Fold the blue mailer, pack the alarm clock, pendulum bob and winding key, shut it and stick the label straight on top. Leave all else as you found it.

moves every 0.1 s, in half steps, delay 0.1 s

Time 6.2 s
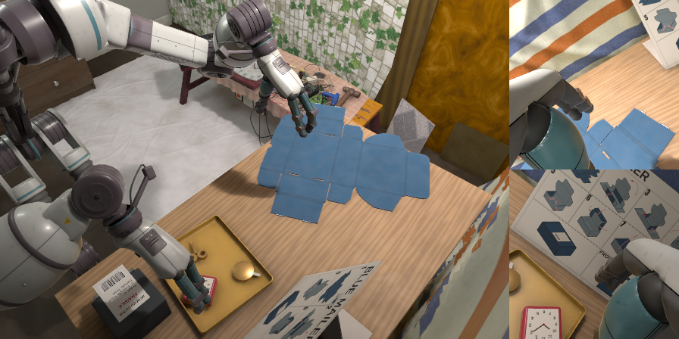C547 R461682341500600500578500438119t521486652i530630654m506630655e345665304 L518658441499600500422500563119t521514652i530370654m506370654e469674541

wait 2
B499503500
B499506499
B498508499
B497510499
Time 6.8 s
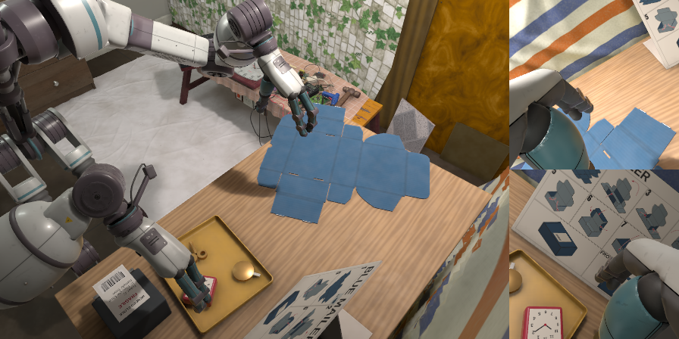C547 R461682342500600500578500437119t521486652i530630654m506630655e345665305 L519658442500600500422500563119t521514652i530370654m506370654e470674542

B496513499
B496516498
B495518498
B495520498
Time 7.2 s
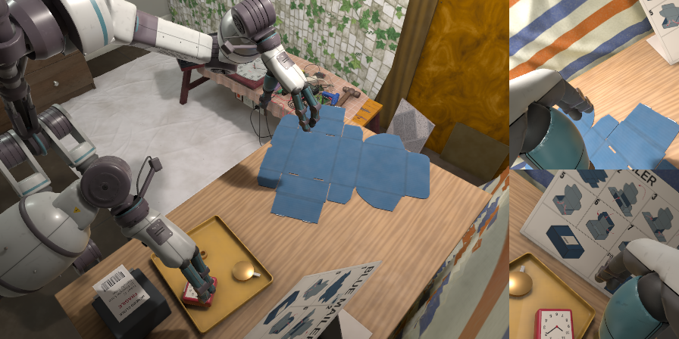C547 R463682348500600500578500437119t521486652i530630654m506630655e347665310 L521658447500600500422500563119t521514652i530370654m506370654e473674547

B494523497
B494525497
B493527497
B492529497
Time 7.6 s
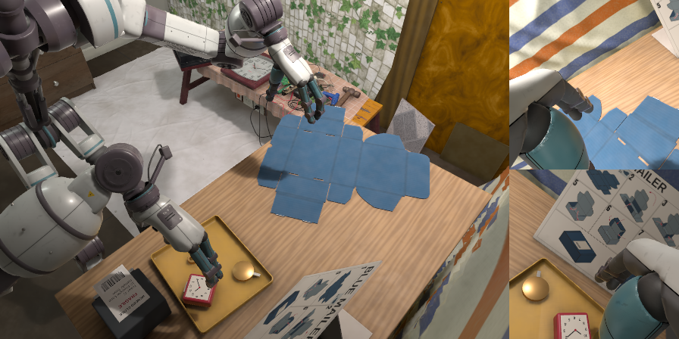C547 R467682356500600500577500436119t521486652i530630654m506630655e350665319 L525658455499600500423500564119t521514652i530370654m506370654e478674555

B492530497
B492532496
B491533496
B491535496
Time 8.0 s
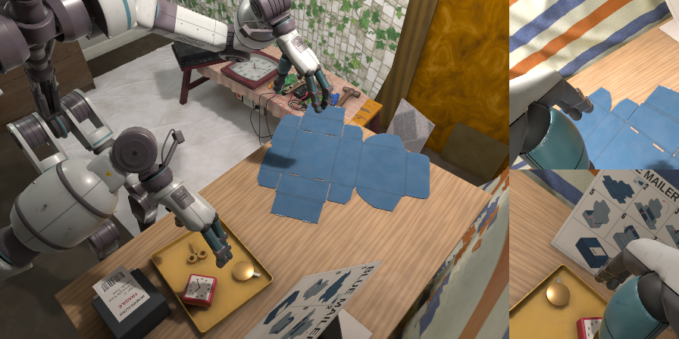C547 R472682368500600500577500436119t521486652i530630654m506630655e354665331 L531658466499600500424500565119t521514652i530370654m506370654e484674566

B491536496
B490537496
B490538496
B490539496
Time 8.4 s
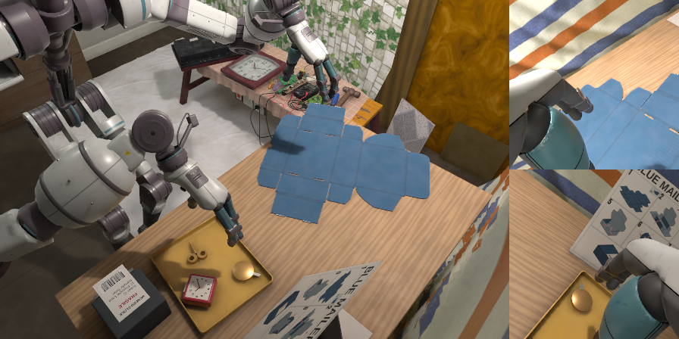C547 R478682381500600500576500435119t521486652i530630654m506630655e359665346 L538658478499600500424500565119t521514652i530370654m506370654e492674579

B490539496
B490540495
B489540495
B489540496
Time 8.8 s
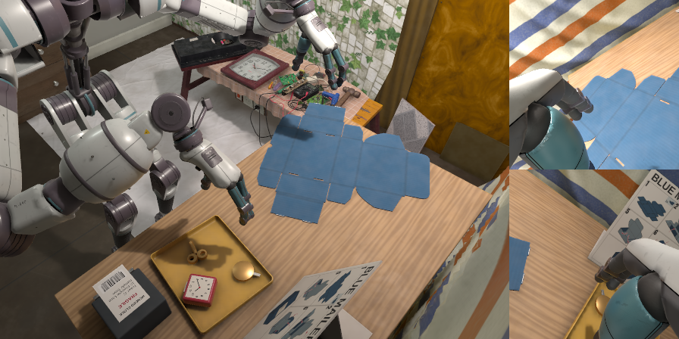C547 R484682396500600500575500434119t521486652i530630654m506630655e365665362 L546658492499600500425500566119t521514652i530370654m506370654e501674593

B490539496
B490539496
B490538495
B490538495
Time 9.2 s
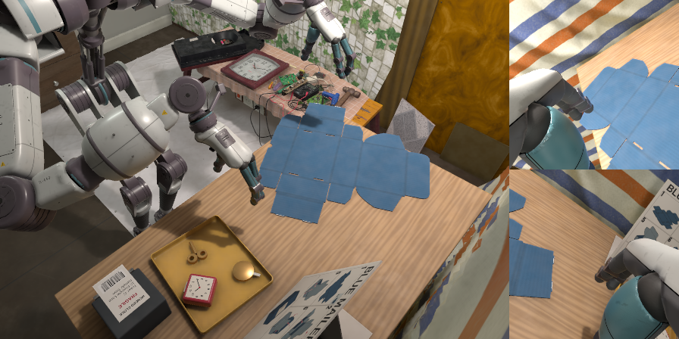C547 R490682409500600500574500433119t521486652i530630654m506630655e371665378 L553658504499600500426500567119t521514652i530370654m506370654e510674608

B490537496
B491536497
B491535496
B491534496
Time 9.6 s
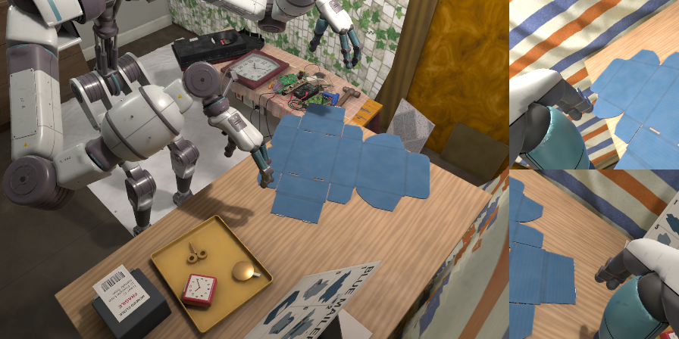C547 R497682424500600500573500432119t521486652i530630654m506630655e377665393 L561658518499600500427500568119t521514652i530370654m506370654e519674621

B492532496
B492530497
B492528497
B493526497
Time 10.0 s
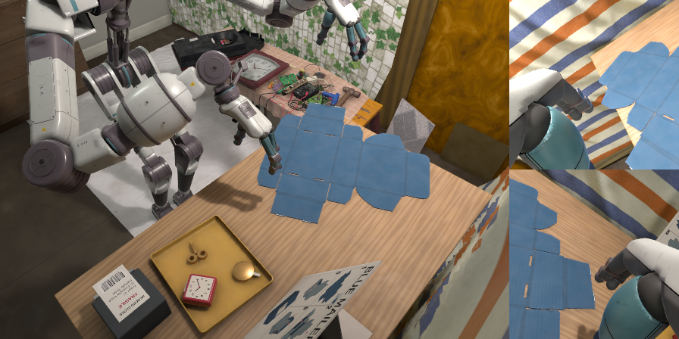C547 R502682435500600500572500431119t521486652i530630654m506630655e383665406 L568658529499600500428500569119t521514652i530370654m506370654e527674632

B494524497
B494522498
B495520498
B496518498
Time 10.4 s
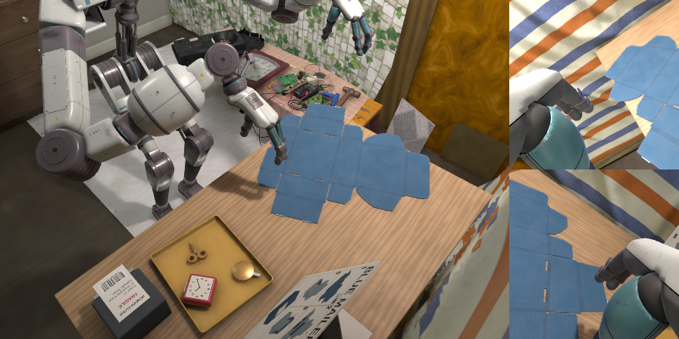C547 R507682443500600500572500430119t521486652i530630654m506630655e387665416 L573658537499600500428500570119t521514652i530370654m506370654e533674641

B496516498
B496513498
B497510499
B498507499
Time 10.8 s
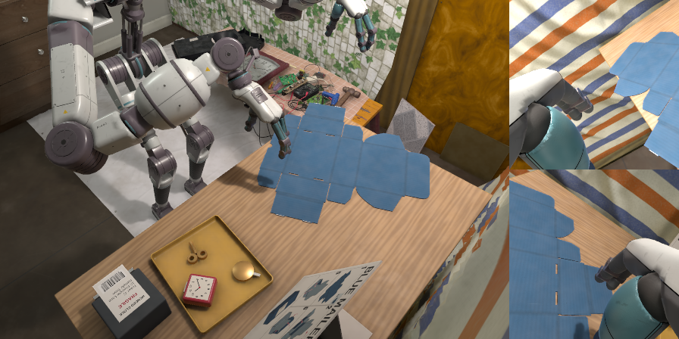C547 R509682449500600500571500430119t521486652i530630654m506630655e389665422 L576658542499600500429500570119t521514652i530370654m506370654e537674646

B499505500
hold
hold
hold
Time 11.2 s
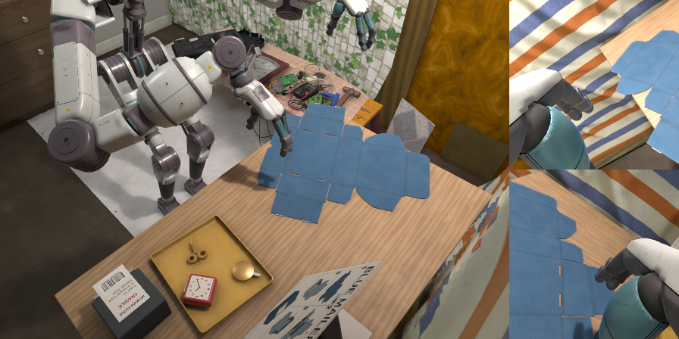C547 R510682450500600500571500430119t521486652i530630654m506630655e391665424 L577658543499600500429500570119t521514652i530370654m506370654e538675648

hold
hold
hold
Lt502499500i500499500
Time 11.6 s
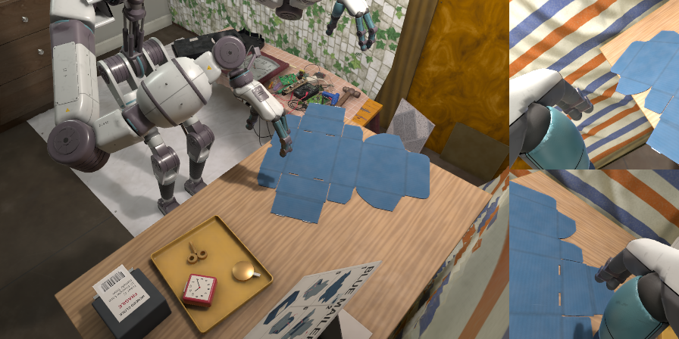C547 R510682450500600500571500430119t521486652i530630654m506630655e391665424 L576658543499600500429500570119t521514652i530370654m506370654e538674648

Lt529481503i501488495m500494499
Lt564446493i503477488m500479496
Lt572411470i506460473m500459487
Lt539392446i507463471m500452476
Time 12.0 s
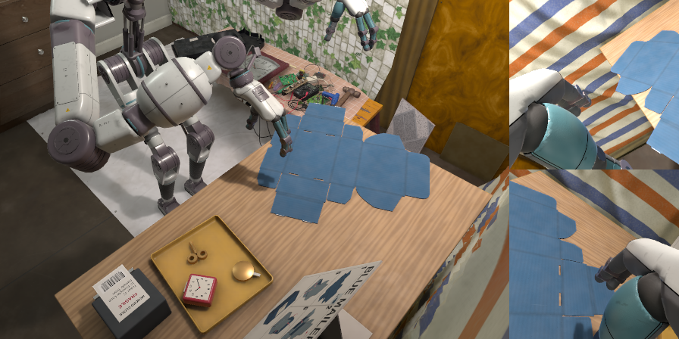C547 R510682450500600500571500430119t521486652i530630654m506630655e391665424 L577658543499600500429500570107t569483652i532356647m506356653e538674648

Lt491406446i505471474m501468481
Lt473443465i502487487m501483486
Lt480478487i501495494m500492492
Lt488494499i501497497
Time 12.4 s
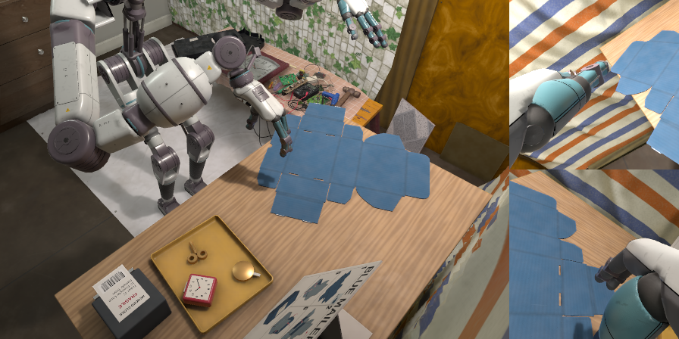C547 R510682450500600500571500430119t521486652i530630654m506630655e391665424 L577658543499600500429500570036t580376593i537324622m506315630e538674648

Ri500501500 Lt495498500i501497496m500497497
Rt500494498i500508497m500503498 Lt496498500i500497497
Rt498484493i500517491m500512493 Lt499498499i500499498
Rt499476485i500524484m500520487
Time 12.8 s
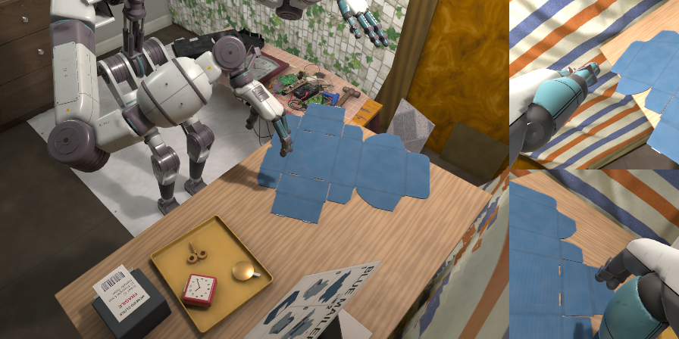C547 R510682450500600500571500430119t521484651i530633652m506632653e391665424 L577658543499600500429500570037t573373593i538321619m506310626e538674648

Rt501475481i500522483m500527480 Li500501500
Rt504484486i500515484m500518484 Lt496498500
Rt502492491m500511489 Lt495498500
Rt499497496i500504495m500503496 Lt499499500i500500499
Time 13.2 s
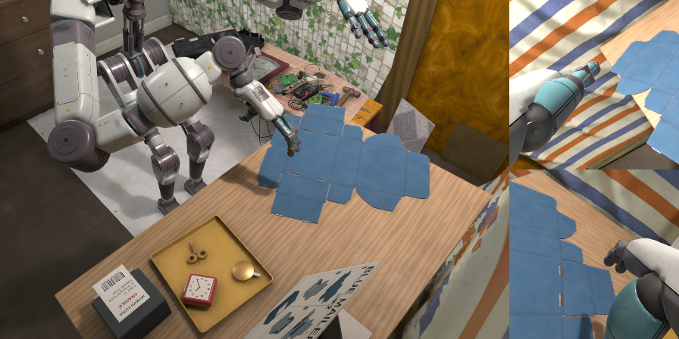C547 R510682450500600500571500430119t522458634i530656636m506657635e391665424 L577658543499600500429500570034t573372592i537326624m506310626e538674648

Rt498499498
R511502504502506502500 L499514496500504500500i500496495
R548508518509526506500 L497552484502518500500t496499500
R581508522523538512500 L495592474502530502500t496499500
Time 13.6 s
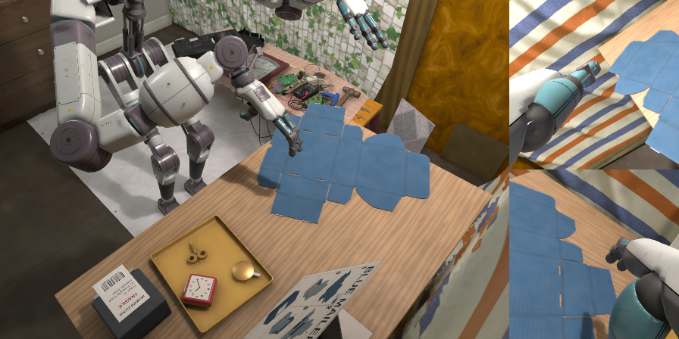C547 R512682450499600502568502427119t521455630i530660631m506660631e392665425 L576660542500600500431500572033t573372592i537328626m506310626e538675648

R594486501540528517500e615488528 L495618472502534502500t501500500
R583460475553508515500e579450500 L489628472500536502500t502500500
R555442457560484505500e537454489 L479626473498536500500t501500500
R533440447561468491500e509480494 L472622481498532498500t499500500
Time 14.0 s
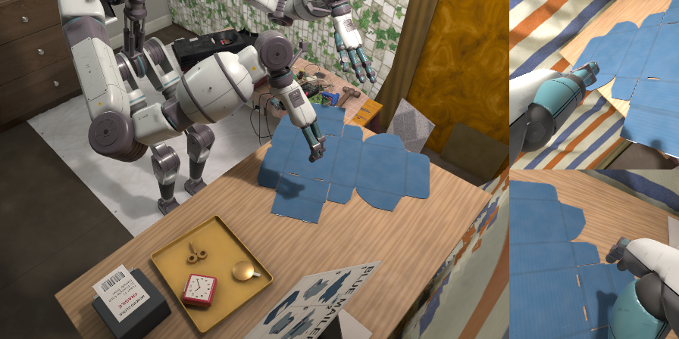C547 R530678451489593534555535424119t521455630i530660631m506660631e415662429 L575686536498600502452497588034t573372592i537326624m506310626e530682651

R520444443559460475500 L472616489497528496500e447538520
R516450442552456462500 L479596494496522499500t501500500e454530516
R516462440544454449500 L487554496496512501500t501500500e475516509
R514472441534456441500
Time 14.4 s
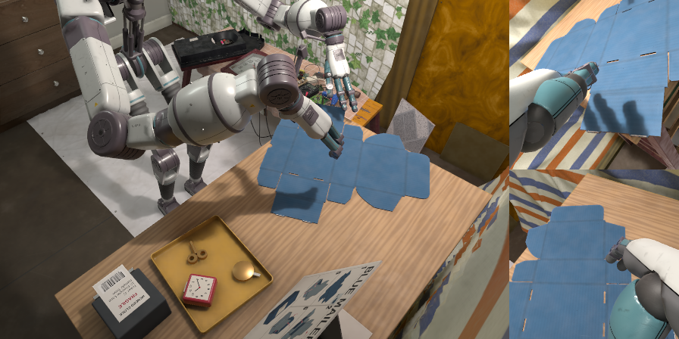C547 R534665440489574566582544464119t521455630i530660631m506660631e415661429 L569708534500600500469500595034t573372592i537326624m506310626e520690655

R516488442522460433500
R523502445509464427500 L500498500t501500500
R535524455493470426500
R547540467477474429500 Lt501500500
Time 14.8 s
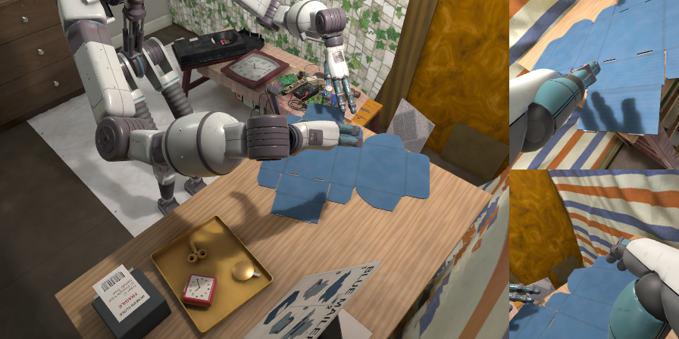C547 R539663428503568573600500496119t521455630i530660631m506660631e417667433 L569708534500600500470500595034t575373592i537326624m506310626e519690656

R560556483462478436500 Lt499499500
R568568496449480444500
R570576506441482456500 Lt501500500
R568572514439482464500
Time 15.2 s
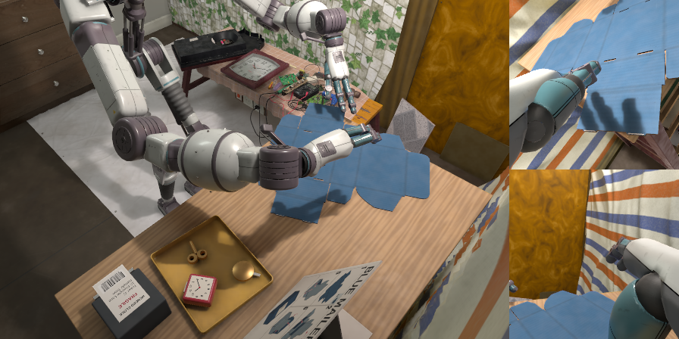C547 R554676425525581552588459521119t521455630i530660631m506660631e424673440 L569708534500600500470500595034t575373592i537326624m506310626e519690656

R564570519437482469500 Lt501500500
R558566518438482473500 Lt499500500
R552560519443482478500
R544550516452484482500 Lt497499500
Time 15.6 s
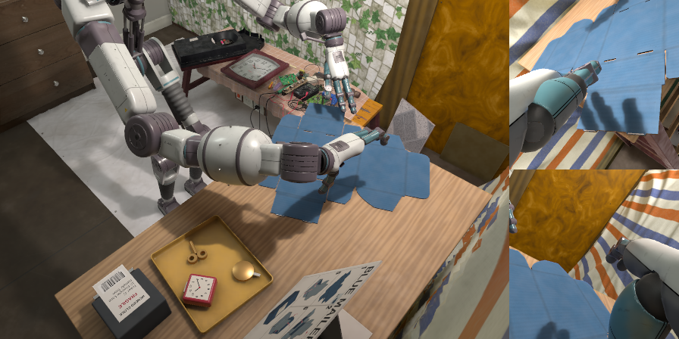C547 R568692427540590517573458553119t521455630i530660631m506660631e430675446 L569708534500600500470500595035t575373592i537326624m506310626e519690656

R524528510472490491500
hold
hold
hold
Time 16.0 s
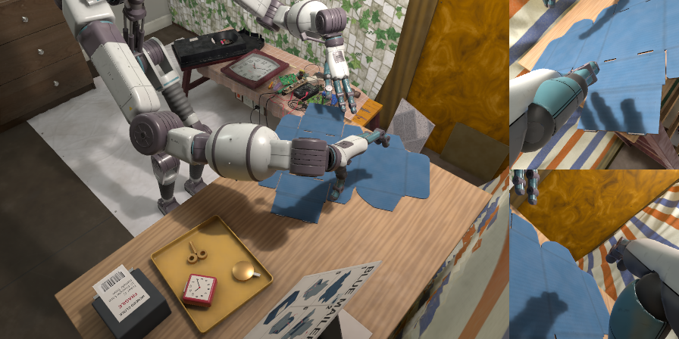C547 R573697428544590504567464565119t521455630i530660631m506660631e433675448 L569708534500600500470500595034t573372592i537326624m506310626e519690656

hold
R501526504 L500526498
R499550506 L499548494
R499550504 L497546496
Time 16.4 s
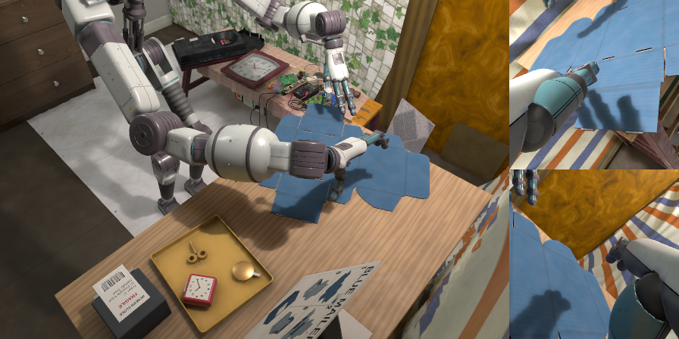C547 R573699428544590504567464565119t521455630i530660631m506660631e433676449 L569710534500600500470500595034t573372592i537326624m506310626e518691656

R500526500 L500528498
R500518502 L498522498
R498520502 L496520501
R500514502 L498512500i501497496m500500499
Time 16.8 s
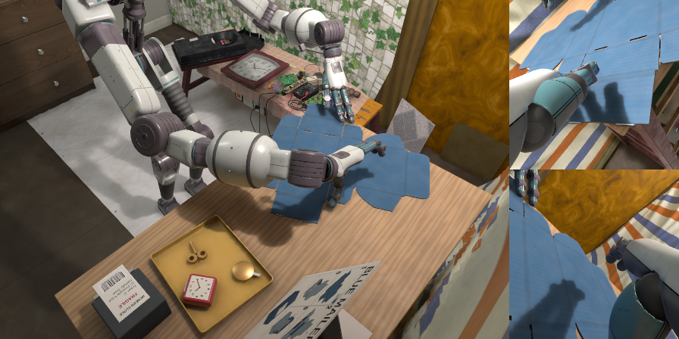C547 R572707429544590504567464564119t521455630i530660631m506660631e432679451 L569718533500600499469501595034t573372592i537325623m506310625e515693656

Li501497496
Li502498496m500501501
L500506500i502498496
Rt501500500 Li502498496m500502502
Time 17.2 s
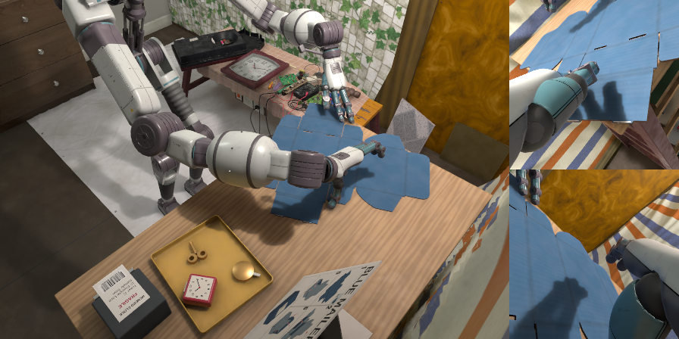C547 R572708429544590504568464565119t521455630i530660631m506660631e432679451 L569719533500600498469502595035t573372592i537324621m506309624e514694656

Li502498495m500502503
R500508498 Lm501502503
R500512498 Li501502499m501503504
Rt502501500 Li500500499
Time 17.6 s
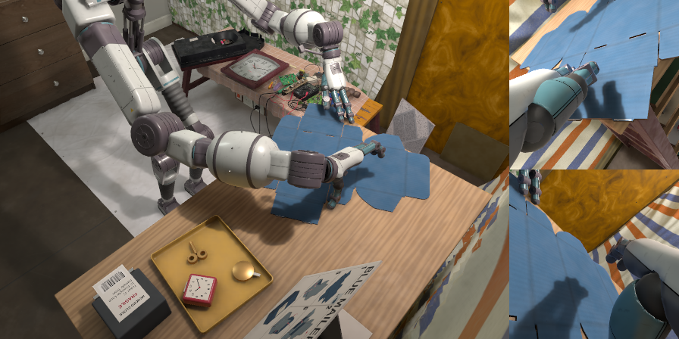C547 R572708429544590503568465565119t521455630i530660631m506660631e432679451 L568719533500600498469502595036t573372592i539322618m506309624e514694656

Li499500501m501503503
Li499499501m501503504
Rt503500500 Lm501504505
R500508500 L500502498
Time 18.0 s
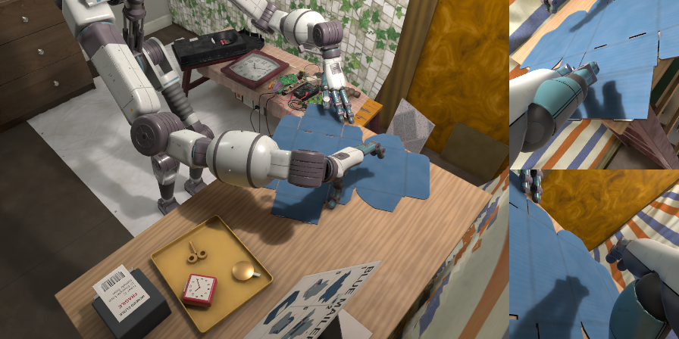C547 R572709429543590503568466565119t520456630i530660631m506660631e432679451 L568719533500600498469502595036t573372592i538322618m506309624e514694656

R497504507e490508500 L494502491m501503503
R490502512504502497500t503499500e479514498 L487502482504502501500m501503503
R473502509504506497500 L485502486504508501500m502504504
R454502502503512495500 L489502494504512501500
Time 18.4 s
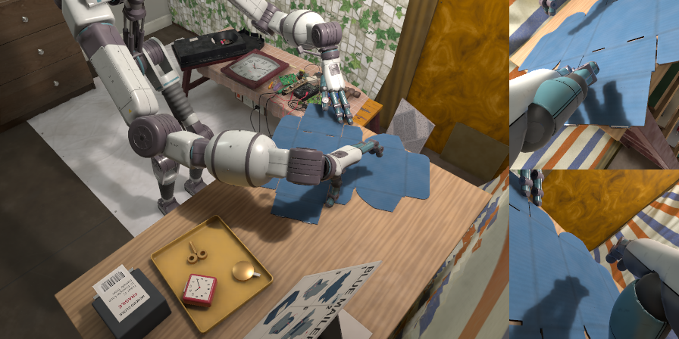C547 R571709431543590502569466564119t521456630i530660631m506660631e431680451 L567719531500600498470502595036t573372592i538323619m506309625e514694655

R443502498503516495500t503500500 L497502496504516501500m502505505
R440504495504518497500 L503504493504518501500
R438504493504518497500t504500500 L504504489504520501500
R434504494502520500500t503500500 L504506487504522501500m502504505
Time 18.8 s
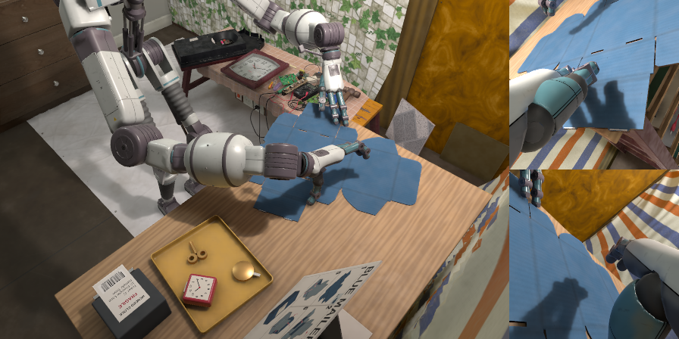C547 R560708430544590498574465557119t521455630i530660631m506660631e416688450 L566719530501600498479502598035t573372592i538323619m506311626e517693655

R432504494502522500500 L503506485505522503500m503503504
R430504496502522498500 L503504483505522503500m503504505
R429504499502520498500 L502504479504524501500m503503504
R429504499502520498500 L502504479504522501500
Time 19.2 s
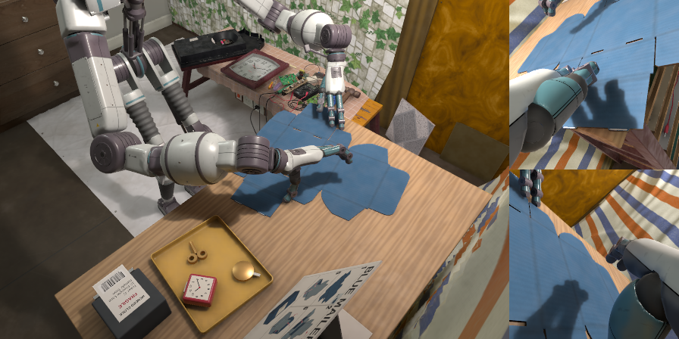C547 R544708429543590490583465543119t522456630i530660631m506660631e399695450 L567718526501600498497502600035t573372592i538323619m506311626e521691652

R435504500502520498500 L500506480506520501500
R439504501502520498500 L498504480506520501500m502503503
R445504502502518498500 L496504480504518501500m501502502
R454504502502514498500t502499499 L499506482504516501500m501502502
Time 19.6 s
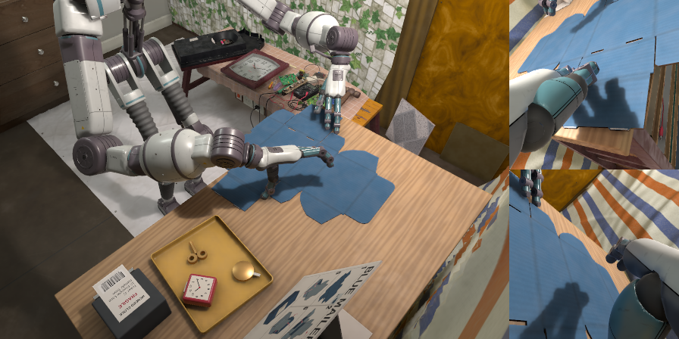C547 R530708429541590484588465531119t522456630i530660631m506660631e383700453 L567718522500600498511502599035t573372592i538323619m507311626e525690646

R474504501 Lm501503503
L499504496m501503503
R500504498
R500504500t501499499
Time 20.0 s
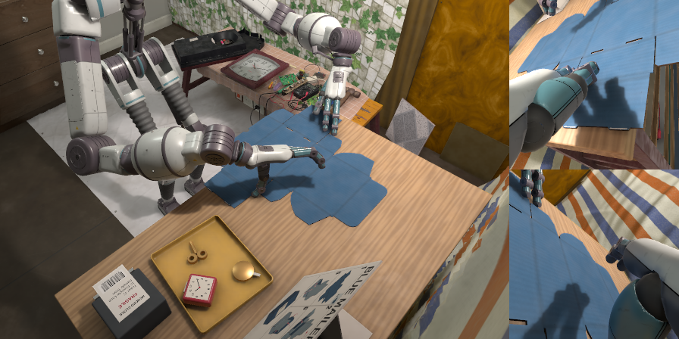C547 R525708429540590483590465527119t522456630i530660631m506660631e377702455 L567719520500600498516502599035t573372592i538323619m507311626e527690644

R498502502 L500502500
R493488519502496502500 L500488498
R485474541503488508500 L504476497
R477482565502482514500 L521478492498504500500e513498479
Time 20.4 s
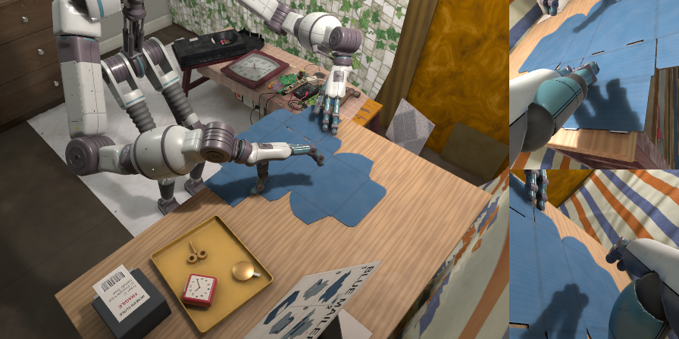C547 R524707432539591484590467529119t522455630i530660631m506660631e376702454 L567717520500600498516502599034t573372592i538323619m507313628e527689643

R470500583504476520500t499500500 L536490485492506503500m499498498
R466514592504472524500 L545502482489506504500
R466512594504472524500 L549508479487506504500
R466514595504472524500 L549516479487506504500m499499499
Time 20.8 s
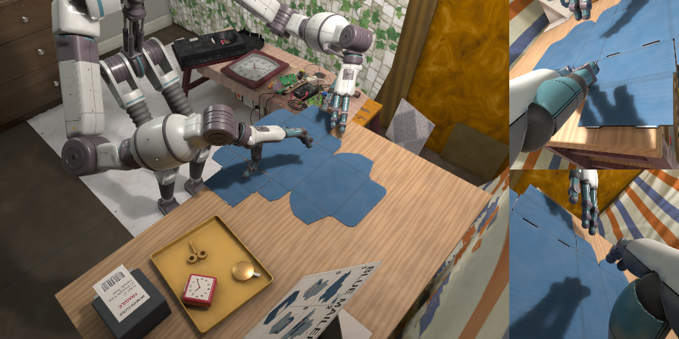C547 R517707450527596492587479544119t522455630i530660631m506660631e376699451 L575715516497600492520508598035t573372592i538323619m507311627e530689638

R466514595504472524500e522496498 L553516478486506502500
R466514595504472524500e527498501 L555516478484508503500
R468512593504474524500e531498501 L555516476484508503500
R471512587504476524500e533498502 L555518476484506503500
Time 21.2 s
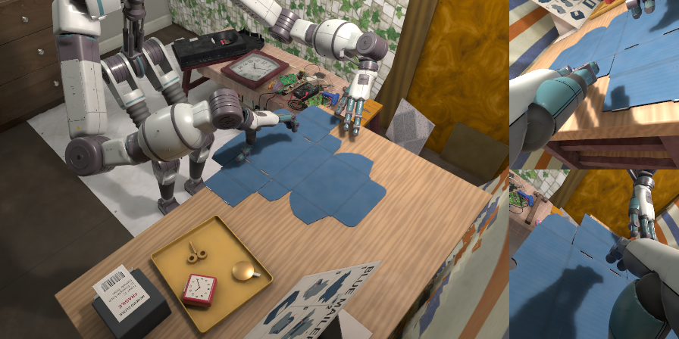C547 R509710472512599497579492561119t522455630i530660631m506660631e379698450 L586719511493598481525520595035t573372592i538323619m506311626e531691630

R475512576504478522500e531500505 L555518476484506503500
R484520548502486512500 L555516476486506502500
R495526517 L553516476487506504500
R498524500495498495500 L551516479487506504500
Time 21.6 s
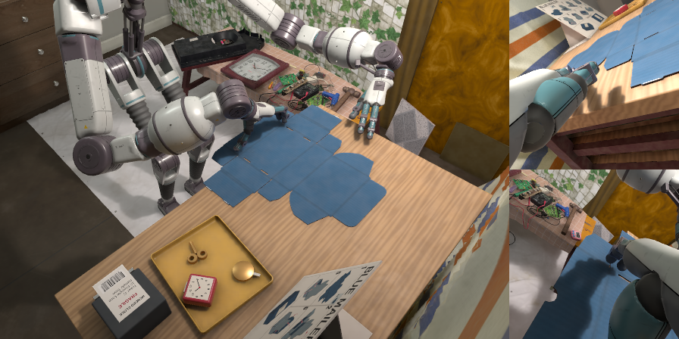C547 R504714485501600499571500571119t522455630i530660631m506660631e384698451 L598722505489595470529532590035t573372592i538323619m506311626e534691618

R500518500487500486500 L549516479488506502500
R498512502483500483500 L545514480488506500500
R496512503482500481500 L541512480488506502500
R498514500480500481500 L540512485490504502500
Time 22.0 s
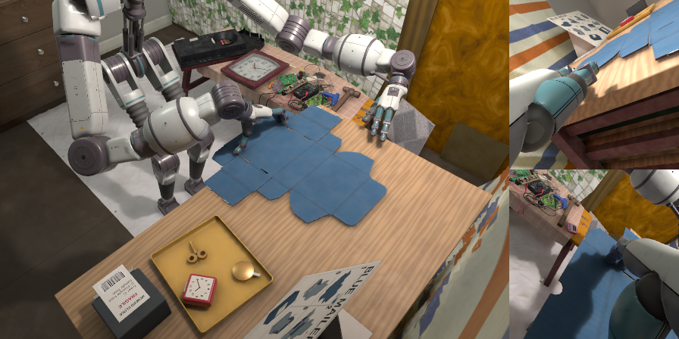C547 R504717485509599491570500571119t521455630i530660631m505661631e380700452 L607725500484591462532541585035t573372592i538323619m506311626e538687605

R498514500480500481500 L534510486492502501500
R498512500480500481500 L519506493
R498512500481500483500 L506502497
R500510500488500488500m500499502
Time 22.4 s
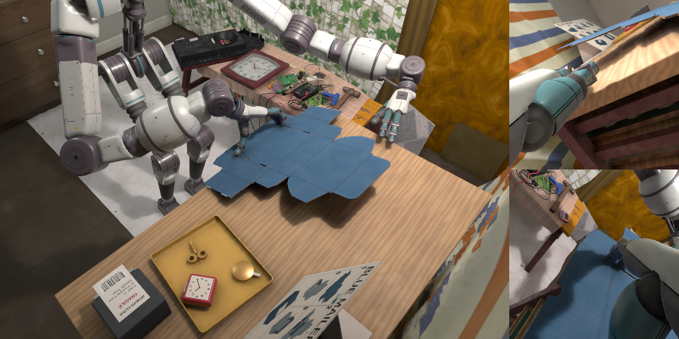C547 R505719484525594476570499571119t521455630i530660631m505661630e372702454 L614727497482588456533547582035t573372592i538323619m506311626e542683595

R500506500m501499502 L500500500
hold
Rt501501501
hold
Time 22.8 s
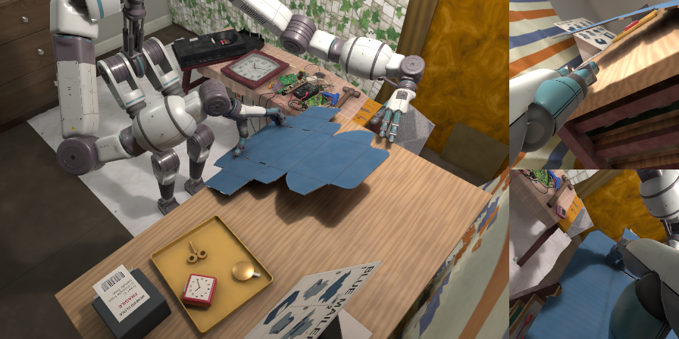C547 R505719484529592473570499571119t521455629i530660631m505661631e369703456 L614727497482588456533547582035t573372592i538323619m506311626e542683596

hold
L476502470500506500500
Rm501498501 L452504438500510500500
L434506414500512500500
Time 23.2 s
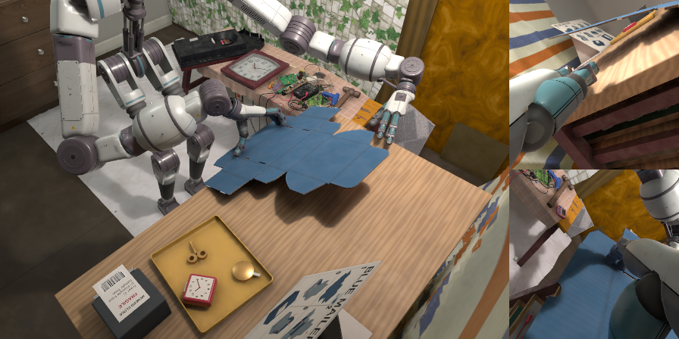C547 R505719485529592473570499571119t522455630i530660631m506661632e369703456 L611727493481588457535547581035t573372592i538323619m506311626e542683595

L428504405500514500500
Rt500502501 L423504398500516500500
L420504397500516500500
L421504399500514500500
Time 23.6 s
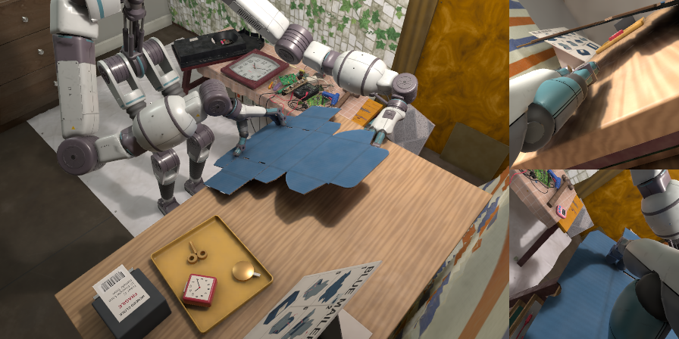C547 R505719485529592473570499571119t522455630i530660631m506661631e369703456 L594728473477588459544547577035t573372592i538323619m506311626e538686583

L424506404500514500500e483498440
Rm500497501 L432504415500512500500
R503500495498500500500 L447500430500510500500
R510486488492500491500 L469498461
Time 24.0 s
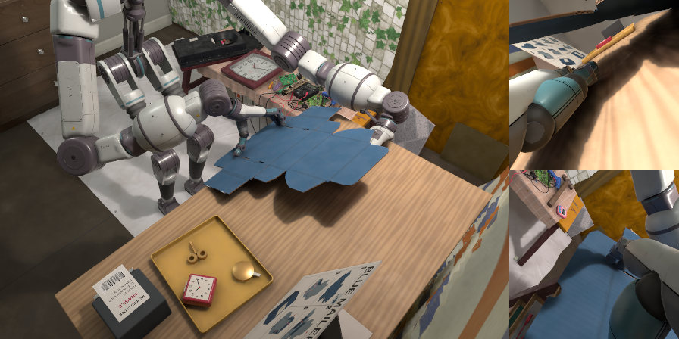C547 R505719484529592473570499571119t522456630i530660631m506661631e369703456 L578729453473589462551546572035t573372592i538323619m506311626e534686569

R519474480487498482500t499500500 L490494488498502500500
R524472477484498479500m500501500 L500494500
R528478475482498479500t500499499 L500492502
R528484473480498477500 L500492500
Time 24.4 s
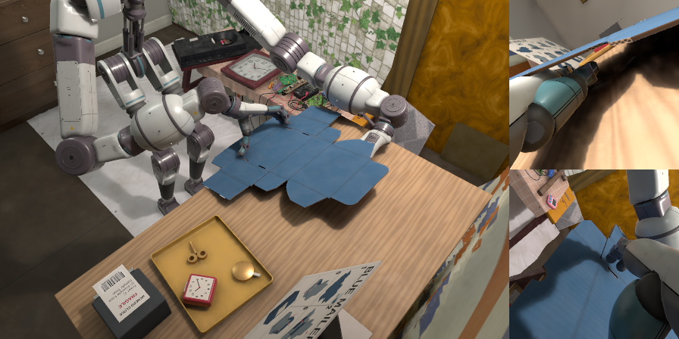C547 R509714480540584464569498572119t521456631i530660631m506659632e368702455 L575728450472588462553547571035t573372592i538323619m506311626e532685565

R527488471480498477500 L500492500
R524498475482498477500 L500490500
R521510480482498479500 L500492500
R510518488487500486500 L500492500
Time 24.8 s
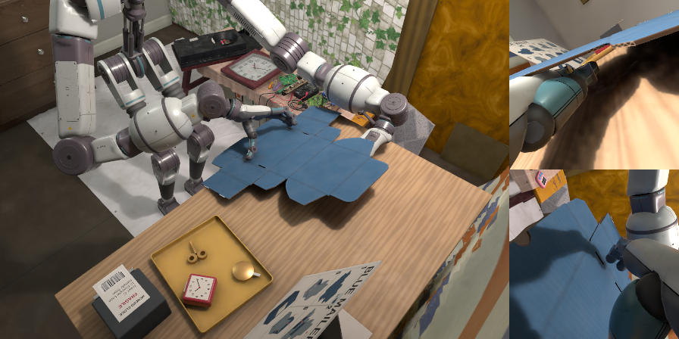C547 R516712474553571454568497573119t521456630i530660631m506660632e366703456 L575726450472588462553547571035t573372592i538323619m506311626e533685566

R503522495 L500492500
R502526500
R502528500 L500500500
R502524498t504500500
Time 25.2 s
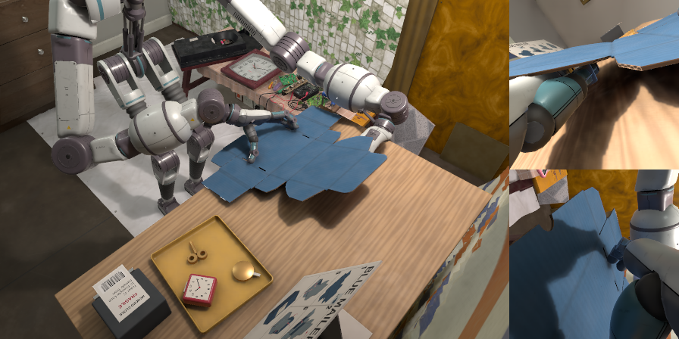C547 R516715473556566450568497573119t517455629i527661630m506660632e364704458 L575725450472588462553547571035t573372592i538323619m506311626e533685566

Rt506500501i505499501 L502500500
R504518497t508500500
Rt509500501i506498502
Rt510500501i507498502
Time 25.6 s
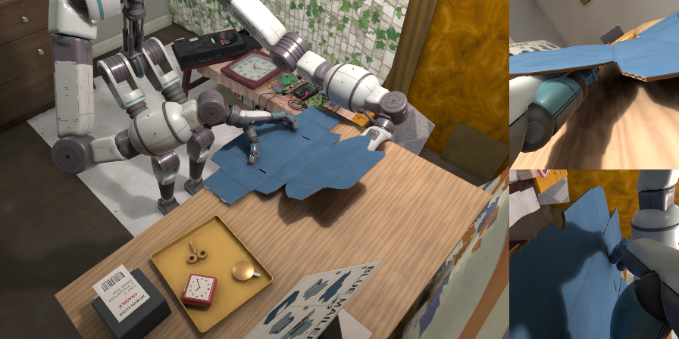C547 R517715473556567451568497573119t517455629i526661629m506660632e363704458 L575725450472588462553547571035t573372592i538323619m506311626e533685566

Rt510500501i508497502
Rt510500501i508497502
Rt510501500i508497502
Rt510501501i508497503
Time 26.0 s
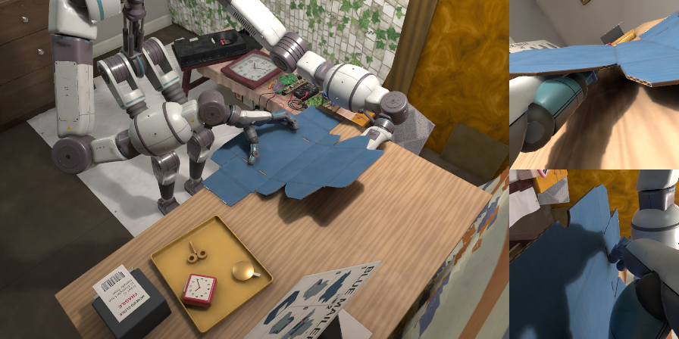C547 R517715472556567451568497573119t519455630i528661629m506660632e363704458 L575725450472588462553547571035t573372592i538323619m506311626e533685566

Rt510501501i508497503
Rt510501501i509497504 L491498497500502500500
Rt510501501 L469496497500508500500
Ri509496503 L447494499502514500500
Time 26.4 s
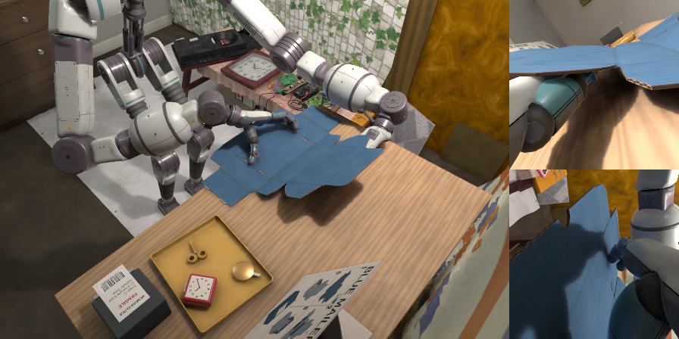C547 R517715472556567451568497573119t520455630i529660630m506660632e363704458 L573724450471588462553548570035t572372592i538323619m506311626e532685566

Rt510502501 L436492504502514500500
L434490516504512497500t501500500
L435488534507506495500
Rt510502501 L440486549506502489500t505501499
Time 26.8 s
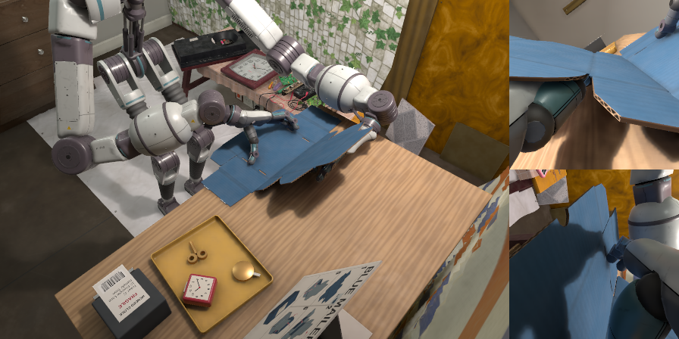C547 R517715472556567451568497573119t521455630i530660630m506660632e363704458 L560722452470589467560545566033t566370592i538323619m506311626e529690570

Rt510502501 L448492560498502480500
Ri508495504 L460502558491502475500
L466522549487502476500
L494524525491502485500t506503500
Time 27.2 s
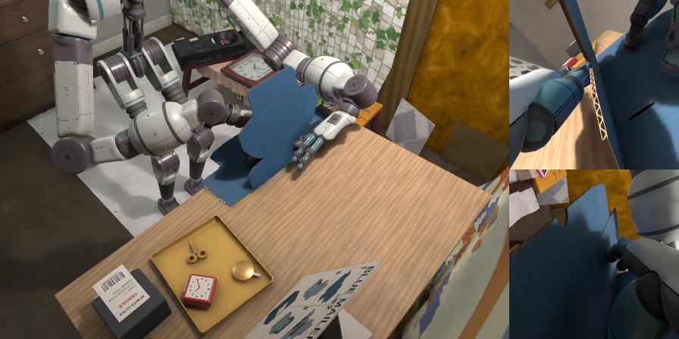C547 R517715473556567451568497573119t522455630i530660630m506660632e363704458 L550721464484593466566536566033t567370591i538323619m506311626e525699587

Rt509502501 L546506496504502497500t507503501
L586500480514502508500t511505502
Rt509502501 L601514484521500513500t506503501
R499508492503500506500 L599522510520498511500t500500501
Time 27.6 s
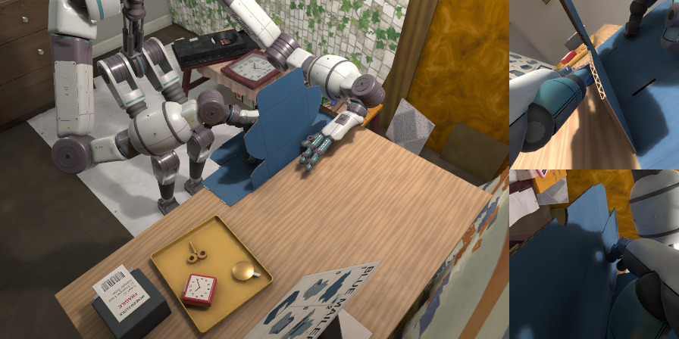C547 R517715473556567451568497573119t522455630i531661630m506660632e363704458 L560722464482594471566533567036t575373592i538323619m506311626e528696586

R494482481510500512500t509503501 L595506544513494504500
R487470460521500525500i505494504e524462451 L594490570506490499500t497499500
R478478437535502538500t502500499i499498502 L592484583503488495500t497499500
R472492422545502549500t495497497i494503498 L593482587503488495500
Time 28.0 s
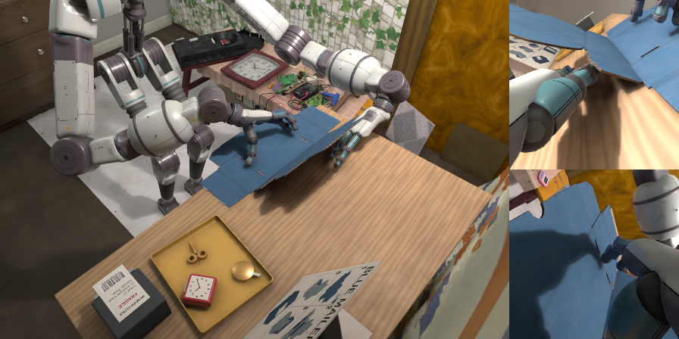C547 R514711467546579459568498573119t529459633i537656633m506660632e366700452 L581723475480595477561530573036t574372592i538323619m506311626e537687583

R471500416548502554500t493496497i494504497 L594484591504486497500e531472557
R474500423546502551500i495503497 L572484595500478500500e520486588
R479500441536502542500 L524484597494470501500e489520628
R484500454528502533500t499499499 L483482599489464504500
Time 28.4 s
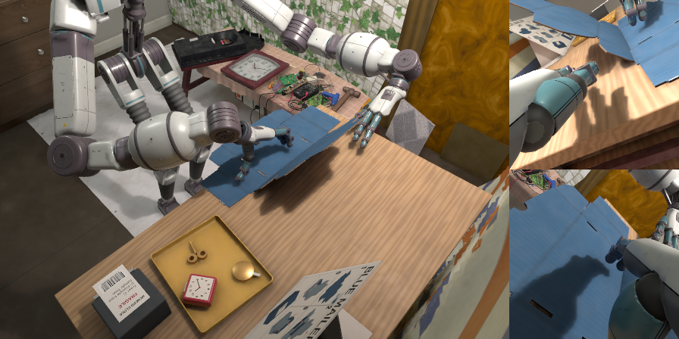C547 R507713451514598489570499571119t522456630i530659631m506660632e375688439 L598719494485596476551529581035t572372592i538323619m506311626e543682597

R486498470520500523500 L462480592487464504500
L451484578485468505500
L443490569485470505500
L436492564485472507500
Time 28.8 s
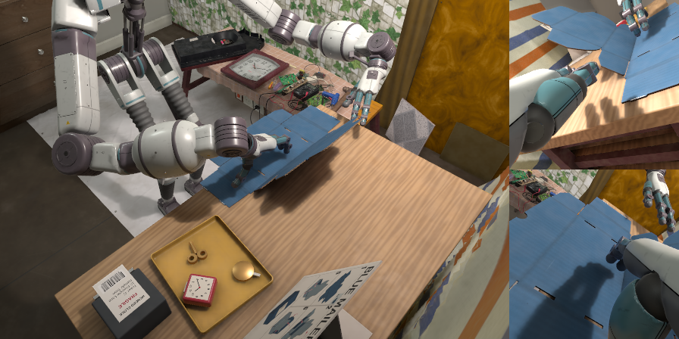C547 R504712447501600501570499571119t522455630i530659630m506660632e381684436 L590715513490593464528538588035t572372592i537323619m506311626e532691628

R500500500 L416496554483478505500e393552582
L396504543482484503500e378558567
L381510538480488504500e367552565
L370510534478490504500e359544562
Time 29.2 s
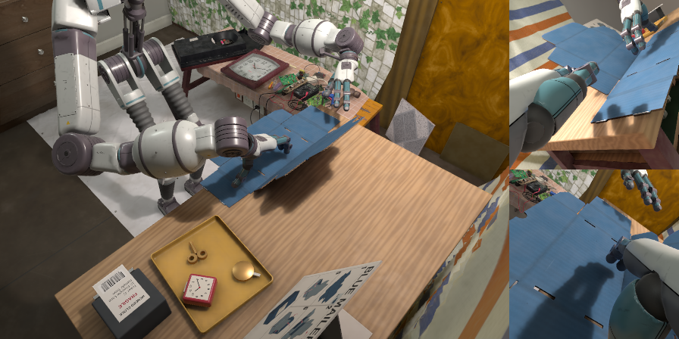C547 R504712446501600500570499571119t522455630i530659630m506660632e381684436 L572714524495587451512549586035t572372592i537323619m506311626e510701648

L364512535478492504500e347538554
L360512534480492502500e338530546
L362512533480492502500e330522539
L366514532480492504500e328512529
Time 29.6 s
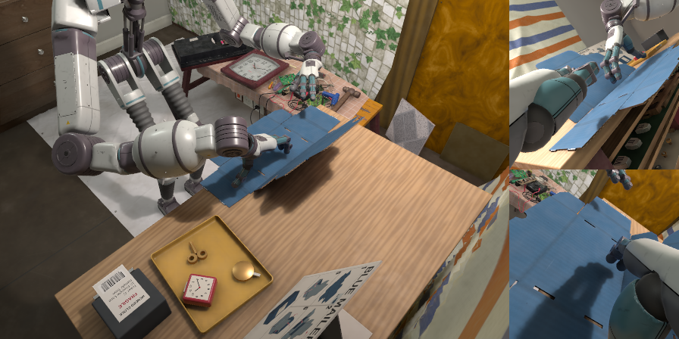C547 R504712446501600500570499571119t522455630i530659630m506660632e381684436 L543715531498579438506562579035t572372592i538323619m506311626e477709661

L373512529480494504500
L379510528480494504500
L410508520486494502500
L457504510494498501500
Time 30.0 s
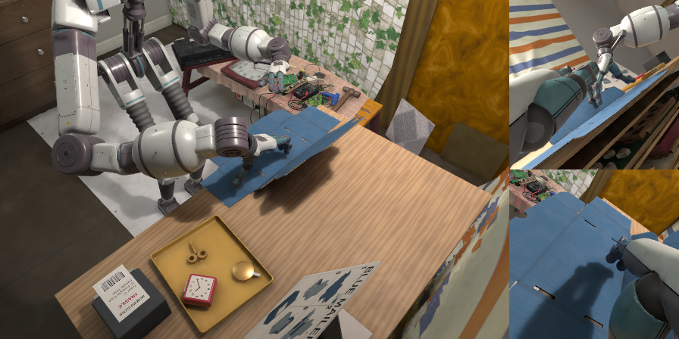C547 R504712446501600500570499571119t522455630i530659630m506660632e381684436 L516717538500569428500572569035t572372592i538323619m506311626e440710667

hold
R502502500500500502500
L502502498
hold
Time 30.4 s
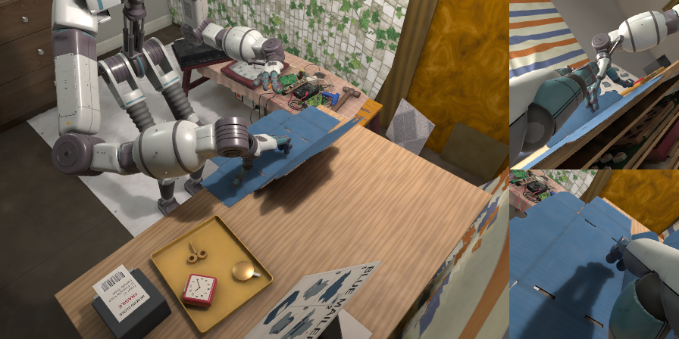C547 R504712446500600500570500571119t522455630i530659630m506660632e381684436 L514717539500568427500573568035t572372592i537323619m506311626e433708667

hold
hold
L498500500
hold
hold
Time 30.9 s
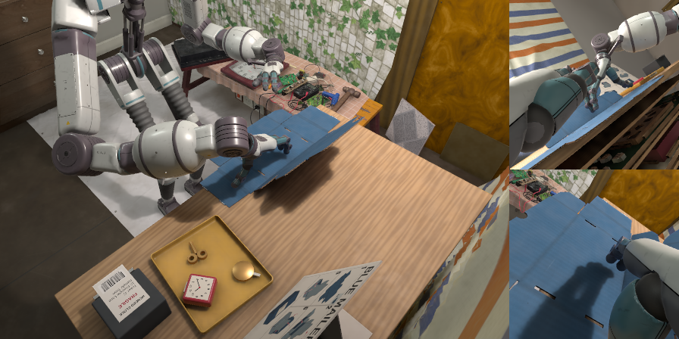C547 R504712446500600500570500571119t522455630i530659630m506660632e381684436 L514717538500568427500573568035t572372592i537323619m506311626e433708667

hold
Lt500500501i500502502m500501502
Lt500506507i501509509m500526520
Lt496514516i502524521m501596526
Lt485522521i503530524m501633480
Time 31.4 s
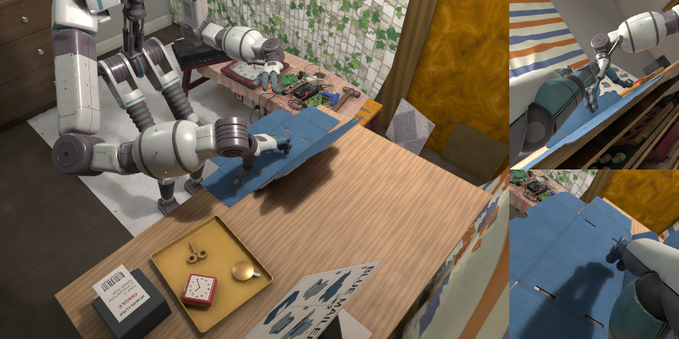C547 R504712446500600500570500571119t522455630i530659630m506660632e381684436 L513717538500568427500573568033t574374594i538325622m506315632e433708667

Lt470521517i500531520m501607434
Lt469514510i501520511m501548433
Lt476505502i500510505
Lt483505500m500501491
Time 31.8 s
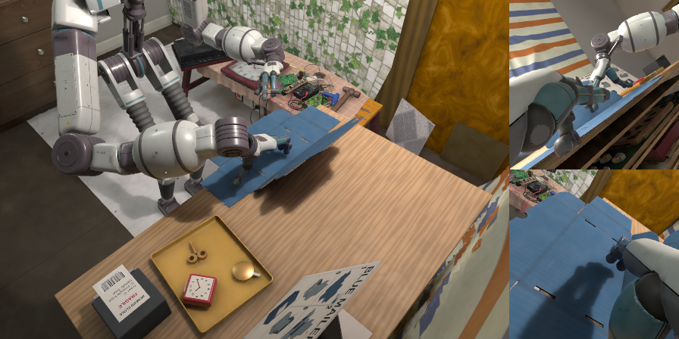C547 R504712446500600500570500571119t522455630i530659630m506660632e381684436 L513717538500568427500573568000t562397618i539360648m507451592e433708667

Lt492506494i500501501m500499494
R496506499 L490516488498500500500t499510498
R487514496 L474542468494500501500t499505499i500501500
R487520496500502500500 L461560454492500499500t499504500e481506483
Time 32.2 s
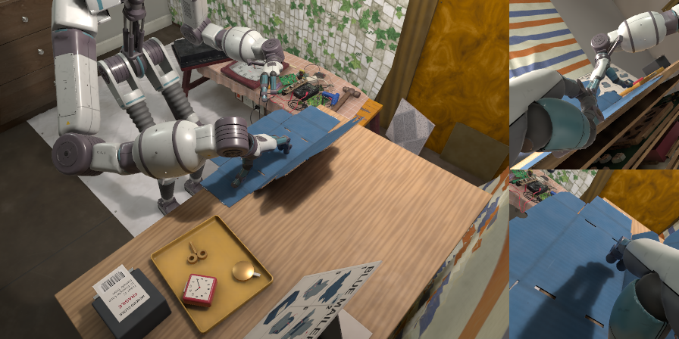C547 R504713446500600500570500571119t522455630i530659630m506660632e381684436 L513718538500568427500573568000t545401617i540363650m508451581e432709666

R493518497 L457566451492500499500e488504490
R500518500 L461564450494500499500e501504492
R500520502 L467556443494500499500e511510484
R500518502 L482538432496502501500e526518473
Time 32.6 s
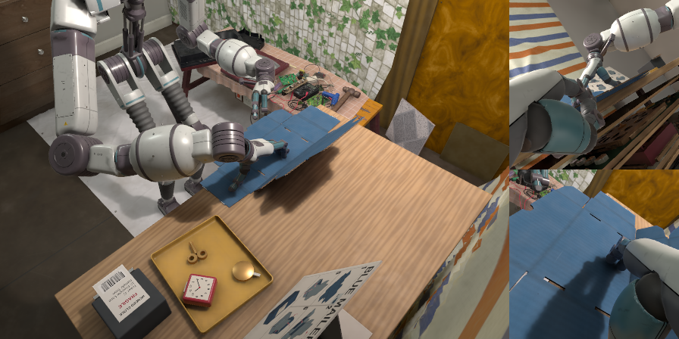C547 R502717446500600500571499571119t522455630i530659630m506660631e378685437 L504732527500563423500577563000t544404617i540364650m508450580e429710662

Rm499500501 L500514421e540528460
R500516500 L509484435500500500500e542522472
L505456471
Rt500501501 L505440493
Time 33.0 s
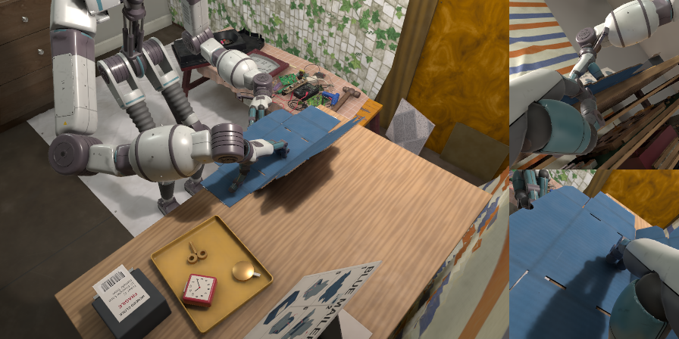C547 R502717446501600501571499570119t521455629i530659630m506661630e378685437 L502735512500562421500579562000t544405617i540364650m508450580e436715655

Rm499499502 L511436492
L523438482i500497499
L533444470500500500500
L544452460508500501500i499496499
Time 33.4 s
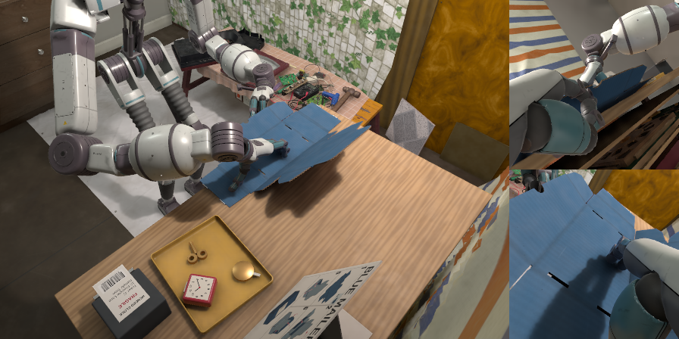C547 R502716446501600500571499570119t521455629i529660630m505661630e378685437 L504722510500562421500579562000t544405617i541367651m508450580e443715658

Rt501502501m501498503 L551460456520500500500i499495498
Ri501500501 L554466460533498500500e607508462
L551474466545498502500i498492497e611506449
Rt502502502i502500501m504496504 L544486474551496503500i497491497e606504436
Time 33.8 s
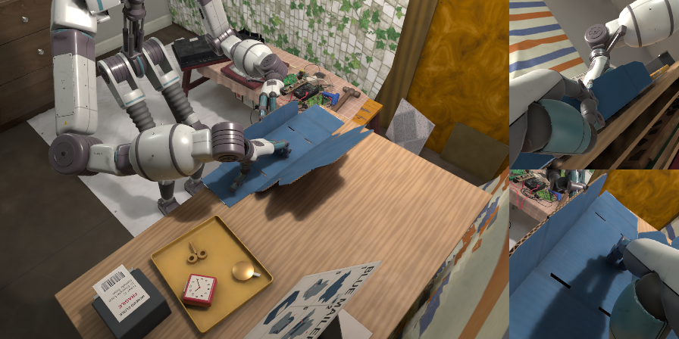C547 R503716446501600500572499570119t520455629i529660630m503662630e378685437 L513714502499572430502570572000t544405617i542369651m508450580e464716653

Ri501500500m504495504 L535500481553496501500i497493498
Ri500499500 L525506489541496501500
Ri499500500m505494504 L513506496520496500500i498500500
L499496518508502501500
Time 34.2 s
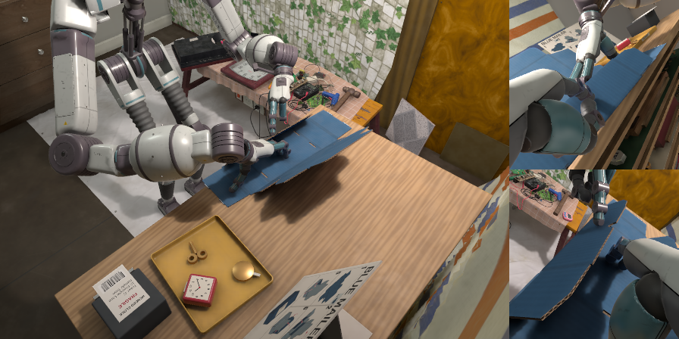C547 R502717446501600500572499570119t521455630i531660631m504663631e378685437 L520713499500590456501544590000t544405617i541357647m508450580e483717640

Rt502502502m505493504 L485476553508512501500i498503501
L478476581510514500500i498504502e521464569
Rm504492504 L476496592514508501500i499505502e497466582
R498508513t501503502 L487510586518504501500i500506502
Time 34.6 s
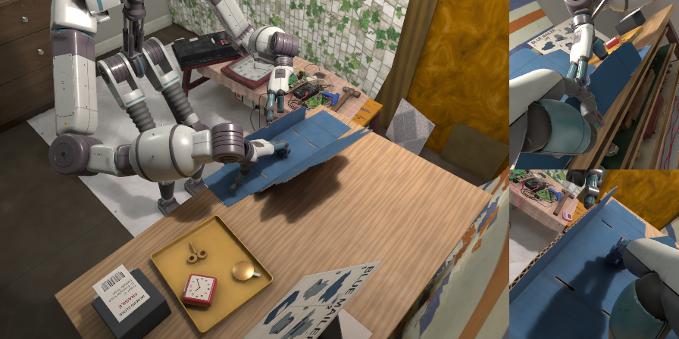C547 R502717446501600500572499570119t521455629i530660631m506662631e378685437 L518710506498593463506537593000t544405617i539358647m508450580e488712649

R500494533 L512506567520506498500i501504501
R506490556m502493504 L535500557520508498500
R514494575m500497502 L543498557522508500500i501500500e554458531
R514500587t499498499m498502499 L541496560522506500500e552458527
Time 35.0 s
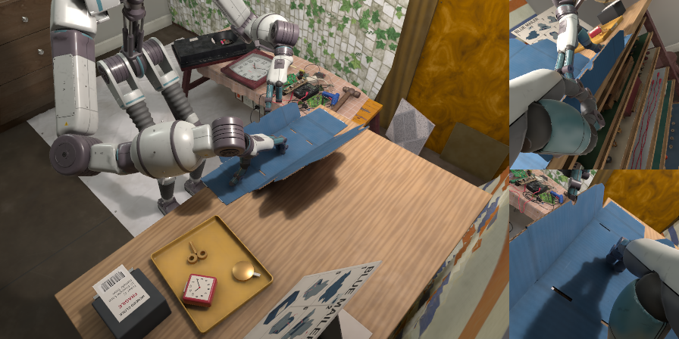C547 R503716452500600500571499570119t523457631i530660631m509655634e378686438 L519710525498597476512524596000t544405617i539364650m508450580e493703661

R510502592m497505497 L537496556522506498500e547456526
R510504588m498506497 L528498542516506499500e536466520
R511504581 L513498518
R504506564
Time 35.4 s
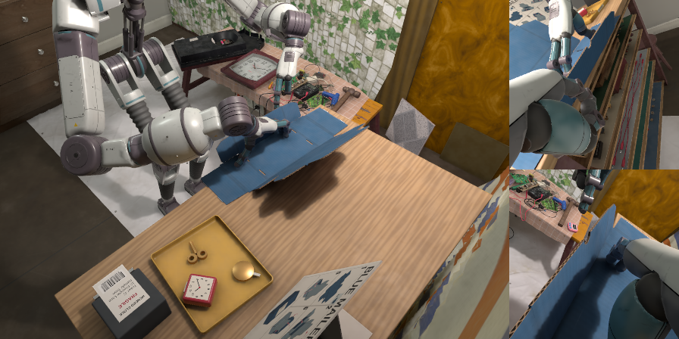C547 R506715471500600500571500570119t522456630i530660631m506659632e383691442 L527709537498600490517510598000t544405617i540364650m508450580e502695667

R491500540 L500500500502500500500
R482500524
R479500518
R482500491
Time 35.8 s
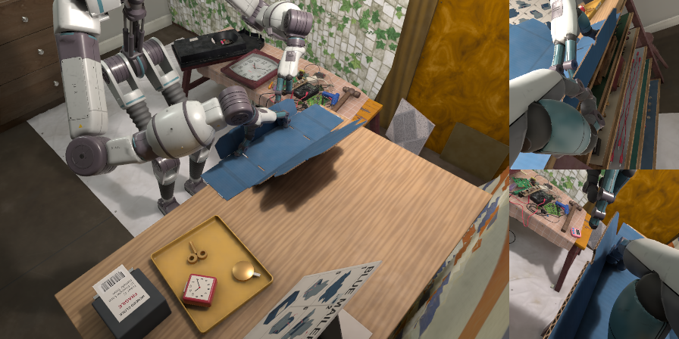C547 R505716481500600500571500570119t522455630i529660631m506661632e383694445 L527709537498600491517509598000t544405617i540364650m508450580e503694667

R488498443
R491496404
R490496386
R490496386
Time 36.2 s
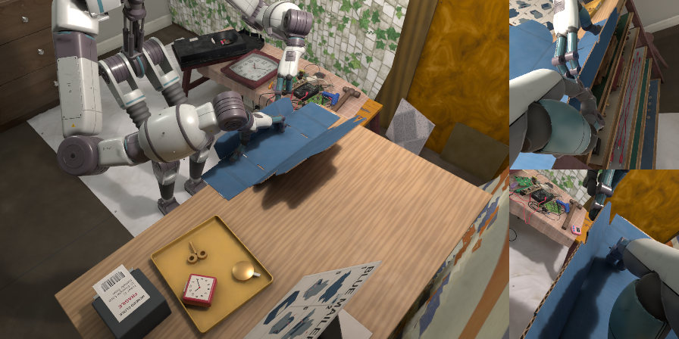C547 R501715472500600500571500571119t522455630i530660631m506661632e378691442 L527709538498600492517509598000t544405617i540364650m508450580e503694667

R491494392
R494506422498498500500 L500500500
R498524464
R499528494
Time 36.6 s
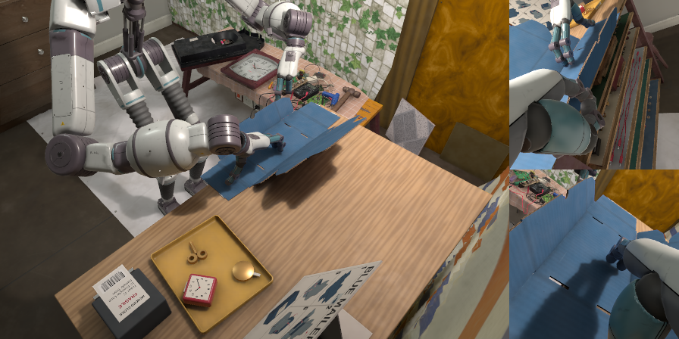C547 R499715450500600501570499571119t522455630i530660631m506661632e375685437 L527709537498600492517509598000t544405617i540364650m508450580e503694667

R500518502
Rm499498501
Rt500501500
Rm499498502
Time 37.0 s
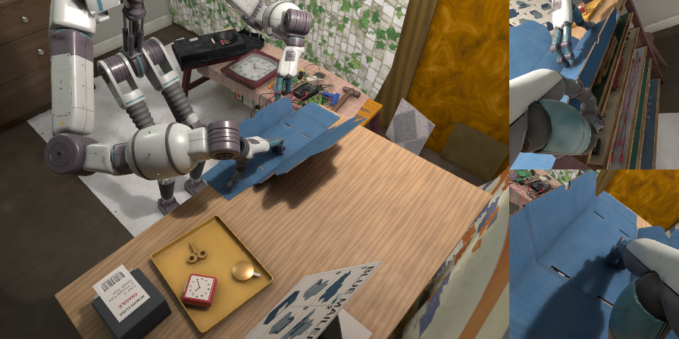C547 R499717449501600500570499571119t521455630i530660631m506662630e375686437 L527709538498600492517509598000t544405617i540364650m508450580e503694667

hold
hold
Rm499497503 L504502497
hold
Rt500502501
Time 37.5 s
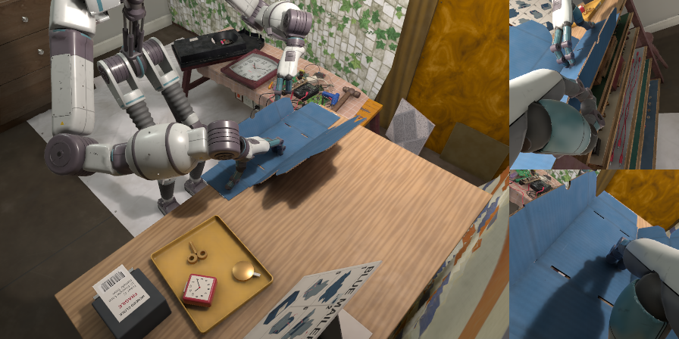C547 R499717449501600500570499571119t521455629i530660631m506662630e375686437 L527709537498600492517509598000t544405617i540364650m508450580e503694667

Rm499497504
hold
Rm499496504 L506500499
L528498497
L550496493500502500500
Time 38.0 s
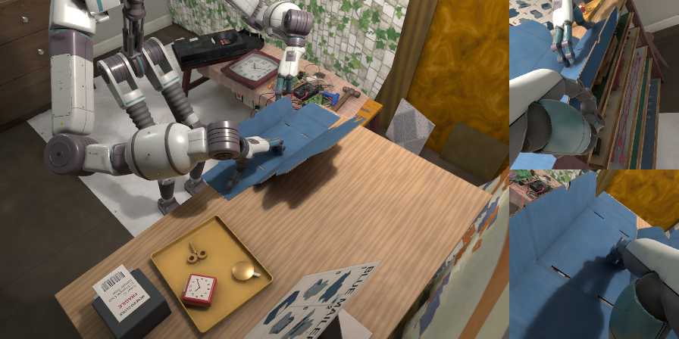C547 R499717449502600500570499571119t521455630i530660631m506662631e375686437 L528709537498600492517509598000t544405617i540364650m508450580e503694667

Rm499495503 L560492483500506500500
L562488471500510500500
L550484448504518499500e566496435
L534480431506524497500e573500408
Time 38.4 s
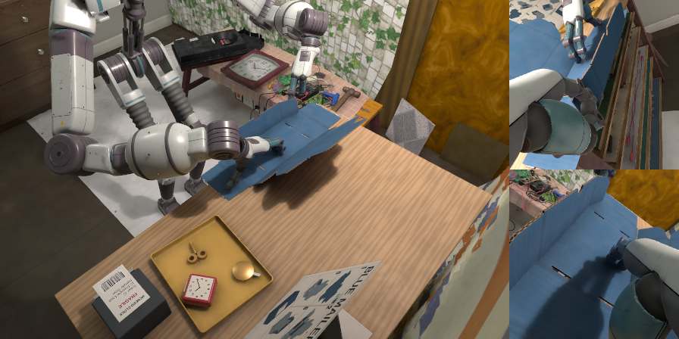C547 R499717449502600500570499571119t521455630i530660631m505661631e375686437 L540707533498600492523508597000t544405617i540365650m508450580e512692661

L515476424511532496500e569504388
L499474425517536493500i500497499e570496380
Rm500495504 L483474428521540490500i500497499
Rt500502502 L468478435522546486500
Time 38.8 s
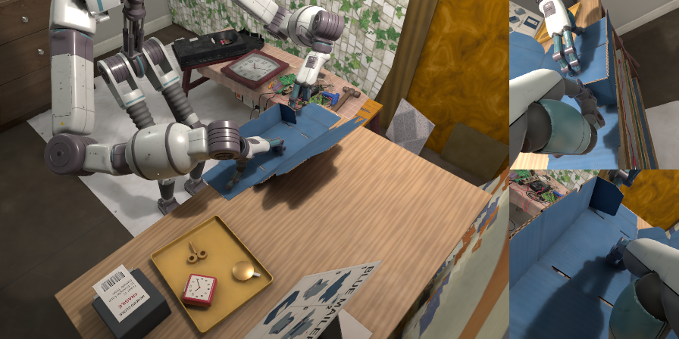C547 R499717449502600500570499571119t521455630i530660631m505661631e375686437 L542702518501600502547498588000t544405617i540365650m508450580e527692638

Rm500494504 L458490447518546487500i500497499
L454506461513540492500
L479510485500516502500
Rt500503502m500494504 L520504511486486513500
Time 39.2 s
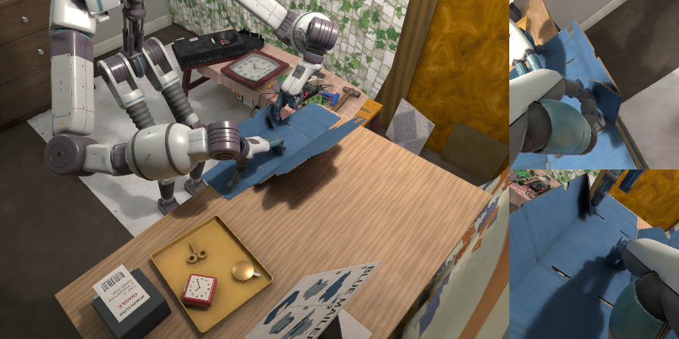C547 R499717449502600500570499571119t522455629i530660631m505661631e375686437 L534701508512599511571484568000t544405617i540363649m508450580e537688617

R498516502 L555502535480470516500
L572502550482470515500e474506580
Rm501493504 L585508542486476513500i500501500e480502558
Rt500503502 L598516523489482508500e491498530
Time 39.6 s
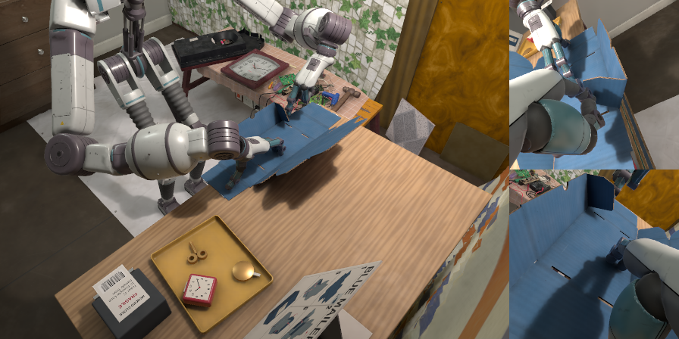C547 R499717449502600500570499571119t521455630i530660631m505661631e375686437 L545701515500600500558500582000t544405617i540362649m508450580e533690629

L607520509489486506500
L608522501487488506500
L603524483485490507500
L593526463485494507500
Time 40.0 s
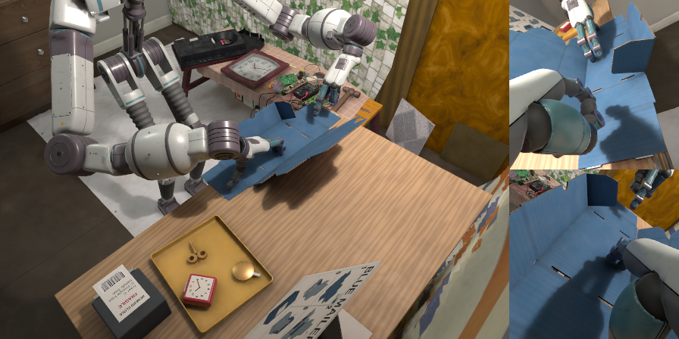C547 R499717449502600500570499571119t521455630i530660631m505661631e375686437 L568705516494599490549512587000t544405617i540363649m508450580e533689632

L575528442485496507500
Rm502492504 L552532428485498507500
L513540426488500502500
L478544435494500499500
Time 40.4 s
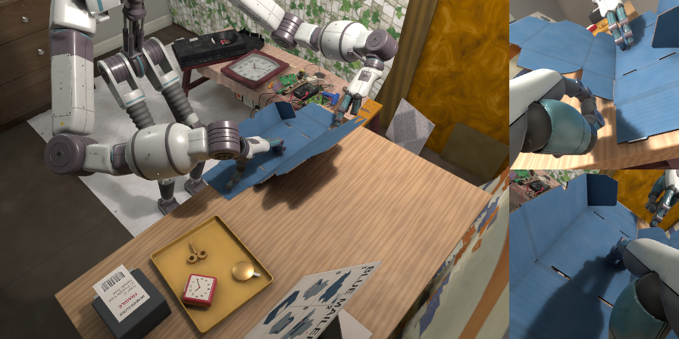C547 R499717449502600500570499571119t521455630i530660631m506661631e375686437 L581711503487597478545525586000t544405617i540363649m508450580e535690618

Rm501492504 L466524468500506498500
L468494502502516498500i502497499
Rm499498503 L467472520505516495500i503496499
Rt500503502m499499502 L462462523509510494500
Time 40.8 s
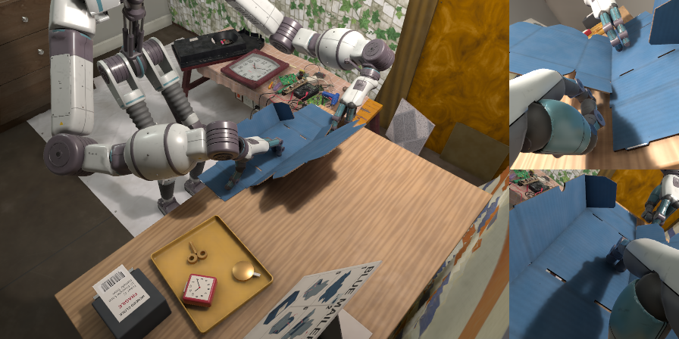C547 R499717448502600501570498571119t521455630i530660631m507656632e374686437 L575713499486597478551525582000t544405617i539365650m508450580e533693613

Rm499500502 L452460513513506492500i502498499
Rm498501502 L445458498516504489500
L445460477522500486500
Rt500503502m498502502 L450464462528500485500
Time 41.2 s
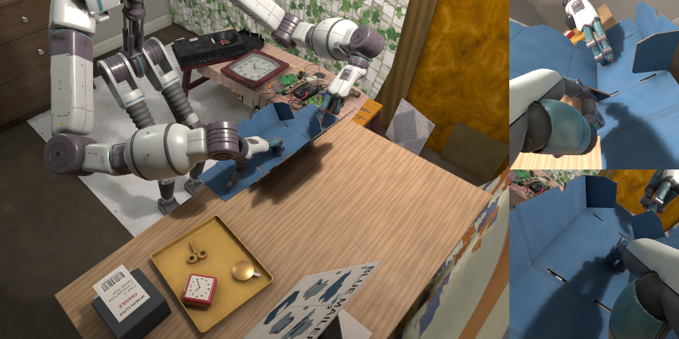C547 R499716448502600501570498571119t521456630i530660631m507657632e374686437 L564704502494599489555512582000t544405617i541363649m508450580e535690617

Rm499502501 L458470449529500482500i500499500
Rm499502501 L467480439529500481500
L477496439522500486500
Rm499501501 L488512447513500494500
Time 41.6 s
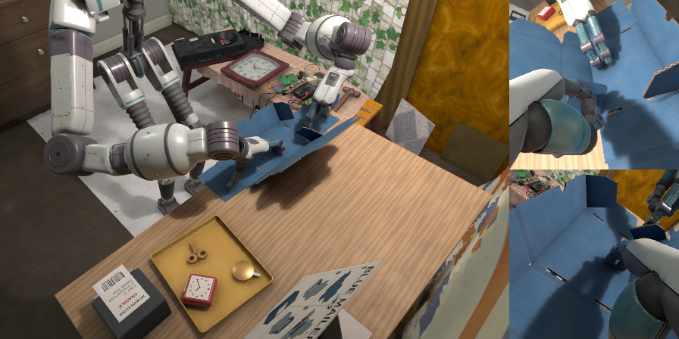C547 R499717448502600500570498571119t521456630i530660631m506660632e374686437 L556699492508599511555487582000t544405617i541364650m508450580e541684605

Rt500502502 L503512495495500505500i499499499
L518502554475498517500
L531504592469492518500e467534620
L536512599474484513500
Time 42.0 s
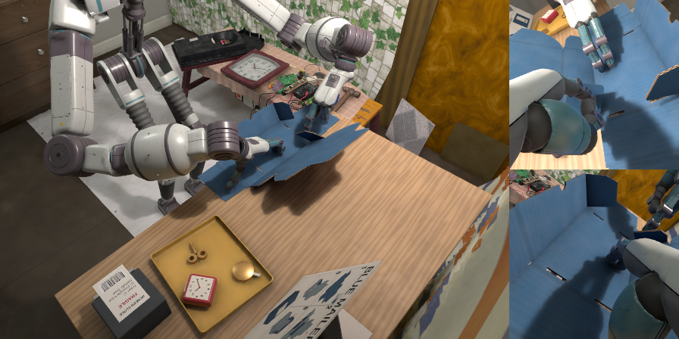C547 R499717448502600500570499571119t522456630i530660631m506661631e375686437 L556700492504600507555492583000t544405617i540363649m508450580e540685605

L526512566483486507500i500500501
Rt500503502 L513506526i500501501
hold
Rm500498502 Li500501500
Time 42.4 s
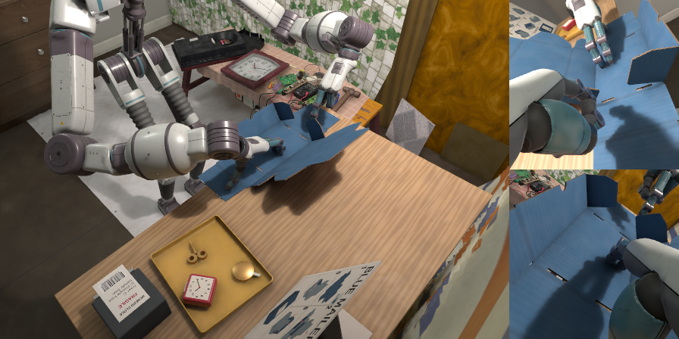C547 R499717449502600500570499571119t521455630i530660631m505662631e375686437 L561701506498600493548507587000t544405617i540363650m508450580e535690623

hold
Rm499497502
Rm499496502 L502502500
L502504500
Rm500496502
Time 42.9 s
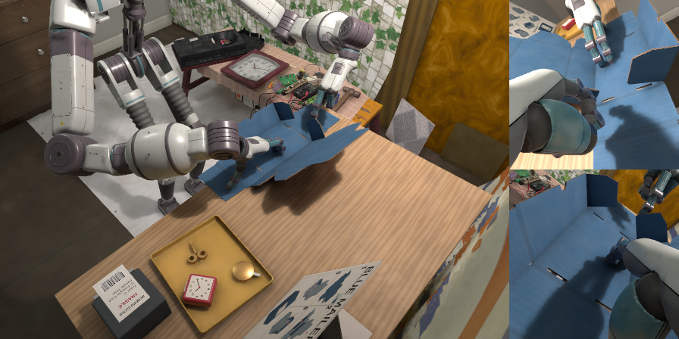C547 R499717449501600500570499571119t521456630i530660631m505662631e375686437 L561701506498600493548507587000t544405617i540364650m508450580e535689623

hold
Rm500495503
hold
L497506507496498501500
Rm500494504 L487516531485490505500e473508566
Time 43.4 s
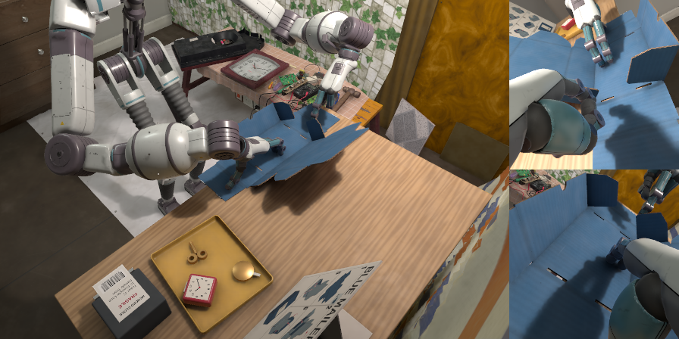C547 R499717449501600500570499571119t521456630i530660631m505662630e375686437 L561702506498600493548507587000t544405617i540364650m508450580e535689623

L479526551475486509500
L475530562471484509500
Rm500494504 L472532560469482510500
Rt500502502m500493504 L472532558469482510500e386550576
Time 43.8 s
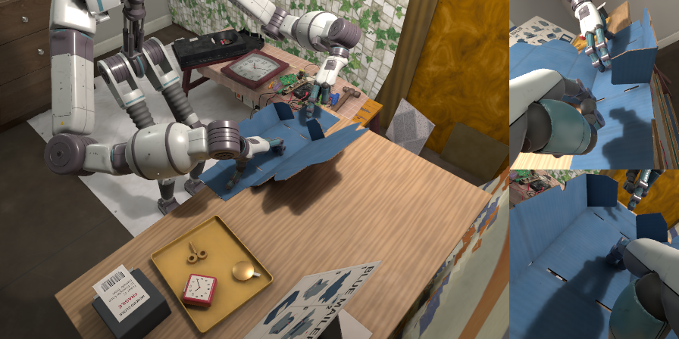C547 R499717449501600500570499571119t521455630i530660631m505662631e375686437 L556706516494597475537525589000t544405617i540364650m508450580e524694641

L472532558471484509500e363568543
L470536560469482510500e351566533
L466540569466480512500e340554539
Rm500493505 L463544576462478513500e329544535
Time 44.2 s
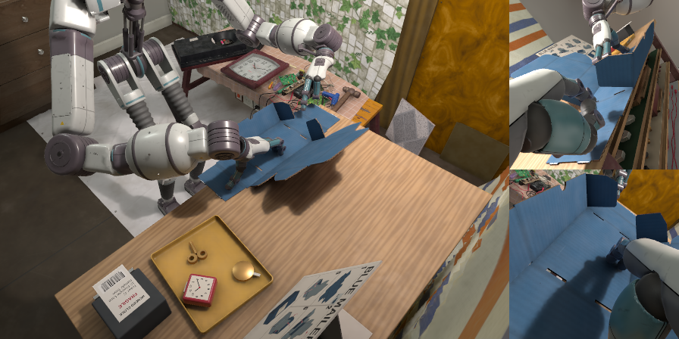C547 R499717449502600500570499571119t522455629i530660631m506661631e375686437 L551712527493589455525545586000t544405617i540364650m508450580e496706653

L462560570459476511500e321542510
L463580555461478511500e327540478
Rt500503503 L471596521467482508500e369536451
Rm501492504 L485600484474488503500e419532433
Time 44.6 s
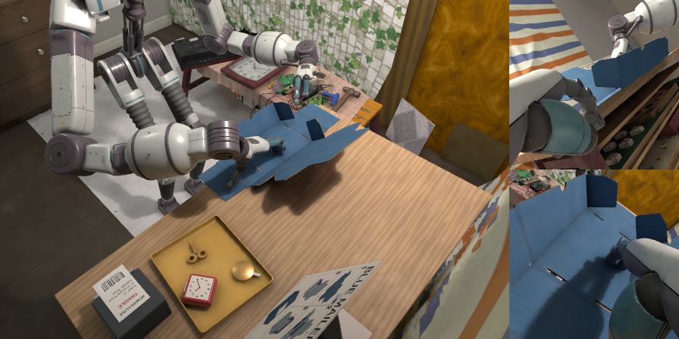C547 R499717449502600500570499571119t521455629i530660631m505661631e375686437 L542726542496569428505572569000t544405617i540364650m508450580e459715656

L501578451486494501500
Rt500504502 L515542426496498501500
Rt500504503 L518494440
L510456474
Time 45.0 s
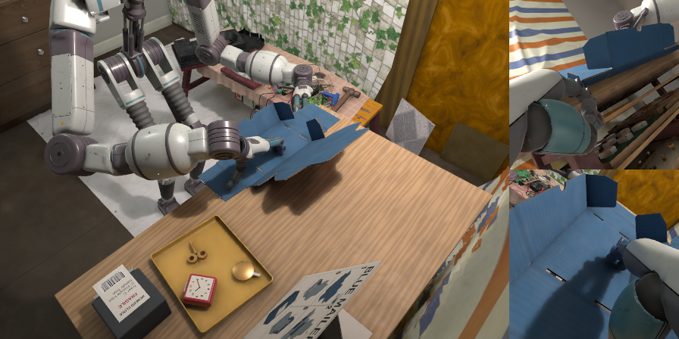C547 R499717449502600500570499571119t522455629i530660631m506661631e375686437 L543738531498561421501579561000t544405617i540364650m508450580e451721642

L496432491
L485426486
L473430472
Rt500504503m501492505 L460440460
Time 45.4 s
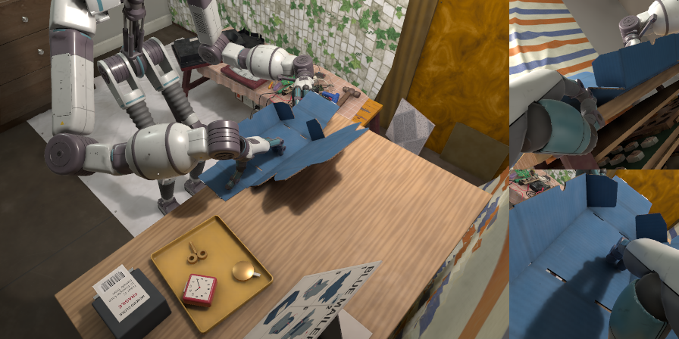C547 R499717449502600500570499571119t521455629i530660631m506661631e375686437 L542724527499562422501578562000t544405617i540365650m508450580e454721643

L455458455i501498499
L455474453i501497499
Rm500491505 L467488465
Rt500505503 Li501496499
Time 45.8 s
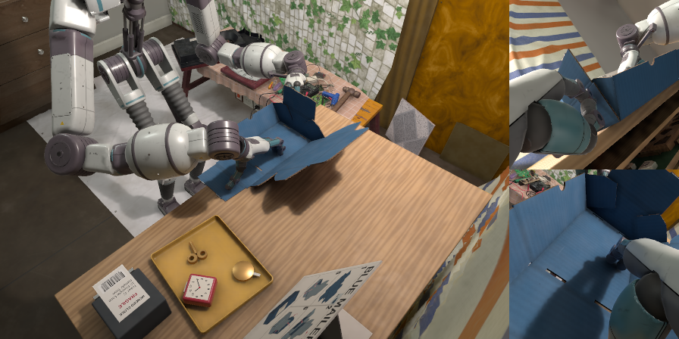C547 R499717449502600500570499571119t521455629i530660631m506661631e375686437 L532716518498562422501578562000t544405617i539366650m508450580e451721642

L508508521
L522518555i502497499
L517504574508506499500
L504478577518514499500
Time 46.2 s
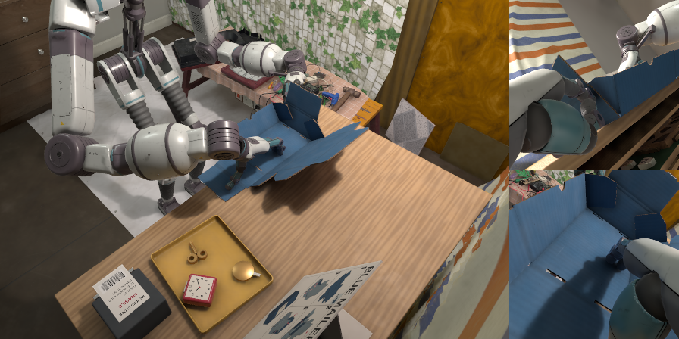C547 R499717449502600500570499571119t521456630i530660631m506661631e375686437 L534717525498562422501578562000t544405617i540363649m508450580e449720645

R500492510501502504500 L499442549526520497500
R500460520501504504500 L501412508531524494500i499501500
R493432518500508500500t501501501m500497501 L502394479535526494500i499502500e662458521
R479422510502514498500t501496498m500506497 L501388471537526493500e675456489
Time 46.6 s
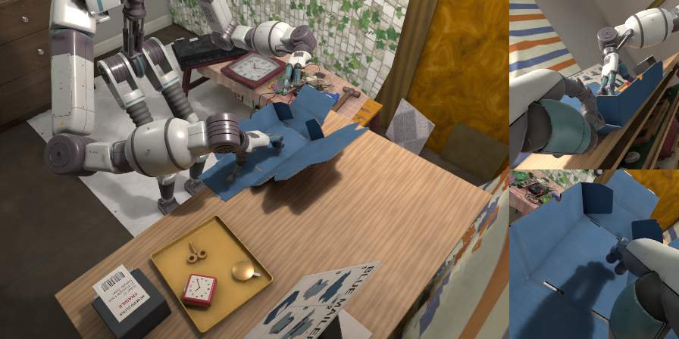C547 R499711451501600501572499570119t521460633i530660631m506652636e375685437 L533703533490577437515564576000t544405617i541363649m508450580e467712660

R465430500504518497500t501496497m500507496 L495400462533526492500e674450473
R457444489503518495500m500506497 L491420453529526491500e664442460
R457452485505518495500m500503498 L490436445527524491500e655432456
R457456485505520495500t500499499 L486456433523522490500e631440440
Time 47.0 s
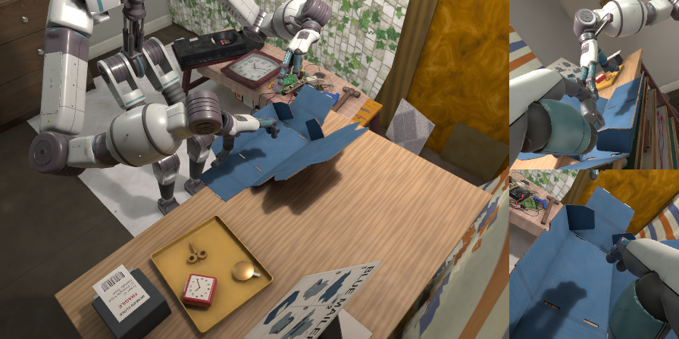C547 R492696451504600502580496560119t522457631i530660631m506659632e367681434 L532684525486591461534542584000t544405617i540364649m508450580e504701655

R457458485505520495500 L482476424519520491500
R465466486503516495500 L481484418515520491500
R482482491 L478482414514522489500
L478484413516522489500
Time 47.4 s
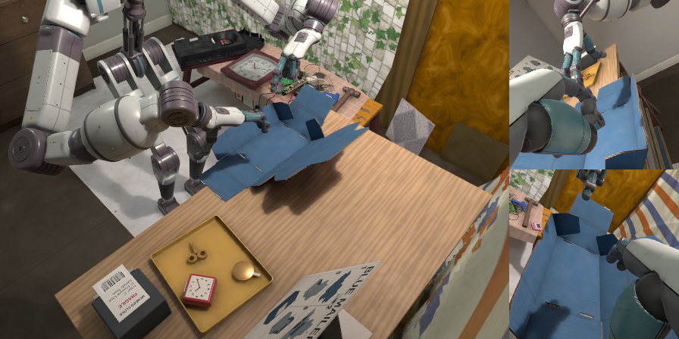C547 R484688448508600503587492549119t521456630i530660631m506660631e355678433 L528679509488597477550526582000t544405617i540364649m508450580e528691637

L479484408518522489500
L477482405518522489500
R500500500502500500500 L475480407518522489500
L476482415516522489500
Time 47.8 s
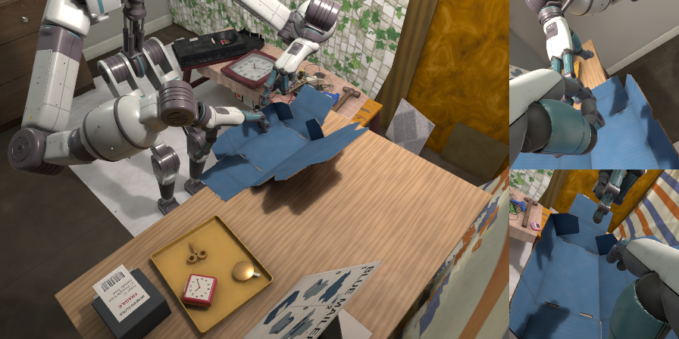C547 R484688448507600504587492549119t521456630i530660631m506660631e355678433 L523675490494600492565510575000t544405617i540364649m508450580e541685607

L484488448509514492500
L495496483
R501500504
hold
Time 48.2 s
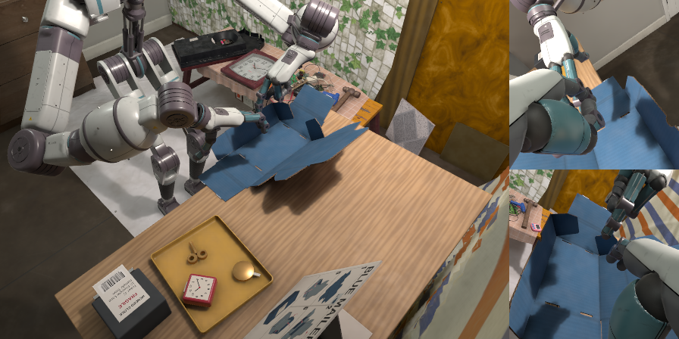C547 R484688448508600505587491549119t521456630i530660631m506660631e355678433 L521673480498600499572502569000t544405617i540364649m508450580e544679589

hold
L500502498500500500500
R500502498
R500502498 L498500498
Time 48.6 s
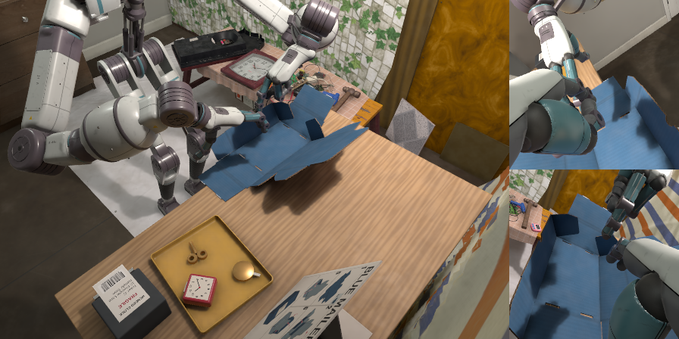C547 R484688448508600504587491549119t521456630i530660631m506660631e355678433 L521673481498600499572502570000t544405617i540364649m508450580e544680589

L498500498
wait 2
Lt500501502i499500501
Lt499516518i497501502m500502512
Lt493546534i494504503m499489545
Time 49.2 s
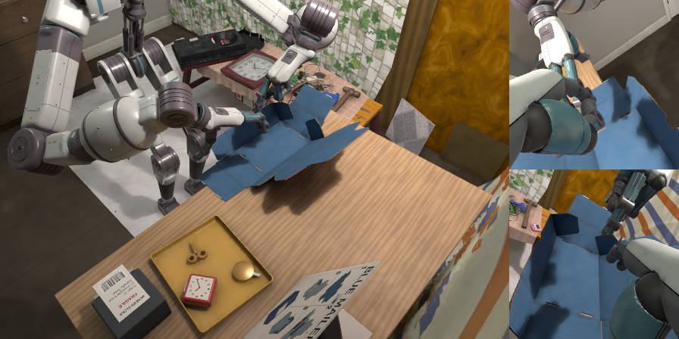C547 R484688448508600504587491549119t521456630i530660631m506660631e355678433 L520673480498600498572502570000t544405617i540364649m508450580e544680589

Lt485578535i492506503m499454568
Lt481589519i493506503m496429559
Lt484566503m496431530
Lt490537496m502465507
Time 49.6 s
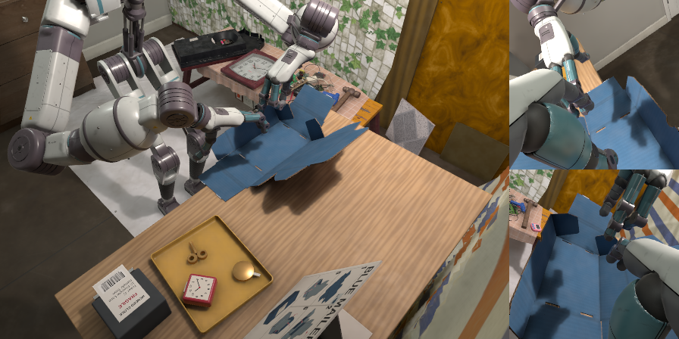C547 R484688448508600504587491549119t521456630i530660631m506660631e355678433 L520673480498600498572502570042t535460654i533368652m504429639e544680589

Lt496515496m501481500
hold
hold
Rt503501501
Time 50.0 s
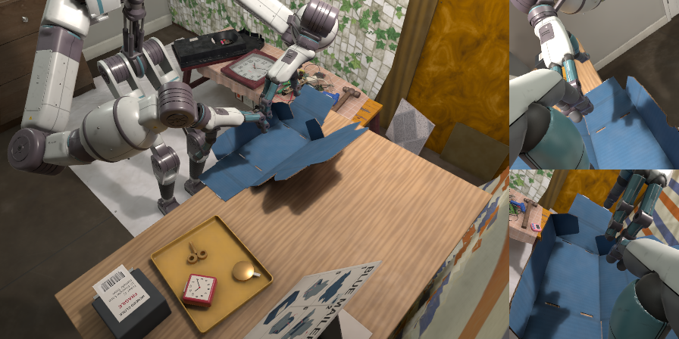C547 R484688448508600504587491549119t521456630i530660631m506660631e355678433 L520673480498600498572502570119t522513652i530371654m506372655e544680589

Rt532521512i502504498m500504501
Rt568559510i505510494m500514501
Rt580600490i506512493m500521498
Rt549625462i506512492m500524492
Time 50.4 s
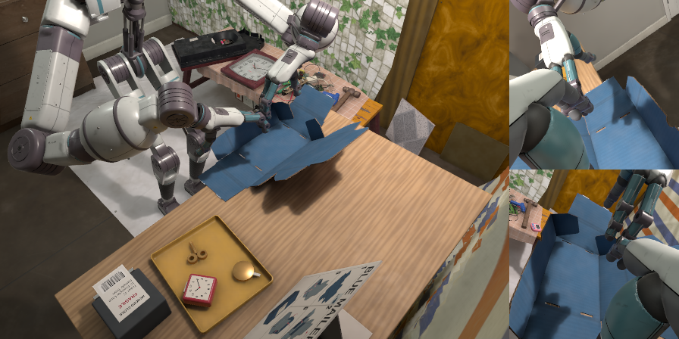C547 R484688448508600504587491548119t553476642i532665629m506666632e355678433 L520673480498600498572502570119t522514652i530371654m506370655e544680589

Rt491619450m500513496
Rt468577464i502504496m500504500
Rt473531488i501501498m501498503
Rt486503506i502494506m500476518
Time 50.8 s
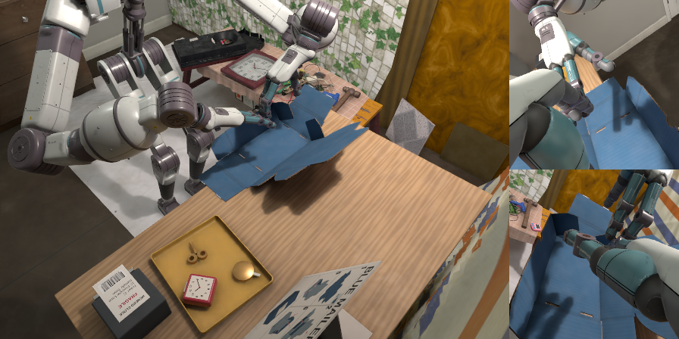C547 R484688448507600504587491548044t591618593i537675622m506688627e355678433 L520673480498600498572502570119t522514652i530371654m506370655e544680589

Rt489489517i502486514m501416526 Lm500499499
Rt480481521i503469524m501372486
Rt471479517i502467522m501392440
Rt475485510m501445429
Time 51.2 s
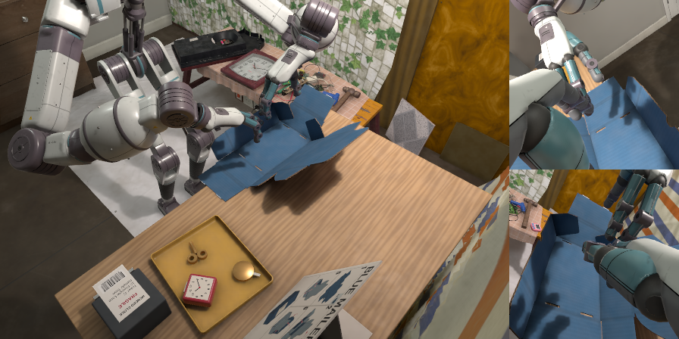C547 R484688448508600504587491548000t570614608i539661635m507604653e355678433 L520673480498600498572502570119t522514652i530371654m506370654e544680589

Rt483492502
Rt493496500i500496502m500499487
Rt499496500m500500495
hold
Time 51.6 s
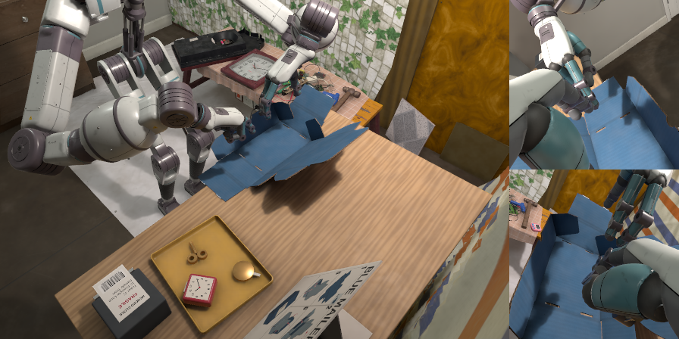C547 R484688448508600504587491549000t544599616i541637649m508549583e355678433 L520673480498600498572502570119t522514652i530371654m506370654e544680589

hold
Rt499499500
Rt499499500
hold
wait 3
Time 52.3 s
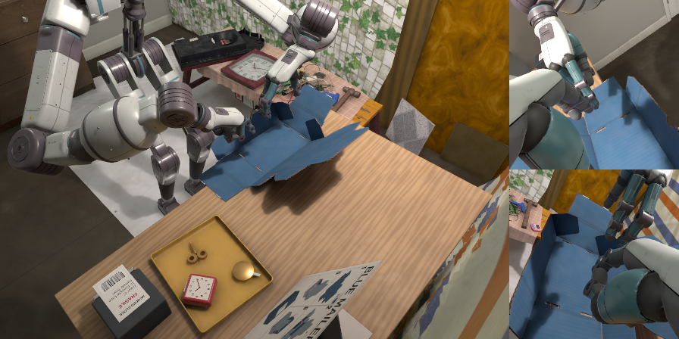C547 R484688448508600504587491549000t544596617i540636650m507550580e355678433 L520673480498600498572502570119t522514652i530371654m506370654e544680589

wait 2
R485502509 L500512500t499494502i499503501m500502501
R471504519 L498526498t499490502i499506501m500506501
R460506526 L496530499t500488501i500509500m500509500
R456506528500498500500 L496528499500502500500t500488500i500510500m500511500
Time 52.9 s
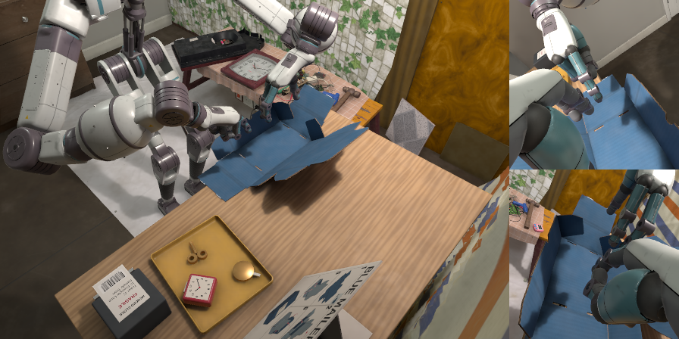C547 R480689450508600504587491549000t544596617i540636650m507550580e351678434 L520677480498600498572502570112t521507654i529376655m506373655e543681590

R453506531 L496528499t500491500i500510500m500511500
R449508534 L496530499t500497500i500505500m500511500
R447510534 L496530499t500497500i500505500m500505500e487518504
R445514532 L498530498t500500499i500499500m500499500
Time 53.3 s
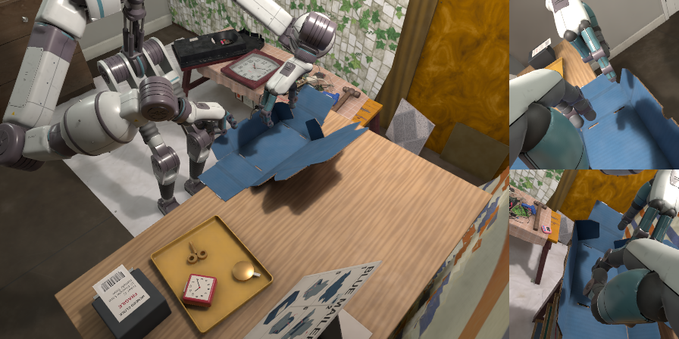C547 R469690457508600504587491549000t544596617i540636650m507550580e340676436 L519683480498600499572502569090t522497654i530386655m506387654e541683592

R444522528500504502500 L497530496t500493500i500503500m500501500
R445532522500510502500e426486528 L496532499t499500500i500501500
R448540516500512500500e424484532 L498540500500502498500t500496500i500503500m500502500
R453546511500514500500 L500548500t500502500m500502500
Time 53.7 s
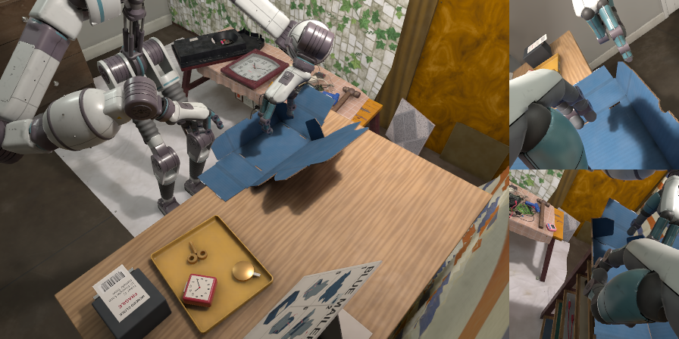C547 R457696463508600504589492545000t544596617i540636650m507550580e325673441 L519690479498600498573502569085t521494653i530388655m506388654e538687593

R457548508500518500500 L500554500500500500500t500501500m500501500
R462548505500520500500 L500554500
R475544498500524500500 L500554500
R488540492500526500500 L500552500
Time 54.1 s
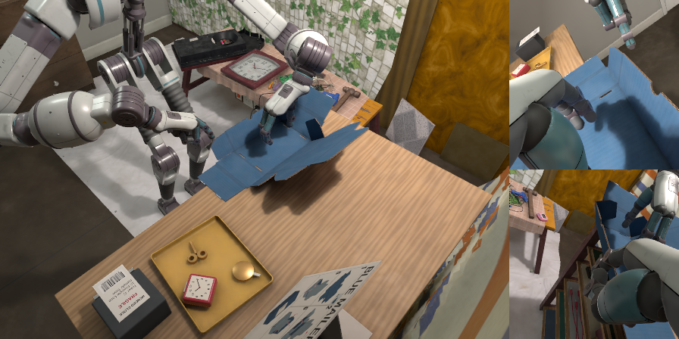C547 R448706465508600503594491532000t544596617i541636650m507550580e310668448 L519702479498600498573502569085t521494653i530389655m506389654e536690596

R500534490500524500500 L500540500
R506526491500522500500 L500528500
R507514493 L500522500
R502506498498504500500 L500520500
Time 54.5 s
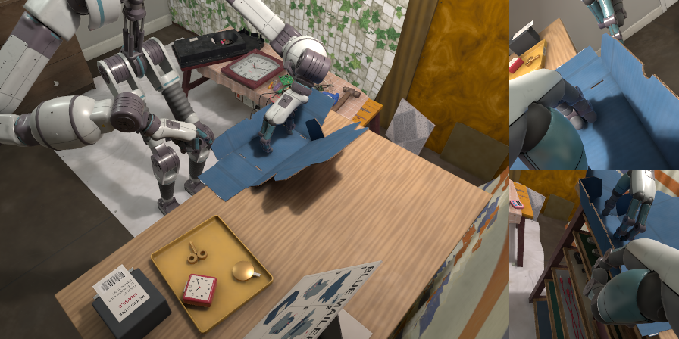C547 R448713463509600502598491515000t544596617i541636650m507550580e306671454 L518709479498600499573502569085t521495653i530389655m506389654e533693599

L502522500
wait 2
Lt500499500
hold
R506498499
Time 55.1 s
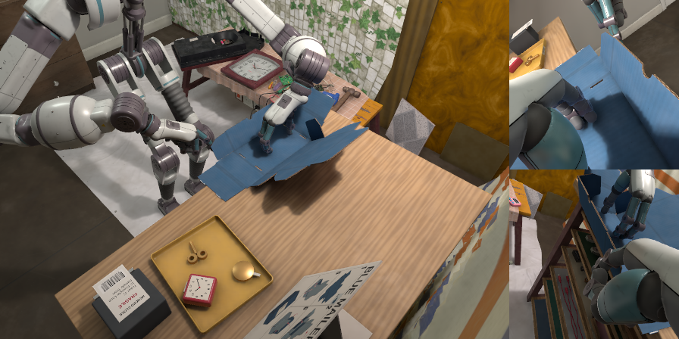C547 R448713463508600501599491514000t544596617i541636650m507550580e306672454 L518710479499600499573502569086t521495653i530389655m506389654e533693598

hold
Lm500500501
Lt500498500
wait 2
R513492479 Lt500498501
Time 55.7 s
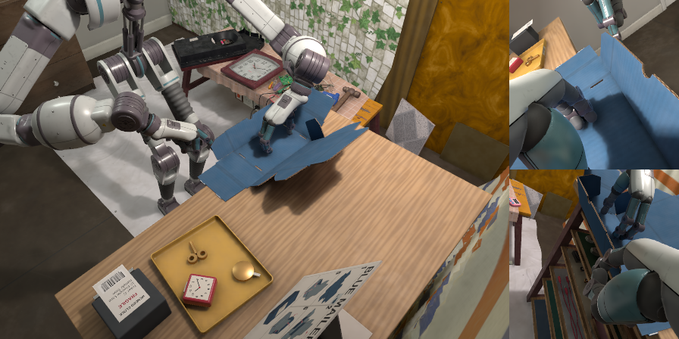C547 R448713463508600501599491514000t544596617i541636650m507550580e306673454 L518710479499600498573502569086t521495653i530389655m506389654e533693598

R525482461
R538476450500496500500
R548476453500490500500e558520471
R560476461501482504500i499501499e584540473 Lt500498500
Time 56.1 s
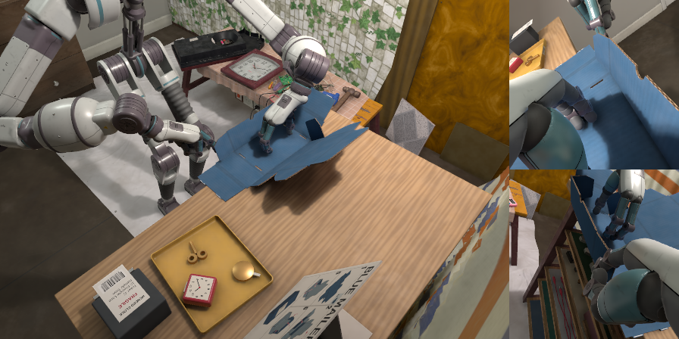C547 R453709456508600501598491516000t544596617i541636650m507550580e311673450 L518709479499600498573502569086t521495653i530389655m506389654e533693598

R570476471499476508500e605540465
R572474485496470511500 Lt500497500m500499501
R567476500495466515500
R564478515491462518500i500502499
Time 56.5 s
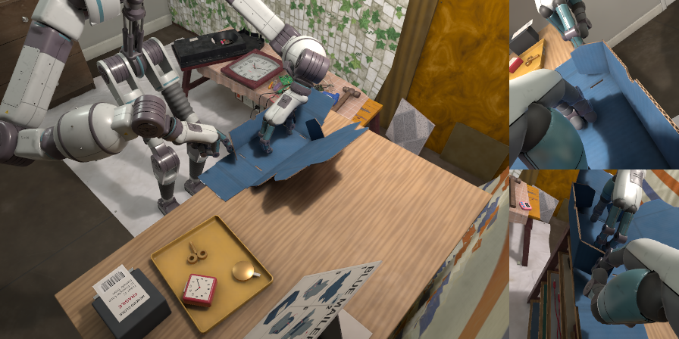C547 R466704450503600501594497533000t544596617i540635650m507550580e333680442 L518710479499600498573502569086t522495653i530389655m506389654e533693598

R564480529488458523500
R558490540487456521500
R544506543490458514500
R520512523498478502500
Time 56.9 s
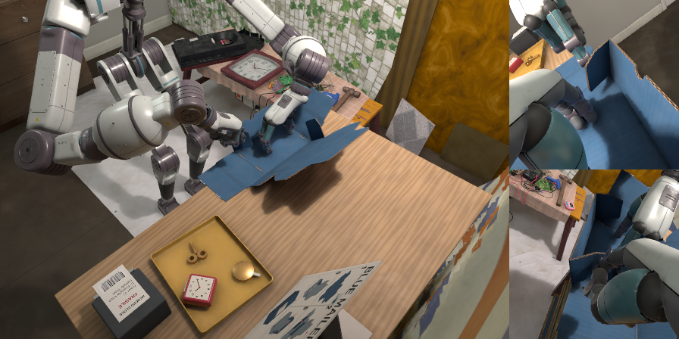C547 R477700454491599493581511557000t544596617i540635650m507550580e361680434 L518709479499600498573502569086t522495653i530389655m506389654e533693598

R491506485510510488500 Lm499500501
R467502451517528481500i500501500 L500522500
R449500432515530481500 Lt499498501
R454504415512526486500
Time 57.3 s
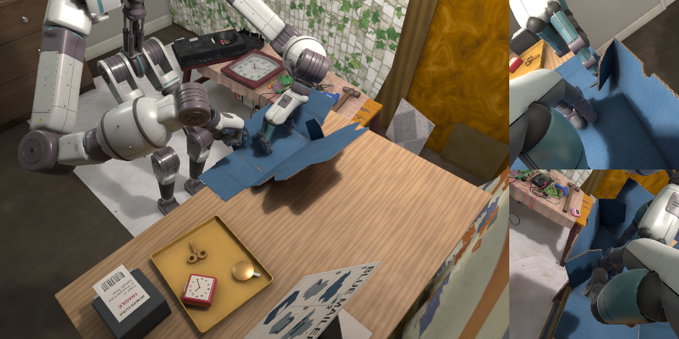C547 R478701454495600496579507561000t544596617i540637649m507550580e357681435 L518709479499600498573502569085t522495653i530389655m506389654e533693598

R474514401510520488500i500499501
R491522392508514488500
R498526391506512487500 Lt500498500i500501500m500501500
R513526394505510485500 Lt500495500i500504500m500502500
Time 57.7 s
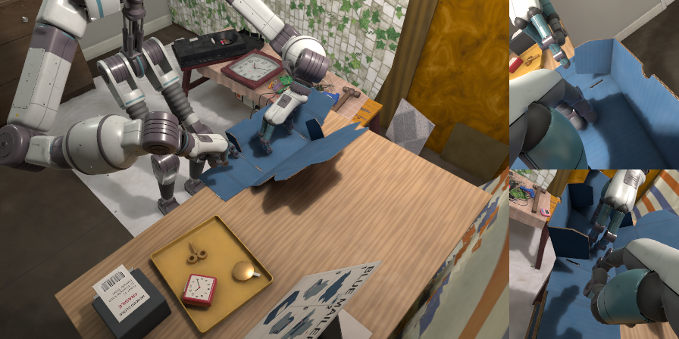C547 R471703434505600504587494548000t544596617i540637650m507550580e342678437 L518709479499600498573502569085t521495654i530389655m505389655e533693598

R533526401507508484500 Lt500491500i500506500m500504500
R554530419507506484500 Li500506500
R571536442507502484500 Lt501491500m500503500
R575544476504500487500 Lt500493500i500503500m500502500
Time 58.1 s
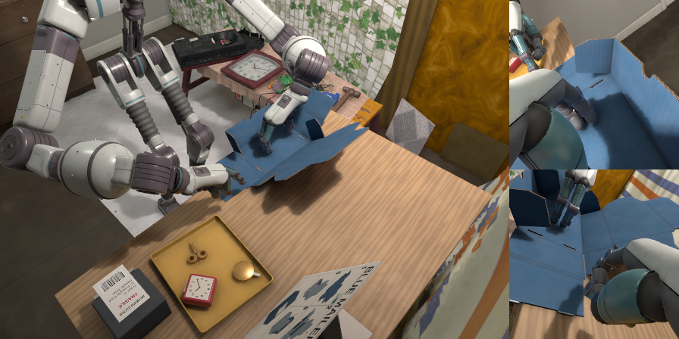C547 R477709414518598509589480542000t544596617i540636650m507550580e347681438 L518709479499600499573501569084t521495653i530391654m506390654e533693598

R569550512 Lt500495500i500501500m500501500
R542536531498496498500 Lt500496500
R505498530498486498500 Lt500496500i500500501
R482468526496484503500i501501499 Lt500497500
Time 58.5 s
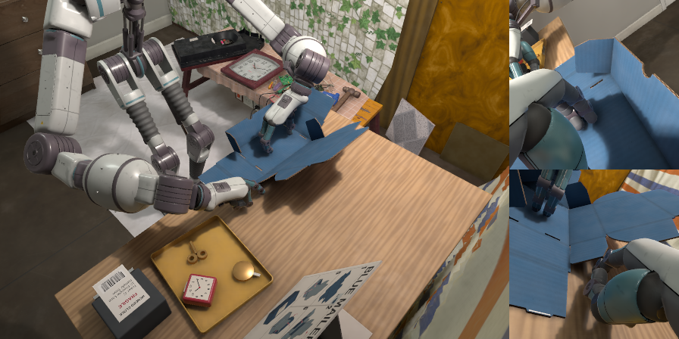C547 R490717413523597512587474542000t544596617i539635650m507550580e358688441 L519710479499600499573502569084t522495653i530392654m506390654e533693598

R479458532496488509500 Lt500498500i500499500
R490456545494494513500 Lm500499501
R503456552491498516500i501501499
R520460553487498521500i501502499 Lm500499500
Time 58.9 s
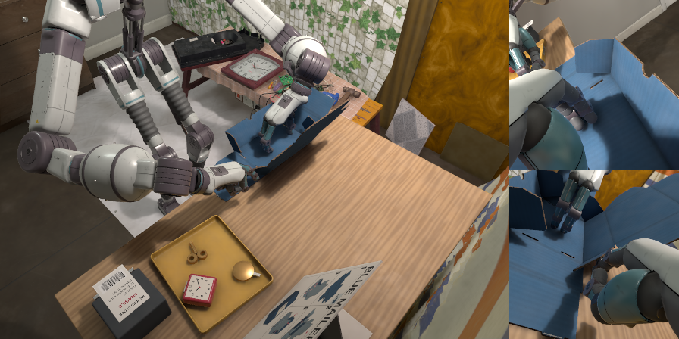C547 R487709421517598510584480551000t544596617i540635650m507550580e356684438 L518710479499600499573502569084t522495653i530392655m506391654e533693598

R539462550487500527500
R553470545483500531500 Lt500498500
R562480538481500532500
R562494525484500525500 Lt500499501
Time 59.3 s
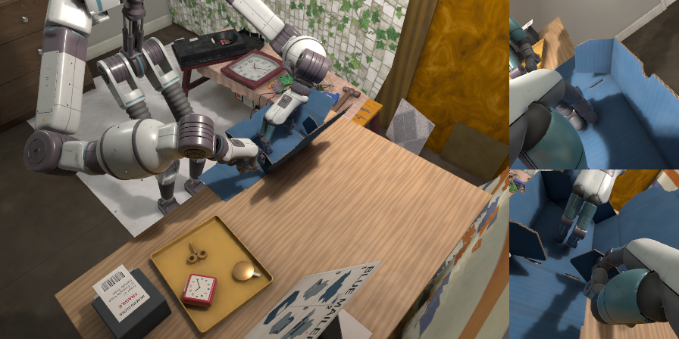C547 R493701432498600498585502552000t544596617i540635650m507550580e368679432 L518710479499600499573502569084t522495653i530391654m506390654e533693598

R555512514493500516500i501502499
R516514499504500497500i501502499
R456502482514502477500i500502500 Li500499500
R412494465520510474500i500501500
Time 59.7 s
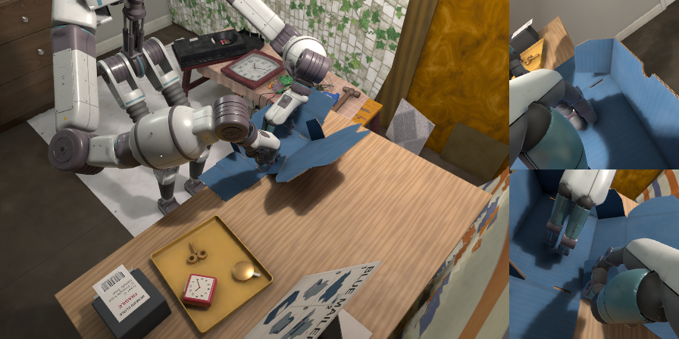C547 R502701435487599493584515551000t544596617i541637649m507550580e382677431 L519710479499600499573501569084t522495653i530391654m506390654e533693598

R400496453522522488500i499500501
R402500455529534503500i499498501
R405502470541544513500
R438506471552542517500
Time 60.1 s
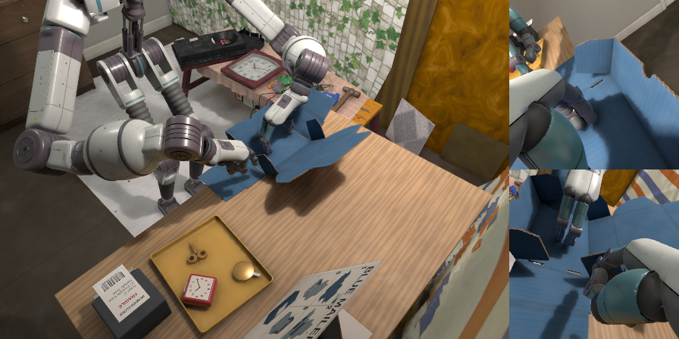C547 R482699428498599510592498538000t544596617i541638649m507550580e356678433 L518710479499600499573501569084t521496653i529392654m506390654e533693598

R492512457560530518500
R545520445563516513500
R575524442561506509500
R585524444556500508500
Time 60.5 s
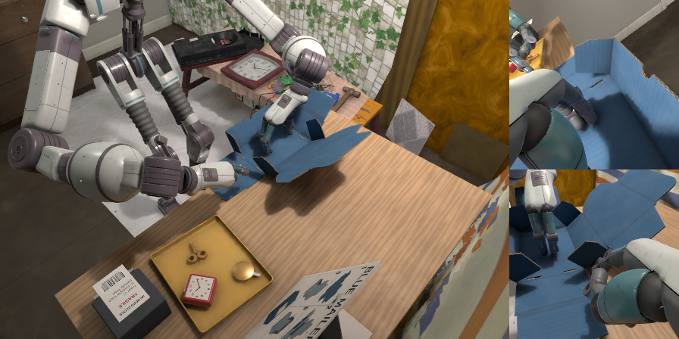C547 R475700423494588547599498516000t544596617i540636650m507550580e357680434 L518710479499600499572501569084t521495653i529392654m506390654e533693598

R581522451550498505500
R573522456543498504500
R552516470529500503500
hold
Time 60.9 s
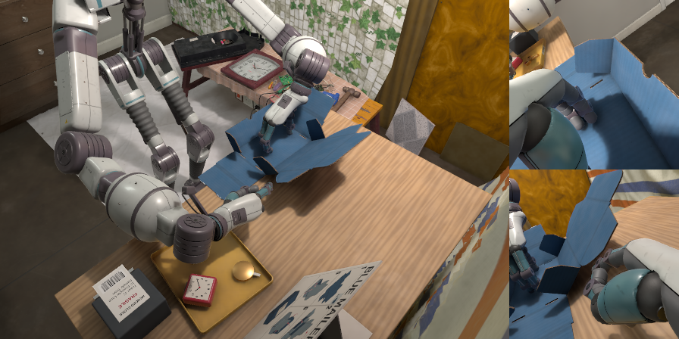C547 R493704412491558581599496514000t544596617i540636650m507550580e388680433 L518710479499600499573501569084t522495653i530391654m506390654e533693598

hold
R500502500498500500500
hold
Rt500496505i499499500m500500502
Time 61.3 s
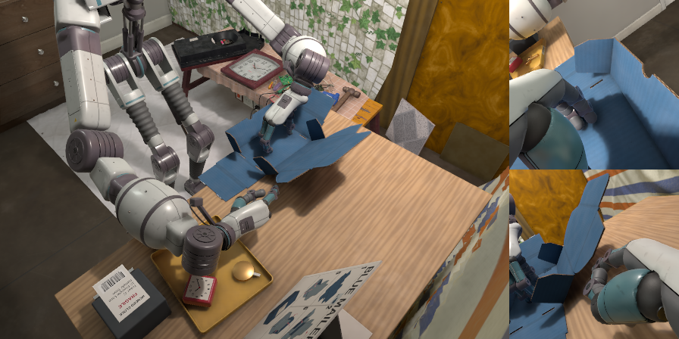C547 R496704411491554584599496513000t544596617i540636650m507550580e393678433 L518710479499600499573501569084t522495653i530391654m506390654e533693598

Rt498476523i496498502m500498518
Rt491445537i493496503m499520556
Rt483415532i491492504m499554569
Rt481420515i493495502m498578552
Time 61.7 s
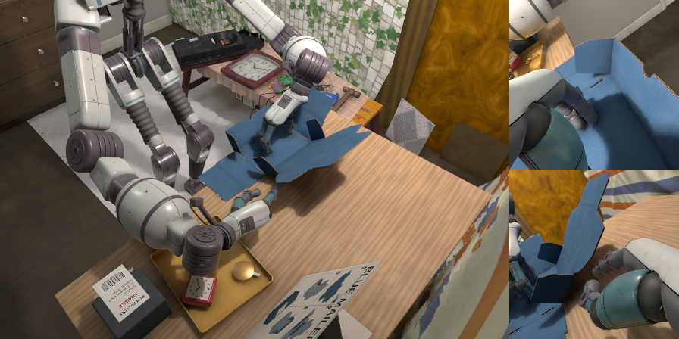C547 R496704411491554584599496513000t542574639i536635651m508548602e393679433 L518710479499600499573501569084t522495653i530391654m506390654e533693598

Rt485446501m499563521
Rt492470495i499500500
Rt496485496m500512499
Rt499492498
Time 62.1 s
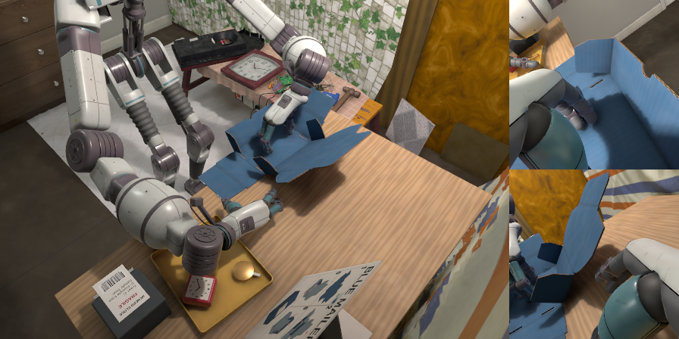C547 R496704411491554584599496513113t523494654i530630653m506625655e393679433 L518710479499600499573501569084t522495653i530391654m506390654e533693598

Rm500503500
hold
R504502499t500501500i500499500m500498500
R513508514t500505501i500496501m500494500
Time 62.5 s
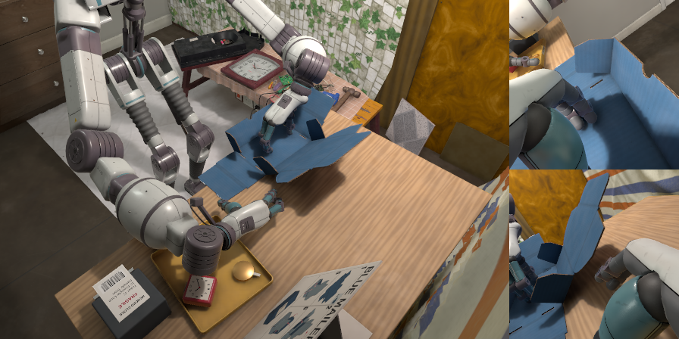C547 R496704411491554584599496513119t522486652i530630654m506630654e393679433 L518710479499600499573501569084t522495653i530391654m506390654e533693598

R522514533500498500500t500508501i500493501m500491500
R528518542t500510501i500491500m500489500
R530514543502498502500t500510500i500490500m500489500
R530514543t500510500i500490500m500490500
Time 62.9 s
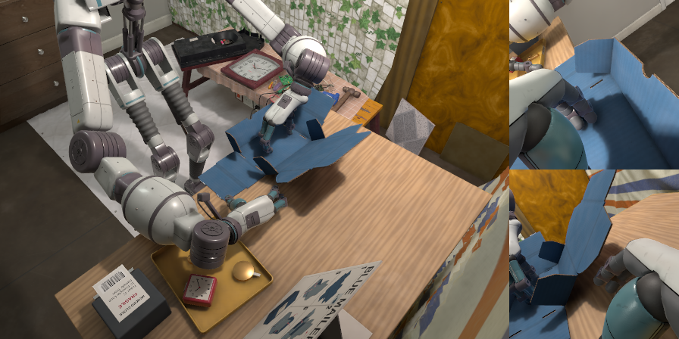C547 R500706417490554584599496514107t522494653i530622655m506621654e394681436 L518710479499600499573501569084t522495653i530391654m506390654e533693598

R532514541t500505500i500495500m500495500
R534510541i500499500m500499500
R534506541t500506500i500497500m500498500
R518502533495504497500t500502500i500499500m500499500
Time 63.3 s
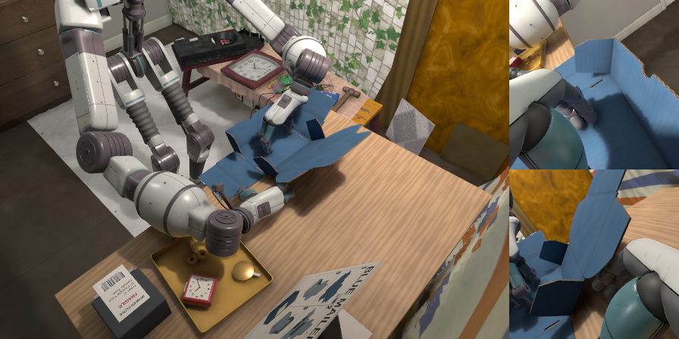C547 R506709426489553584599496515090t522502653i529613655m506613654e396685439 L518710479499600499573501569084t522495653i530391654m506390654e533693598

R500498522490508492500t500503500i500498500
R487496517486510490500t500499500i500499500m500499500
R485498517486510490500e438518505
R487498519488512490500
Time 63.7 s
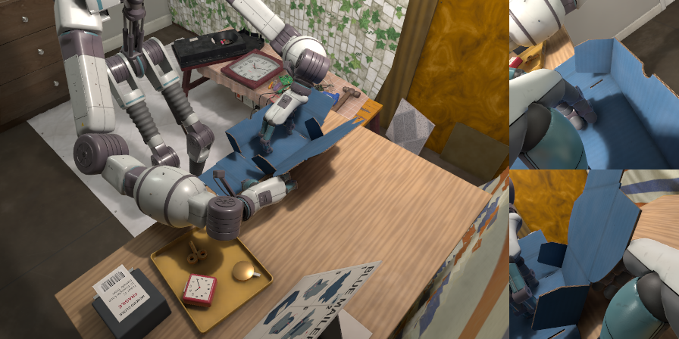C547 R507708432495559580599493511086t522505653i529612655m506612654e390689442 L518710479499600499573501569084t522495653i530391654m506390654e533693598

R489498516488512490500
R489498516486510490500
R488498514486510492500
R492498514488512492500
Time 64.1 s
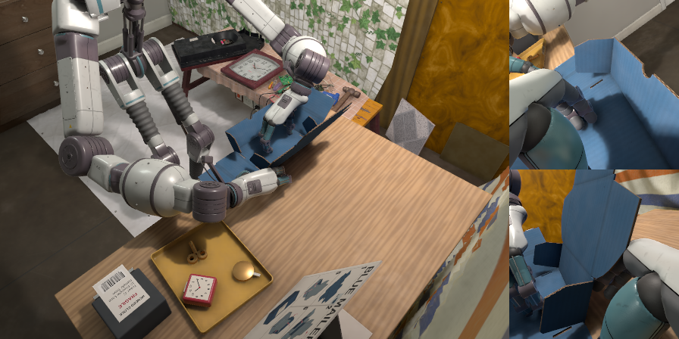C547 R505707436506568573599486504086t522505653i529611655m506611654e378693444 L518710479499600499573501569084t522495653i530391654m506390654e533693598

R494498511488512490500
R494498511488510488500
R494498511488510490500
R494500511488510490500
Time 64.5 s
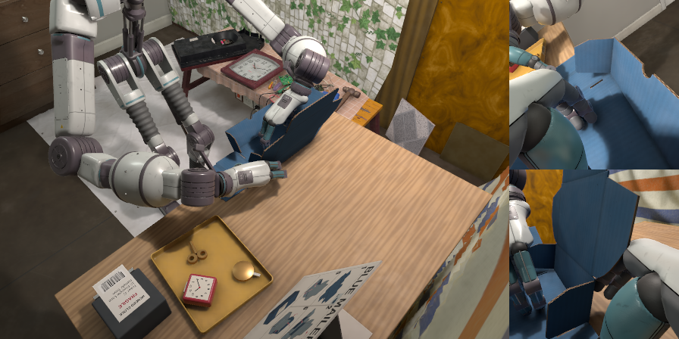C547 R503707439517574565598479497086t522505653i529611655m506611654e369696447 L518710479499600499573501569084t522495653i530391654m506390654e533693598

R494500511486510490500
R496506509491508494500
R499512504
R500518502
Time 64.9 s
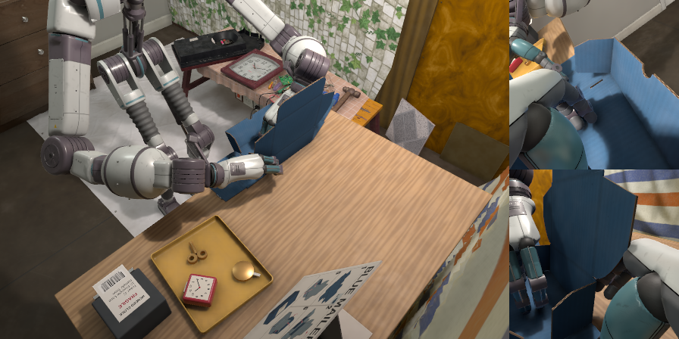C547 R502706441527578557596473492086t522505653i529611655m506611654e361698450 L518710479499600499573501569084t522495653i530391654m506390654e533693598

R500520502
R501520504t498499500
Rt497498500
Rt496496500
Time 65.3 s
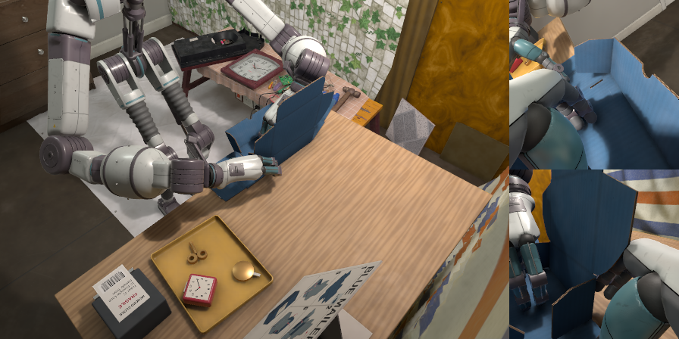C547 R501707440526578557596473492083t524508653i529611655m506611654e361698450 L518710479499600499573501569084t521495653i530391654m506390654e533693598

R505518503t495496500
Rt495495500 L502518500
R505516505t494494500 L502480502
R503514506t493494500 L505430503
R501512506 L512386510499494504500i500499500
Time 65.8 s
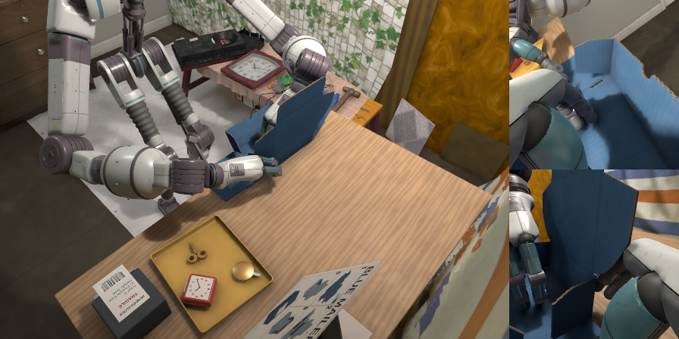C547 R502707440525578557596474492083t525507654i529611655m506611654e361698450 L518708480499600499573501569084t521495654i530391654m506390654e534693598

Rt492495499 L518378521499486508500
Rt492494499 L538404552500468520500
R501514504t492494498 L562440584497450531500e494504603
Rt491493498 L571472601497438537500
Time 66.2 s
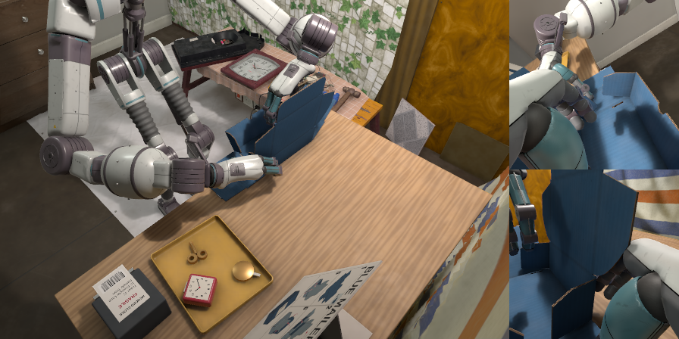C547 R502707441526578557596474492083t524507654i529611655m506611654e361697450 L523684485492600498563507577084t522494654i530390654m506390654e540686601

L569488601497434539500
Rt491494499 L564502594499436539500
Rt491494499 L558512587499436537500e438518627
L554518586499436537500e426522617
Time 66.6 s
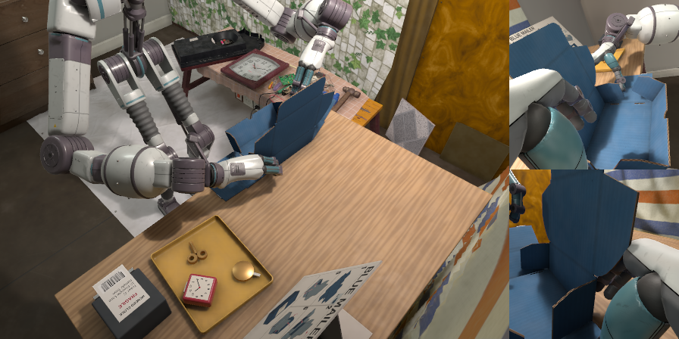C547 R502707441526578557596474492085t522506653i529611655m506611654e361697450 L537679506468594486517520596084t522494654i530390654m506390654e533689631

L554520588499438537500e418520608
L552524586498438535500e414518595
L547530581500440535500e407522580
Rt490493498 L528556564499450531500
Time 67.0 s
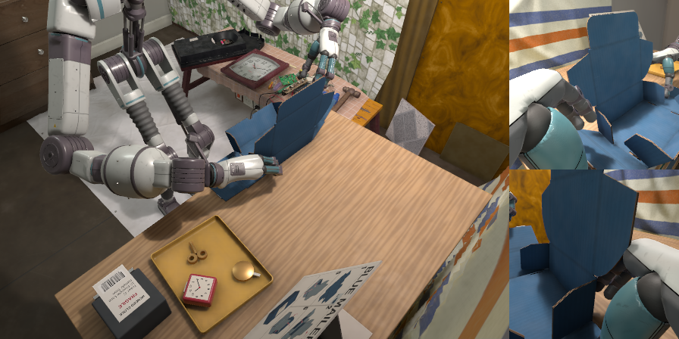C547 R502707441526578557596474492085t522506653i529611655m506611654e361697450 L548682524455583466466519592084t522494654i530390654m506390654e516694654

L507590541500460522500
L488590510501474514500
L476558480
Rt490492499 L469534463
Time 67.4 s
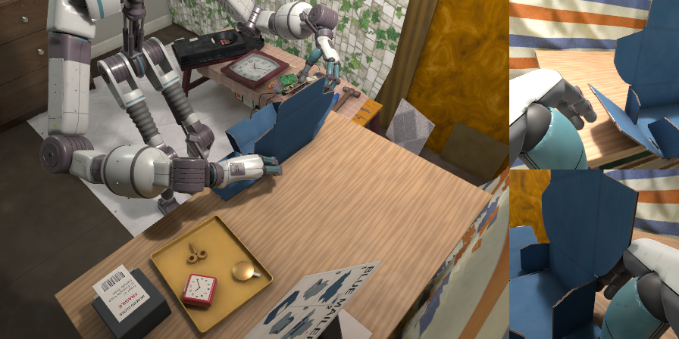C547 R502707441526578557596474492085t522506653i529611655m506611654e361697450 L551695533453574452439511578084t522494654i530390654m506390654e495701663

L465524462502498498500
L460502473497494494500e465524488
L457478485492490491500
L455466490490486490500
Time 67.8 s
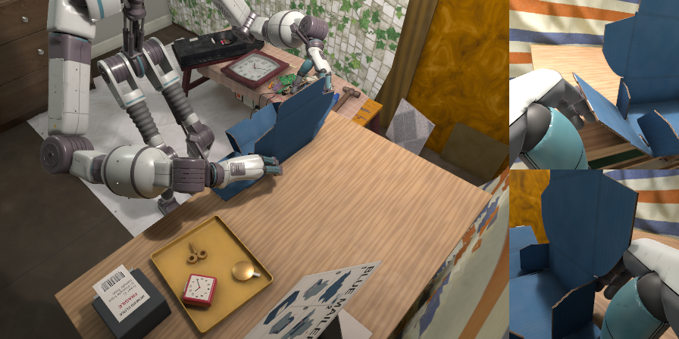C547 R502707441526578557596474492085t522505653i529611655m506611654e361697450 L543701526456574450435512575084t522494654i530390654m506390654e490705660

L455464488488484488500
L452472480486484488500
L450480470485482486500
L451490464485482486500e396540456
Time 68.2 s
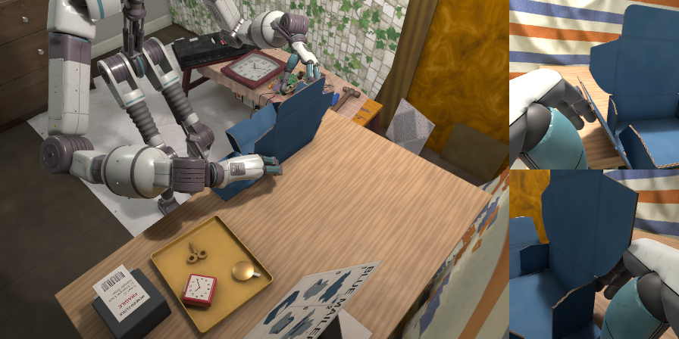C547 R502707441526578557596474492085t522506654i529611655m506611654e361697450 L535694524467573440429523567084t522494654i529390654m506390654e476711659

L452498462486482488500e391538449
R500516502499496496500t489492498 L454506460488484488500e389530449
R501516504499490496500 L460514458488484488500i501500501e399520459
R501516506499488496500 L481514461490490492500e456506482
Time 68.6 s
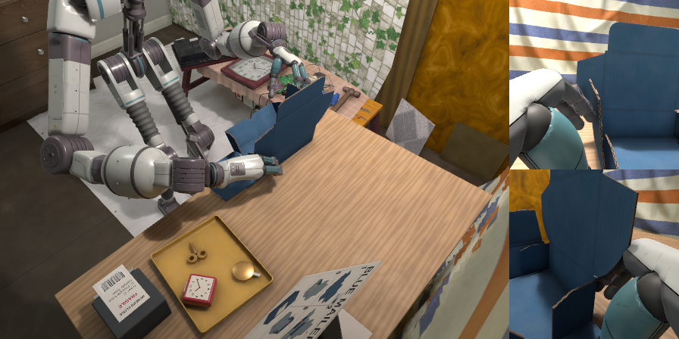C547 R502707441525578558596474492085t522506654i529611655m506611654e361697450 L524692515485568428423538552085t522494654i529389654m506390654e452719649

R501516506497486496500 L506510466e511504492
R503516506497486496500 L525504469498500498500e533506482
R503516506500488498500t489491497 L529504468
R501516504500490498500 L527502467500500498500
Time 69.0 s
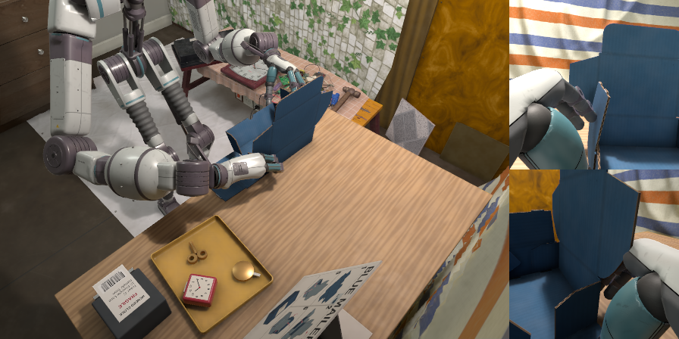C547 R502707442520578559597474501086t522505653i529611655m506611654e365696449 L524694508491565424423544546085t522495654i530389655m506390654e449721644

R498516502499494496500i501499500 L525502469500500498500i500500499
Rt490493498i501499500 L516502479
Rt498502501i501497500m500499500 Lt500499499
Rt500507501i500495500m500497500 L501502496
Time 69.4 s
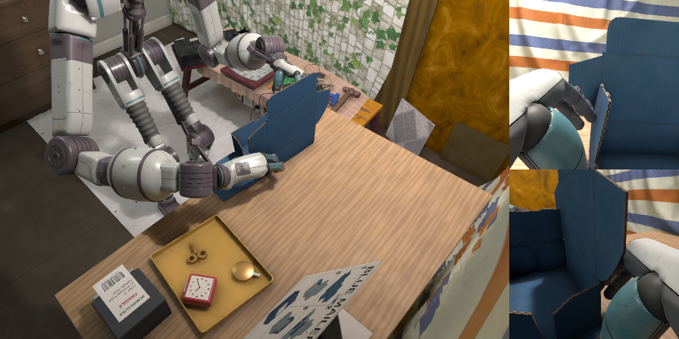C547 R502707442518578560597475505087t521503652i529611654m506611654e366696448 L528694502492564424423544546085t522495654i530390655m506390654e454722638

Rt500509502i500494501
Rt499506501i500496501 L502500498
R501512504501500496500i501495500m500498500 L502500498
R501512504501502496500t497501500i501497500m500499500 L503500495
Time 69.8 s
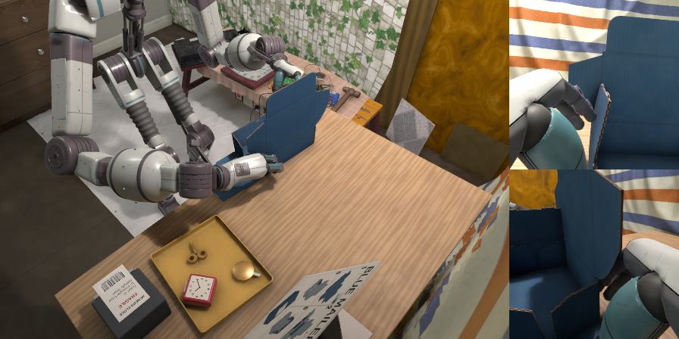C547 R502707442518578560597474505081t525508654i529610655m506608654e366696448 L529694502492564424423544546085t521495653i530389654m506390654e454722638

R501512504499504496500 L505502493t500499501
R501512504499504496500t497500499i500498500 L507502493
Rm500501500 L505502493i500501501
Rt496499500
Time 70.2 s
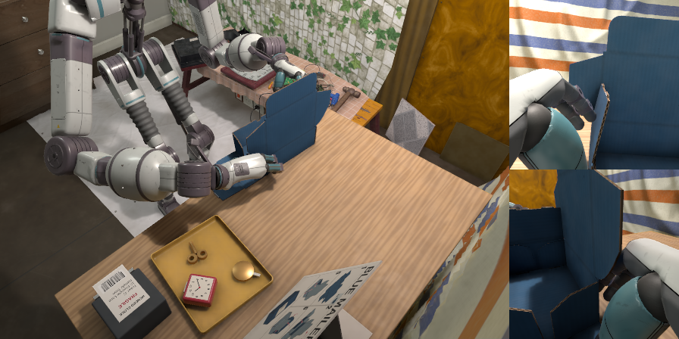C547 R502707442519578559596474503080t525508654i530609655m506607654e365696448 L530694501492564424423545546086t521495653i530389654m506390654e455723637

R503512504502500498500
Ri501499500
R501512504
R500512502501502496500 L501502496t501498500
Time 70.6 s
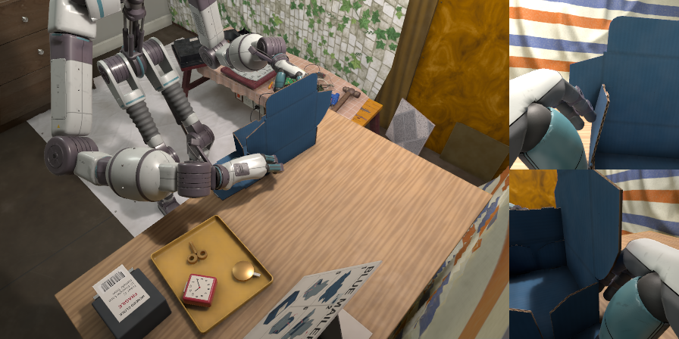C547 R502707442520578559597474502081t526507654i529609654m506608654e365696448 L530694500492564424423545546086t521495653i530389655m506390654e456723637

R500512502501504496500 L503502493
R500512502500504498500 L505502493i501502499
R500512502500506498500 L506504491
hold
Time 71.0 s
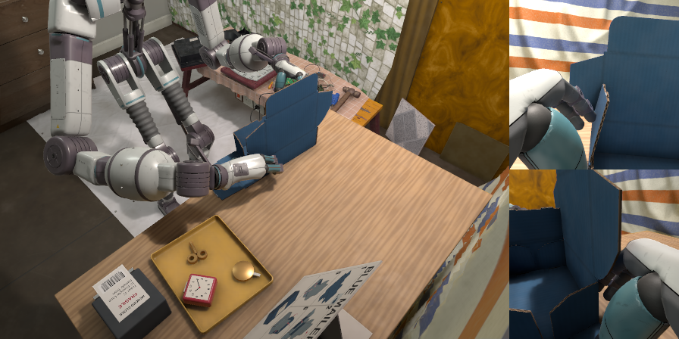C547 R502707442521578559597474500081t526507654i530609654m506608654e364697449 L530694500492564424423545546085t521495653i530389655m506390654e456723636

L501502496
hold
Li500502501
Li500505501m500501500
R502516502506500499500 L498502498497498496500t501500500i500506500m500504500
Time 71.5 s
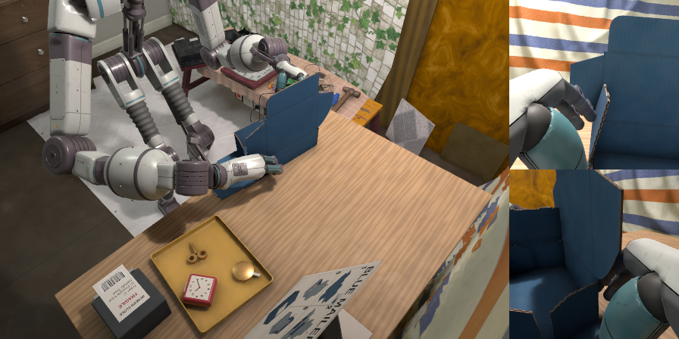C547 R502707442522578558597474499081t526507654i530609654m506608654e364697449 L531694499492564424423544546085t521495653i530389654m506390654e457723635

R504520499511500504500 L496502501495494495500t501493500i500505500m500502500e479498510
R504520499509500504500t496498499i500501500m500503500 L494502501495492495500e476498513
R503518504 L494504501495492495500t500492500i500504500m500501500e473498509
Rt495499499i500499500m500499500 L496502499495494495500t500493500i500505500m500502500
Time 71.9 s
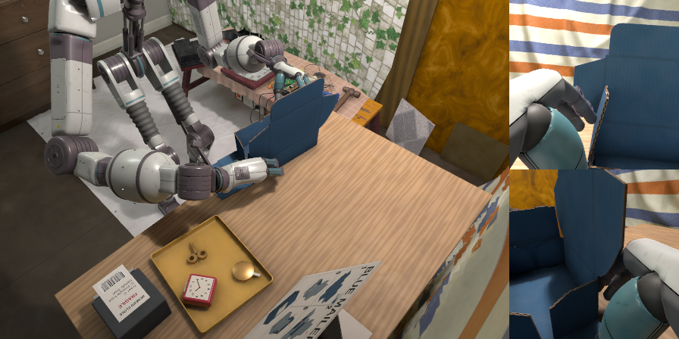C547 R502708441518576563598478497082t527507653i530609654m506609654e365696448 L530694500497562422423549541079t522491653i530393654m506392654e453723637

L498502498i500505500m500503500e491500504
Lt500494500i500505500m500503500e501500504
Li500506500m500503500
Lt500494500m500503500
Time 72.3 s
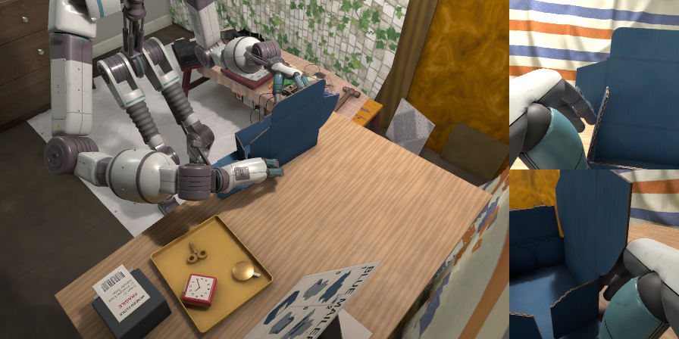C547 R502709441518576563598478497081t527507653i530610654m506608654e365696448 L530694500500561420423551538073t521488653i529395654m506395654e451723638

hold
hold
Lt501496500
L499502496500504498500t500498500
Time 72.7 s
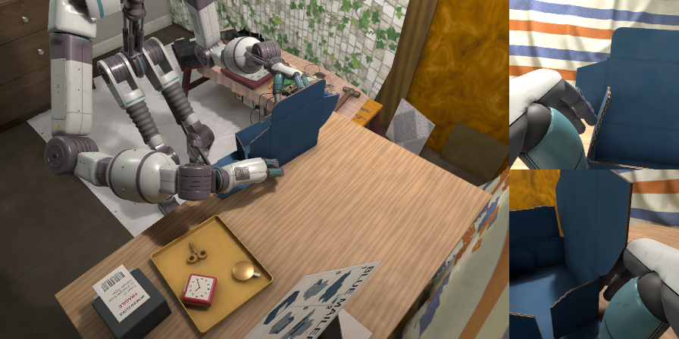C547 R502709441519576563598478497081t527507653i530610654m506608654e365696448 L530694500500561420423551538070t521487653i529396654m506397654e450723637

R499512506497500494500 L489500486495520493500i500503500e549488534
R499512506495500493500 L482498479488532490500t500499500e578480549
L475500476488524492500t501500500i501502500e553486533
L469502473493512495500m500499500e509498504
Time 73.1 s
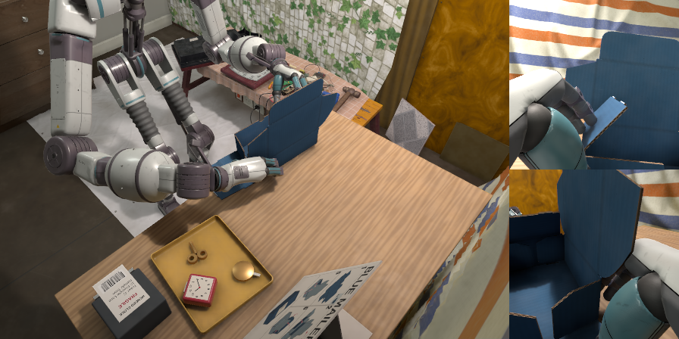C547 R502708441520577561597477498081t527507653i529609654m506608654e365697448 L527693497492557418432557546070t521487653i529396654m506397654e459721643

L462502468
L463502466503502504500
L467506465512502510500
L476504468523504514500e510516445
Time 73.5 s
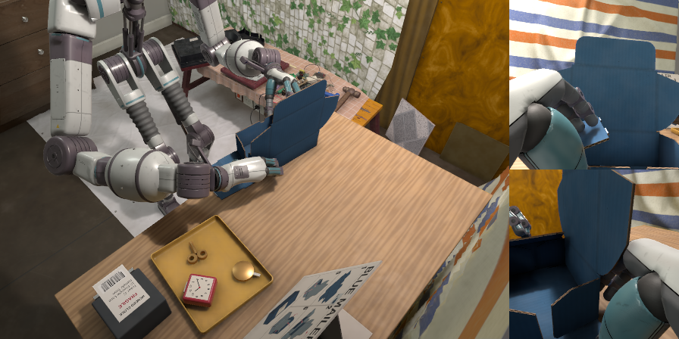C547 R502708441520577561597477498081t527508653i529610654m506608654e365696448 L520693491489556418433557548071t521487653i530398654m506394654e457722640

L492494477537508512500e580504457
L506486491548514506500e633492458
L514482499553518503500
L514484501555524500500
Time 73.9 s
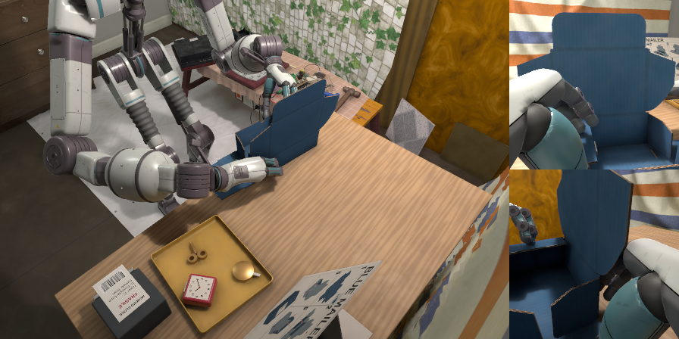C547 R502708441520577561597477498081t527508653i530610654m506608654e365696448 L518692488480576438434536566070t522487653i530398654m506396654e470723629

L519484503550538493500
L525488504543548488500t500501500i500497500m500499500
L525490506538554487500t499502500
L525492506534558486500
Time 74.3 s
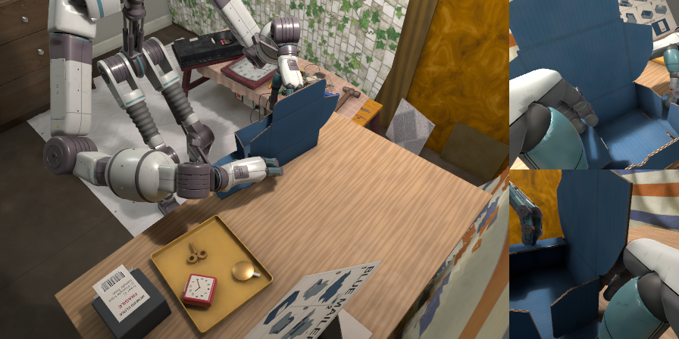C547 R502708441520577561597477498081t528508653i530610654m506608654e365696448 L521690490474593475459513590071t522487653i530397654m506396654e505712619

L527498505517560483500m499499501e586444478
L527504503500562480500t500501500e551462499
L527510503491562481500e532472510
L529510503483560485500e523478514
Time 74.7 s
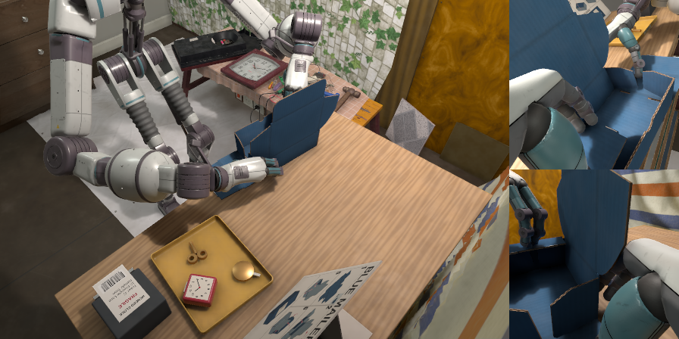C547 R502708441520577561597477498081t528508653i530610654m506608654e365697448 L527690493483598494504507600073t521489653i530395654m506395655e525700615

L527516501476556492500e508492513
L526518497472552501500e497502507
L524518496471548509500e491508494
L519516494474540513500m500499500
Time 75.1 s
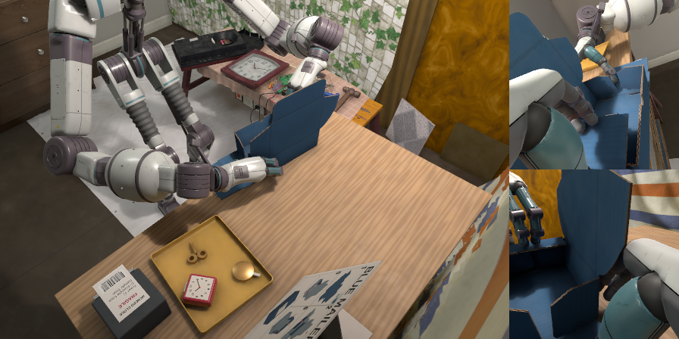C547 R502708441520577561597477498081t528508653i530610654m506608654e365697448 L532692492483597482543524587074t521489653i530395654m505395655e528697617

L511512494483524509500
hold
hold
hold
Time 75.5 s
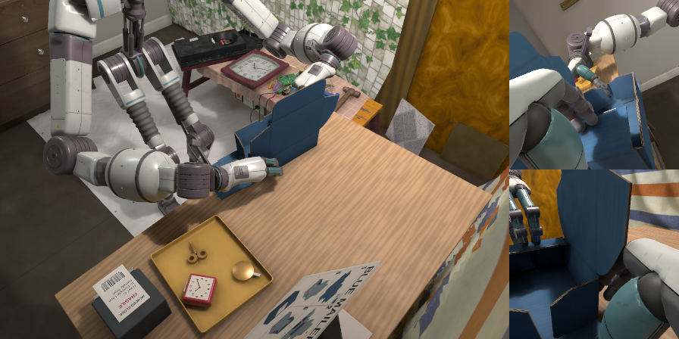C547 R502708441520577561597477498081t528508653i530610654m506608654e365696448 L534694492475593475554535576074t521489653i530395654m505395655e526699615

Lm501499500
Lt500499500i500501500m501500500
L506508499493508505500t500496500i500505500m500504500
L511514496482524511500t500495500i500506500m500505500
L515518491473534517500t500495500i500506500
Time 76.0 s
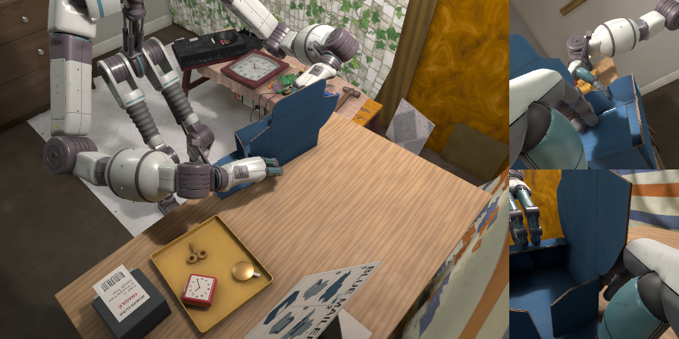C547 R502708441520577561597477498081t528508653i530610654m506608654e365696449 L534694491471592472557540572070t521487653i530398654m506395654e526699614

L516516485469536520500t500496500i500505500m500505500
L508514486475526517500t500496500i500505500m500505500
L500508490486512513500t500496500i500505500m500505500
R501512504 L497510492500504502500t500496500i500500501m500499500
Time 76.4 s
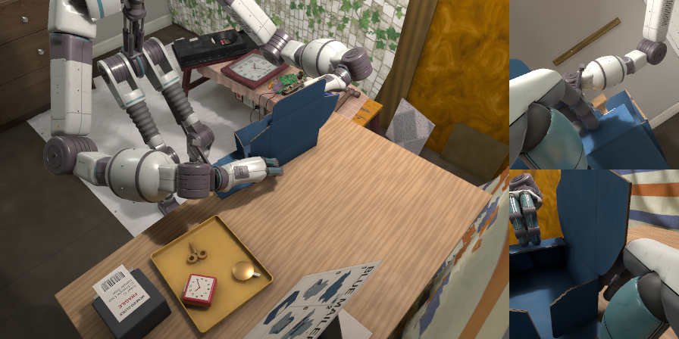C547 R502709441520577561597477498081t528508653i530610654m506608654e365696449 L536696489453580463563560549059t521482653i530404654m506401654e523702606

L497518492510500488500t500496500i500498500m500498500
L499524494515500481500t500501500i501500500m499500500
L497524496516500479500t500496500i500506500m500504500
L499522496515500481500i500506500
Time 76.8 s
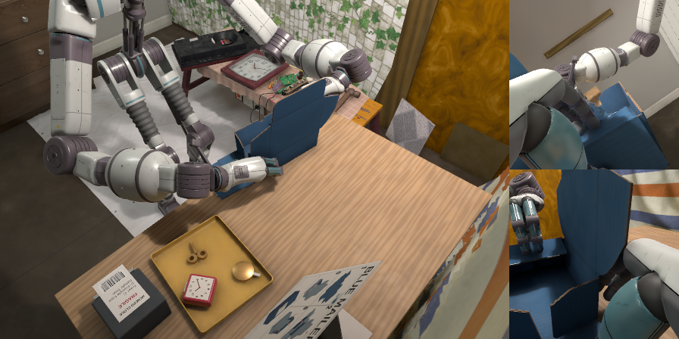C547 R502708441520577561597477498081t528508653i530610654m506608654e365697449 L535700488459586469568551552057t522479653i530404654m505401654e525701605

L502520498512500486500
L504520501508500488500t500496500i500505500m500503500
L505516503506500491500t500496500m500503500
L502512502510500488500i500505500m500503500
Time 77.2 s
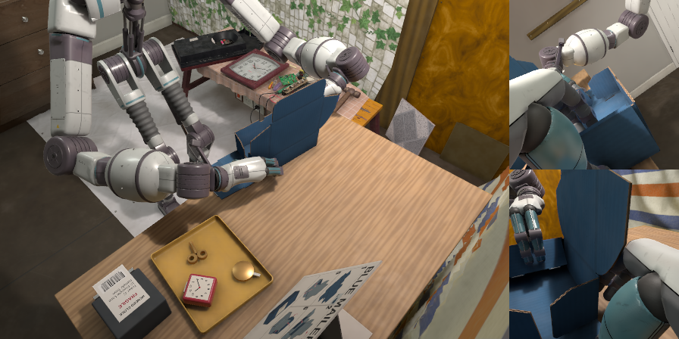C547 R502708441520577561597477498081t528508653i530610654m506608654e365697449 L536704488469592476573540556047t522475653i530409655m506406654e528698605

L502506500513500481500t500496499i500505499m500503500
L502502498510498486500t500495499i500506499m500504500
Lt500494499i500507499
L502502500t500494499i500506499m500503499
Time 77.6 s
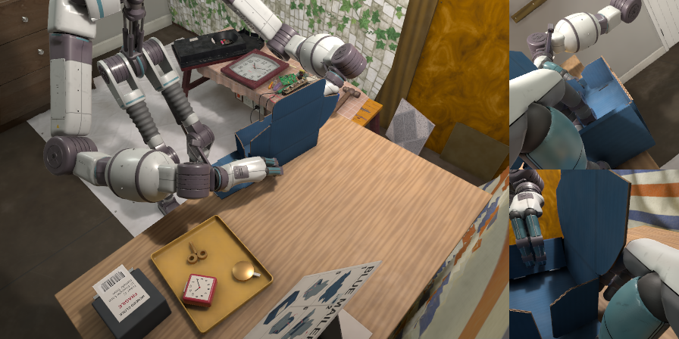C547 R502708441520577561597477498081t528508653i530610654m506608654e365697449 L536705488478596482576529559038t522470652i530412654m506410654e530696605

R502502500500500500500 L502502500t500494499i500507499m500503499
Lt500494499i500507499m500504499
Lt500494499i500508499
Lt501492499i499508499m500503500
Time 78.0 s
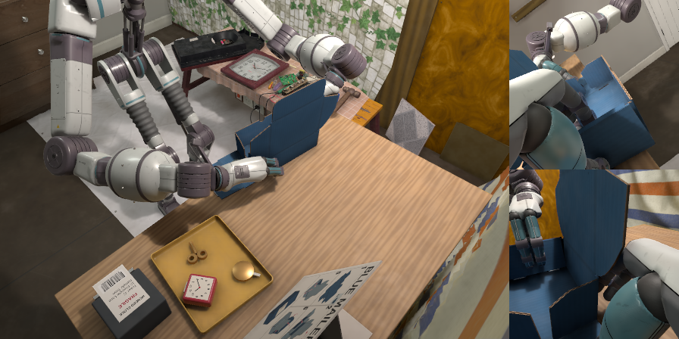C547 R502708441519577561597478498081t526507653i530609654m506608654e365696448 L536705489478596482576529559031t522466652i530416654m506414653e530696605

Lt501491498i499508498m500503500
Lt501489498i500508498m500503500
Lt501488497i500508498m500504499
R498508502 Lt501488497i500508498
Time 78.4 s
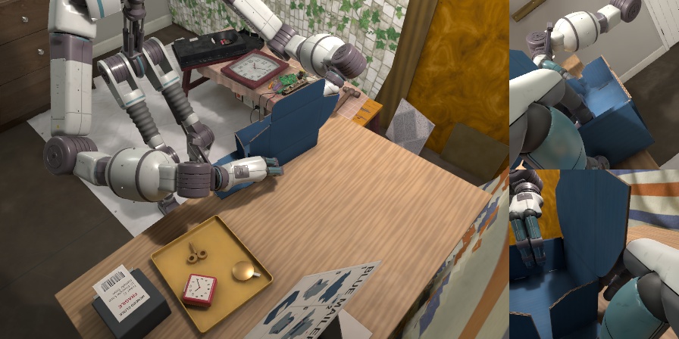C547 R502708441519577561597477498081t525507653i530609654m506608654e365696448 L536705489478596482576528559024t522463652i530421653m506418653e530696605

R497514505501500494500 L498498498502500498500t500487497i500508499m500503500
R497520507 L498498498507502493500t500487497i500507498m500503500
L497504496517502481500t501486497i500509498m500503500
R501520506499500496500 L497510494523500471500t501484496i500511497m500504499
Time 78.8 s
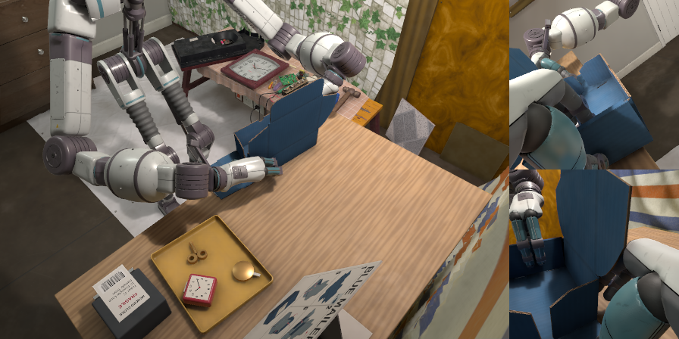C547 R501708441520577561597476498080t526508653i530609654m506608654e364697449 L536705489482597486577523559019t522461652i530423654m506421653e531695605

L499510492527500467500t501482495
L501510496523500469500t501481494i499512497m500504499
L504510497t501480494
Lt501478493i499513497
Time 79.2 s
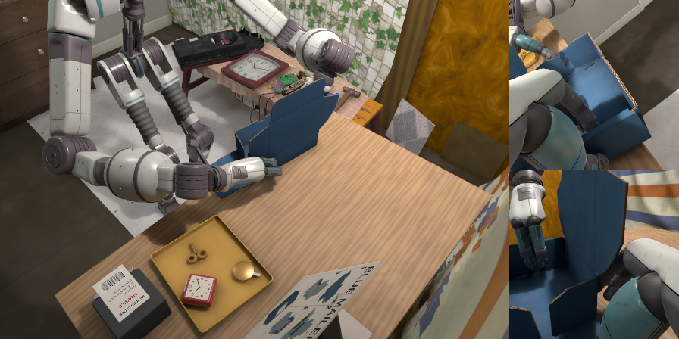C547 R501709441520577561597476498079t529509653i530609654m506608654e364697449 L536706488503600502579496561018t522462653i530424653m506423652e537689600

Lt501477492
hold
Lt502476491i500513495m500503499
L504510499
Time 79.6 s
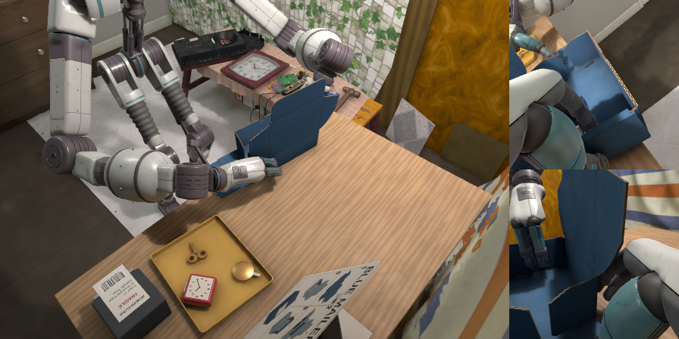C547 R501709441520577561597476498079t529509653i530609654m506608654e364697449 L536706489503600502579496561016t522461653i529425654m506424652e537689600

hold
hold
L502506498497500505500t502478492i500510497m500502500
L502504498490502512500
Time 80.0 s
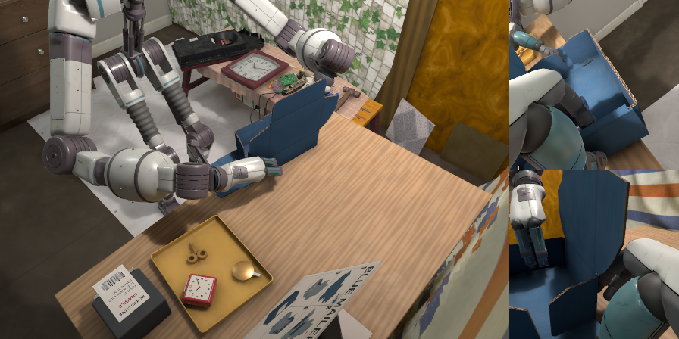C547 R501709441520577561597476498079t529509653i530609654m506608654e364697449 L537707489503600502579496561009t522457651i530429652m506426651e537689601

L502504498489502516500m500503500
L502504498489500516500
L500504498487500517500i499510497
L500504498487500517500
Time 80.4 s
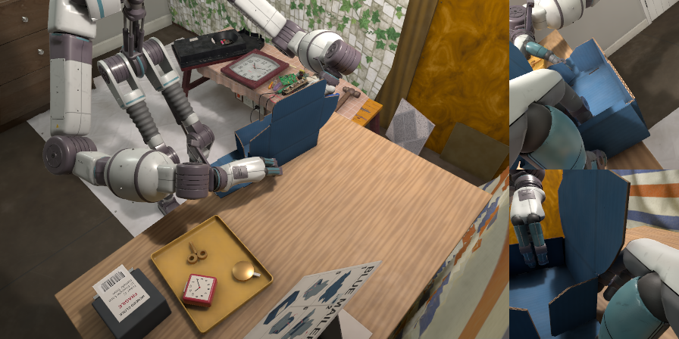C547 R501709441520577561597476498079t529508653i530609654m506608654e364697449 L538706489492600494579510561008t522456651i530429652m506427652e535691603

hold
Lt502479493i500510497m500503499
Lm500503499
hold
Lt501485495i499507498
L495500493504502497500t500495498i500502499m500501499
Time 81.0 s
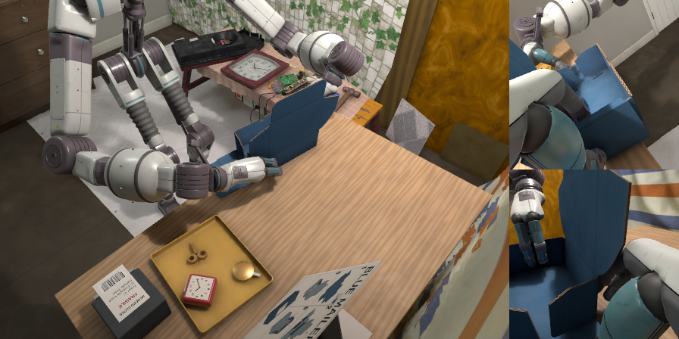C547 R501709441520577561597477498080t529508653i530609654m506608654e364697449 L538706489487599490578516560005t522455651i530431653m506429652e533693605

L495496493506502491500t500500499i500499500m500499500
L497492492508502488500t500500499
L497490494508502488500t500499500i500498500m500498501
L499492494510502488500t500499500m500498500
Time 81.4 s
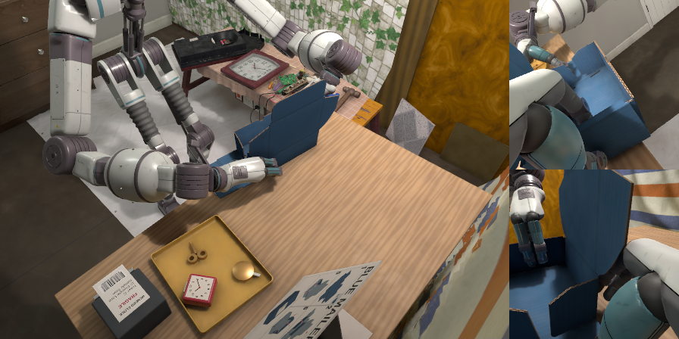C547 R501709441520577561597477498080t529508653i530609654m506608654e364697449 L537705489493600494579509560009t522458651i530430653m506428652e535691603

L499488494508500490500t500501500i500497500m500496500
L502468498500500500500t500506500i500492501m500493501
L505448503492500512500t499508501i500491501m500492502
L511440506487500517500t499508501i500492501m500494502
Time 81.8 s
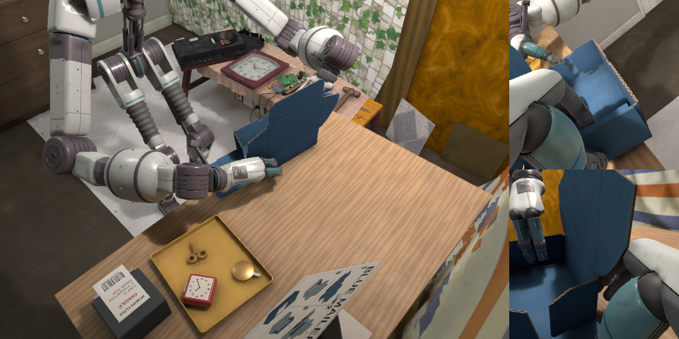C547 R501709441520577561597476498080t529508653i530609654m506608654e364697449 L537701488498600499580502560015t522460651i530426653m506424652e538688600

L514446508487500517500t500504501i500495501m500496501
L523470514492500514500m500498501
L532494521t500500501
L525512516i500499500
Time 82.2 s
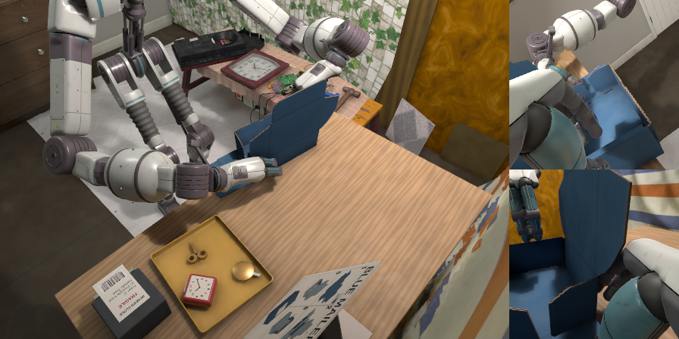C547 R501709441520577561597476498080t529508653i530609654m506608654e364697449 L540690490487599490579516559029t521467653i530418654m506418654e539687602

L511516506500500500500
L502518500
L502520498500500500500m500499500
L502524500
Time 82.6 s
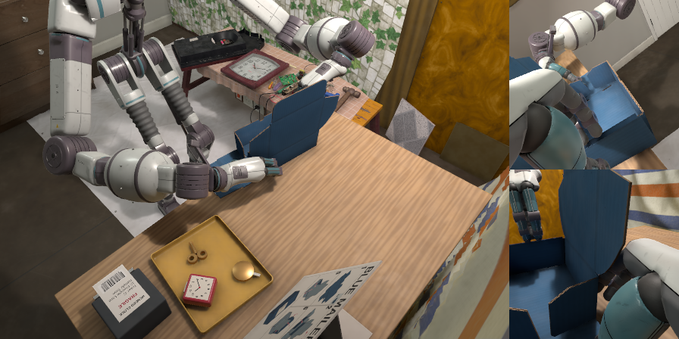C547 R501709441520577561597476498080t529508653i530609654m506608654e364697449 L542692493486598489579517559030t521467653i530417654m506418654e539687604

L502530500m500498502
L502534500
L502538500
L504538499m500498504
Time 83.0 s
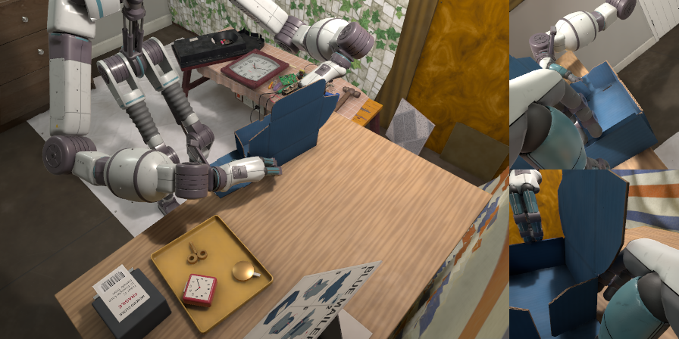C547 R501709441520577561597476498079t529509653i530609654m506608654e364697449 L542693492486598487579519558029t521467653i530417654m506418652e538688605

hold
Lm500498505
hold
L504534499t500503500i499496501m500494506
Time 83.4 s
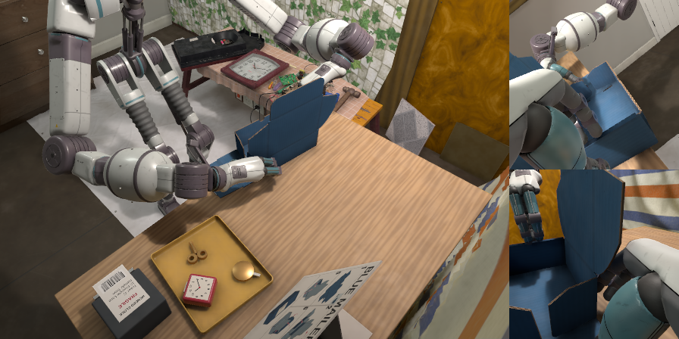C547 R501709441520577561597476498079t529509653i530609654m506608654e364697449 L542693492485598486579520558029t521467653i530417654m506418651e538688605

L504520499t500506500i499492501m500489507
Rt493500500i500496500m500497500 L502504500t500509500i499487501m500483507
Rt493497500i500502500m500503500 L497490496508500497500t500511500i500488500m500480506
Rt492499500i500500501m500501500 L490478490509498494500t500512500i501490500m500479502
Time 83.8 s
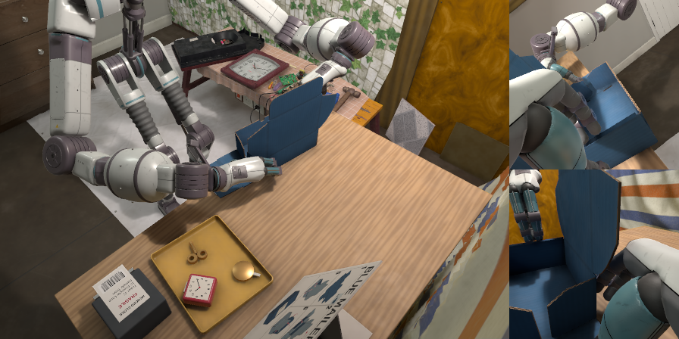C547 R501709441520577561597476498078t529509653i530608654m506607654e364697449 L543692493485598488579519559041t521472653i529410655m506413656e538688605

Rt489496500i500504500m500504500 L483470485510496490500t500512500i501491499m500491497
Rt488496500 L474480480512496486500t500512500i500491499m500495496
Rt486495500 L469490477512496486500t500509500i500492500m500497497
Rt485494500 L469496477512494486500i500495500
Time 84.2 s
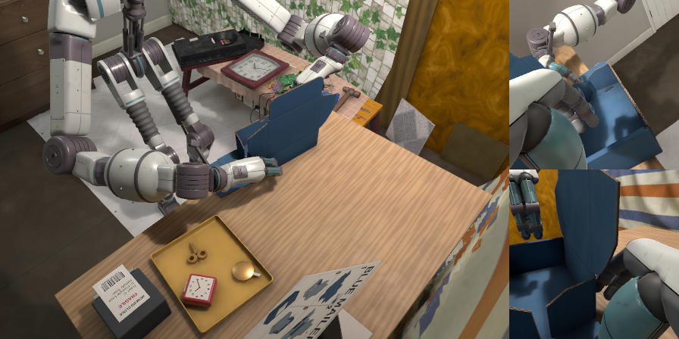C547 R501709441520577561597476498081t529509653i530610655m506610654e364697449 L539688490493600495578509561071t521487654i530397655m506394656e541685601

Rt484494500 L469500475512494486500
Rt483494499 L471502477512496486500
Rt482493498 L483518485508498490500
Rt481493498 L495536495
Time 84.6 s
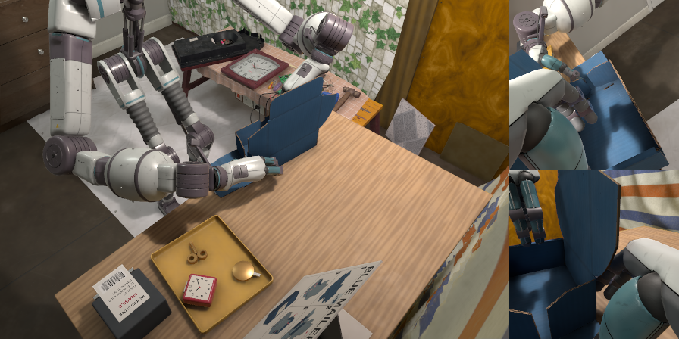C547 R502708442520577561597477497082t527508654i530611654m506610654e364697449 L532687486504600504576495565080t521492654i530392655m506391655e542683594

Rt480492497 L502544498
Rt479492497 L504544499
Rt479492496 L502544498
Rt478492496 L500544498
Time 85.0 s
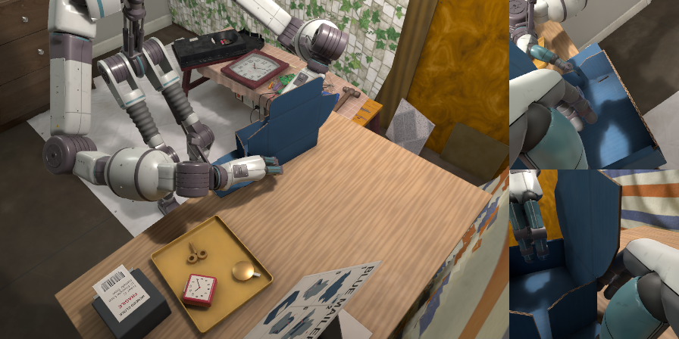C547 R502708442520577561597477497083t526507654i530611654m506610654e364697449 L532695486505600505576493565080t521492654i530392655m506391655e540685595

Rt478492496 L500544498
Rt477492497 L502542498e483518509
Rt477491497 L504536497
L501530496
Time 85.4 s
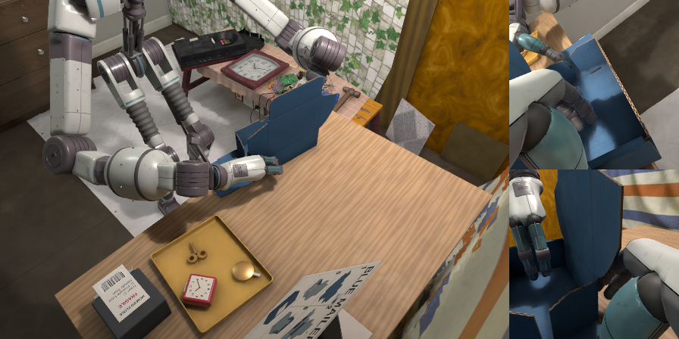C547 R502708442520576561597477497084t524507653i530611654m506610654e364697449 L532704486505600505576493565080t521492654i530392655m506391655e537688598

Rt476491496 L501528496
L501524496
L502516498
Rt476490495
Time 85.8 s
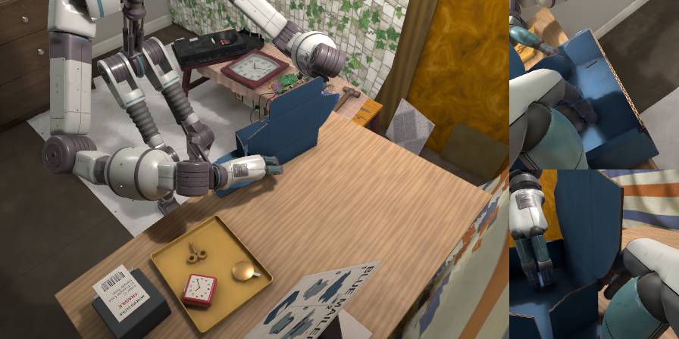C547 R502708442520576561597477496084t523507654i530611654m506610654e364697449 L532709486505600504576494565079t521492654i530393654m506392654e536690599

Rt476490495 Li500499500
hold
Rt475490495
L502516498
R496522491t475489494 L502518498i500498501
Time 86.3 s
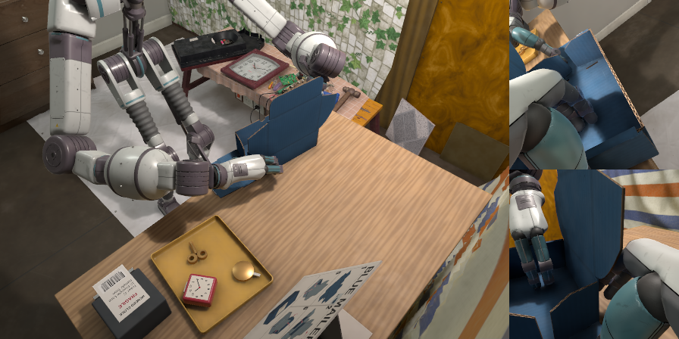C547 R502707443520576561597477496084t522507653i530611654m506610654e364697449 L532709486504600503576495565079t521492654i530393654m506392654e536690599

R484510477497502494500
R466496459495508495500t476489494
R444490447493512497500t480491495
R425488444492512501500t489495496 L500520498
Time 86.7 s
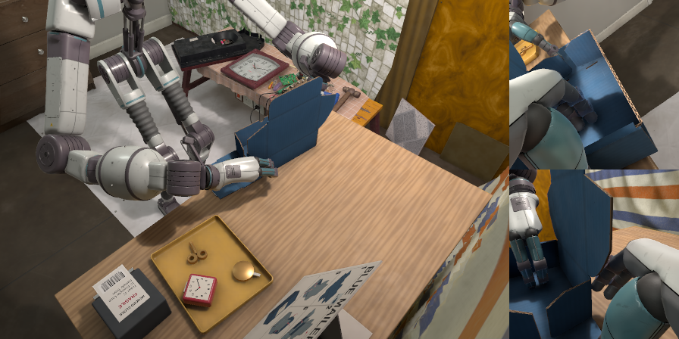C547 R497706437523578558597477492088t507502651i530611654m506611654e360695448 L532709485503600503576496565081t521492654i530391655m506391654e536691599

R412476453485510505500t497498498 Lm499500501
R407464470474504505500t514504503
R406466511460496501500t519506505 Li499499500
R408476551449488497500t517506504
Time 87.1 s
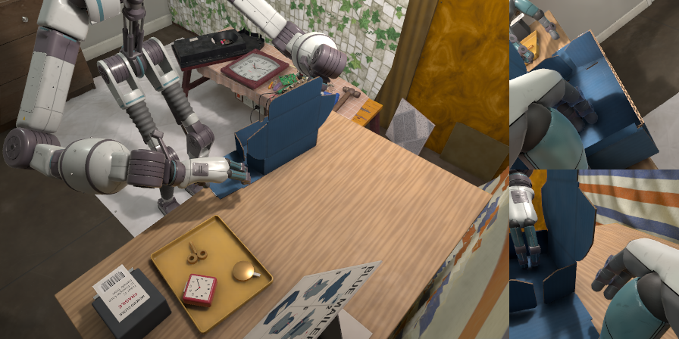C547 R477700429524587544597478489090t507501650i530611654m506611654e340688446 L532709485503600503576496565080t521492653i530392655m506392655e535691599

R415484570444484494500t510504502 Li499499499
R423486571446484494500
R433490565454486494500
R444492553462488495500
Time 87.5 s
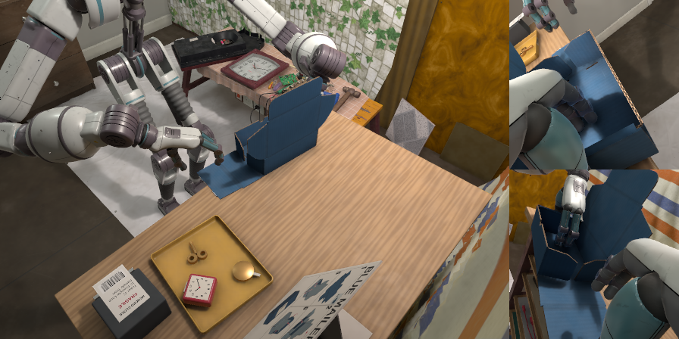C547 R459696442526596507596474509085t521505653i530611654m506611654e314676451 L531709485503600502576496565080t521492653i530392654m505392654e535691599

R469496530479492498500 Lm500499501
R491500508494498499500
hold
Li499500501
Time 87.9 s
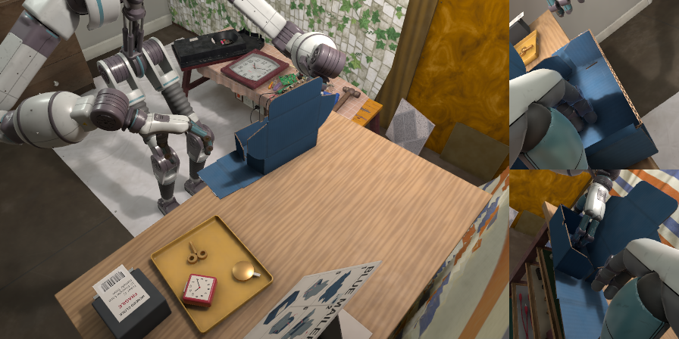C547 R453694448528596495595473517085t521505653i530611654m506611654e303669455 L532709485503600502576496565080t521492653i530391654m505392654e535691599

hold
hold
R502504498
hold
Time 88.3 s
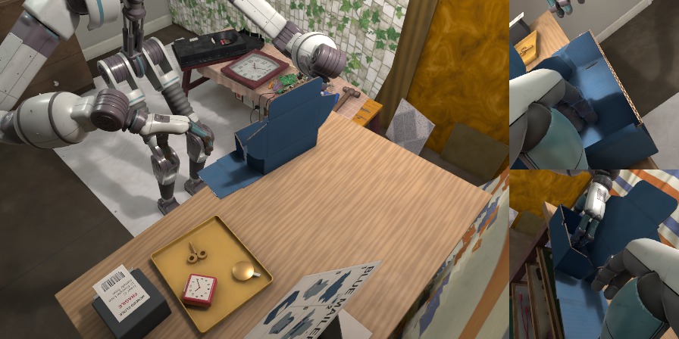C547 R453695448528596495595473517085t521505653i530611654m506611654e303669455 L532709485503600502576496565080t521492653i530391655m505392654e535691599

R502504500
hold
Lm501499501
R502502498
R494510503491494497500t500505500i500495500m500496500 Li499500500
R484524513476486490500t500508500i500492500m500493500e465494529
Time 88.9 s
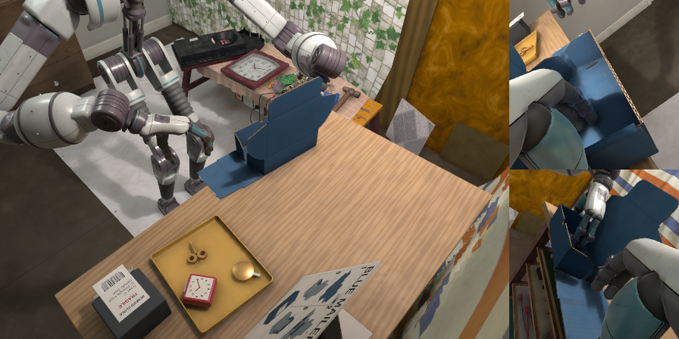C547 R453695448528596495595473517085t521505653i530611654m506611654e303670455 L532709485503600503576496565080t521492653i530392655m506392654e535691599

R475536521462478482500t500511500i500489500m500490500e447490546
R472542523454474480500t500505500i500494500m500494500e438478550
R470548526452474480500t500504500i500495500m500495500e439462544
R470554524452474480500t500503500i500496500m500496500e445450532
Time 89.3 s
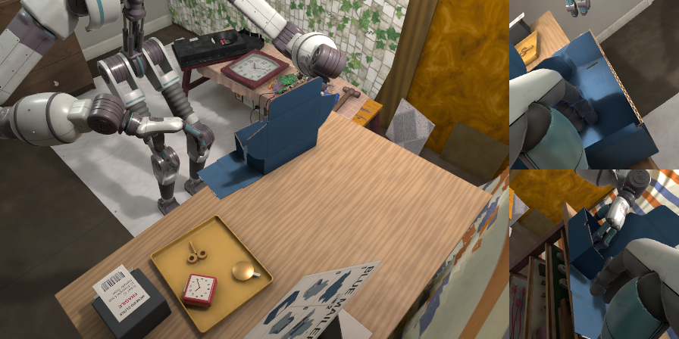C547 R448701451540588476588470538066t521515653i530601654m506602654e293667463 L532709485503600502576496565080t521492653i530392655m506392654e535691599

R479568520456474482500t500499500i500499500m500499500
R492588514463478484500t501506500i500495500m500498500
R505600505474486489500t500501500i500499500
R518598499t500503500i500498500 Li498501500
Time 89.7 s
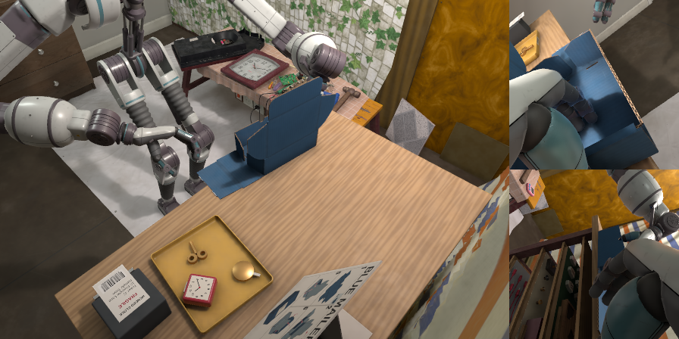C547 R444712455556572460576475560062t521516653i530598654m506599655e285657466 L532709485503600502576496565080t521492653i530392655m506392654e535691599

R528572485498498500500i500501500
R535534467
R537510455e536508463
R538502452
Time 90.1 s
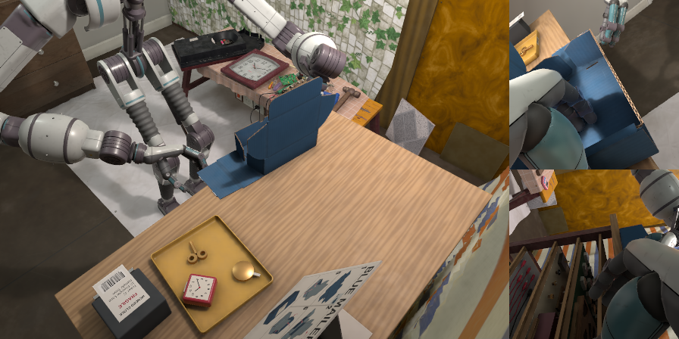C547 R450730452561566456572478566058t521519653i530597654m506598655e292663461 L532709485503600502576496565080t521492653i529392655m506392654e535691599

R528502464 Lm500499501
R513500481500500500500
Li500501500
R502502500
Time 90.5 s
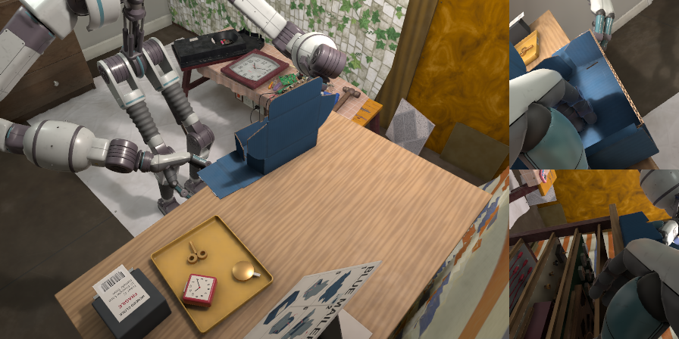C547 R455730445560567456572478566058t521519653i530597654m506598655e297663455 L532709485503600502576496565080t521492653i529392655m506392654e535691599

Lm500498501
R502484500
R500454500
R500434502 L502518502
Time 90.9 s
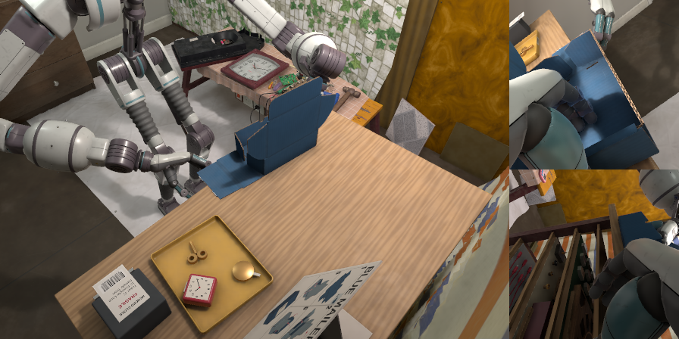C547 R455729445560567456572478566058t521519653i530597654m506598655e297663455 L532709485503600502576496565080t521492653i529392654m506392654e535691599

R501428504 Li500500501
R510428500502498500500 Lm499498501
R521434494504496499500e509484480
R532444484508494497500m499500500e521482468
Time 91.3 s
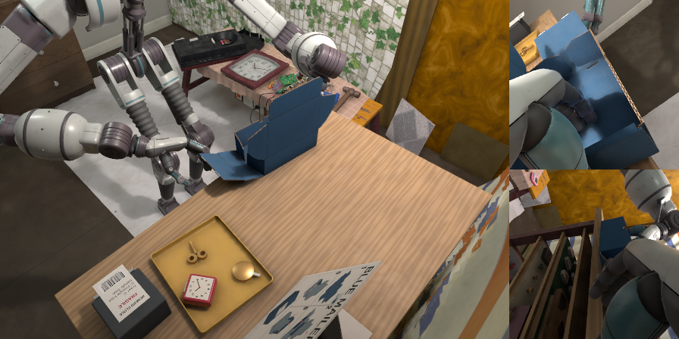C547 R455714446561567457572478566058t521519653i530597654m506597655e295659455 L532709485503600502576496565080t521492653i529392655m506392655e535691599

R538460475513490496500e530486462 Li501501500
R541470466518488497500e537518477
R540470472529484501500e546556494
R536466485542480507500e557564492
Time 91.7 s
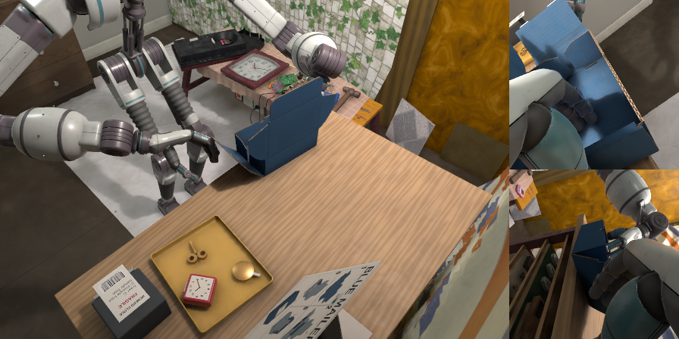C547 R463704441565569467566470569058t521519653i530597654m506597655e301658449 L532709485503600503576496565080t521492653i529391655m506392655e535691599

R535462494551480511500e567550480 Li501501500
R538464497551482513500
R539468503552486517500
R541472511550488519500
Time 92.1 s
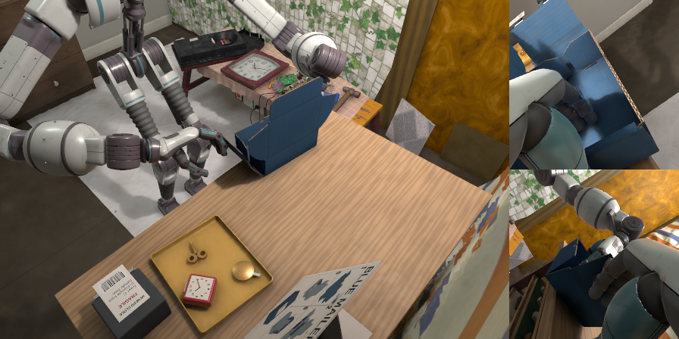C547 R470696441562578502559451564057t521519653i530597654m506597655e314670445 L532709485503600502576496565080t521492653i529392655m506392654e536691599

R546472518546490518500 Li502501500
R551476523539492515500
R557480532524496510500e562516483
R558484538
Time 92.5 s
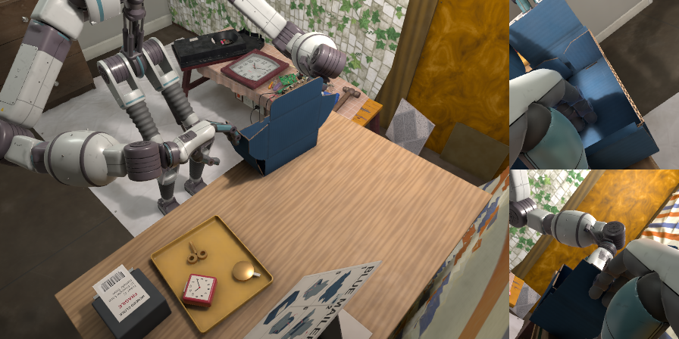C547 R479689447551579535561439550057t521519653i530597654m506597654e331676440 L532709485503600502576496565080t521492653i530392654m506392654e535691599

R549494536m500501500
R538506528 Li501502501
R531514523
R530520521 Lm499498501
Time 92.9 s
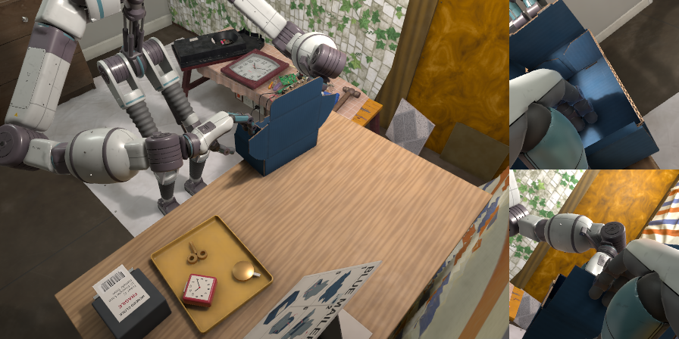C547 R489688454549579538562438548057t521519653i530596654m505597654e340679438 L532709485503600502576496565080t521492653i530391654m506392654e535691599

R528526519
R525532516i500503501
R521538513i500503501
R516538509 Li500502500
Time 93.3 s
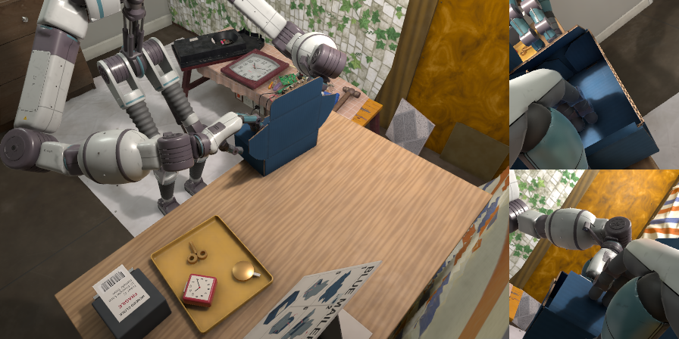C547 R495693458549578538562438548057t521519653i530596654m506597654e345683440 L532709485503600503576496565080t521492653i530392655m506392655e535691599

R509526503e503504504
R504512499i500499499
hold
hold
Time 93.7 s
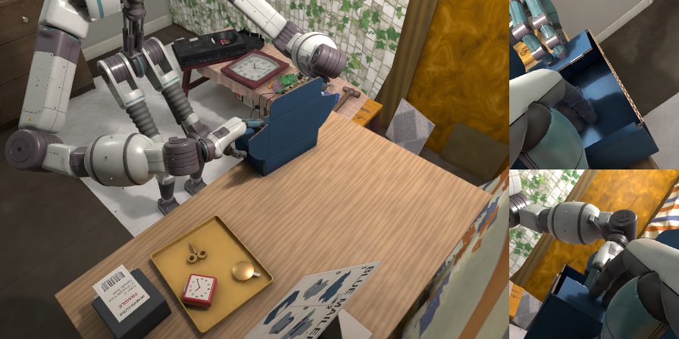C547 R497698460550578538562438548058t521519653i530598655m506598654e347685441 L532709485503600502576496565080t521492653i530392655m506392654e535691599

Rm501499500
R506508497497500505500t500503500i500497500m501500500
R511518496492498512500t500505500i500496500
R514522498487498519500i500496500
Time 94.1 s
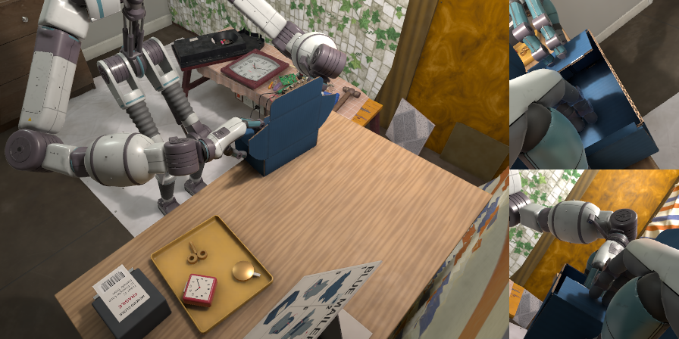C547 R497698460549579537563439548057t521520653i530597654m506598654e347685441 L532709485503600502576496565080t521492653i530392655m506392654e535691599

R510522498484498521500t500499500i500501500m499500500
R506522499484500521500t500504500i500497500m499498500
R502522500487500517500
R500518498492500510500t500505500m500498500
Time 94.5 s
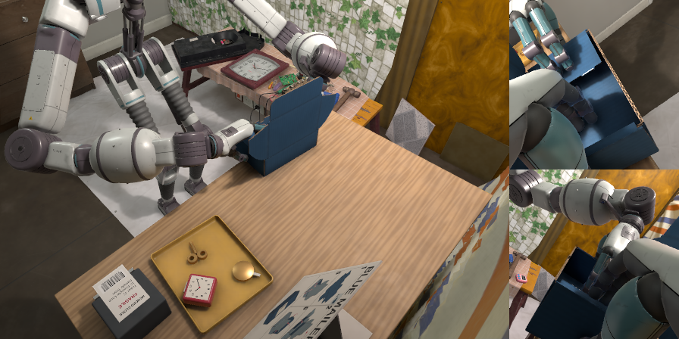C547 R498703459536589528570454555054t521522653i530596654m506598654e352679435 L532709485503600502576496565080t521492653i530392655m506392654e535691599

R499518496494500509500t500504500i500496500m500498500
R499514496490500512500t500504500i500496500m500497500
R502508498487500517500i500496500
Rt500504499i500495500m500497500
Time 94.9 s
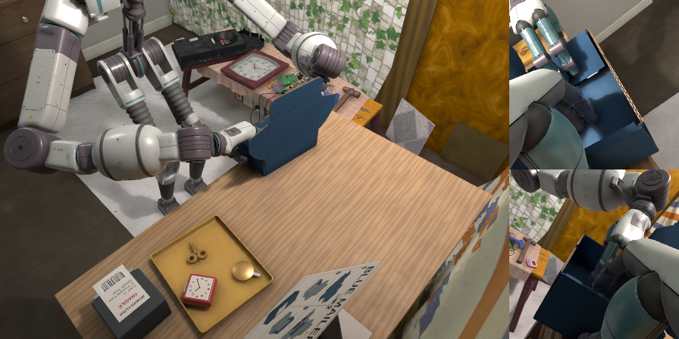C547 R497706459529593522573464558046t521528653i530593654m506595654e354677433 L532709485503600502576496565080t521492653i530392655m506392654e535691599

R504502499497500505500t500504499i500494500m500497500
Rt500505499i500494500m500497500
Rt500505499i500494499m500497499
Rt500506499i500493499m500496500 L502502498500500500500
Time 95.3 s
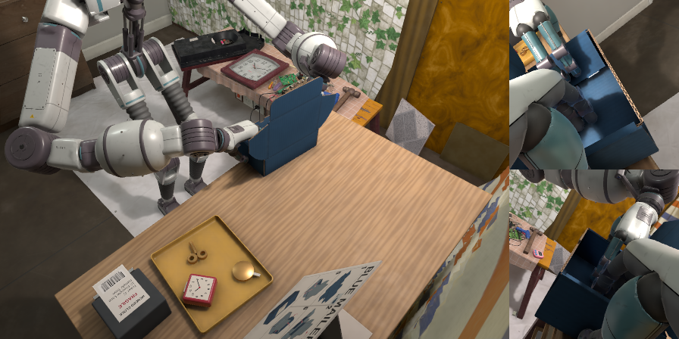C547 R497706459524595518575470559038t522532652i530589655m506591654e356675431 L532709485503600502576496565080t521492653i530392655m506392654e535691599

Rt501507499i500493499
R502500500t501508499i500493499m500497500
Rt501509498i499492498m500497499 Li500499500
Rt501511498i499492498m500496499 Lm501500500
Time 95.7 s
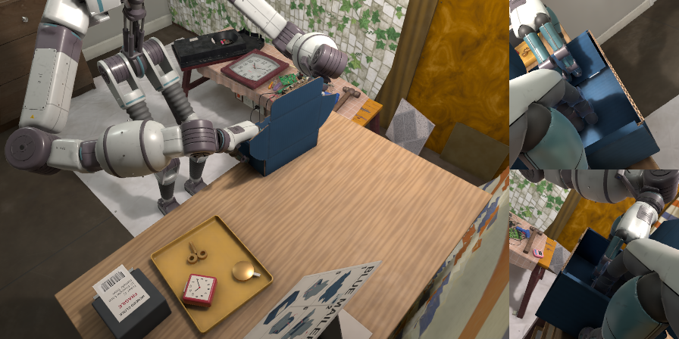C547 R497707458524595518575470559032t522534652i530585654m506587654e356675431 L532709485502600502576497565080t521492653i530393655m505391655e535691599

Rt501511497i500492498
Rt501512498i500493499m500497500 Li500499500
R502498500498500502500t501512498i500492499m500497500 L499510504504500497500m500499500
R502496502497500507500t501512497i500492498 L499518506507500495500
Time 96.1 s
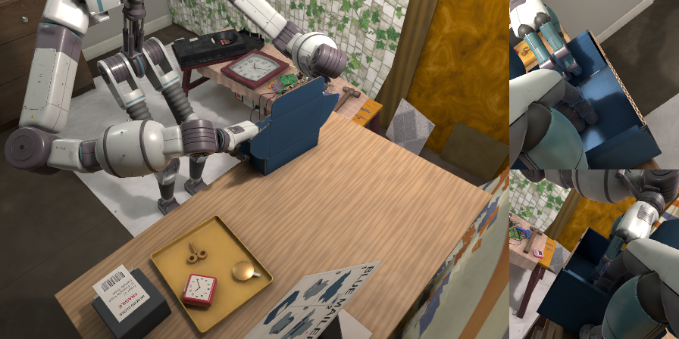C547 R497707458524595518575470559024t522538652i530581653m506583653e356675431 L532709485503600502576496565079t521492653i530393655m506392655e535691599

R504498501489500516500t501514496i500491498m500496499 L499520506i500498500
R506504501480500526500t501516495i500490497m500496499 L499522506506500497500
R508508501475500531500i500489497
R506512499473500533500t501517495i499488497m500496499
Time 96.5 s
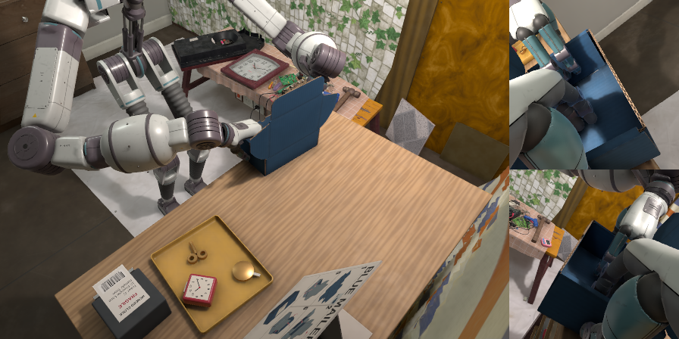C547 R497706459513599510578484561019t522540652i530580654m506581653e362672428 L532709485504600503575495566080t521492653i529392654m505391654e536690599

R503514495480500524500t501518494
R501514494490500512500t501519494
Rt501520493i500488497 Lm501502501
Rt501521493
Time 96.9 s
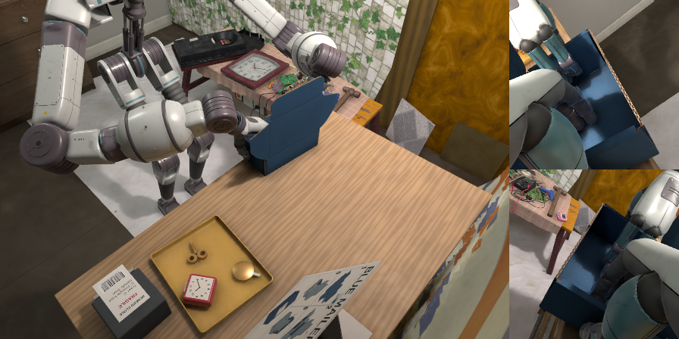C547 R498707459497600497579504562019t522540652i529579653m506579652e371669425 L532709485503600502575496566081t521492653i529391654m505390654e535691600

Rt501522492i500487496m501496499 Li502500501m501502501
hold
Lm501502501
R499512492502500498500 Li502499500m501503500
R497512492509500492500
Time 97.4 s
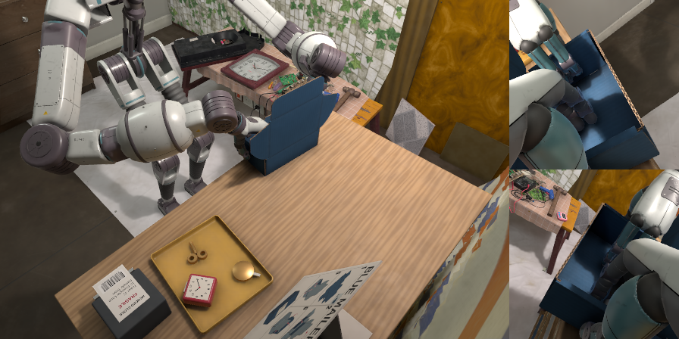C547 R498707459498600498579503562019t523540652i530578653m506579652e371669425 L532709485503600502575496566080t521492653i529392655m505391655e535691600

R496510491512500488500 Li502499500m501503500
R497510492512500486500 Li503499500
R499510494512500486500
R499508494512500486500
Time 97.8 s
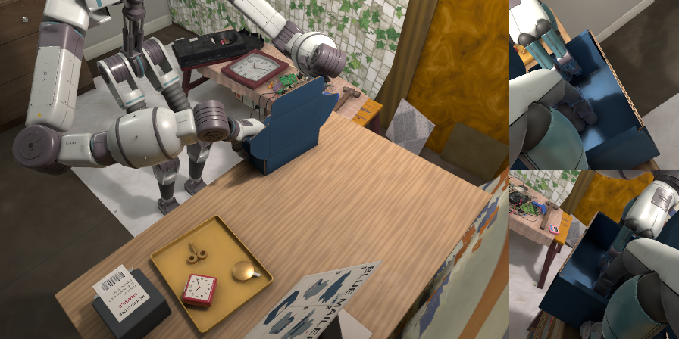C547 R497707458508599506578490561017t523542651i530579653m506580653e365671427 L532709485503600502575496566080t521492653i529392654m506392654e535691600

R501508496508500490500
hold
Rt500518494i499486496m500495498
hold
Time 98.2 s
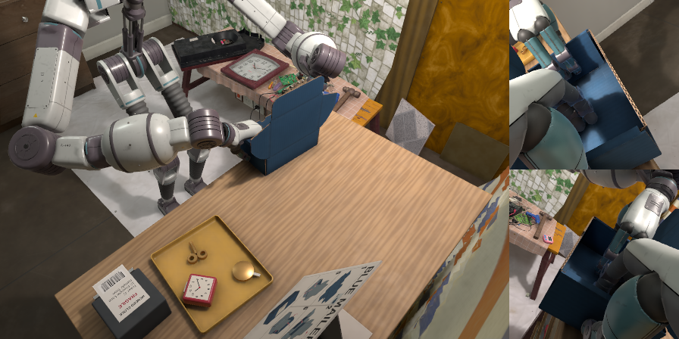C547 R497707458514599511578483561014t522544651i530578653m506579653e361673429 L532709485504600503575496566079t521492653i530393654m507393654e535691600

Li502497501
Lm499500501
hold
R506508501497500505500t500509498i500495499m500499500
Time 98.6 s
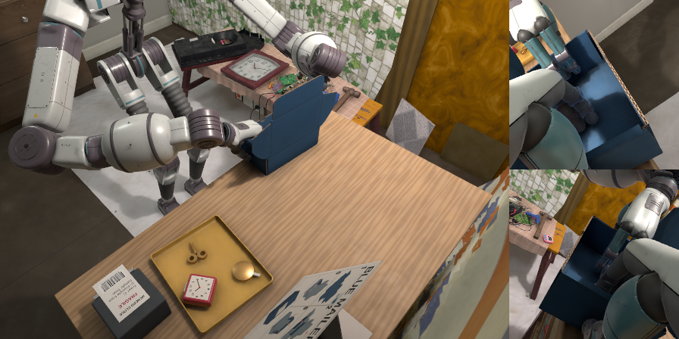C547 R497707458513599511578483561011t522545651i529575653m506577652e361673429 L532709485503600503575496566079t521492653i530393655m507393655e536691600

R509510503488500514500t500499500i500501500m500501500 Li502496500m499499501
R511512504482500524500
R511516506480500526500t500499500i500501500m500501500 Li502495500m499498500
R509510504485500519500i500501500m500502500
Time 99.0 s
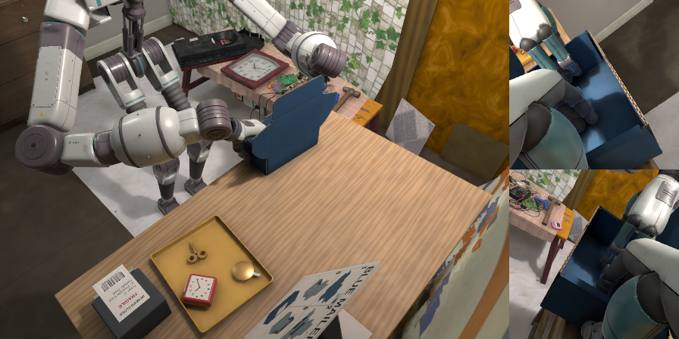C547 R498708458501600501579498562015t522541651i529576653m506578652e367671427 L532709485503600503575495566079t521492653i531392655m506393655e536690600

R506504501492500510500t500500499i500502500m500502500 Lm498498500
R502504498t500501499i500503500m500503500 Li501497500
Rm500501500 Li500497500
Lm499498501
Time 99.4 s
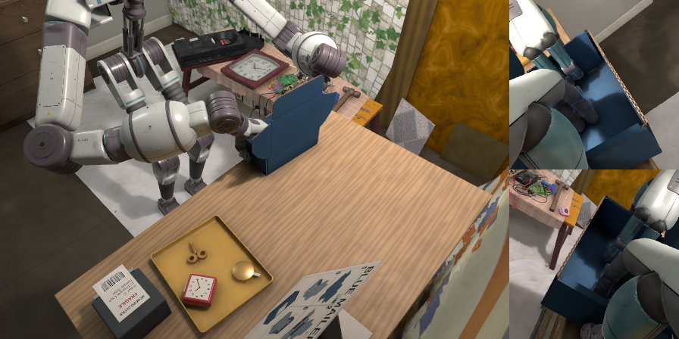C547 R498709458495600495579507561020t522540651i529580653m506581652e373669426 L532709486503600503575496565080t521492653i531391655m505392654e536690600

Rt500494502i500505501m500501502 Lm500498501
Rm500505502
Rt501505500i500498500m500501501 Li500498500
Rt502518496i500489498m500496499
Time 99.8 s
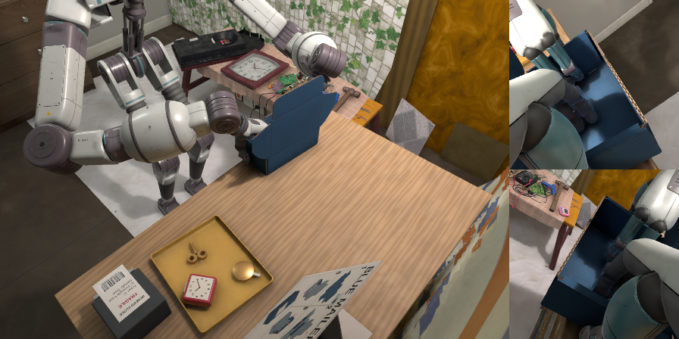C547 R498709458495600495579507561029t521535653i529584654m506584654e373669426 L532709486503600503576496565080t521492653i530391655m505392654e536690600

Rt502525492i500483496m500492498
Lm501497501
Rt502521493i500486496m500493498
R504500501
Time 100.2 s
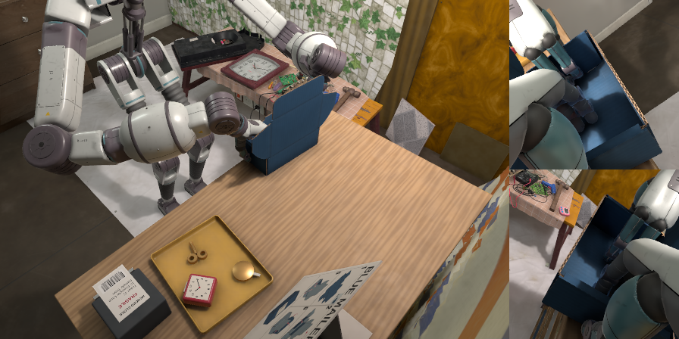C547 R498709458495600496579507561013t522544651i530576653m506578653e373669426 L532709485503600503576496565079t521492653i531392654m505393654e536690600

Rt502520493 Lm501496501
Rt502520493i500490497m500497500 Li499497500
Rt502520493
Rt502521493i500490497m500497500 Lm501495501
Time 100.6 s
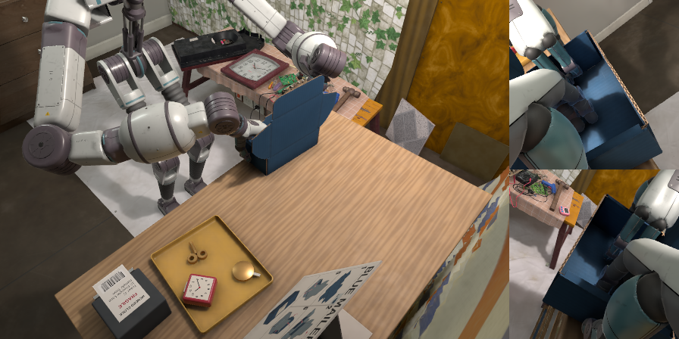C547 R497709458495600495579507561006t522546651i530572652m506574652e372669426 L532709485504600503576495565079t521492653i531392654m506393654e536690600

Rt502521492m500497499 Li498497500
Ri499490497m500496499
R504500501504500497500
R502500500508500490500 Li500496501m500495501
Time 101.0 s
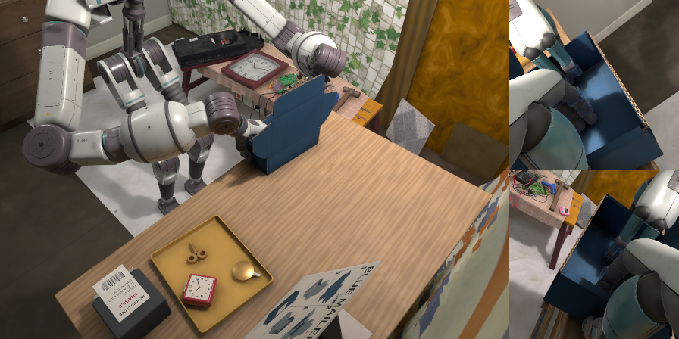C547 R498709458495600495579507561005t522547651i530572653m506573652e373669426 L532709486504600503576495565080t521492653i529392654m506392654e536690600

R499500496512500486500
R497500494513500483500m500496498
R497500494513500483500t502521493i500488496m500494498 Lm499498501
R497500494513500483500e465504506 Lt501495500i501502500m499502500
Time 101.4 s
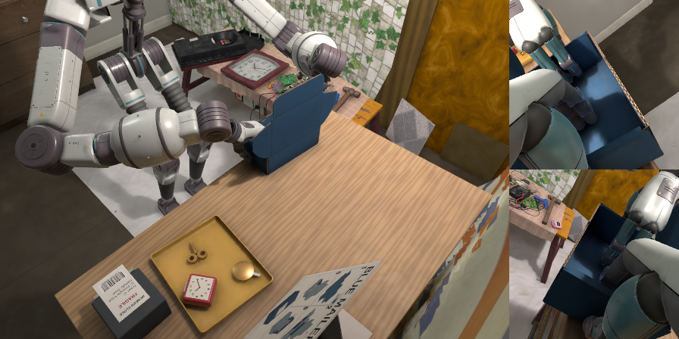C547 R497709458504600503579495561004t522548651i529572653m506574653e366671427 L532709486503600503576496565082t521492653i529391655m506390655e536690600

R499500496510500488500 Lt501489500i501506500m499505500
Lt501484499i501510499m500507499
R502500498502500498500t502518492i500486494m501492496 Lt501488500i501507500m500505500
Lt500491500
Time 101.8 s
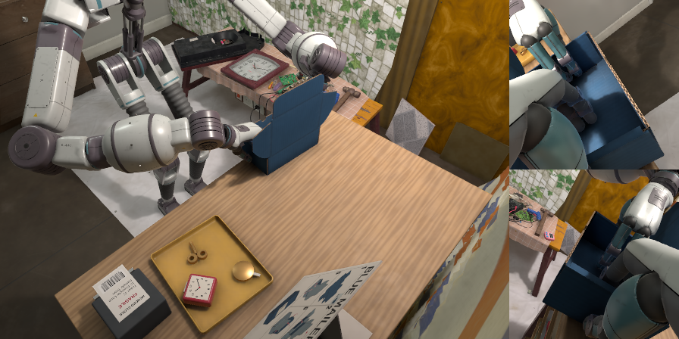C547 R497709458512599510578484561004t522550651i529573654m506575654e361672428 L532709485503600503576496565076t522489653i529391654m506394654e535691600

Lt500495500i500505501
L498512500t500498500i500504500m500499500
L498500500t500499500i500503500m500498500
R507500493500498500500 L503494495t500499500i501502500
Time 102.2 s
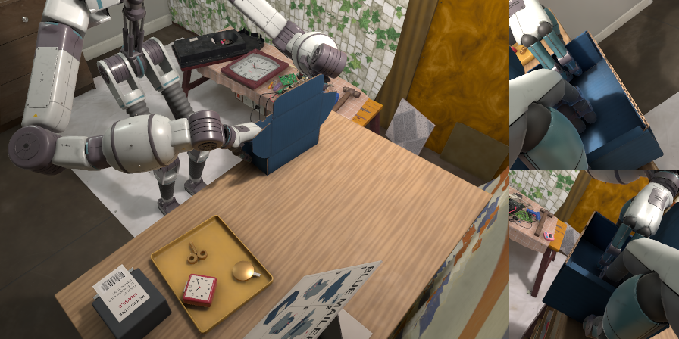C547 R497709457513599510578484561004t522549651i530573654m506574654e361672428 L532709486503600504575495565076t521490653i529391654m506395654e536690600

R513500483500496500500 L510494486503498495500t500499500
R522500476500496500500 L516498479501496496500t500501500
R527500469500494500500 L520500474502494498500m500499500
R530502464500494500500 L523500471502494500500
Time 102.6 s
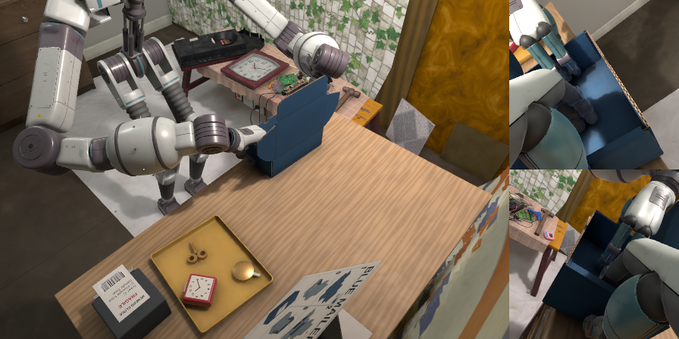C547 R500709453512599510576484563004t522549651i530573654m506574653e364672428 L535708482505600505574493567077t521490653i530392654m506393654e537689596

R532500462500494500500 L525500469500494498500i500499500
R532500464500494500500 L525500469500494498500
R530500464500494500500 L523502471500494498500
R528500466500494500500t502518493m500491495 L522500474500494498500
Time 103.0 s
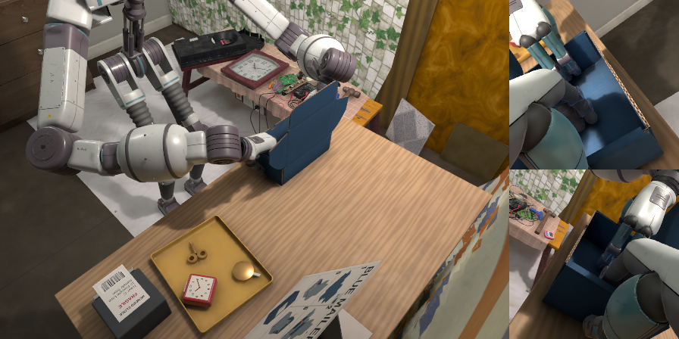C547 R507709445512599511573484567004t522549651i530573654m506574653e373672427 L540708476505600506571492570078t521491653i530392654m506393654e537687590

R525500471500496500500 L518500478500494500500
R519500480 L511504484500496500500
L505510493t500502500m500499500
L500516498
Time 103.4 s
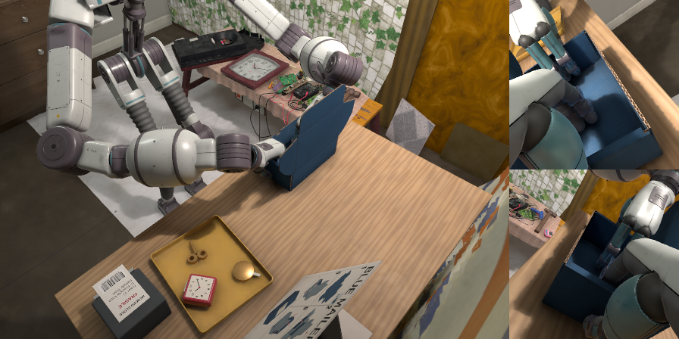C547 R512709439511599511571484568004t522549651i530573653m506574653e380671427 L544708471505600506568493573079t521491653i530392654m506393654e538686586

L498520502
L500522502
hold
Li499500501m500498501
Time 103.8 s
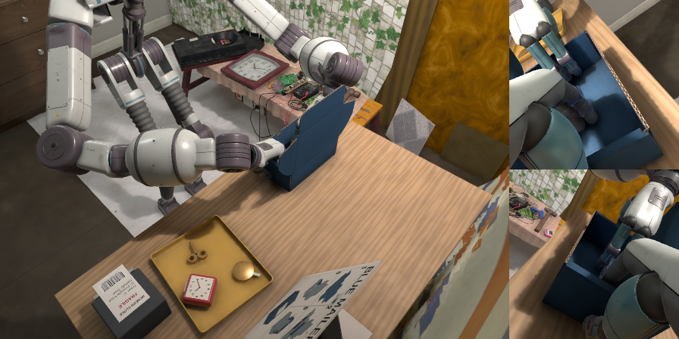C547 R512709440511599511571484568004t522549651i530573653m506574653e380671427 L543709471503600504568495573080t521493653i530392654m506393654e537687586

hold
Li499499501m499498501
R504496499498498502500t501509497i500493498m500495498 Lm499497501
R506490501495498505500t501500500i500499500m500499500 Lt500499500
R511486502491500508500t500499500i500501500m500501500
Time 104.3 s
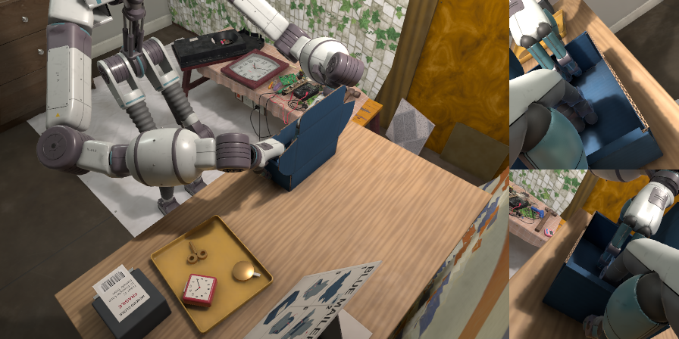C547 R512709440510599510571485569004t522549651i530573654m506574653e381671427 L543709471503600504569496573080t521493653i530393655m506393654e537687587

R511484504490500510500
R511486504490498510500t500502499i500502500m500502500
R511488504490498510500t500502499i500502500m500502500 Li500498500m500496500
R507478503497498505500t500499499i500505500m500505500e512480490
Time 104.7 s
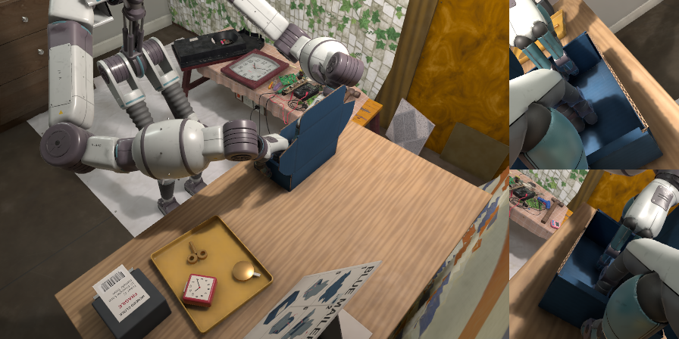C547 R513706440504600503571495570011t522543652i530574654m506575653e385667425 L543709471503600504569495573080t521493653i530393655m505393655e537687587

R502456498507500495500t500493500i500508501m500508501
R497442492514500487500t500492500m500506501 Li499498500m500497501
R494440489516500485500t499491500
R487456482512500488500t500495500
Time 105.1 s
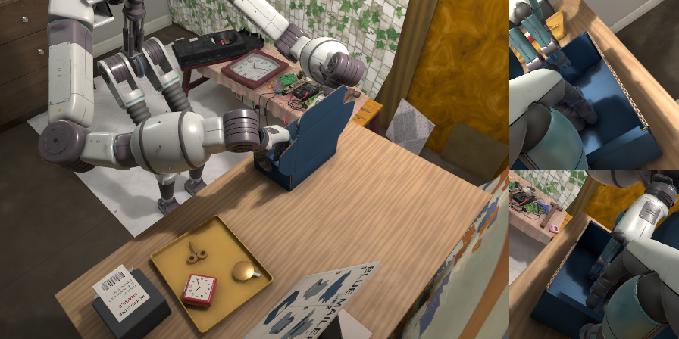C547 R513697440506600506570491571025t522537653i530581654m506582654e385665423 L543709471503600503569496573081t521492653i530392655m506391654e537687587

R477484472507500495500t500499500i500501500
R477508472504500499500
R489516484t500501501
R499518494502500500500 Li499498500
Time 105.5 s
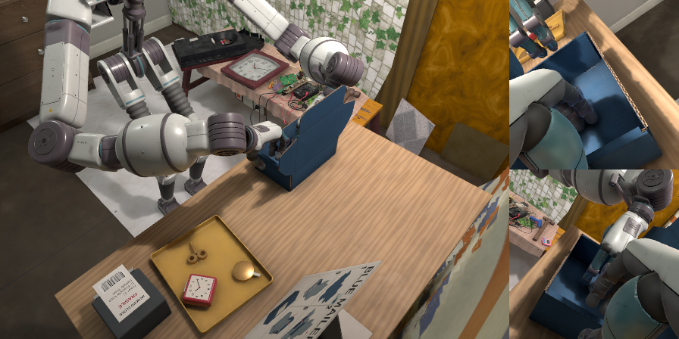C547 R509691436512599512570483570030t521532653i530583655m506583654e379665423 L543709471503600503569496573080t521492653i530392655m506392654e537687587

R504518497
R502520498
R502524498m500501501 Li499498500
R502530498m499502502 Lm501498501
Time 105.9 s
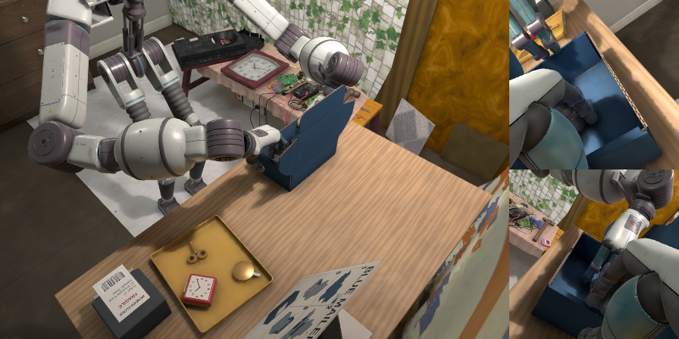C547 R509694436513598513569481570030t521533654i530583655m506582653e379666424 L543709471503600503569495573081t521492653i530392655m505391654e537687587

R502536498
R501538496m499502504
hold
Li500498500
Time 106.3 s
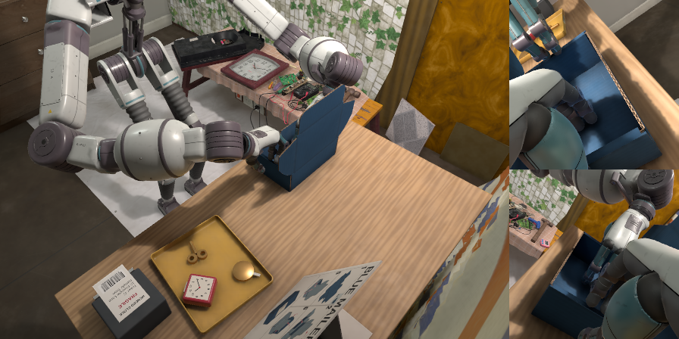C547 R509694436515598513569480570029t521533654i530583654m506582651e378667424 L543709471504600503568495573081t521492653i529392655m505391654e537687587

Rm500503505 L502522498
Rm500504506 Lm501499501
R501516496t500496499i500505500m500509506
R502484498t500493500i500510500m500514506e506478489
R507448507502504510500t500493500i500508500m500515504
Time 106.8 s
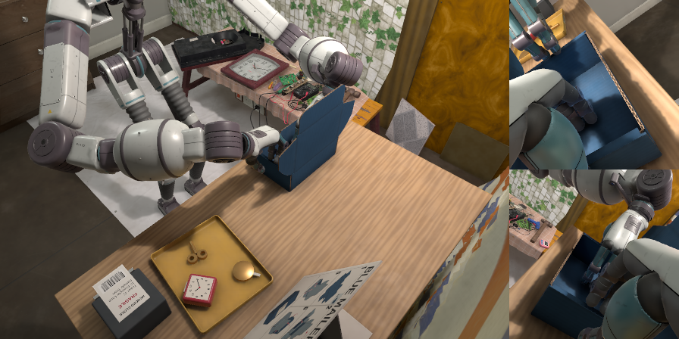C547 R509694436515598513569480570031t521532653i530584655m506582654e378667424 L543709471504600503568495573080t521492653i529392654m506391654e537687587

R512410520506510511500i500504500m500506500 Li500497501
R517396527510514512500m500498497
R525392528513516514500i500499500m500495497 Li500496500
R538390522515520516500e556450484
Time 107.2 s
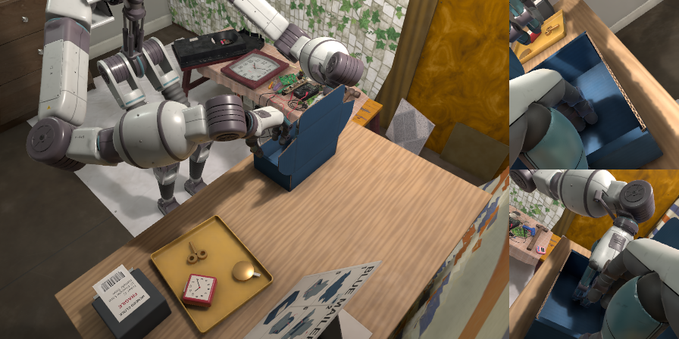C547 R511677440509598516575482564047t521526653i530592655m506594657e382660421 L543709471503600503569496573080t521492653i530392655m507391655e537687587

R553386513517522517500e569442486 Lm499499501
R560386505520522519500e577440490 Li499496500m499499501
R564386505519524517500e578438494
R563402501522528520500
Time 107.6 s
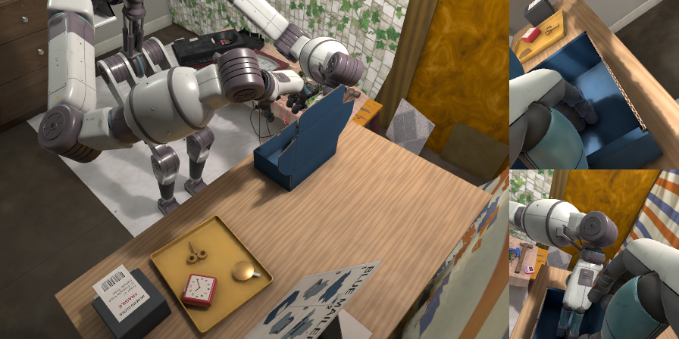C547 R519655444501597526584485551045t521525653i530591655m506591655e397647418 L543709471503600503569495573080t521492653i530392655m507392655e537687587

R560428495527534526500
R555466488529538527500
R544500484529538527500
R535522481529536527500
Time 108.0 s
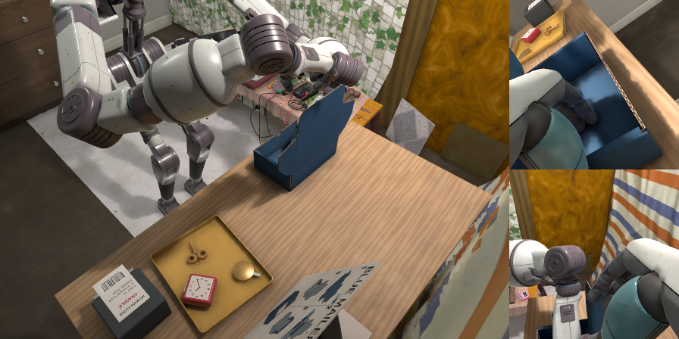C547 R532634445492588547597496525045t521525653i530591655m506591655e411637418 L543709471503600503569496573080t521492653i530392655m506391655e537687587

R529526482527534524500 Lm499499500
R515524493517524515500 Li500495500
R492522512503512504500
R476522523493504493500
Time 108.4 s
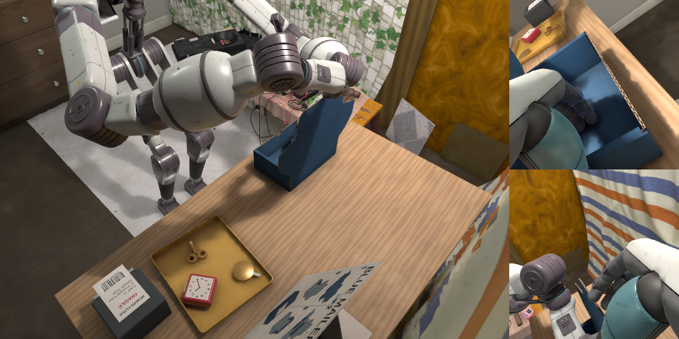C547 R538638443491576565599510502045t521525653i530591655m506591655e413639419 L543709471503600503569496572080t521492653i530392655m506391654e537687587

R470520526490500490500e449518489
R470522526487500486500
R472522527483500483500
R472526527478500478500
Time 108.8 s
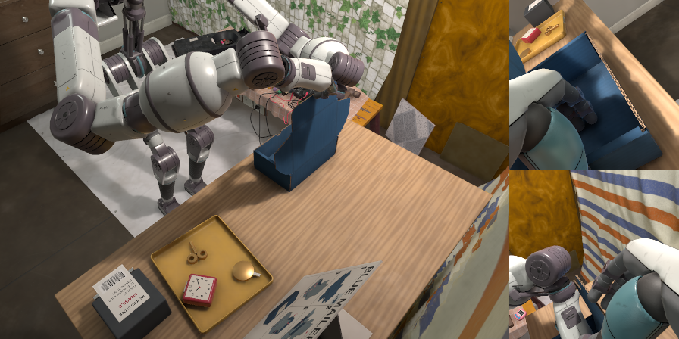C547 R532642449498581559600503499045t521525653i530591655m506591655e403643417 L543709471503600503569496573080t521492653i530392655m506391654e537687587

R472526527470498471500 Li500495499
R474532525465498464500
R481542518463500462500
R491546508461500462500 Lm500500501
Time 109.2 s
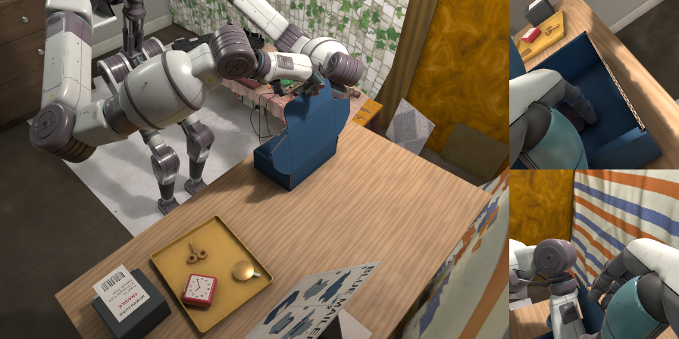C547 R527646455517590539598481502045t521525653i530589654m506592655e389649417 L543709471503600503568496573080t521492653i530392654m505391654e537687587

R500552500461500462500i499502501
R512554490468500469500m501494499e458536514
R524550477480500481500i498504501m501492499
R533546468491500494500m501490498 Li500495501
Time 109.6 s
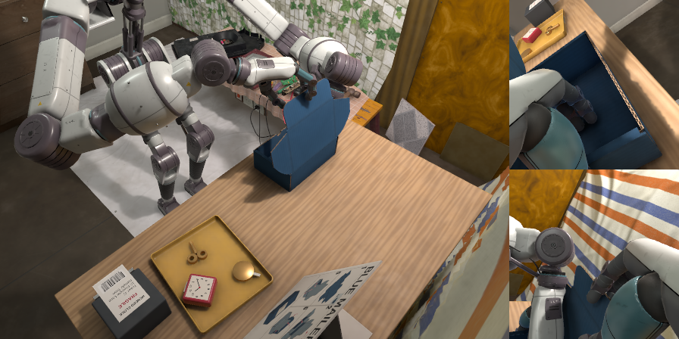C547 R527653454544589513588455511047t521525653i531589655m505597655e376657419 L543709471504600502568496573080t521492653i530392654m505391654e537688587

R536548465498500500500i498503500m501489498
R536540465m501490498
R534540465m502491498 Li500495500
R532540466i499502499m502492498 Lm500501501
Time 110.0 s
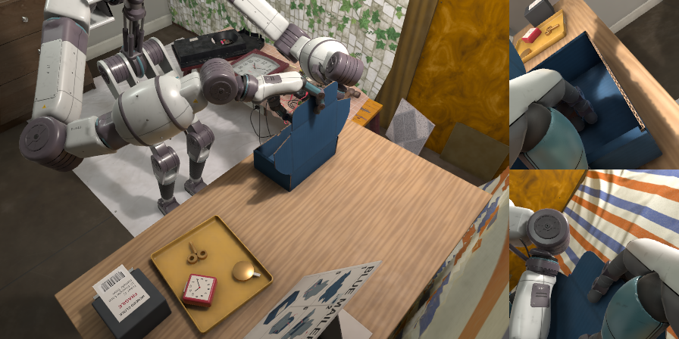C547 R533660448548587510586451513046t521525653i529591655m505592655e378660421 L543709471503600503569496573081t521492653i530392655m506391655e537687587

R531548468
R533558468m501491499
R533566468
R522548478i498505501m502488499
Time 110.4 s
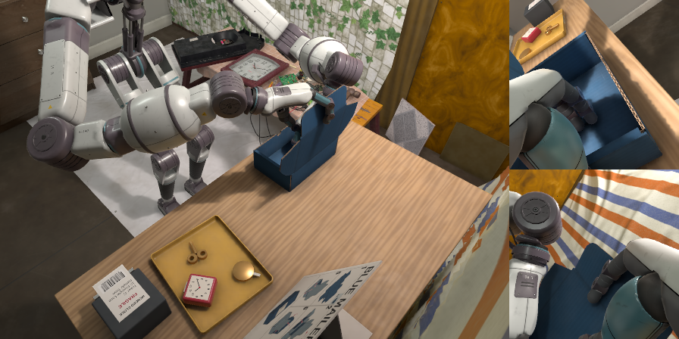C547 R539665442549586510585450514046t521525653i530589654m505594654e382661422 L543709471504600503568495573080t521492653i530392655m505391655e537687587

R505516495502502510500m502486498
R498484502509502515500m502485498
R502452498520502523500i498505500m502485497
R506424487525502528500m502487497e545438478
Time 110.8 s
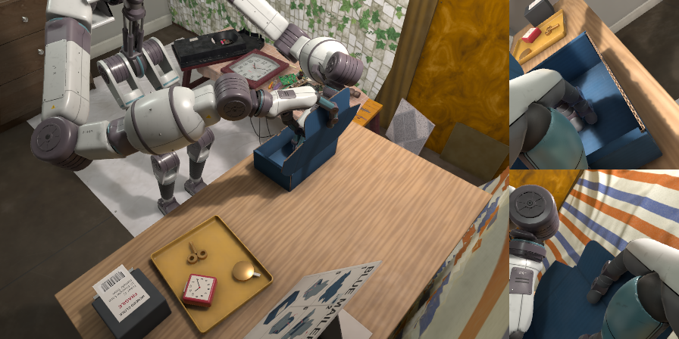C547 R540664441546588512587453513044t521525653i530587654m505593655e384660421 L543709471503600503568496573080t521492653i530392655m506391655e537687587

R500410480525502526500i498510501e543430478
R489420474520502519500i498510501 Lm500502500
R476436468510500510500m502493497
R474458470i498510501
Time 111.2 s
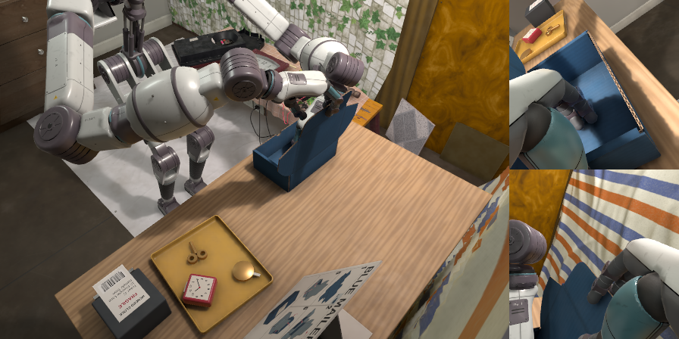C547 R539649439529592527595468506042t521525653i530588654m506588655e392648417 L544709471503600503569496573082t521492653i530390655m506390654e537687587

Rm502494497 Lm501505501
R499502494i500501500m500502499 Li501499500
Ri502495500m498508502 Li501500500m501505501
Ri502494499m498508502
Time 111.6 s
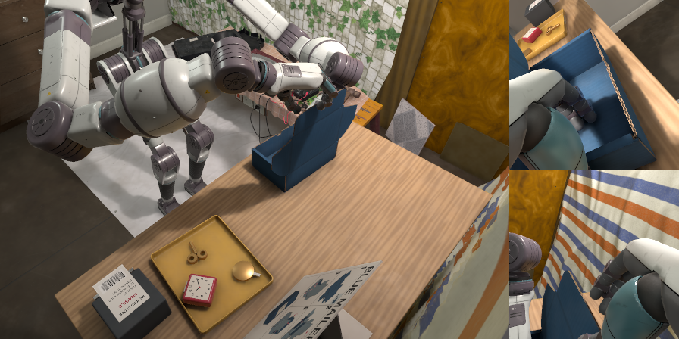C547 R535643435528592528595469505044t521525653i528597655m508582652e391645416 L543709471503600503568496573082t521492653i529389655m506390654e537687587

Li501501500
Ri500498500 Lm500505501
Ri500499500m500501500
R504506499 Li501501500m500505501
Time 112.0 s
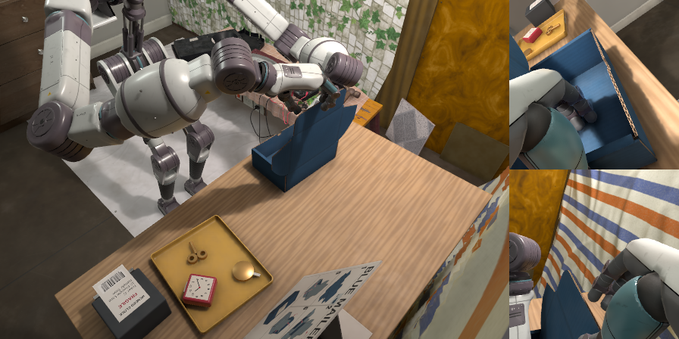C547 R535644435528592528595469505045t521525653i530591655m506590654e391645416 L543709470503600503568496573082t521492653i530390654m506391654e537687587

Li501502500
hold
Li500502500m500505500
R504500499504502501500 Li500502500m500505500
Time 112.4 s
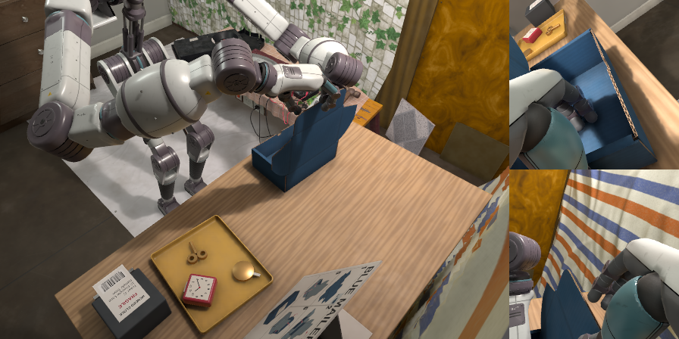C547 R535644435528592528595469505045t521525653i530591655m506590654e391646416 L543709470503600503568496573081t521492653i531391654m506392654e537687587

R509498503517504515500 Li500502500
R513496504532506531500
R518494507539506538500 Li500503501
R516494507539506538500
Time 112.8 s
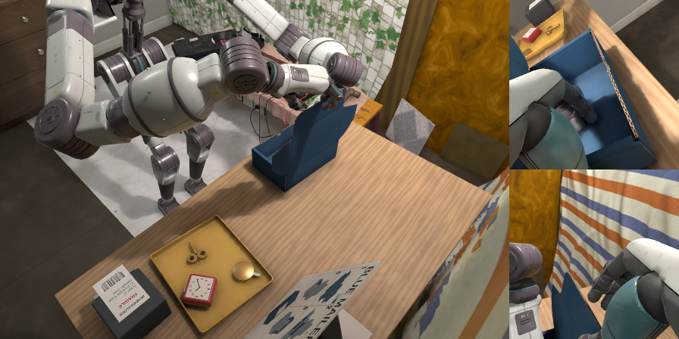C547 R536643437516589542599483498045t521525653i530591655m506590654e396644416 L543709471503600503568496573080t521492653i530391654m506393654e537687587

R514494508539506538500e550474505 Lm500503501
R508496509535506534500
R495500517520504519500 Li500505500m500500501
R481506528
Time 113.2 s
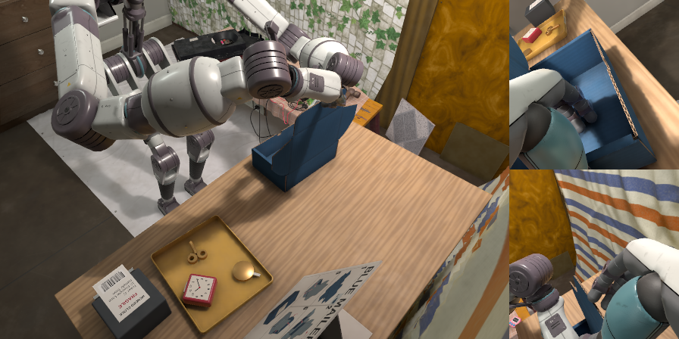C547 R537641440497576565599510493045t521525653i530591655m506590654e407639417 L543709471503600503568496573079t521492653i530390655m506395654e537687587

R473508529493500495500 Lm500498501
R473510531486500488500 Li500505501
R473514533481500483500 Lm500496501
R473518533476500480500 Li500506501
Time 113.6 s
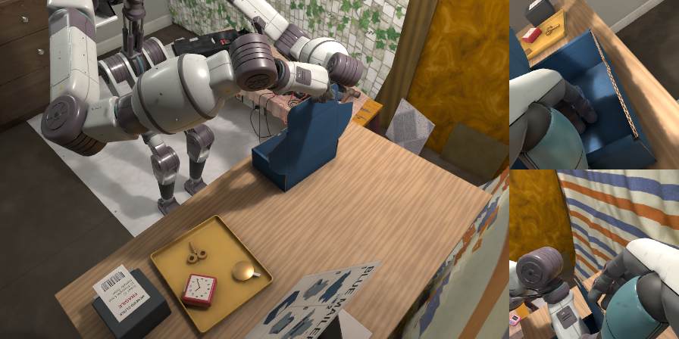C547 R531642447501580560600504492045t521525653i530591655m506591654e400641416 L543709471503600503568496573079t521492653i530390654m506396655e537687587

R473522531471500475500 Lm500495500
R476528527469500473500e436516495
R487524517479500484500 Li500507500m500495500
R499518504493498495500i499501500 Li500507500m500496500
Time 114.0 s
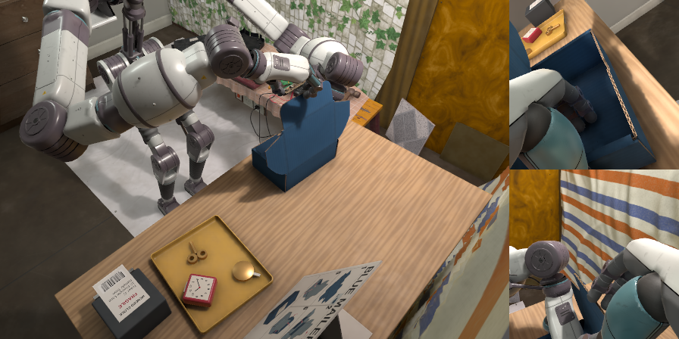C547 R526645453518589541598484493045t521525653i531590654m506591654e387645415 L543709471503600503568496573080t521492653i529390655m506393654e537687587

Li501507500
hold
R504516497496502501500i498501501 Li501508501m500496501
R499528504481502487500i498502501
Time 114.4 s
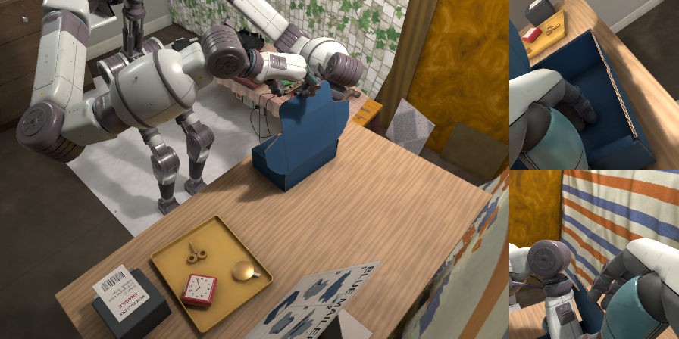C547 R526646454520589540598481494045t521525653i531590654m506591654e385645415 L543709471503600503568496573081t521492653i529390654m506392654e537687587

R496544509465502474500
R499556504458502469500 Li501509500m500497501
R507558495458500469500
R519550482469500477500
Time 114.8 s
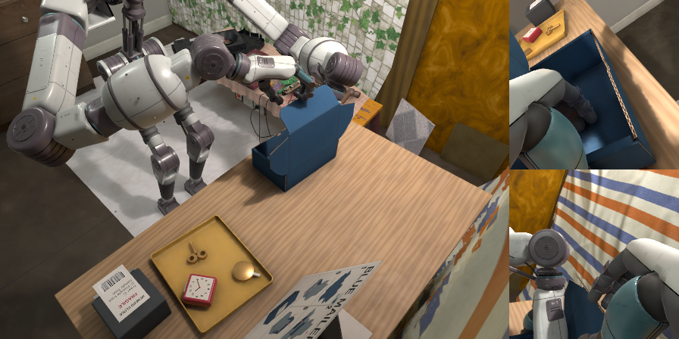C547 R525652454539590517592460500045t521525653i530590655m506592654e377650416 L543709471503600503568496573080t521492653i530391655m506392654e537687587

R528544473483500487500
R532538466491500496500
R534538463
R534538463m500498501
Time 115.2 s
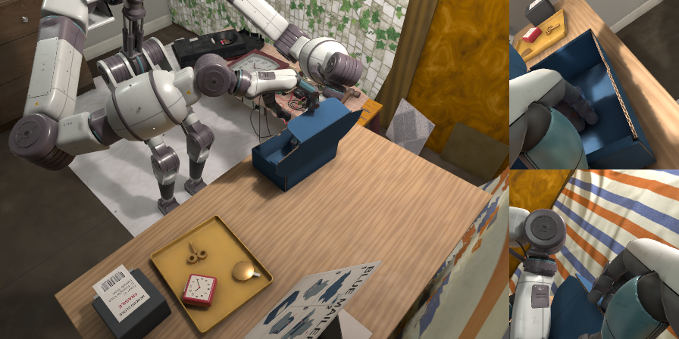C547 R530659449548587506587451506045t521525653i529590655m506592654e374656419 L543709471503600503568496573079t521492653i530393654m506391654e537687587

R532540466i500503501e516502501
R532540466i500503500 Li500505501
R530544466i501500500 Li499505501m499497501
R529550468i501498499
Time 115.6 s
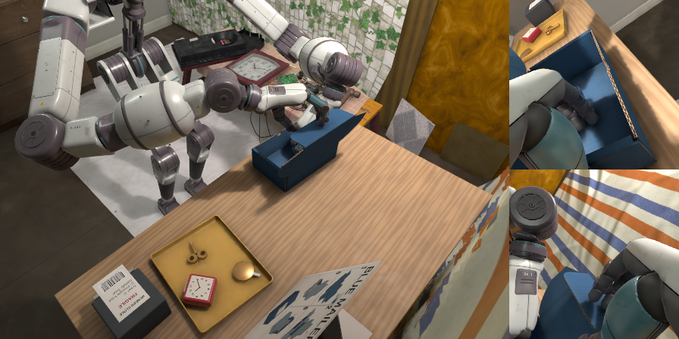C547 R535664443548587505587451507046t521525653i529593655m506591655e377657419 L543709471503600503568496573080t521492653i530393655m506391654e537687587

R526546473m501498500 Li499504500
R514510487503502504500 Li500504500m500498501
R500470502505502505500
R498438502515500514500
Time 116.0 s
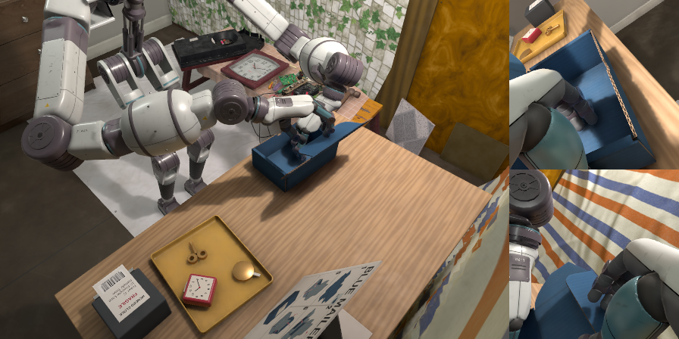C547 R539668439548588506588452505045t521525653i530591654m507590655e380658420 L543709471503600503568496573080t521492653i530393655m506391655e537687587

R501426494524500522500 Li500503500
R501420486529500525500m499500500e537438479
R496426478527500524500m499501500e529440482
R483438473515500514500
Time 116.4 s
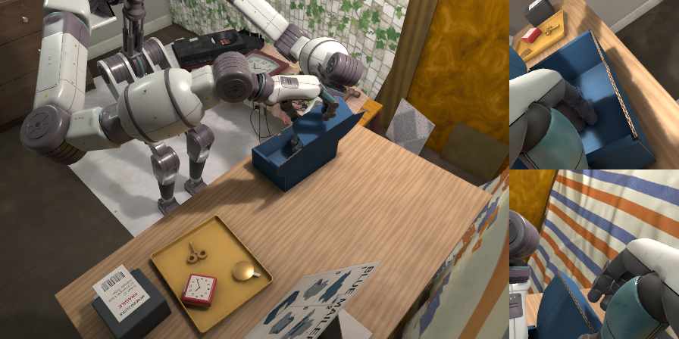C547 R537652438534591522594465498045t522525653i530590654m506589655e386648416 L543709471503600503568496573080t521492653i530393655m506391655e537687587

R474456470505500505500m500501500 Li499502500
R480480479 Lm499499501
hold
hold
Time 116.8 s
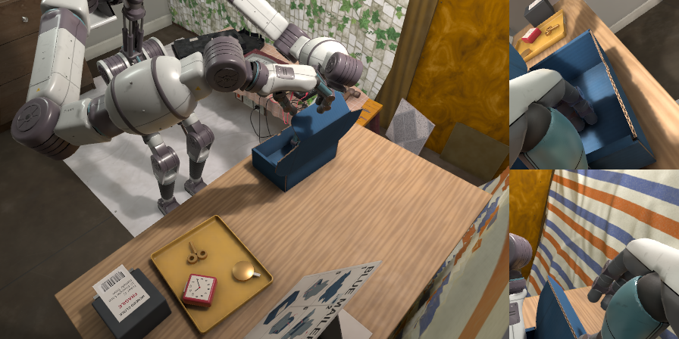C547 R532644434531592526595469497045t522525653i530591654m506590655e385642414 L543709471503600503568496573079t521492653i530393655m505392654e537687587

hold
Li500501501
Lm500499501
R503502495
Li500501500
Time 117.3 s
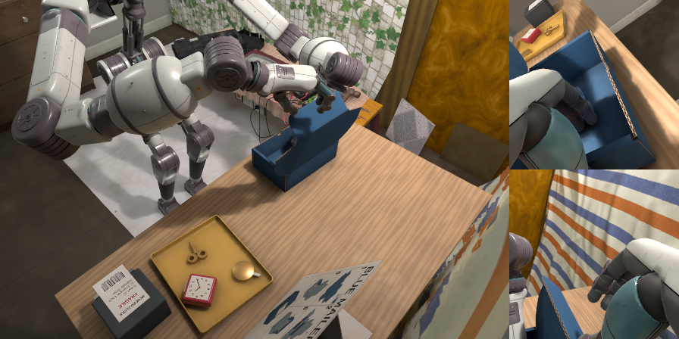C547 R533644434531592525595469497045t522525653i530591654m506591655e385642414 L543709471503600503569496573080t521492653i530393655m506391655e537687587

hold
hold
R479506463497502507500t500497500i500503500m500504500 L502500502t500504500i500496500m500495500
R457512429492506512500t500493500i500507500m500507500 L502478502t500505500i500493500m500493500
R440526413492506512500t500490500i500510500m500510500 L500456500
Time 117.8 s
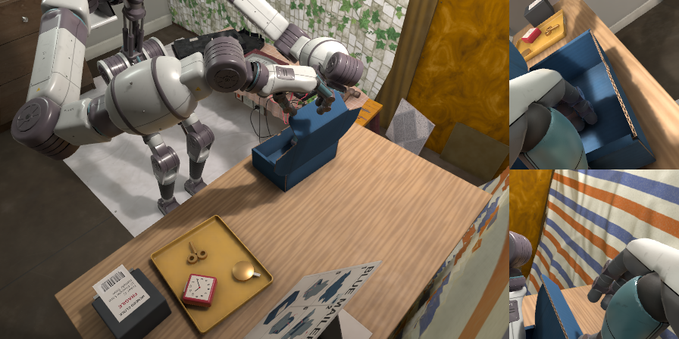C547 R531645431529593524596471497046t522525653i530591654m506591655e384641414 L543709471503600504568495573081t521493653i530392655m506390655e537687586

R430544415494506509500t500489500i500511500m500511500e436492495 L496440503i500497500m500499500
R425554414494506509500t500489500i500511500m500511500e431496498 L497432507
R425558410494506509500t500490500i500510500m500510500e435498502 L504426509498498500500m500502500
R424562406494504511500e438500505 L520428523495494505500
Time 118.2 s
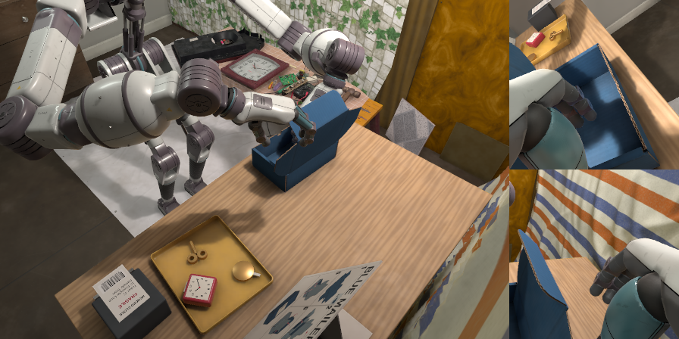C547 R516653412523596518597478493071t521513653i530604654m506604655e370639413 L543697472505600505568493573091t521497653i530386655m506385655e541683584

R419566403492504512500e440500505 L535438538490492510500
R419564401492506512500e444498506 L552452554486488513500
R417566403492506512500e448500507 L560464562482486513500
R419562403492506510500e455498508 L567470565480486514500
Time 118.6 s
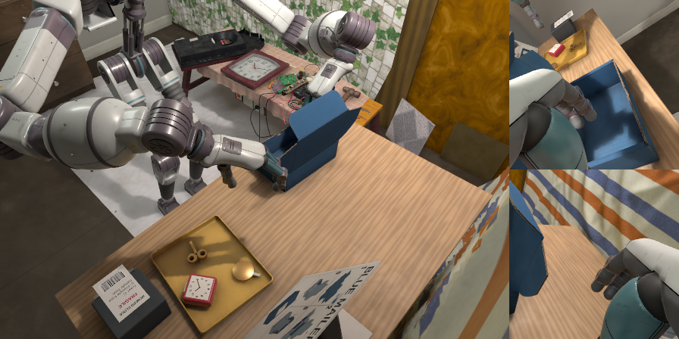C547 R498667391516598512598485491084t521506653i530610654m506610655e357639414 L550683479499600498564502577090t521497653i530386655m506386655e544680591

R419566403492506512500e463500507 L564476564482486515500
R421562402492506512500e470498505 L561478558484486513500
R424564408494506511500e477502506 L556482553484488513500
R427558412494506509500e481502506 L551480548486488511500
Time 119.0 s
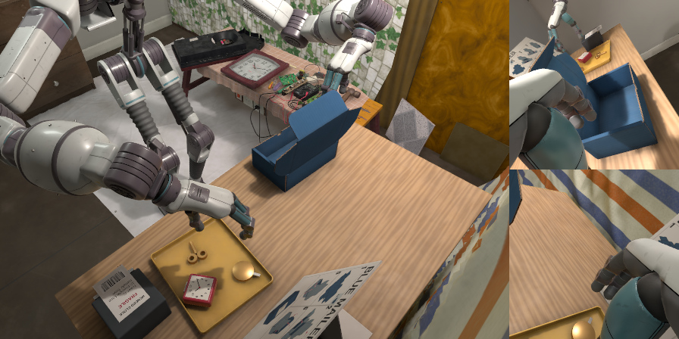C547 R480681369509599506599492487084t521506653i530610654m506610655e349639416 L563676492490598483554519582090t521497653i530386655m506386655e544681606

R432554419494504509500e489502504 L542484541487490508500
R439552424494504509500 L525492524
R449544432493504507500
R470530459
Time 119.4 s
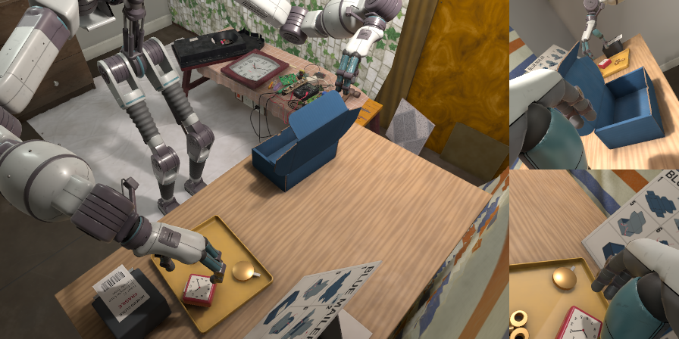C547 R465693351502600502599498484084t521506653i530610654m506610655e346640417 L572672500486595473547530583090t521497653i530386655m506386655e542682613

R491510485
hold
L501500504500500502500
hold
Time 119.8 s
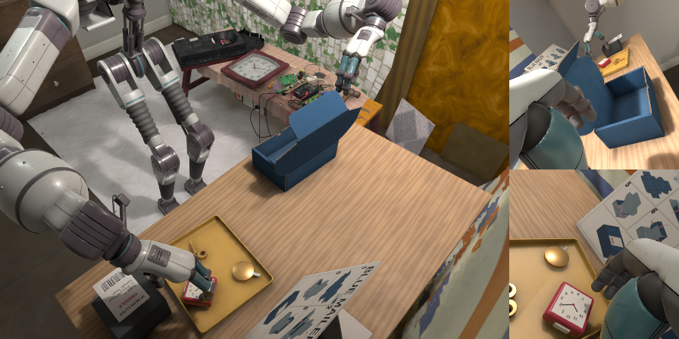C547 R461696345501600501599499483084t522506653i530610654m506610655e346641417 L572672500486595474547530583090t521497653i530386655m506386655e542682613

hold
hold
hold
R498498502
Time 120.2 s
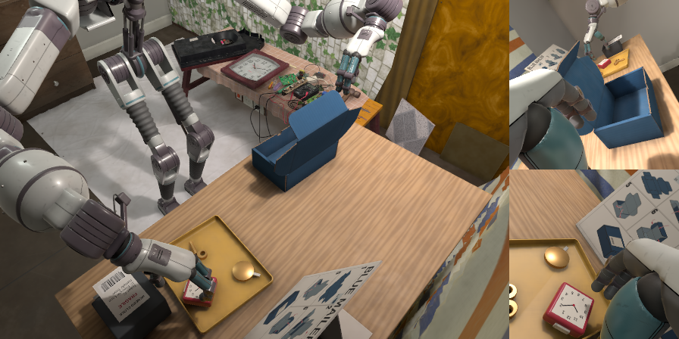C547 R461696345501600500599499483084t522506653i530610654m506610655e346641417 L572672500485595474547530583090t521497653i530386655m506386655e542682613

L500500502
hold
R500500500
hold
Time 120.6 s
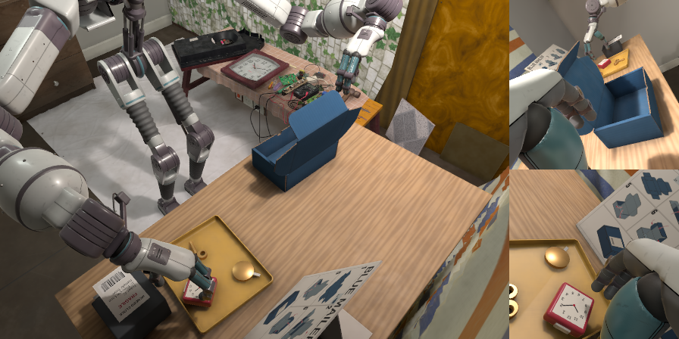C547 R460696346501600500599499483084t522506653i530610654m506610655e346640417 L572672500485595474547530583090t521497653i530386655m506386655e542682613

hold
R516510511
R530520521
R537532524
R532540519
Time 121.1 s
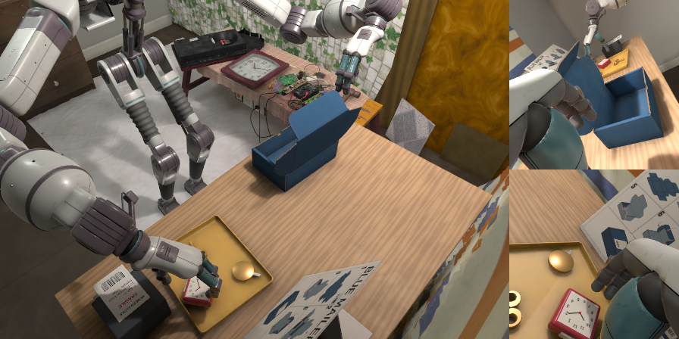C547 R465699349501600500599499483084t522506653i530610654m506610655e348642417 L572672500485595474547530583090t521497653i530386655m506386655e542682613

R518548511
R507546503500498500500e509512503
R500526500
hold
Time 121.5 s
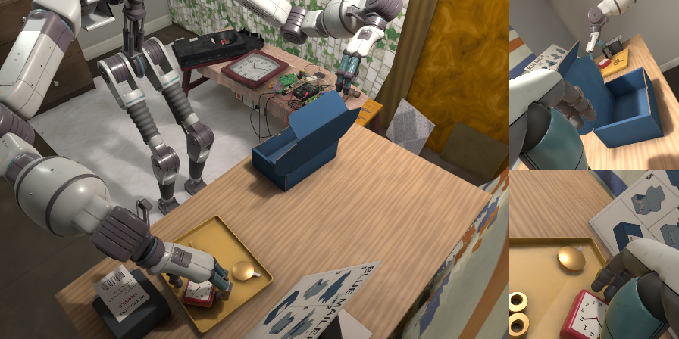C547 R468708351500600501599500484084t522506653i530610654m506610655e351646417 L572672500485595474547530583090t521497653i530386655m506386655e542682613

hold
R500500500
hold
Rt500503500i500496500m500497500
Rt500504500i500494500m500495500
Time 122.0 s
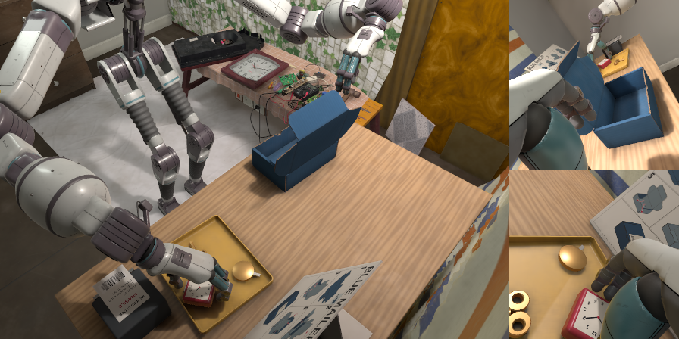C547 R468708351500600500599500484084t522506653i530610654m506610655e351646417 L572672500485595474547530583090t521497653i530386655m506386655e542682613

Rt500504500
Rt500504500i500494500m500495500
Rt500504500i500495500m500495500
Ri500495500m500495500
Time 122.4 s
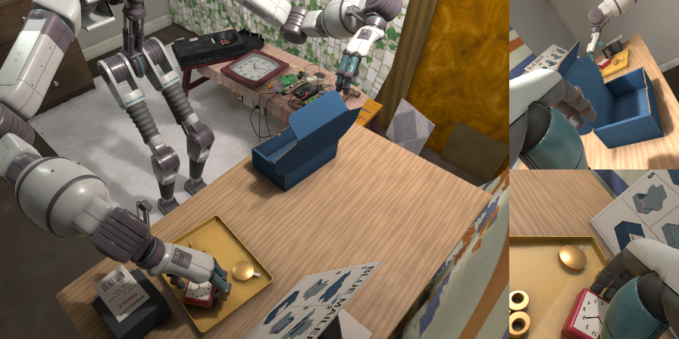C547 R468708351500600500599500484073t522511653i530603654m506604655e351646417 L572672500485595474547530583090t521497653i530386655m506386655e542682613

Rt500504500i500495500m500495500
Rt500499500i500500501m500495500
Ri500501500m500499500
Rt500505500i500497500m500499500
Rt500512499i500493499m500498499
Rt500516499i500490499m500496499
hold
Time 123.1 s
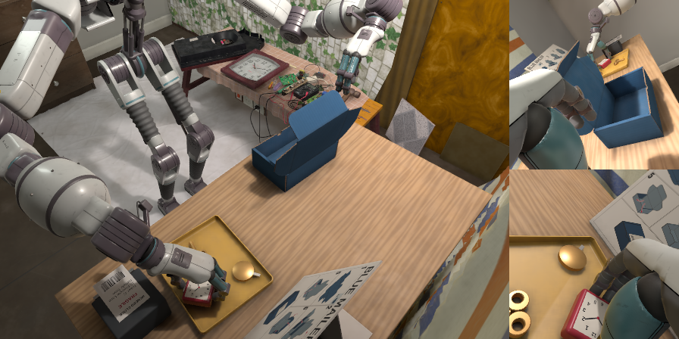C547 R468708351500600500599500484067t522512653i530600655m506600655e351646417 L572672500485595474547530583090t521497653i530386655m506386655e542682613

Rt501515499i500489499m500493499
hold
hold
Rm500494499
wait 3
R500496500
R500490500
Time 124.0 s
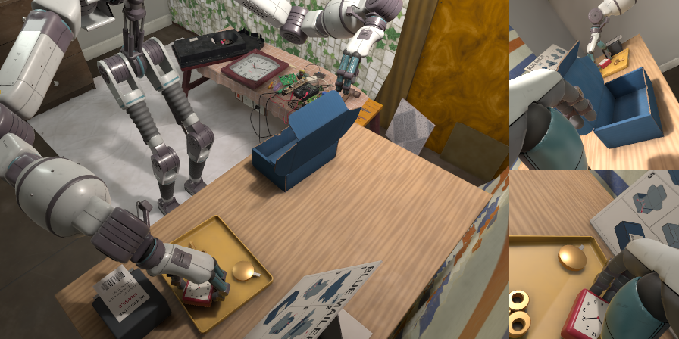C547 R468709351500600500599500484065t522513653i530599655m506599655e351646417 L572672500485595474547530583090t521497653i530386655m506386655e542682613

R500482500
R500472500
R500460500
R498452500
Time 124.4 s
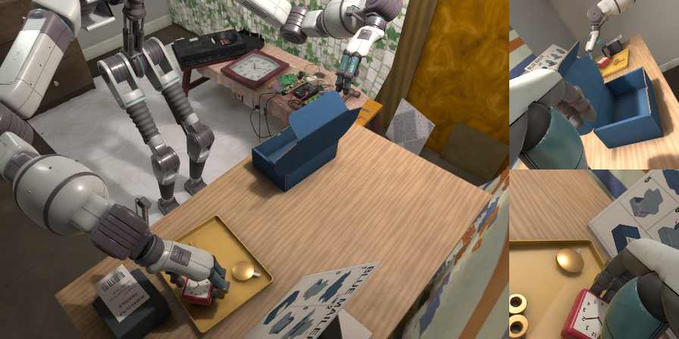C547 R468705350500600500599500484065t522513653i530599655m506599655e351644417 L572672500485595474547530583090t521497653i530386655m506386655e542682613

R500460502
R500480502
hold
hold
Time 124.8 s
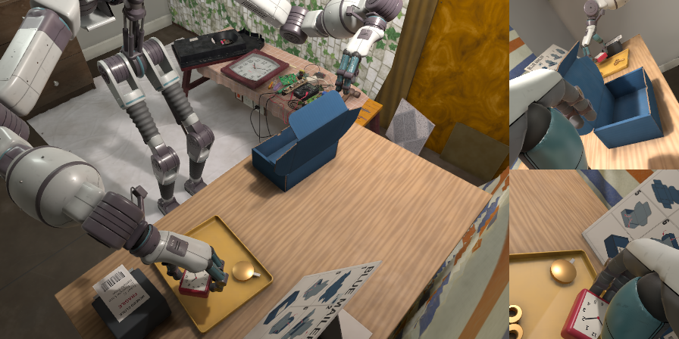C547 R468697351500600500599500484065t522513653i530599655m506599655e350642416 L572672500485595474547530583090t521497653i530386655m506386655e542682613

hold
R494484536500496500500
R487468575500492500500
R485460596498488500500
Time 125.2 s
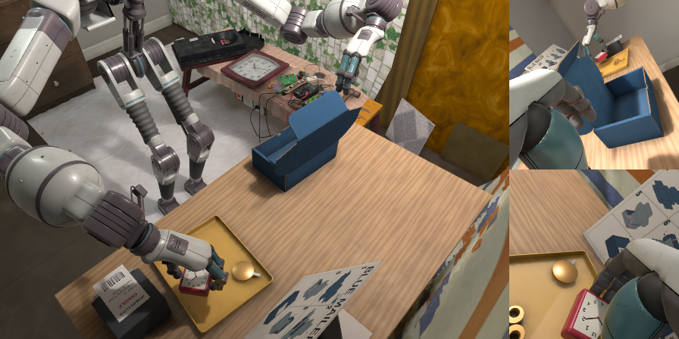C547 R468696354500600501599500485065t522513653i530599655m506599655e348641417 L572672500485595474547530583090t521497653i530386655m506386655e542682613

R491462605500486500500e450476507
R512470612502482500500e472482503
R533478616502478500500e498494498
R550486619502476502500e518508497
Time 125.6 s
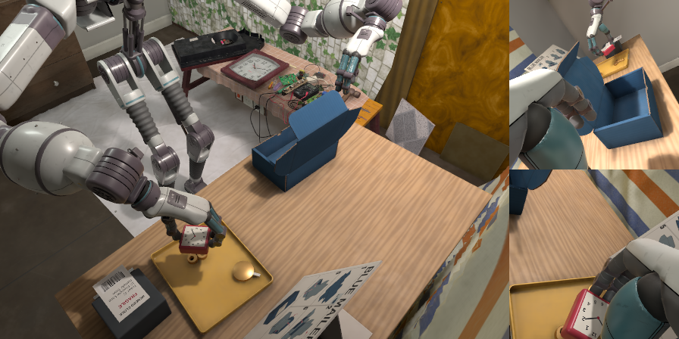C547 R467688376501600499600499495065t522513653i530599655m506599655e337637418 L572672500485595474547530583090t521497653i530386655m506386655e542682613

R561488621502476502500e535514494
R563488623502474500500e547516491
R563488625502474500500e553522492
R563488625502474500500e561520491
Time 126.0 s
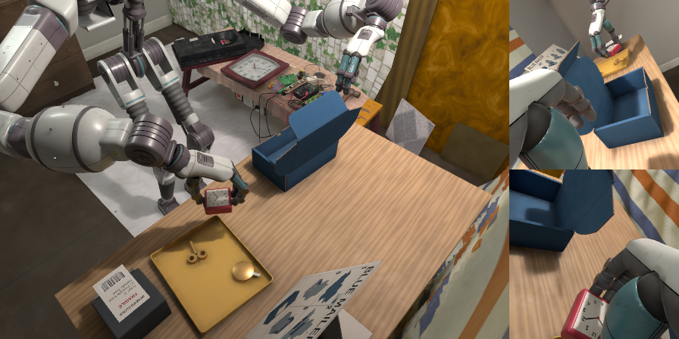C547 R479685402500600500599500514065t522513653i530599655m506599655e344639417 L572672500485595474547530583090t521497653i530386655m506386655e542682613

R565488622502474500500e570520491
R563490621500476500500e574520495 L500500500
R563490621500476500500e581520498
R563490615502476500500e587520498
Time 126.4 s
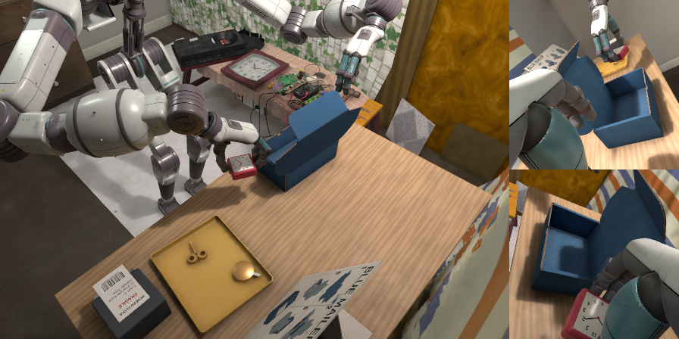C547 R493683429500600500595500532065t522513653i530599655m506599655e358644415 L572672500485595474547530583090t521497653i530386655m506386655e543682613

R566494606502478500500e592520502
R581504575502482500500e601520508
R595512542502488500500e606518513
R598522515500492500500
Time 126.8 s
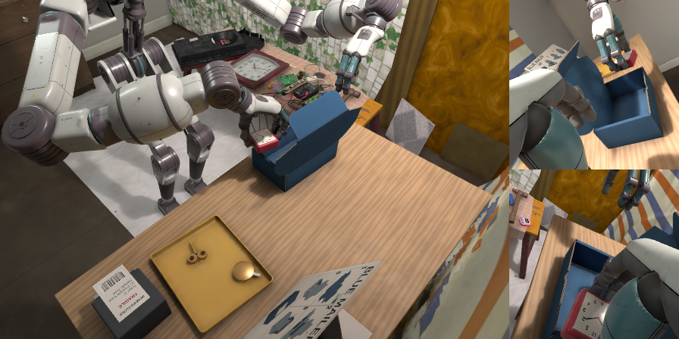C547 R509682451500600500588500547065t522513653i530599655m506599655e379648416 L572672500485595474547530583090t521497653i530386655m506386655e543682613

R589522498
R554514494500498498500
hold
R497498496
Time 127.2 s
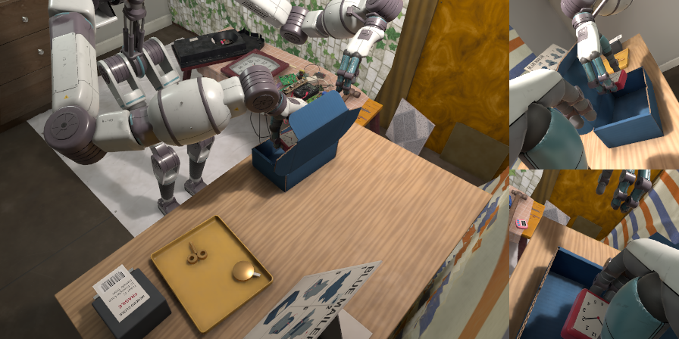C547 R527686452499600500586500551065t522513653i530599655m506599655e397651419 L573672500485595474547530583090t521497653i530386655m506386655e543682613

hold
hold
hold
hold
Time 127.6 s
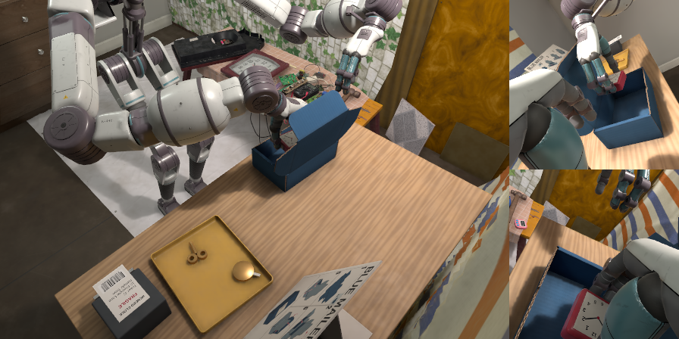C547 R527686452500600500586500551065t522513653i530599655m506599655e396651419 L572672500485595474547530583090t521497653i530386655m506386655e542682613

R500500500
R500500500
hold
hold
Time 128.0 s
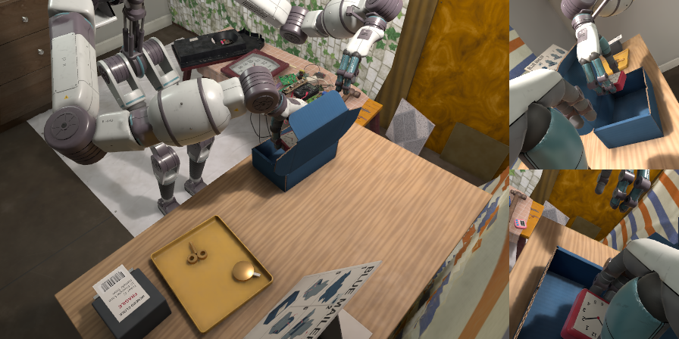C547 R527686452500600500586500551065t522513653i530599655m506599655e396651419 L572672500485595474547530583090t521497653i530386655m506386655e542682613

R504524499
R506550499
R504566499
R502566498
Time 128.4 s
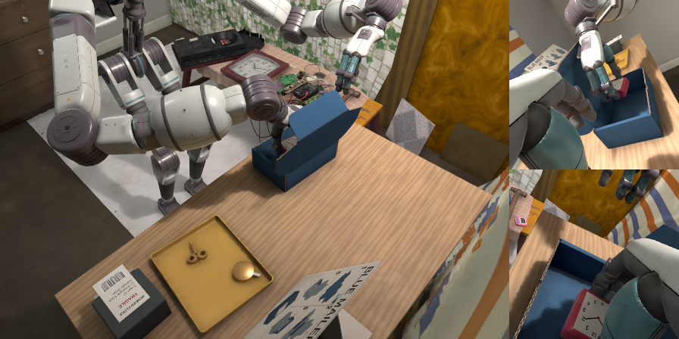C547 R528693452500600500586500551065t522513653i530599655m506599655e397654420 L572672500485595474547530583090t521497653i530386655m506386655e542682613

R500564500e493522507
R500556500
R500542500
R500524502
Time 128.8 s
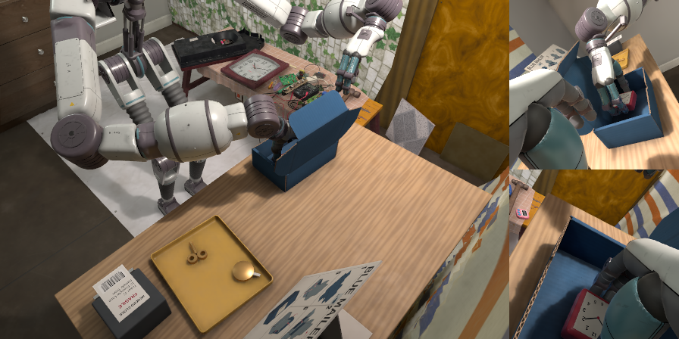C547 R528707452500600500586500551065t522513653i530599655m506599655e396659422 L572672500485595474547530583090t521497653i530386655m506386655e543682613

R500508500
R500502500
hold
hold
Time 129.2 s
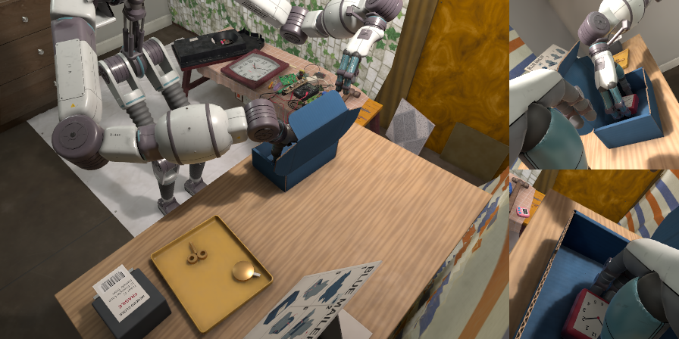C547 R528709452500600500586500551065t522513653i530599655m506599655e395660423 L572672500485595474547530583090t521497653i530386655m506386655e543682613

hold
hold
R498498500
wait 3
Rt501508500i499495500m500497500
Rt500499500i500499500m500499500
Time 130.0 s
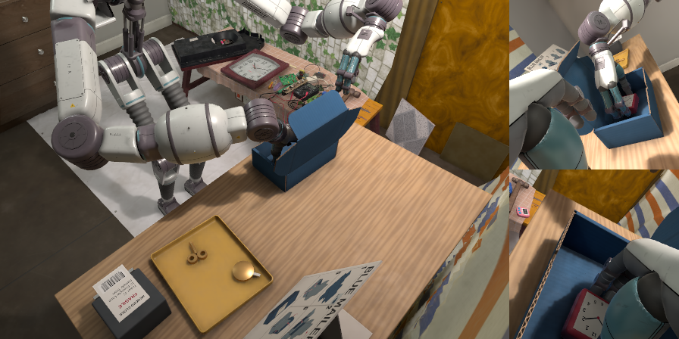C547 R528708452500600500586500551065t522513653i530599655m506599655e395660423 L572672500485595474547530583090t521497653i530386655m506386655e543682613

Ri500501500m500501500
hold
Rt499500500i500501500m500502500
Rt500499500i500501500
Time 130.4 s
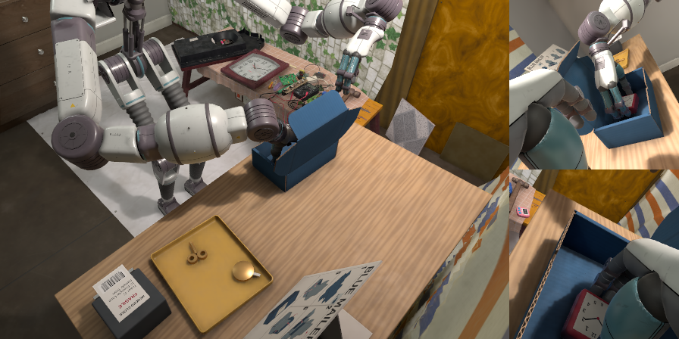C547 R528708452500600500586500551069t522511653i530600655m506600655e395660423 L572672500485595474547530583090t521497653i530386655m506386655e543682613

Rt500495500i500506500m500505500
Rt500494500i500508500m500507500
Rt500496500
Rt500500499
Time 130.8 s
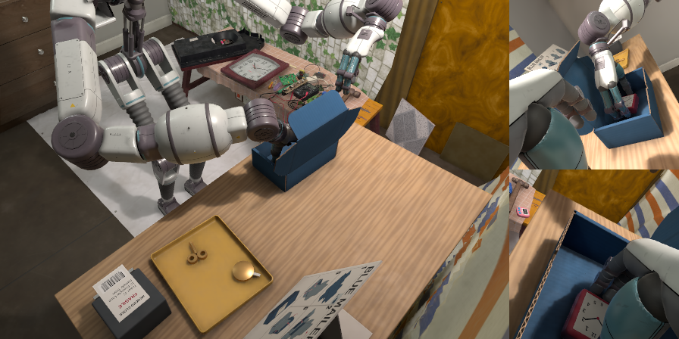C547 R528708452500600500586500551077t521507653i530605655m506605655e395660423 L572672500485595474547530583090t521497653i530386655m506386655e543682613

Rt500502500
R500498500
R500490500
R500478500
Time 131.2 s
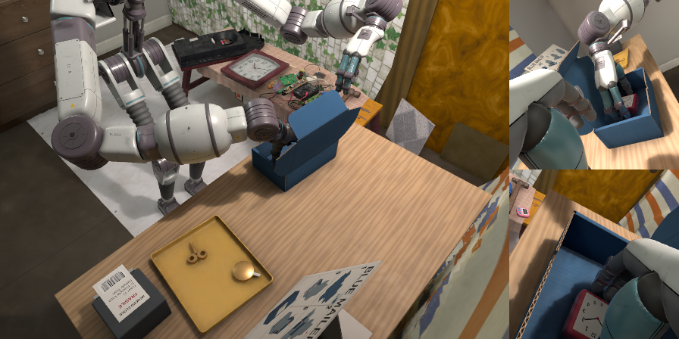C547 R528708452500600500586500551080t521507653i530608655m506608655e395660423 L572672500485595474547530583090t521497653i530386655m506386655e543682613

R500458500
R500434500
R500418500
R500416500e509458484
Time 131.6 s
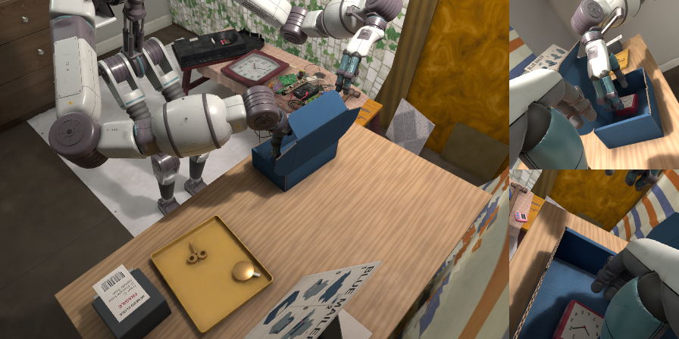C547 R528697452501600500586500551080t521508653i530608655m506608655e396657421 L572672500485595474547530583090t521497653i530386655m506386655e543682613

R500434500
R498470500
R500496500
hold
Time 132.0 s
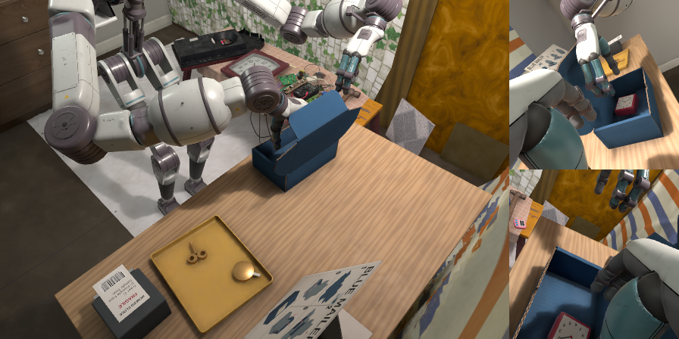C547 R527686452500600500586500551080t521508653i530608655m506608655e397651419 L572672500485595474547530583090t521497653i530386655m506386655e543682613

hold
Rt500499500i500501500m500499499
Rt500495501i498506501m500485495
Rt500487500i495514500m501463478
Rt500484499i493514499m502454456
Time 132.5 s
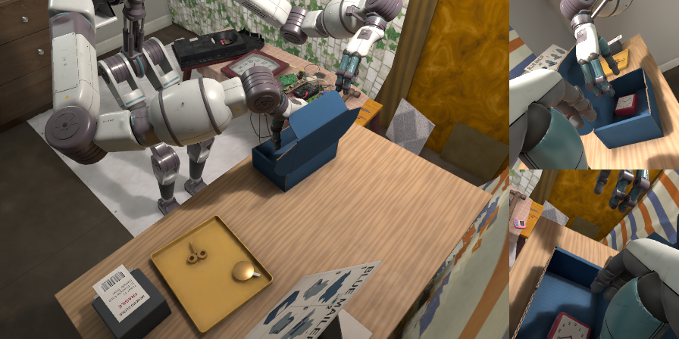C547 R528686452500600500586500551081t521506654i530610655m506604653e397651419 L572672500485595474547530583090t521497653i530386655m506386655e543682613

Rt500484498i494513498m502464452
Ri496508498m502483465
Rm501495485
Rm501498492
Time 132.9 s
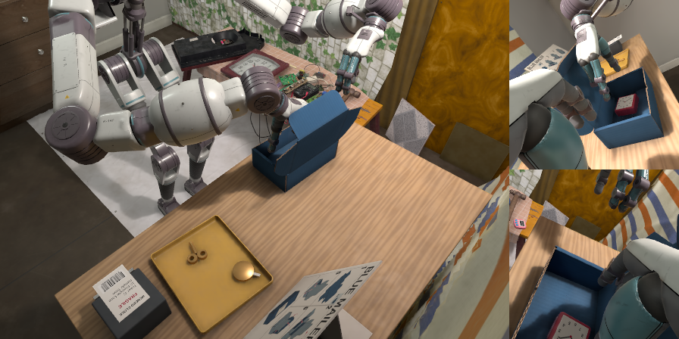C547 R528686452500600500586500551084t521487652i522628653m508556603e397651419 L572672500485595474547530583090t521497653i530386655m506386655e543682613

Rm500499494
R486498499t500507501i500497501
R463494497t500511502i500494502m500500498
R446492492t500513501i500491502
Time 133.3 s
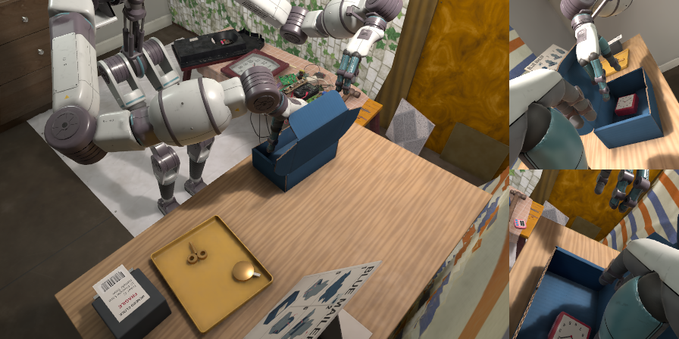C547 R527686452500600500586500551085t521487652i522629653m509554594e396651419 L572672500485595474547530583090t521497653i530386655m506386655e543682613

R438494485t500512500i500489501
R440498472t500510500i500489500
R447502457t500509500i500490500
R455506443t500509499i500491500
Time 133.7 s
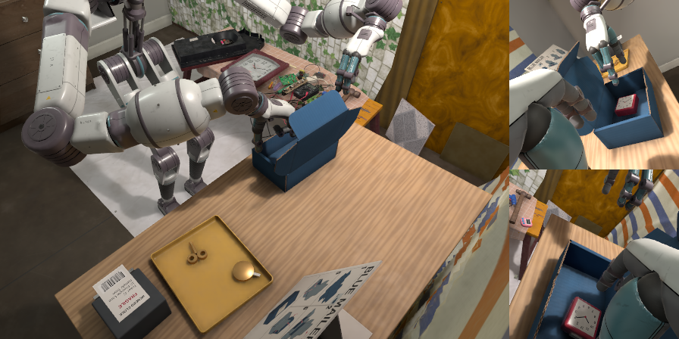C547 R514684448501600500586499551061t522504653i522615655m509554593e383650417 L572672500485595474547530583090t521497653i530386655m506386655e542682613

R460510436t500510494i499490497e452488494
R461510430500502502500t501511487i500490493e454486494
R459510428t502510483i501491488e457490498
R459512428t502506486i503492484e459494499
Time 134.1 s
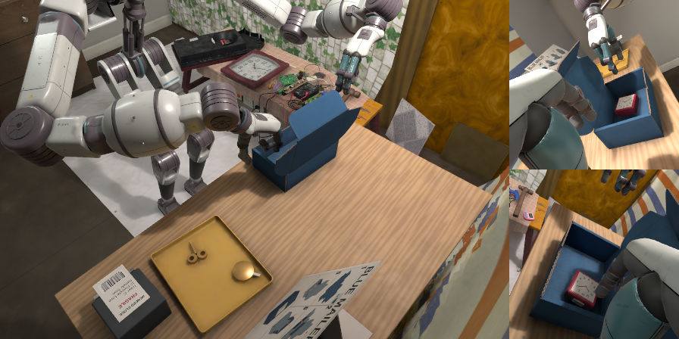C547 R506686437501600500586499551044t522515650i521604653m509554593e372648415 L572672500485595474547530583090t521497653i530386655m506386655e543682613

R458512426t501506491i503491487e461492499
R459514428t500508497i502491493e464492501
R458510424t500510499i501490498e465492500
R458510424t500508500i501494500e467490500
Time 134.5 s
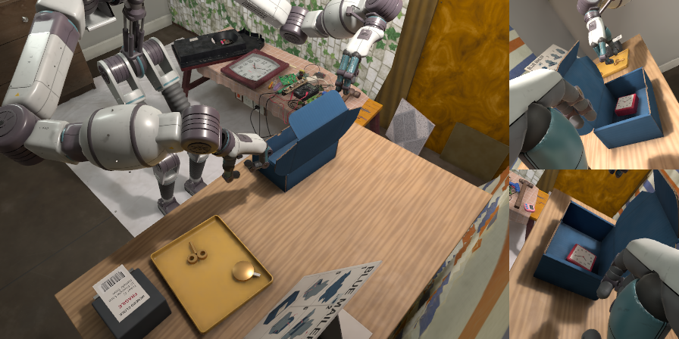C547 R495689419500600500586500550026t524526634i525590636m509554593e364646416 L572672500485595474547530583090t521497653i530386655m506386655e542682613

R456514427500502500500i501495500
R458510426t500500499i500496500
R458512426t500499500i500497500
R461510430t500501500
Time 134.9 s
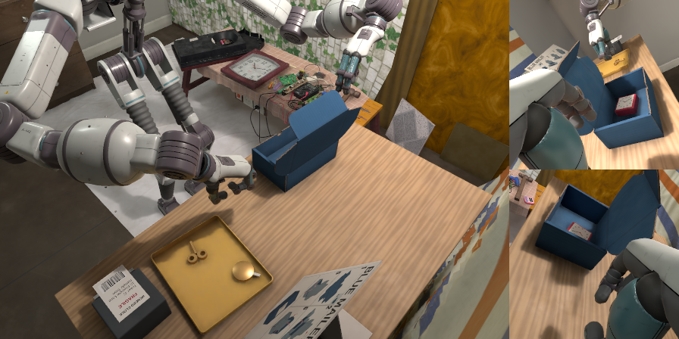C547 R485691402501600501587499550014t524534633i526582636m509554593e357645416 L572672500485595474547530583090t521497653i530386655m506386655e543682613

R459512432t501500500
R461510432t501502499i501497499m500500499
R462510434t500501500i500500499m500501500e492492499
R465510439t500501500i500499500e493488497
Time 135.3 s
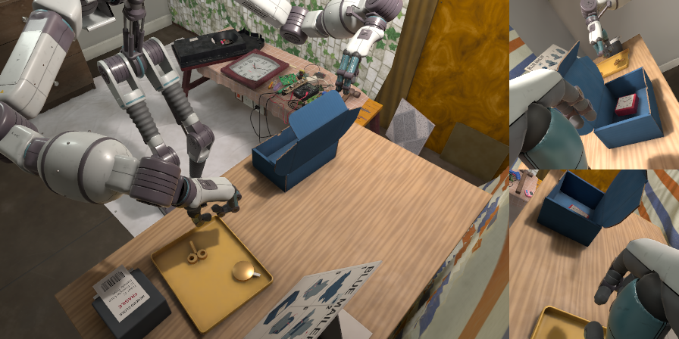C547 R477694387501600501587499550013t524534633i526580635m509554593e354645416 L572672500485595474547530583090t521497653i530386655m506386655e543682613

R467510441498502500500t500501500i500501500
R466512447
R467512451m500499500
R473510464
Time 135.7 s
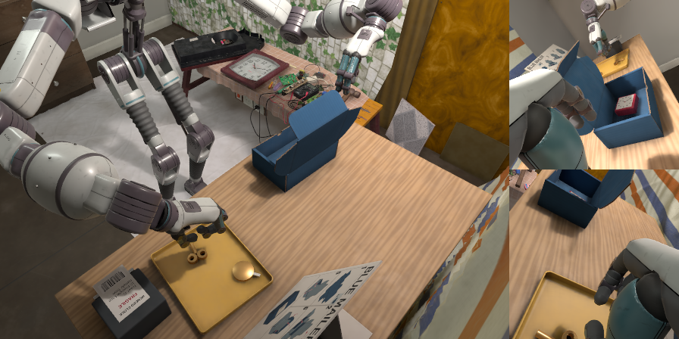C547 R469696374501600500587499549012t524535633i526580635m509555593e353643416 L572672500485595474547530583090t521497653i530386655m506386655e543682613

R489504484
hold
hold
R500500500
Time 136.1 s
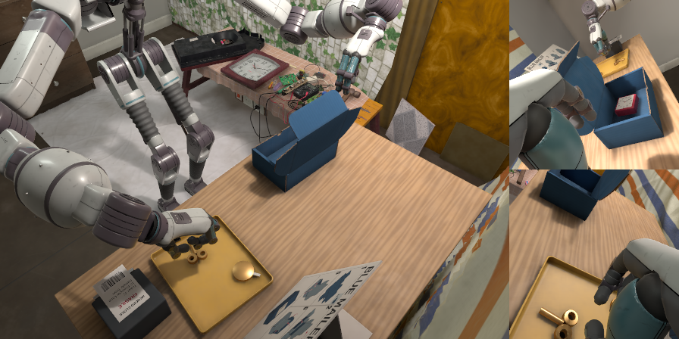C547 R465697370501600500587499549011t524535633i526580635m509554593e353643416 L572672500485595474547530583090t521497653i530386655m506386655e543682613

R495510507
R485526521
R479538532500498500500
R478544536500496500500
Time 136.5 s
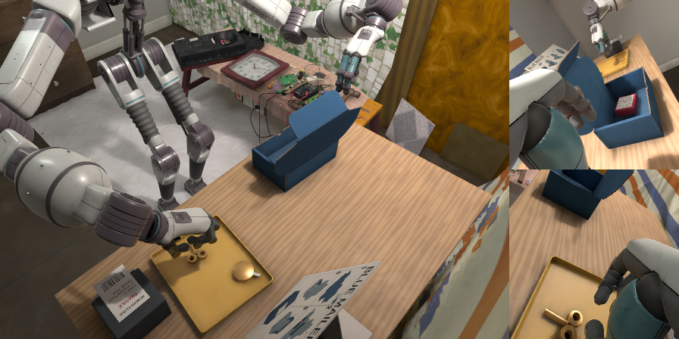C547 R464700372500600500587500549011t524535633i526580635m509554593e351644417 L572672500485595474547530583090t521497653i530386655m506386655e543682613

R483550531
R489556518e487508506
R495548507e497508505
R500532502
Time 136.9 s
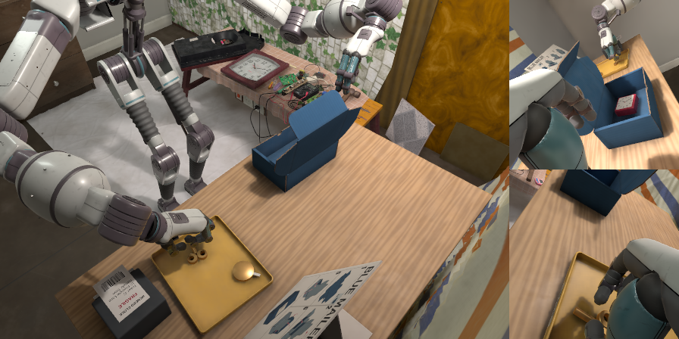C547 R460711378500600500586500550011t524535633i526580635m509554593e345647419 L572672500485595474547530583090t521497653i530386655m506386655e543682613

R500520500
R500508500
hold
hold
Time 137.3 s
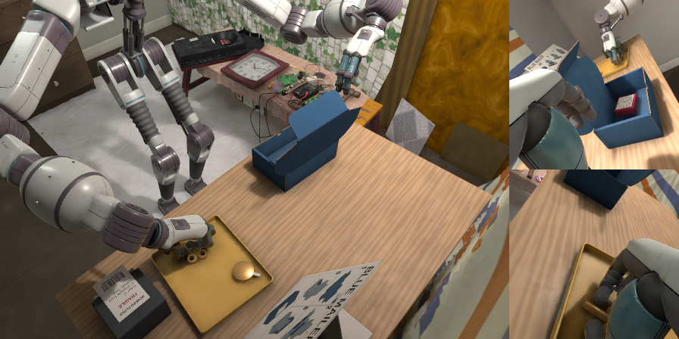C547 R460715378500600500586500550011t524535633i526580635m509554593e346649420 L572672500485595474547530583090t521497653i530386655m506386655e542682613

hold
R500504500i499501501
R500508500
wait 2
Ri499502502
hold
Rt500501501i500500502
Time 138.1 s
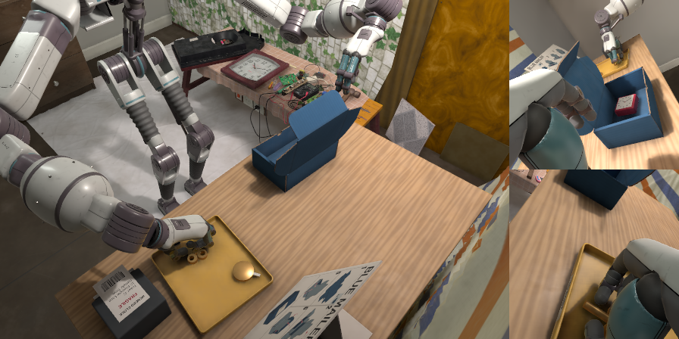C547 R460716378501600500586499550011t524536633i526580634m509554593e346649420 L572672500485595474547530583090t521497653i530386655m506386655e542682613

Rt500505500i500496501
R500506498
R498506498i501496501
Rt500502500i501496501
R498506500i500496501
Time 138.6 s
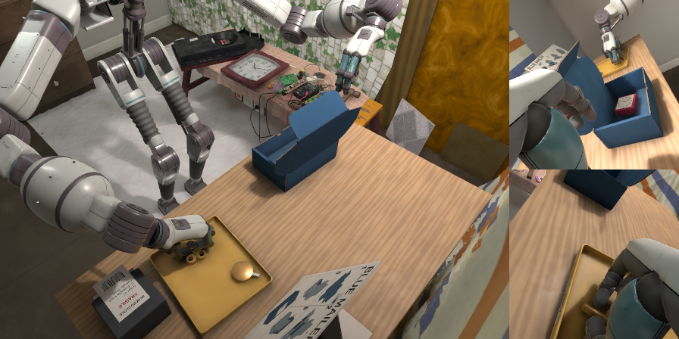C547 R461716378501600500586499550005t524540633i527576634m509554593e346649420 L572672500485595474547530583090t521497653i530386655m506386655e542682613

Rt500502500i500496501
Rt500503500i500496501
Rt500504500i501496501
Rt499504500i500496501
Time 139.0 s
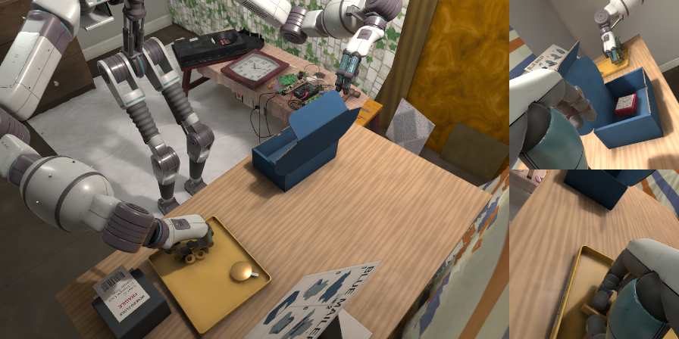C547 R460716379501600500586499550000t524542633i527571635m509554593e346649420 L572672500485595474547530583090t521497653i530386655m506386655e542682613

Rt500500499i500500501
R498504498t500502498i500498499m500500498
R498502498t501503498m500499496
R500498498t501503499
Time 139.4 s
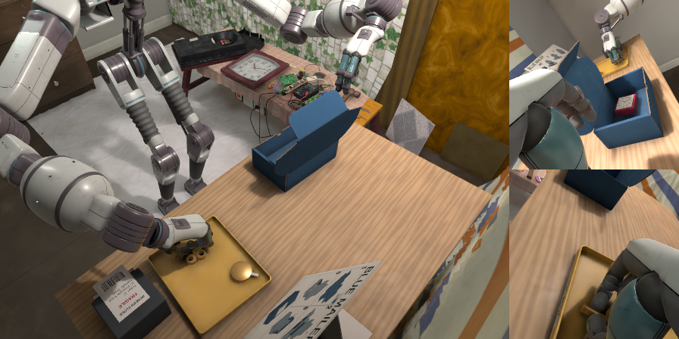C547 R460715379500600500586500550000t524543633i527569635m509554593e346649420 L572672500485595474547530583090t521497653i530386655m506386655e542682613

R500494500t501503499m500500496
R500488500i500497499m500500497
R500484500t500503499m500500497
R500480500t500504499i501496498m500500497
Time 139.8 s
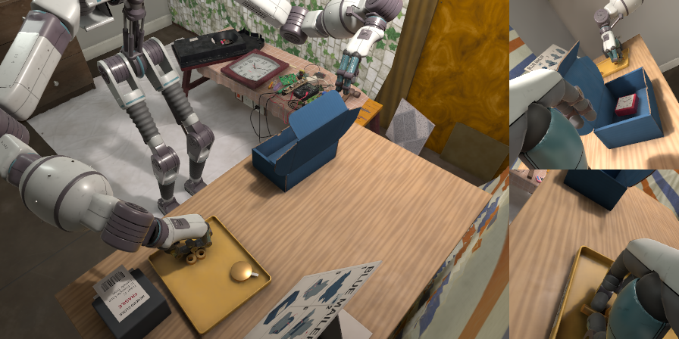C547 R460714378500600500586500550000t524544632i527569635m509554588e345648420 L572672500485595474547530583090t521497653i530386655m506386655e542682613

R500474500t501505499i501495498m500500497
R500464500i501494497m500501497
R500460500t501506498m500501497
R500472500t501507497i502493496m500501497
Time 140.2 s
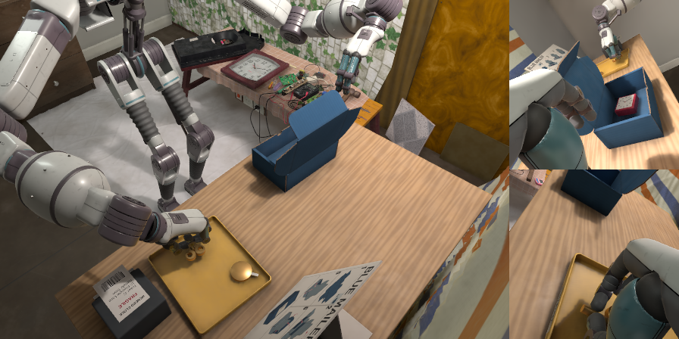C547 R460709378500600500586500550000t524544633i527568636m509554584e345646419 L572672500485595474547530583090t521497653i530386655m506386655e542682613

hold
Ri501493496m500501497
hold
R503496506
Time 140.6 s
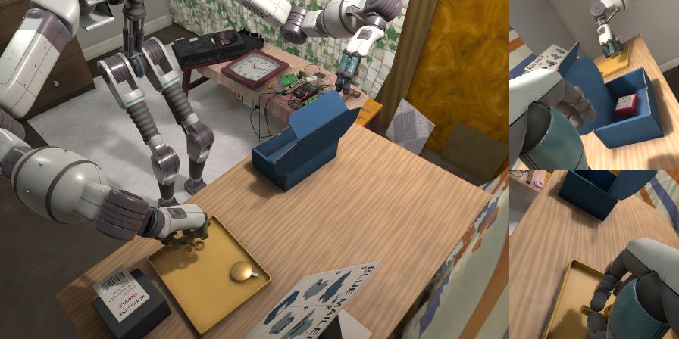C547 R460705378500600500586500550000t525545633i528568636m509555581e344645419 L572672500485595474547530583090t521497653i530386655m506386655e542682613

R518480533500506500500
R536462565500514500500e484484499
R552464586500520500500e489486498
R564472596500524500500e502496498
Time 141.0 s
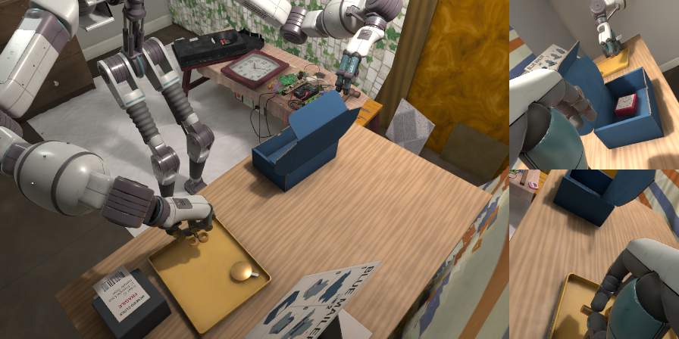C547 R464701385500600500589500546000t524545633i527568636m509556579e343644419 L572672500485595474547530583090t521497653i530386655m506386655e543682613

R573480603500526500500e514504498
R578482606500526498500e526506495
R581482613502526498500
R584480617502528498500
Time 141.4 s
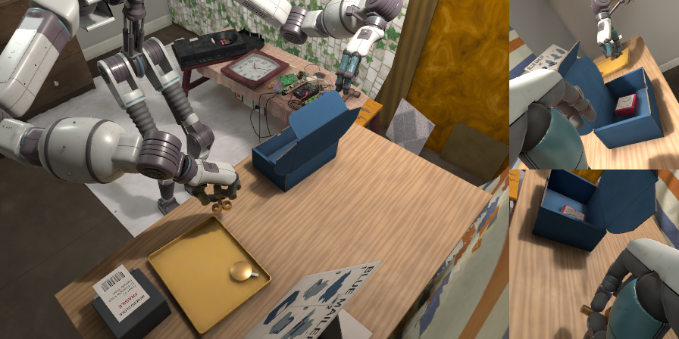C547 R480696407499600500596501528000t524545633i527568636m509556579e346644418 L572672500485595474547530583090t521497653i530386655m506386655e543682613

R584478617500528498500
R585478619500528500500
R585482619500530500500
R586482617500530498500e607532507
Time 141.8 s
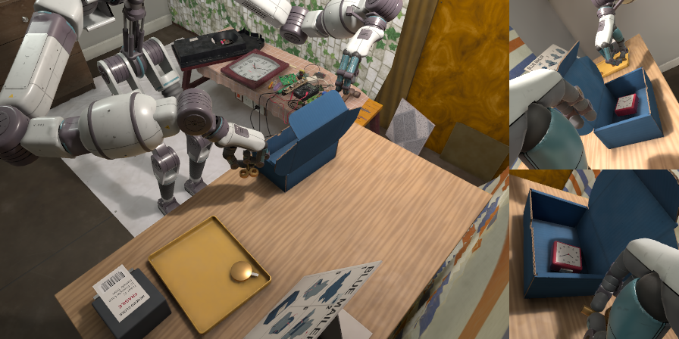C547 R498692433499600500600501508000t524545633i527568636m509556579e361649417 L572672500485595474547530583090t521497653i530386655m506386655e543682613

R587482610500528498500e616530514
R589486600500528500500e626532522
R597502576500526500500e627532530
R607516550500526500500e623528537
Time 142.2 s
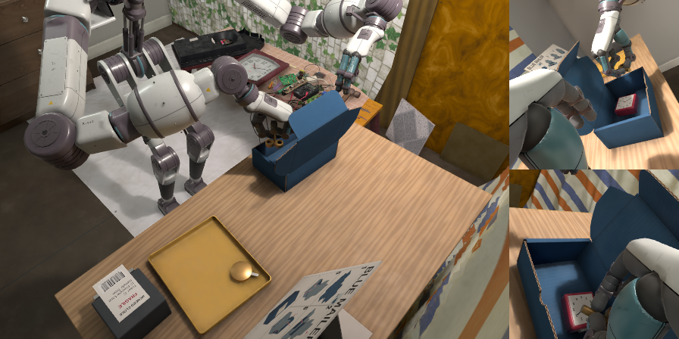C547 R518688456500600500599500485000t524545633i527568636m509556579e386657420 L572672500485595474547530583090t521497653i530386655m506386655e543682613

R605522530500524500500e611522539
R593522518500520498500e592516538
R554516508
R518506501498504498500
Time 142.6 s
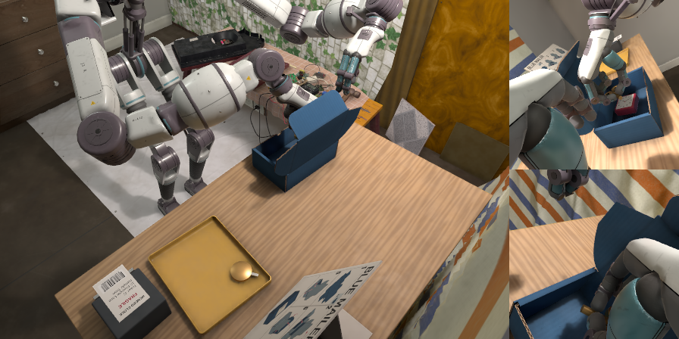C547 R540692465500600501595501468000t524545633i527568636m509556579e411661428 L572672500485595474547530583090t521497653i530386655m506386655e543682613

hold
hold
hold
hold
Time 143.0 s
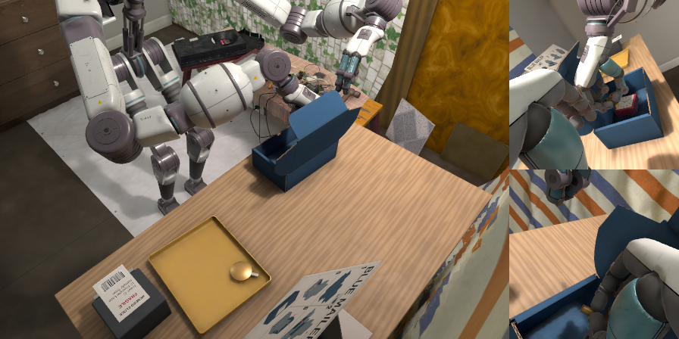C547 R542693465500600500594500466000t524545633i527568636m509556579e413662429 L572672500485595474547530583090t521497653i530386655m506386655e542682613

Rt501506498i502492495m500500499
R500502498
hold
hold
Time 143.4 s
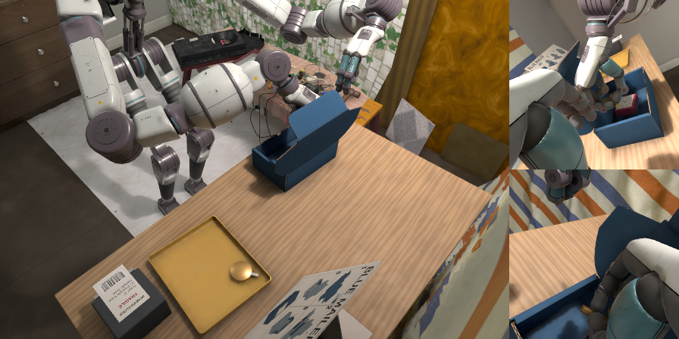C547 R543693465500600500594500467000t525545633i528568636m509556579e413662429 L572672500485595474547530583090t521497653i530386655m506386655e542682613

hold
R500524502
R500550502
R500566502
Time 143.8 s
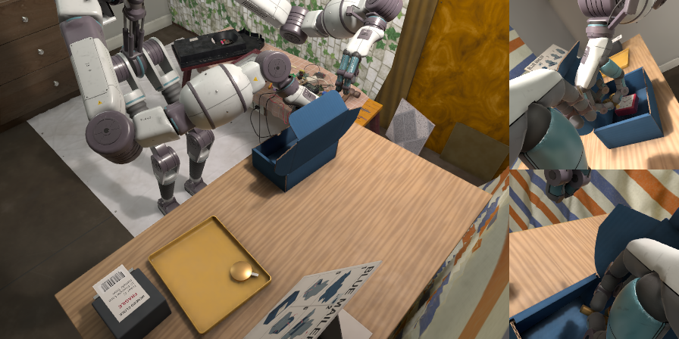C547 R543695464500600500594500467000t525545633i528568636m509556578e413663429 L572672500485595474547530583090t521497653i530386655m506386655e542682613

R502566500
R500566500e487524508
R500556500
R500540500
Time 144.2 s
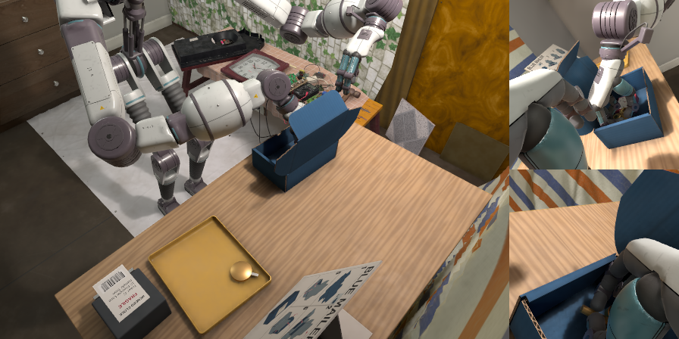C547 R543709465500600500594500467000t525545633i528568636m509556578e410669432 L572672500485595474547530583090t521497653i530386655m506386655e543682613

R500524500
hold
R498502500
hold
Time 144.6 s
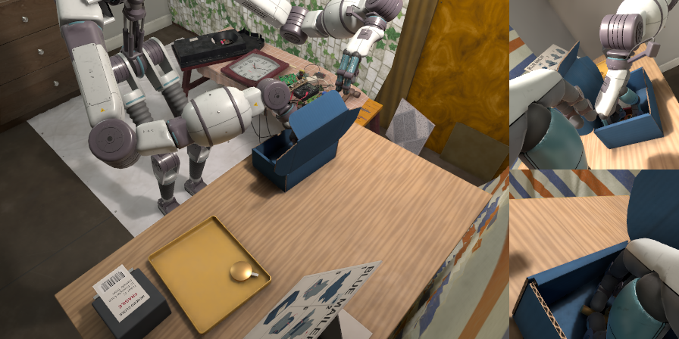C547 R543715465500600500594500467000t525545633i528568635m509556578e409672433 L572672500485595474547530583090t521497653i530386655m506386655e543682613

hold
R500502500t501504498i501494496
Rt500501500i500498499
Rt500499500i500501500
hold
Rt500499500i500501500
Rt500498500i500501500
Rt500496500i500504500
Rt500492500i499510500m500499504
Rt500490500i498514499m500499507
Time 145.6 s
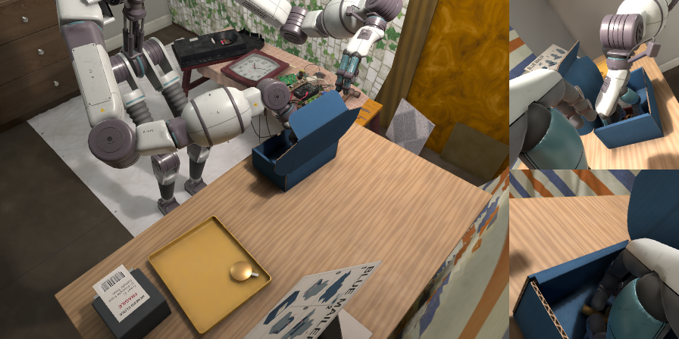C547 R543715465500600500594500467000t525542633i528570635m509556578e409672433 L572672500485595474547530583090t521497653i530386655m506386655e543682613

Rt500490500i497517499m500501509
Rt500490500i497518498m500500508
Rt499490502i496518498m500500507
Rt497489508i496516502m500499505
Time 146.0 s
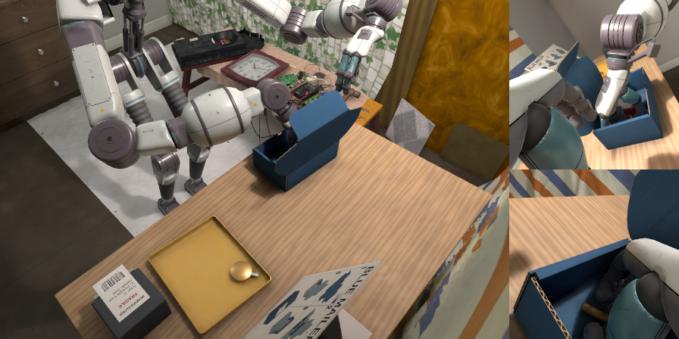C547 R543716465500600500594500467021t524531633i525589634m509555587e409672433 L572672500485595474547530583090t521497653i530386655m506386655e543682613

Rt497488513i495516510
Rt497483518i494515516
Rt495483516i495514515
Rt495482511i497504510
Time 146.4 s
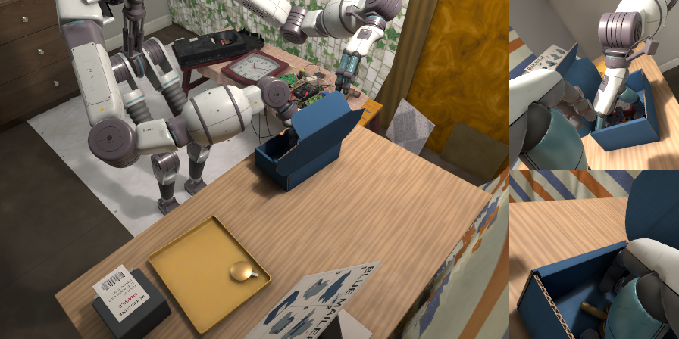C547 R543713465501600500594499466035t523527643i521610644m509554592e410671433 L572672500485595474547530583090t521497653i530386655m506386655e543682613

Rt497480505i500493505m500500501
Rt499479501i502487501
R493538497t501486500i502494501
R493534497t501491499i502494500
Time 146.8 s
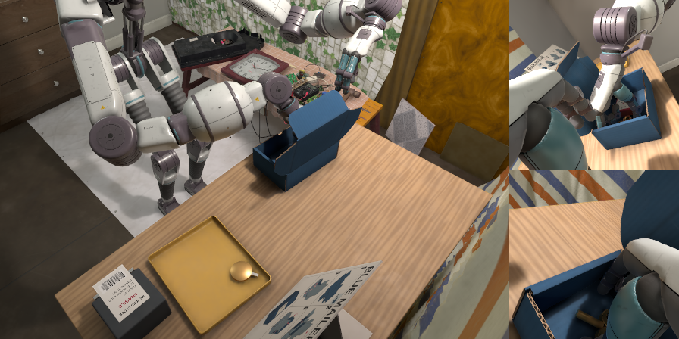C547 R543710465499600501594501466041t520521653i519610654m509554593e411670433 L572672501485595474547530583090t521497653i530386655m506386655e542682613

R494522499t501498500i502493501
R496506501t501505500i502487501m500500497
R496474501t501511499i502480500m500499496
R498438500t501514498i502480499e509468484
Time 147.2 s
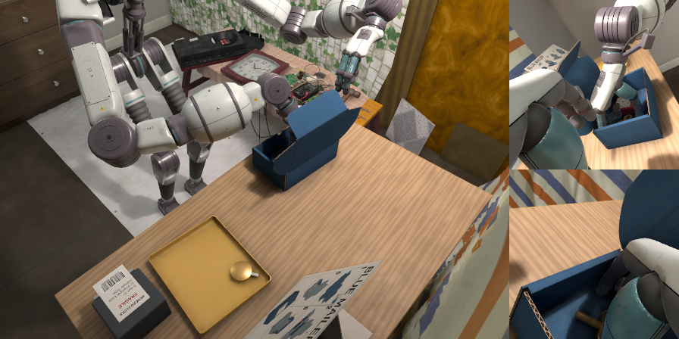C547 R543710465500600500594500467043t522517652i521607654m509554593e410670432 L572672500485595474547530583090t521497653i530386655m506386655e543682613

R500412500t498492500i499505498m500500502
R491414497500498502500
R457440489503492504500
R419460478503486504500
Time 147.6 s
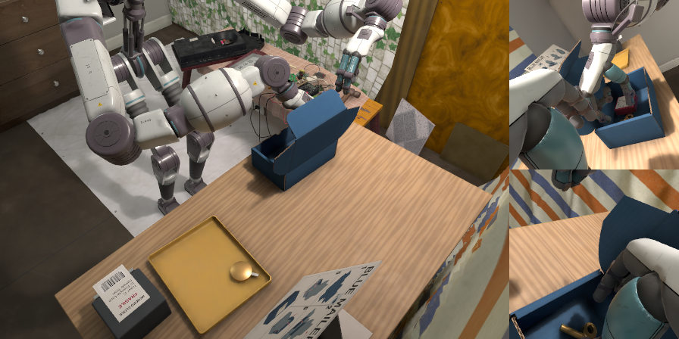C547 R542695465500600500594500467038t521518652i522599653m509554592e412663429 L572672500485595474547530583090t521497653i530386655m506386655e543682613

R391470469503484504500e399472457
R379470463503484506500e387464458
R384476442503488504500e378466465
R396490417502496502500t501500500e371470474
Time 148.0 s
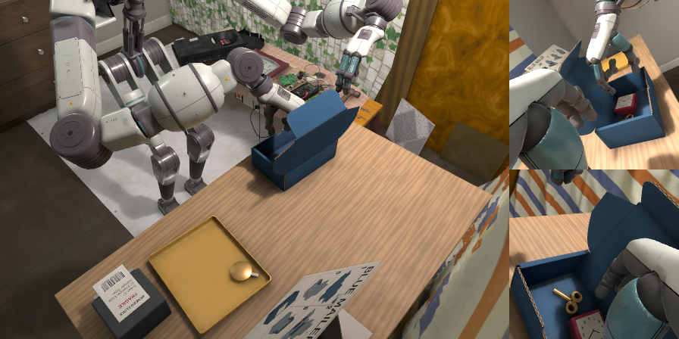C547 R521687459498600501597502478045t520513652i521603653m509554593e392657421 L572672500485595474547530583090t521497653i530386655m506386655e543682613

R411506388500508500500e375472484
R421516368500516498500e383474493
R424520361500518498500e390476500
R426520361497520496500e399474504
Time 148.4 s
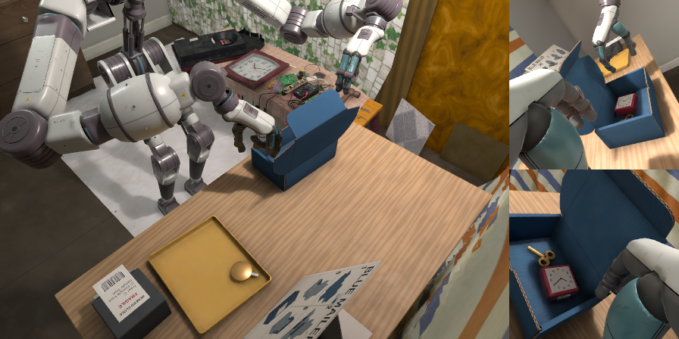C547 R501687436499600501597501474045t521513652i521603653m509554593e365651417 L572672500485595474547530583090t521497653i530386655m506386655e543682613

R428520363497520496500e408472507
R429520365497518496500e418472509
R431518368497518494500e429474511
R440518371497518494500e447480510
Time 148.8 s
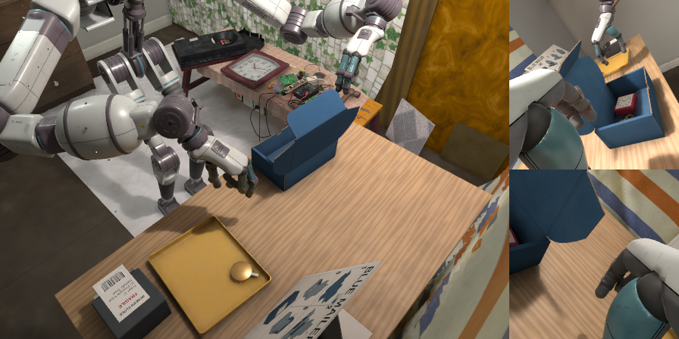C547 R484691406502600500592498461045t521513652i521603653m509554593e345645419 L572672500485595474547530583090t521497653i530386655m506386655e543682613

R471518373497518496500e486494502
R507516379497516496500
R535516390497514496500
R542516405495512497500
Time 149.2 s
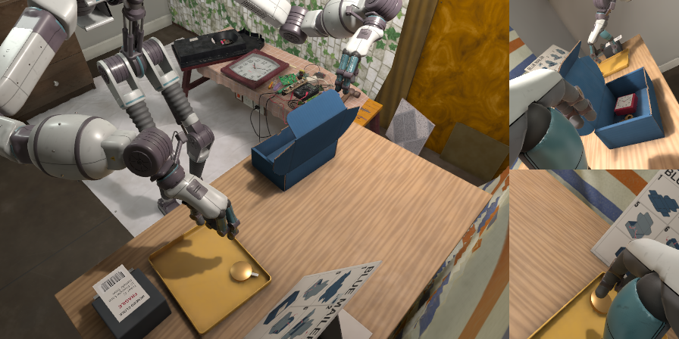C547 R477694379505600498586495449045t521513652i521603653m509554593e341644419 L572672500485595474547530583090t521497653i530386655m506386655e542682613

R529510446
hold
hold
R501498504
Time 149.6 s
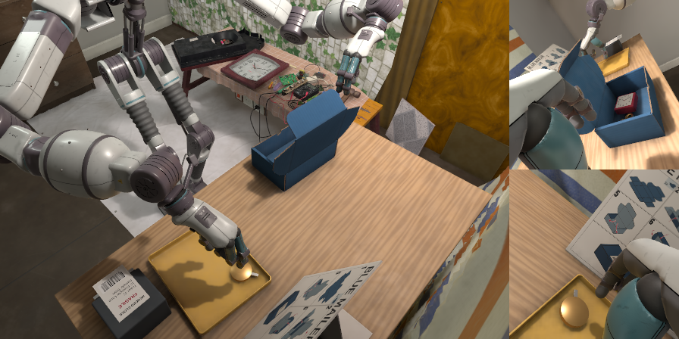C547 R483697365506600497583493445045t521513652i521603653m509554593e349647418 L572672500485595474547530583090t521497653i530386655m506386655e543682613

R502500502500500500500
hold
R512506498
R527514493500502500500
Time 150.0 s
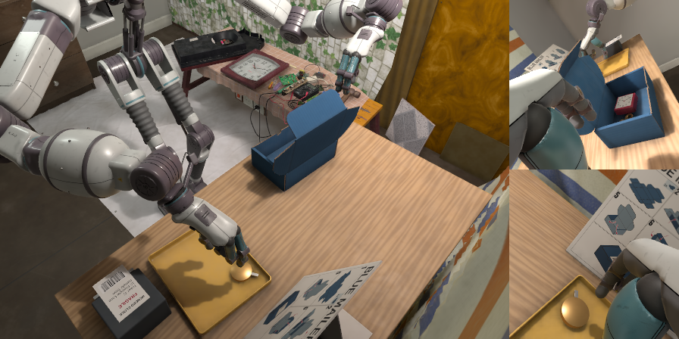C547 R483696365506600496583493445045t521513652i521603653m509554593e349647418 L572672500485595474547530583090t521497653i530386655m506386655e542682613

R539526491500504500500
R541538491500506500500
R529546493e531516503
R511548496
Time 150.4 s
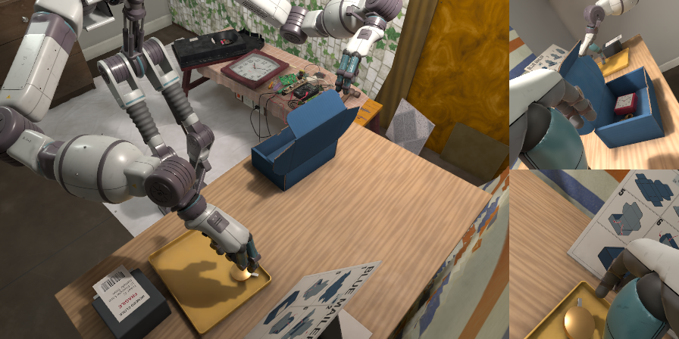C547 R490702364506600497582493443045t521513652i521603653m509554593e357651418 L572672500485595474547530583090t521497653i530386655m506386655e543682613

R500536500
R498520502
hold
hold
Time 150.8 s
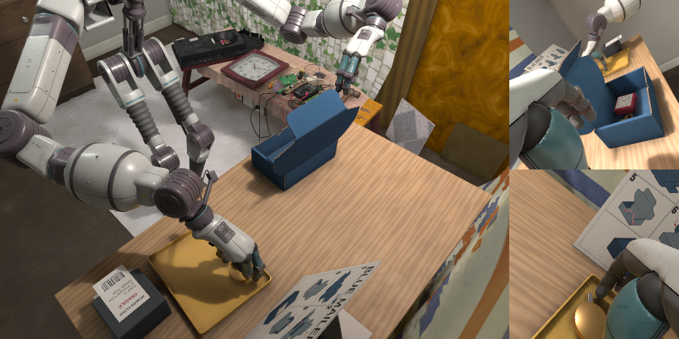C547 R492709363506600497581493442045t521513652i521603653m509554593e359653419 L572672500485595474547530583090t521497653i530386655m506386655e542682613

hold
R498508500t501502497i501497494
R498514500t501505493i501495492
R498516500t501504493i501496492
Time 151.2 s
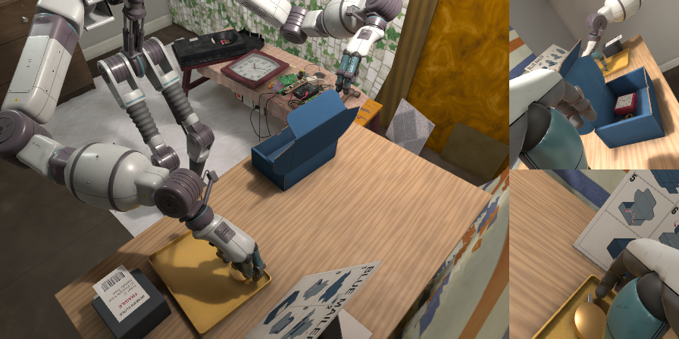C547 R492710363506600496581493442044t521513651i521602652m509554593e359653419 L572672500485595474547530583090t521497653i530386655m506386655e542682613

R500518500t501503494
R500516500t500503498i500498499
R502518500t500501498i500500499
R502518500t499500499
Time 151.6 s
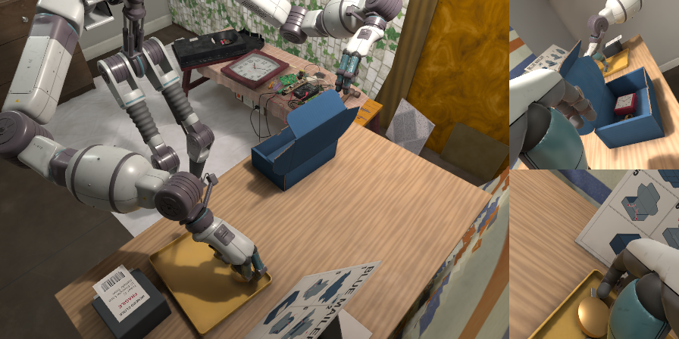C547 R491712363506600496581493442037t522519643i523597644m509554593e359654419 L572672500485595474547530583090t521497653i530386655m506386655e542682613

Rt501499499i500501500
Rt502498499
Rt502498500
Rt502498501
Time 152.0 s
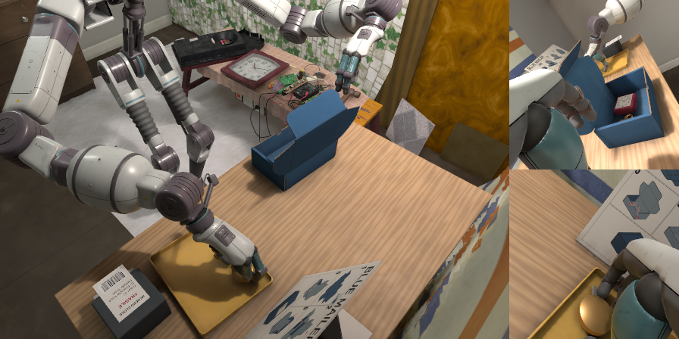C547 R491712363505600497581494442035t521520641i523598644m509554593e359654419 L572672501485595474547530583090t521497653i530386655m506386655e542682613

Rt503501497
Rt503505493
R500512500
R500512502t501505496
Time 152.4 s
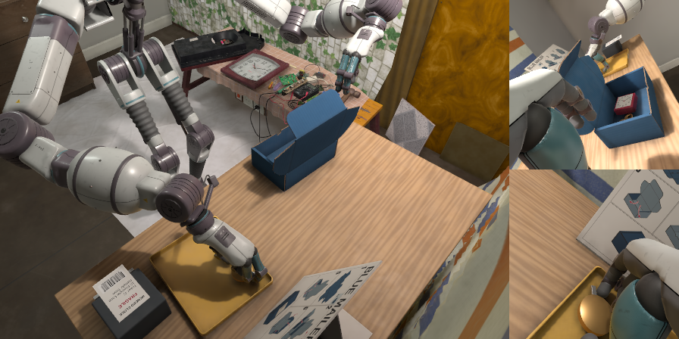C547 R491713363505600497581494442034t523521637i523598644m509554593e359655419 L572672500485595474547530583090t521497653i530386655m506386655e542682613

R498514502
R498514502
Rt500501500
hold
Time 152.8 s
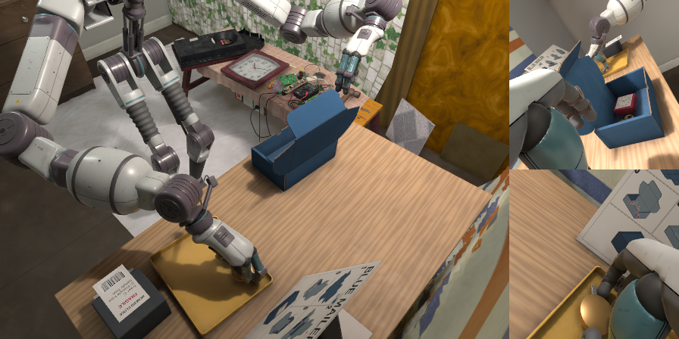C547 R491714363507600496581492442030t524526634i523598643m509554593e359655420 L572672500485595474547530583090t521497653i530386655m506386655e542682613

Rt500501500
R500510500
R500506500t499496502i500499500
R500502500t500498502i501496500m500500499
R500498500t500502501i501493499m500500496
R500492502t500506499i501491498
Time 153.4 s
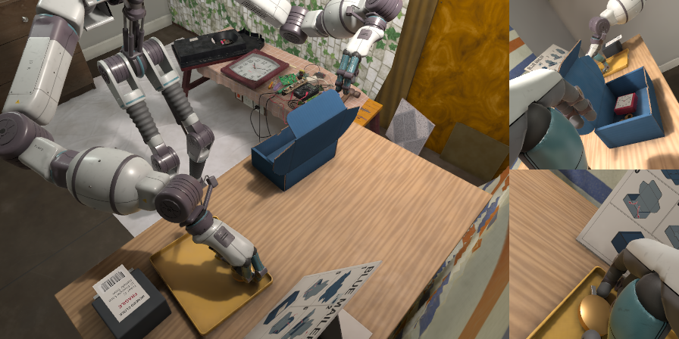C547 R491714363507600496581492442031t524524635i523596643m509554592e359655420 L572672500485595474547530583090t521497653i530386655m506386655e542682613

R500486502m500500496
R500478500t500503500i500497500m500500496
R500474500i500499500m500500496
R500464500t501501500i500499500m500500496
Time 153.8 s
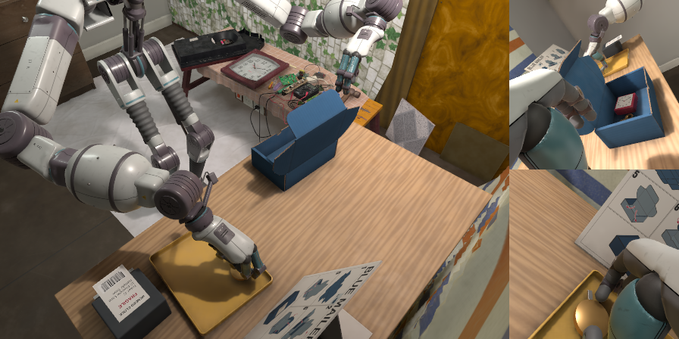C547 R491710364506600496581493442022t524529635i524589642m509554587e359654419 L572672500485595474547530583090t521497653i530386655m506386655e542682613

R500462498m500500496
R500474500t500496498i500505495m500500508
Rt500499499i501503494
Rt500503499
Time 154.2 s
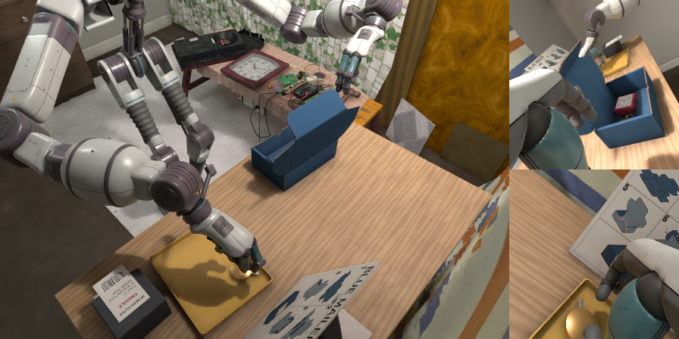C547 R491704364506600496581493442023t524528634i524591639m509554588e358652418 L572672500485595474547530583090t521497653i530386655m506386655e542682613

Rt500504500i501498498
Rt500504500i500497499
Ri500496499
Ri501495500
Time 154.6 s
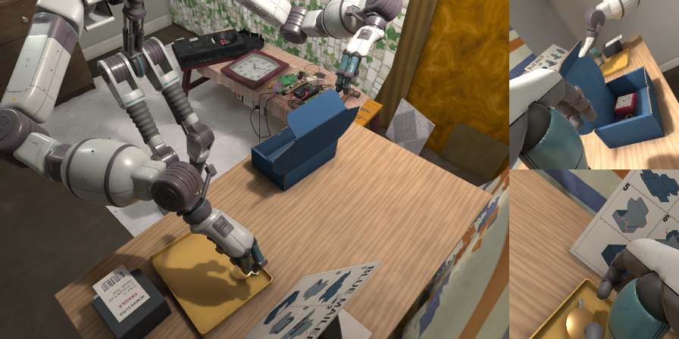C547 R491704364506600496581493442019t524532633i525590635m509554593e358652418 L572672500485595474547530583090t521497653i530386655m506386655e542682613

R500500500i501495500
R500500498i501495500
Rt500501500i500495500 L502502498498500500500
Rt500502500i500495500
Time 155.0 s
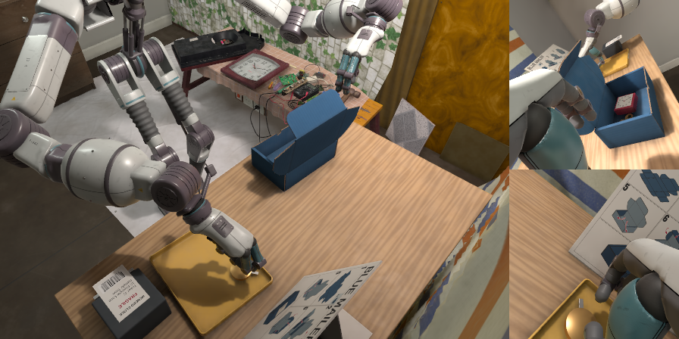C547 R491704363506600496581493442015t524533633i526583635m509554593e358652418 L572672500485595474547530583090t521497653i530386655m506386655e542682613

Rt500503500i500495500
Rt500503500i501495500
Rt500503500i501495500
Ri501495500
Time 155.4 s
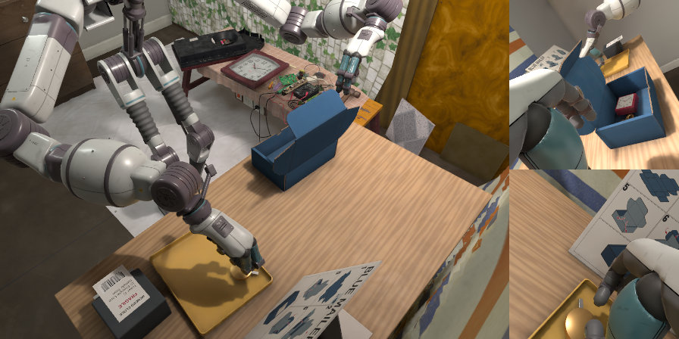C547 R491704363506600496581493442009t524536634i526577635m509554593e358652418 L572672500485595473547531583090t521497653i530386655m506386655e542682613

Rt499503500i500495500
R500500500i500495500
Rt500504499i500495500
Rt500504499i500495500
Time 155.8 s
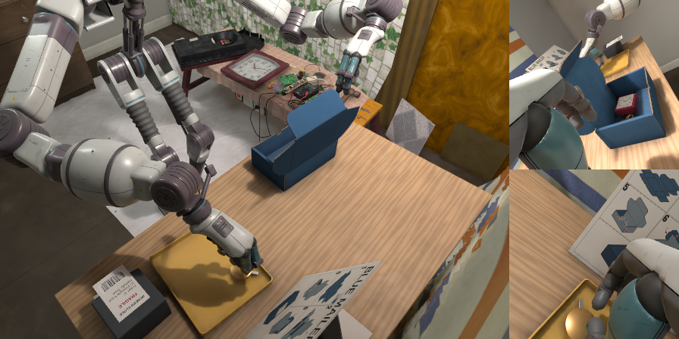C547 R491704363506600496581493442003t524539634i527571635m509554593e358652418 L572672500485595473547531583090t521497653i530386655m506386655e542682613

Rt501505500i501495500
Rt500504500
Rt500502500i500503500
R500500500500502502500t500497500i499509500
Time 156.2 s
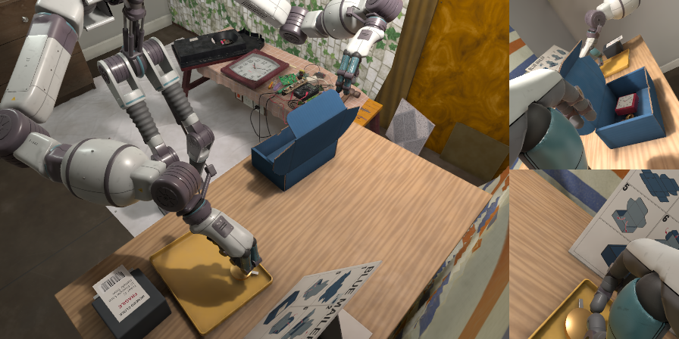C547 R491704363506600496581493442000t524544633i528566635m509554593e358652418 L572672500485595473547531583090t521497653i530386655m506386655e542682613

R500500500500504502500t500493500i498512500
R500500500500506500500t500490500i498512500
R500500500500508500500t500489500i498512500
R500500500500510500500t500490499i498511500
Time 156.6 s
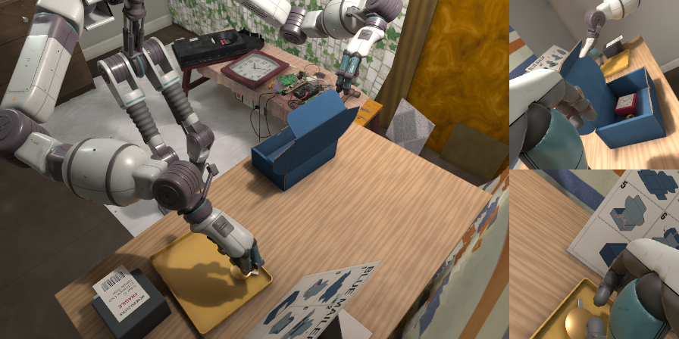C547 R491704363505600496579494439010t524537633i526580635m509554593e359652418 L572672500485595473547531583090t521497653i530386655m506386655e542682613

R502502500500510500500t500490502i498511500
R502502500500508500500t498488507i498511506
R500502500500508502500t496488513i498508509
R500502500500510502500t497488515i497510515
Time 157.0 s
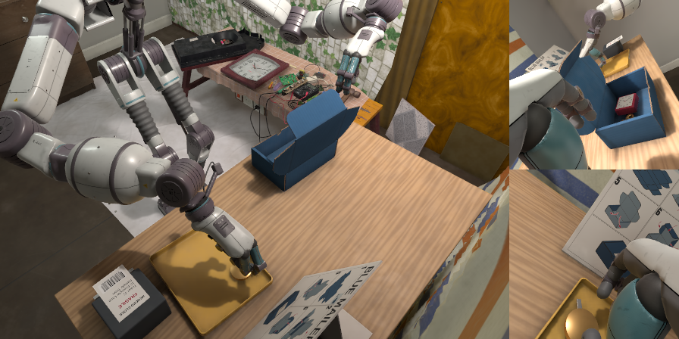C547 R492704363505600496575494434030t523524637i524594639m509554593e359653419 L572672500485595473547531583090t521497653i530386655m506386655e542682613

R500502500500510500500t499492512i498504511
R500500502500510500500
R500500500500510502500t501497503i500502503
R502502500500510502500t500499500i500503501
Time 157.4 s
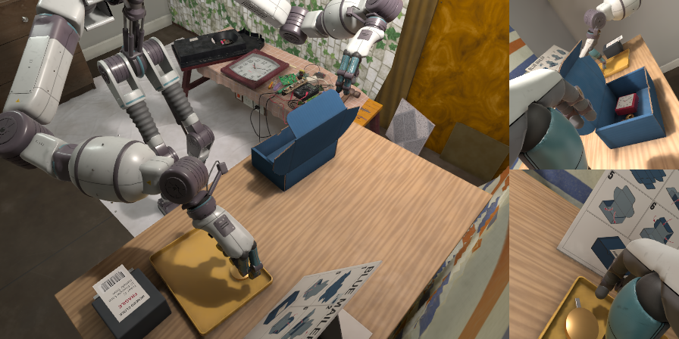C547 R491704363504600496569494428044t521513652i521600652m509554593e360653419 L572672500485595473547531583090t521497653i530386655m506386655e542682613

R502502500500508500500t500499500
R502502502500508500500
R502500502500510500500
R502500502500510502500
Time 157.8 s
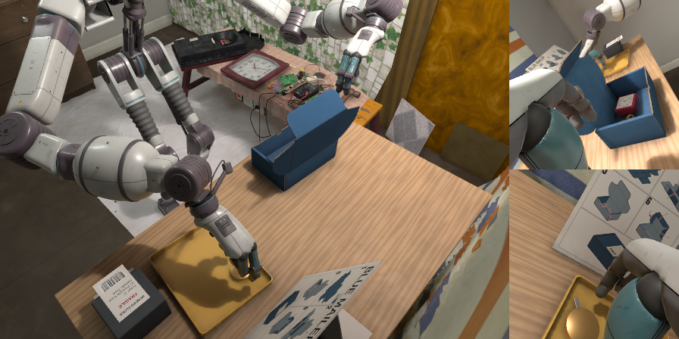C547 R492705363504600496564495424046t521512652i521603653m509554593e362654419 L572672500485595473547531583090t521497653i530386655m506386655e542682613

R500502500500508502500
R500502498500506500500
R500502500500506500500
R500504500
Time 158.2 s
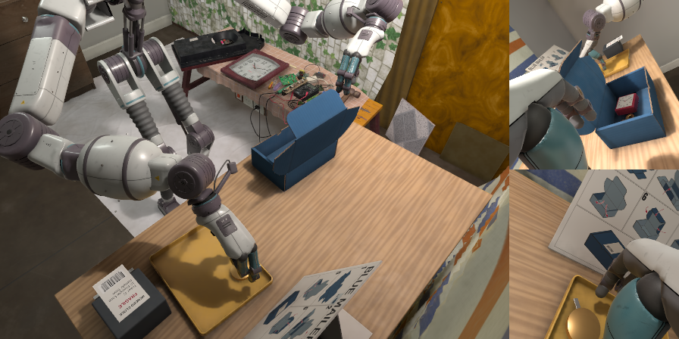C547 R492705363503600496560495420046t521512652i521603653m509554593e363655419 L572672500485595473547531583090t521497653i530386655m506386655e542682613

R500512500500502500500
R500518500
R500518500
R500518500
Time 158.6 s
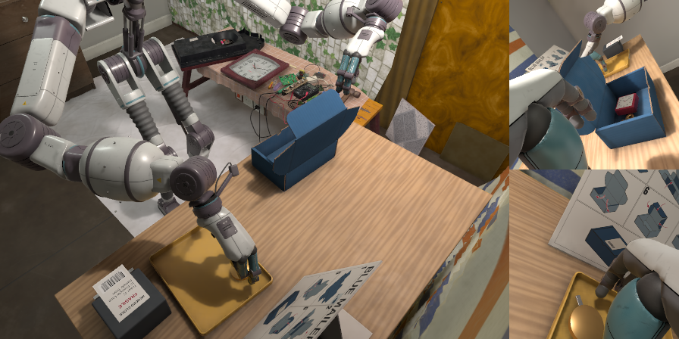C547 R492708363503600497558496419046t521512652i521603653m509554593e364656420 L572672500485595473547531583090t521497653i530386655m506386655e542682613

R500520500
R500516500
R500510500t497501500
hold
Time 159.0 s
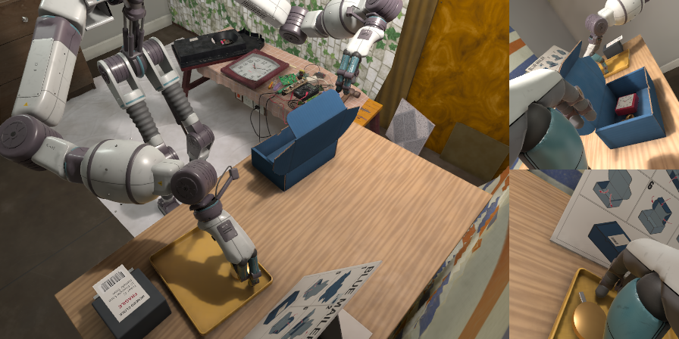C547 R492710363503600497559496419047t521512652i521603653m509554593e364658420 L572672500485595473547531583090t521497653i530386655m506386655e542682613

hold
R498512498t501501501i500499499
R498516498t502503496i501495493
R498520500498500500500t502505493i501495492
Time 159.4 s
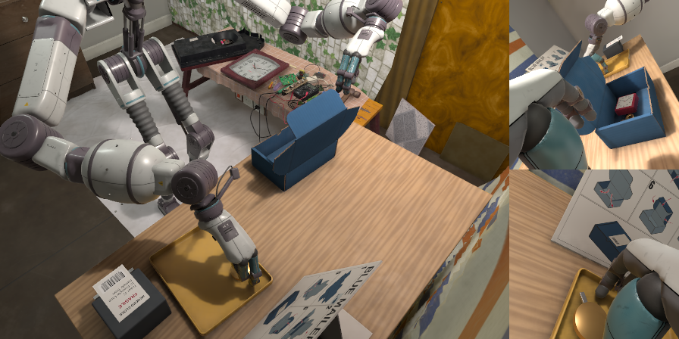C547 R492710364503600497558496419046t520512652i521603652m509554593e364658420 L572672500485595473547531583090t521497653i530386655m506386655e542682613

R498524500i501496492e496502501
R500524498t502505494i502497492
R500522498t502506490i500499498
R500524500t502505490i499502502
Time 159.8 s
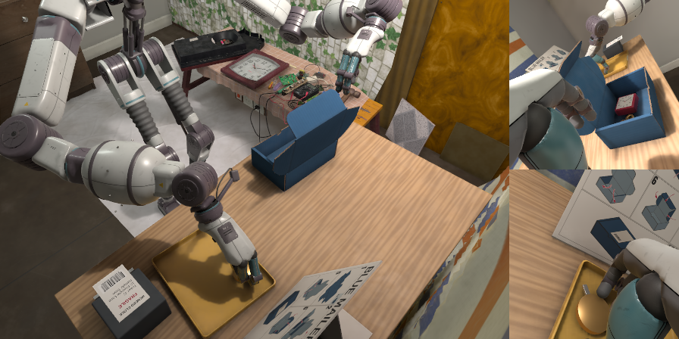C547 R492712364502600497558497419036t522518643i523596641m509554593e364657420 L572672500485595473547531583090t521497653i530386655m506386655e542682613

R500524500t502504492i499502504
Rt501504496
R496516503t500504498
hold
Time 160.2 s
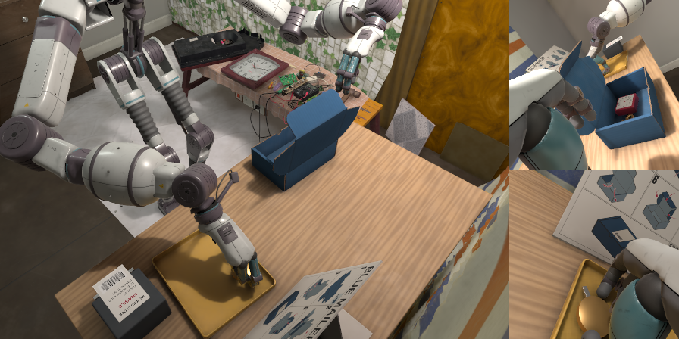C547 R492713364504600495558494419031t524524634i523597643m509554593e364658421 L572672500485595473547531583090t521497653i530386655m506386655e542682613

Rt500502500
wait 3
Rt500496502i500499500
Rt500499502i500496500m500500499
Rt500503501i501491499m500499496
Rt501508499i502488498
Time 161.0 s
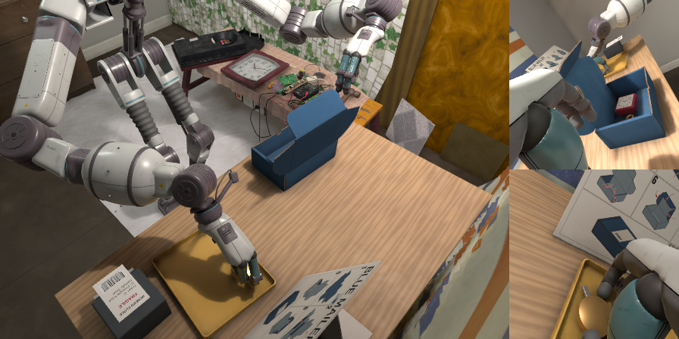C547 R492714364504600495558494419030t524525635i523597643m509554592e363659421 L572672500485595473547531583090t521497653i530386655m506386655e542682613

Rt500506499i501491499m500500496
Rt500504499i500495500m500500496
R498514502502500502500m500500496
R498514502498500498500m500500496
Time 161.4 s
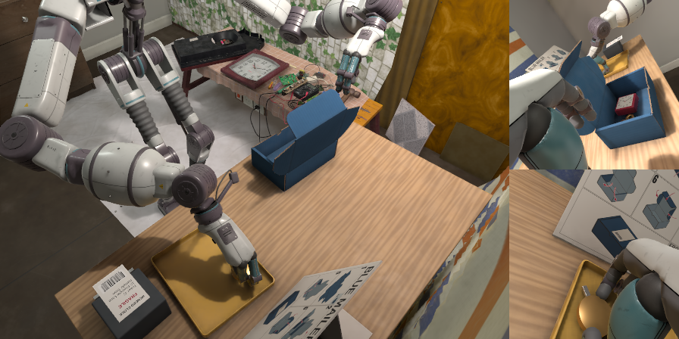C547 R492714364504600495558494419026t524527635i523593642m509554587e363659421 L572672500485595473547531583090t521497653i530386655m506386655e542682613

R498514502493500495500t501505498i501493499m500500496
R498514502491500494500t501506498m500500496
R498512500491500496500i501492498m500500497
R498510500t501507497i502491494m500501497
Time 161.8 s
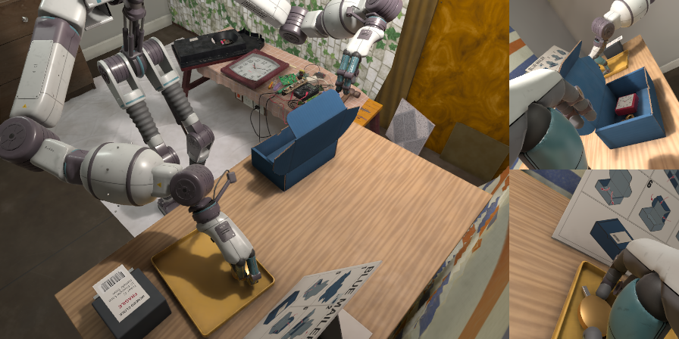C547 R492714364509599489558486419025t524528634i523593642m509554582e361660422 L572672500485595473547531583090t521497653i530386655m506386655e542682613

R500508500498500500500
hold
hold
R498502500t501504500i501497499m500501500
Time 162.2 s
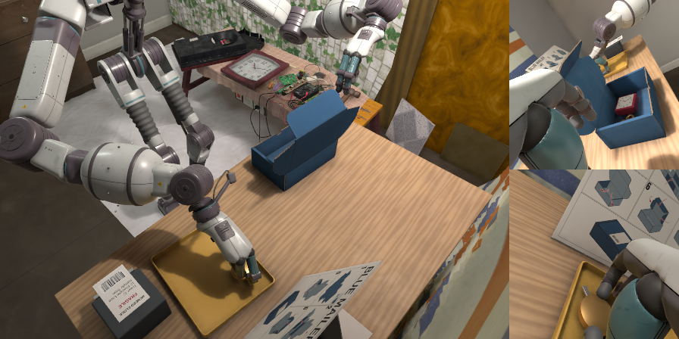C547 R492714364509599488558485420024t524528632i524591638m509555579e360661422 L572672500485595473547531583090t521497653i530386655m506386655e542682613

R498498500t500503500i500499500m500500502
R500494498
R500490498i500498498m500500503
R500486500t500503499i500497498m500500502
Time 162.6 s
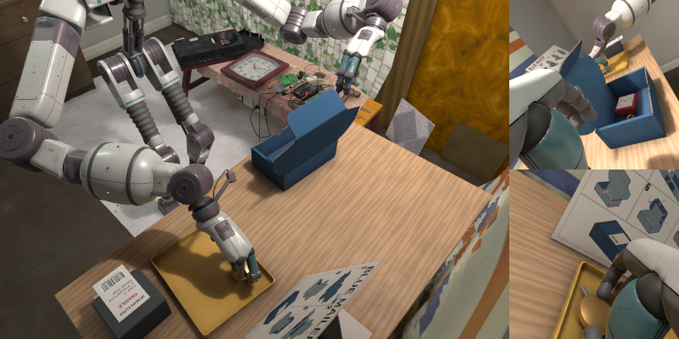C547 R492714364509599488558485420024t524529633i524591638m509555581e360660422 L572672500485595473547531583090t521497653i530386655m506386655e542682613

R500482500t501504499i501496498
R500476500t501505499i501495498
R500470500i501494498m500500499
R500464500t500506498e497482492
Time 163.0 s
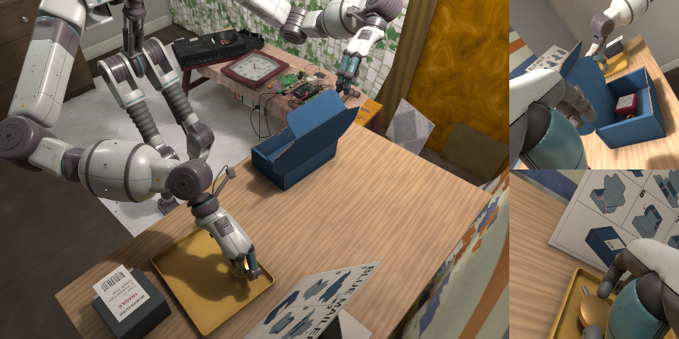C547 R492709364509599488558485420024t525529633i524592637m509555583e359659421 L572672500485595473547531583090t521497653i530386655m506386655e542682613

R500462500i501493497m500500498e496480491
R500474502t500507498
Ri501492497m500501498
R500500500
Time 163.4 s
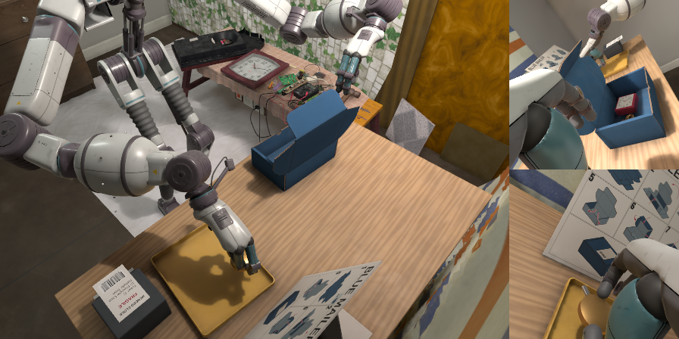C547 R492703364509599488558485420024t525529632i524592637m509555581e359656420 L572672500485595473547531583090t521497653i530386655m506386655e542682613

hold
R499496506500496500500
R495484540500484500500
R489470575500472498500
R487460598500464498500
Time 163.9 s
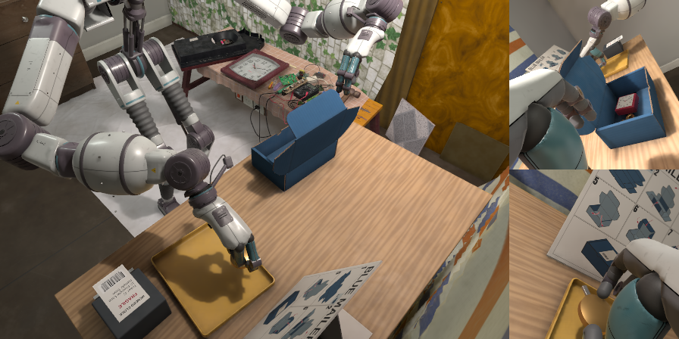C547 R492702367509599488562485423024t525530632i524592637m509556580e357655420 L573672500485595473547531583090t521497653i530386655m506386655e542682613

R487458608502458500500
R493460617502456500500e455466498
R500464624502456498500e465470498
R505466631502454500500e479480498
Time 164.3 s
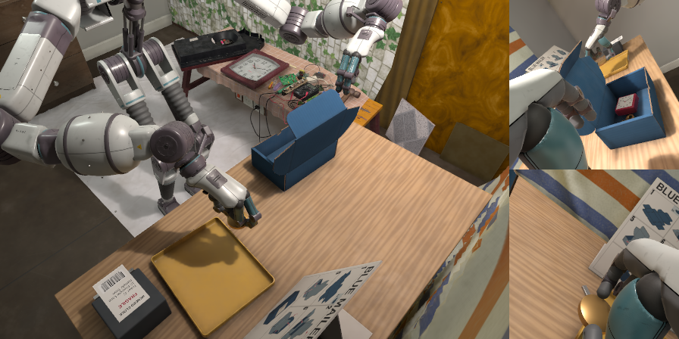C547 R489693390513599491581484444024t525530632i524592637m509556580e346650420 L572672500485595473547531583090t521497653i530386655m506386655e542682613

R510472636502454500500e493488497
R523474638502454500500e513496496
R536480634502454500500e535506494
R561496623502456500500e568520492
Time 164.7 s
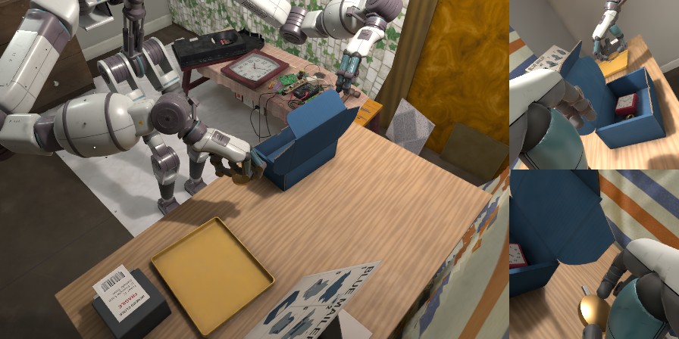C547 R492687419516599495595483474024t525530632i524592637m509556580e344647420 L572672500485595473547531583090t521497653i530386655m506386655e542682613

R585508611502460500500e594532493
R595512601502462500500e609534498
R594512595502464500500e610530502
R587512590502466498500e607524507
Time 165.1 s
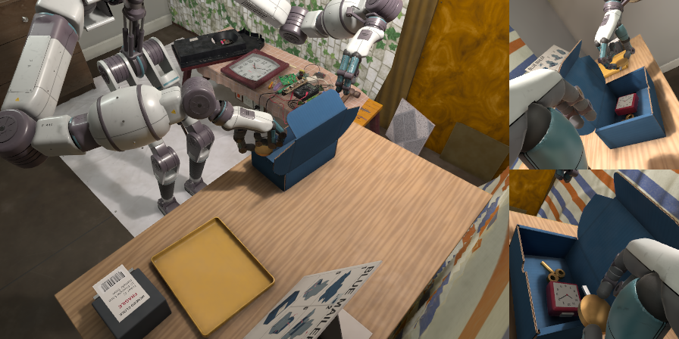C547 R509688444517599500598483505024t525530632i524592637m509556580e363653418 L572672500485595473547531583090t521497653i530386655m506386655e542682613

R582512585502468498500e601520510
R577510578502470498500t500508497i501493498m500500499
R567510567500474498500
R540506540500486498500
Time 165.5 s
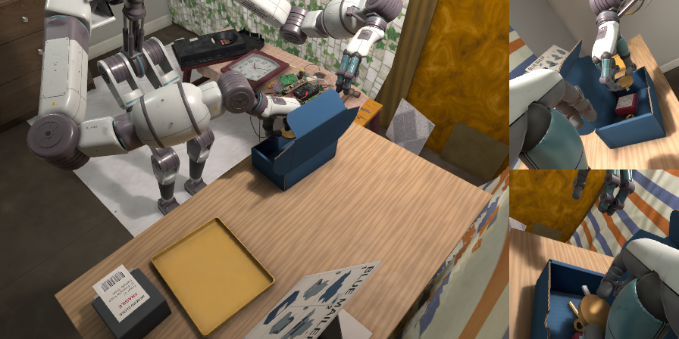C547 R527690463517598506594482528024t525530632i524592637m509556580e386657420 L572672500485595473547531583090t521497653i530386655m506386655e542682613

R511500514
hold
hold
hold
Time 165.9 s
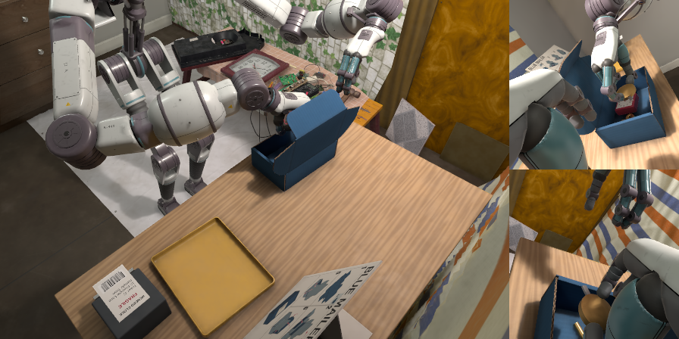C547 R533691468517598506592482534023t525531631i524592637m509556579e392659422 L572672500485595473547531583090t521497653i530386655m506386655e542682613

hold
R502500500
R502500500
hold
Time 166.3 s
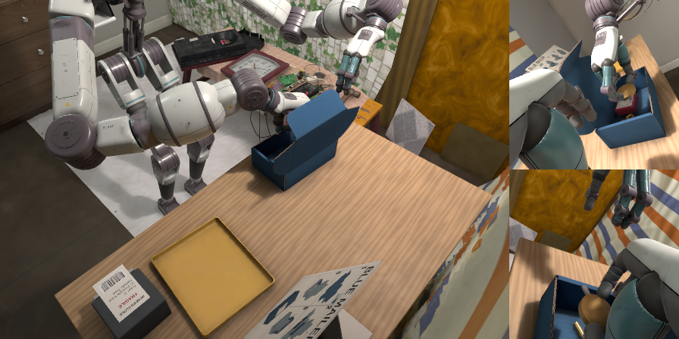C547 R533691468517598506592482534023t525531631i524592638m509556579e392659422 L573672500485595473547531583090t521497653i530386655m506386655e542682613

hold
hold
R496524503
R493548507
R493564505
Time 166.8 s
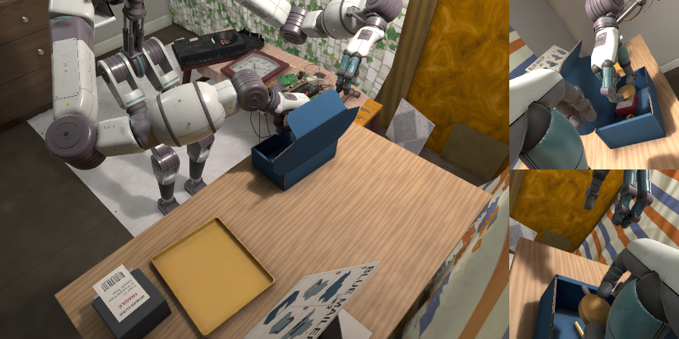C547 R533693468517598506592482534023t525531631i524592638m509556579e392660422 L572672500485595473547531583090t521497653i530386655m506386655e542682613

R498566502
R500566500e494522511
R500558500e496516509
R500540500
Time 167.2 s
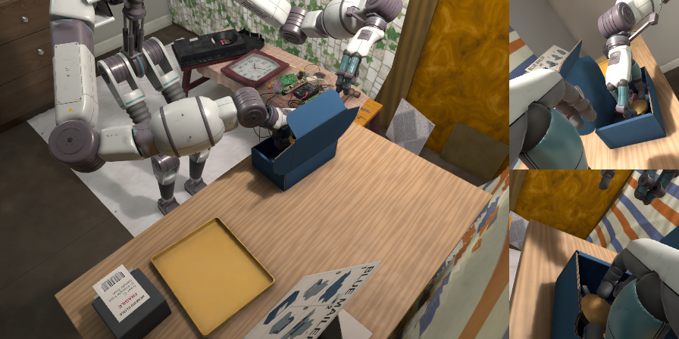C547 R532707469517598507592482534023t525531631i524592638m509556579e390666425 L572672500485595473547531583090t521497653i530386655m506386655e542682613

R498524500
hold
R500502500
hold
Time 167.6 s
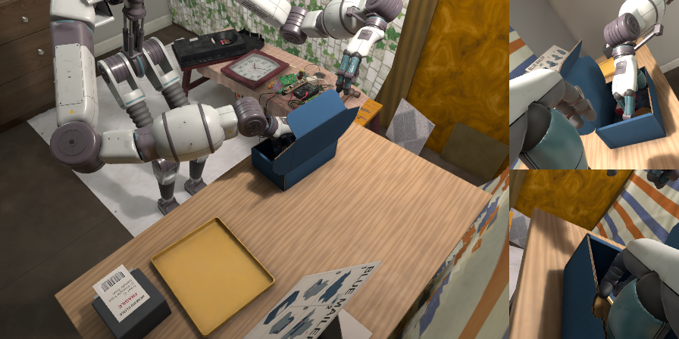C547 R532714469517598507592481534023t525531631i524592638m509556579e389668426 L572672500485595473547531583090t521497653i530386655m506386655e542682613

R500500500
hold
hold
R498498500
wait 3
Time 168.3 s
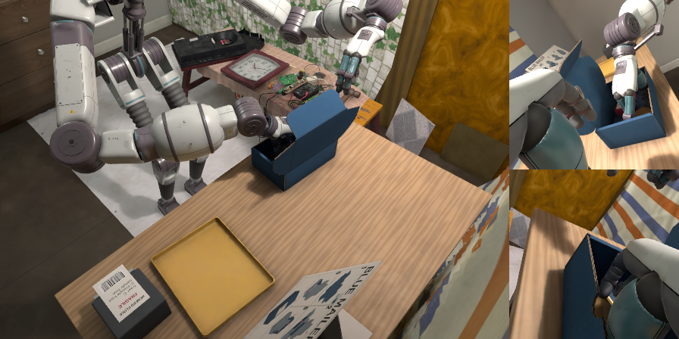C547 R532714469517598506592481534023t525531631i524592638m509556579e389668426 L572672500485595473547531583090t521497653i530386655m506386655e542682613

Rt500503499i501496499
R498500500t500499500i500499500
Ri500501501
Rt500499500i499501502
Rt500499500i499502503
Rt500498500i499502503
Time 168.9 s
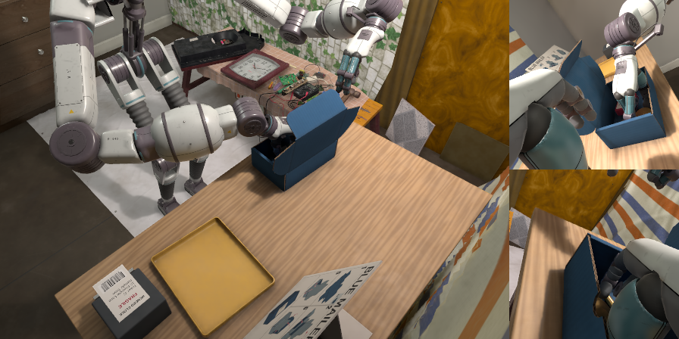C547 R531714469517598506592481534024t525530631i524593639m509556579e389668426 L572672500485595473547531583090t521497653i530386655m506386655e542682613

Rt498495504i498504508m500500501
Rt495488514i498506509m500499506
Rt497491512i499504506m500498509
Rt500492509i500501500m500498509
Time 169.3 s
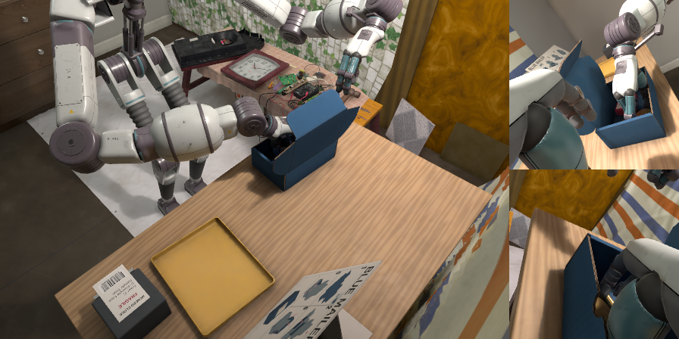C547 R531713469517598507592481534032t524525636i522599647m509556580e389668426 L572672500485595473547531583090t521497653i530386655m506386655e542682613

R500512498t502490505m500500507
Rt500489504i500499498m500500505
Rt498487503
R498514498t496486502
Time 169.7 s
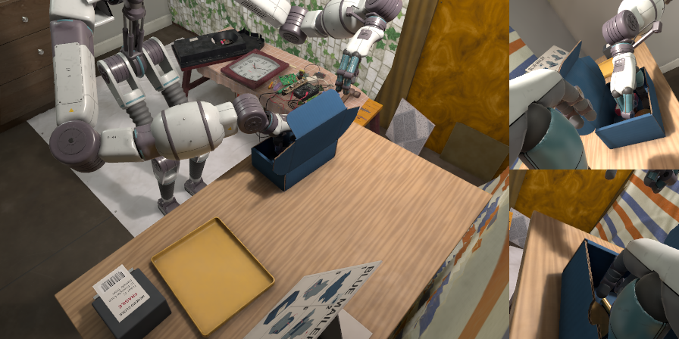C547 R532711469517598506592482534031t523526643i522599647m509554591e390667426 L572672500485595473547531583090t521497653i530386655m506386655e542682613

R498508498t497484502m500500501
R497496496t498484502
R497472496t499486501
R500440498
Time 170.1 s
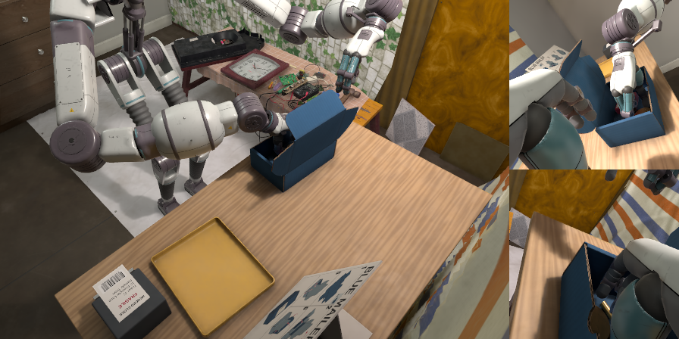C547 R532711469517598506592482534039t520517644i522599647m509554592e390667425 L572672500485595473547531583090t521497653i530386655m506386655e542682613

R502416500t501502500
R500412502t502507500
R488422490500498500500e496458478
R465438464500496502500t501504500
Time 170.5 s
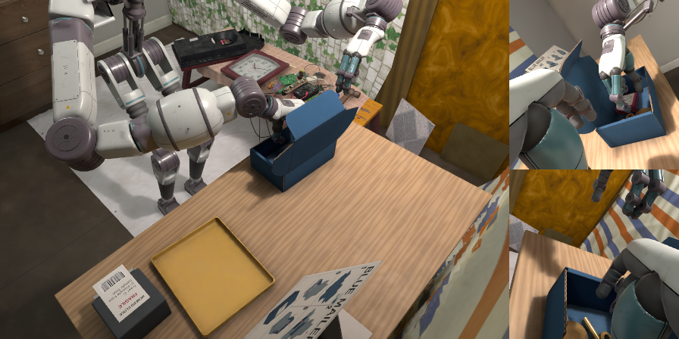C547 R531695469518598506592481534043t521513645i522599647m509554593e391661423 L572672500485595473547531583090t521497653i530386655m506386655e542682613

R443444443500494502500
R431440431500494500500
R426434426502494500500
R424434426502494502500
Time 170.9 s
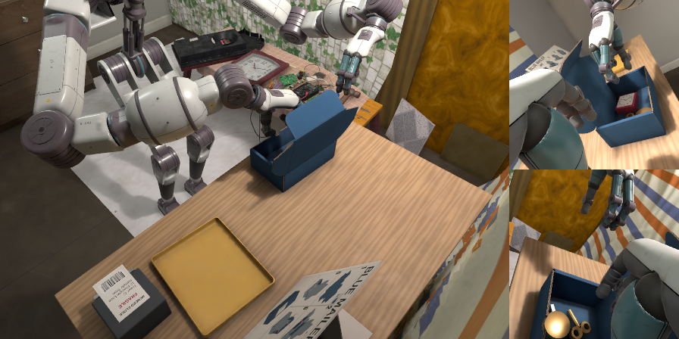C547 R521681458517598506591482537039t522517645i522599647m509554593e380652417 L572672500485595473547531583090t521497653i530386655m506386655e542682613

R428438430501494504500e432452484
R438444436500494502500e443456488
R455460455500496502500
R480482479
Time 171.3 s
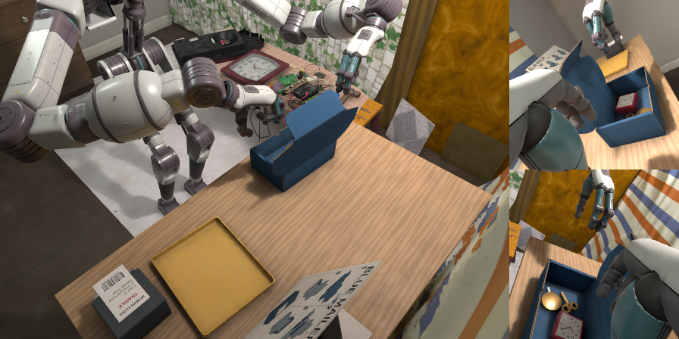C547 R505668444517598507589482541039t522517645i522599647m509554593e365642414 L572672500485595473547531583090t521497653i530386655m506386655e542682613

R497498494
hold
hold
hold
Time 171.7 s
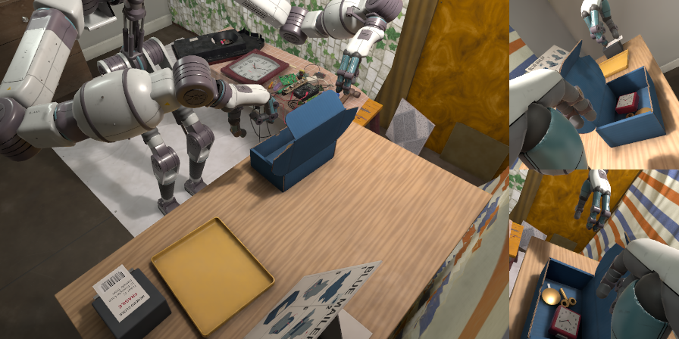C547 R503665441516598508589483542039t522517645i522599647m509554593e363641414 L572672500485595473547531583090t521497653i530386655m506386655e542682613

hold
Rt501497502i500505503m499500505
Rt504488506i502515507m498506526
Rt500479508i504523507m497533552
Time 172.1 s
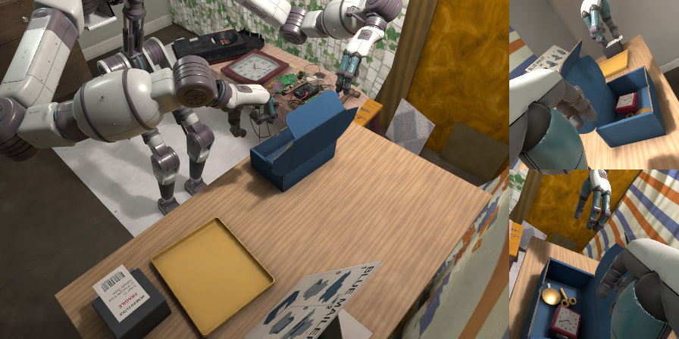C547 R503665441516598508589483542040t522516645i522600647m509554594e363641414 L572672500485595473547531583090t521497653i530386655m506386655e542682613

Rt500478505i507520504m498563554
Rt497483501i503511501m499561534
Rt501491499i504504500m499541510
Rt499494499i502505499m500521500
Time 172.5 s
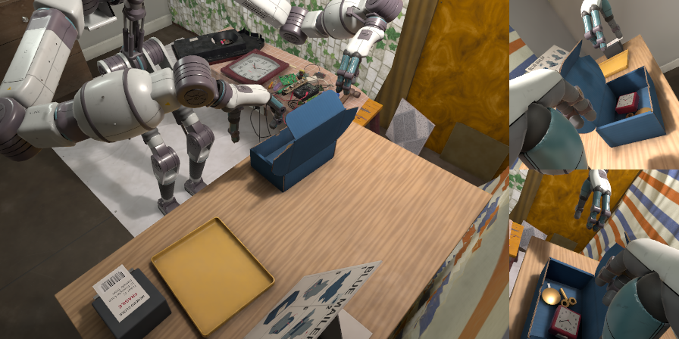C547 R503665441516598508589483542104t523492653i528625654m506608654e363641414 L572672500485595473547531583090t521497653i530386655m506386655e542682613

Ri502504499m500512500
hold
hold
hold
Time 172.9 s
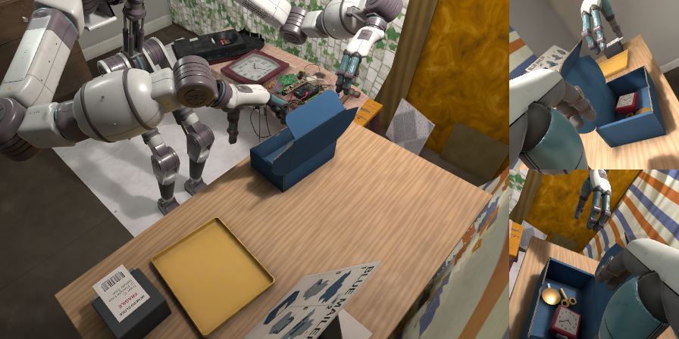C547 R503665441516598508589483542119t522486652i529630653m506630655e363641414 L572672500485595473547531583090t521497653i530386655m506386655e542682613

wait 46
R501484494505488493500t500508502i500494502m500498500 L501484471497512505500t500497500i500501500m500503500
R504466487510478488500t500511501i500490501m500494499 L503468440491526508500t500494500i500505500m500506500
R507458481513472483500t500513501i500488501m500491500 L507458417490534510500t500495500i500508500m500505500
R510458478517468483500t499512500i500489500m500489500 L508454409490536512500t500496500i500509500m500505500
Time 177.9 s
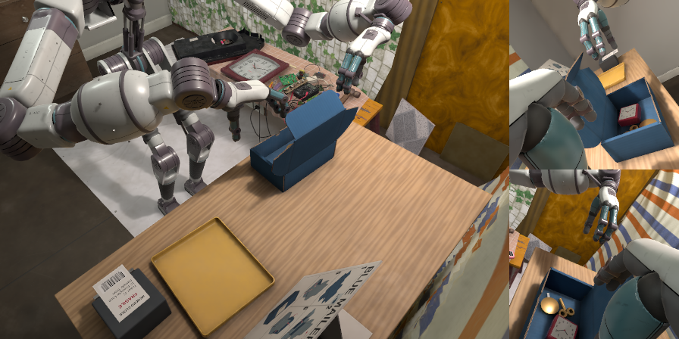C547 R503660440521597514583475550109t522495653i529621655m506626654e363642414 L573667492477593471556537575083t521494653i530389655m506390655e545680604

R515456473517464481500t499511500i500491500m500489501 L507446405488538512500t500496500i500503500m500505500
R524458465517462481500t500511500i500490500m500489500 L503446404488540510500t500496500i500503500
R540470452517464481500t500506500i500490500m500489500 L493458406486544513500t500501500i500500499m500500499e518406377
R554486441517466483500t500505500i500497500m500489500 L482476414486546513500t500494500i500505500m500502500e518396397
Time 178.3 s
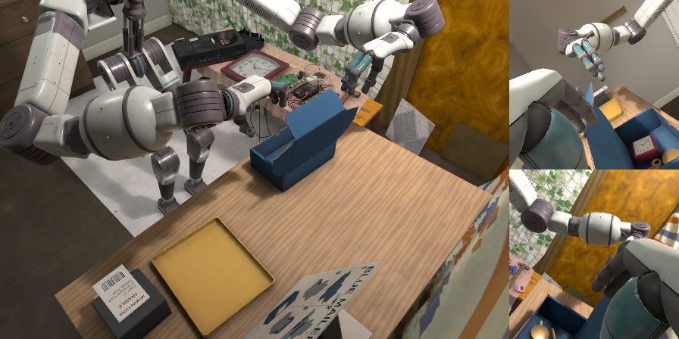C547 R508651434529590533561457566082t521508653i529609655m506612655e373647415 L572656471459587472571549550073t521489653i530396655m506396655e549667575

R561504442516470485500t500504500i500497500m500495500 L475498431488542512500t500499500i500501500m500501500e509412415
R560520451512474488500t500499500i501500500m500501500 L471512450490534510500t500497500i500502500e498436431
R549534467508480490500t500506500i500495500m500499500 L482510477493520505500i500499500e495468460
R536536483504486491500t500501500i500500499 L495500495i500499500e498488488
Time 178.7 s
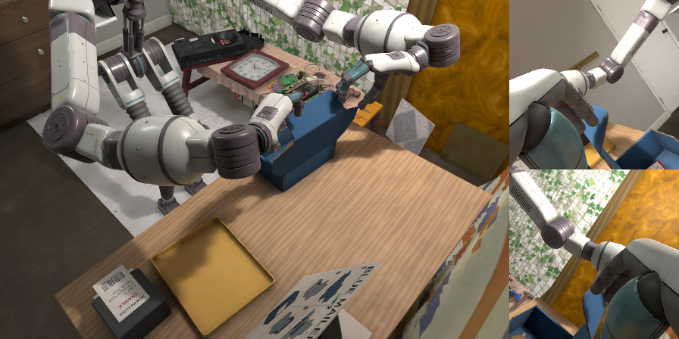C547 R520652422530582549540442571074t521511653i530605655m506606655e397649418 L566656457444580479577560523069t521487653i530398655m506397654e551648555

R520530496501492496500i500500499m500499500
Ri501500500m500498500
Ri500499501m500499500
hold
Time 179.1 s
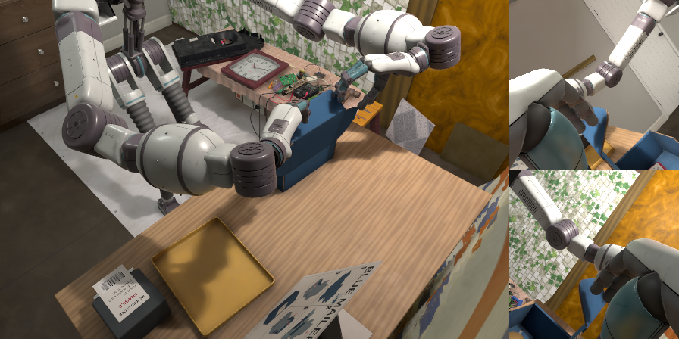C547 R524656421530580552534440572071t521513653i530604654m506604655e406650421 L566656458444580479577560522070t521487653i530397655m506397654e550646553

Ri500499500
L500500500
R502500500
hold
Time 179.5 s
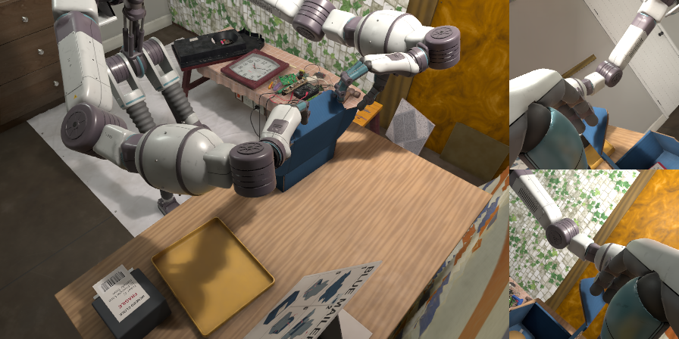C547 R524657421530580552534440572070t521513653i530603655m506604655e406650421 L566656457444580479577560522070t521487653i530397655m506397654e550646553

hold
hold
R497512505498508500500 L496514503500496498500
R494524509496512501500 L493526507499494496500
R486526515494498501500 L488526514499506496500
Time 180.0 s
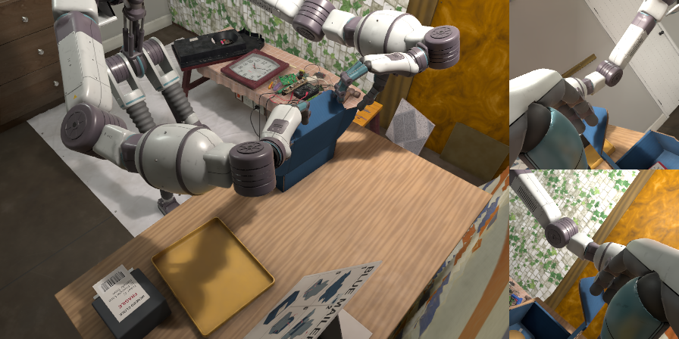C547 R524657421531580551536441572070t521513653i530603655m506604655e405650421 L566657457445580478577559523070t521487653i530397655m506397654e550648554

R485520517496484499500 L487518517499518496500e504490497
R486520515496478501500 L487520517499522494500e508480499
R486522515494480499500 L489522516499518492500e510486510
R490514512491494494500 L492514514490504492500e515502538
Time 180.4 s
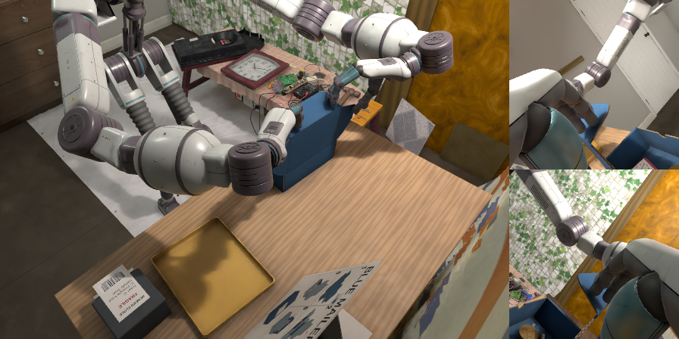C547 R521663425527582550531443576070t521513653i530603655m506604655e404652421 L563662461446582482581556515070t521487653i530396655m506397654e551648556

R492508510487508486500 L494508509484490491500e515522562
R493504507487514482500 L494508509480484489500
R495506505487516482500e442518494 L493510507480482489500i500501500
R496508503487516482500 L494512503480480491500m500502500
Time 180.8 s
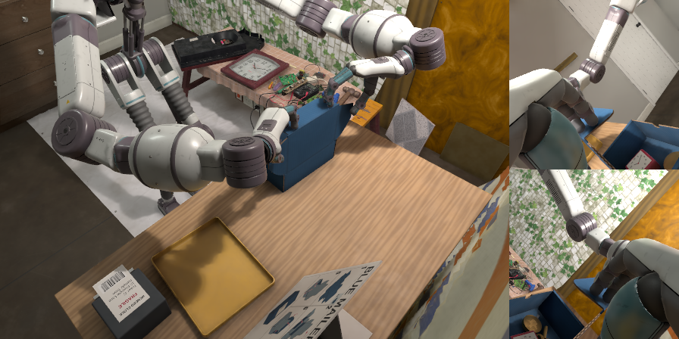C547 R519665427536583542527448581070t521513653i530603655m506604655e397655421 L561664463453584472585552512071t521487653i530397655m506395654e554652567

R498508502489514482500 L496512501480482491500
R500506502494510489500
R500504500m500498500 L500508498498496498500m501503501
hold
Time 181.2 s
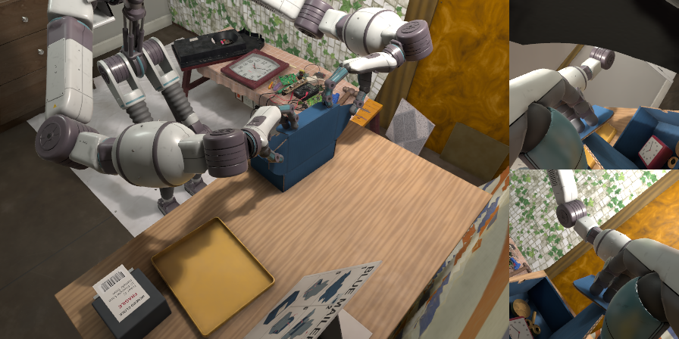C547 R519666427549582531530451582070t521513653i530603655m506604655e387659421 L561665463461581457586549516071t521487653i530397655m505395654e554659578

Rm500499500
L500506498m501504500
R500504500500504500500 L498506498502496498500
R497506509500524500500 L488508502500474498500
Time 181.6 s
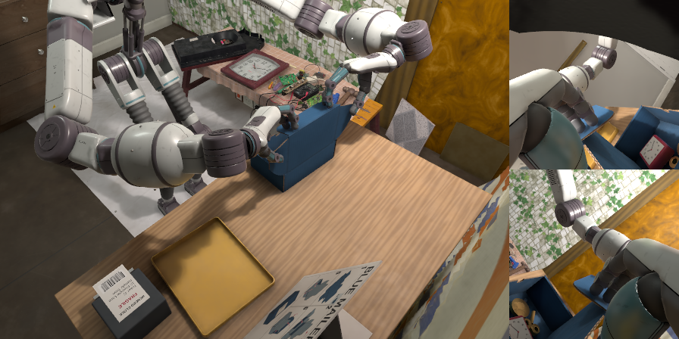C547 R519666427549581531530451582070t521513653i530603655m506604655e386659421 L561665463461581456585550516070t521487653i530397655m506395655e554659579

R493506518500544500500m500498499e413510500 L479510506500452498500
R490504526500550498500 L474510511498448498500t500501500
R495504529498548498500 L472508505498452498500m500503501e489532597
R502504524500542498500 L475510496500458500500t503500500e490518579
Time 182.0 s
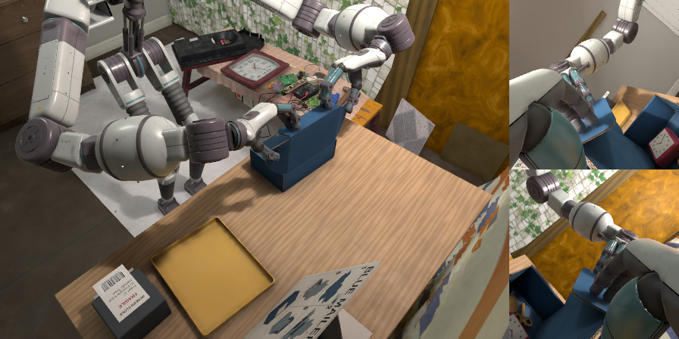C547 R518666430556581517550451571071t520512653i530603655m506604654e372661421 L558665464475581447578549538070t519487653i530397655m506397654e553667595

R508504521504534499500t503501500 L477510494501466504500e490514557
R507502519516522497500t504502500m500499501 L481508493501478516500t504499500
R505500515530512495500 L485506495501486528500t505498500
R505498505545512490500t505503500m500500501 L495502493496486543500m500500501
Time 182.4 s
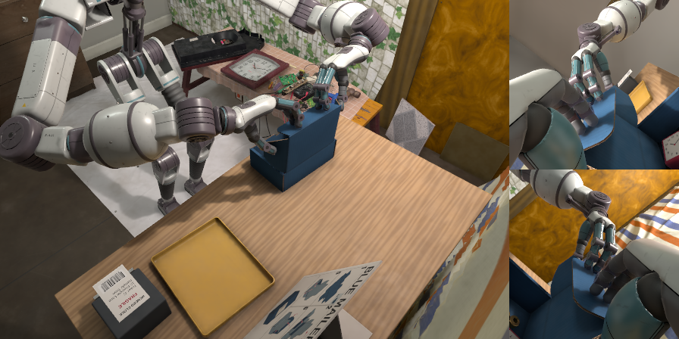C547 R519666434559580505565448555071t519511653i530603655m506602654e362659421 L553664464485580442564553555071t519489653i530397655m506399654e551670608

R502498498552520484500m500501500 L501502494492480554500t505498501m499499501
R499500496547534481500t503503500e452538529 L504502497489466551500
R500498498538544483500t502503501 L502498502489456539500t503497501m500499500
R498496500520530488500 L501496504492468522500m500499499
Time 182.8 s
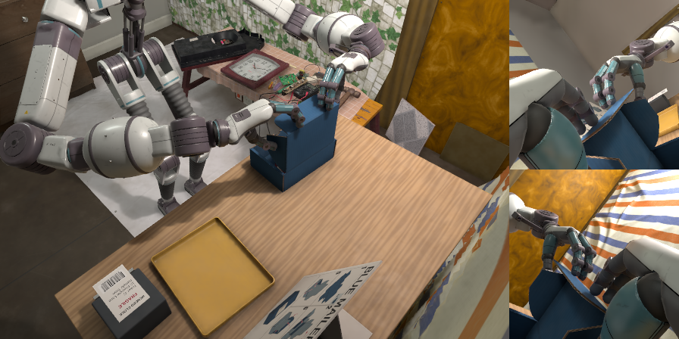C547 R520665434569569520565428523070t522512653i530603655m506603654e356668427 L553664463469569435533572561070t523488653i530397655m506398655e545679612

R498498502507510493500 Lt502497500e491508520
hold
Rt501503500 Lt501497499
hold
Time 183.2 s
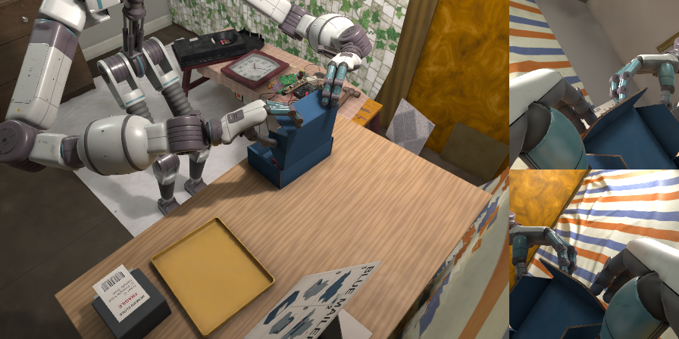C547 R519664434575564517564423508069t523513654i530603655m506603654e351667427 L553663464472564429518576562070t523487654i530397655m506397654e542682618

Lt500499500
R502500502502502500500t500501500 Lt500499500
R504500501503508506500t500500499e495468485 L500500498504494501500t500499500
R503500504503512508500 L500500498509488503500t500499500
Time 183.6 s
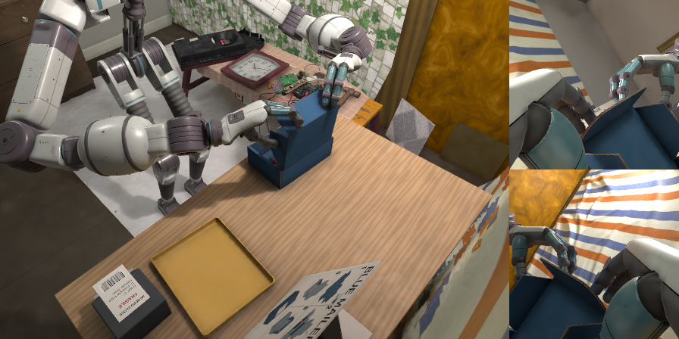C547 R520664434575564517564423508069t522514654i530603655m506603654e351667427 L553663463472564428518577562070t522487653i530397655m506397654e542682618

R499498506503512508500 L498498500509486503500t500499500
R499500506504512509500t501501500e499492494 L496498503509486503500t500499500
R503496506504518513500 L498496500513480504500
R505496503505524517500 L498496500517476503500e538432530
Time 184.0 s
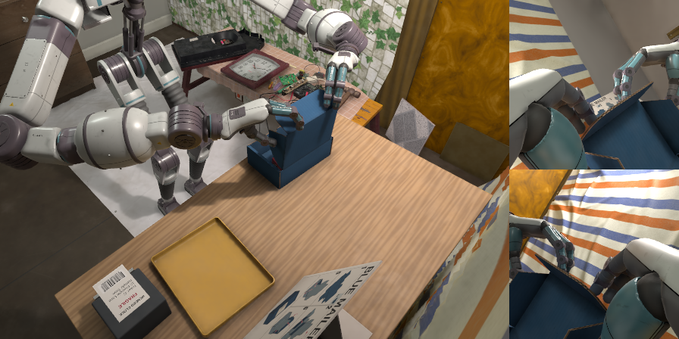C547 R520665435572569512569428500070t521512653i530603655m506603654e350660423 L553663463478569431510572568070t521488653i530397655m506397654e545676622

R504498501506508519500t502502501e526530511 L498496498518494501500
R507500503502484520500e526468477 L495500495518518499500
R511502502502470520500t502503501 L494504489520530500500t502498501
R509504503501468518500 L492504489518532499500
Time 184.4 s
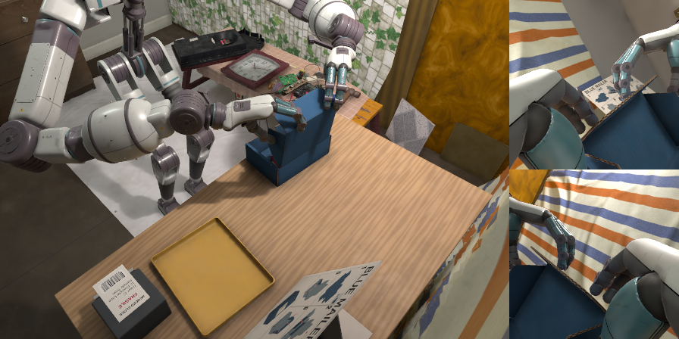C547 R520665436562578511578438496071t521511653i530603655m506603654e356664425 L552664463480577440508562578071t520488653i530397655m506397654e552666623

R494506513496476503500t502503500 L487508506505524495500
R479512528492486487500t501501500 L476514525488516492500t501497500
R468518538488488478500t500503500i500496500m500499500 L468520536478514490500t500498500m500501500
R468522538486486476500t500504500i500494500m500498500 L466524537474514490500t500495500i500506500m500502500
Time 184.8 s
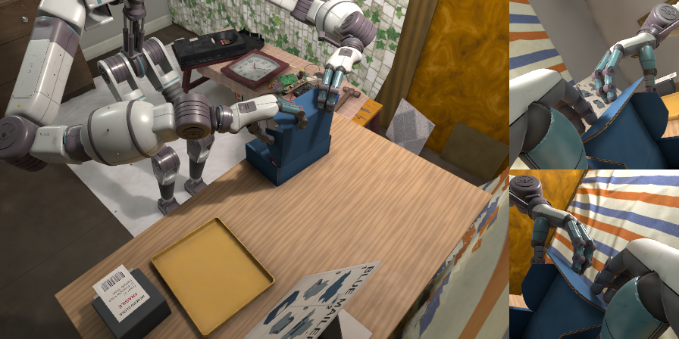C547 R520665438556581520581442511071t522512654i530604655m506603654e356659422 L550664464472581448523558578072t522488654i529395654m506397654e552667618

R473526531484484479500 L471528530476516488500
R478526526484482480500 L476528525479518487500e468540516
R487520517492486487500 L484522513488514492500e481522507
R497514505497494496500t500503500i500496500
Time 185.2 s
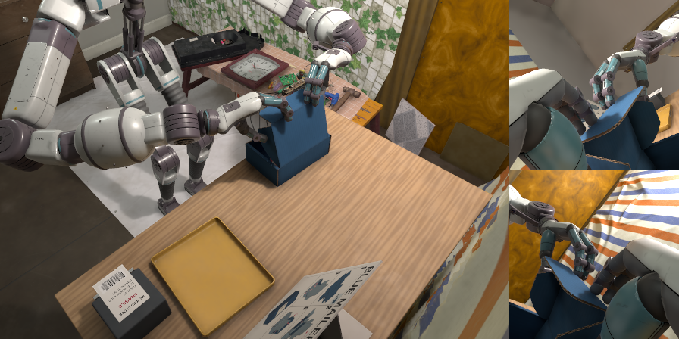C547 R513668446568571517566430528069t521513654i530604655m506602654e349667428 L543667472472571435538570560070t521487654i529396654m506399654e544677625

Rt500501500i500497500m500501500 L499508496
Ri500498500 Lt501497500i501503501
R502506502t500499500i500498500 L500508498502502498500t501498500
R494512511495496497500 L492514510497508494500t501499500i501502500m500499500
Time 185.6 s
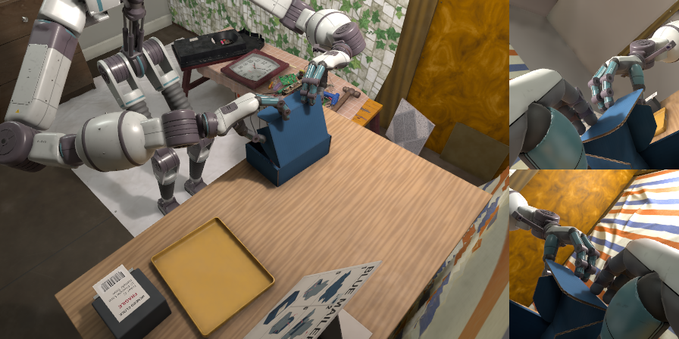C547 R512669447569570518563429531070t521513654i530604654m506602654e348669429 L542668473471570434540571558069t521487654i529396654m506399654e543678625

R484518525490490492500i500499500m500501500 L482520522492514489500
R477526533484484489500t501502500i499498500 L475528529487522484500t501496500i500504500m501500500
R476532535477478486500t502505500i499497500m500499500e491540530 L473532531482526479500m500501500
R475538533473474485500t502507500i500496500 L475540529481528475500i500504500
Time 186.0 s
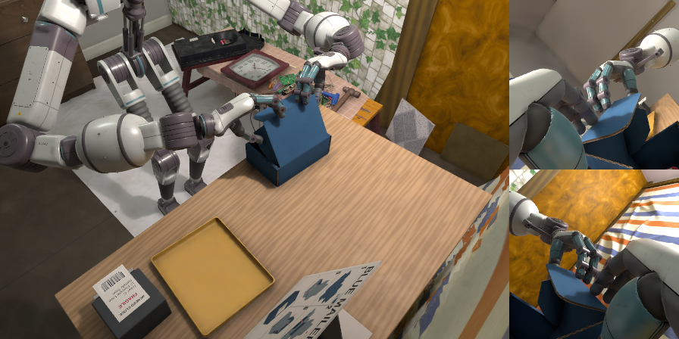C547 R509672451572567518557429540072t520511653i530603654m506603654e346675433 L539671477469567433551572548071t521488654i530396654m506398654e540682626

R477542531469472485500 L478542526483528473500
R480542526469474487500i500496500m500498500 L480542522485526474500
R485538519474478490500i500498500 L485538517487524476500t500497500i500501500
R492526512485486495500t501503500m500499500 L492526510493514483500t501498500
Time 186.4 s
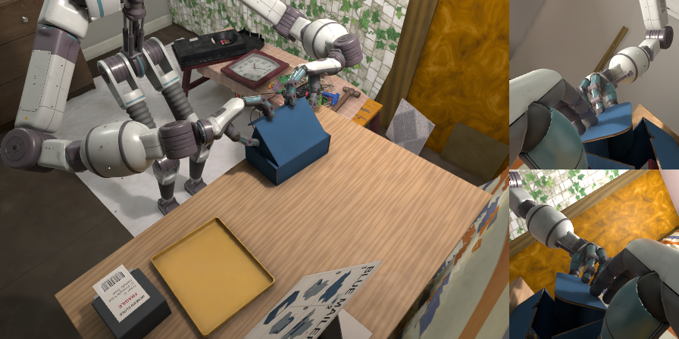C547 R504680457575563518539435565068t521513653i530601654m506601654e346682439 L534679483468563429571565526069t521488654i530398654m506399654e536687626

R497512505494494499500t501502500 L496510503t501499500
Rt501501500i500500501m500501500 L498502500500502500500m500499500
Li500499500
Rt501501500 Lt500499500
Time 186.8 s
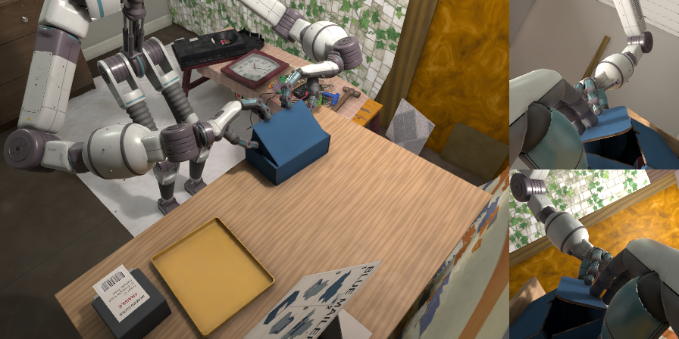C547 R503683459576563518533439572067t521513653i530601655m506601654e347684440 L533682485468563429577561519069t521488654i530398655m506399654e536687625

Rt501501500i500500499
hold
Rt501501500 L500500500t500501500i500498500m500497500
R493502493 L510484508505504493500t500502500i500497500m500496500e521474502
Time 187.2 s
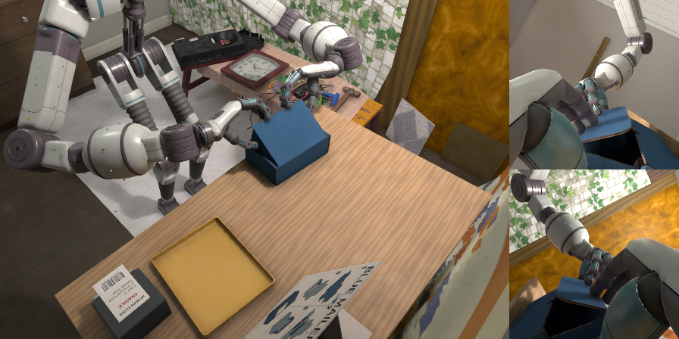C547 R503683459576563518533439572068t521512653i530601654m506601654e347683440 L533682485468563429577561519070t521488654i530398655m506398654e536687625

R481502485 L519464517509510484500e542452496
R476500480 L520456509517520470500
R476502480t500499500i500501500m500502500 L509464494525528461500
R485502484 L491468483528532454500
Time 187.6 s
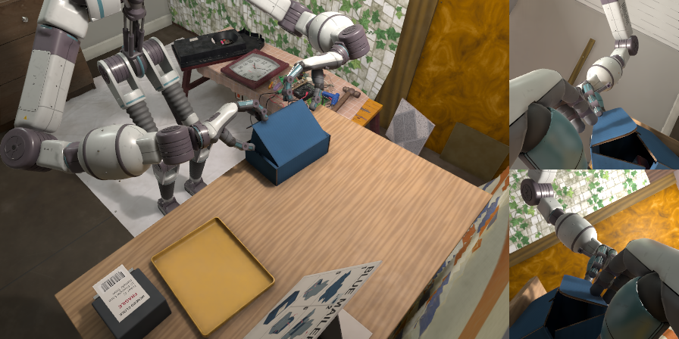C547 R500683457576563518533439572068t522513653i530602654m505602654e344683441 L536677487471571436585549516075t521490654i530395655m506395654e543679623

L471476477532534452500
L455488474532534450500
Rm501500500 L446500473530532452500
Ri500500501 L446516473527528457500
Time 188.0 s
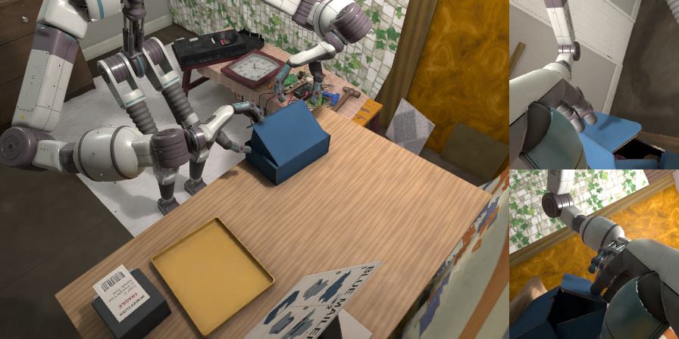C547 R498683455576563518533439572071t522512653i530604654m505604654e342682441 L531673484488590459599513499075t521490654i530395655m506395654e554664603

L455526474524526463500e509466413
L472522483516516477500
R500500500i500499500
Rm500499500
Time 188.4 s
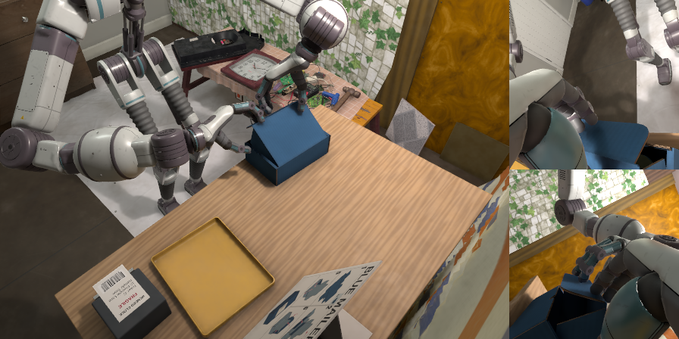C547 R498683454576563518533439572072t522512653i530604655m506605655e342683441 L522678479507597475597488481075t521490654i530395655m506394654e556657585

Rm500498500 L500500502
Ri500499500
L497504496498494500500
L495508495496484501500
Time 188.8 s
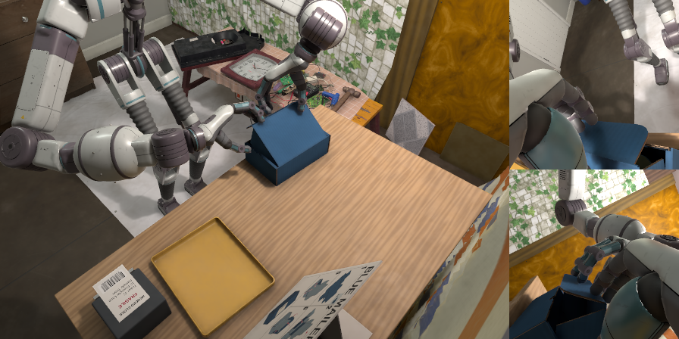C547 R498683455576563518533439572071t522512653i530603655m506604655e342682441 L522678479508597475597488481075t521490654i530395655m506394654e556657585

Ri500499499 L495510497495480497500
L495510497494482491500
L497510494495484485500
Ri500501500 L497512494497486482500
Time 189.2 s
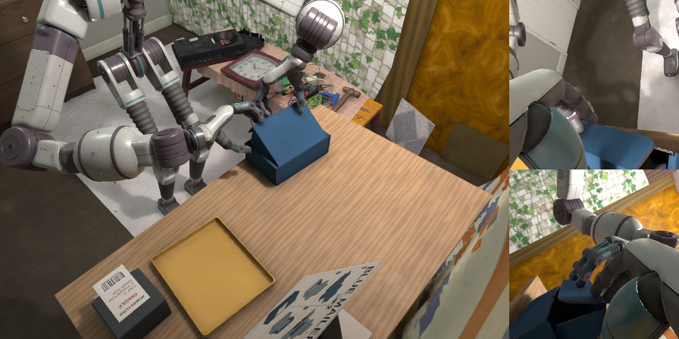C547 R498683455576563518533439572070t522512653i530602654m506603655e342682441 L522679478514595474599484494075t520490653i530395655m506394654e556659588

L497512494496488480500t501499500
L497510496498488480500
L498506498498492488500
L500502498499498496500t502499499
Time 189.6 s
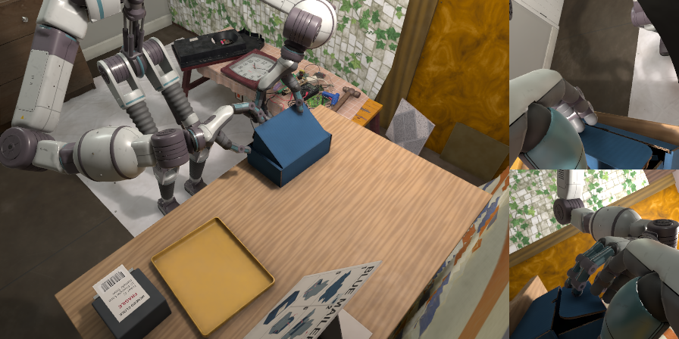C547 R498683455576563518533439572070t522512653i530603654m506603655e342682441 L522681477530592474595470504076t520490653i530395655m506394654e556659588

R500500500
hold
R500498498 L500502500t502499500
R503478483501506508500e498472478 Lm500501500
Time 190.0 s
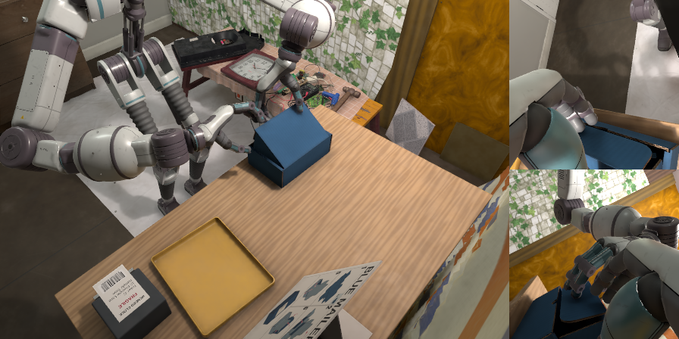C547 R498683455576563518533439572070t522512653i530603654m506603655e342682441 L522682477532591474595468505076t521490652i530395655m506394654e556658588

R510456464505514517500e502444457 Lt501499501
R526462455507524527500 Lm500502500
R547490455509532537500
R557512457512536543500
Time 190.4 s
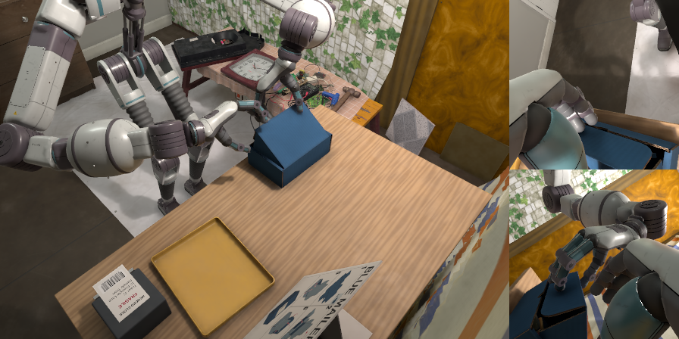C547 R500677448569571513548442566070t522512653i530603654m506603655e343673433 L521681477532591474595468505076t521490653i530395655m506394654e556658588

R560526459512538545500m500501500
R560534459510538545500 Lt501498500
R557536455510538545500
R553544454510538543500
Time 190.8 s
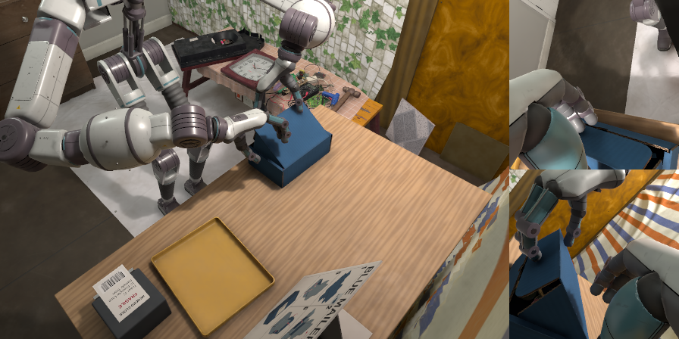C547 R511683438544590504580459544071t522512653i530603654m506603655e357662423 L521682477532591474595468505076t521490653i530395655m506394654e556658588

R547554455509536541500
R531570470505524528500
R512582490500510512500
R495566505
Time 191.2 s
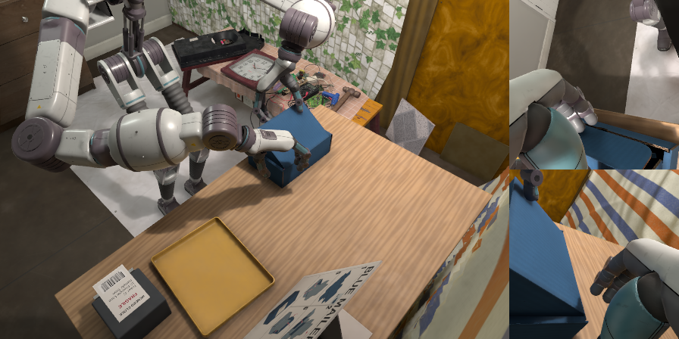C547 R520695429518598504596481521071t522512653i530603654m506604655e373661421 L522682477532591474595468505075t521490653i530395655m506394654e556658588

R488526512
R490504512 L501500496500496500500
L503500493500490500500
L504500491500488500500
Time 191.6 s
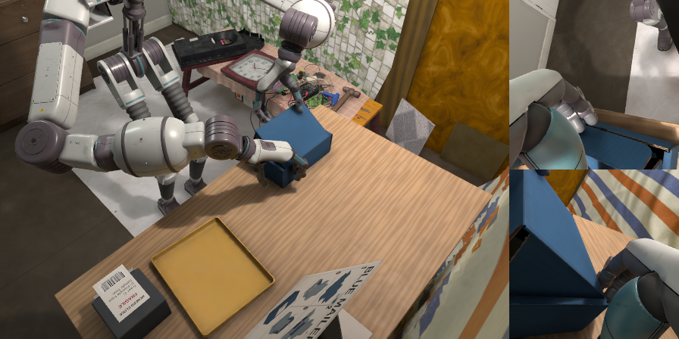C547 R518703431517598503596482520071t522512653i530603654m506604655e372664423 L522682477532591474595468506075t522490653i530395655m506394654e556658588

L504500489500488498500
L503502491
L499502496498498500500m499501501
Ri500499501
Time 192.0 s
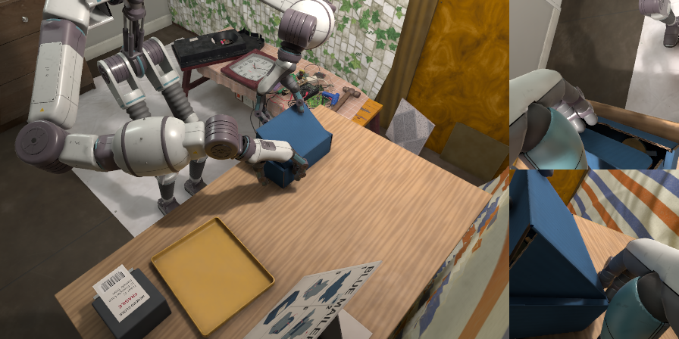C547 R518703431517598503597483519071t522512653i530604654m506604655e372664423 L522681475535591477594467512074t522489653i530395655m506395654e556658587

R500500500 Lt500499501
Ri501499501 Lm499500500
L496514503499498496500
Ri501498500 L491530508497496492500
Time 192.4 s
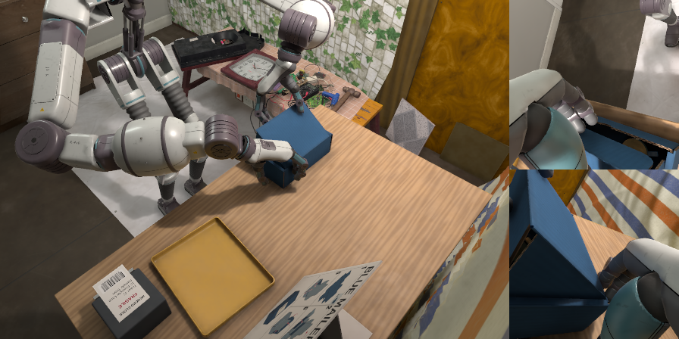C547 R518703431517598503597483519071t522512653i529604655m506604655e372664423 L522681475534591476594468513075t522490654i530395655m506395655e556658587

L492532510500498498500t500500499i500502500m500501499
R500500500500500500500 L496522509504500509500t500496499i500504500m500503499
R500502500 L497512507506502519500t501496500
R500502500 L499506504506502523500t502494500i500504500m500504500
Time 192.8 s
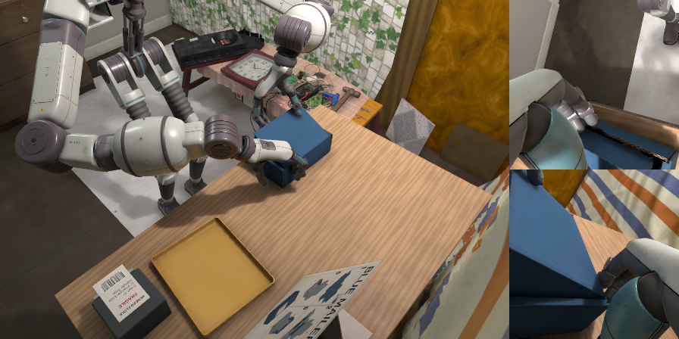C547 R518703431517598503597482519071t522512653i530603655m506604655e372664423 L520686477535591477594467513075t520491653i530396655m506395654e555661589

Ri500499499 L500500502506502523500i500503500m500504500
Ri500499499 L500498500508502523500t501496500i500501500
L500500500508502523500t501498500m500501500
Ri500501500 L500502502508502523500i500496500m500496500
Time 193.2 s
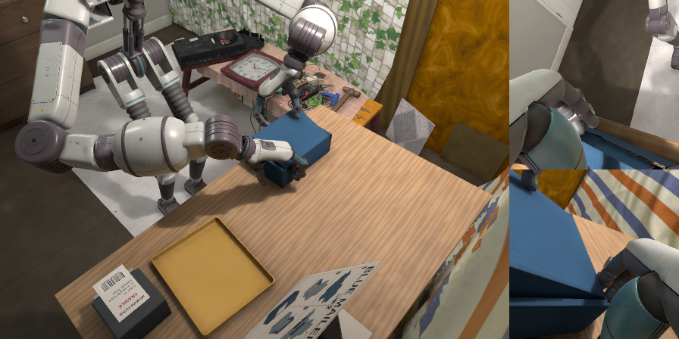C547 R518703431517598503597483519070t522512653i530602654m506604655e372664423 L520687478519596482598482510068t521488653i530400655m506399654e554662589

L500502502505500515500t501500500i500495500
L500502500501500508500t501501500i500495500m500496500
Lt501502500
hold
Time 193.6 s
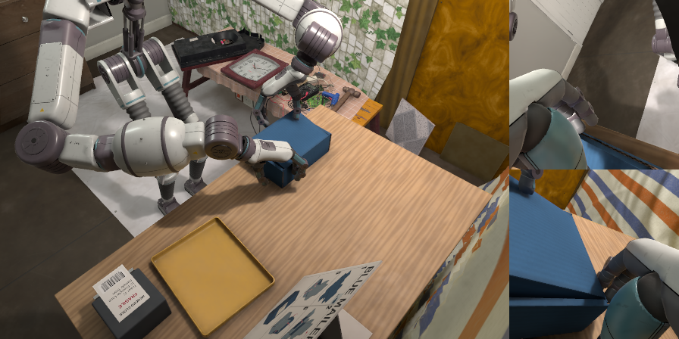C547 R518703431517598503597483519071t522512653i530603654m506604655e371664423 L519687478508599485599493509073t521489653i530396655m506395654e554664588

Lt502501500
L500504498503494508500
L499506496506486519500
L501510494507482525500
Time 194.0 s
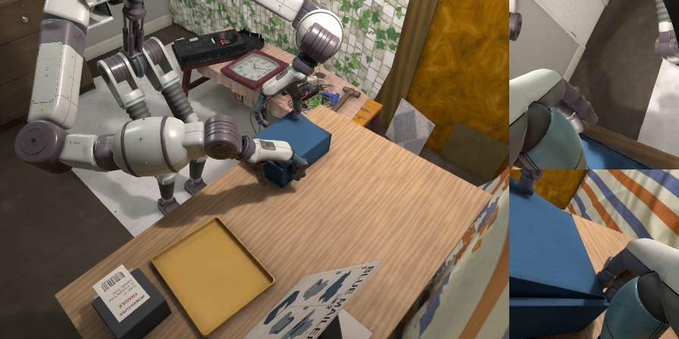C547 R518703431517598503597482519071t522512653i530603654m506604655e371664423 L519687478505599487599497512076t520491653i530394655m506395654e553664588

L501510494507482525500
L501510494509482527500
L503510493509482527500t502498501
L503514495505488517500
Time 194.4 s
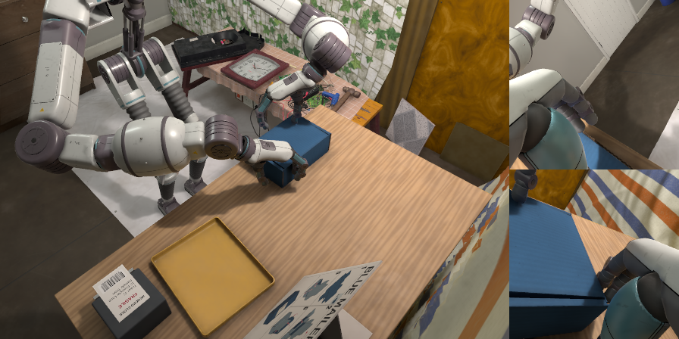C547 R518703431517598503597482519071t522512653i530603654m506604655e372664423 L519689477487599492596514525077t521491653i530394655m506395654e551668589

L502518500
L500514500t502498500
L500514500500500502500
hold
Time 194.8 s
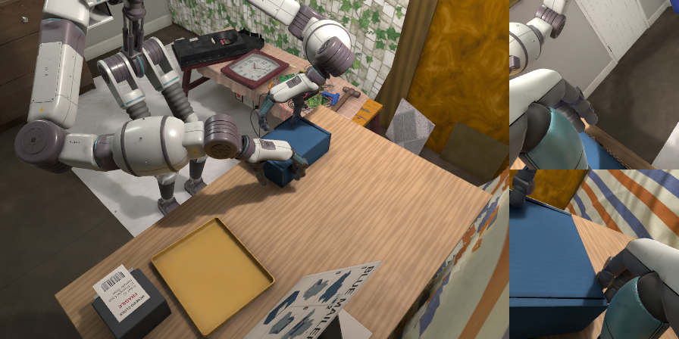C547 R518703431517598503596482519071t522512653i530603654m506604655e372664423 L519690477484598494594517529076t521490653i530394655m506395654e550670589

Lt502498500
Rt500501500i500498500m500499500 Lt501498500i500501500m500501500
R504486491t500504500i500495500m500495500 L498496500t500496500i500505500m500504500
R509468482t500508500i500492500m500492500 L498476500t500492500i500508500m500508500
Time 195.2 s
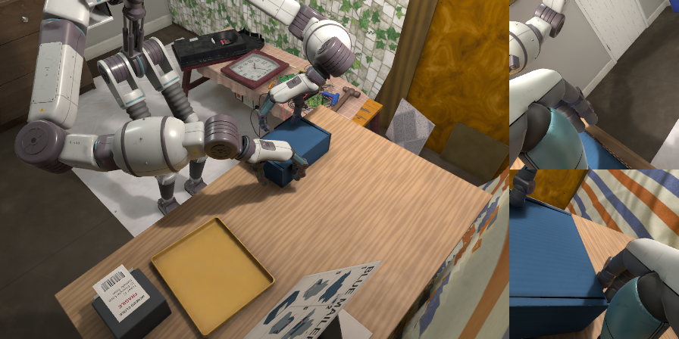C547 R518703431517598503597483520070t522512653i530602654m506603655e372664423 L519690477484599494594517529074t522489653i530395655m506395654e550670589

R504444479t500511500i500490500m500490500 L500452498t500490500i500510500m500510500e511480496
R494428481t500511500i500489500m500489500e499464482 L502438500t499489500i500511500m500511500
R486420480t500510500i500489500m500489500e494460481 L515448505500492500500t500490500i500511500m500511500
R484422480t500509500i500496500m500495500e491462483 L532470510504484497500t500491500i500511500m500511500
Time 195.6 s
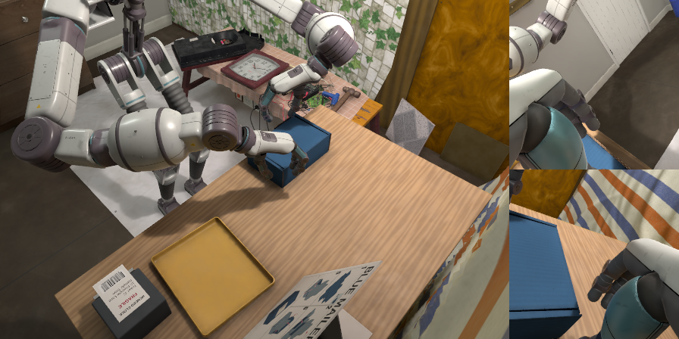C547 R518690426517598503597482519046t522524653i530590654m506591655e373659420 L519680477483598494594518529051t521478653i530407655m506407654e552666588

R464444472501502494500t500503500i500496500m500495500 L545484512503480495500t500491500i500505500m500505500
R435470455501506486500t500503500 L547486514503478493500t500498500i500505500m500505500
R406488440504510479500t500502499 L543486513503478495500t500497500
R391486434504512475500t499500500i499500500 L543482511503480493500t500500499i500502500m500501500
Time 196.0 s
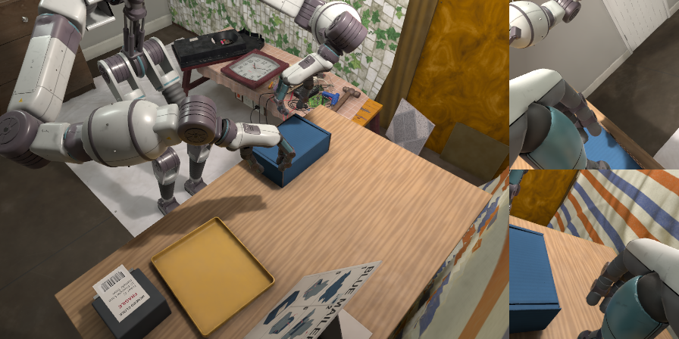C547 R508679418524597503596475516034t522530653i530585654m506585655e363653418 L529676480487599494589514544034t522470653i529416655m506415654e555662593

R381484428503512473500t500502500i500499500m500499500 L543484513505480493500t500492499i500505499m500502500
R379486424503512473500t500507499i500496499m500497499e351458533 L545486514505478493500t500499500i501500500m500501500
R390488430504512475500t500501500i500501500m499500500e372452533 L541490513503482495500t500498500i500502500
R408490441502510479500i500501500m500501500e398450531 L532492510501486496500t500502501i500498501m500499500
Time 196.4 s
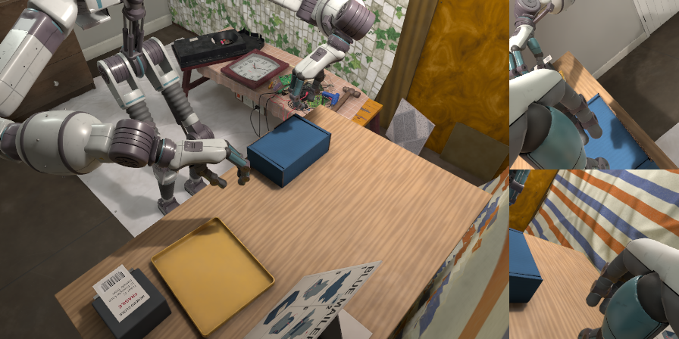C547 R483675403543590502590457507028t522534653i530582654m506583654e331648424 L539673482493600496581509558028t522466653i530419654m506417654e557658599

R417494448503510481500i500502501e416454529 L528494507503488495500
R429498454501510484500 L523492506504490497500
R445506467500510488500 L517494503502492498500i500499500
R459508477499512492500 L514494501500494498500
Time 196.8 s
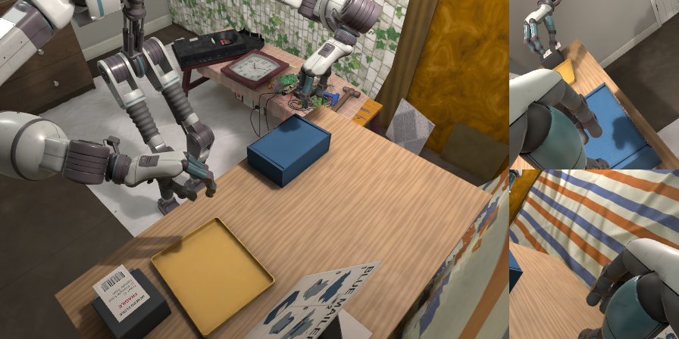C547 R467673393555583499583445500032t521532653i530584655m506584654e312638431 L544671484495600497576506565031t522468653i530417655m506416654e559656602

R464508482499512494500 L513498504502494498500
R464506482499510492500 L513498506502494498500
R464506482497510492500 L511496504500494498500
R464508482497510492500 L509496503500496498500
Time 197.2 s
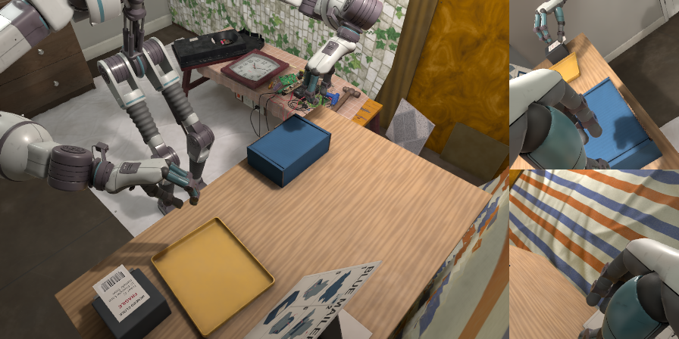C547 R460674389559580494580440495032t521532653i530584655m506584654e304635436 L547670485497600497573504568031t521468654i530417655m506416654e559655604

R464508482499510492500 L511496502502496498500
R464510482499512492500e470510528 L509498503502496500500
R464510482497514492500
R464512482497514492500
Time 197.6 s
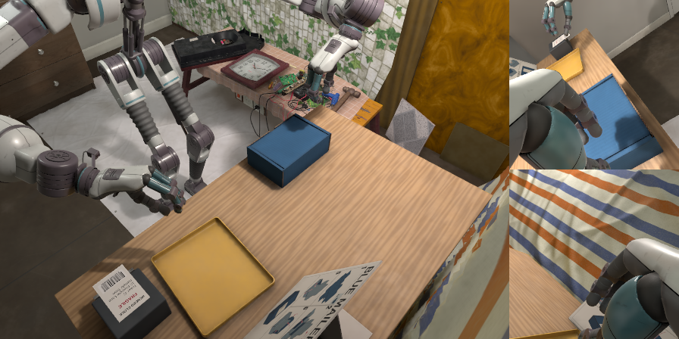C547 R451676384564576486575435488032t521532653i530584655m506584654e298636441 L549669485497600498571503570031t521468654i530417655m506416654e559654605

R462512482497516492500e475550543 L500500500
R462512480497516492500
R462512482497516492500
R462512482497516492500
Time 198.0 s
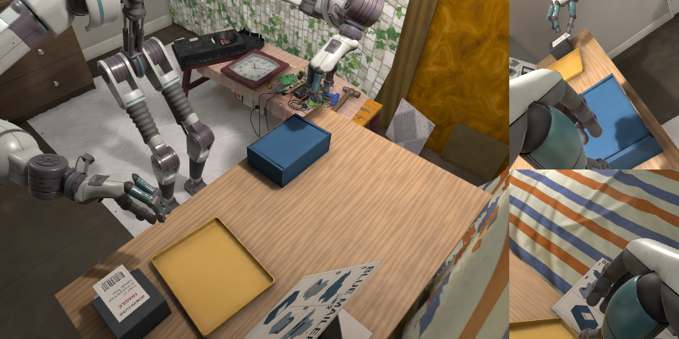C547 R443678379566572477569430482032t521532653i530584655m506584654e292645450 L549669485497600498571503570031t521468654i530417655m506416654e559654605

R453516478496518489500
R431522466493528485500
R411530457493536481500
R406532454492538479500
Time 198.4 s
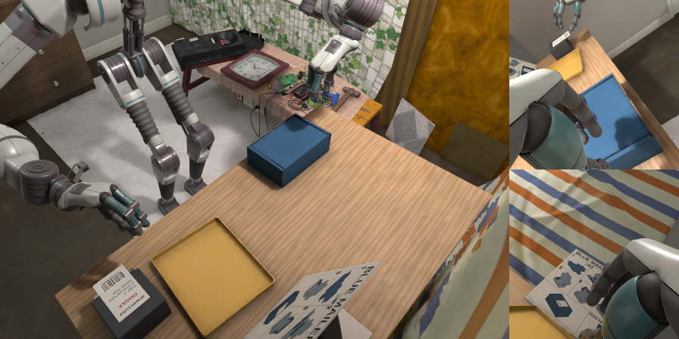C547 R430682373567564462559423473032t521532653i530584655m506584654e288660464 L549670485497600498571503570031t521468654i530417655m506416654e559654605

R411534455493538481500
R429538454491534483500e558622597
R459552453494526487500
R489554459496518491500
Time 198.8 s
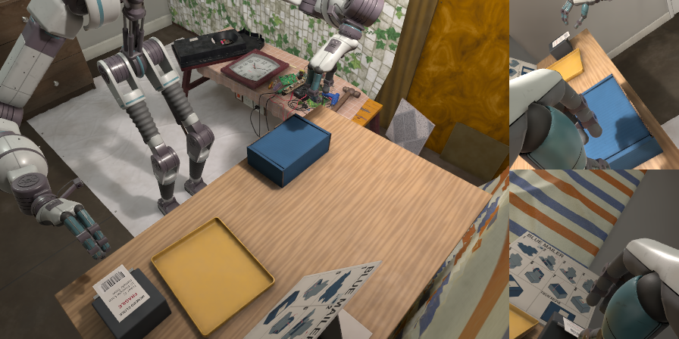C547 R412689362562553442539415465032t521532653i530584655m506584654e295688488 L549669485498600498571503570031t521468654i530417655m506416654e559654605

R502532475
hold
hold
hold
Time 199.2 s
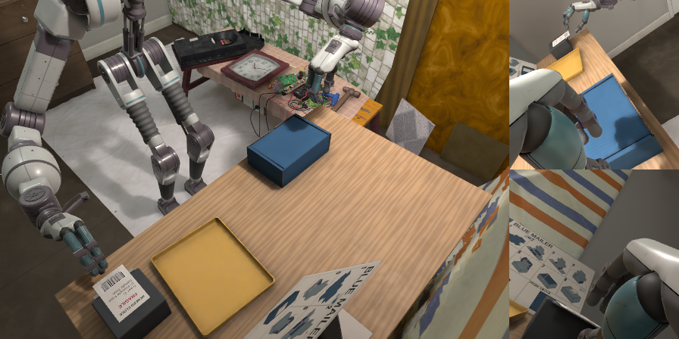C547 R411695357561550438535413464032t521532653i530584655m506584654e307700493 L549670485497600498571503570031t521468654i530417655m506416654e559654605

hold
R517504491t500502500i500498500m500499500
R531506480500498500500t500501500i500499500m499500500
R536504475t500507499i500495499m500498500
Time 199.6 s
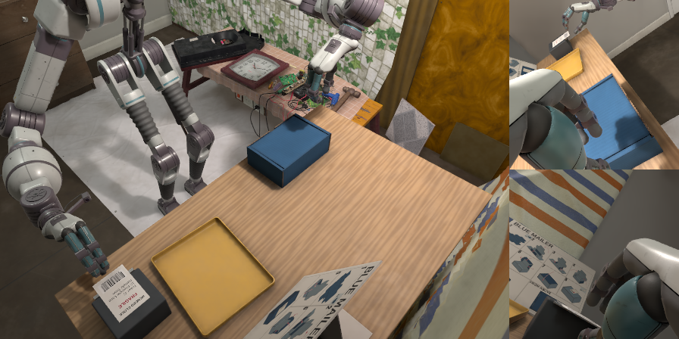C547 R413695356561550438535413464031t522532653i530583655m506584654e308700492 L549669485498600498571503570031t521468654i530417655m506416654e559654605

R530502474t500501500i500498500
R518500485t500502500i500498500m500499500
R505500495t501507498i500495499m500497499
Rt500499500i500499500m500499500
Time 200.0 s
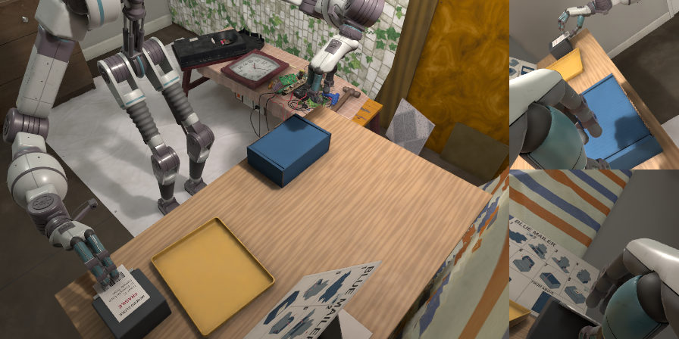C547 R419696352561550439535414464026t521535653i530581655m506583654e313701486 L549670485497600498571503570031t521468654i530417655m506416654e559654605

Rt500499500i500501500m500498500
Rt499497501i500501500
Rt500502501i500496500m500496500
Ri500496500m500495500
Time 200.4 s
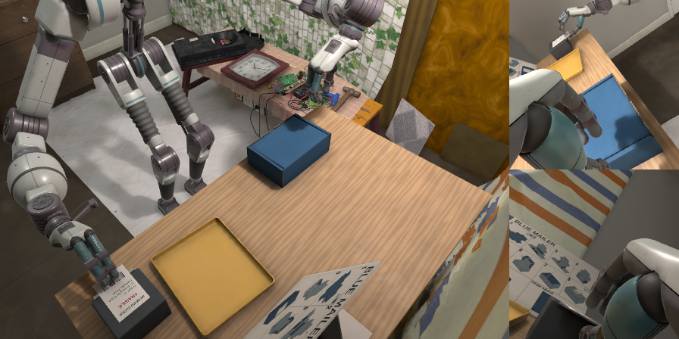C547 R419696352561550439535414464024t522536653i530579654m506581654e313701486 L549669485497600498571503570031t521468654i530417655m506416654e559654605

Rt500504500i500496500
Rt500505500i500496500m500495500
Rt500505500i500496500m500495500
Rt500504500i500496500m500495500
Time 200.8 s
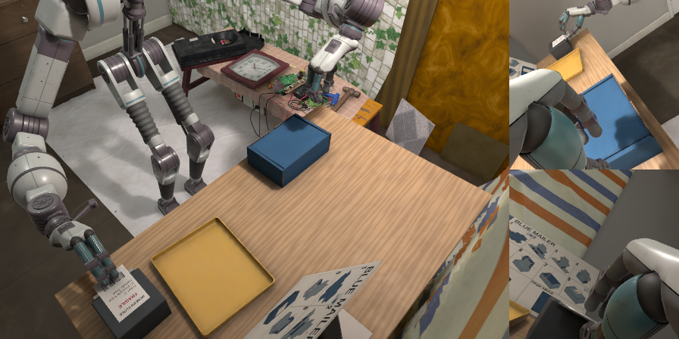C547 R418696352561550439535413464013t522541653i530574654m506575654e313701486 L549669485497600498571503570031t521468654i530417655m506416654e559654605

Rt500505500i500496500m500495500
Rt499505500i500496500m500495500
Rt499505500i500496500m500495500
Rt500505500i500495500m500495500
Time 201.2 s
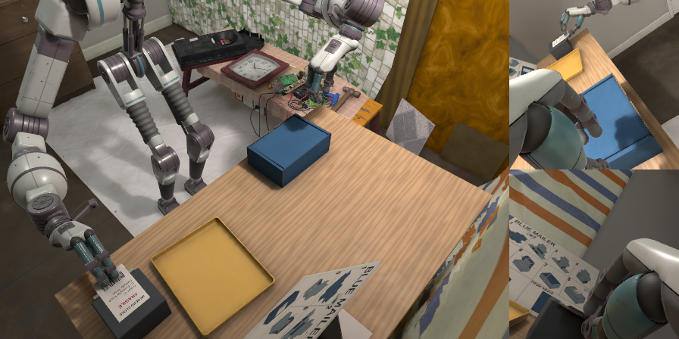C547 R418696352561550439535414464002t522546653i530569655m506569655e313701486 L549669485497600498571503570031t521468654i530417655m506416654e559654605

R500500500t500501500i500499500m500499500
Rt501510497i500495498m500497498
Rt502518493i499490495m501494496
Rt503523490i499486493m501491495
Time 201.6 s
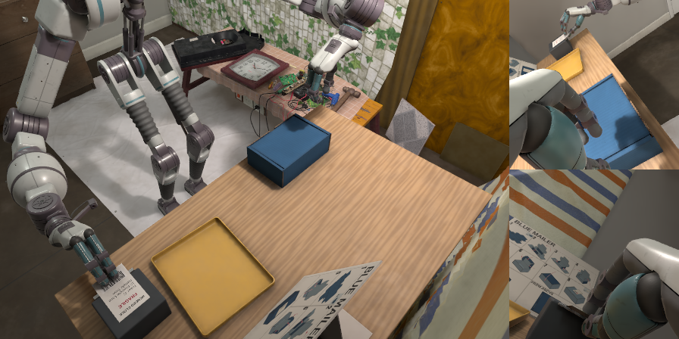C547 R418695352561550439535413464000t521548653i530568655m506568655e313701486 L549669485497600498571503570031t521468654i530417655m506416654e559654605

hold
Rt502520492i500485494m500490495
Rm500490496
hold
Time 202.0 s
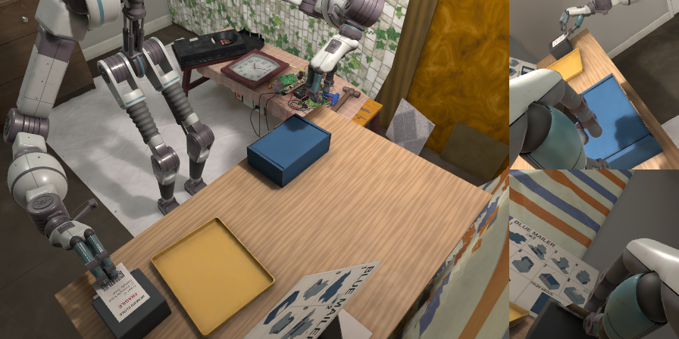C547 R419695352561550439535413465000t522551652i530567654m506568654e313701486 L549670485497600498571503570031t521468654i530417655m506416654e559654605

hold
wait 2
R500502502
R500490500
R502476498
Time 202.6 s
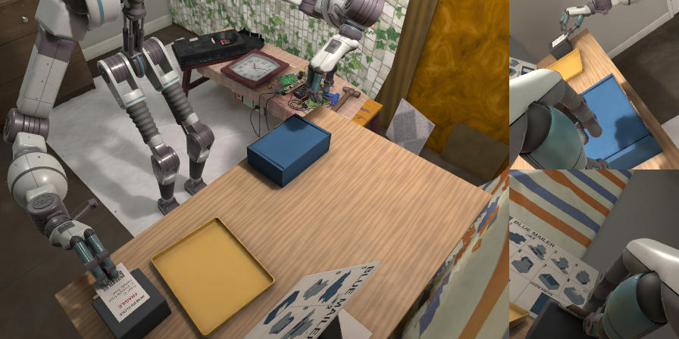C547 R419695352561550438535413465000t521551652i530567654m505567655e313701486 L549670485497600498571503570031t521468654i530417655m506416654e559654605

R504468497
R504464497
R504466497
R505466495
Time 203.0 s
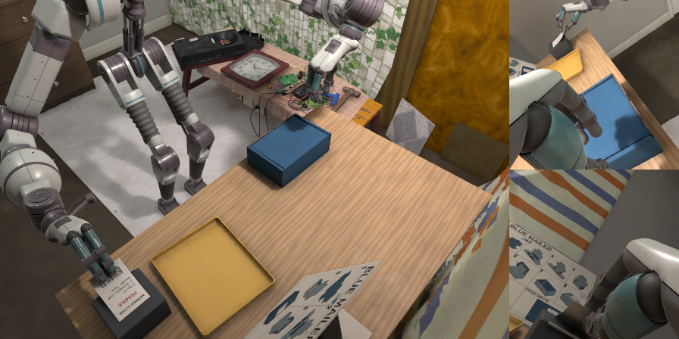C547 R419688351561550439535413464000t522551652i530566654m505566654e308695481 L549669485497600498571503570031t521468654i530417655m506416654e559654605

R502464498493500493500
R498460502485500486500e566570539
R495462507485500482500e584582548
R495460505485500484500e586570539
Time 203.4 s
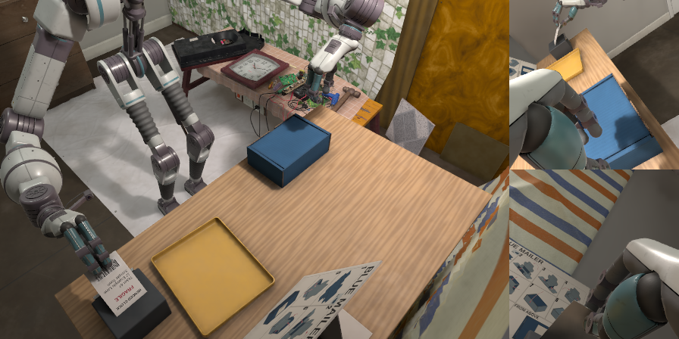C547 R420679351564542436530409470000t522551652i530566654m505566654e311698482 L549670485497600498571503570031t521468654i530417655m506416654e559654605

R498478502490500490500e559544524
Re526518510
hold
R498500498
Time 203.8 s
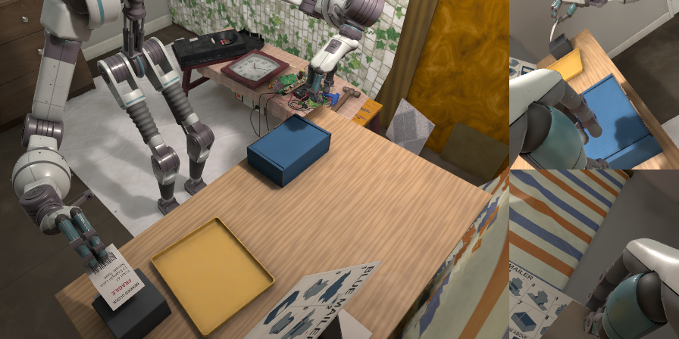C547 R419675351566534434524406476000t522551652i530566654m505566654e323708487 L549670485497600498571503570031t521468654i530417655m506416654e559654605

R503500504
R521498527
R543496549
R557496567
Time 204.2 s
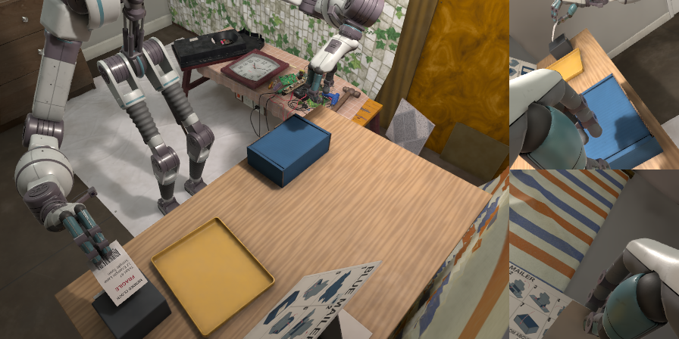C547 R422675355566534434524406476000t522551652i530566654m505566654e323708489 L549670485497600498571503570031t521468654i530417655m506416654e559654605

R562494574498500498500
R567494579
R574494584
R577492590498498498500
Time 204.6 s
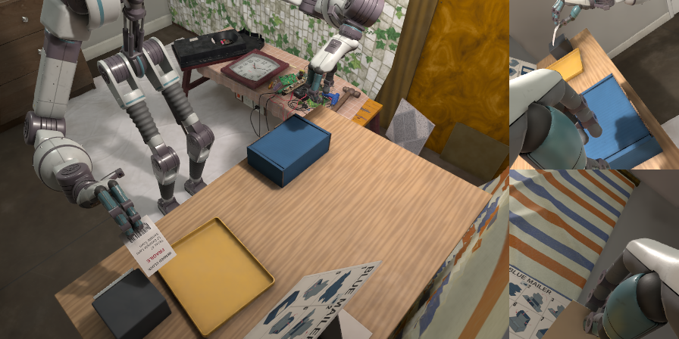C547 R437673371566533433523406476000t522551652i530566654m505566654e322709494 L549670485497600498571503570031t521468654i530417655m506416654e559654605

R580494593e506508513
R583496597498498498500e515512514
R585496600t500519493m501492496e522514510
R588498602498500498500e533520514
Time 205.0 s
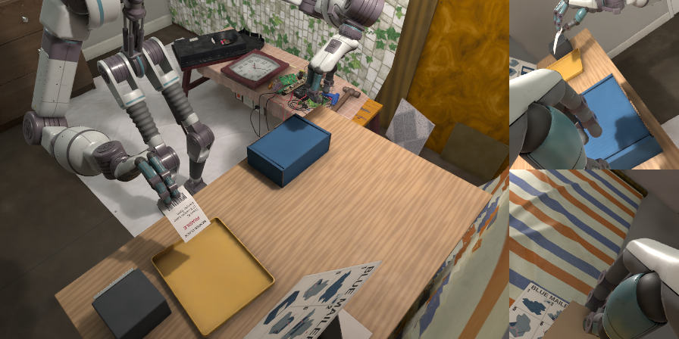C547 R455672392567531433522405478000t522551652i530566654m505566654e321710496 L549669485498600498571503570031t521468654i530417655m506416654e559654605

R590500602e546528520
R590502602500498498500
R588508604500498498500e564536541
R586508602498498498500e573538556
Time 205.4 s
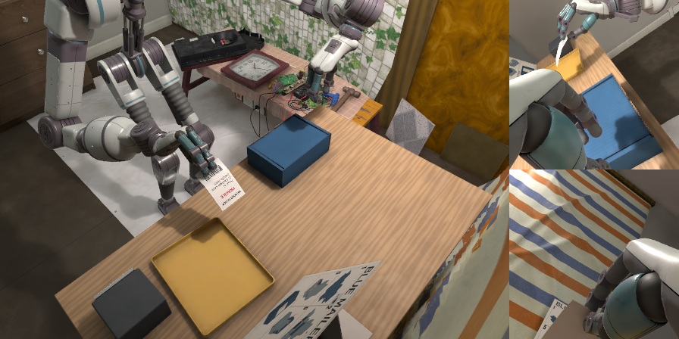C547 R474672414567530432521405479000t522551652i530566654m506566654e331715500 L549670485498600498571503570031t521468654i530417655m506416654e559654605

R585510600498498498500e577536563
R585512596e575530568
R582514593500498498500e563520545
R577514590e547512514
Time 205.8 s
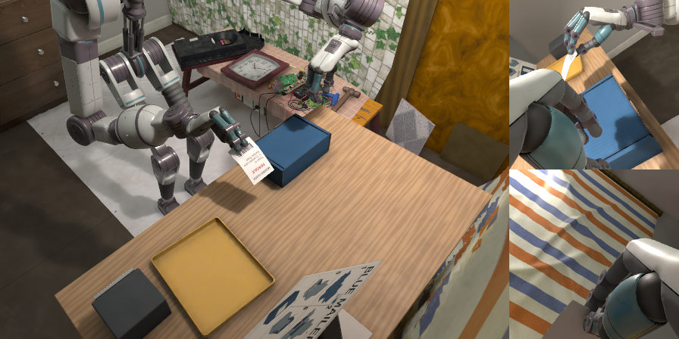C547 R493674436567528432520404480000t522551652i530566654m506566654e348723514 L549669485498600498571503570031t521468654i530417655m506416654e559654605

R573516586498498498500e536506485
R569514579e535502467
R564512574t499518493m501491495e537500471
R559510567500498500500e540502485
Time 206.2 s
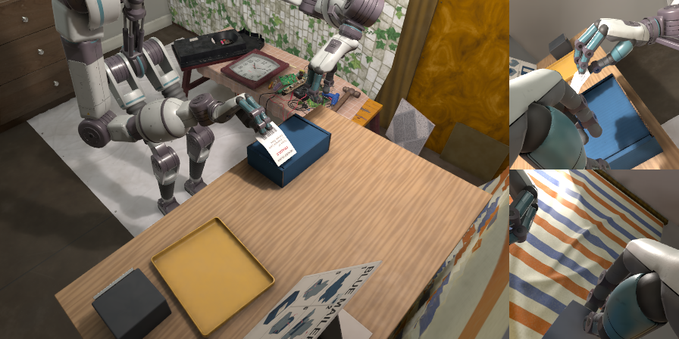C547 R509677454568526431519404481000t522551652i530566654m506566654e358725514 L549669485498600498571503570031t521468654i530417655m506416654e559654605

R549508558e537500477
R529508535500498500500e520498476
hold
hold
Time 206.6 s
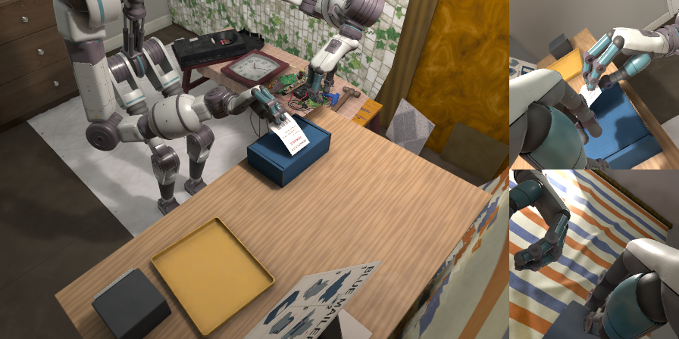C547 R518679465568526431518403482000t522551652i530566654m506566654e366725509 L549670485497600498571503570031t521468654i530417655m506416654e559654605

hold
hold
hold
R500514500 L492508465511510514500
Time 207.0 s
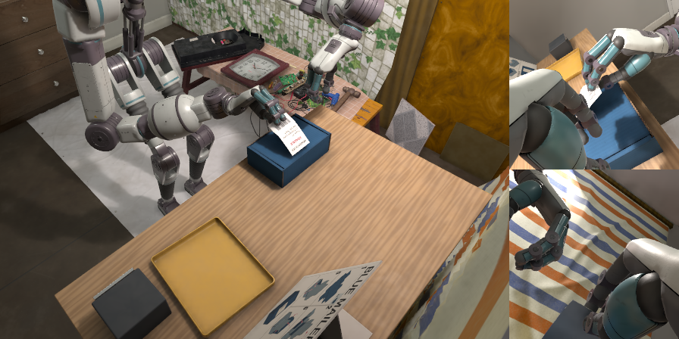C547 R518679464568526432519403482000t522551652i530566654m506566654e365725509 L549669485497600498571503570031t521468654i530417655m506416654e559654605

R500528500 L481516428521522529500
R496536501 L477522409526526534500
R491530504 L478520411526526534500
R488528512 L475518417524526532500
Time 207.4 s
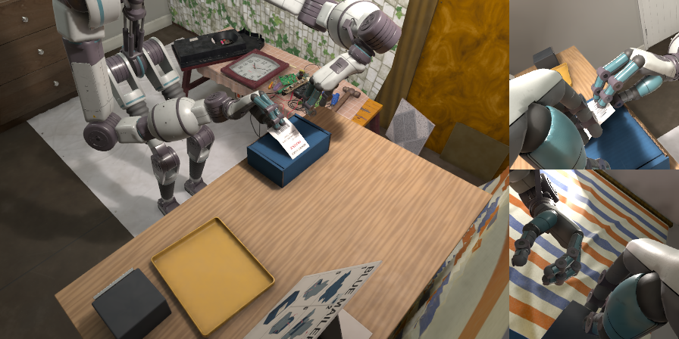C547 R517684465568526432518404481000t522551652i530566654m506566654e364725509 L545673471478596514580510559031t522468654i530417655m506416654e557655583

R488526512 L476514425523524528500e459472353
R493516507 L483510452515516518500e471476408
hold
hold
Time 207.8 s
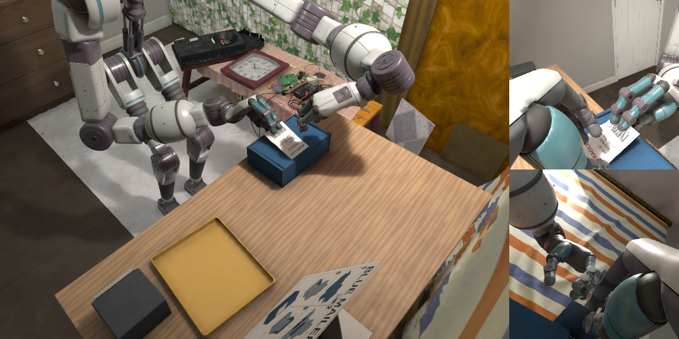C547 R515689466568526432518403481000t522551652i530566654m506566654e360725510 L540675459464588532585518549031t522468654i530417655m506416654e549651554

L503498504
hold
hold
R497502496
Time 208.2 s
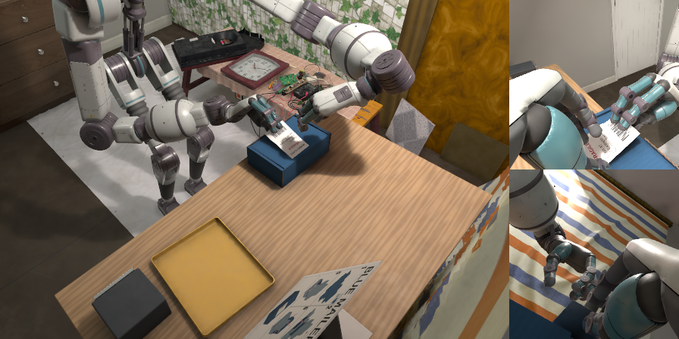C547 R515689467568526432519403482000t522551652i530566654m506566654e360725510 L540675459465588531585517549031t522468654i530417655m506416654e549650554

R497500496 L500500498
hold
hold
hold
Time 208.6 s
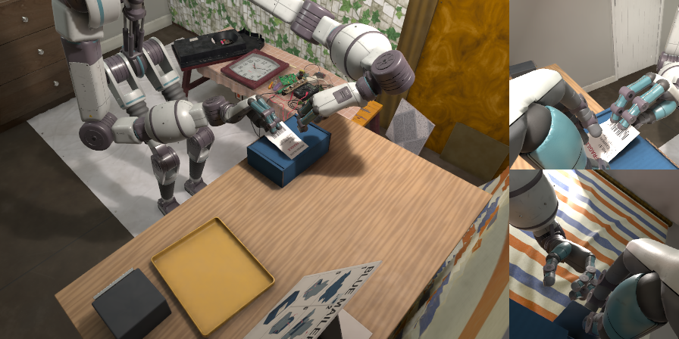C547 R515689466568526432519403482000t522551652i530566654m506566654e360725510 L540675459465588531585517549031t522468654i530417655m506416654e549650554

L472516483
L449534465
L447552465
L463558476
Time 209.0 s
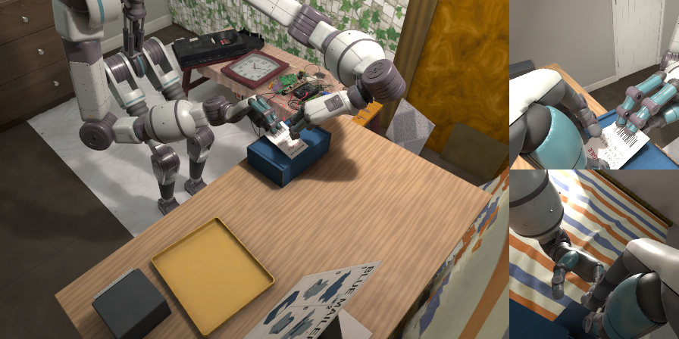C547 R515689466568526432519403482000t522551652i530566654m506566654e360725510 L533680454465588531586517549031t522468654i530417655m506416654e547653551

L481550487
L497532496
L500526502
L500524502
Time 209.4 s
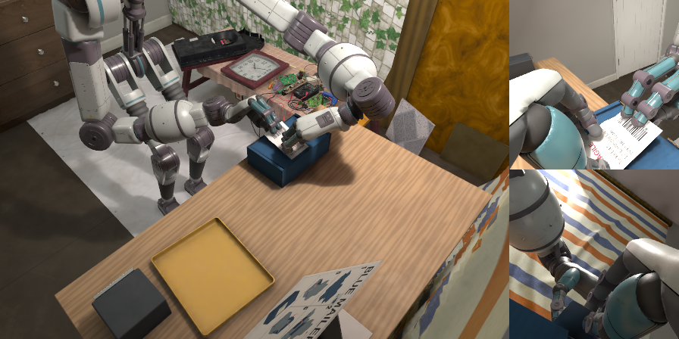C547 R515689466568526432519403481000t522551652i530566654m506566654e360725510 L530689452464588531585517549031t522468654i530417655m506416654e543657549

R500500500 L500514500
Rt498518493 Lt497502500
Lt496502500
hold
Rt498514495i499490496m500493496 Lt495503500
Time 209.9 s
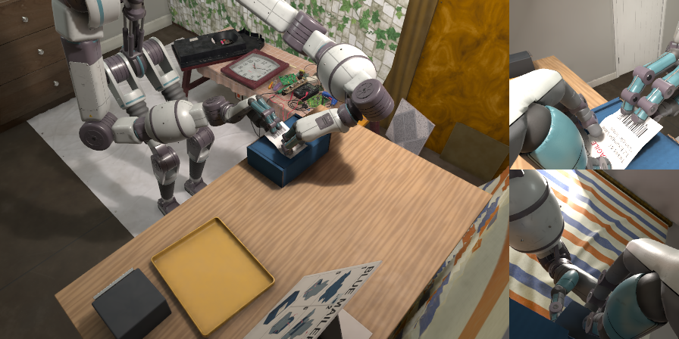C547 R515689466568526432519403482000t522551652i530566654m506566654e360725510 L530691452465588531586517549029t524466653i530417655m506416654e543658549

Rt499505499i500497499m500498499
Rt500499500i500501500m500501500 Lt494503501m499500501
hold
Rt500499500i500501500m500501500 Lt493503501
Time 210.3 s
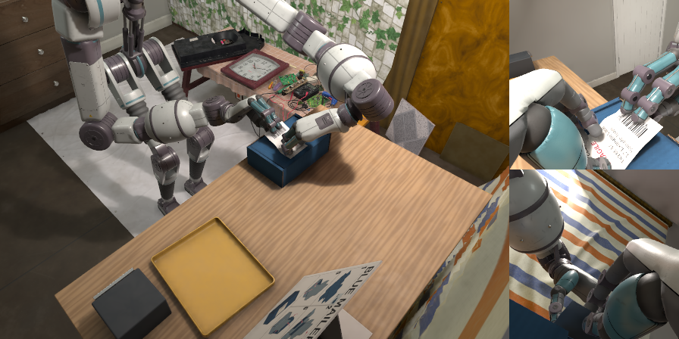C547 R515689467568526432519403482000t522550653i530567654m506567654e360725510 L530691452465588531585517549029t524466653i530417655m506417654e543658549

Rt500499500i500501500m500501500 L500514500
Rt500497500i500503500m500503500 Lt493504500
Rt500492500i500507500m500508500 Lt492504500
Rt499489500i500508501m500509500
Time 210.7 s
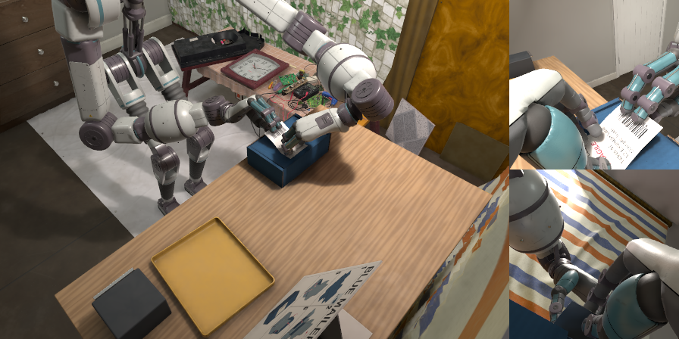C547 R515688467568526432518403482001t522547653i530569654m506569654e360725510 L530690452465588531585517549029t523466653i530417655m505417655e543658549

Rt499489500 Lt492504500m501500500
Rt498491499 Lt491505500
Rt498492500i500502500
Rt498492501
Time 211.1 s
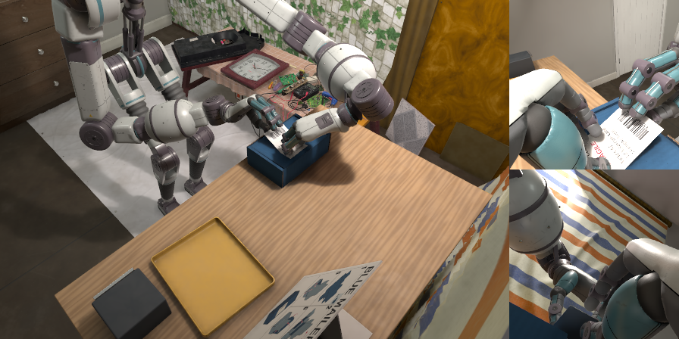C547 R515688467568526432518403482016t522540652i530576655m506577654e360725510 L530690452465588531585516549029t523466653i530417655m506417655e543658549

Rt498492501 L500514498t491506500
Rt498492502 Lt490506500
R502502498
R502498498t498492502 Lt490506500m499499500
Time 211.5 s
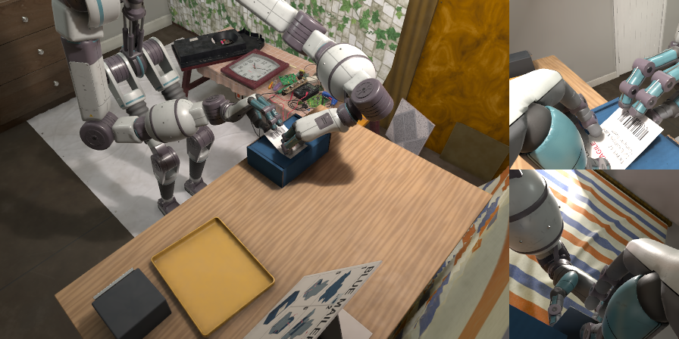C547 R515688467568526432518404481018t522539652i530577655m506577654e360725510 L529690452465588531585516549029t523466653i530417655m506417654e543658549

R493498505
R482500515t498496501
R477502520t499499500e474496505 Lt489506500
R477500520t500503500e476496504
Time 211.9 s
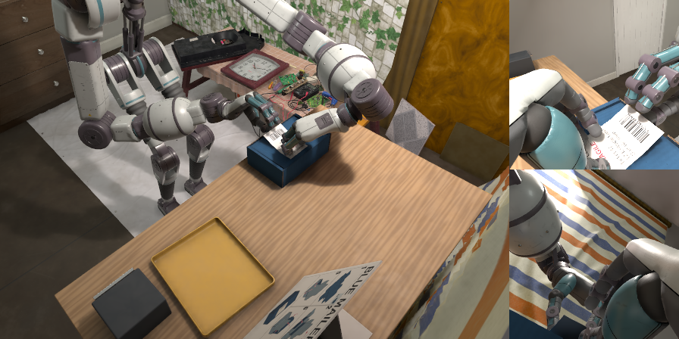C547 R512687469568526432519404481025t520532654i530577655m506577654e358725511 L529690452465588531585516549030t522467653i530417655m505417654e543658549

R479500520t501506499e477498508
R481502520
R490500512t501504499 Lt489506500
hold
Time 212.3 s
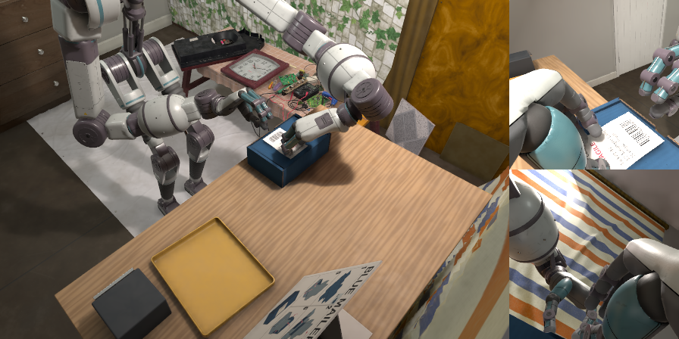C547 R507686474568526432518403482020t521537653i530577655m506577654e353724513 L529690452465588532585516549030t522467653i530417655m505416654e543658549

Lt489506501
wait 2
Lt489507500
R504504497
hold
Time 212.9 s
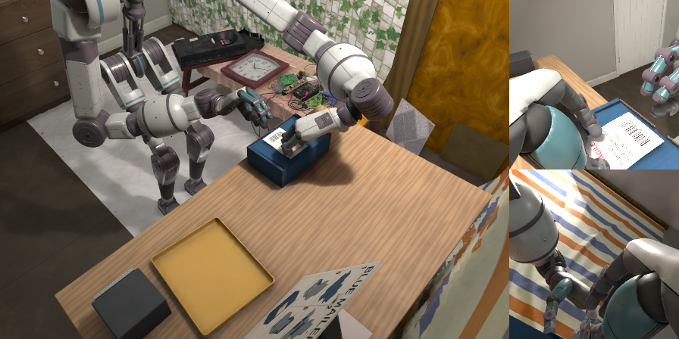C547 R507686474568526432518403482018t521538653i530577655m506577654e353724513 L529690452465588532585516549030t522467654i530417655m505416654e543658549

R504504497
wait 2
Lt489508500
R488498490
R463490474
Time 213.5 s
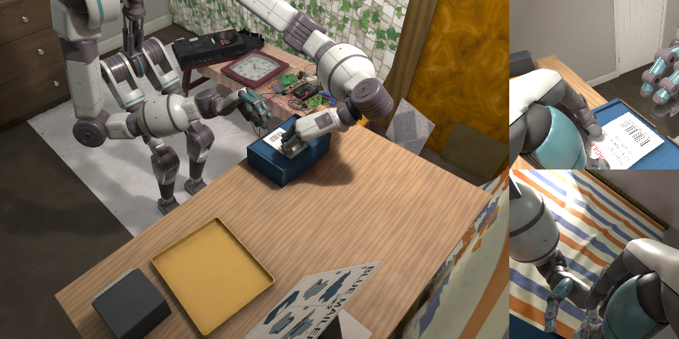C547 R507687474568526432518403482018t521538653i530577655m506577654e353724513 L529690452465588532585516549030t522467653i530417655m505416654e543658549

R443484453 L500508500493496493500t489508499e513502524
R439478432 L500492500482484481500
R441474419e439472444 L500486502477476472500
R440474413e438466440 L498490502474474468500t502500500
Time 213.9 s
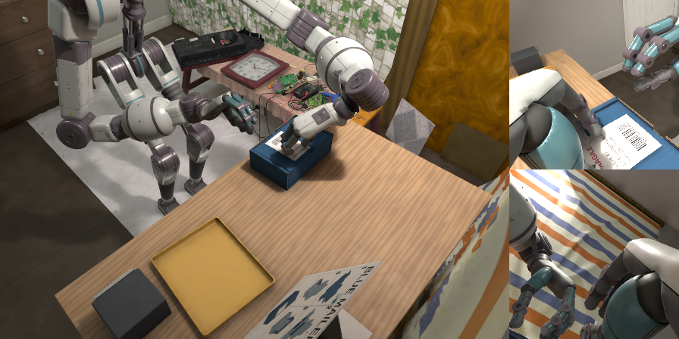C547 R495683462569526432519404481018t521538653i530577655m506577654e342721508 L530689451473594522583511555036t512473653i530417655m505416654e546658555

R439474411e441462444 L494496503472474467500t508495501
R440474413e444462447 L494502503472474467500t509494501
R445476421e449462452 L494508503479480475500t506495500
R455480429 L498518500488490490500
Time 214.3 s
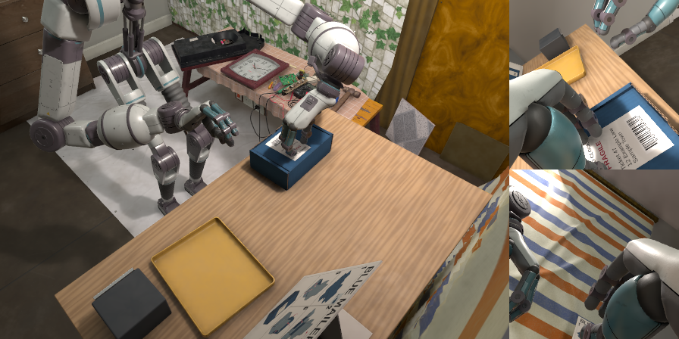C547 R482677443569526432519404482018t521538653i530577655m506577654e328713495 L530689451495600501572503569032t519469653i530417655m505416654e551661572

R468488449 L495518505
R486496478 L482514515500500500500
R497498496 L474506525t501500500
L473504529t502500501
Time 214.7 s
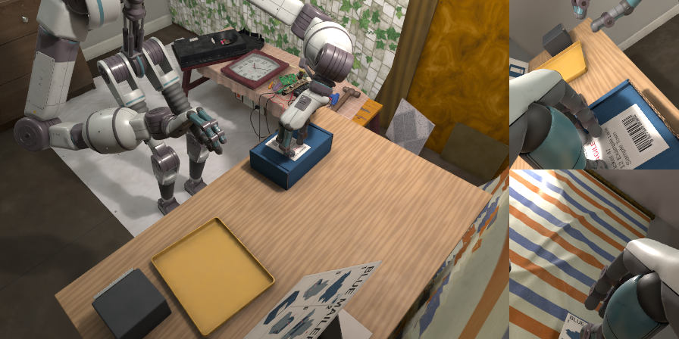C547 R476674435569526432519404481018t521538653i530577655m506577654e321707489 L527691453498600498571503571031t520467653i530417655m505416654e552663577

L473504529
L472504527t502500501
L472504527
R500502500 L472504527t503500500
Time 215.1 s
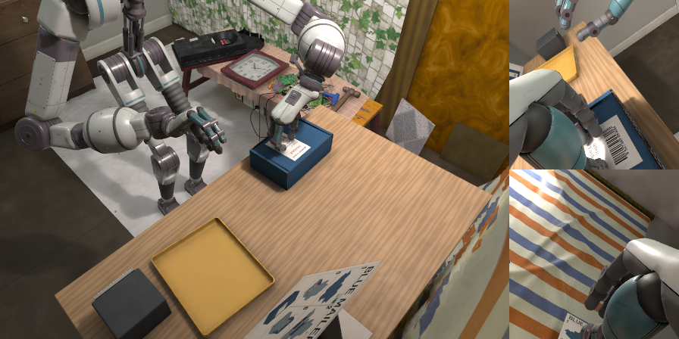C547 R476674435568526432519403481018t521538653i530577655m506577654e321707489 L521691459498600498571503571030t520467654i530417655m505416654e552665582

L472504527
L474504527
L484504525
L502504524t501501500
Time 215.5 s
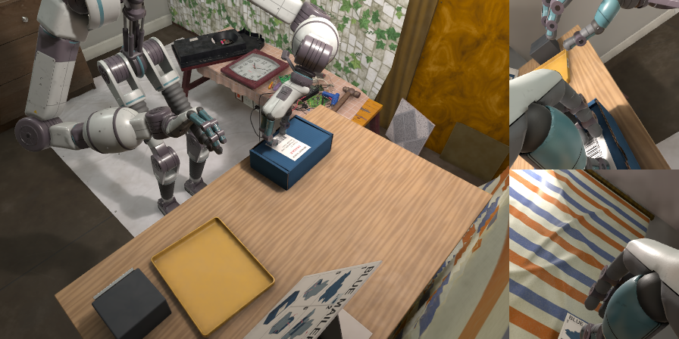C547 R476674435568526432519403481018t521538653i530577655m506577654e321707489 L516692464499600498571502571030t522467653i530417655m505416654e552667587

L518502521
L522502522t500502500
L524502510t499502500
L525500491
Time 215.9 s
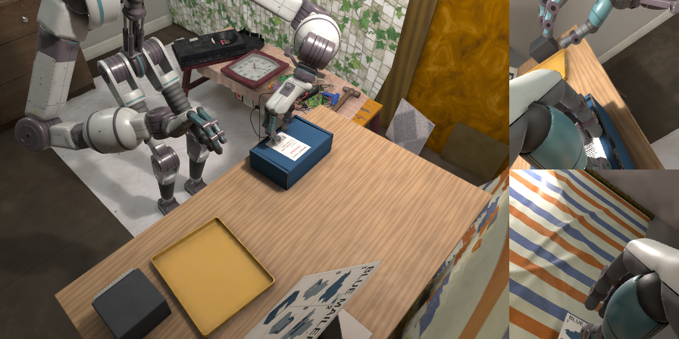C547 R476674435568526432519403482018t521538653i530577655m506577654e321707489 L519692470498600498571503571029t523466653i530417655m505416654e553666593

L526500477t498503500
L527502471t499501500
L528502473t499500500
L528502475e502490479
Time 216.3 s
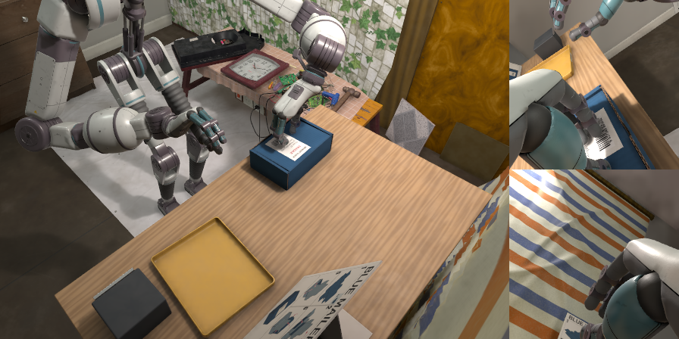C547 R476674435568526432519404481018t521538653i530577655m506577654e321707489 L525692465498600498571503571031t523468653i530417655m505416654e553666589

L528502475t498500500e502490479
L528502473e500492478
L528502473
L528502473t497500500
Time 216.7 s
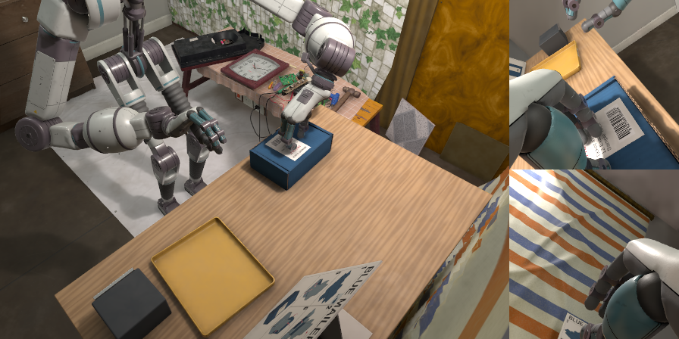C547 R476674435568526432519403482018t521538653i530577655m506577654e321707489 L531691459498600498571503571030t522467653i530417655m505416654e553663584

L521502480
L510502490
Lt498501501
Li500500499
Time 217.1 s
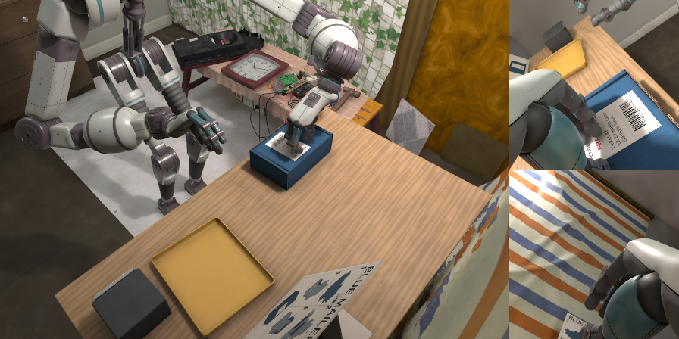C547 R476674435568526432519404481018t521538653i530577655m506577654e321707489 L534691456498600498571503571030t521467653i530417655m505416654e553662580

hold
L502504500
hold
R500500500 Li500500501
Lt498502500
R500500500
hold
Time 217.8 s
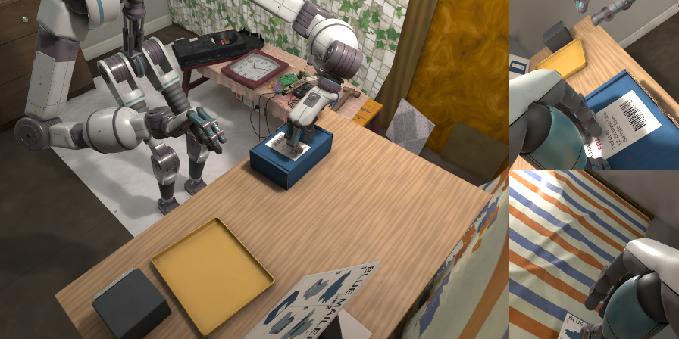C547 R476674435568526432519403481018t521538653i530577655m506577654e321707489 L534691456498600498571503571030t521466654i530417655m505416654e553662580

hold
Rt500496500i500504500m500505500 L503472506498500500500t498505500i500498500m500498500
Rt500492500i500508500m500508500 L507444515498498502500t498510500i500494500m500494500
Rt500489500i500510500m500511500 L520440545495494505500t500510500i500491500m500491500
Rt500489500i500511500m500511500 L534458577491490506500t502510500i500489500m501490500
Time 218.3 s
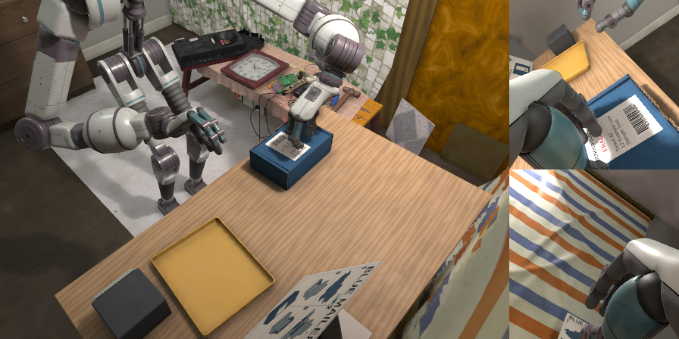C547 R476674435568526432519403481025t521535653i530581655m506581654e321707489 L535685457497600498570504571036t520471654i530415655m505414654e554660581

Rt500489500i500511500m500511500 L544470600489486508500t502508500i500490500m501491500
Rt500489500i500511500m500510500 L548478609490486510500e509494630
L550482609490486510500m500497500
L550480607490484510500
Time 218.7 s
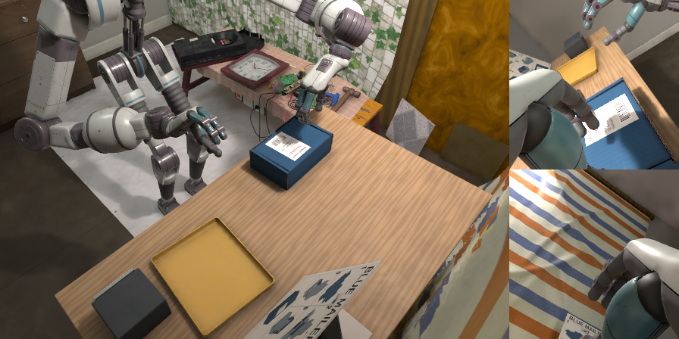C547 R476674435569526432519404482052t521522653i530595655m506595654e321707489 L544678476493599490563512577059t521482654i530403655m506403655e557660605

L545482604492486510500
L542484598491486508500
L538486587491488508500
L533488571493490505500
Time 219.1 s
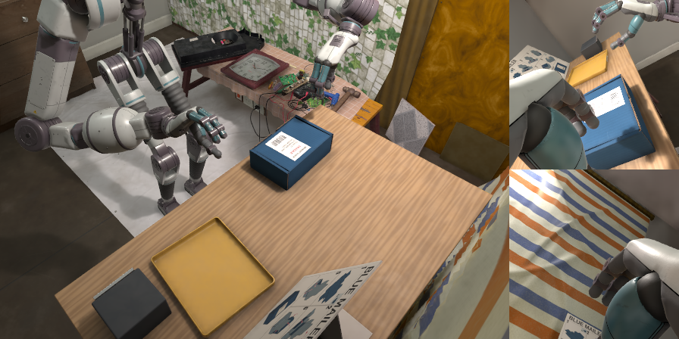C547 R476674435569526432519403482060t521518653i530598655m506598654e321707489 L554673498489598481553522582060t521482654i530402655m506402655e555656632

L519494539
L506500511
L500502498502500502500
hold
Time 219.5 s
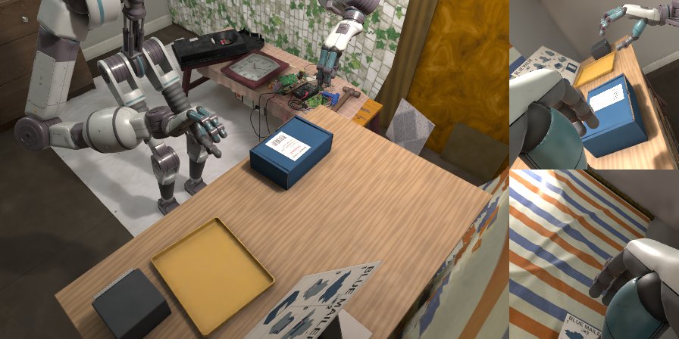C547 R476674435568526432519403482060t521518653i530598655m506598654e321707489 L558671508488597477548526583060t521482654i530402655m506402655e552653644

hold
L500500500
hold
hold
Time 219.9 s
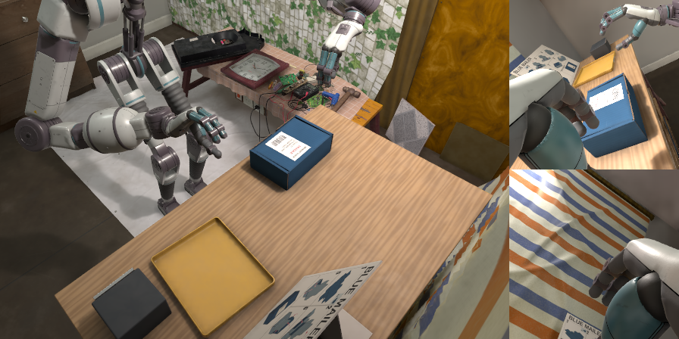C547 R476674435568526432519404481060t521518653i530598655m506598654e321707489 L558671508487597478548526584060t521482654i530402655m506402655e552653644

hold
hold
hold
hold
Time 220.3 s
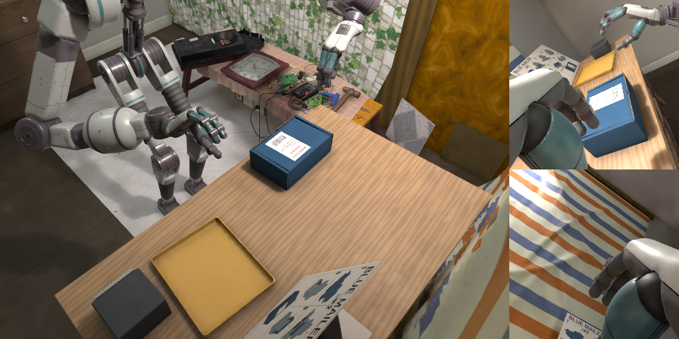C547 R476674435568526432519404481060t521518653i530598655m506598654e321707489 L558671508487597478548526584060t521482654i530402655m506402655e553653643

hold
hold
hold
hold
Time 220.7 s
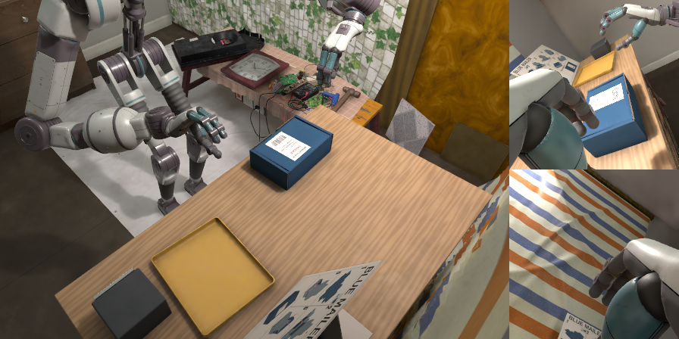C547 R476674435568526432519404481060t521518653i530598655m506598654e321707489 L558671508487597478548526584060t521482654i530402655m506402655e553653643

done
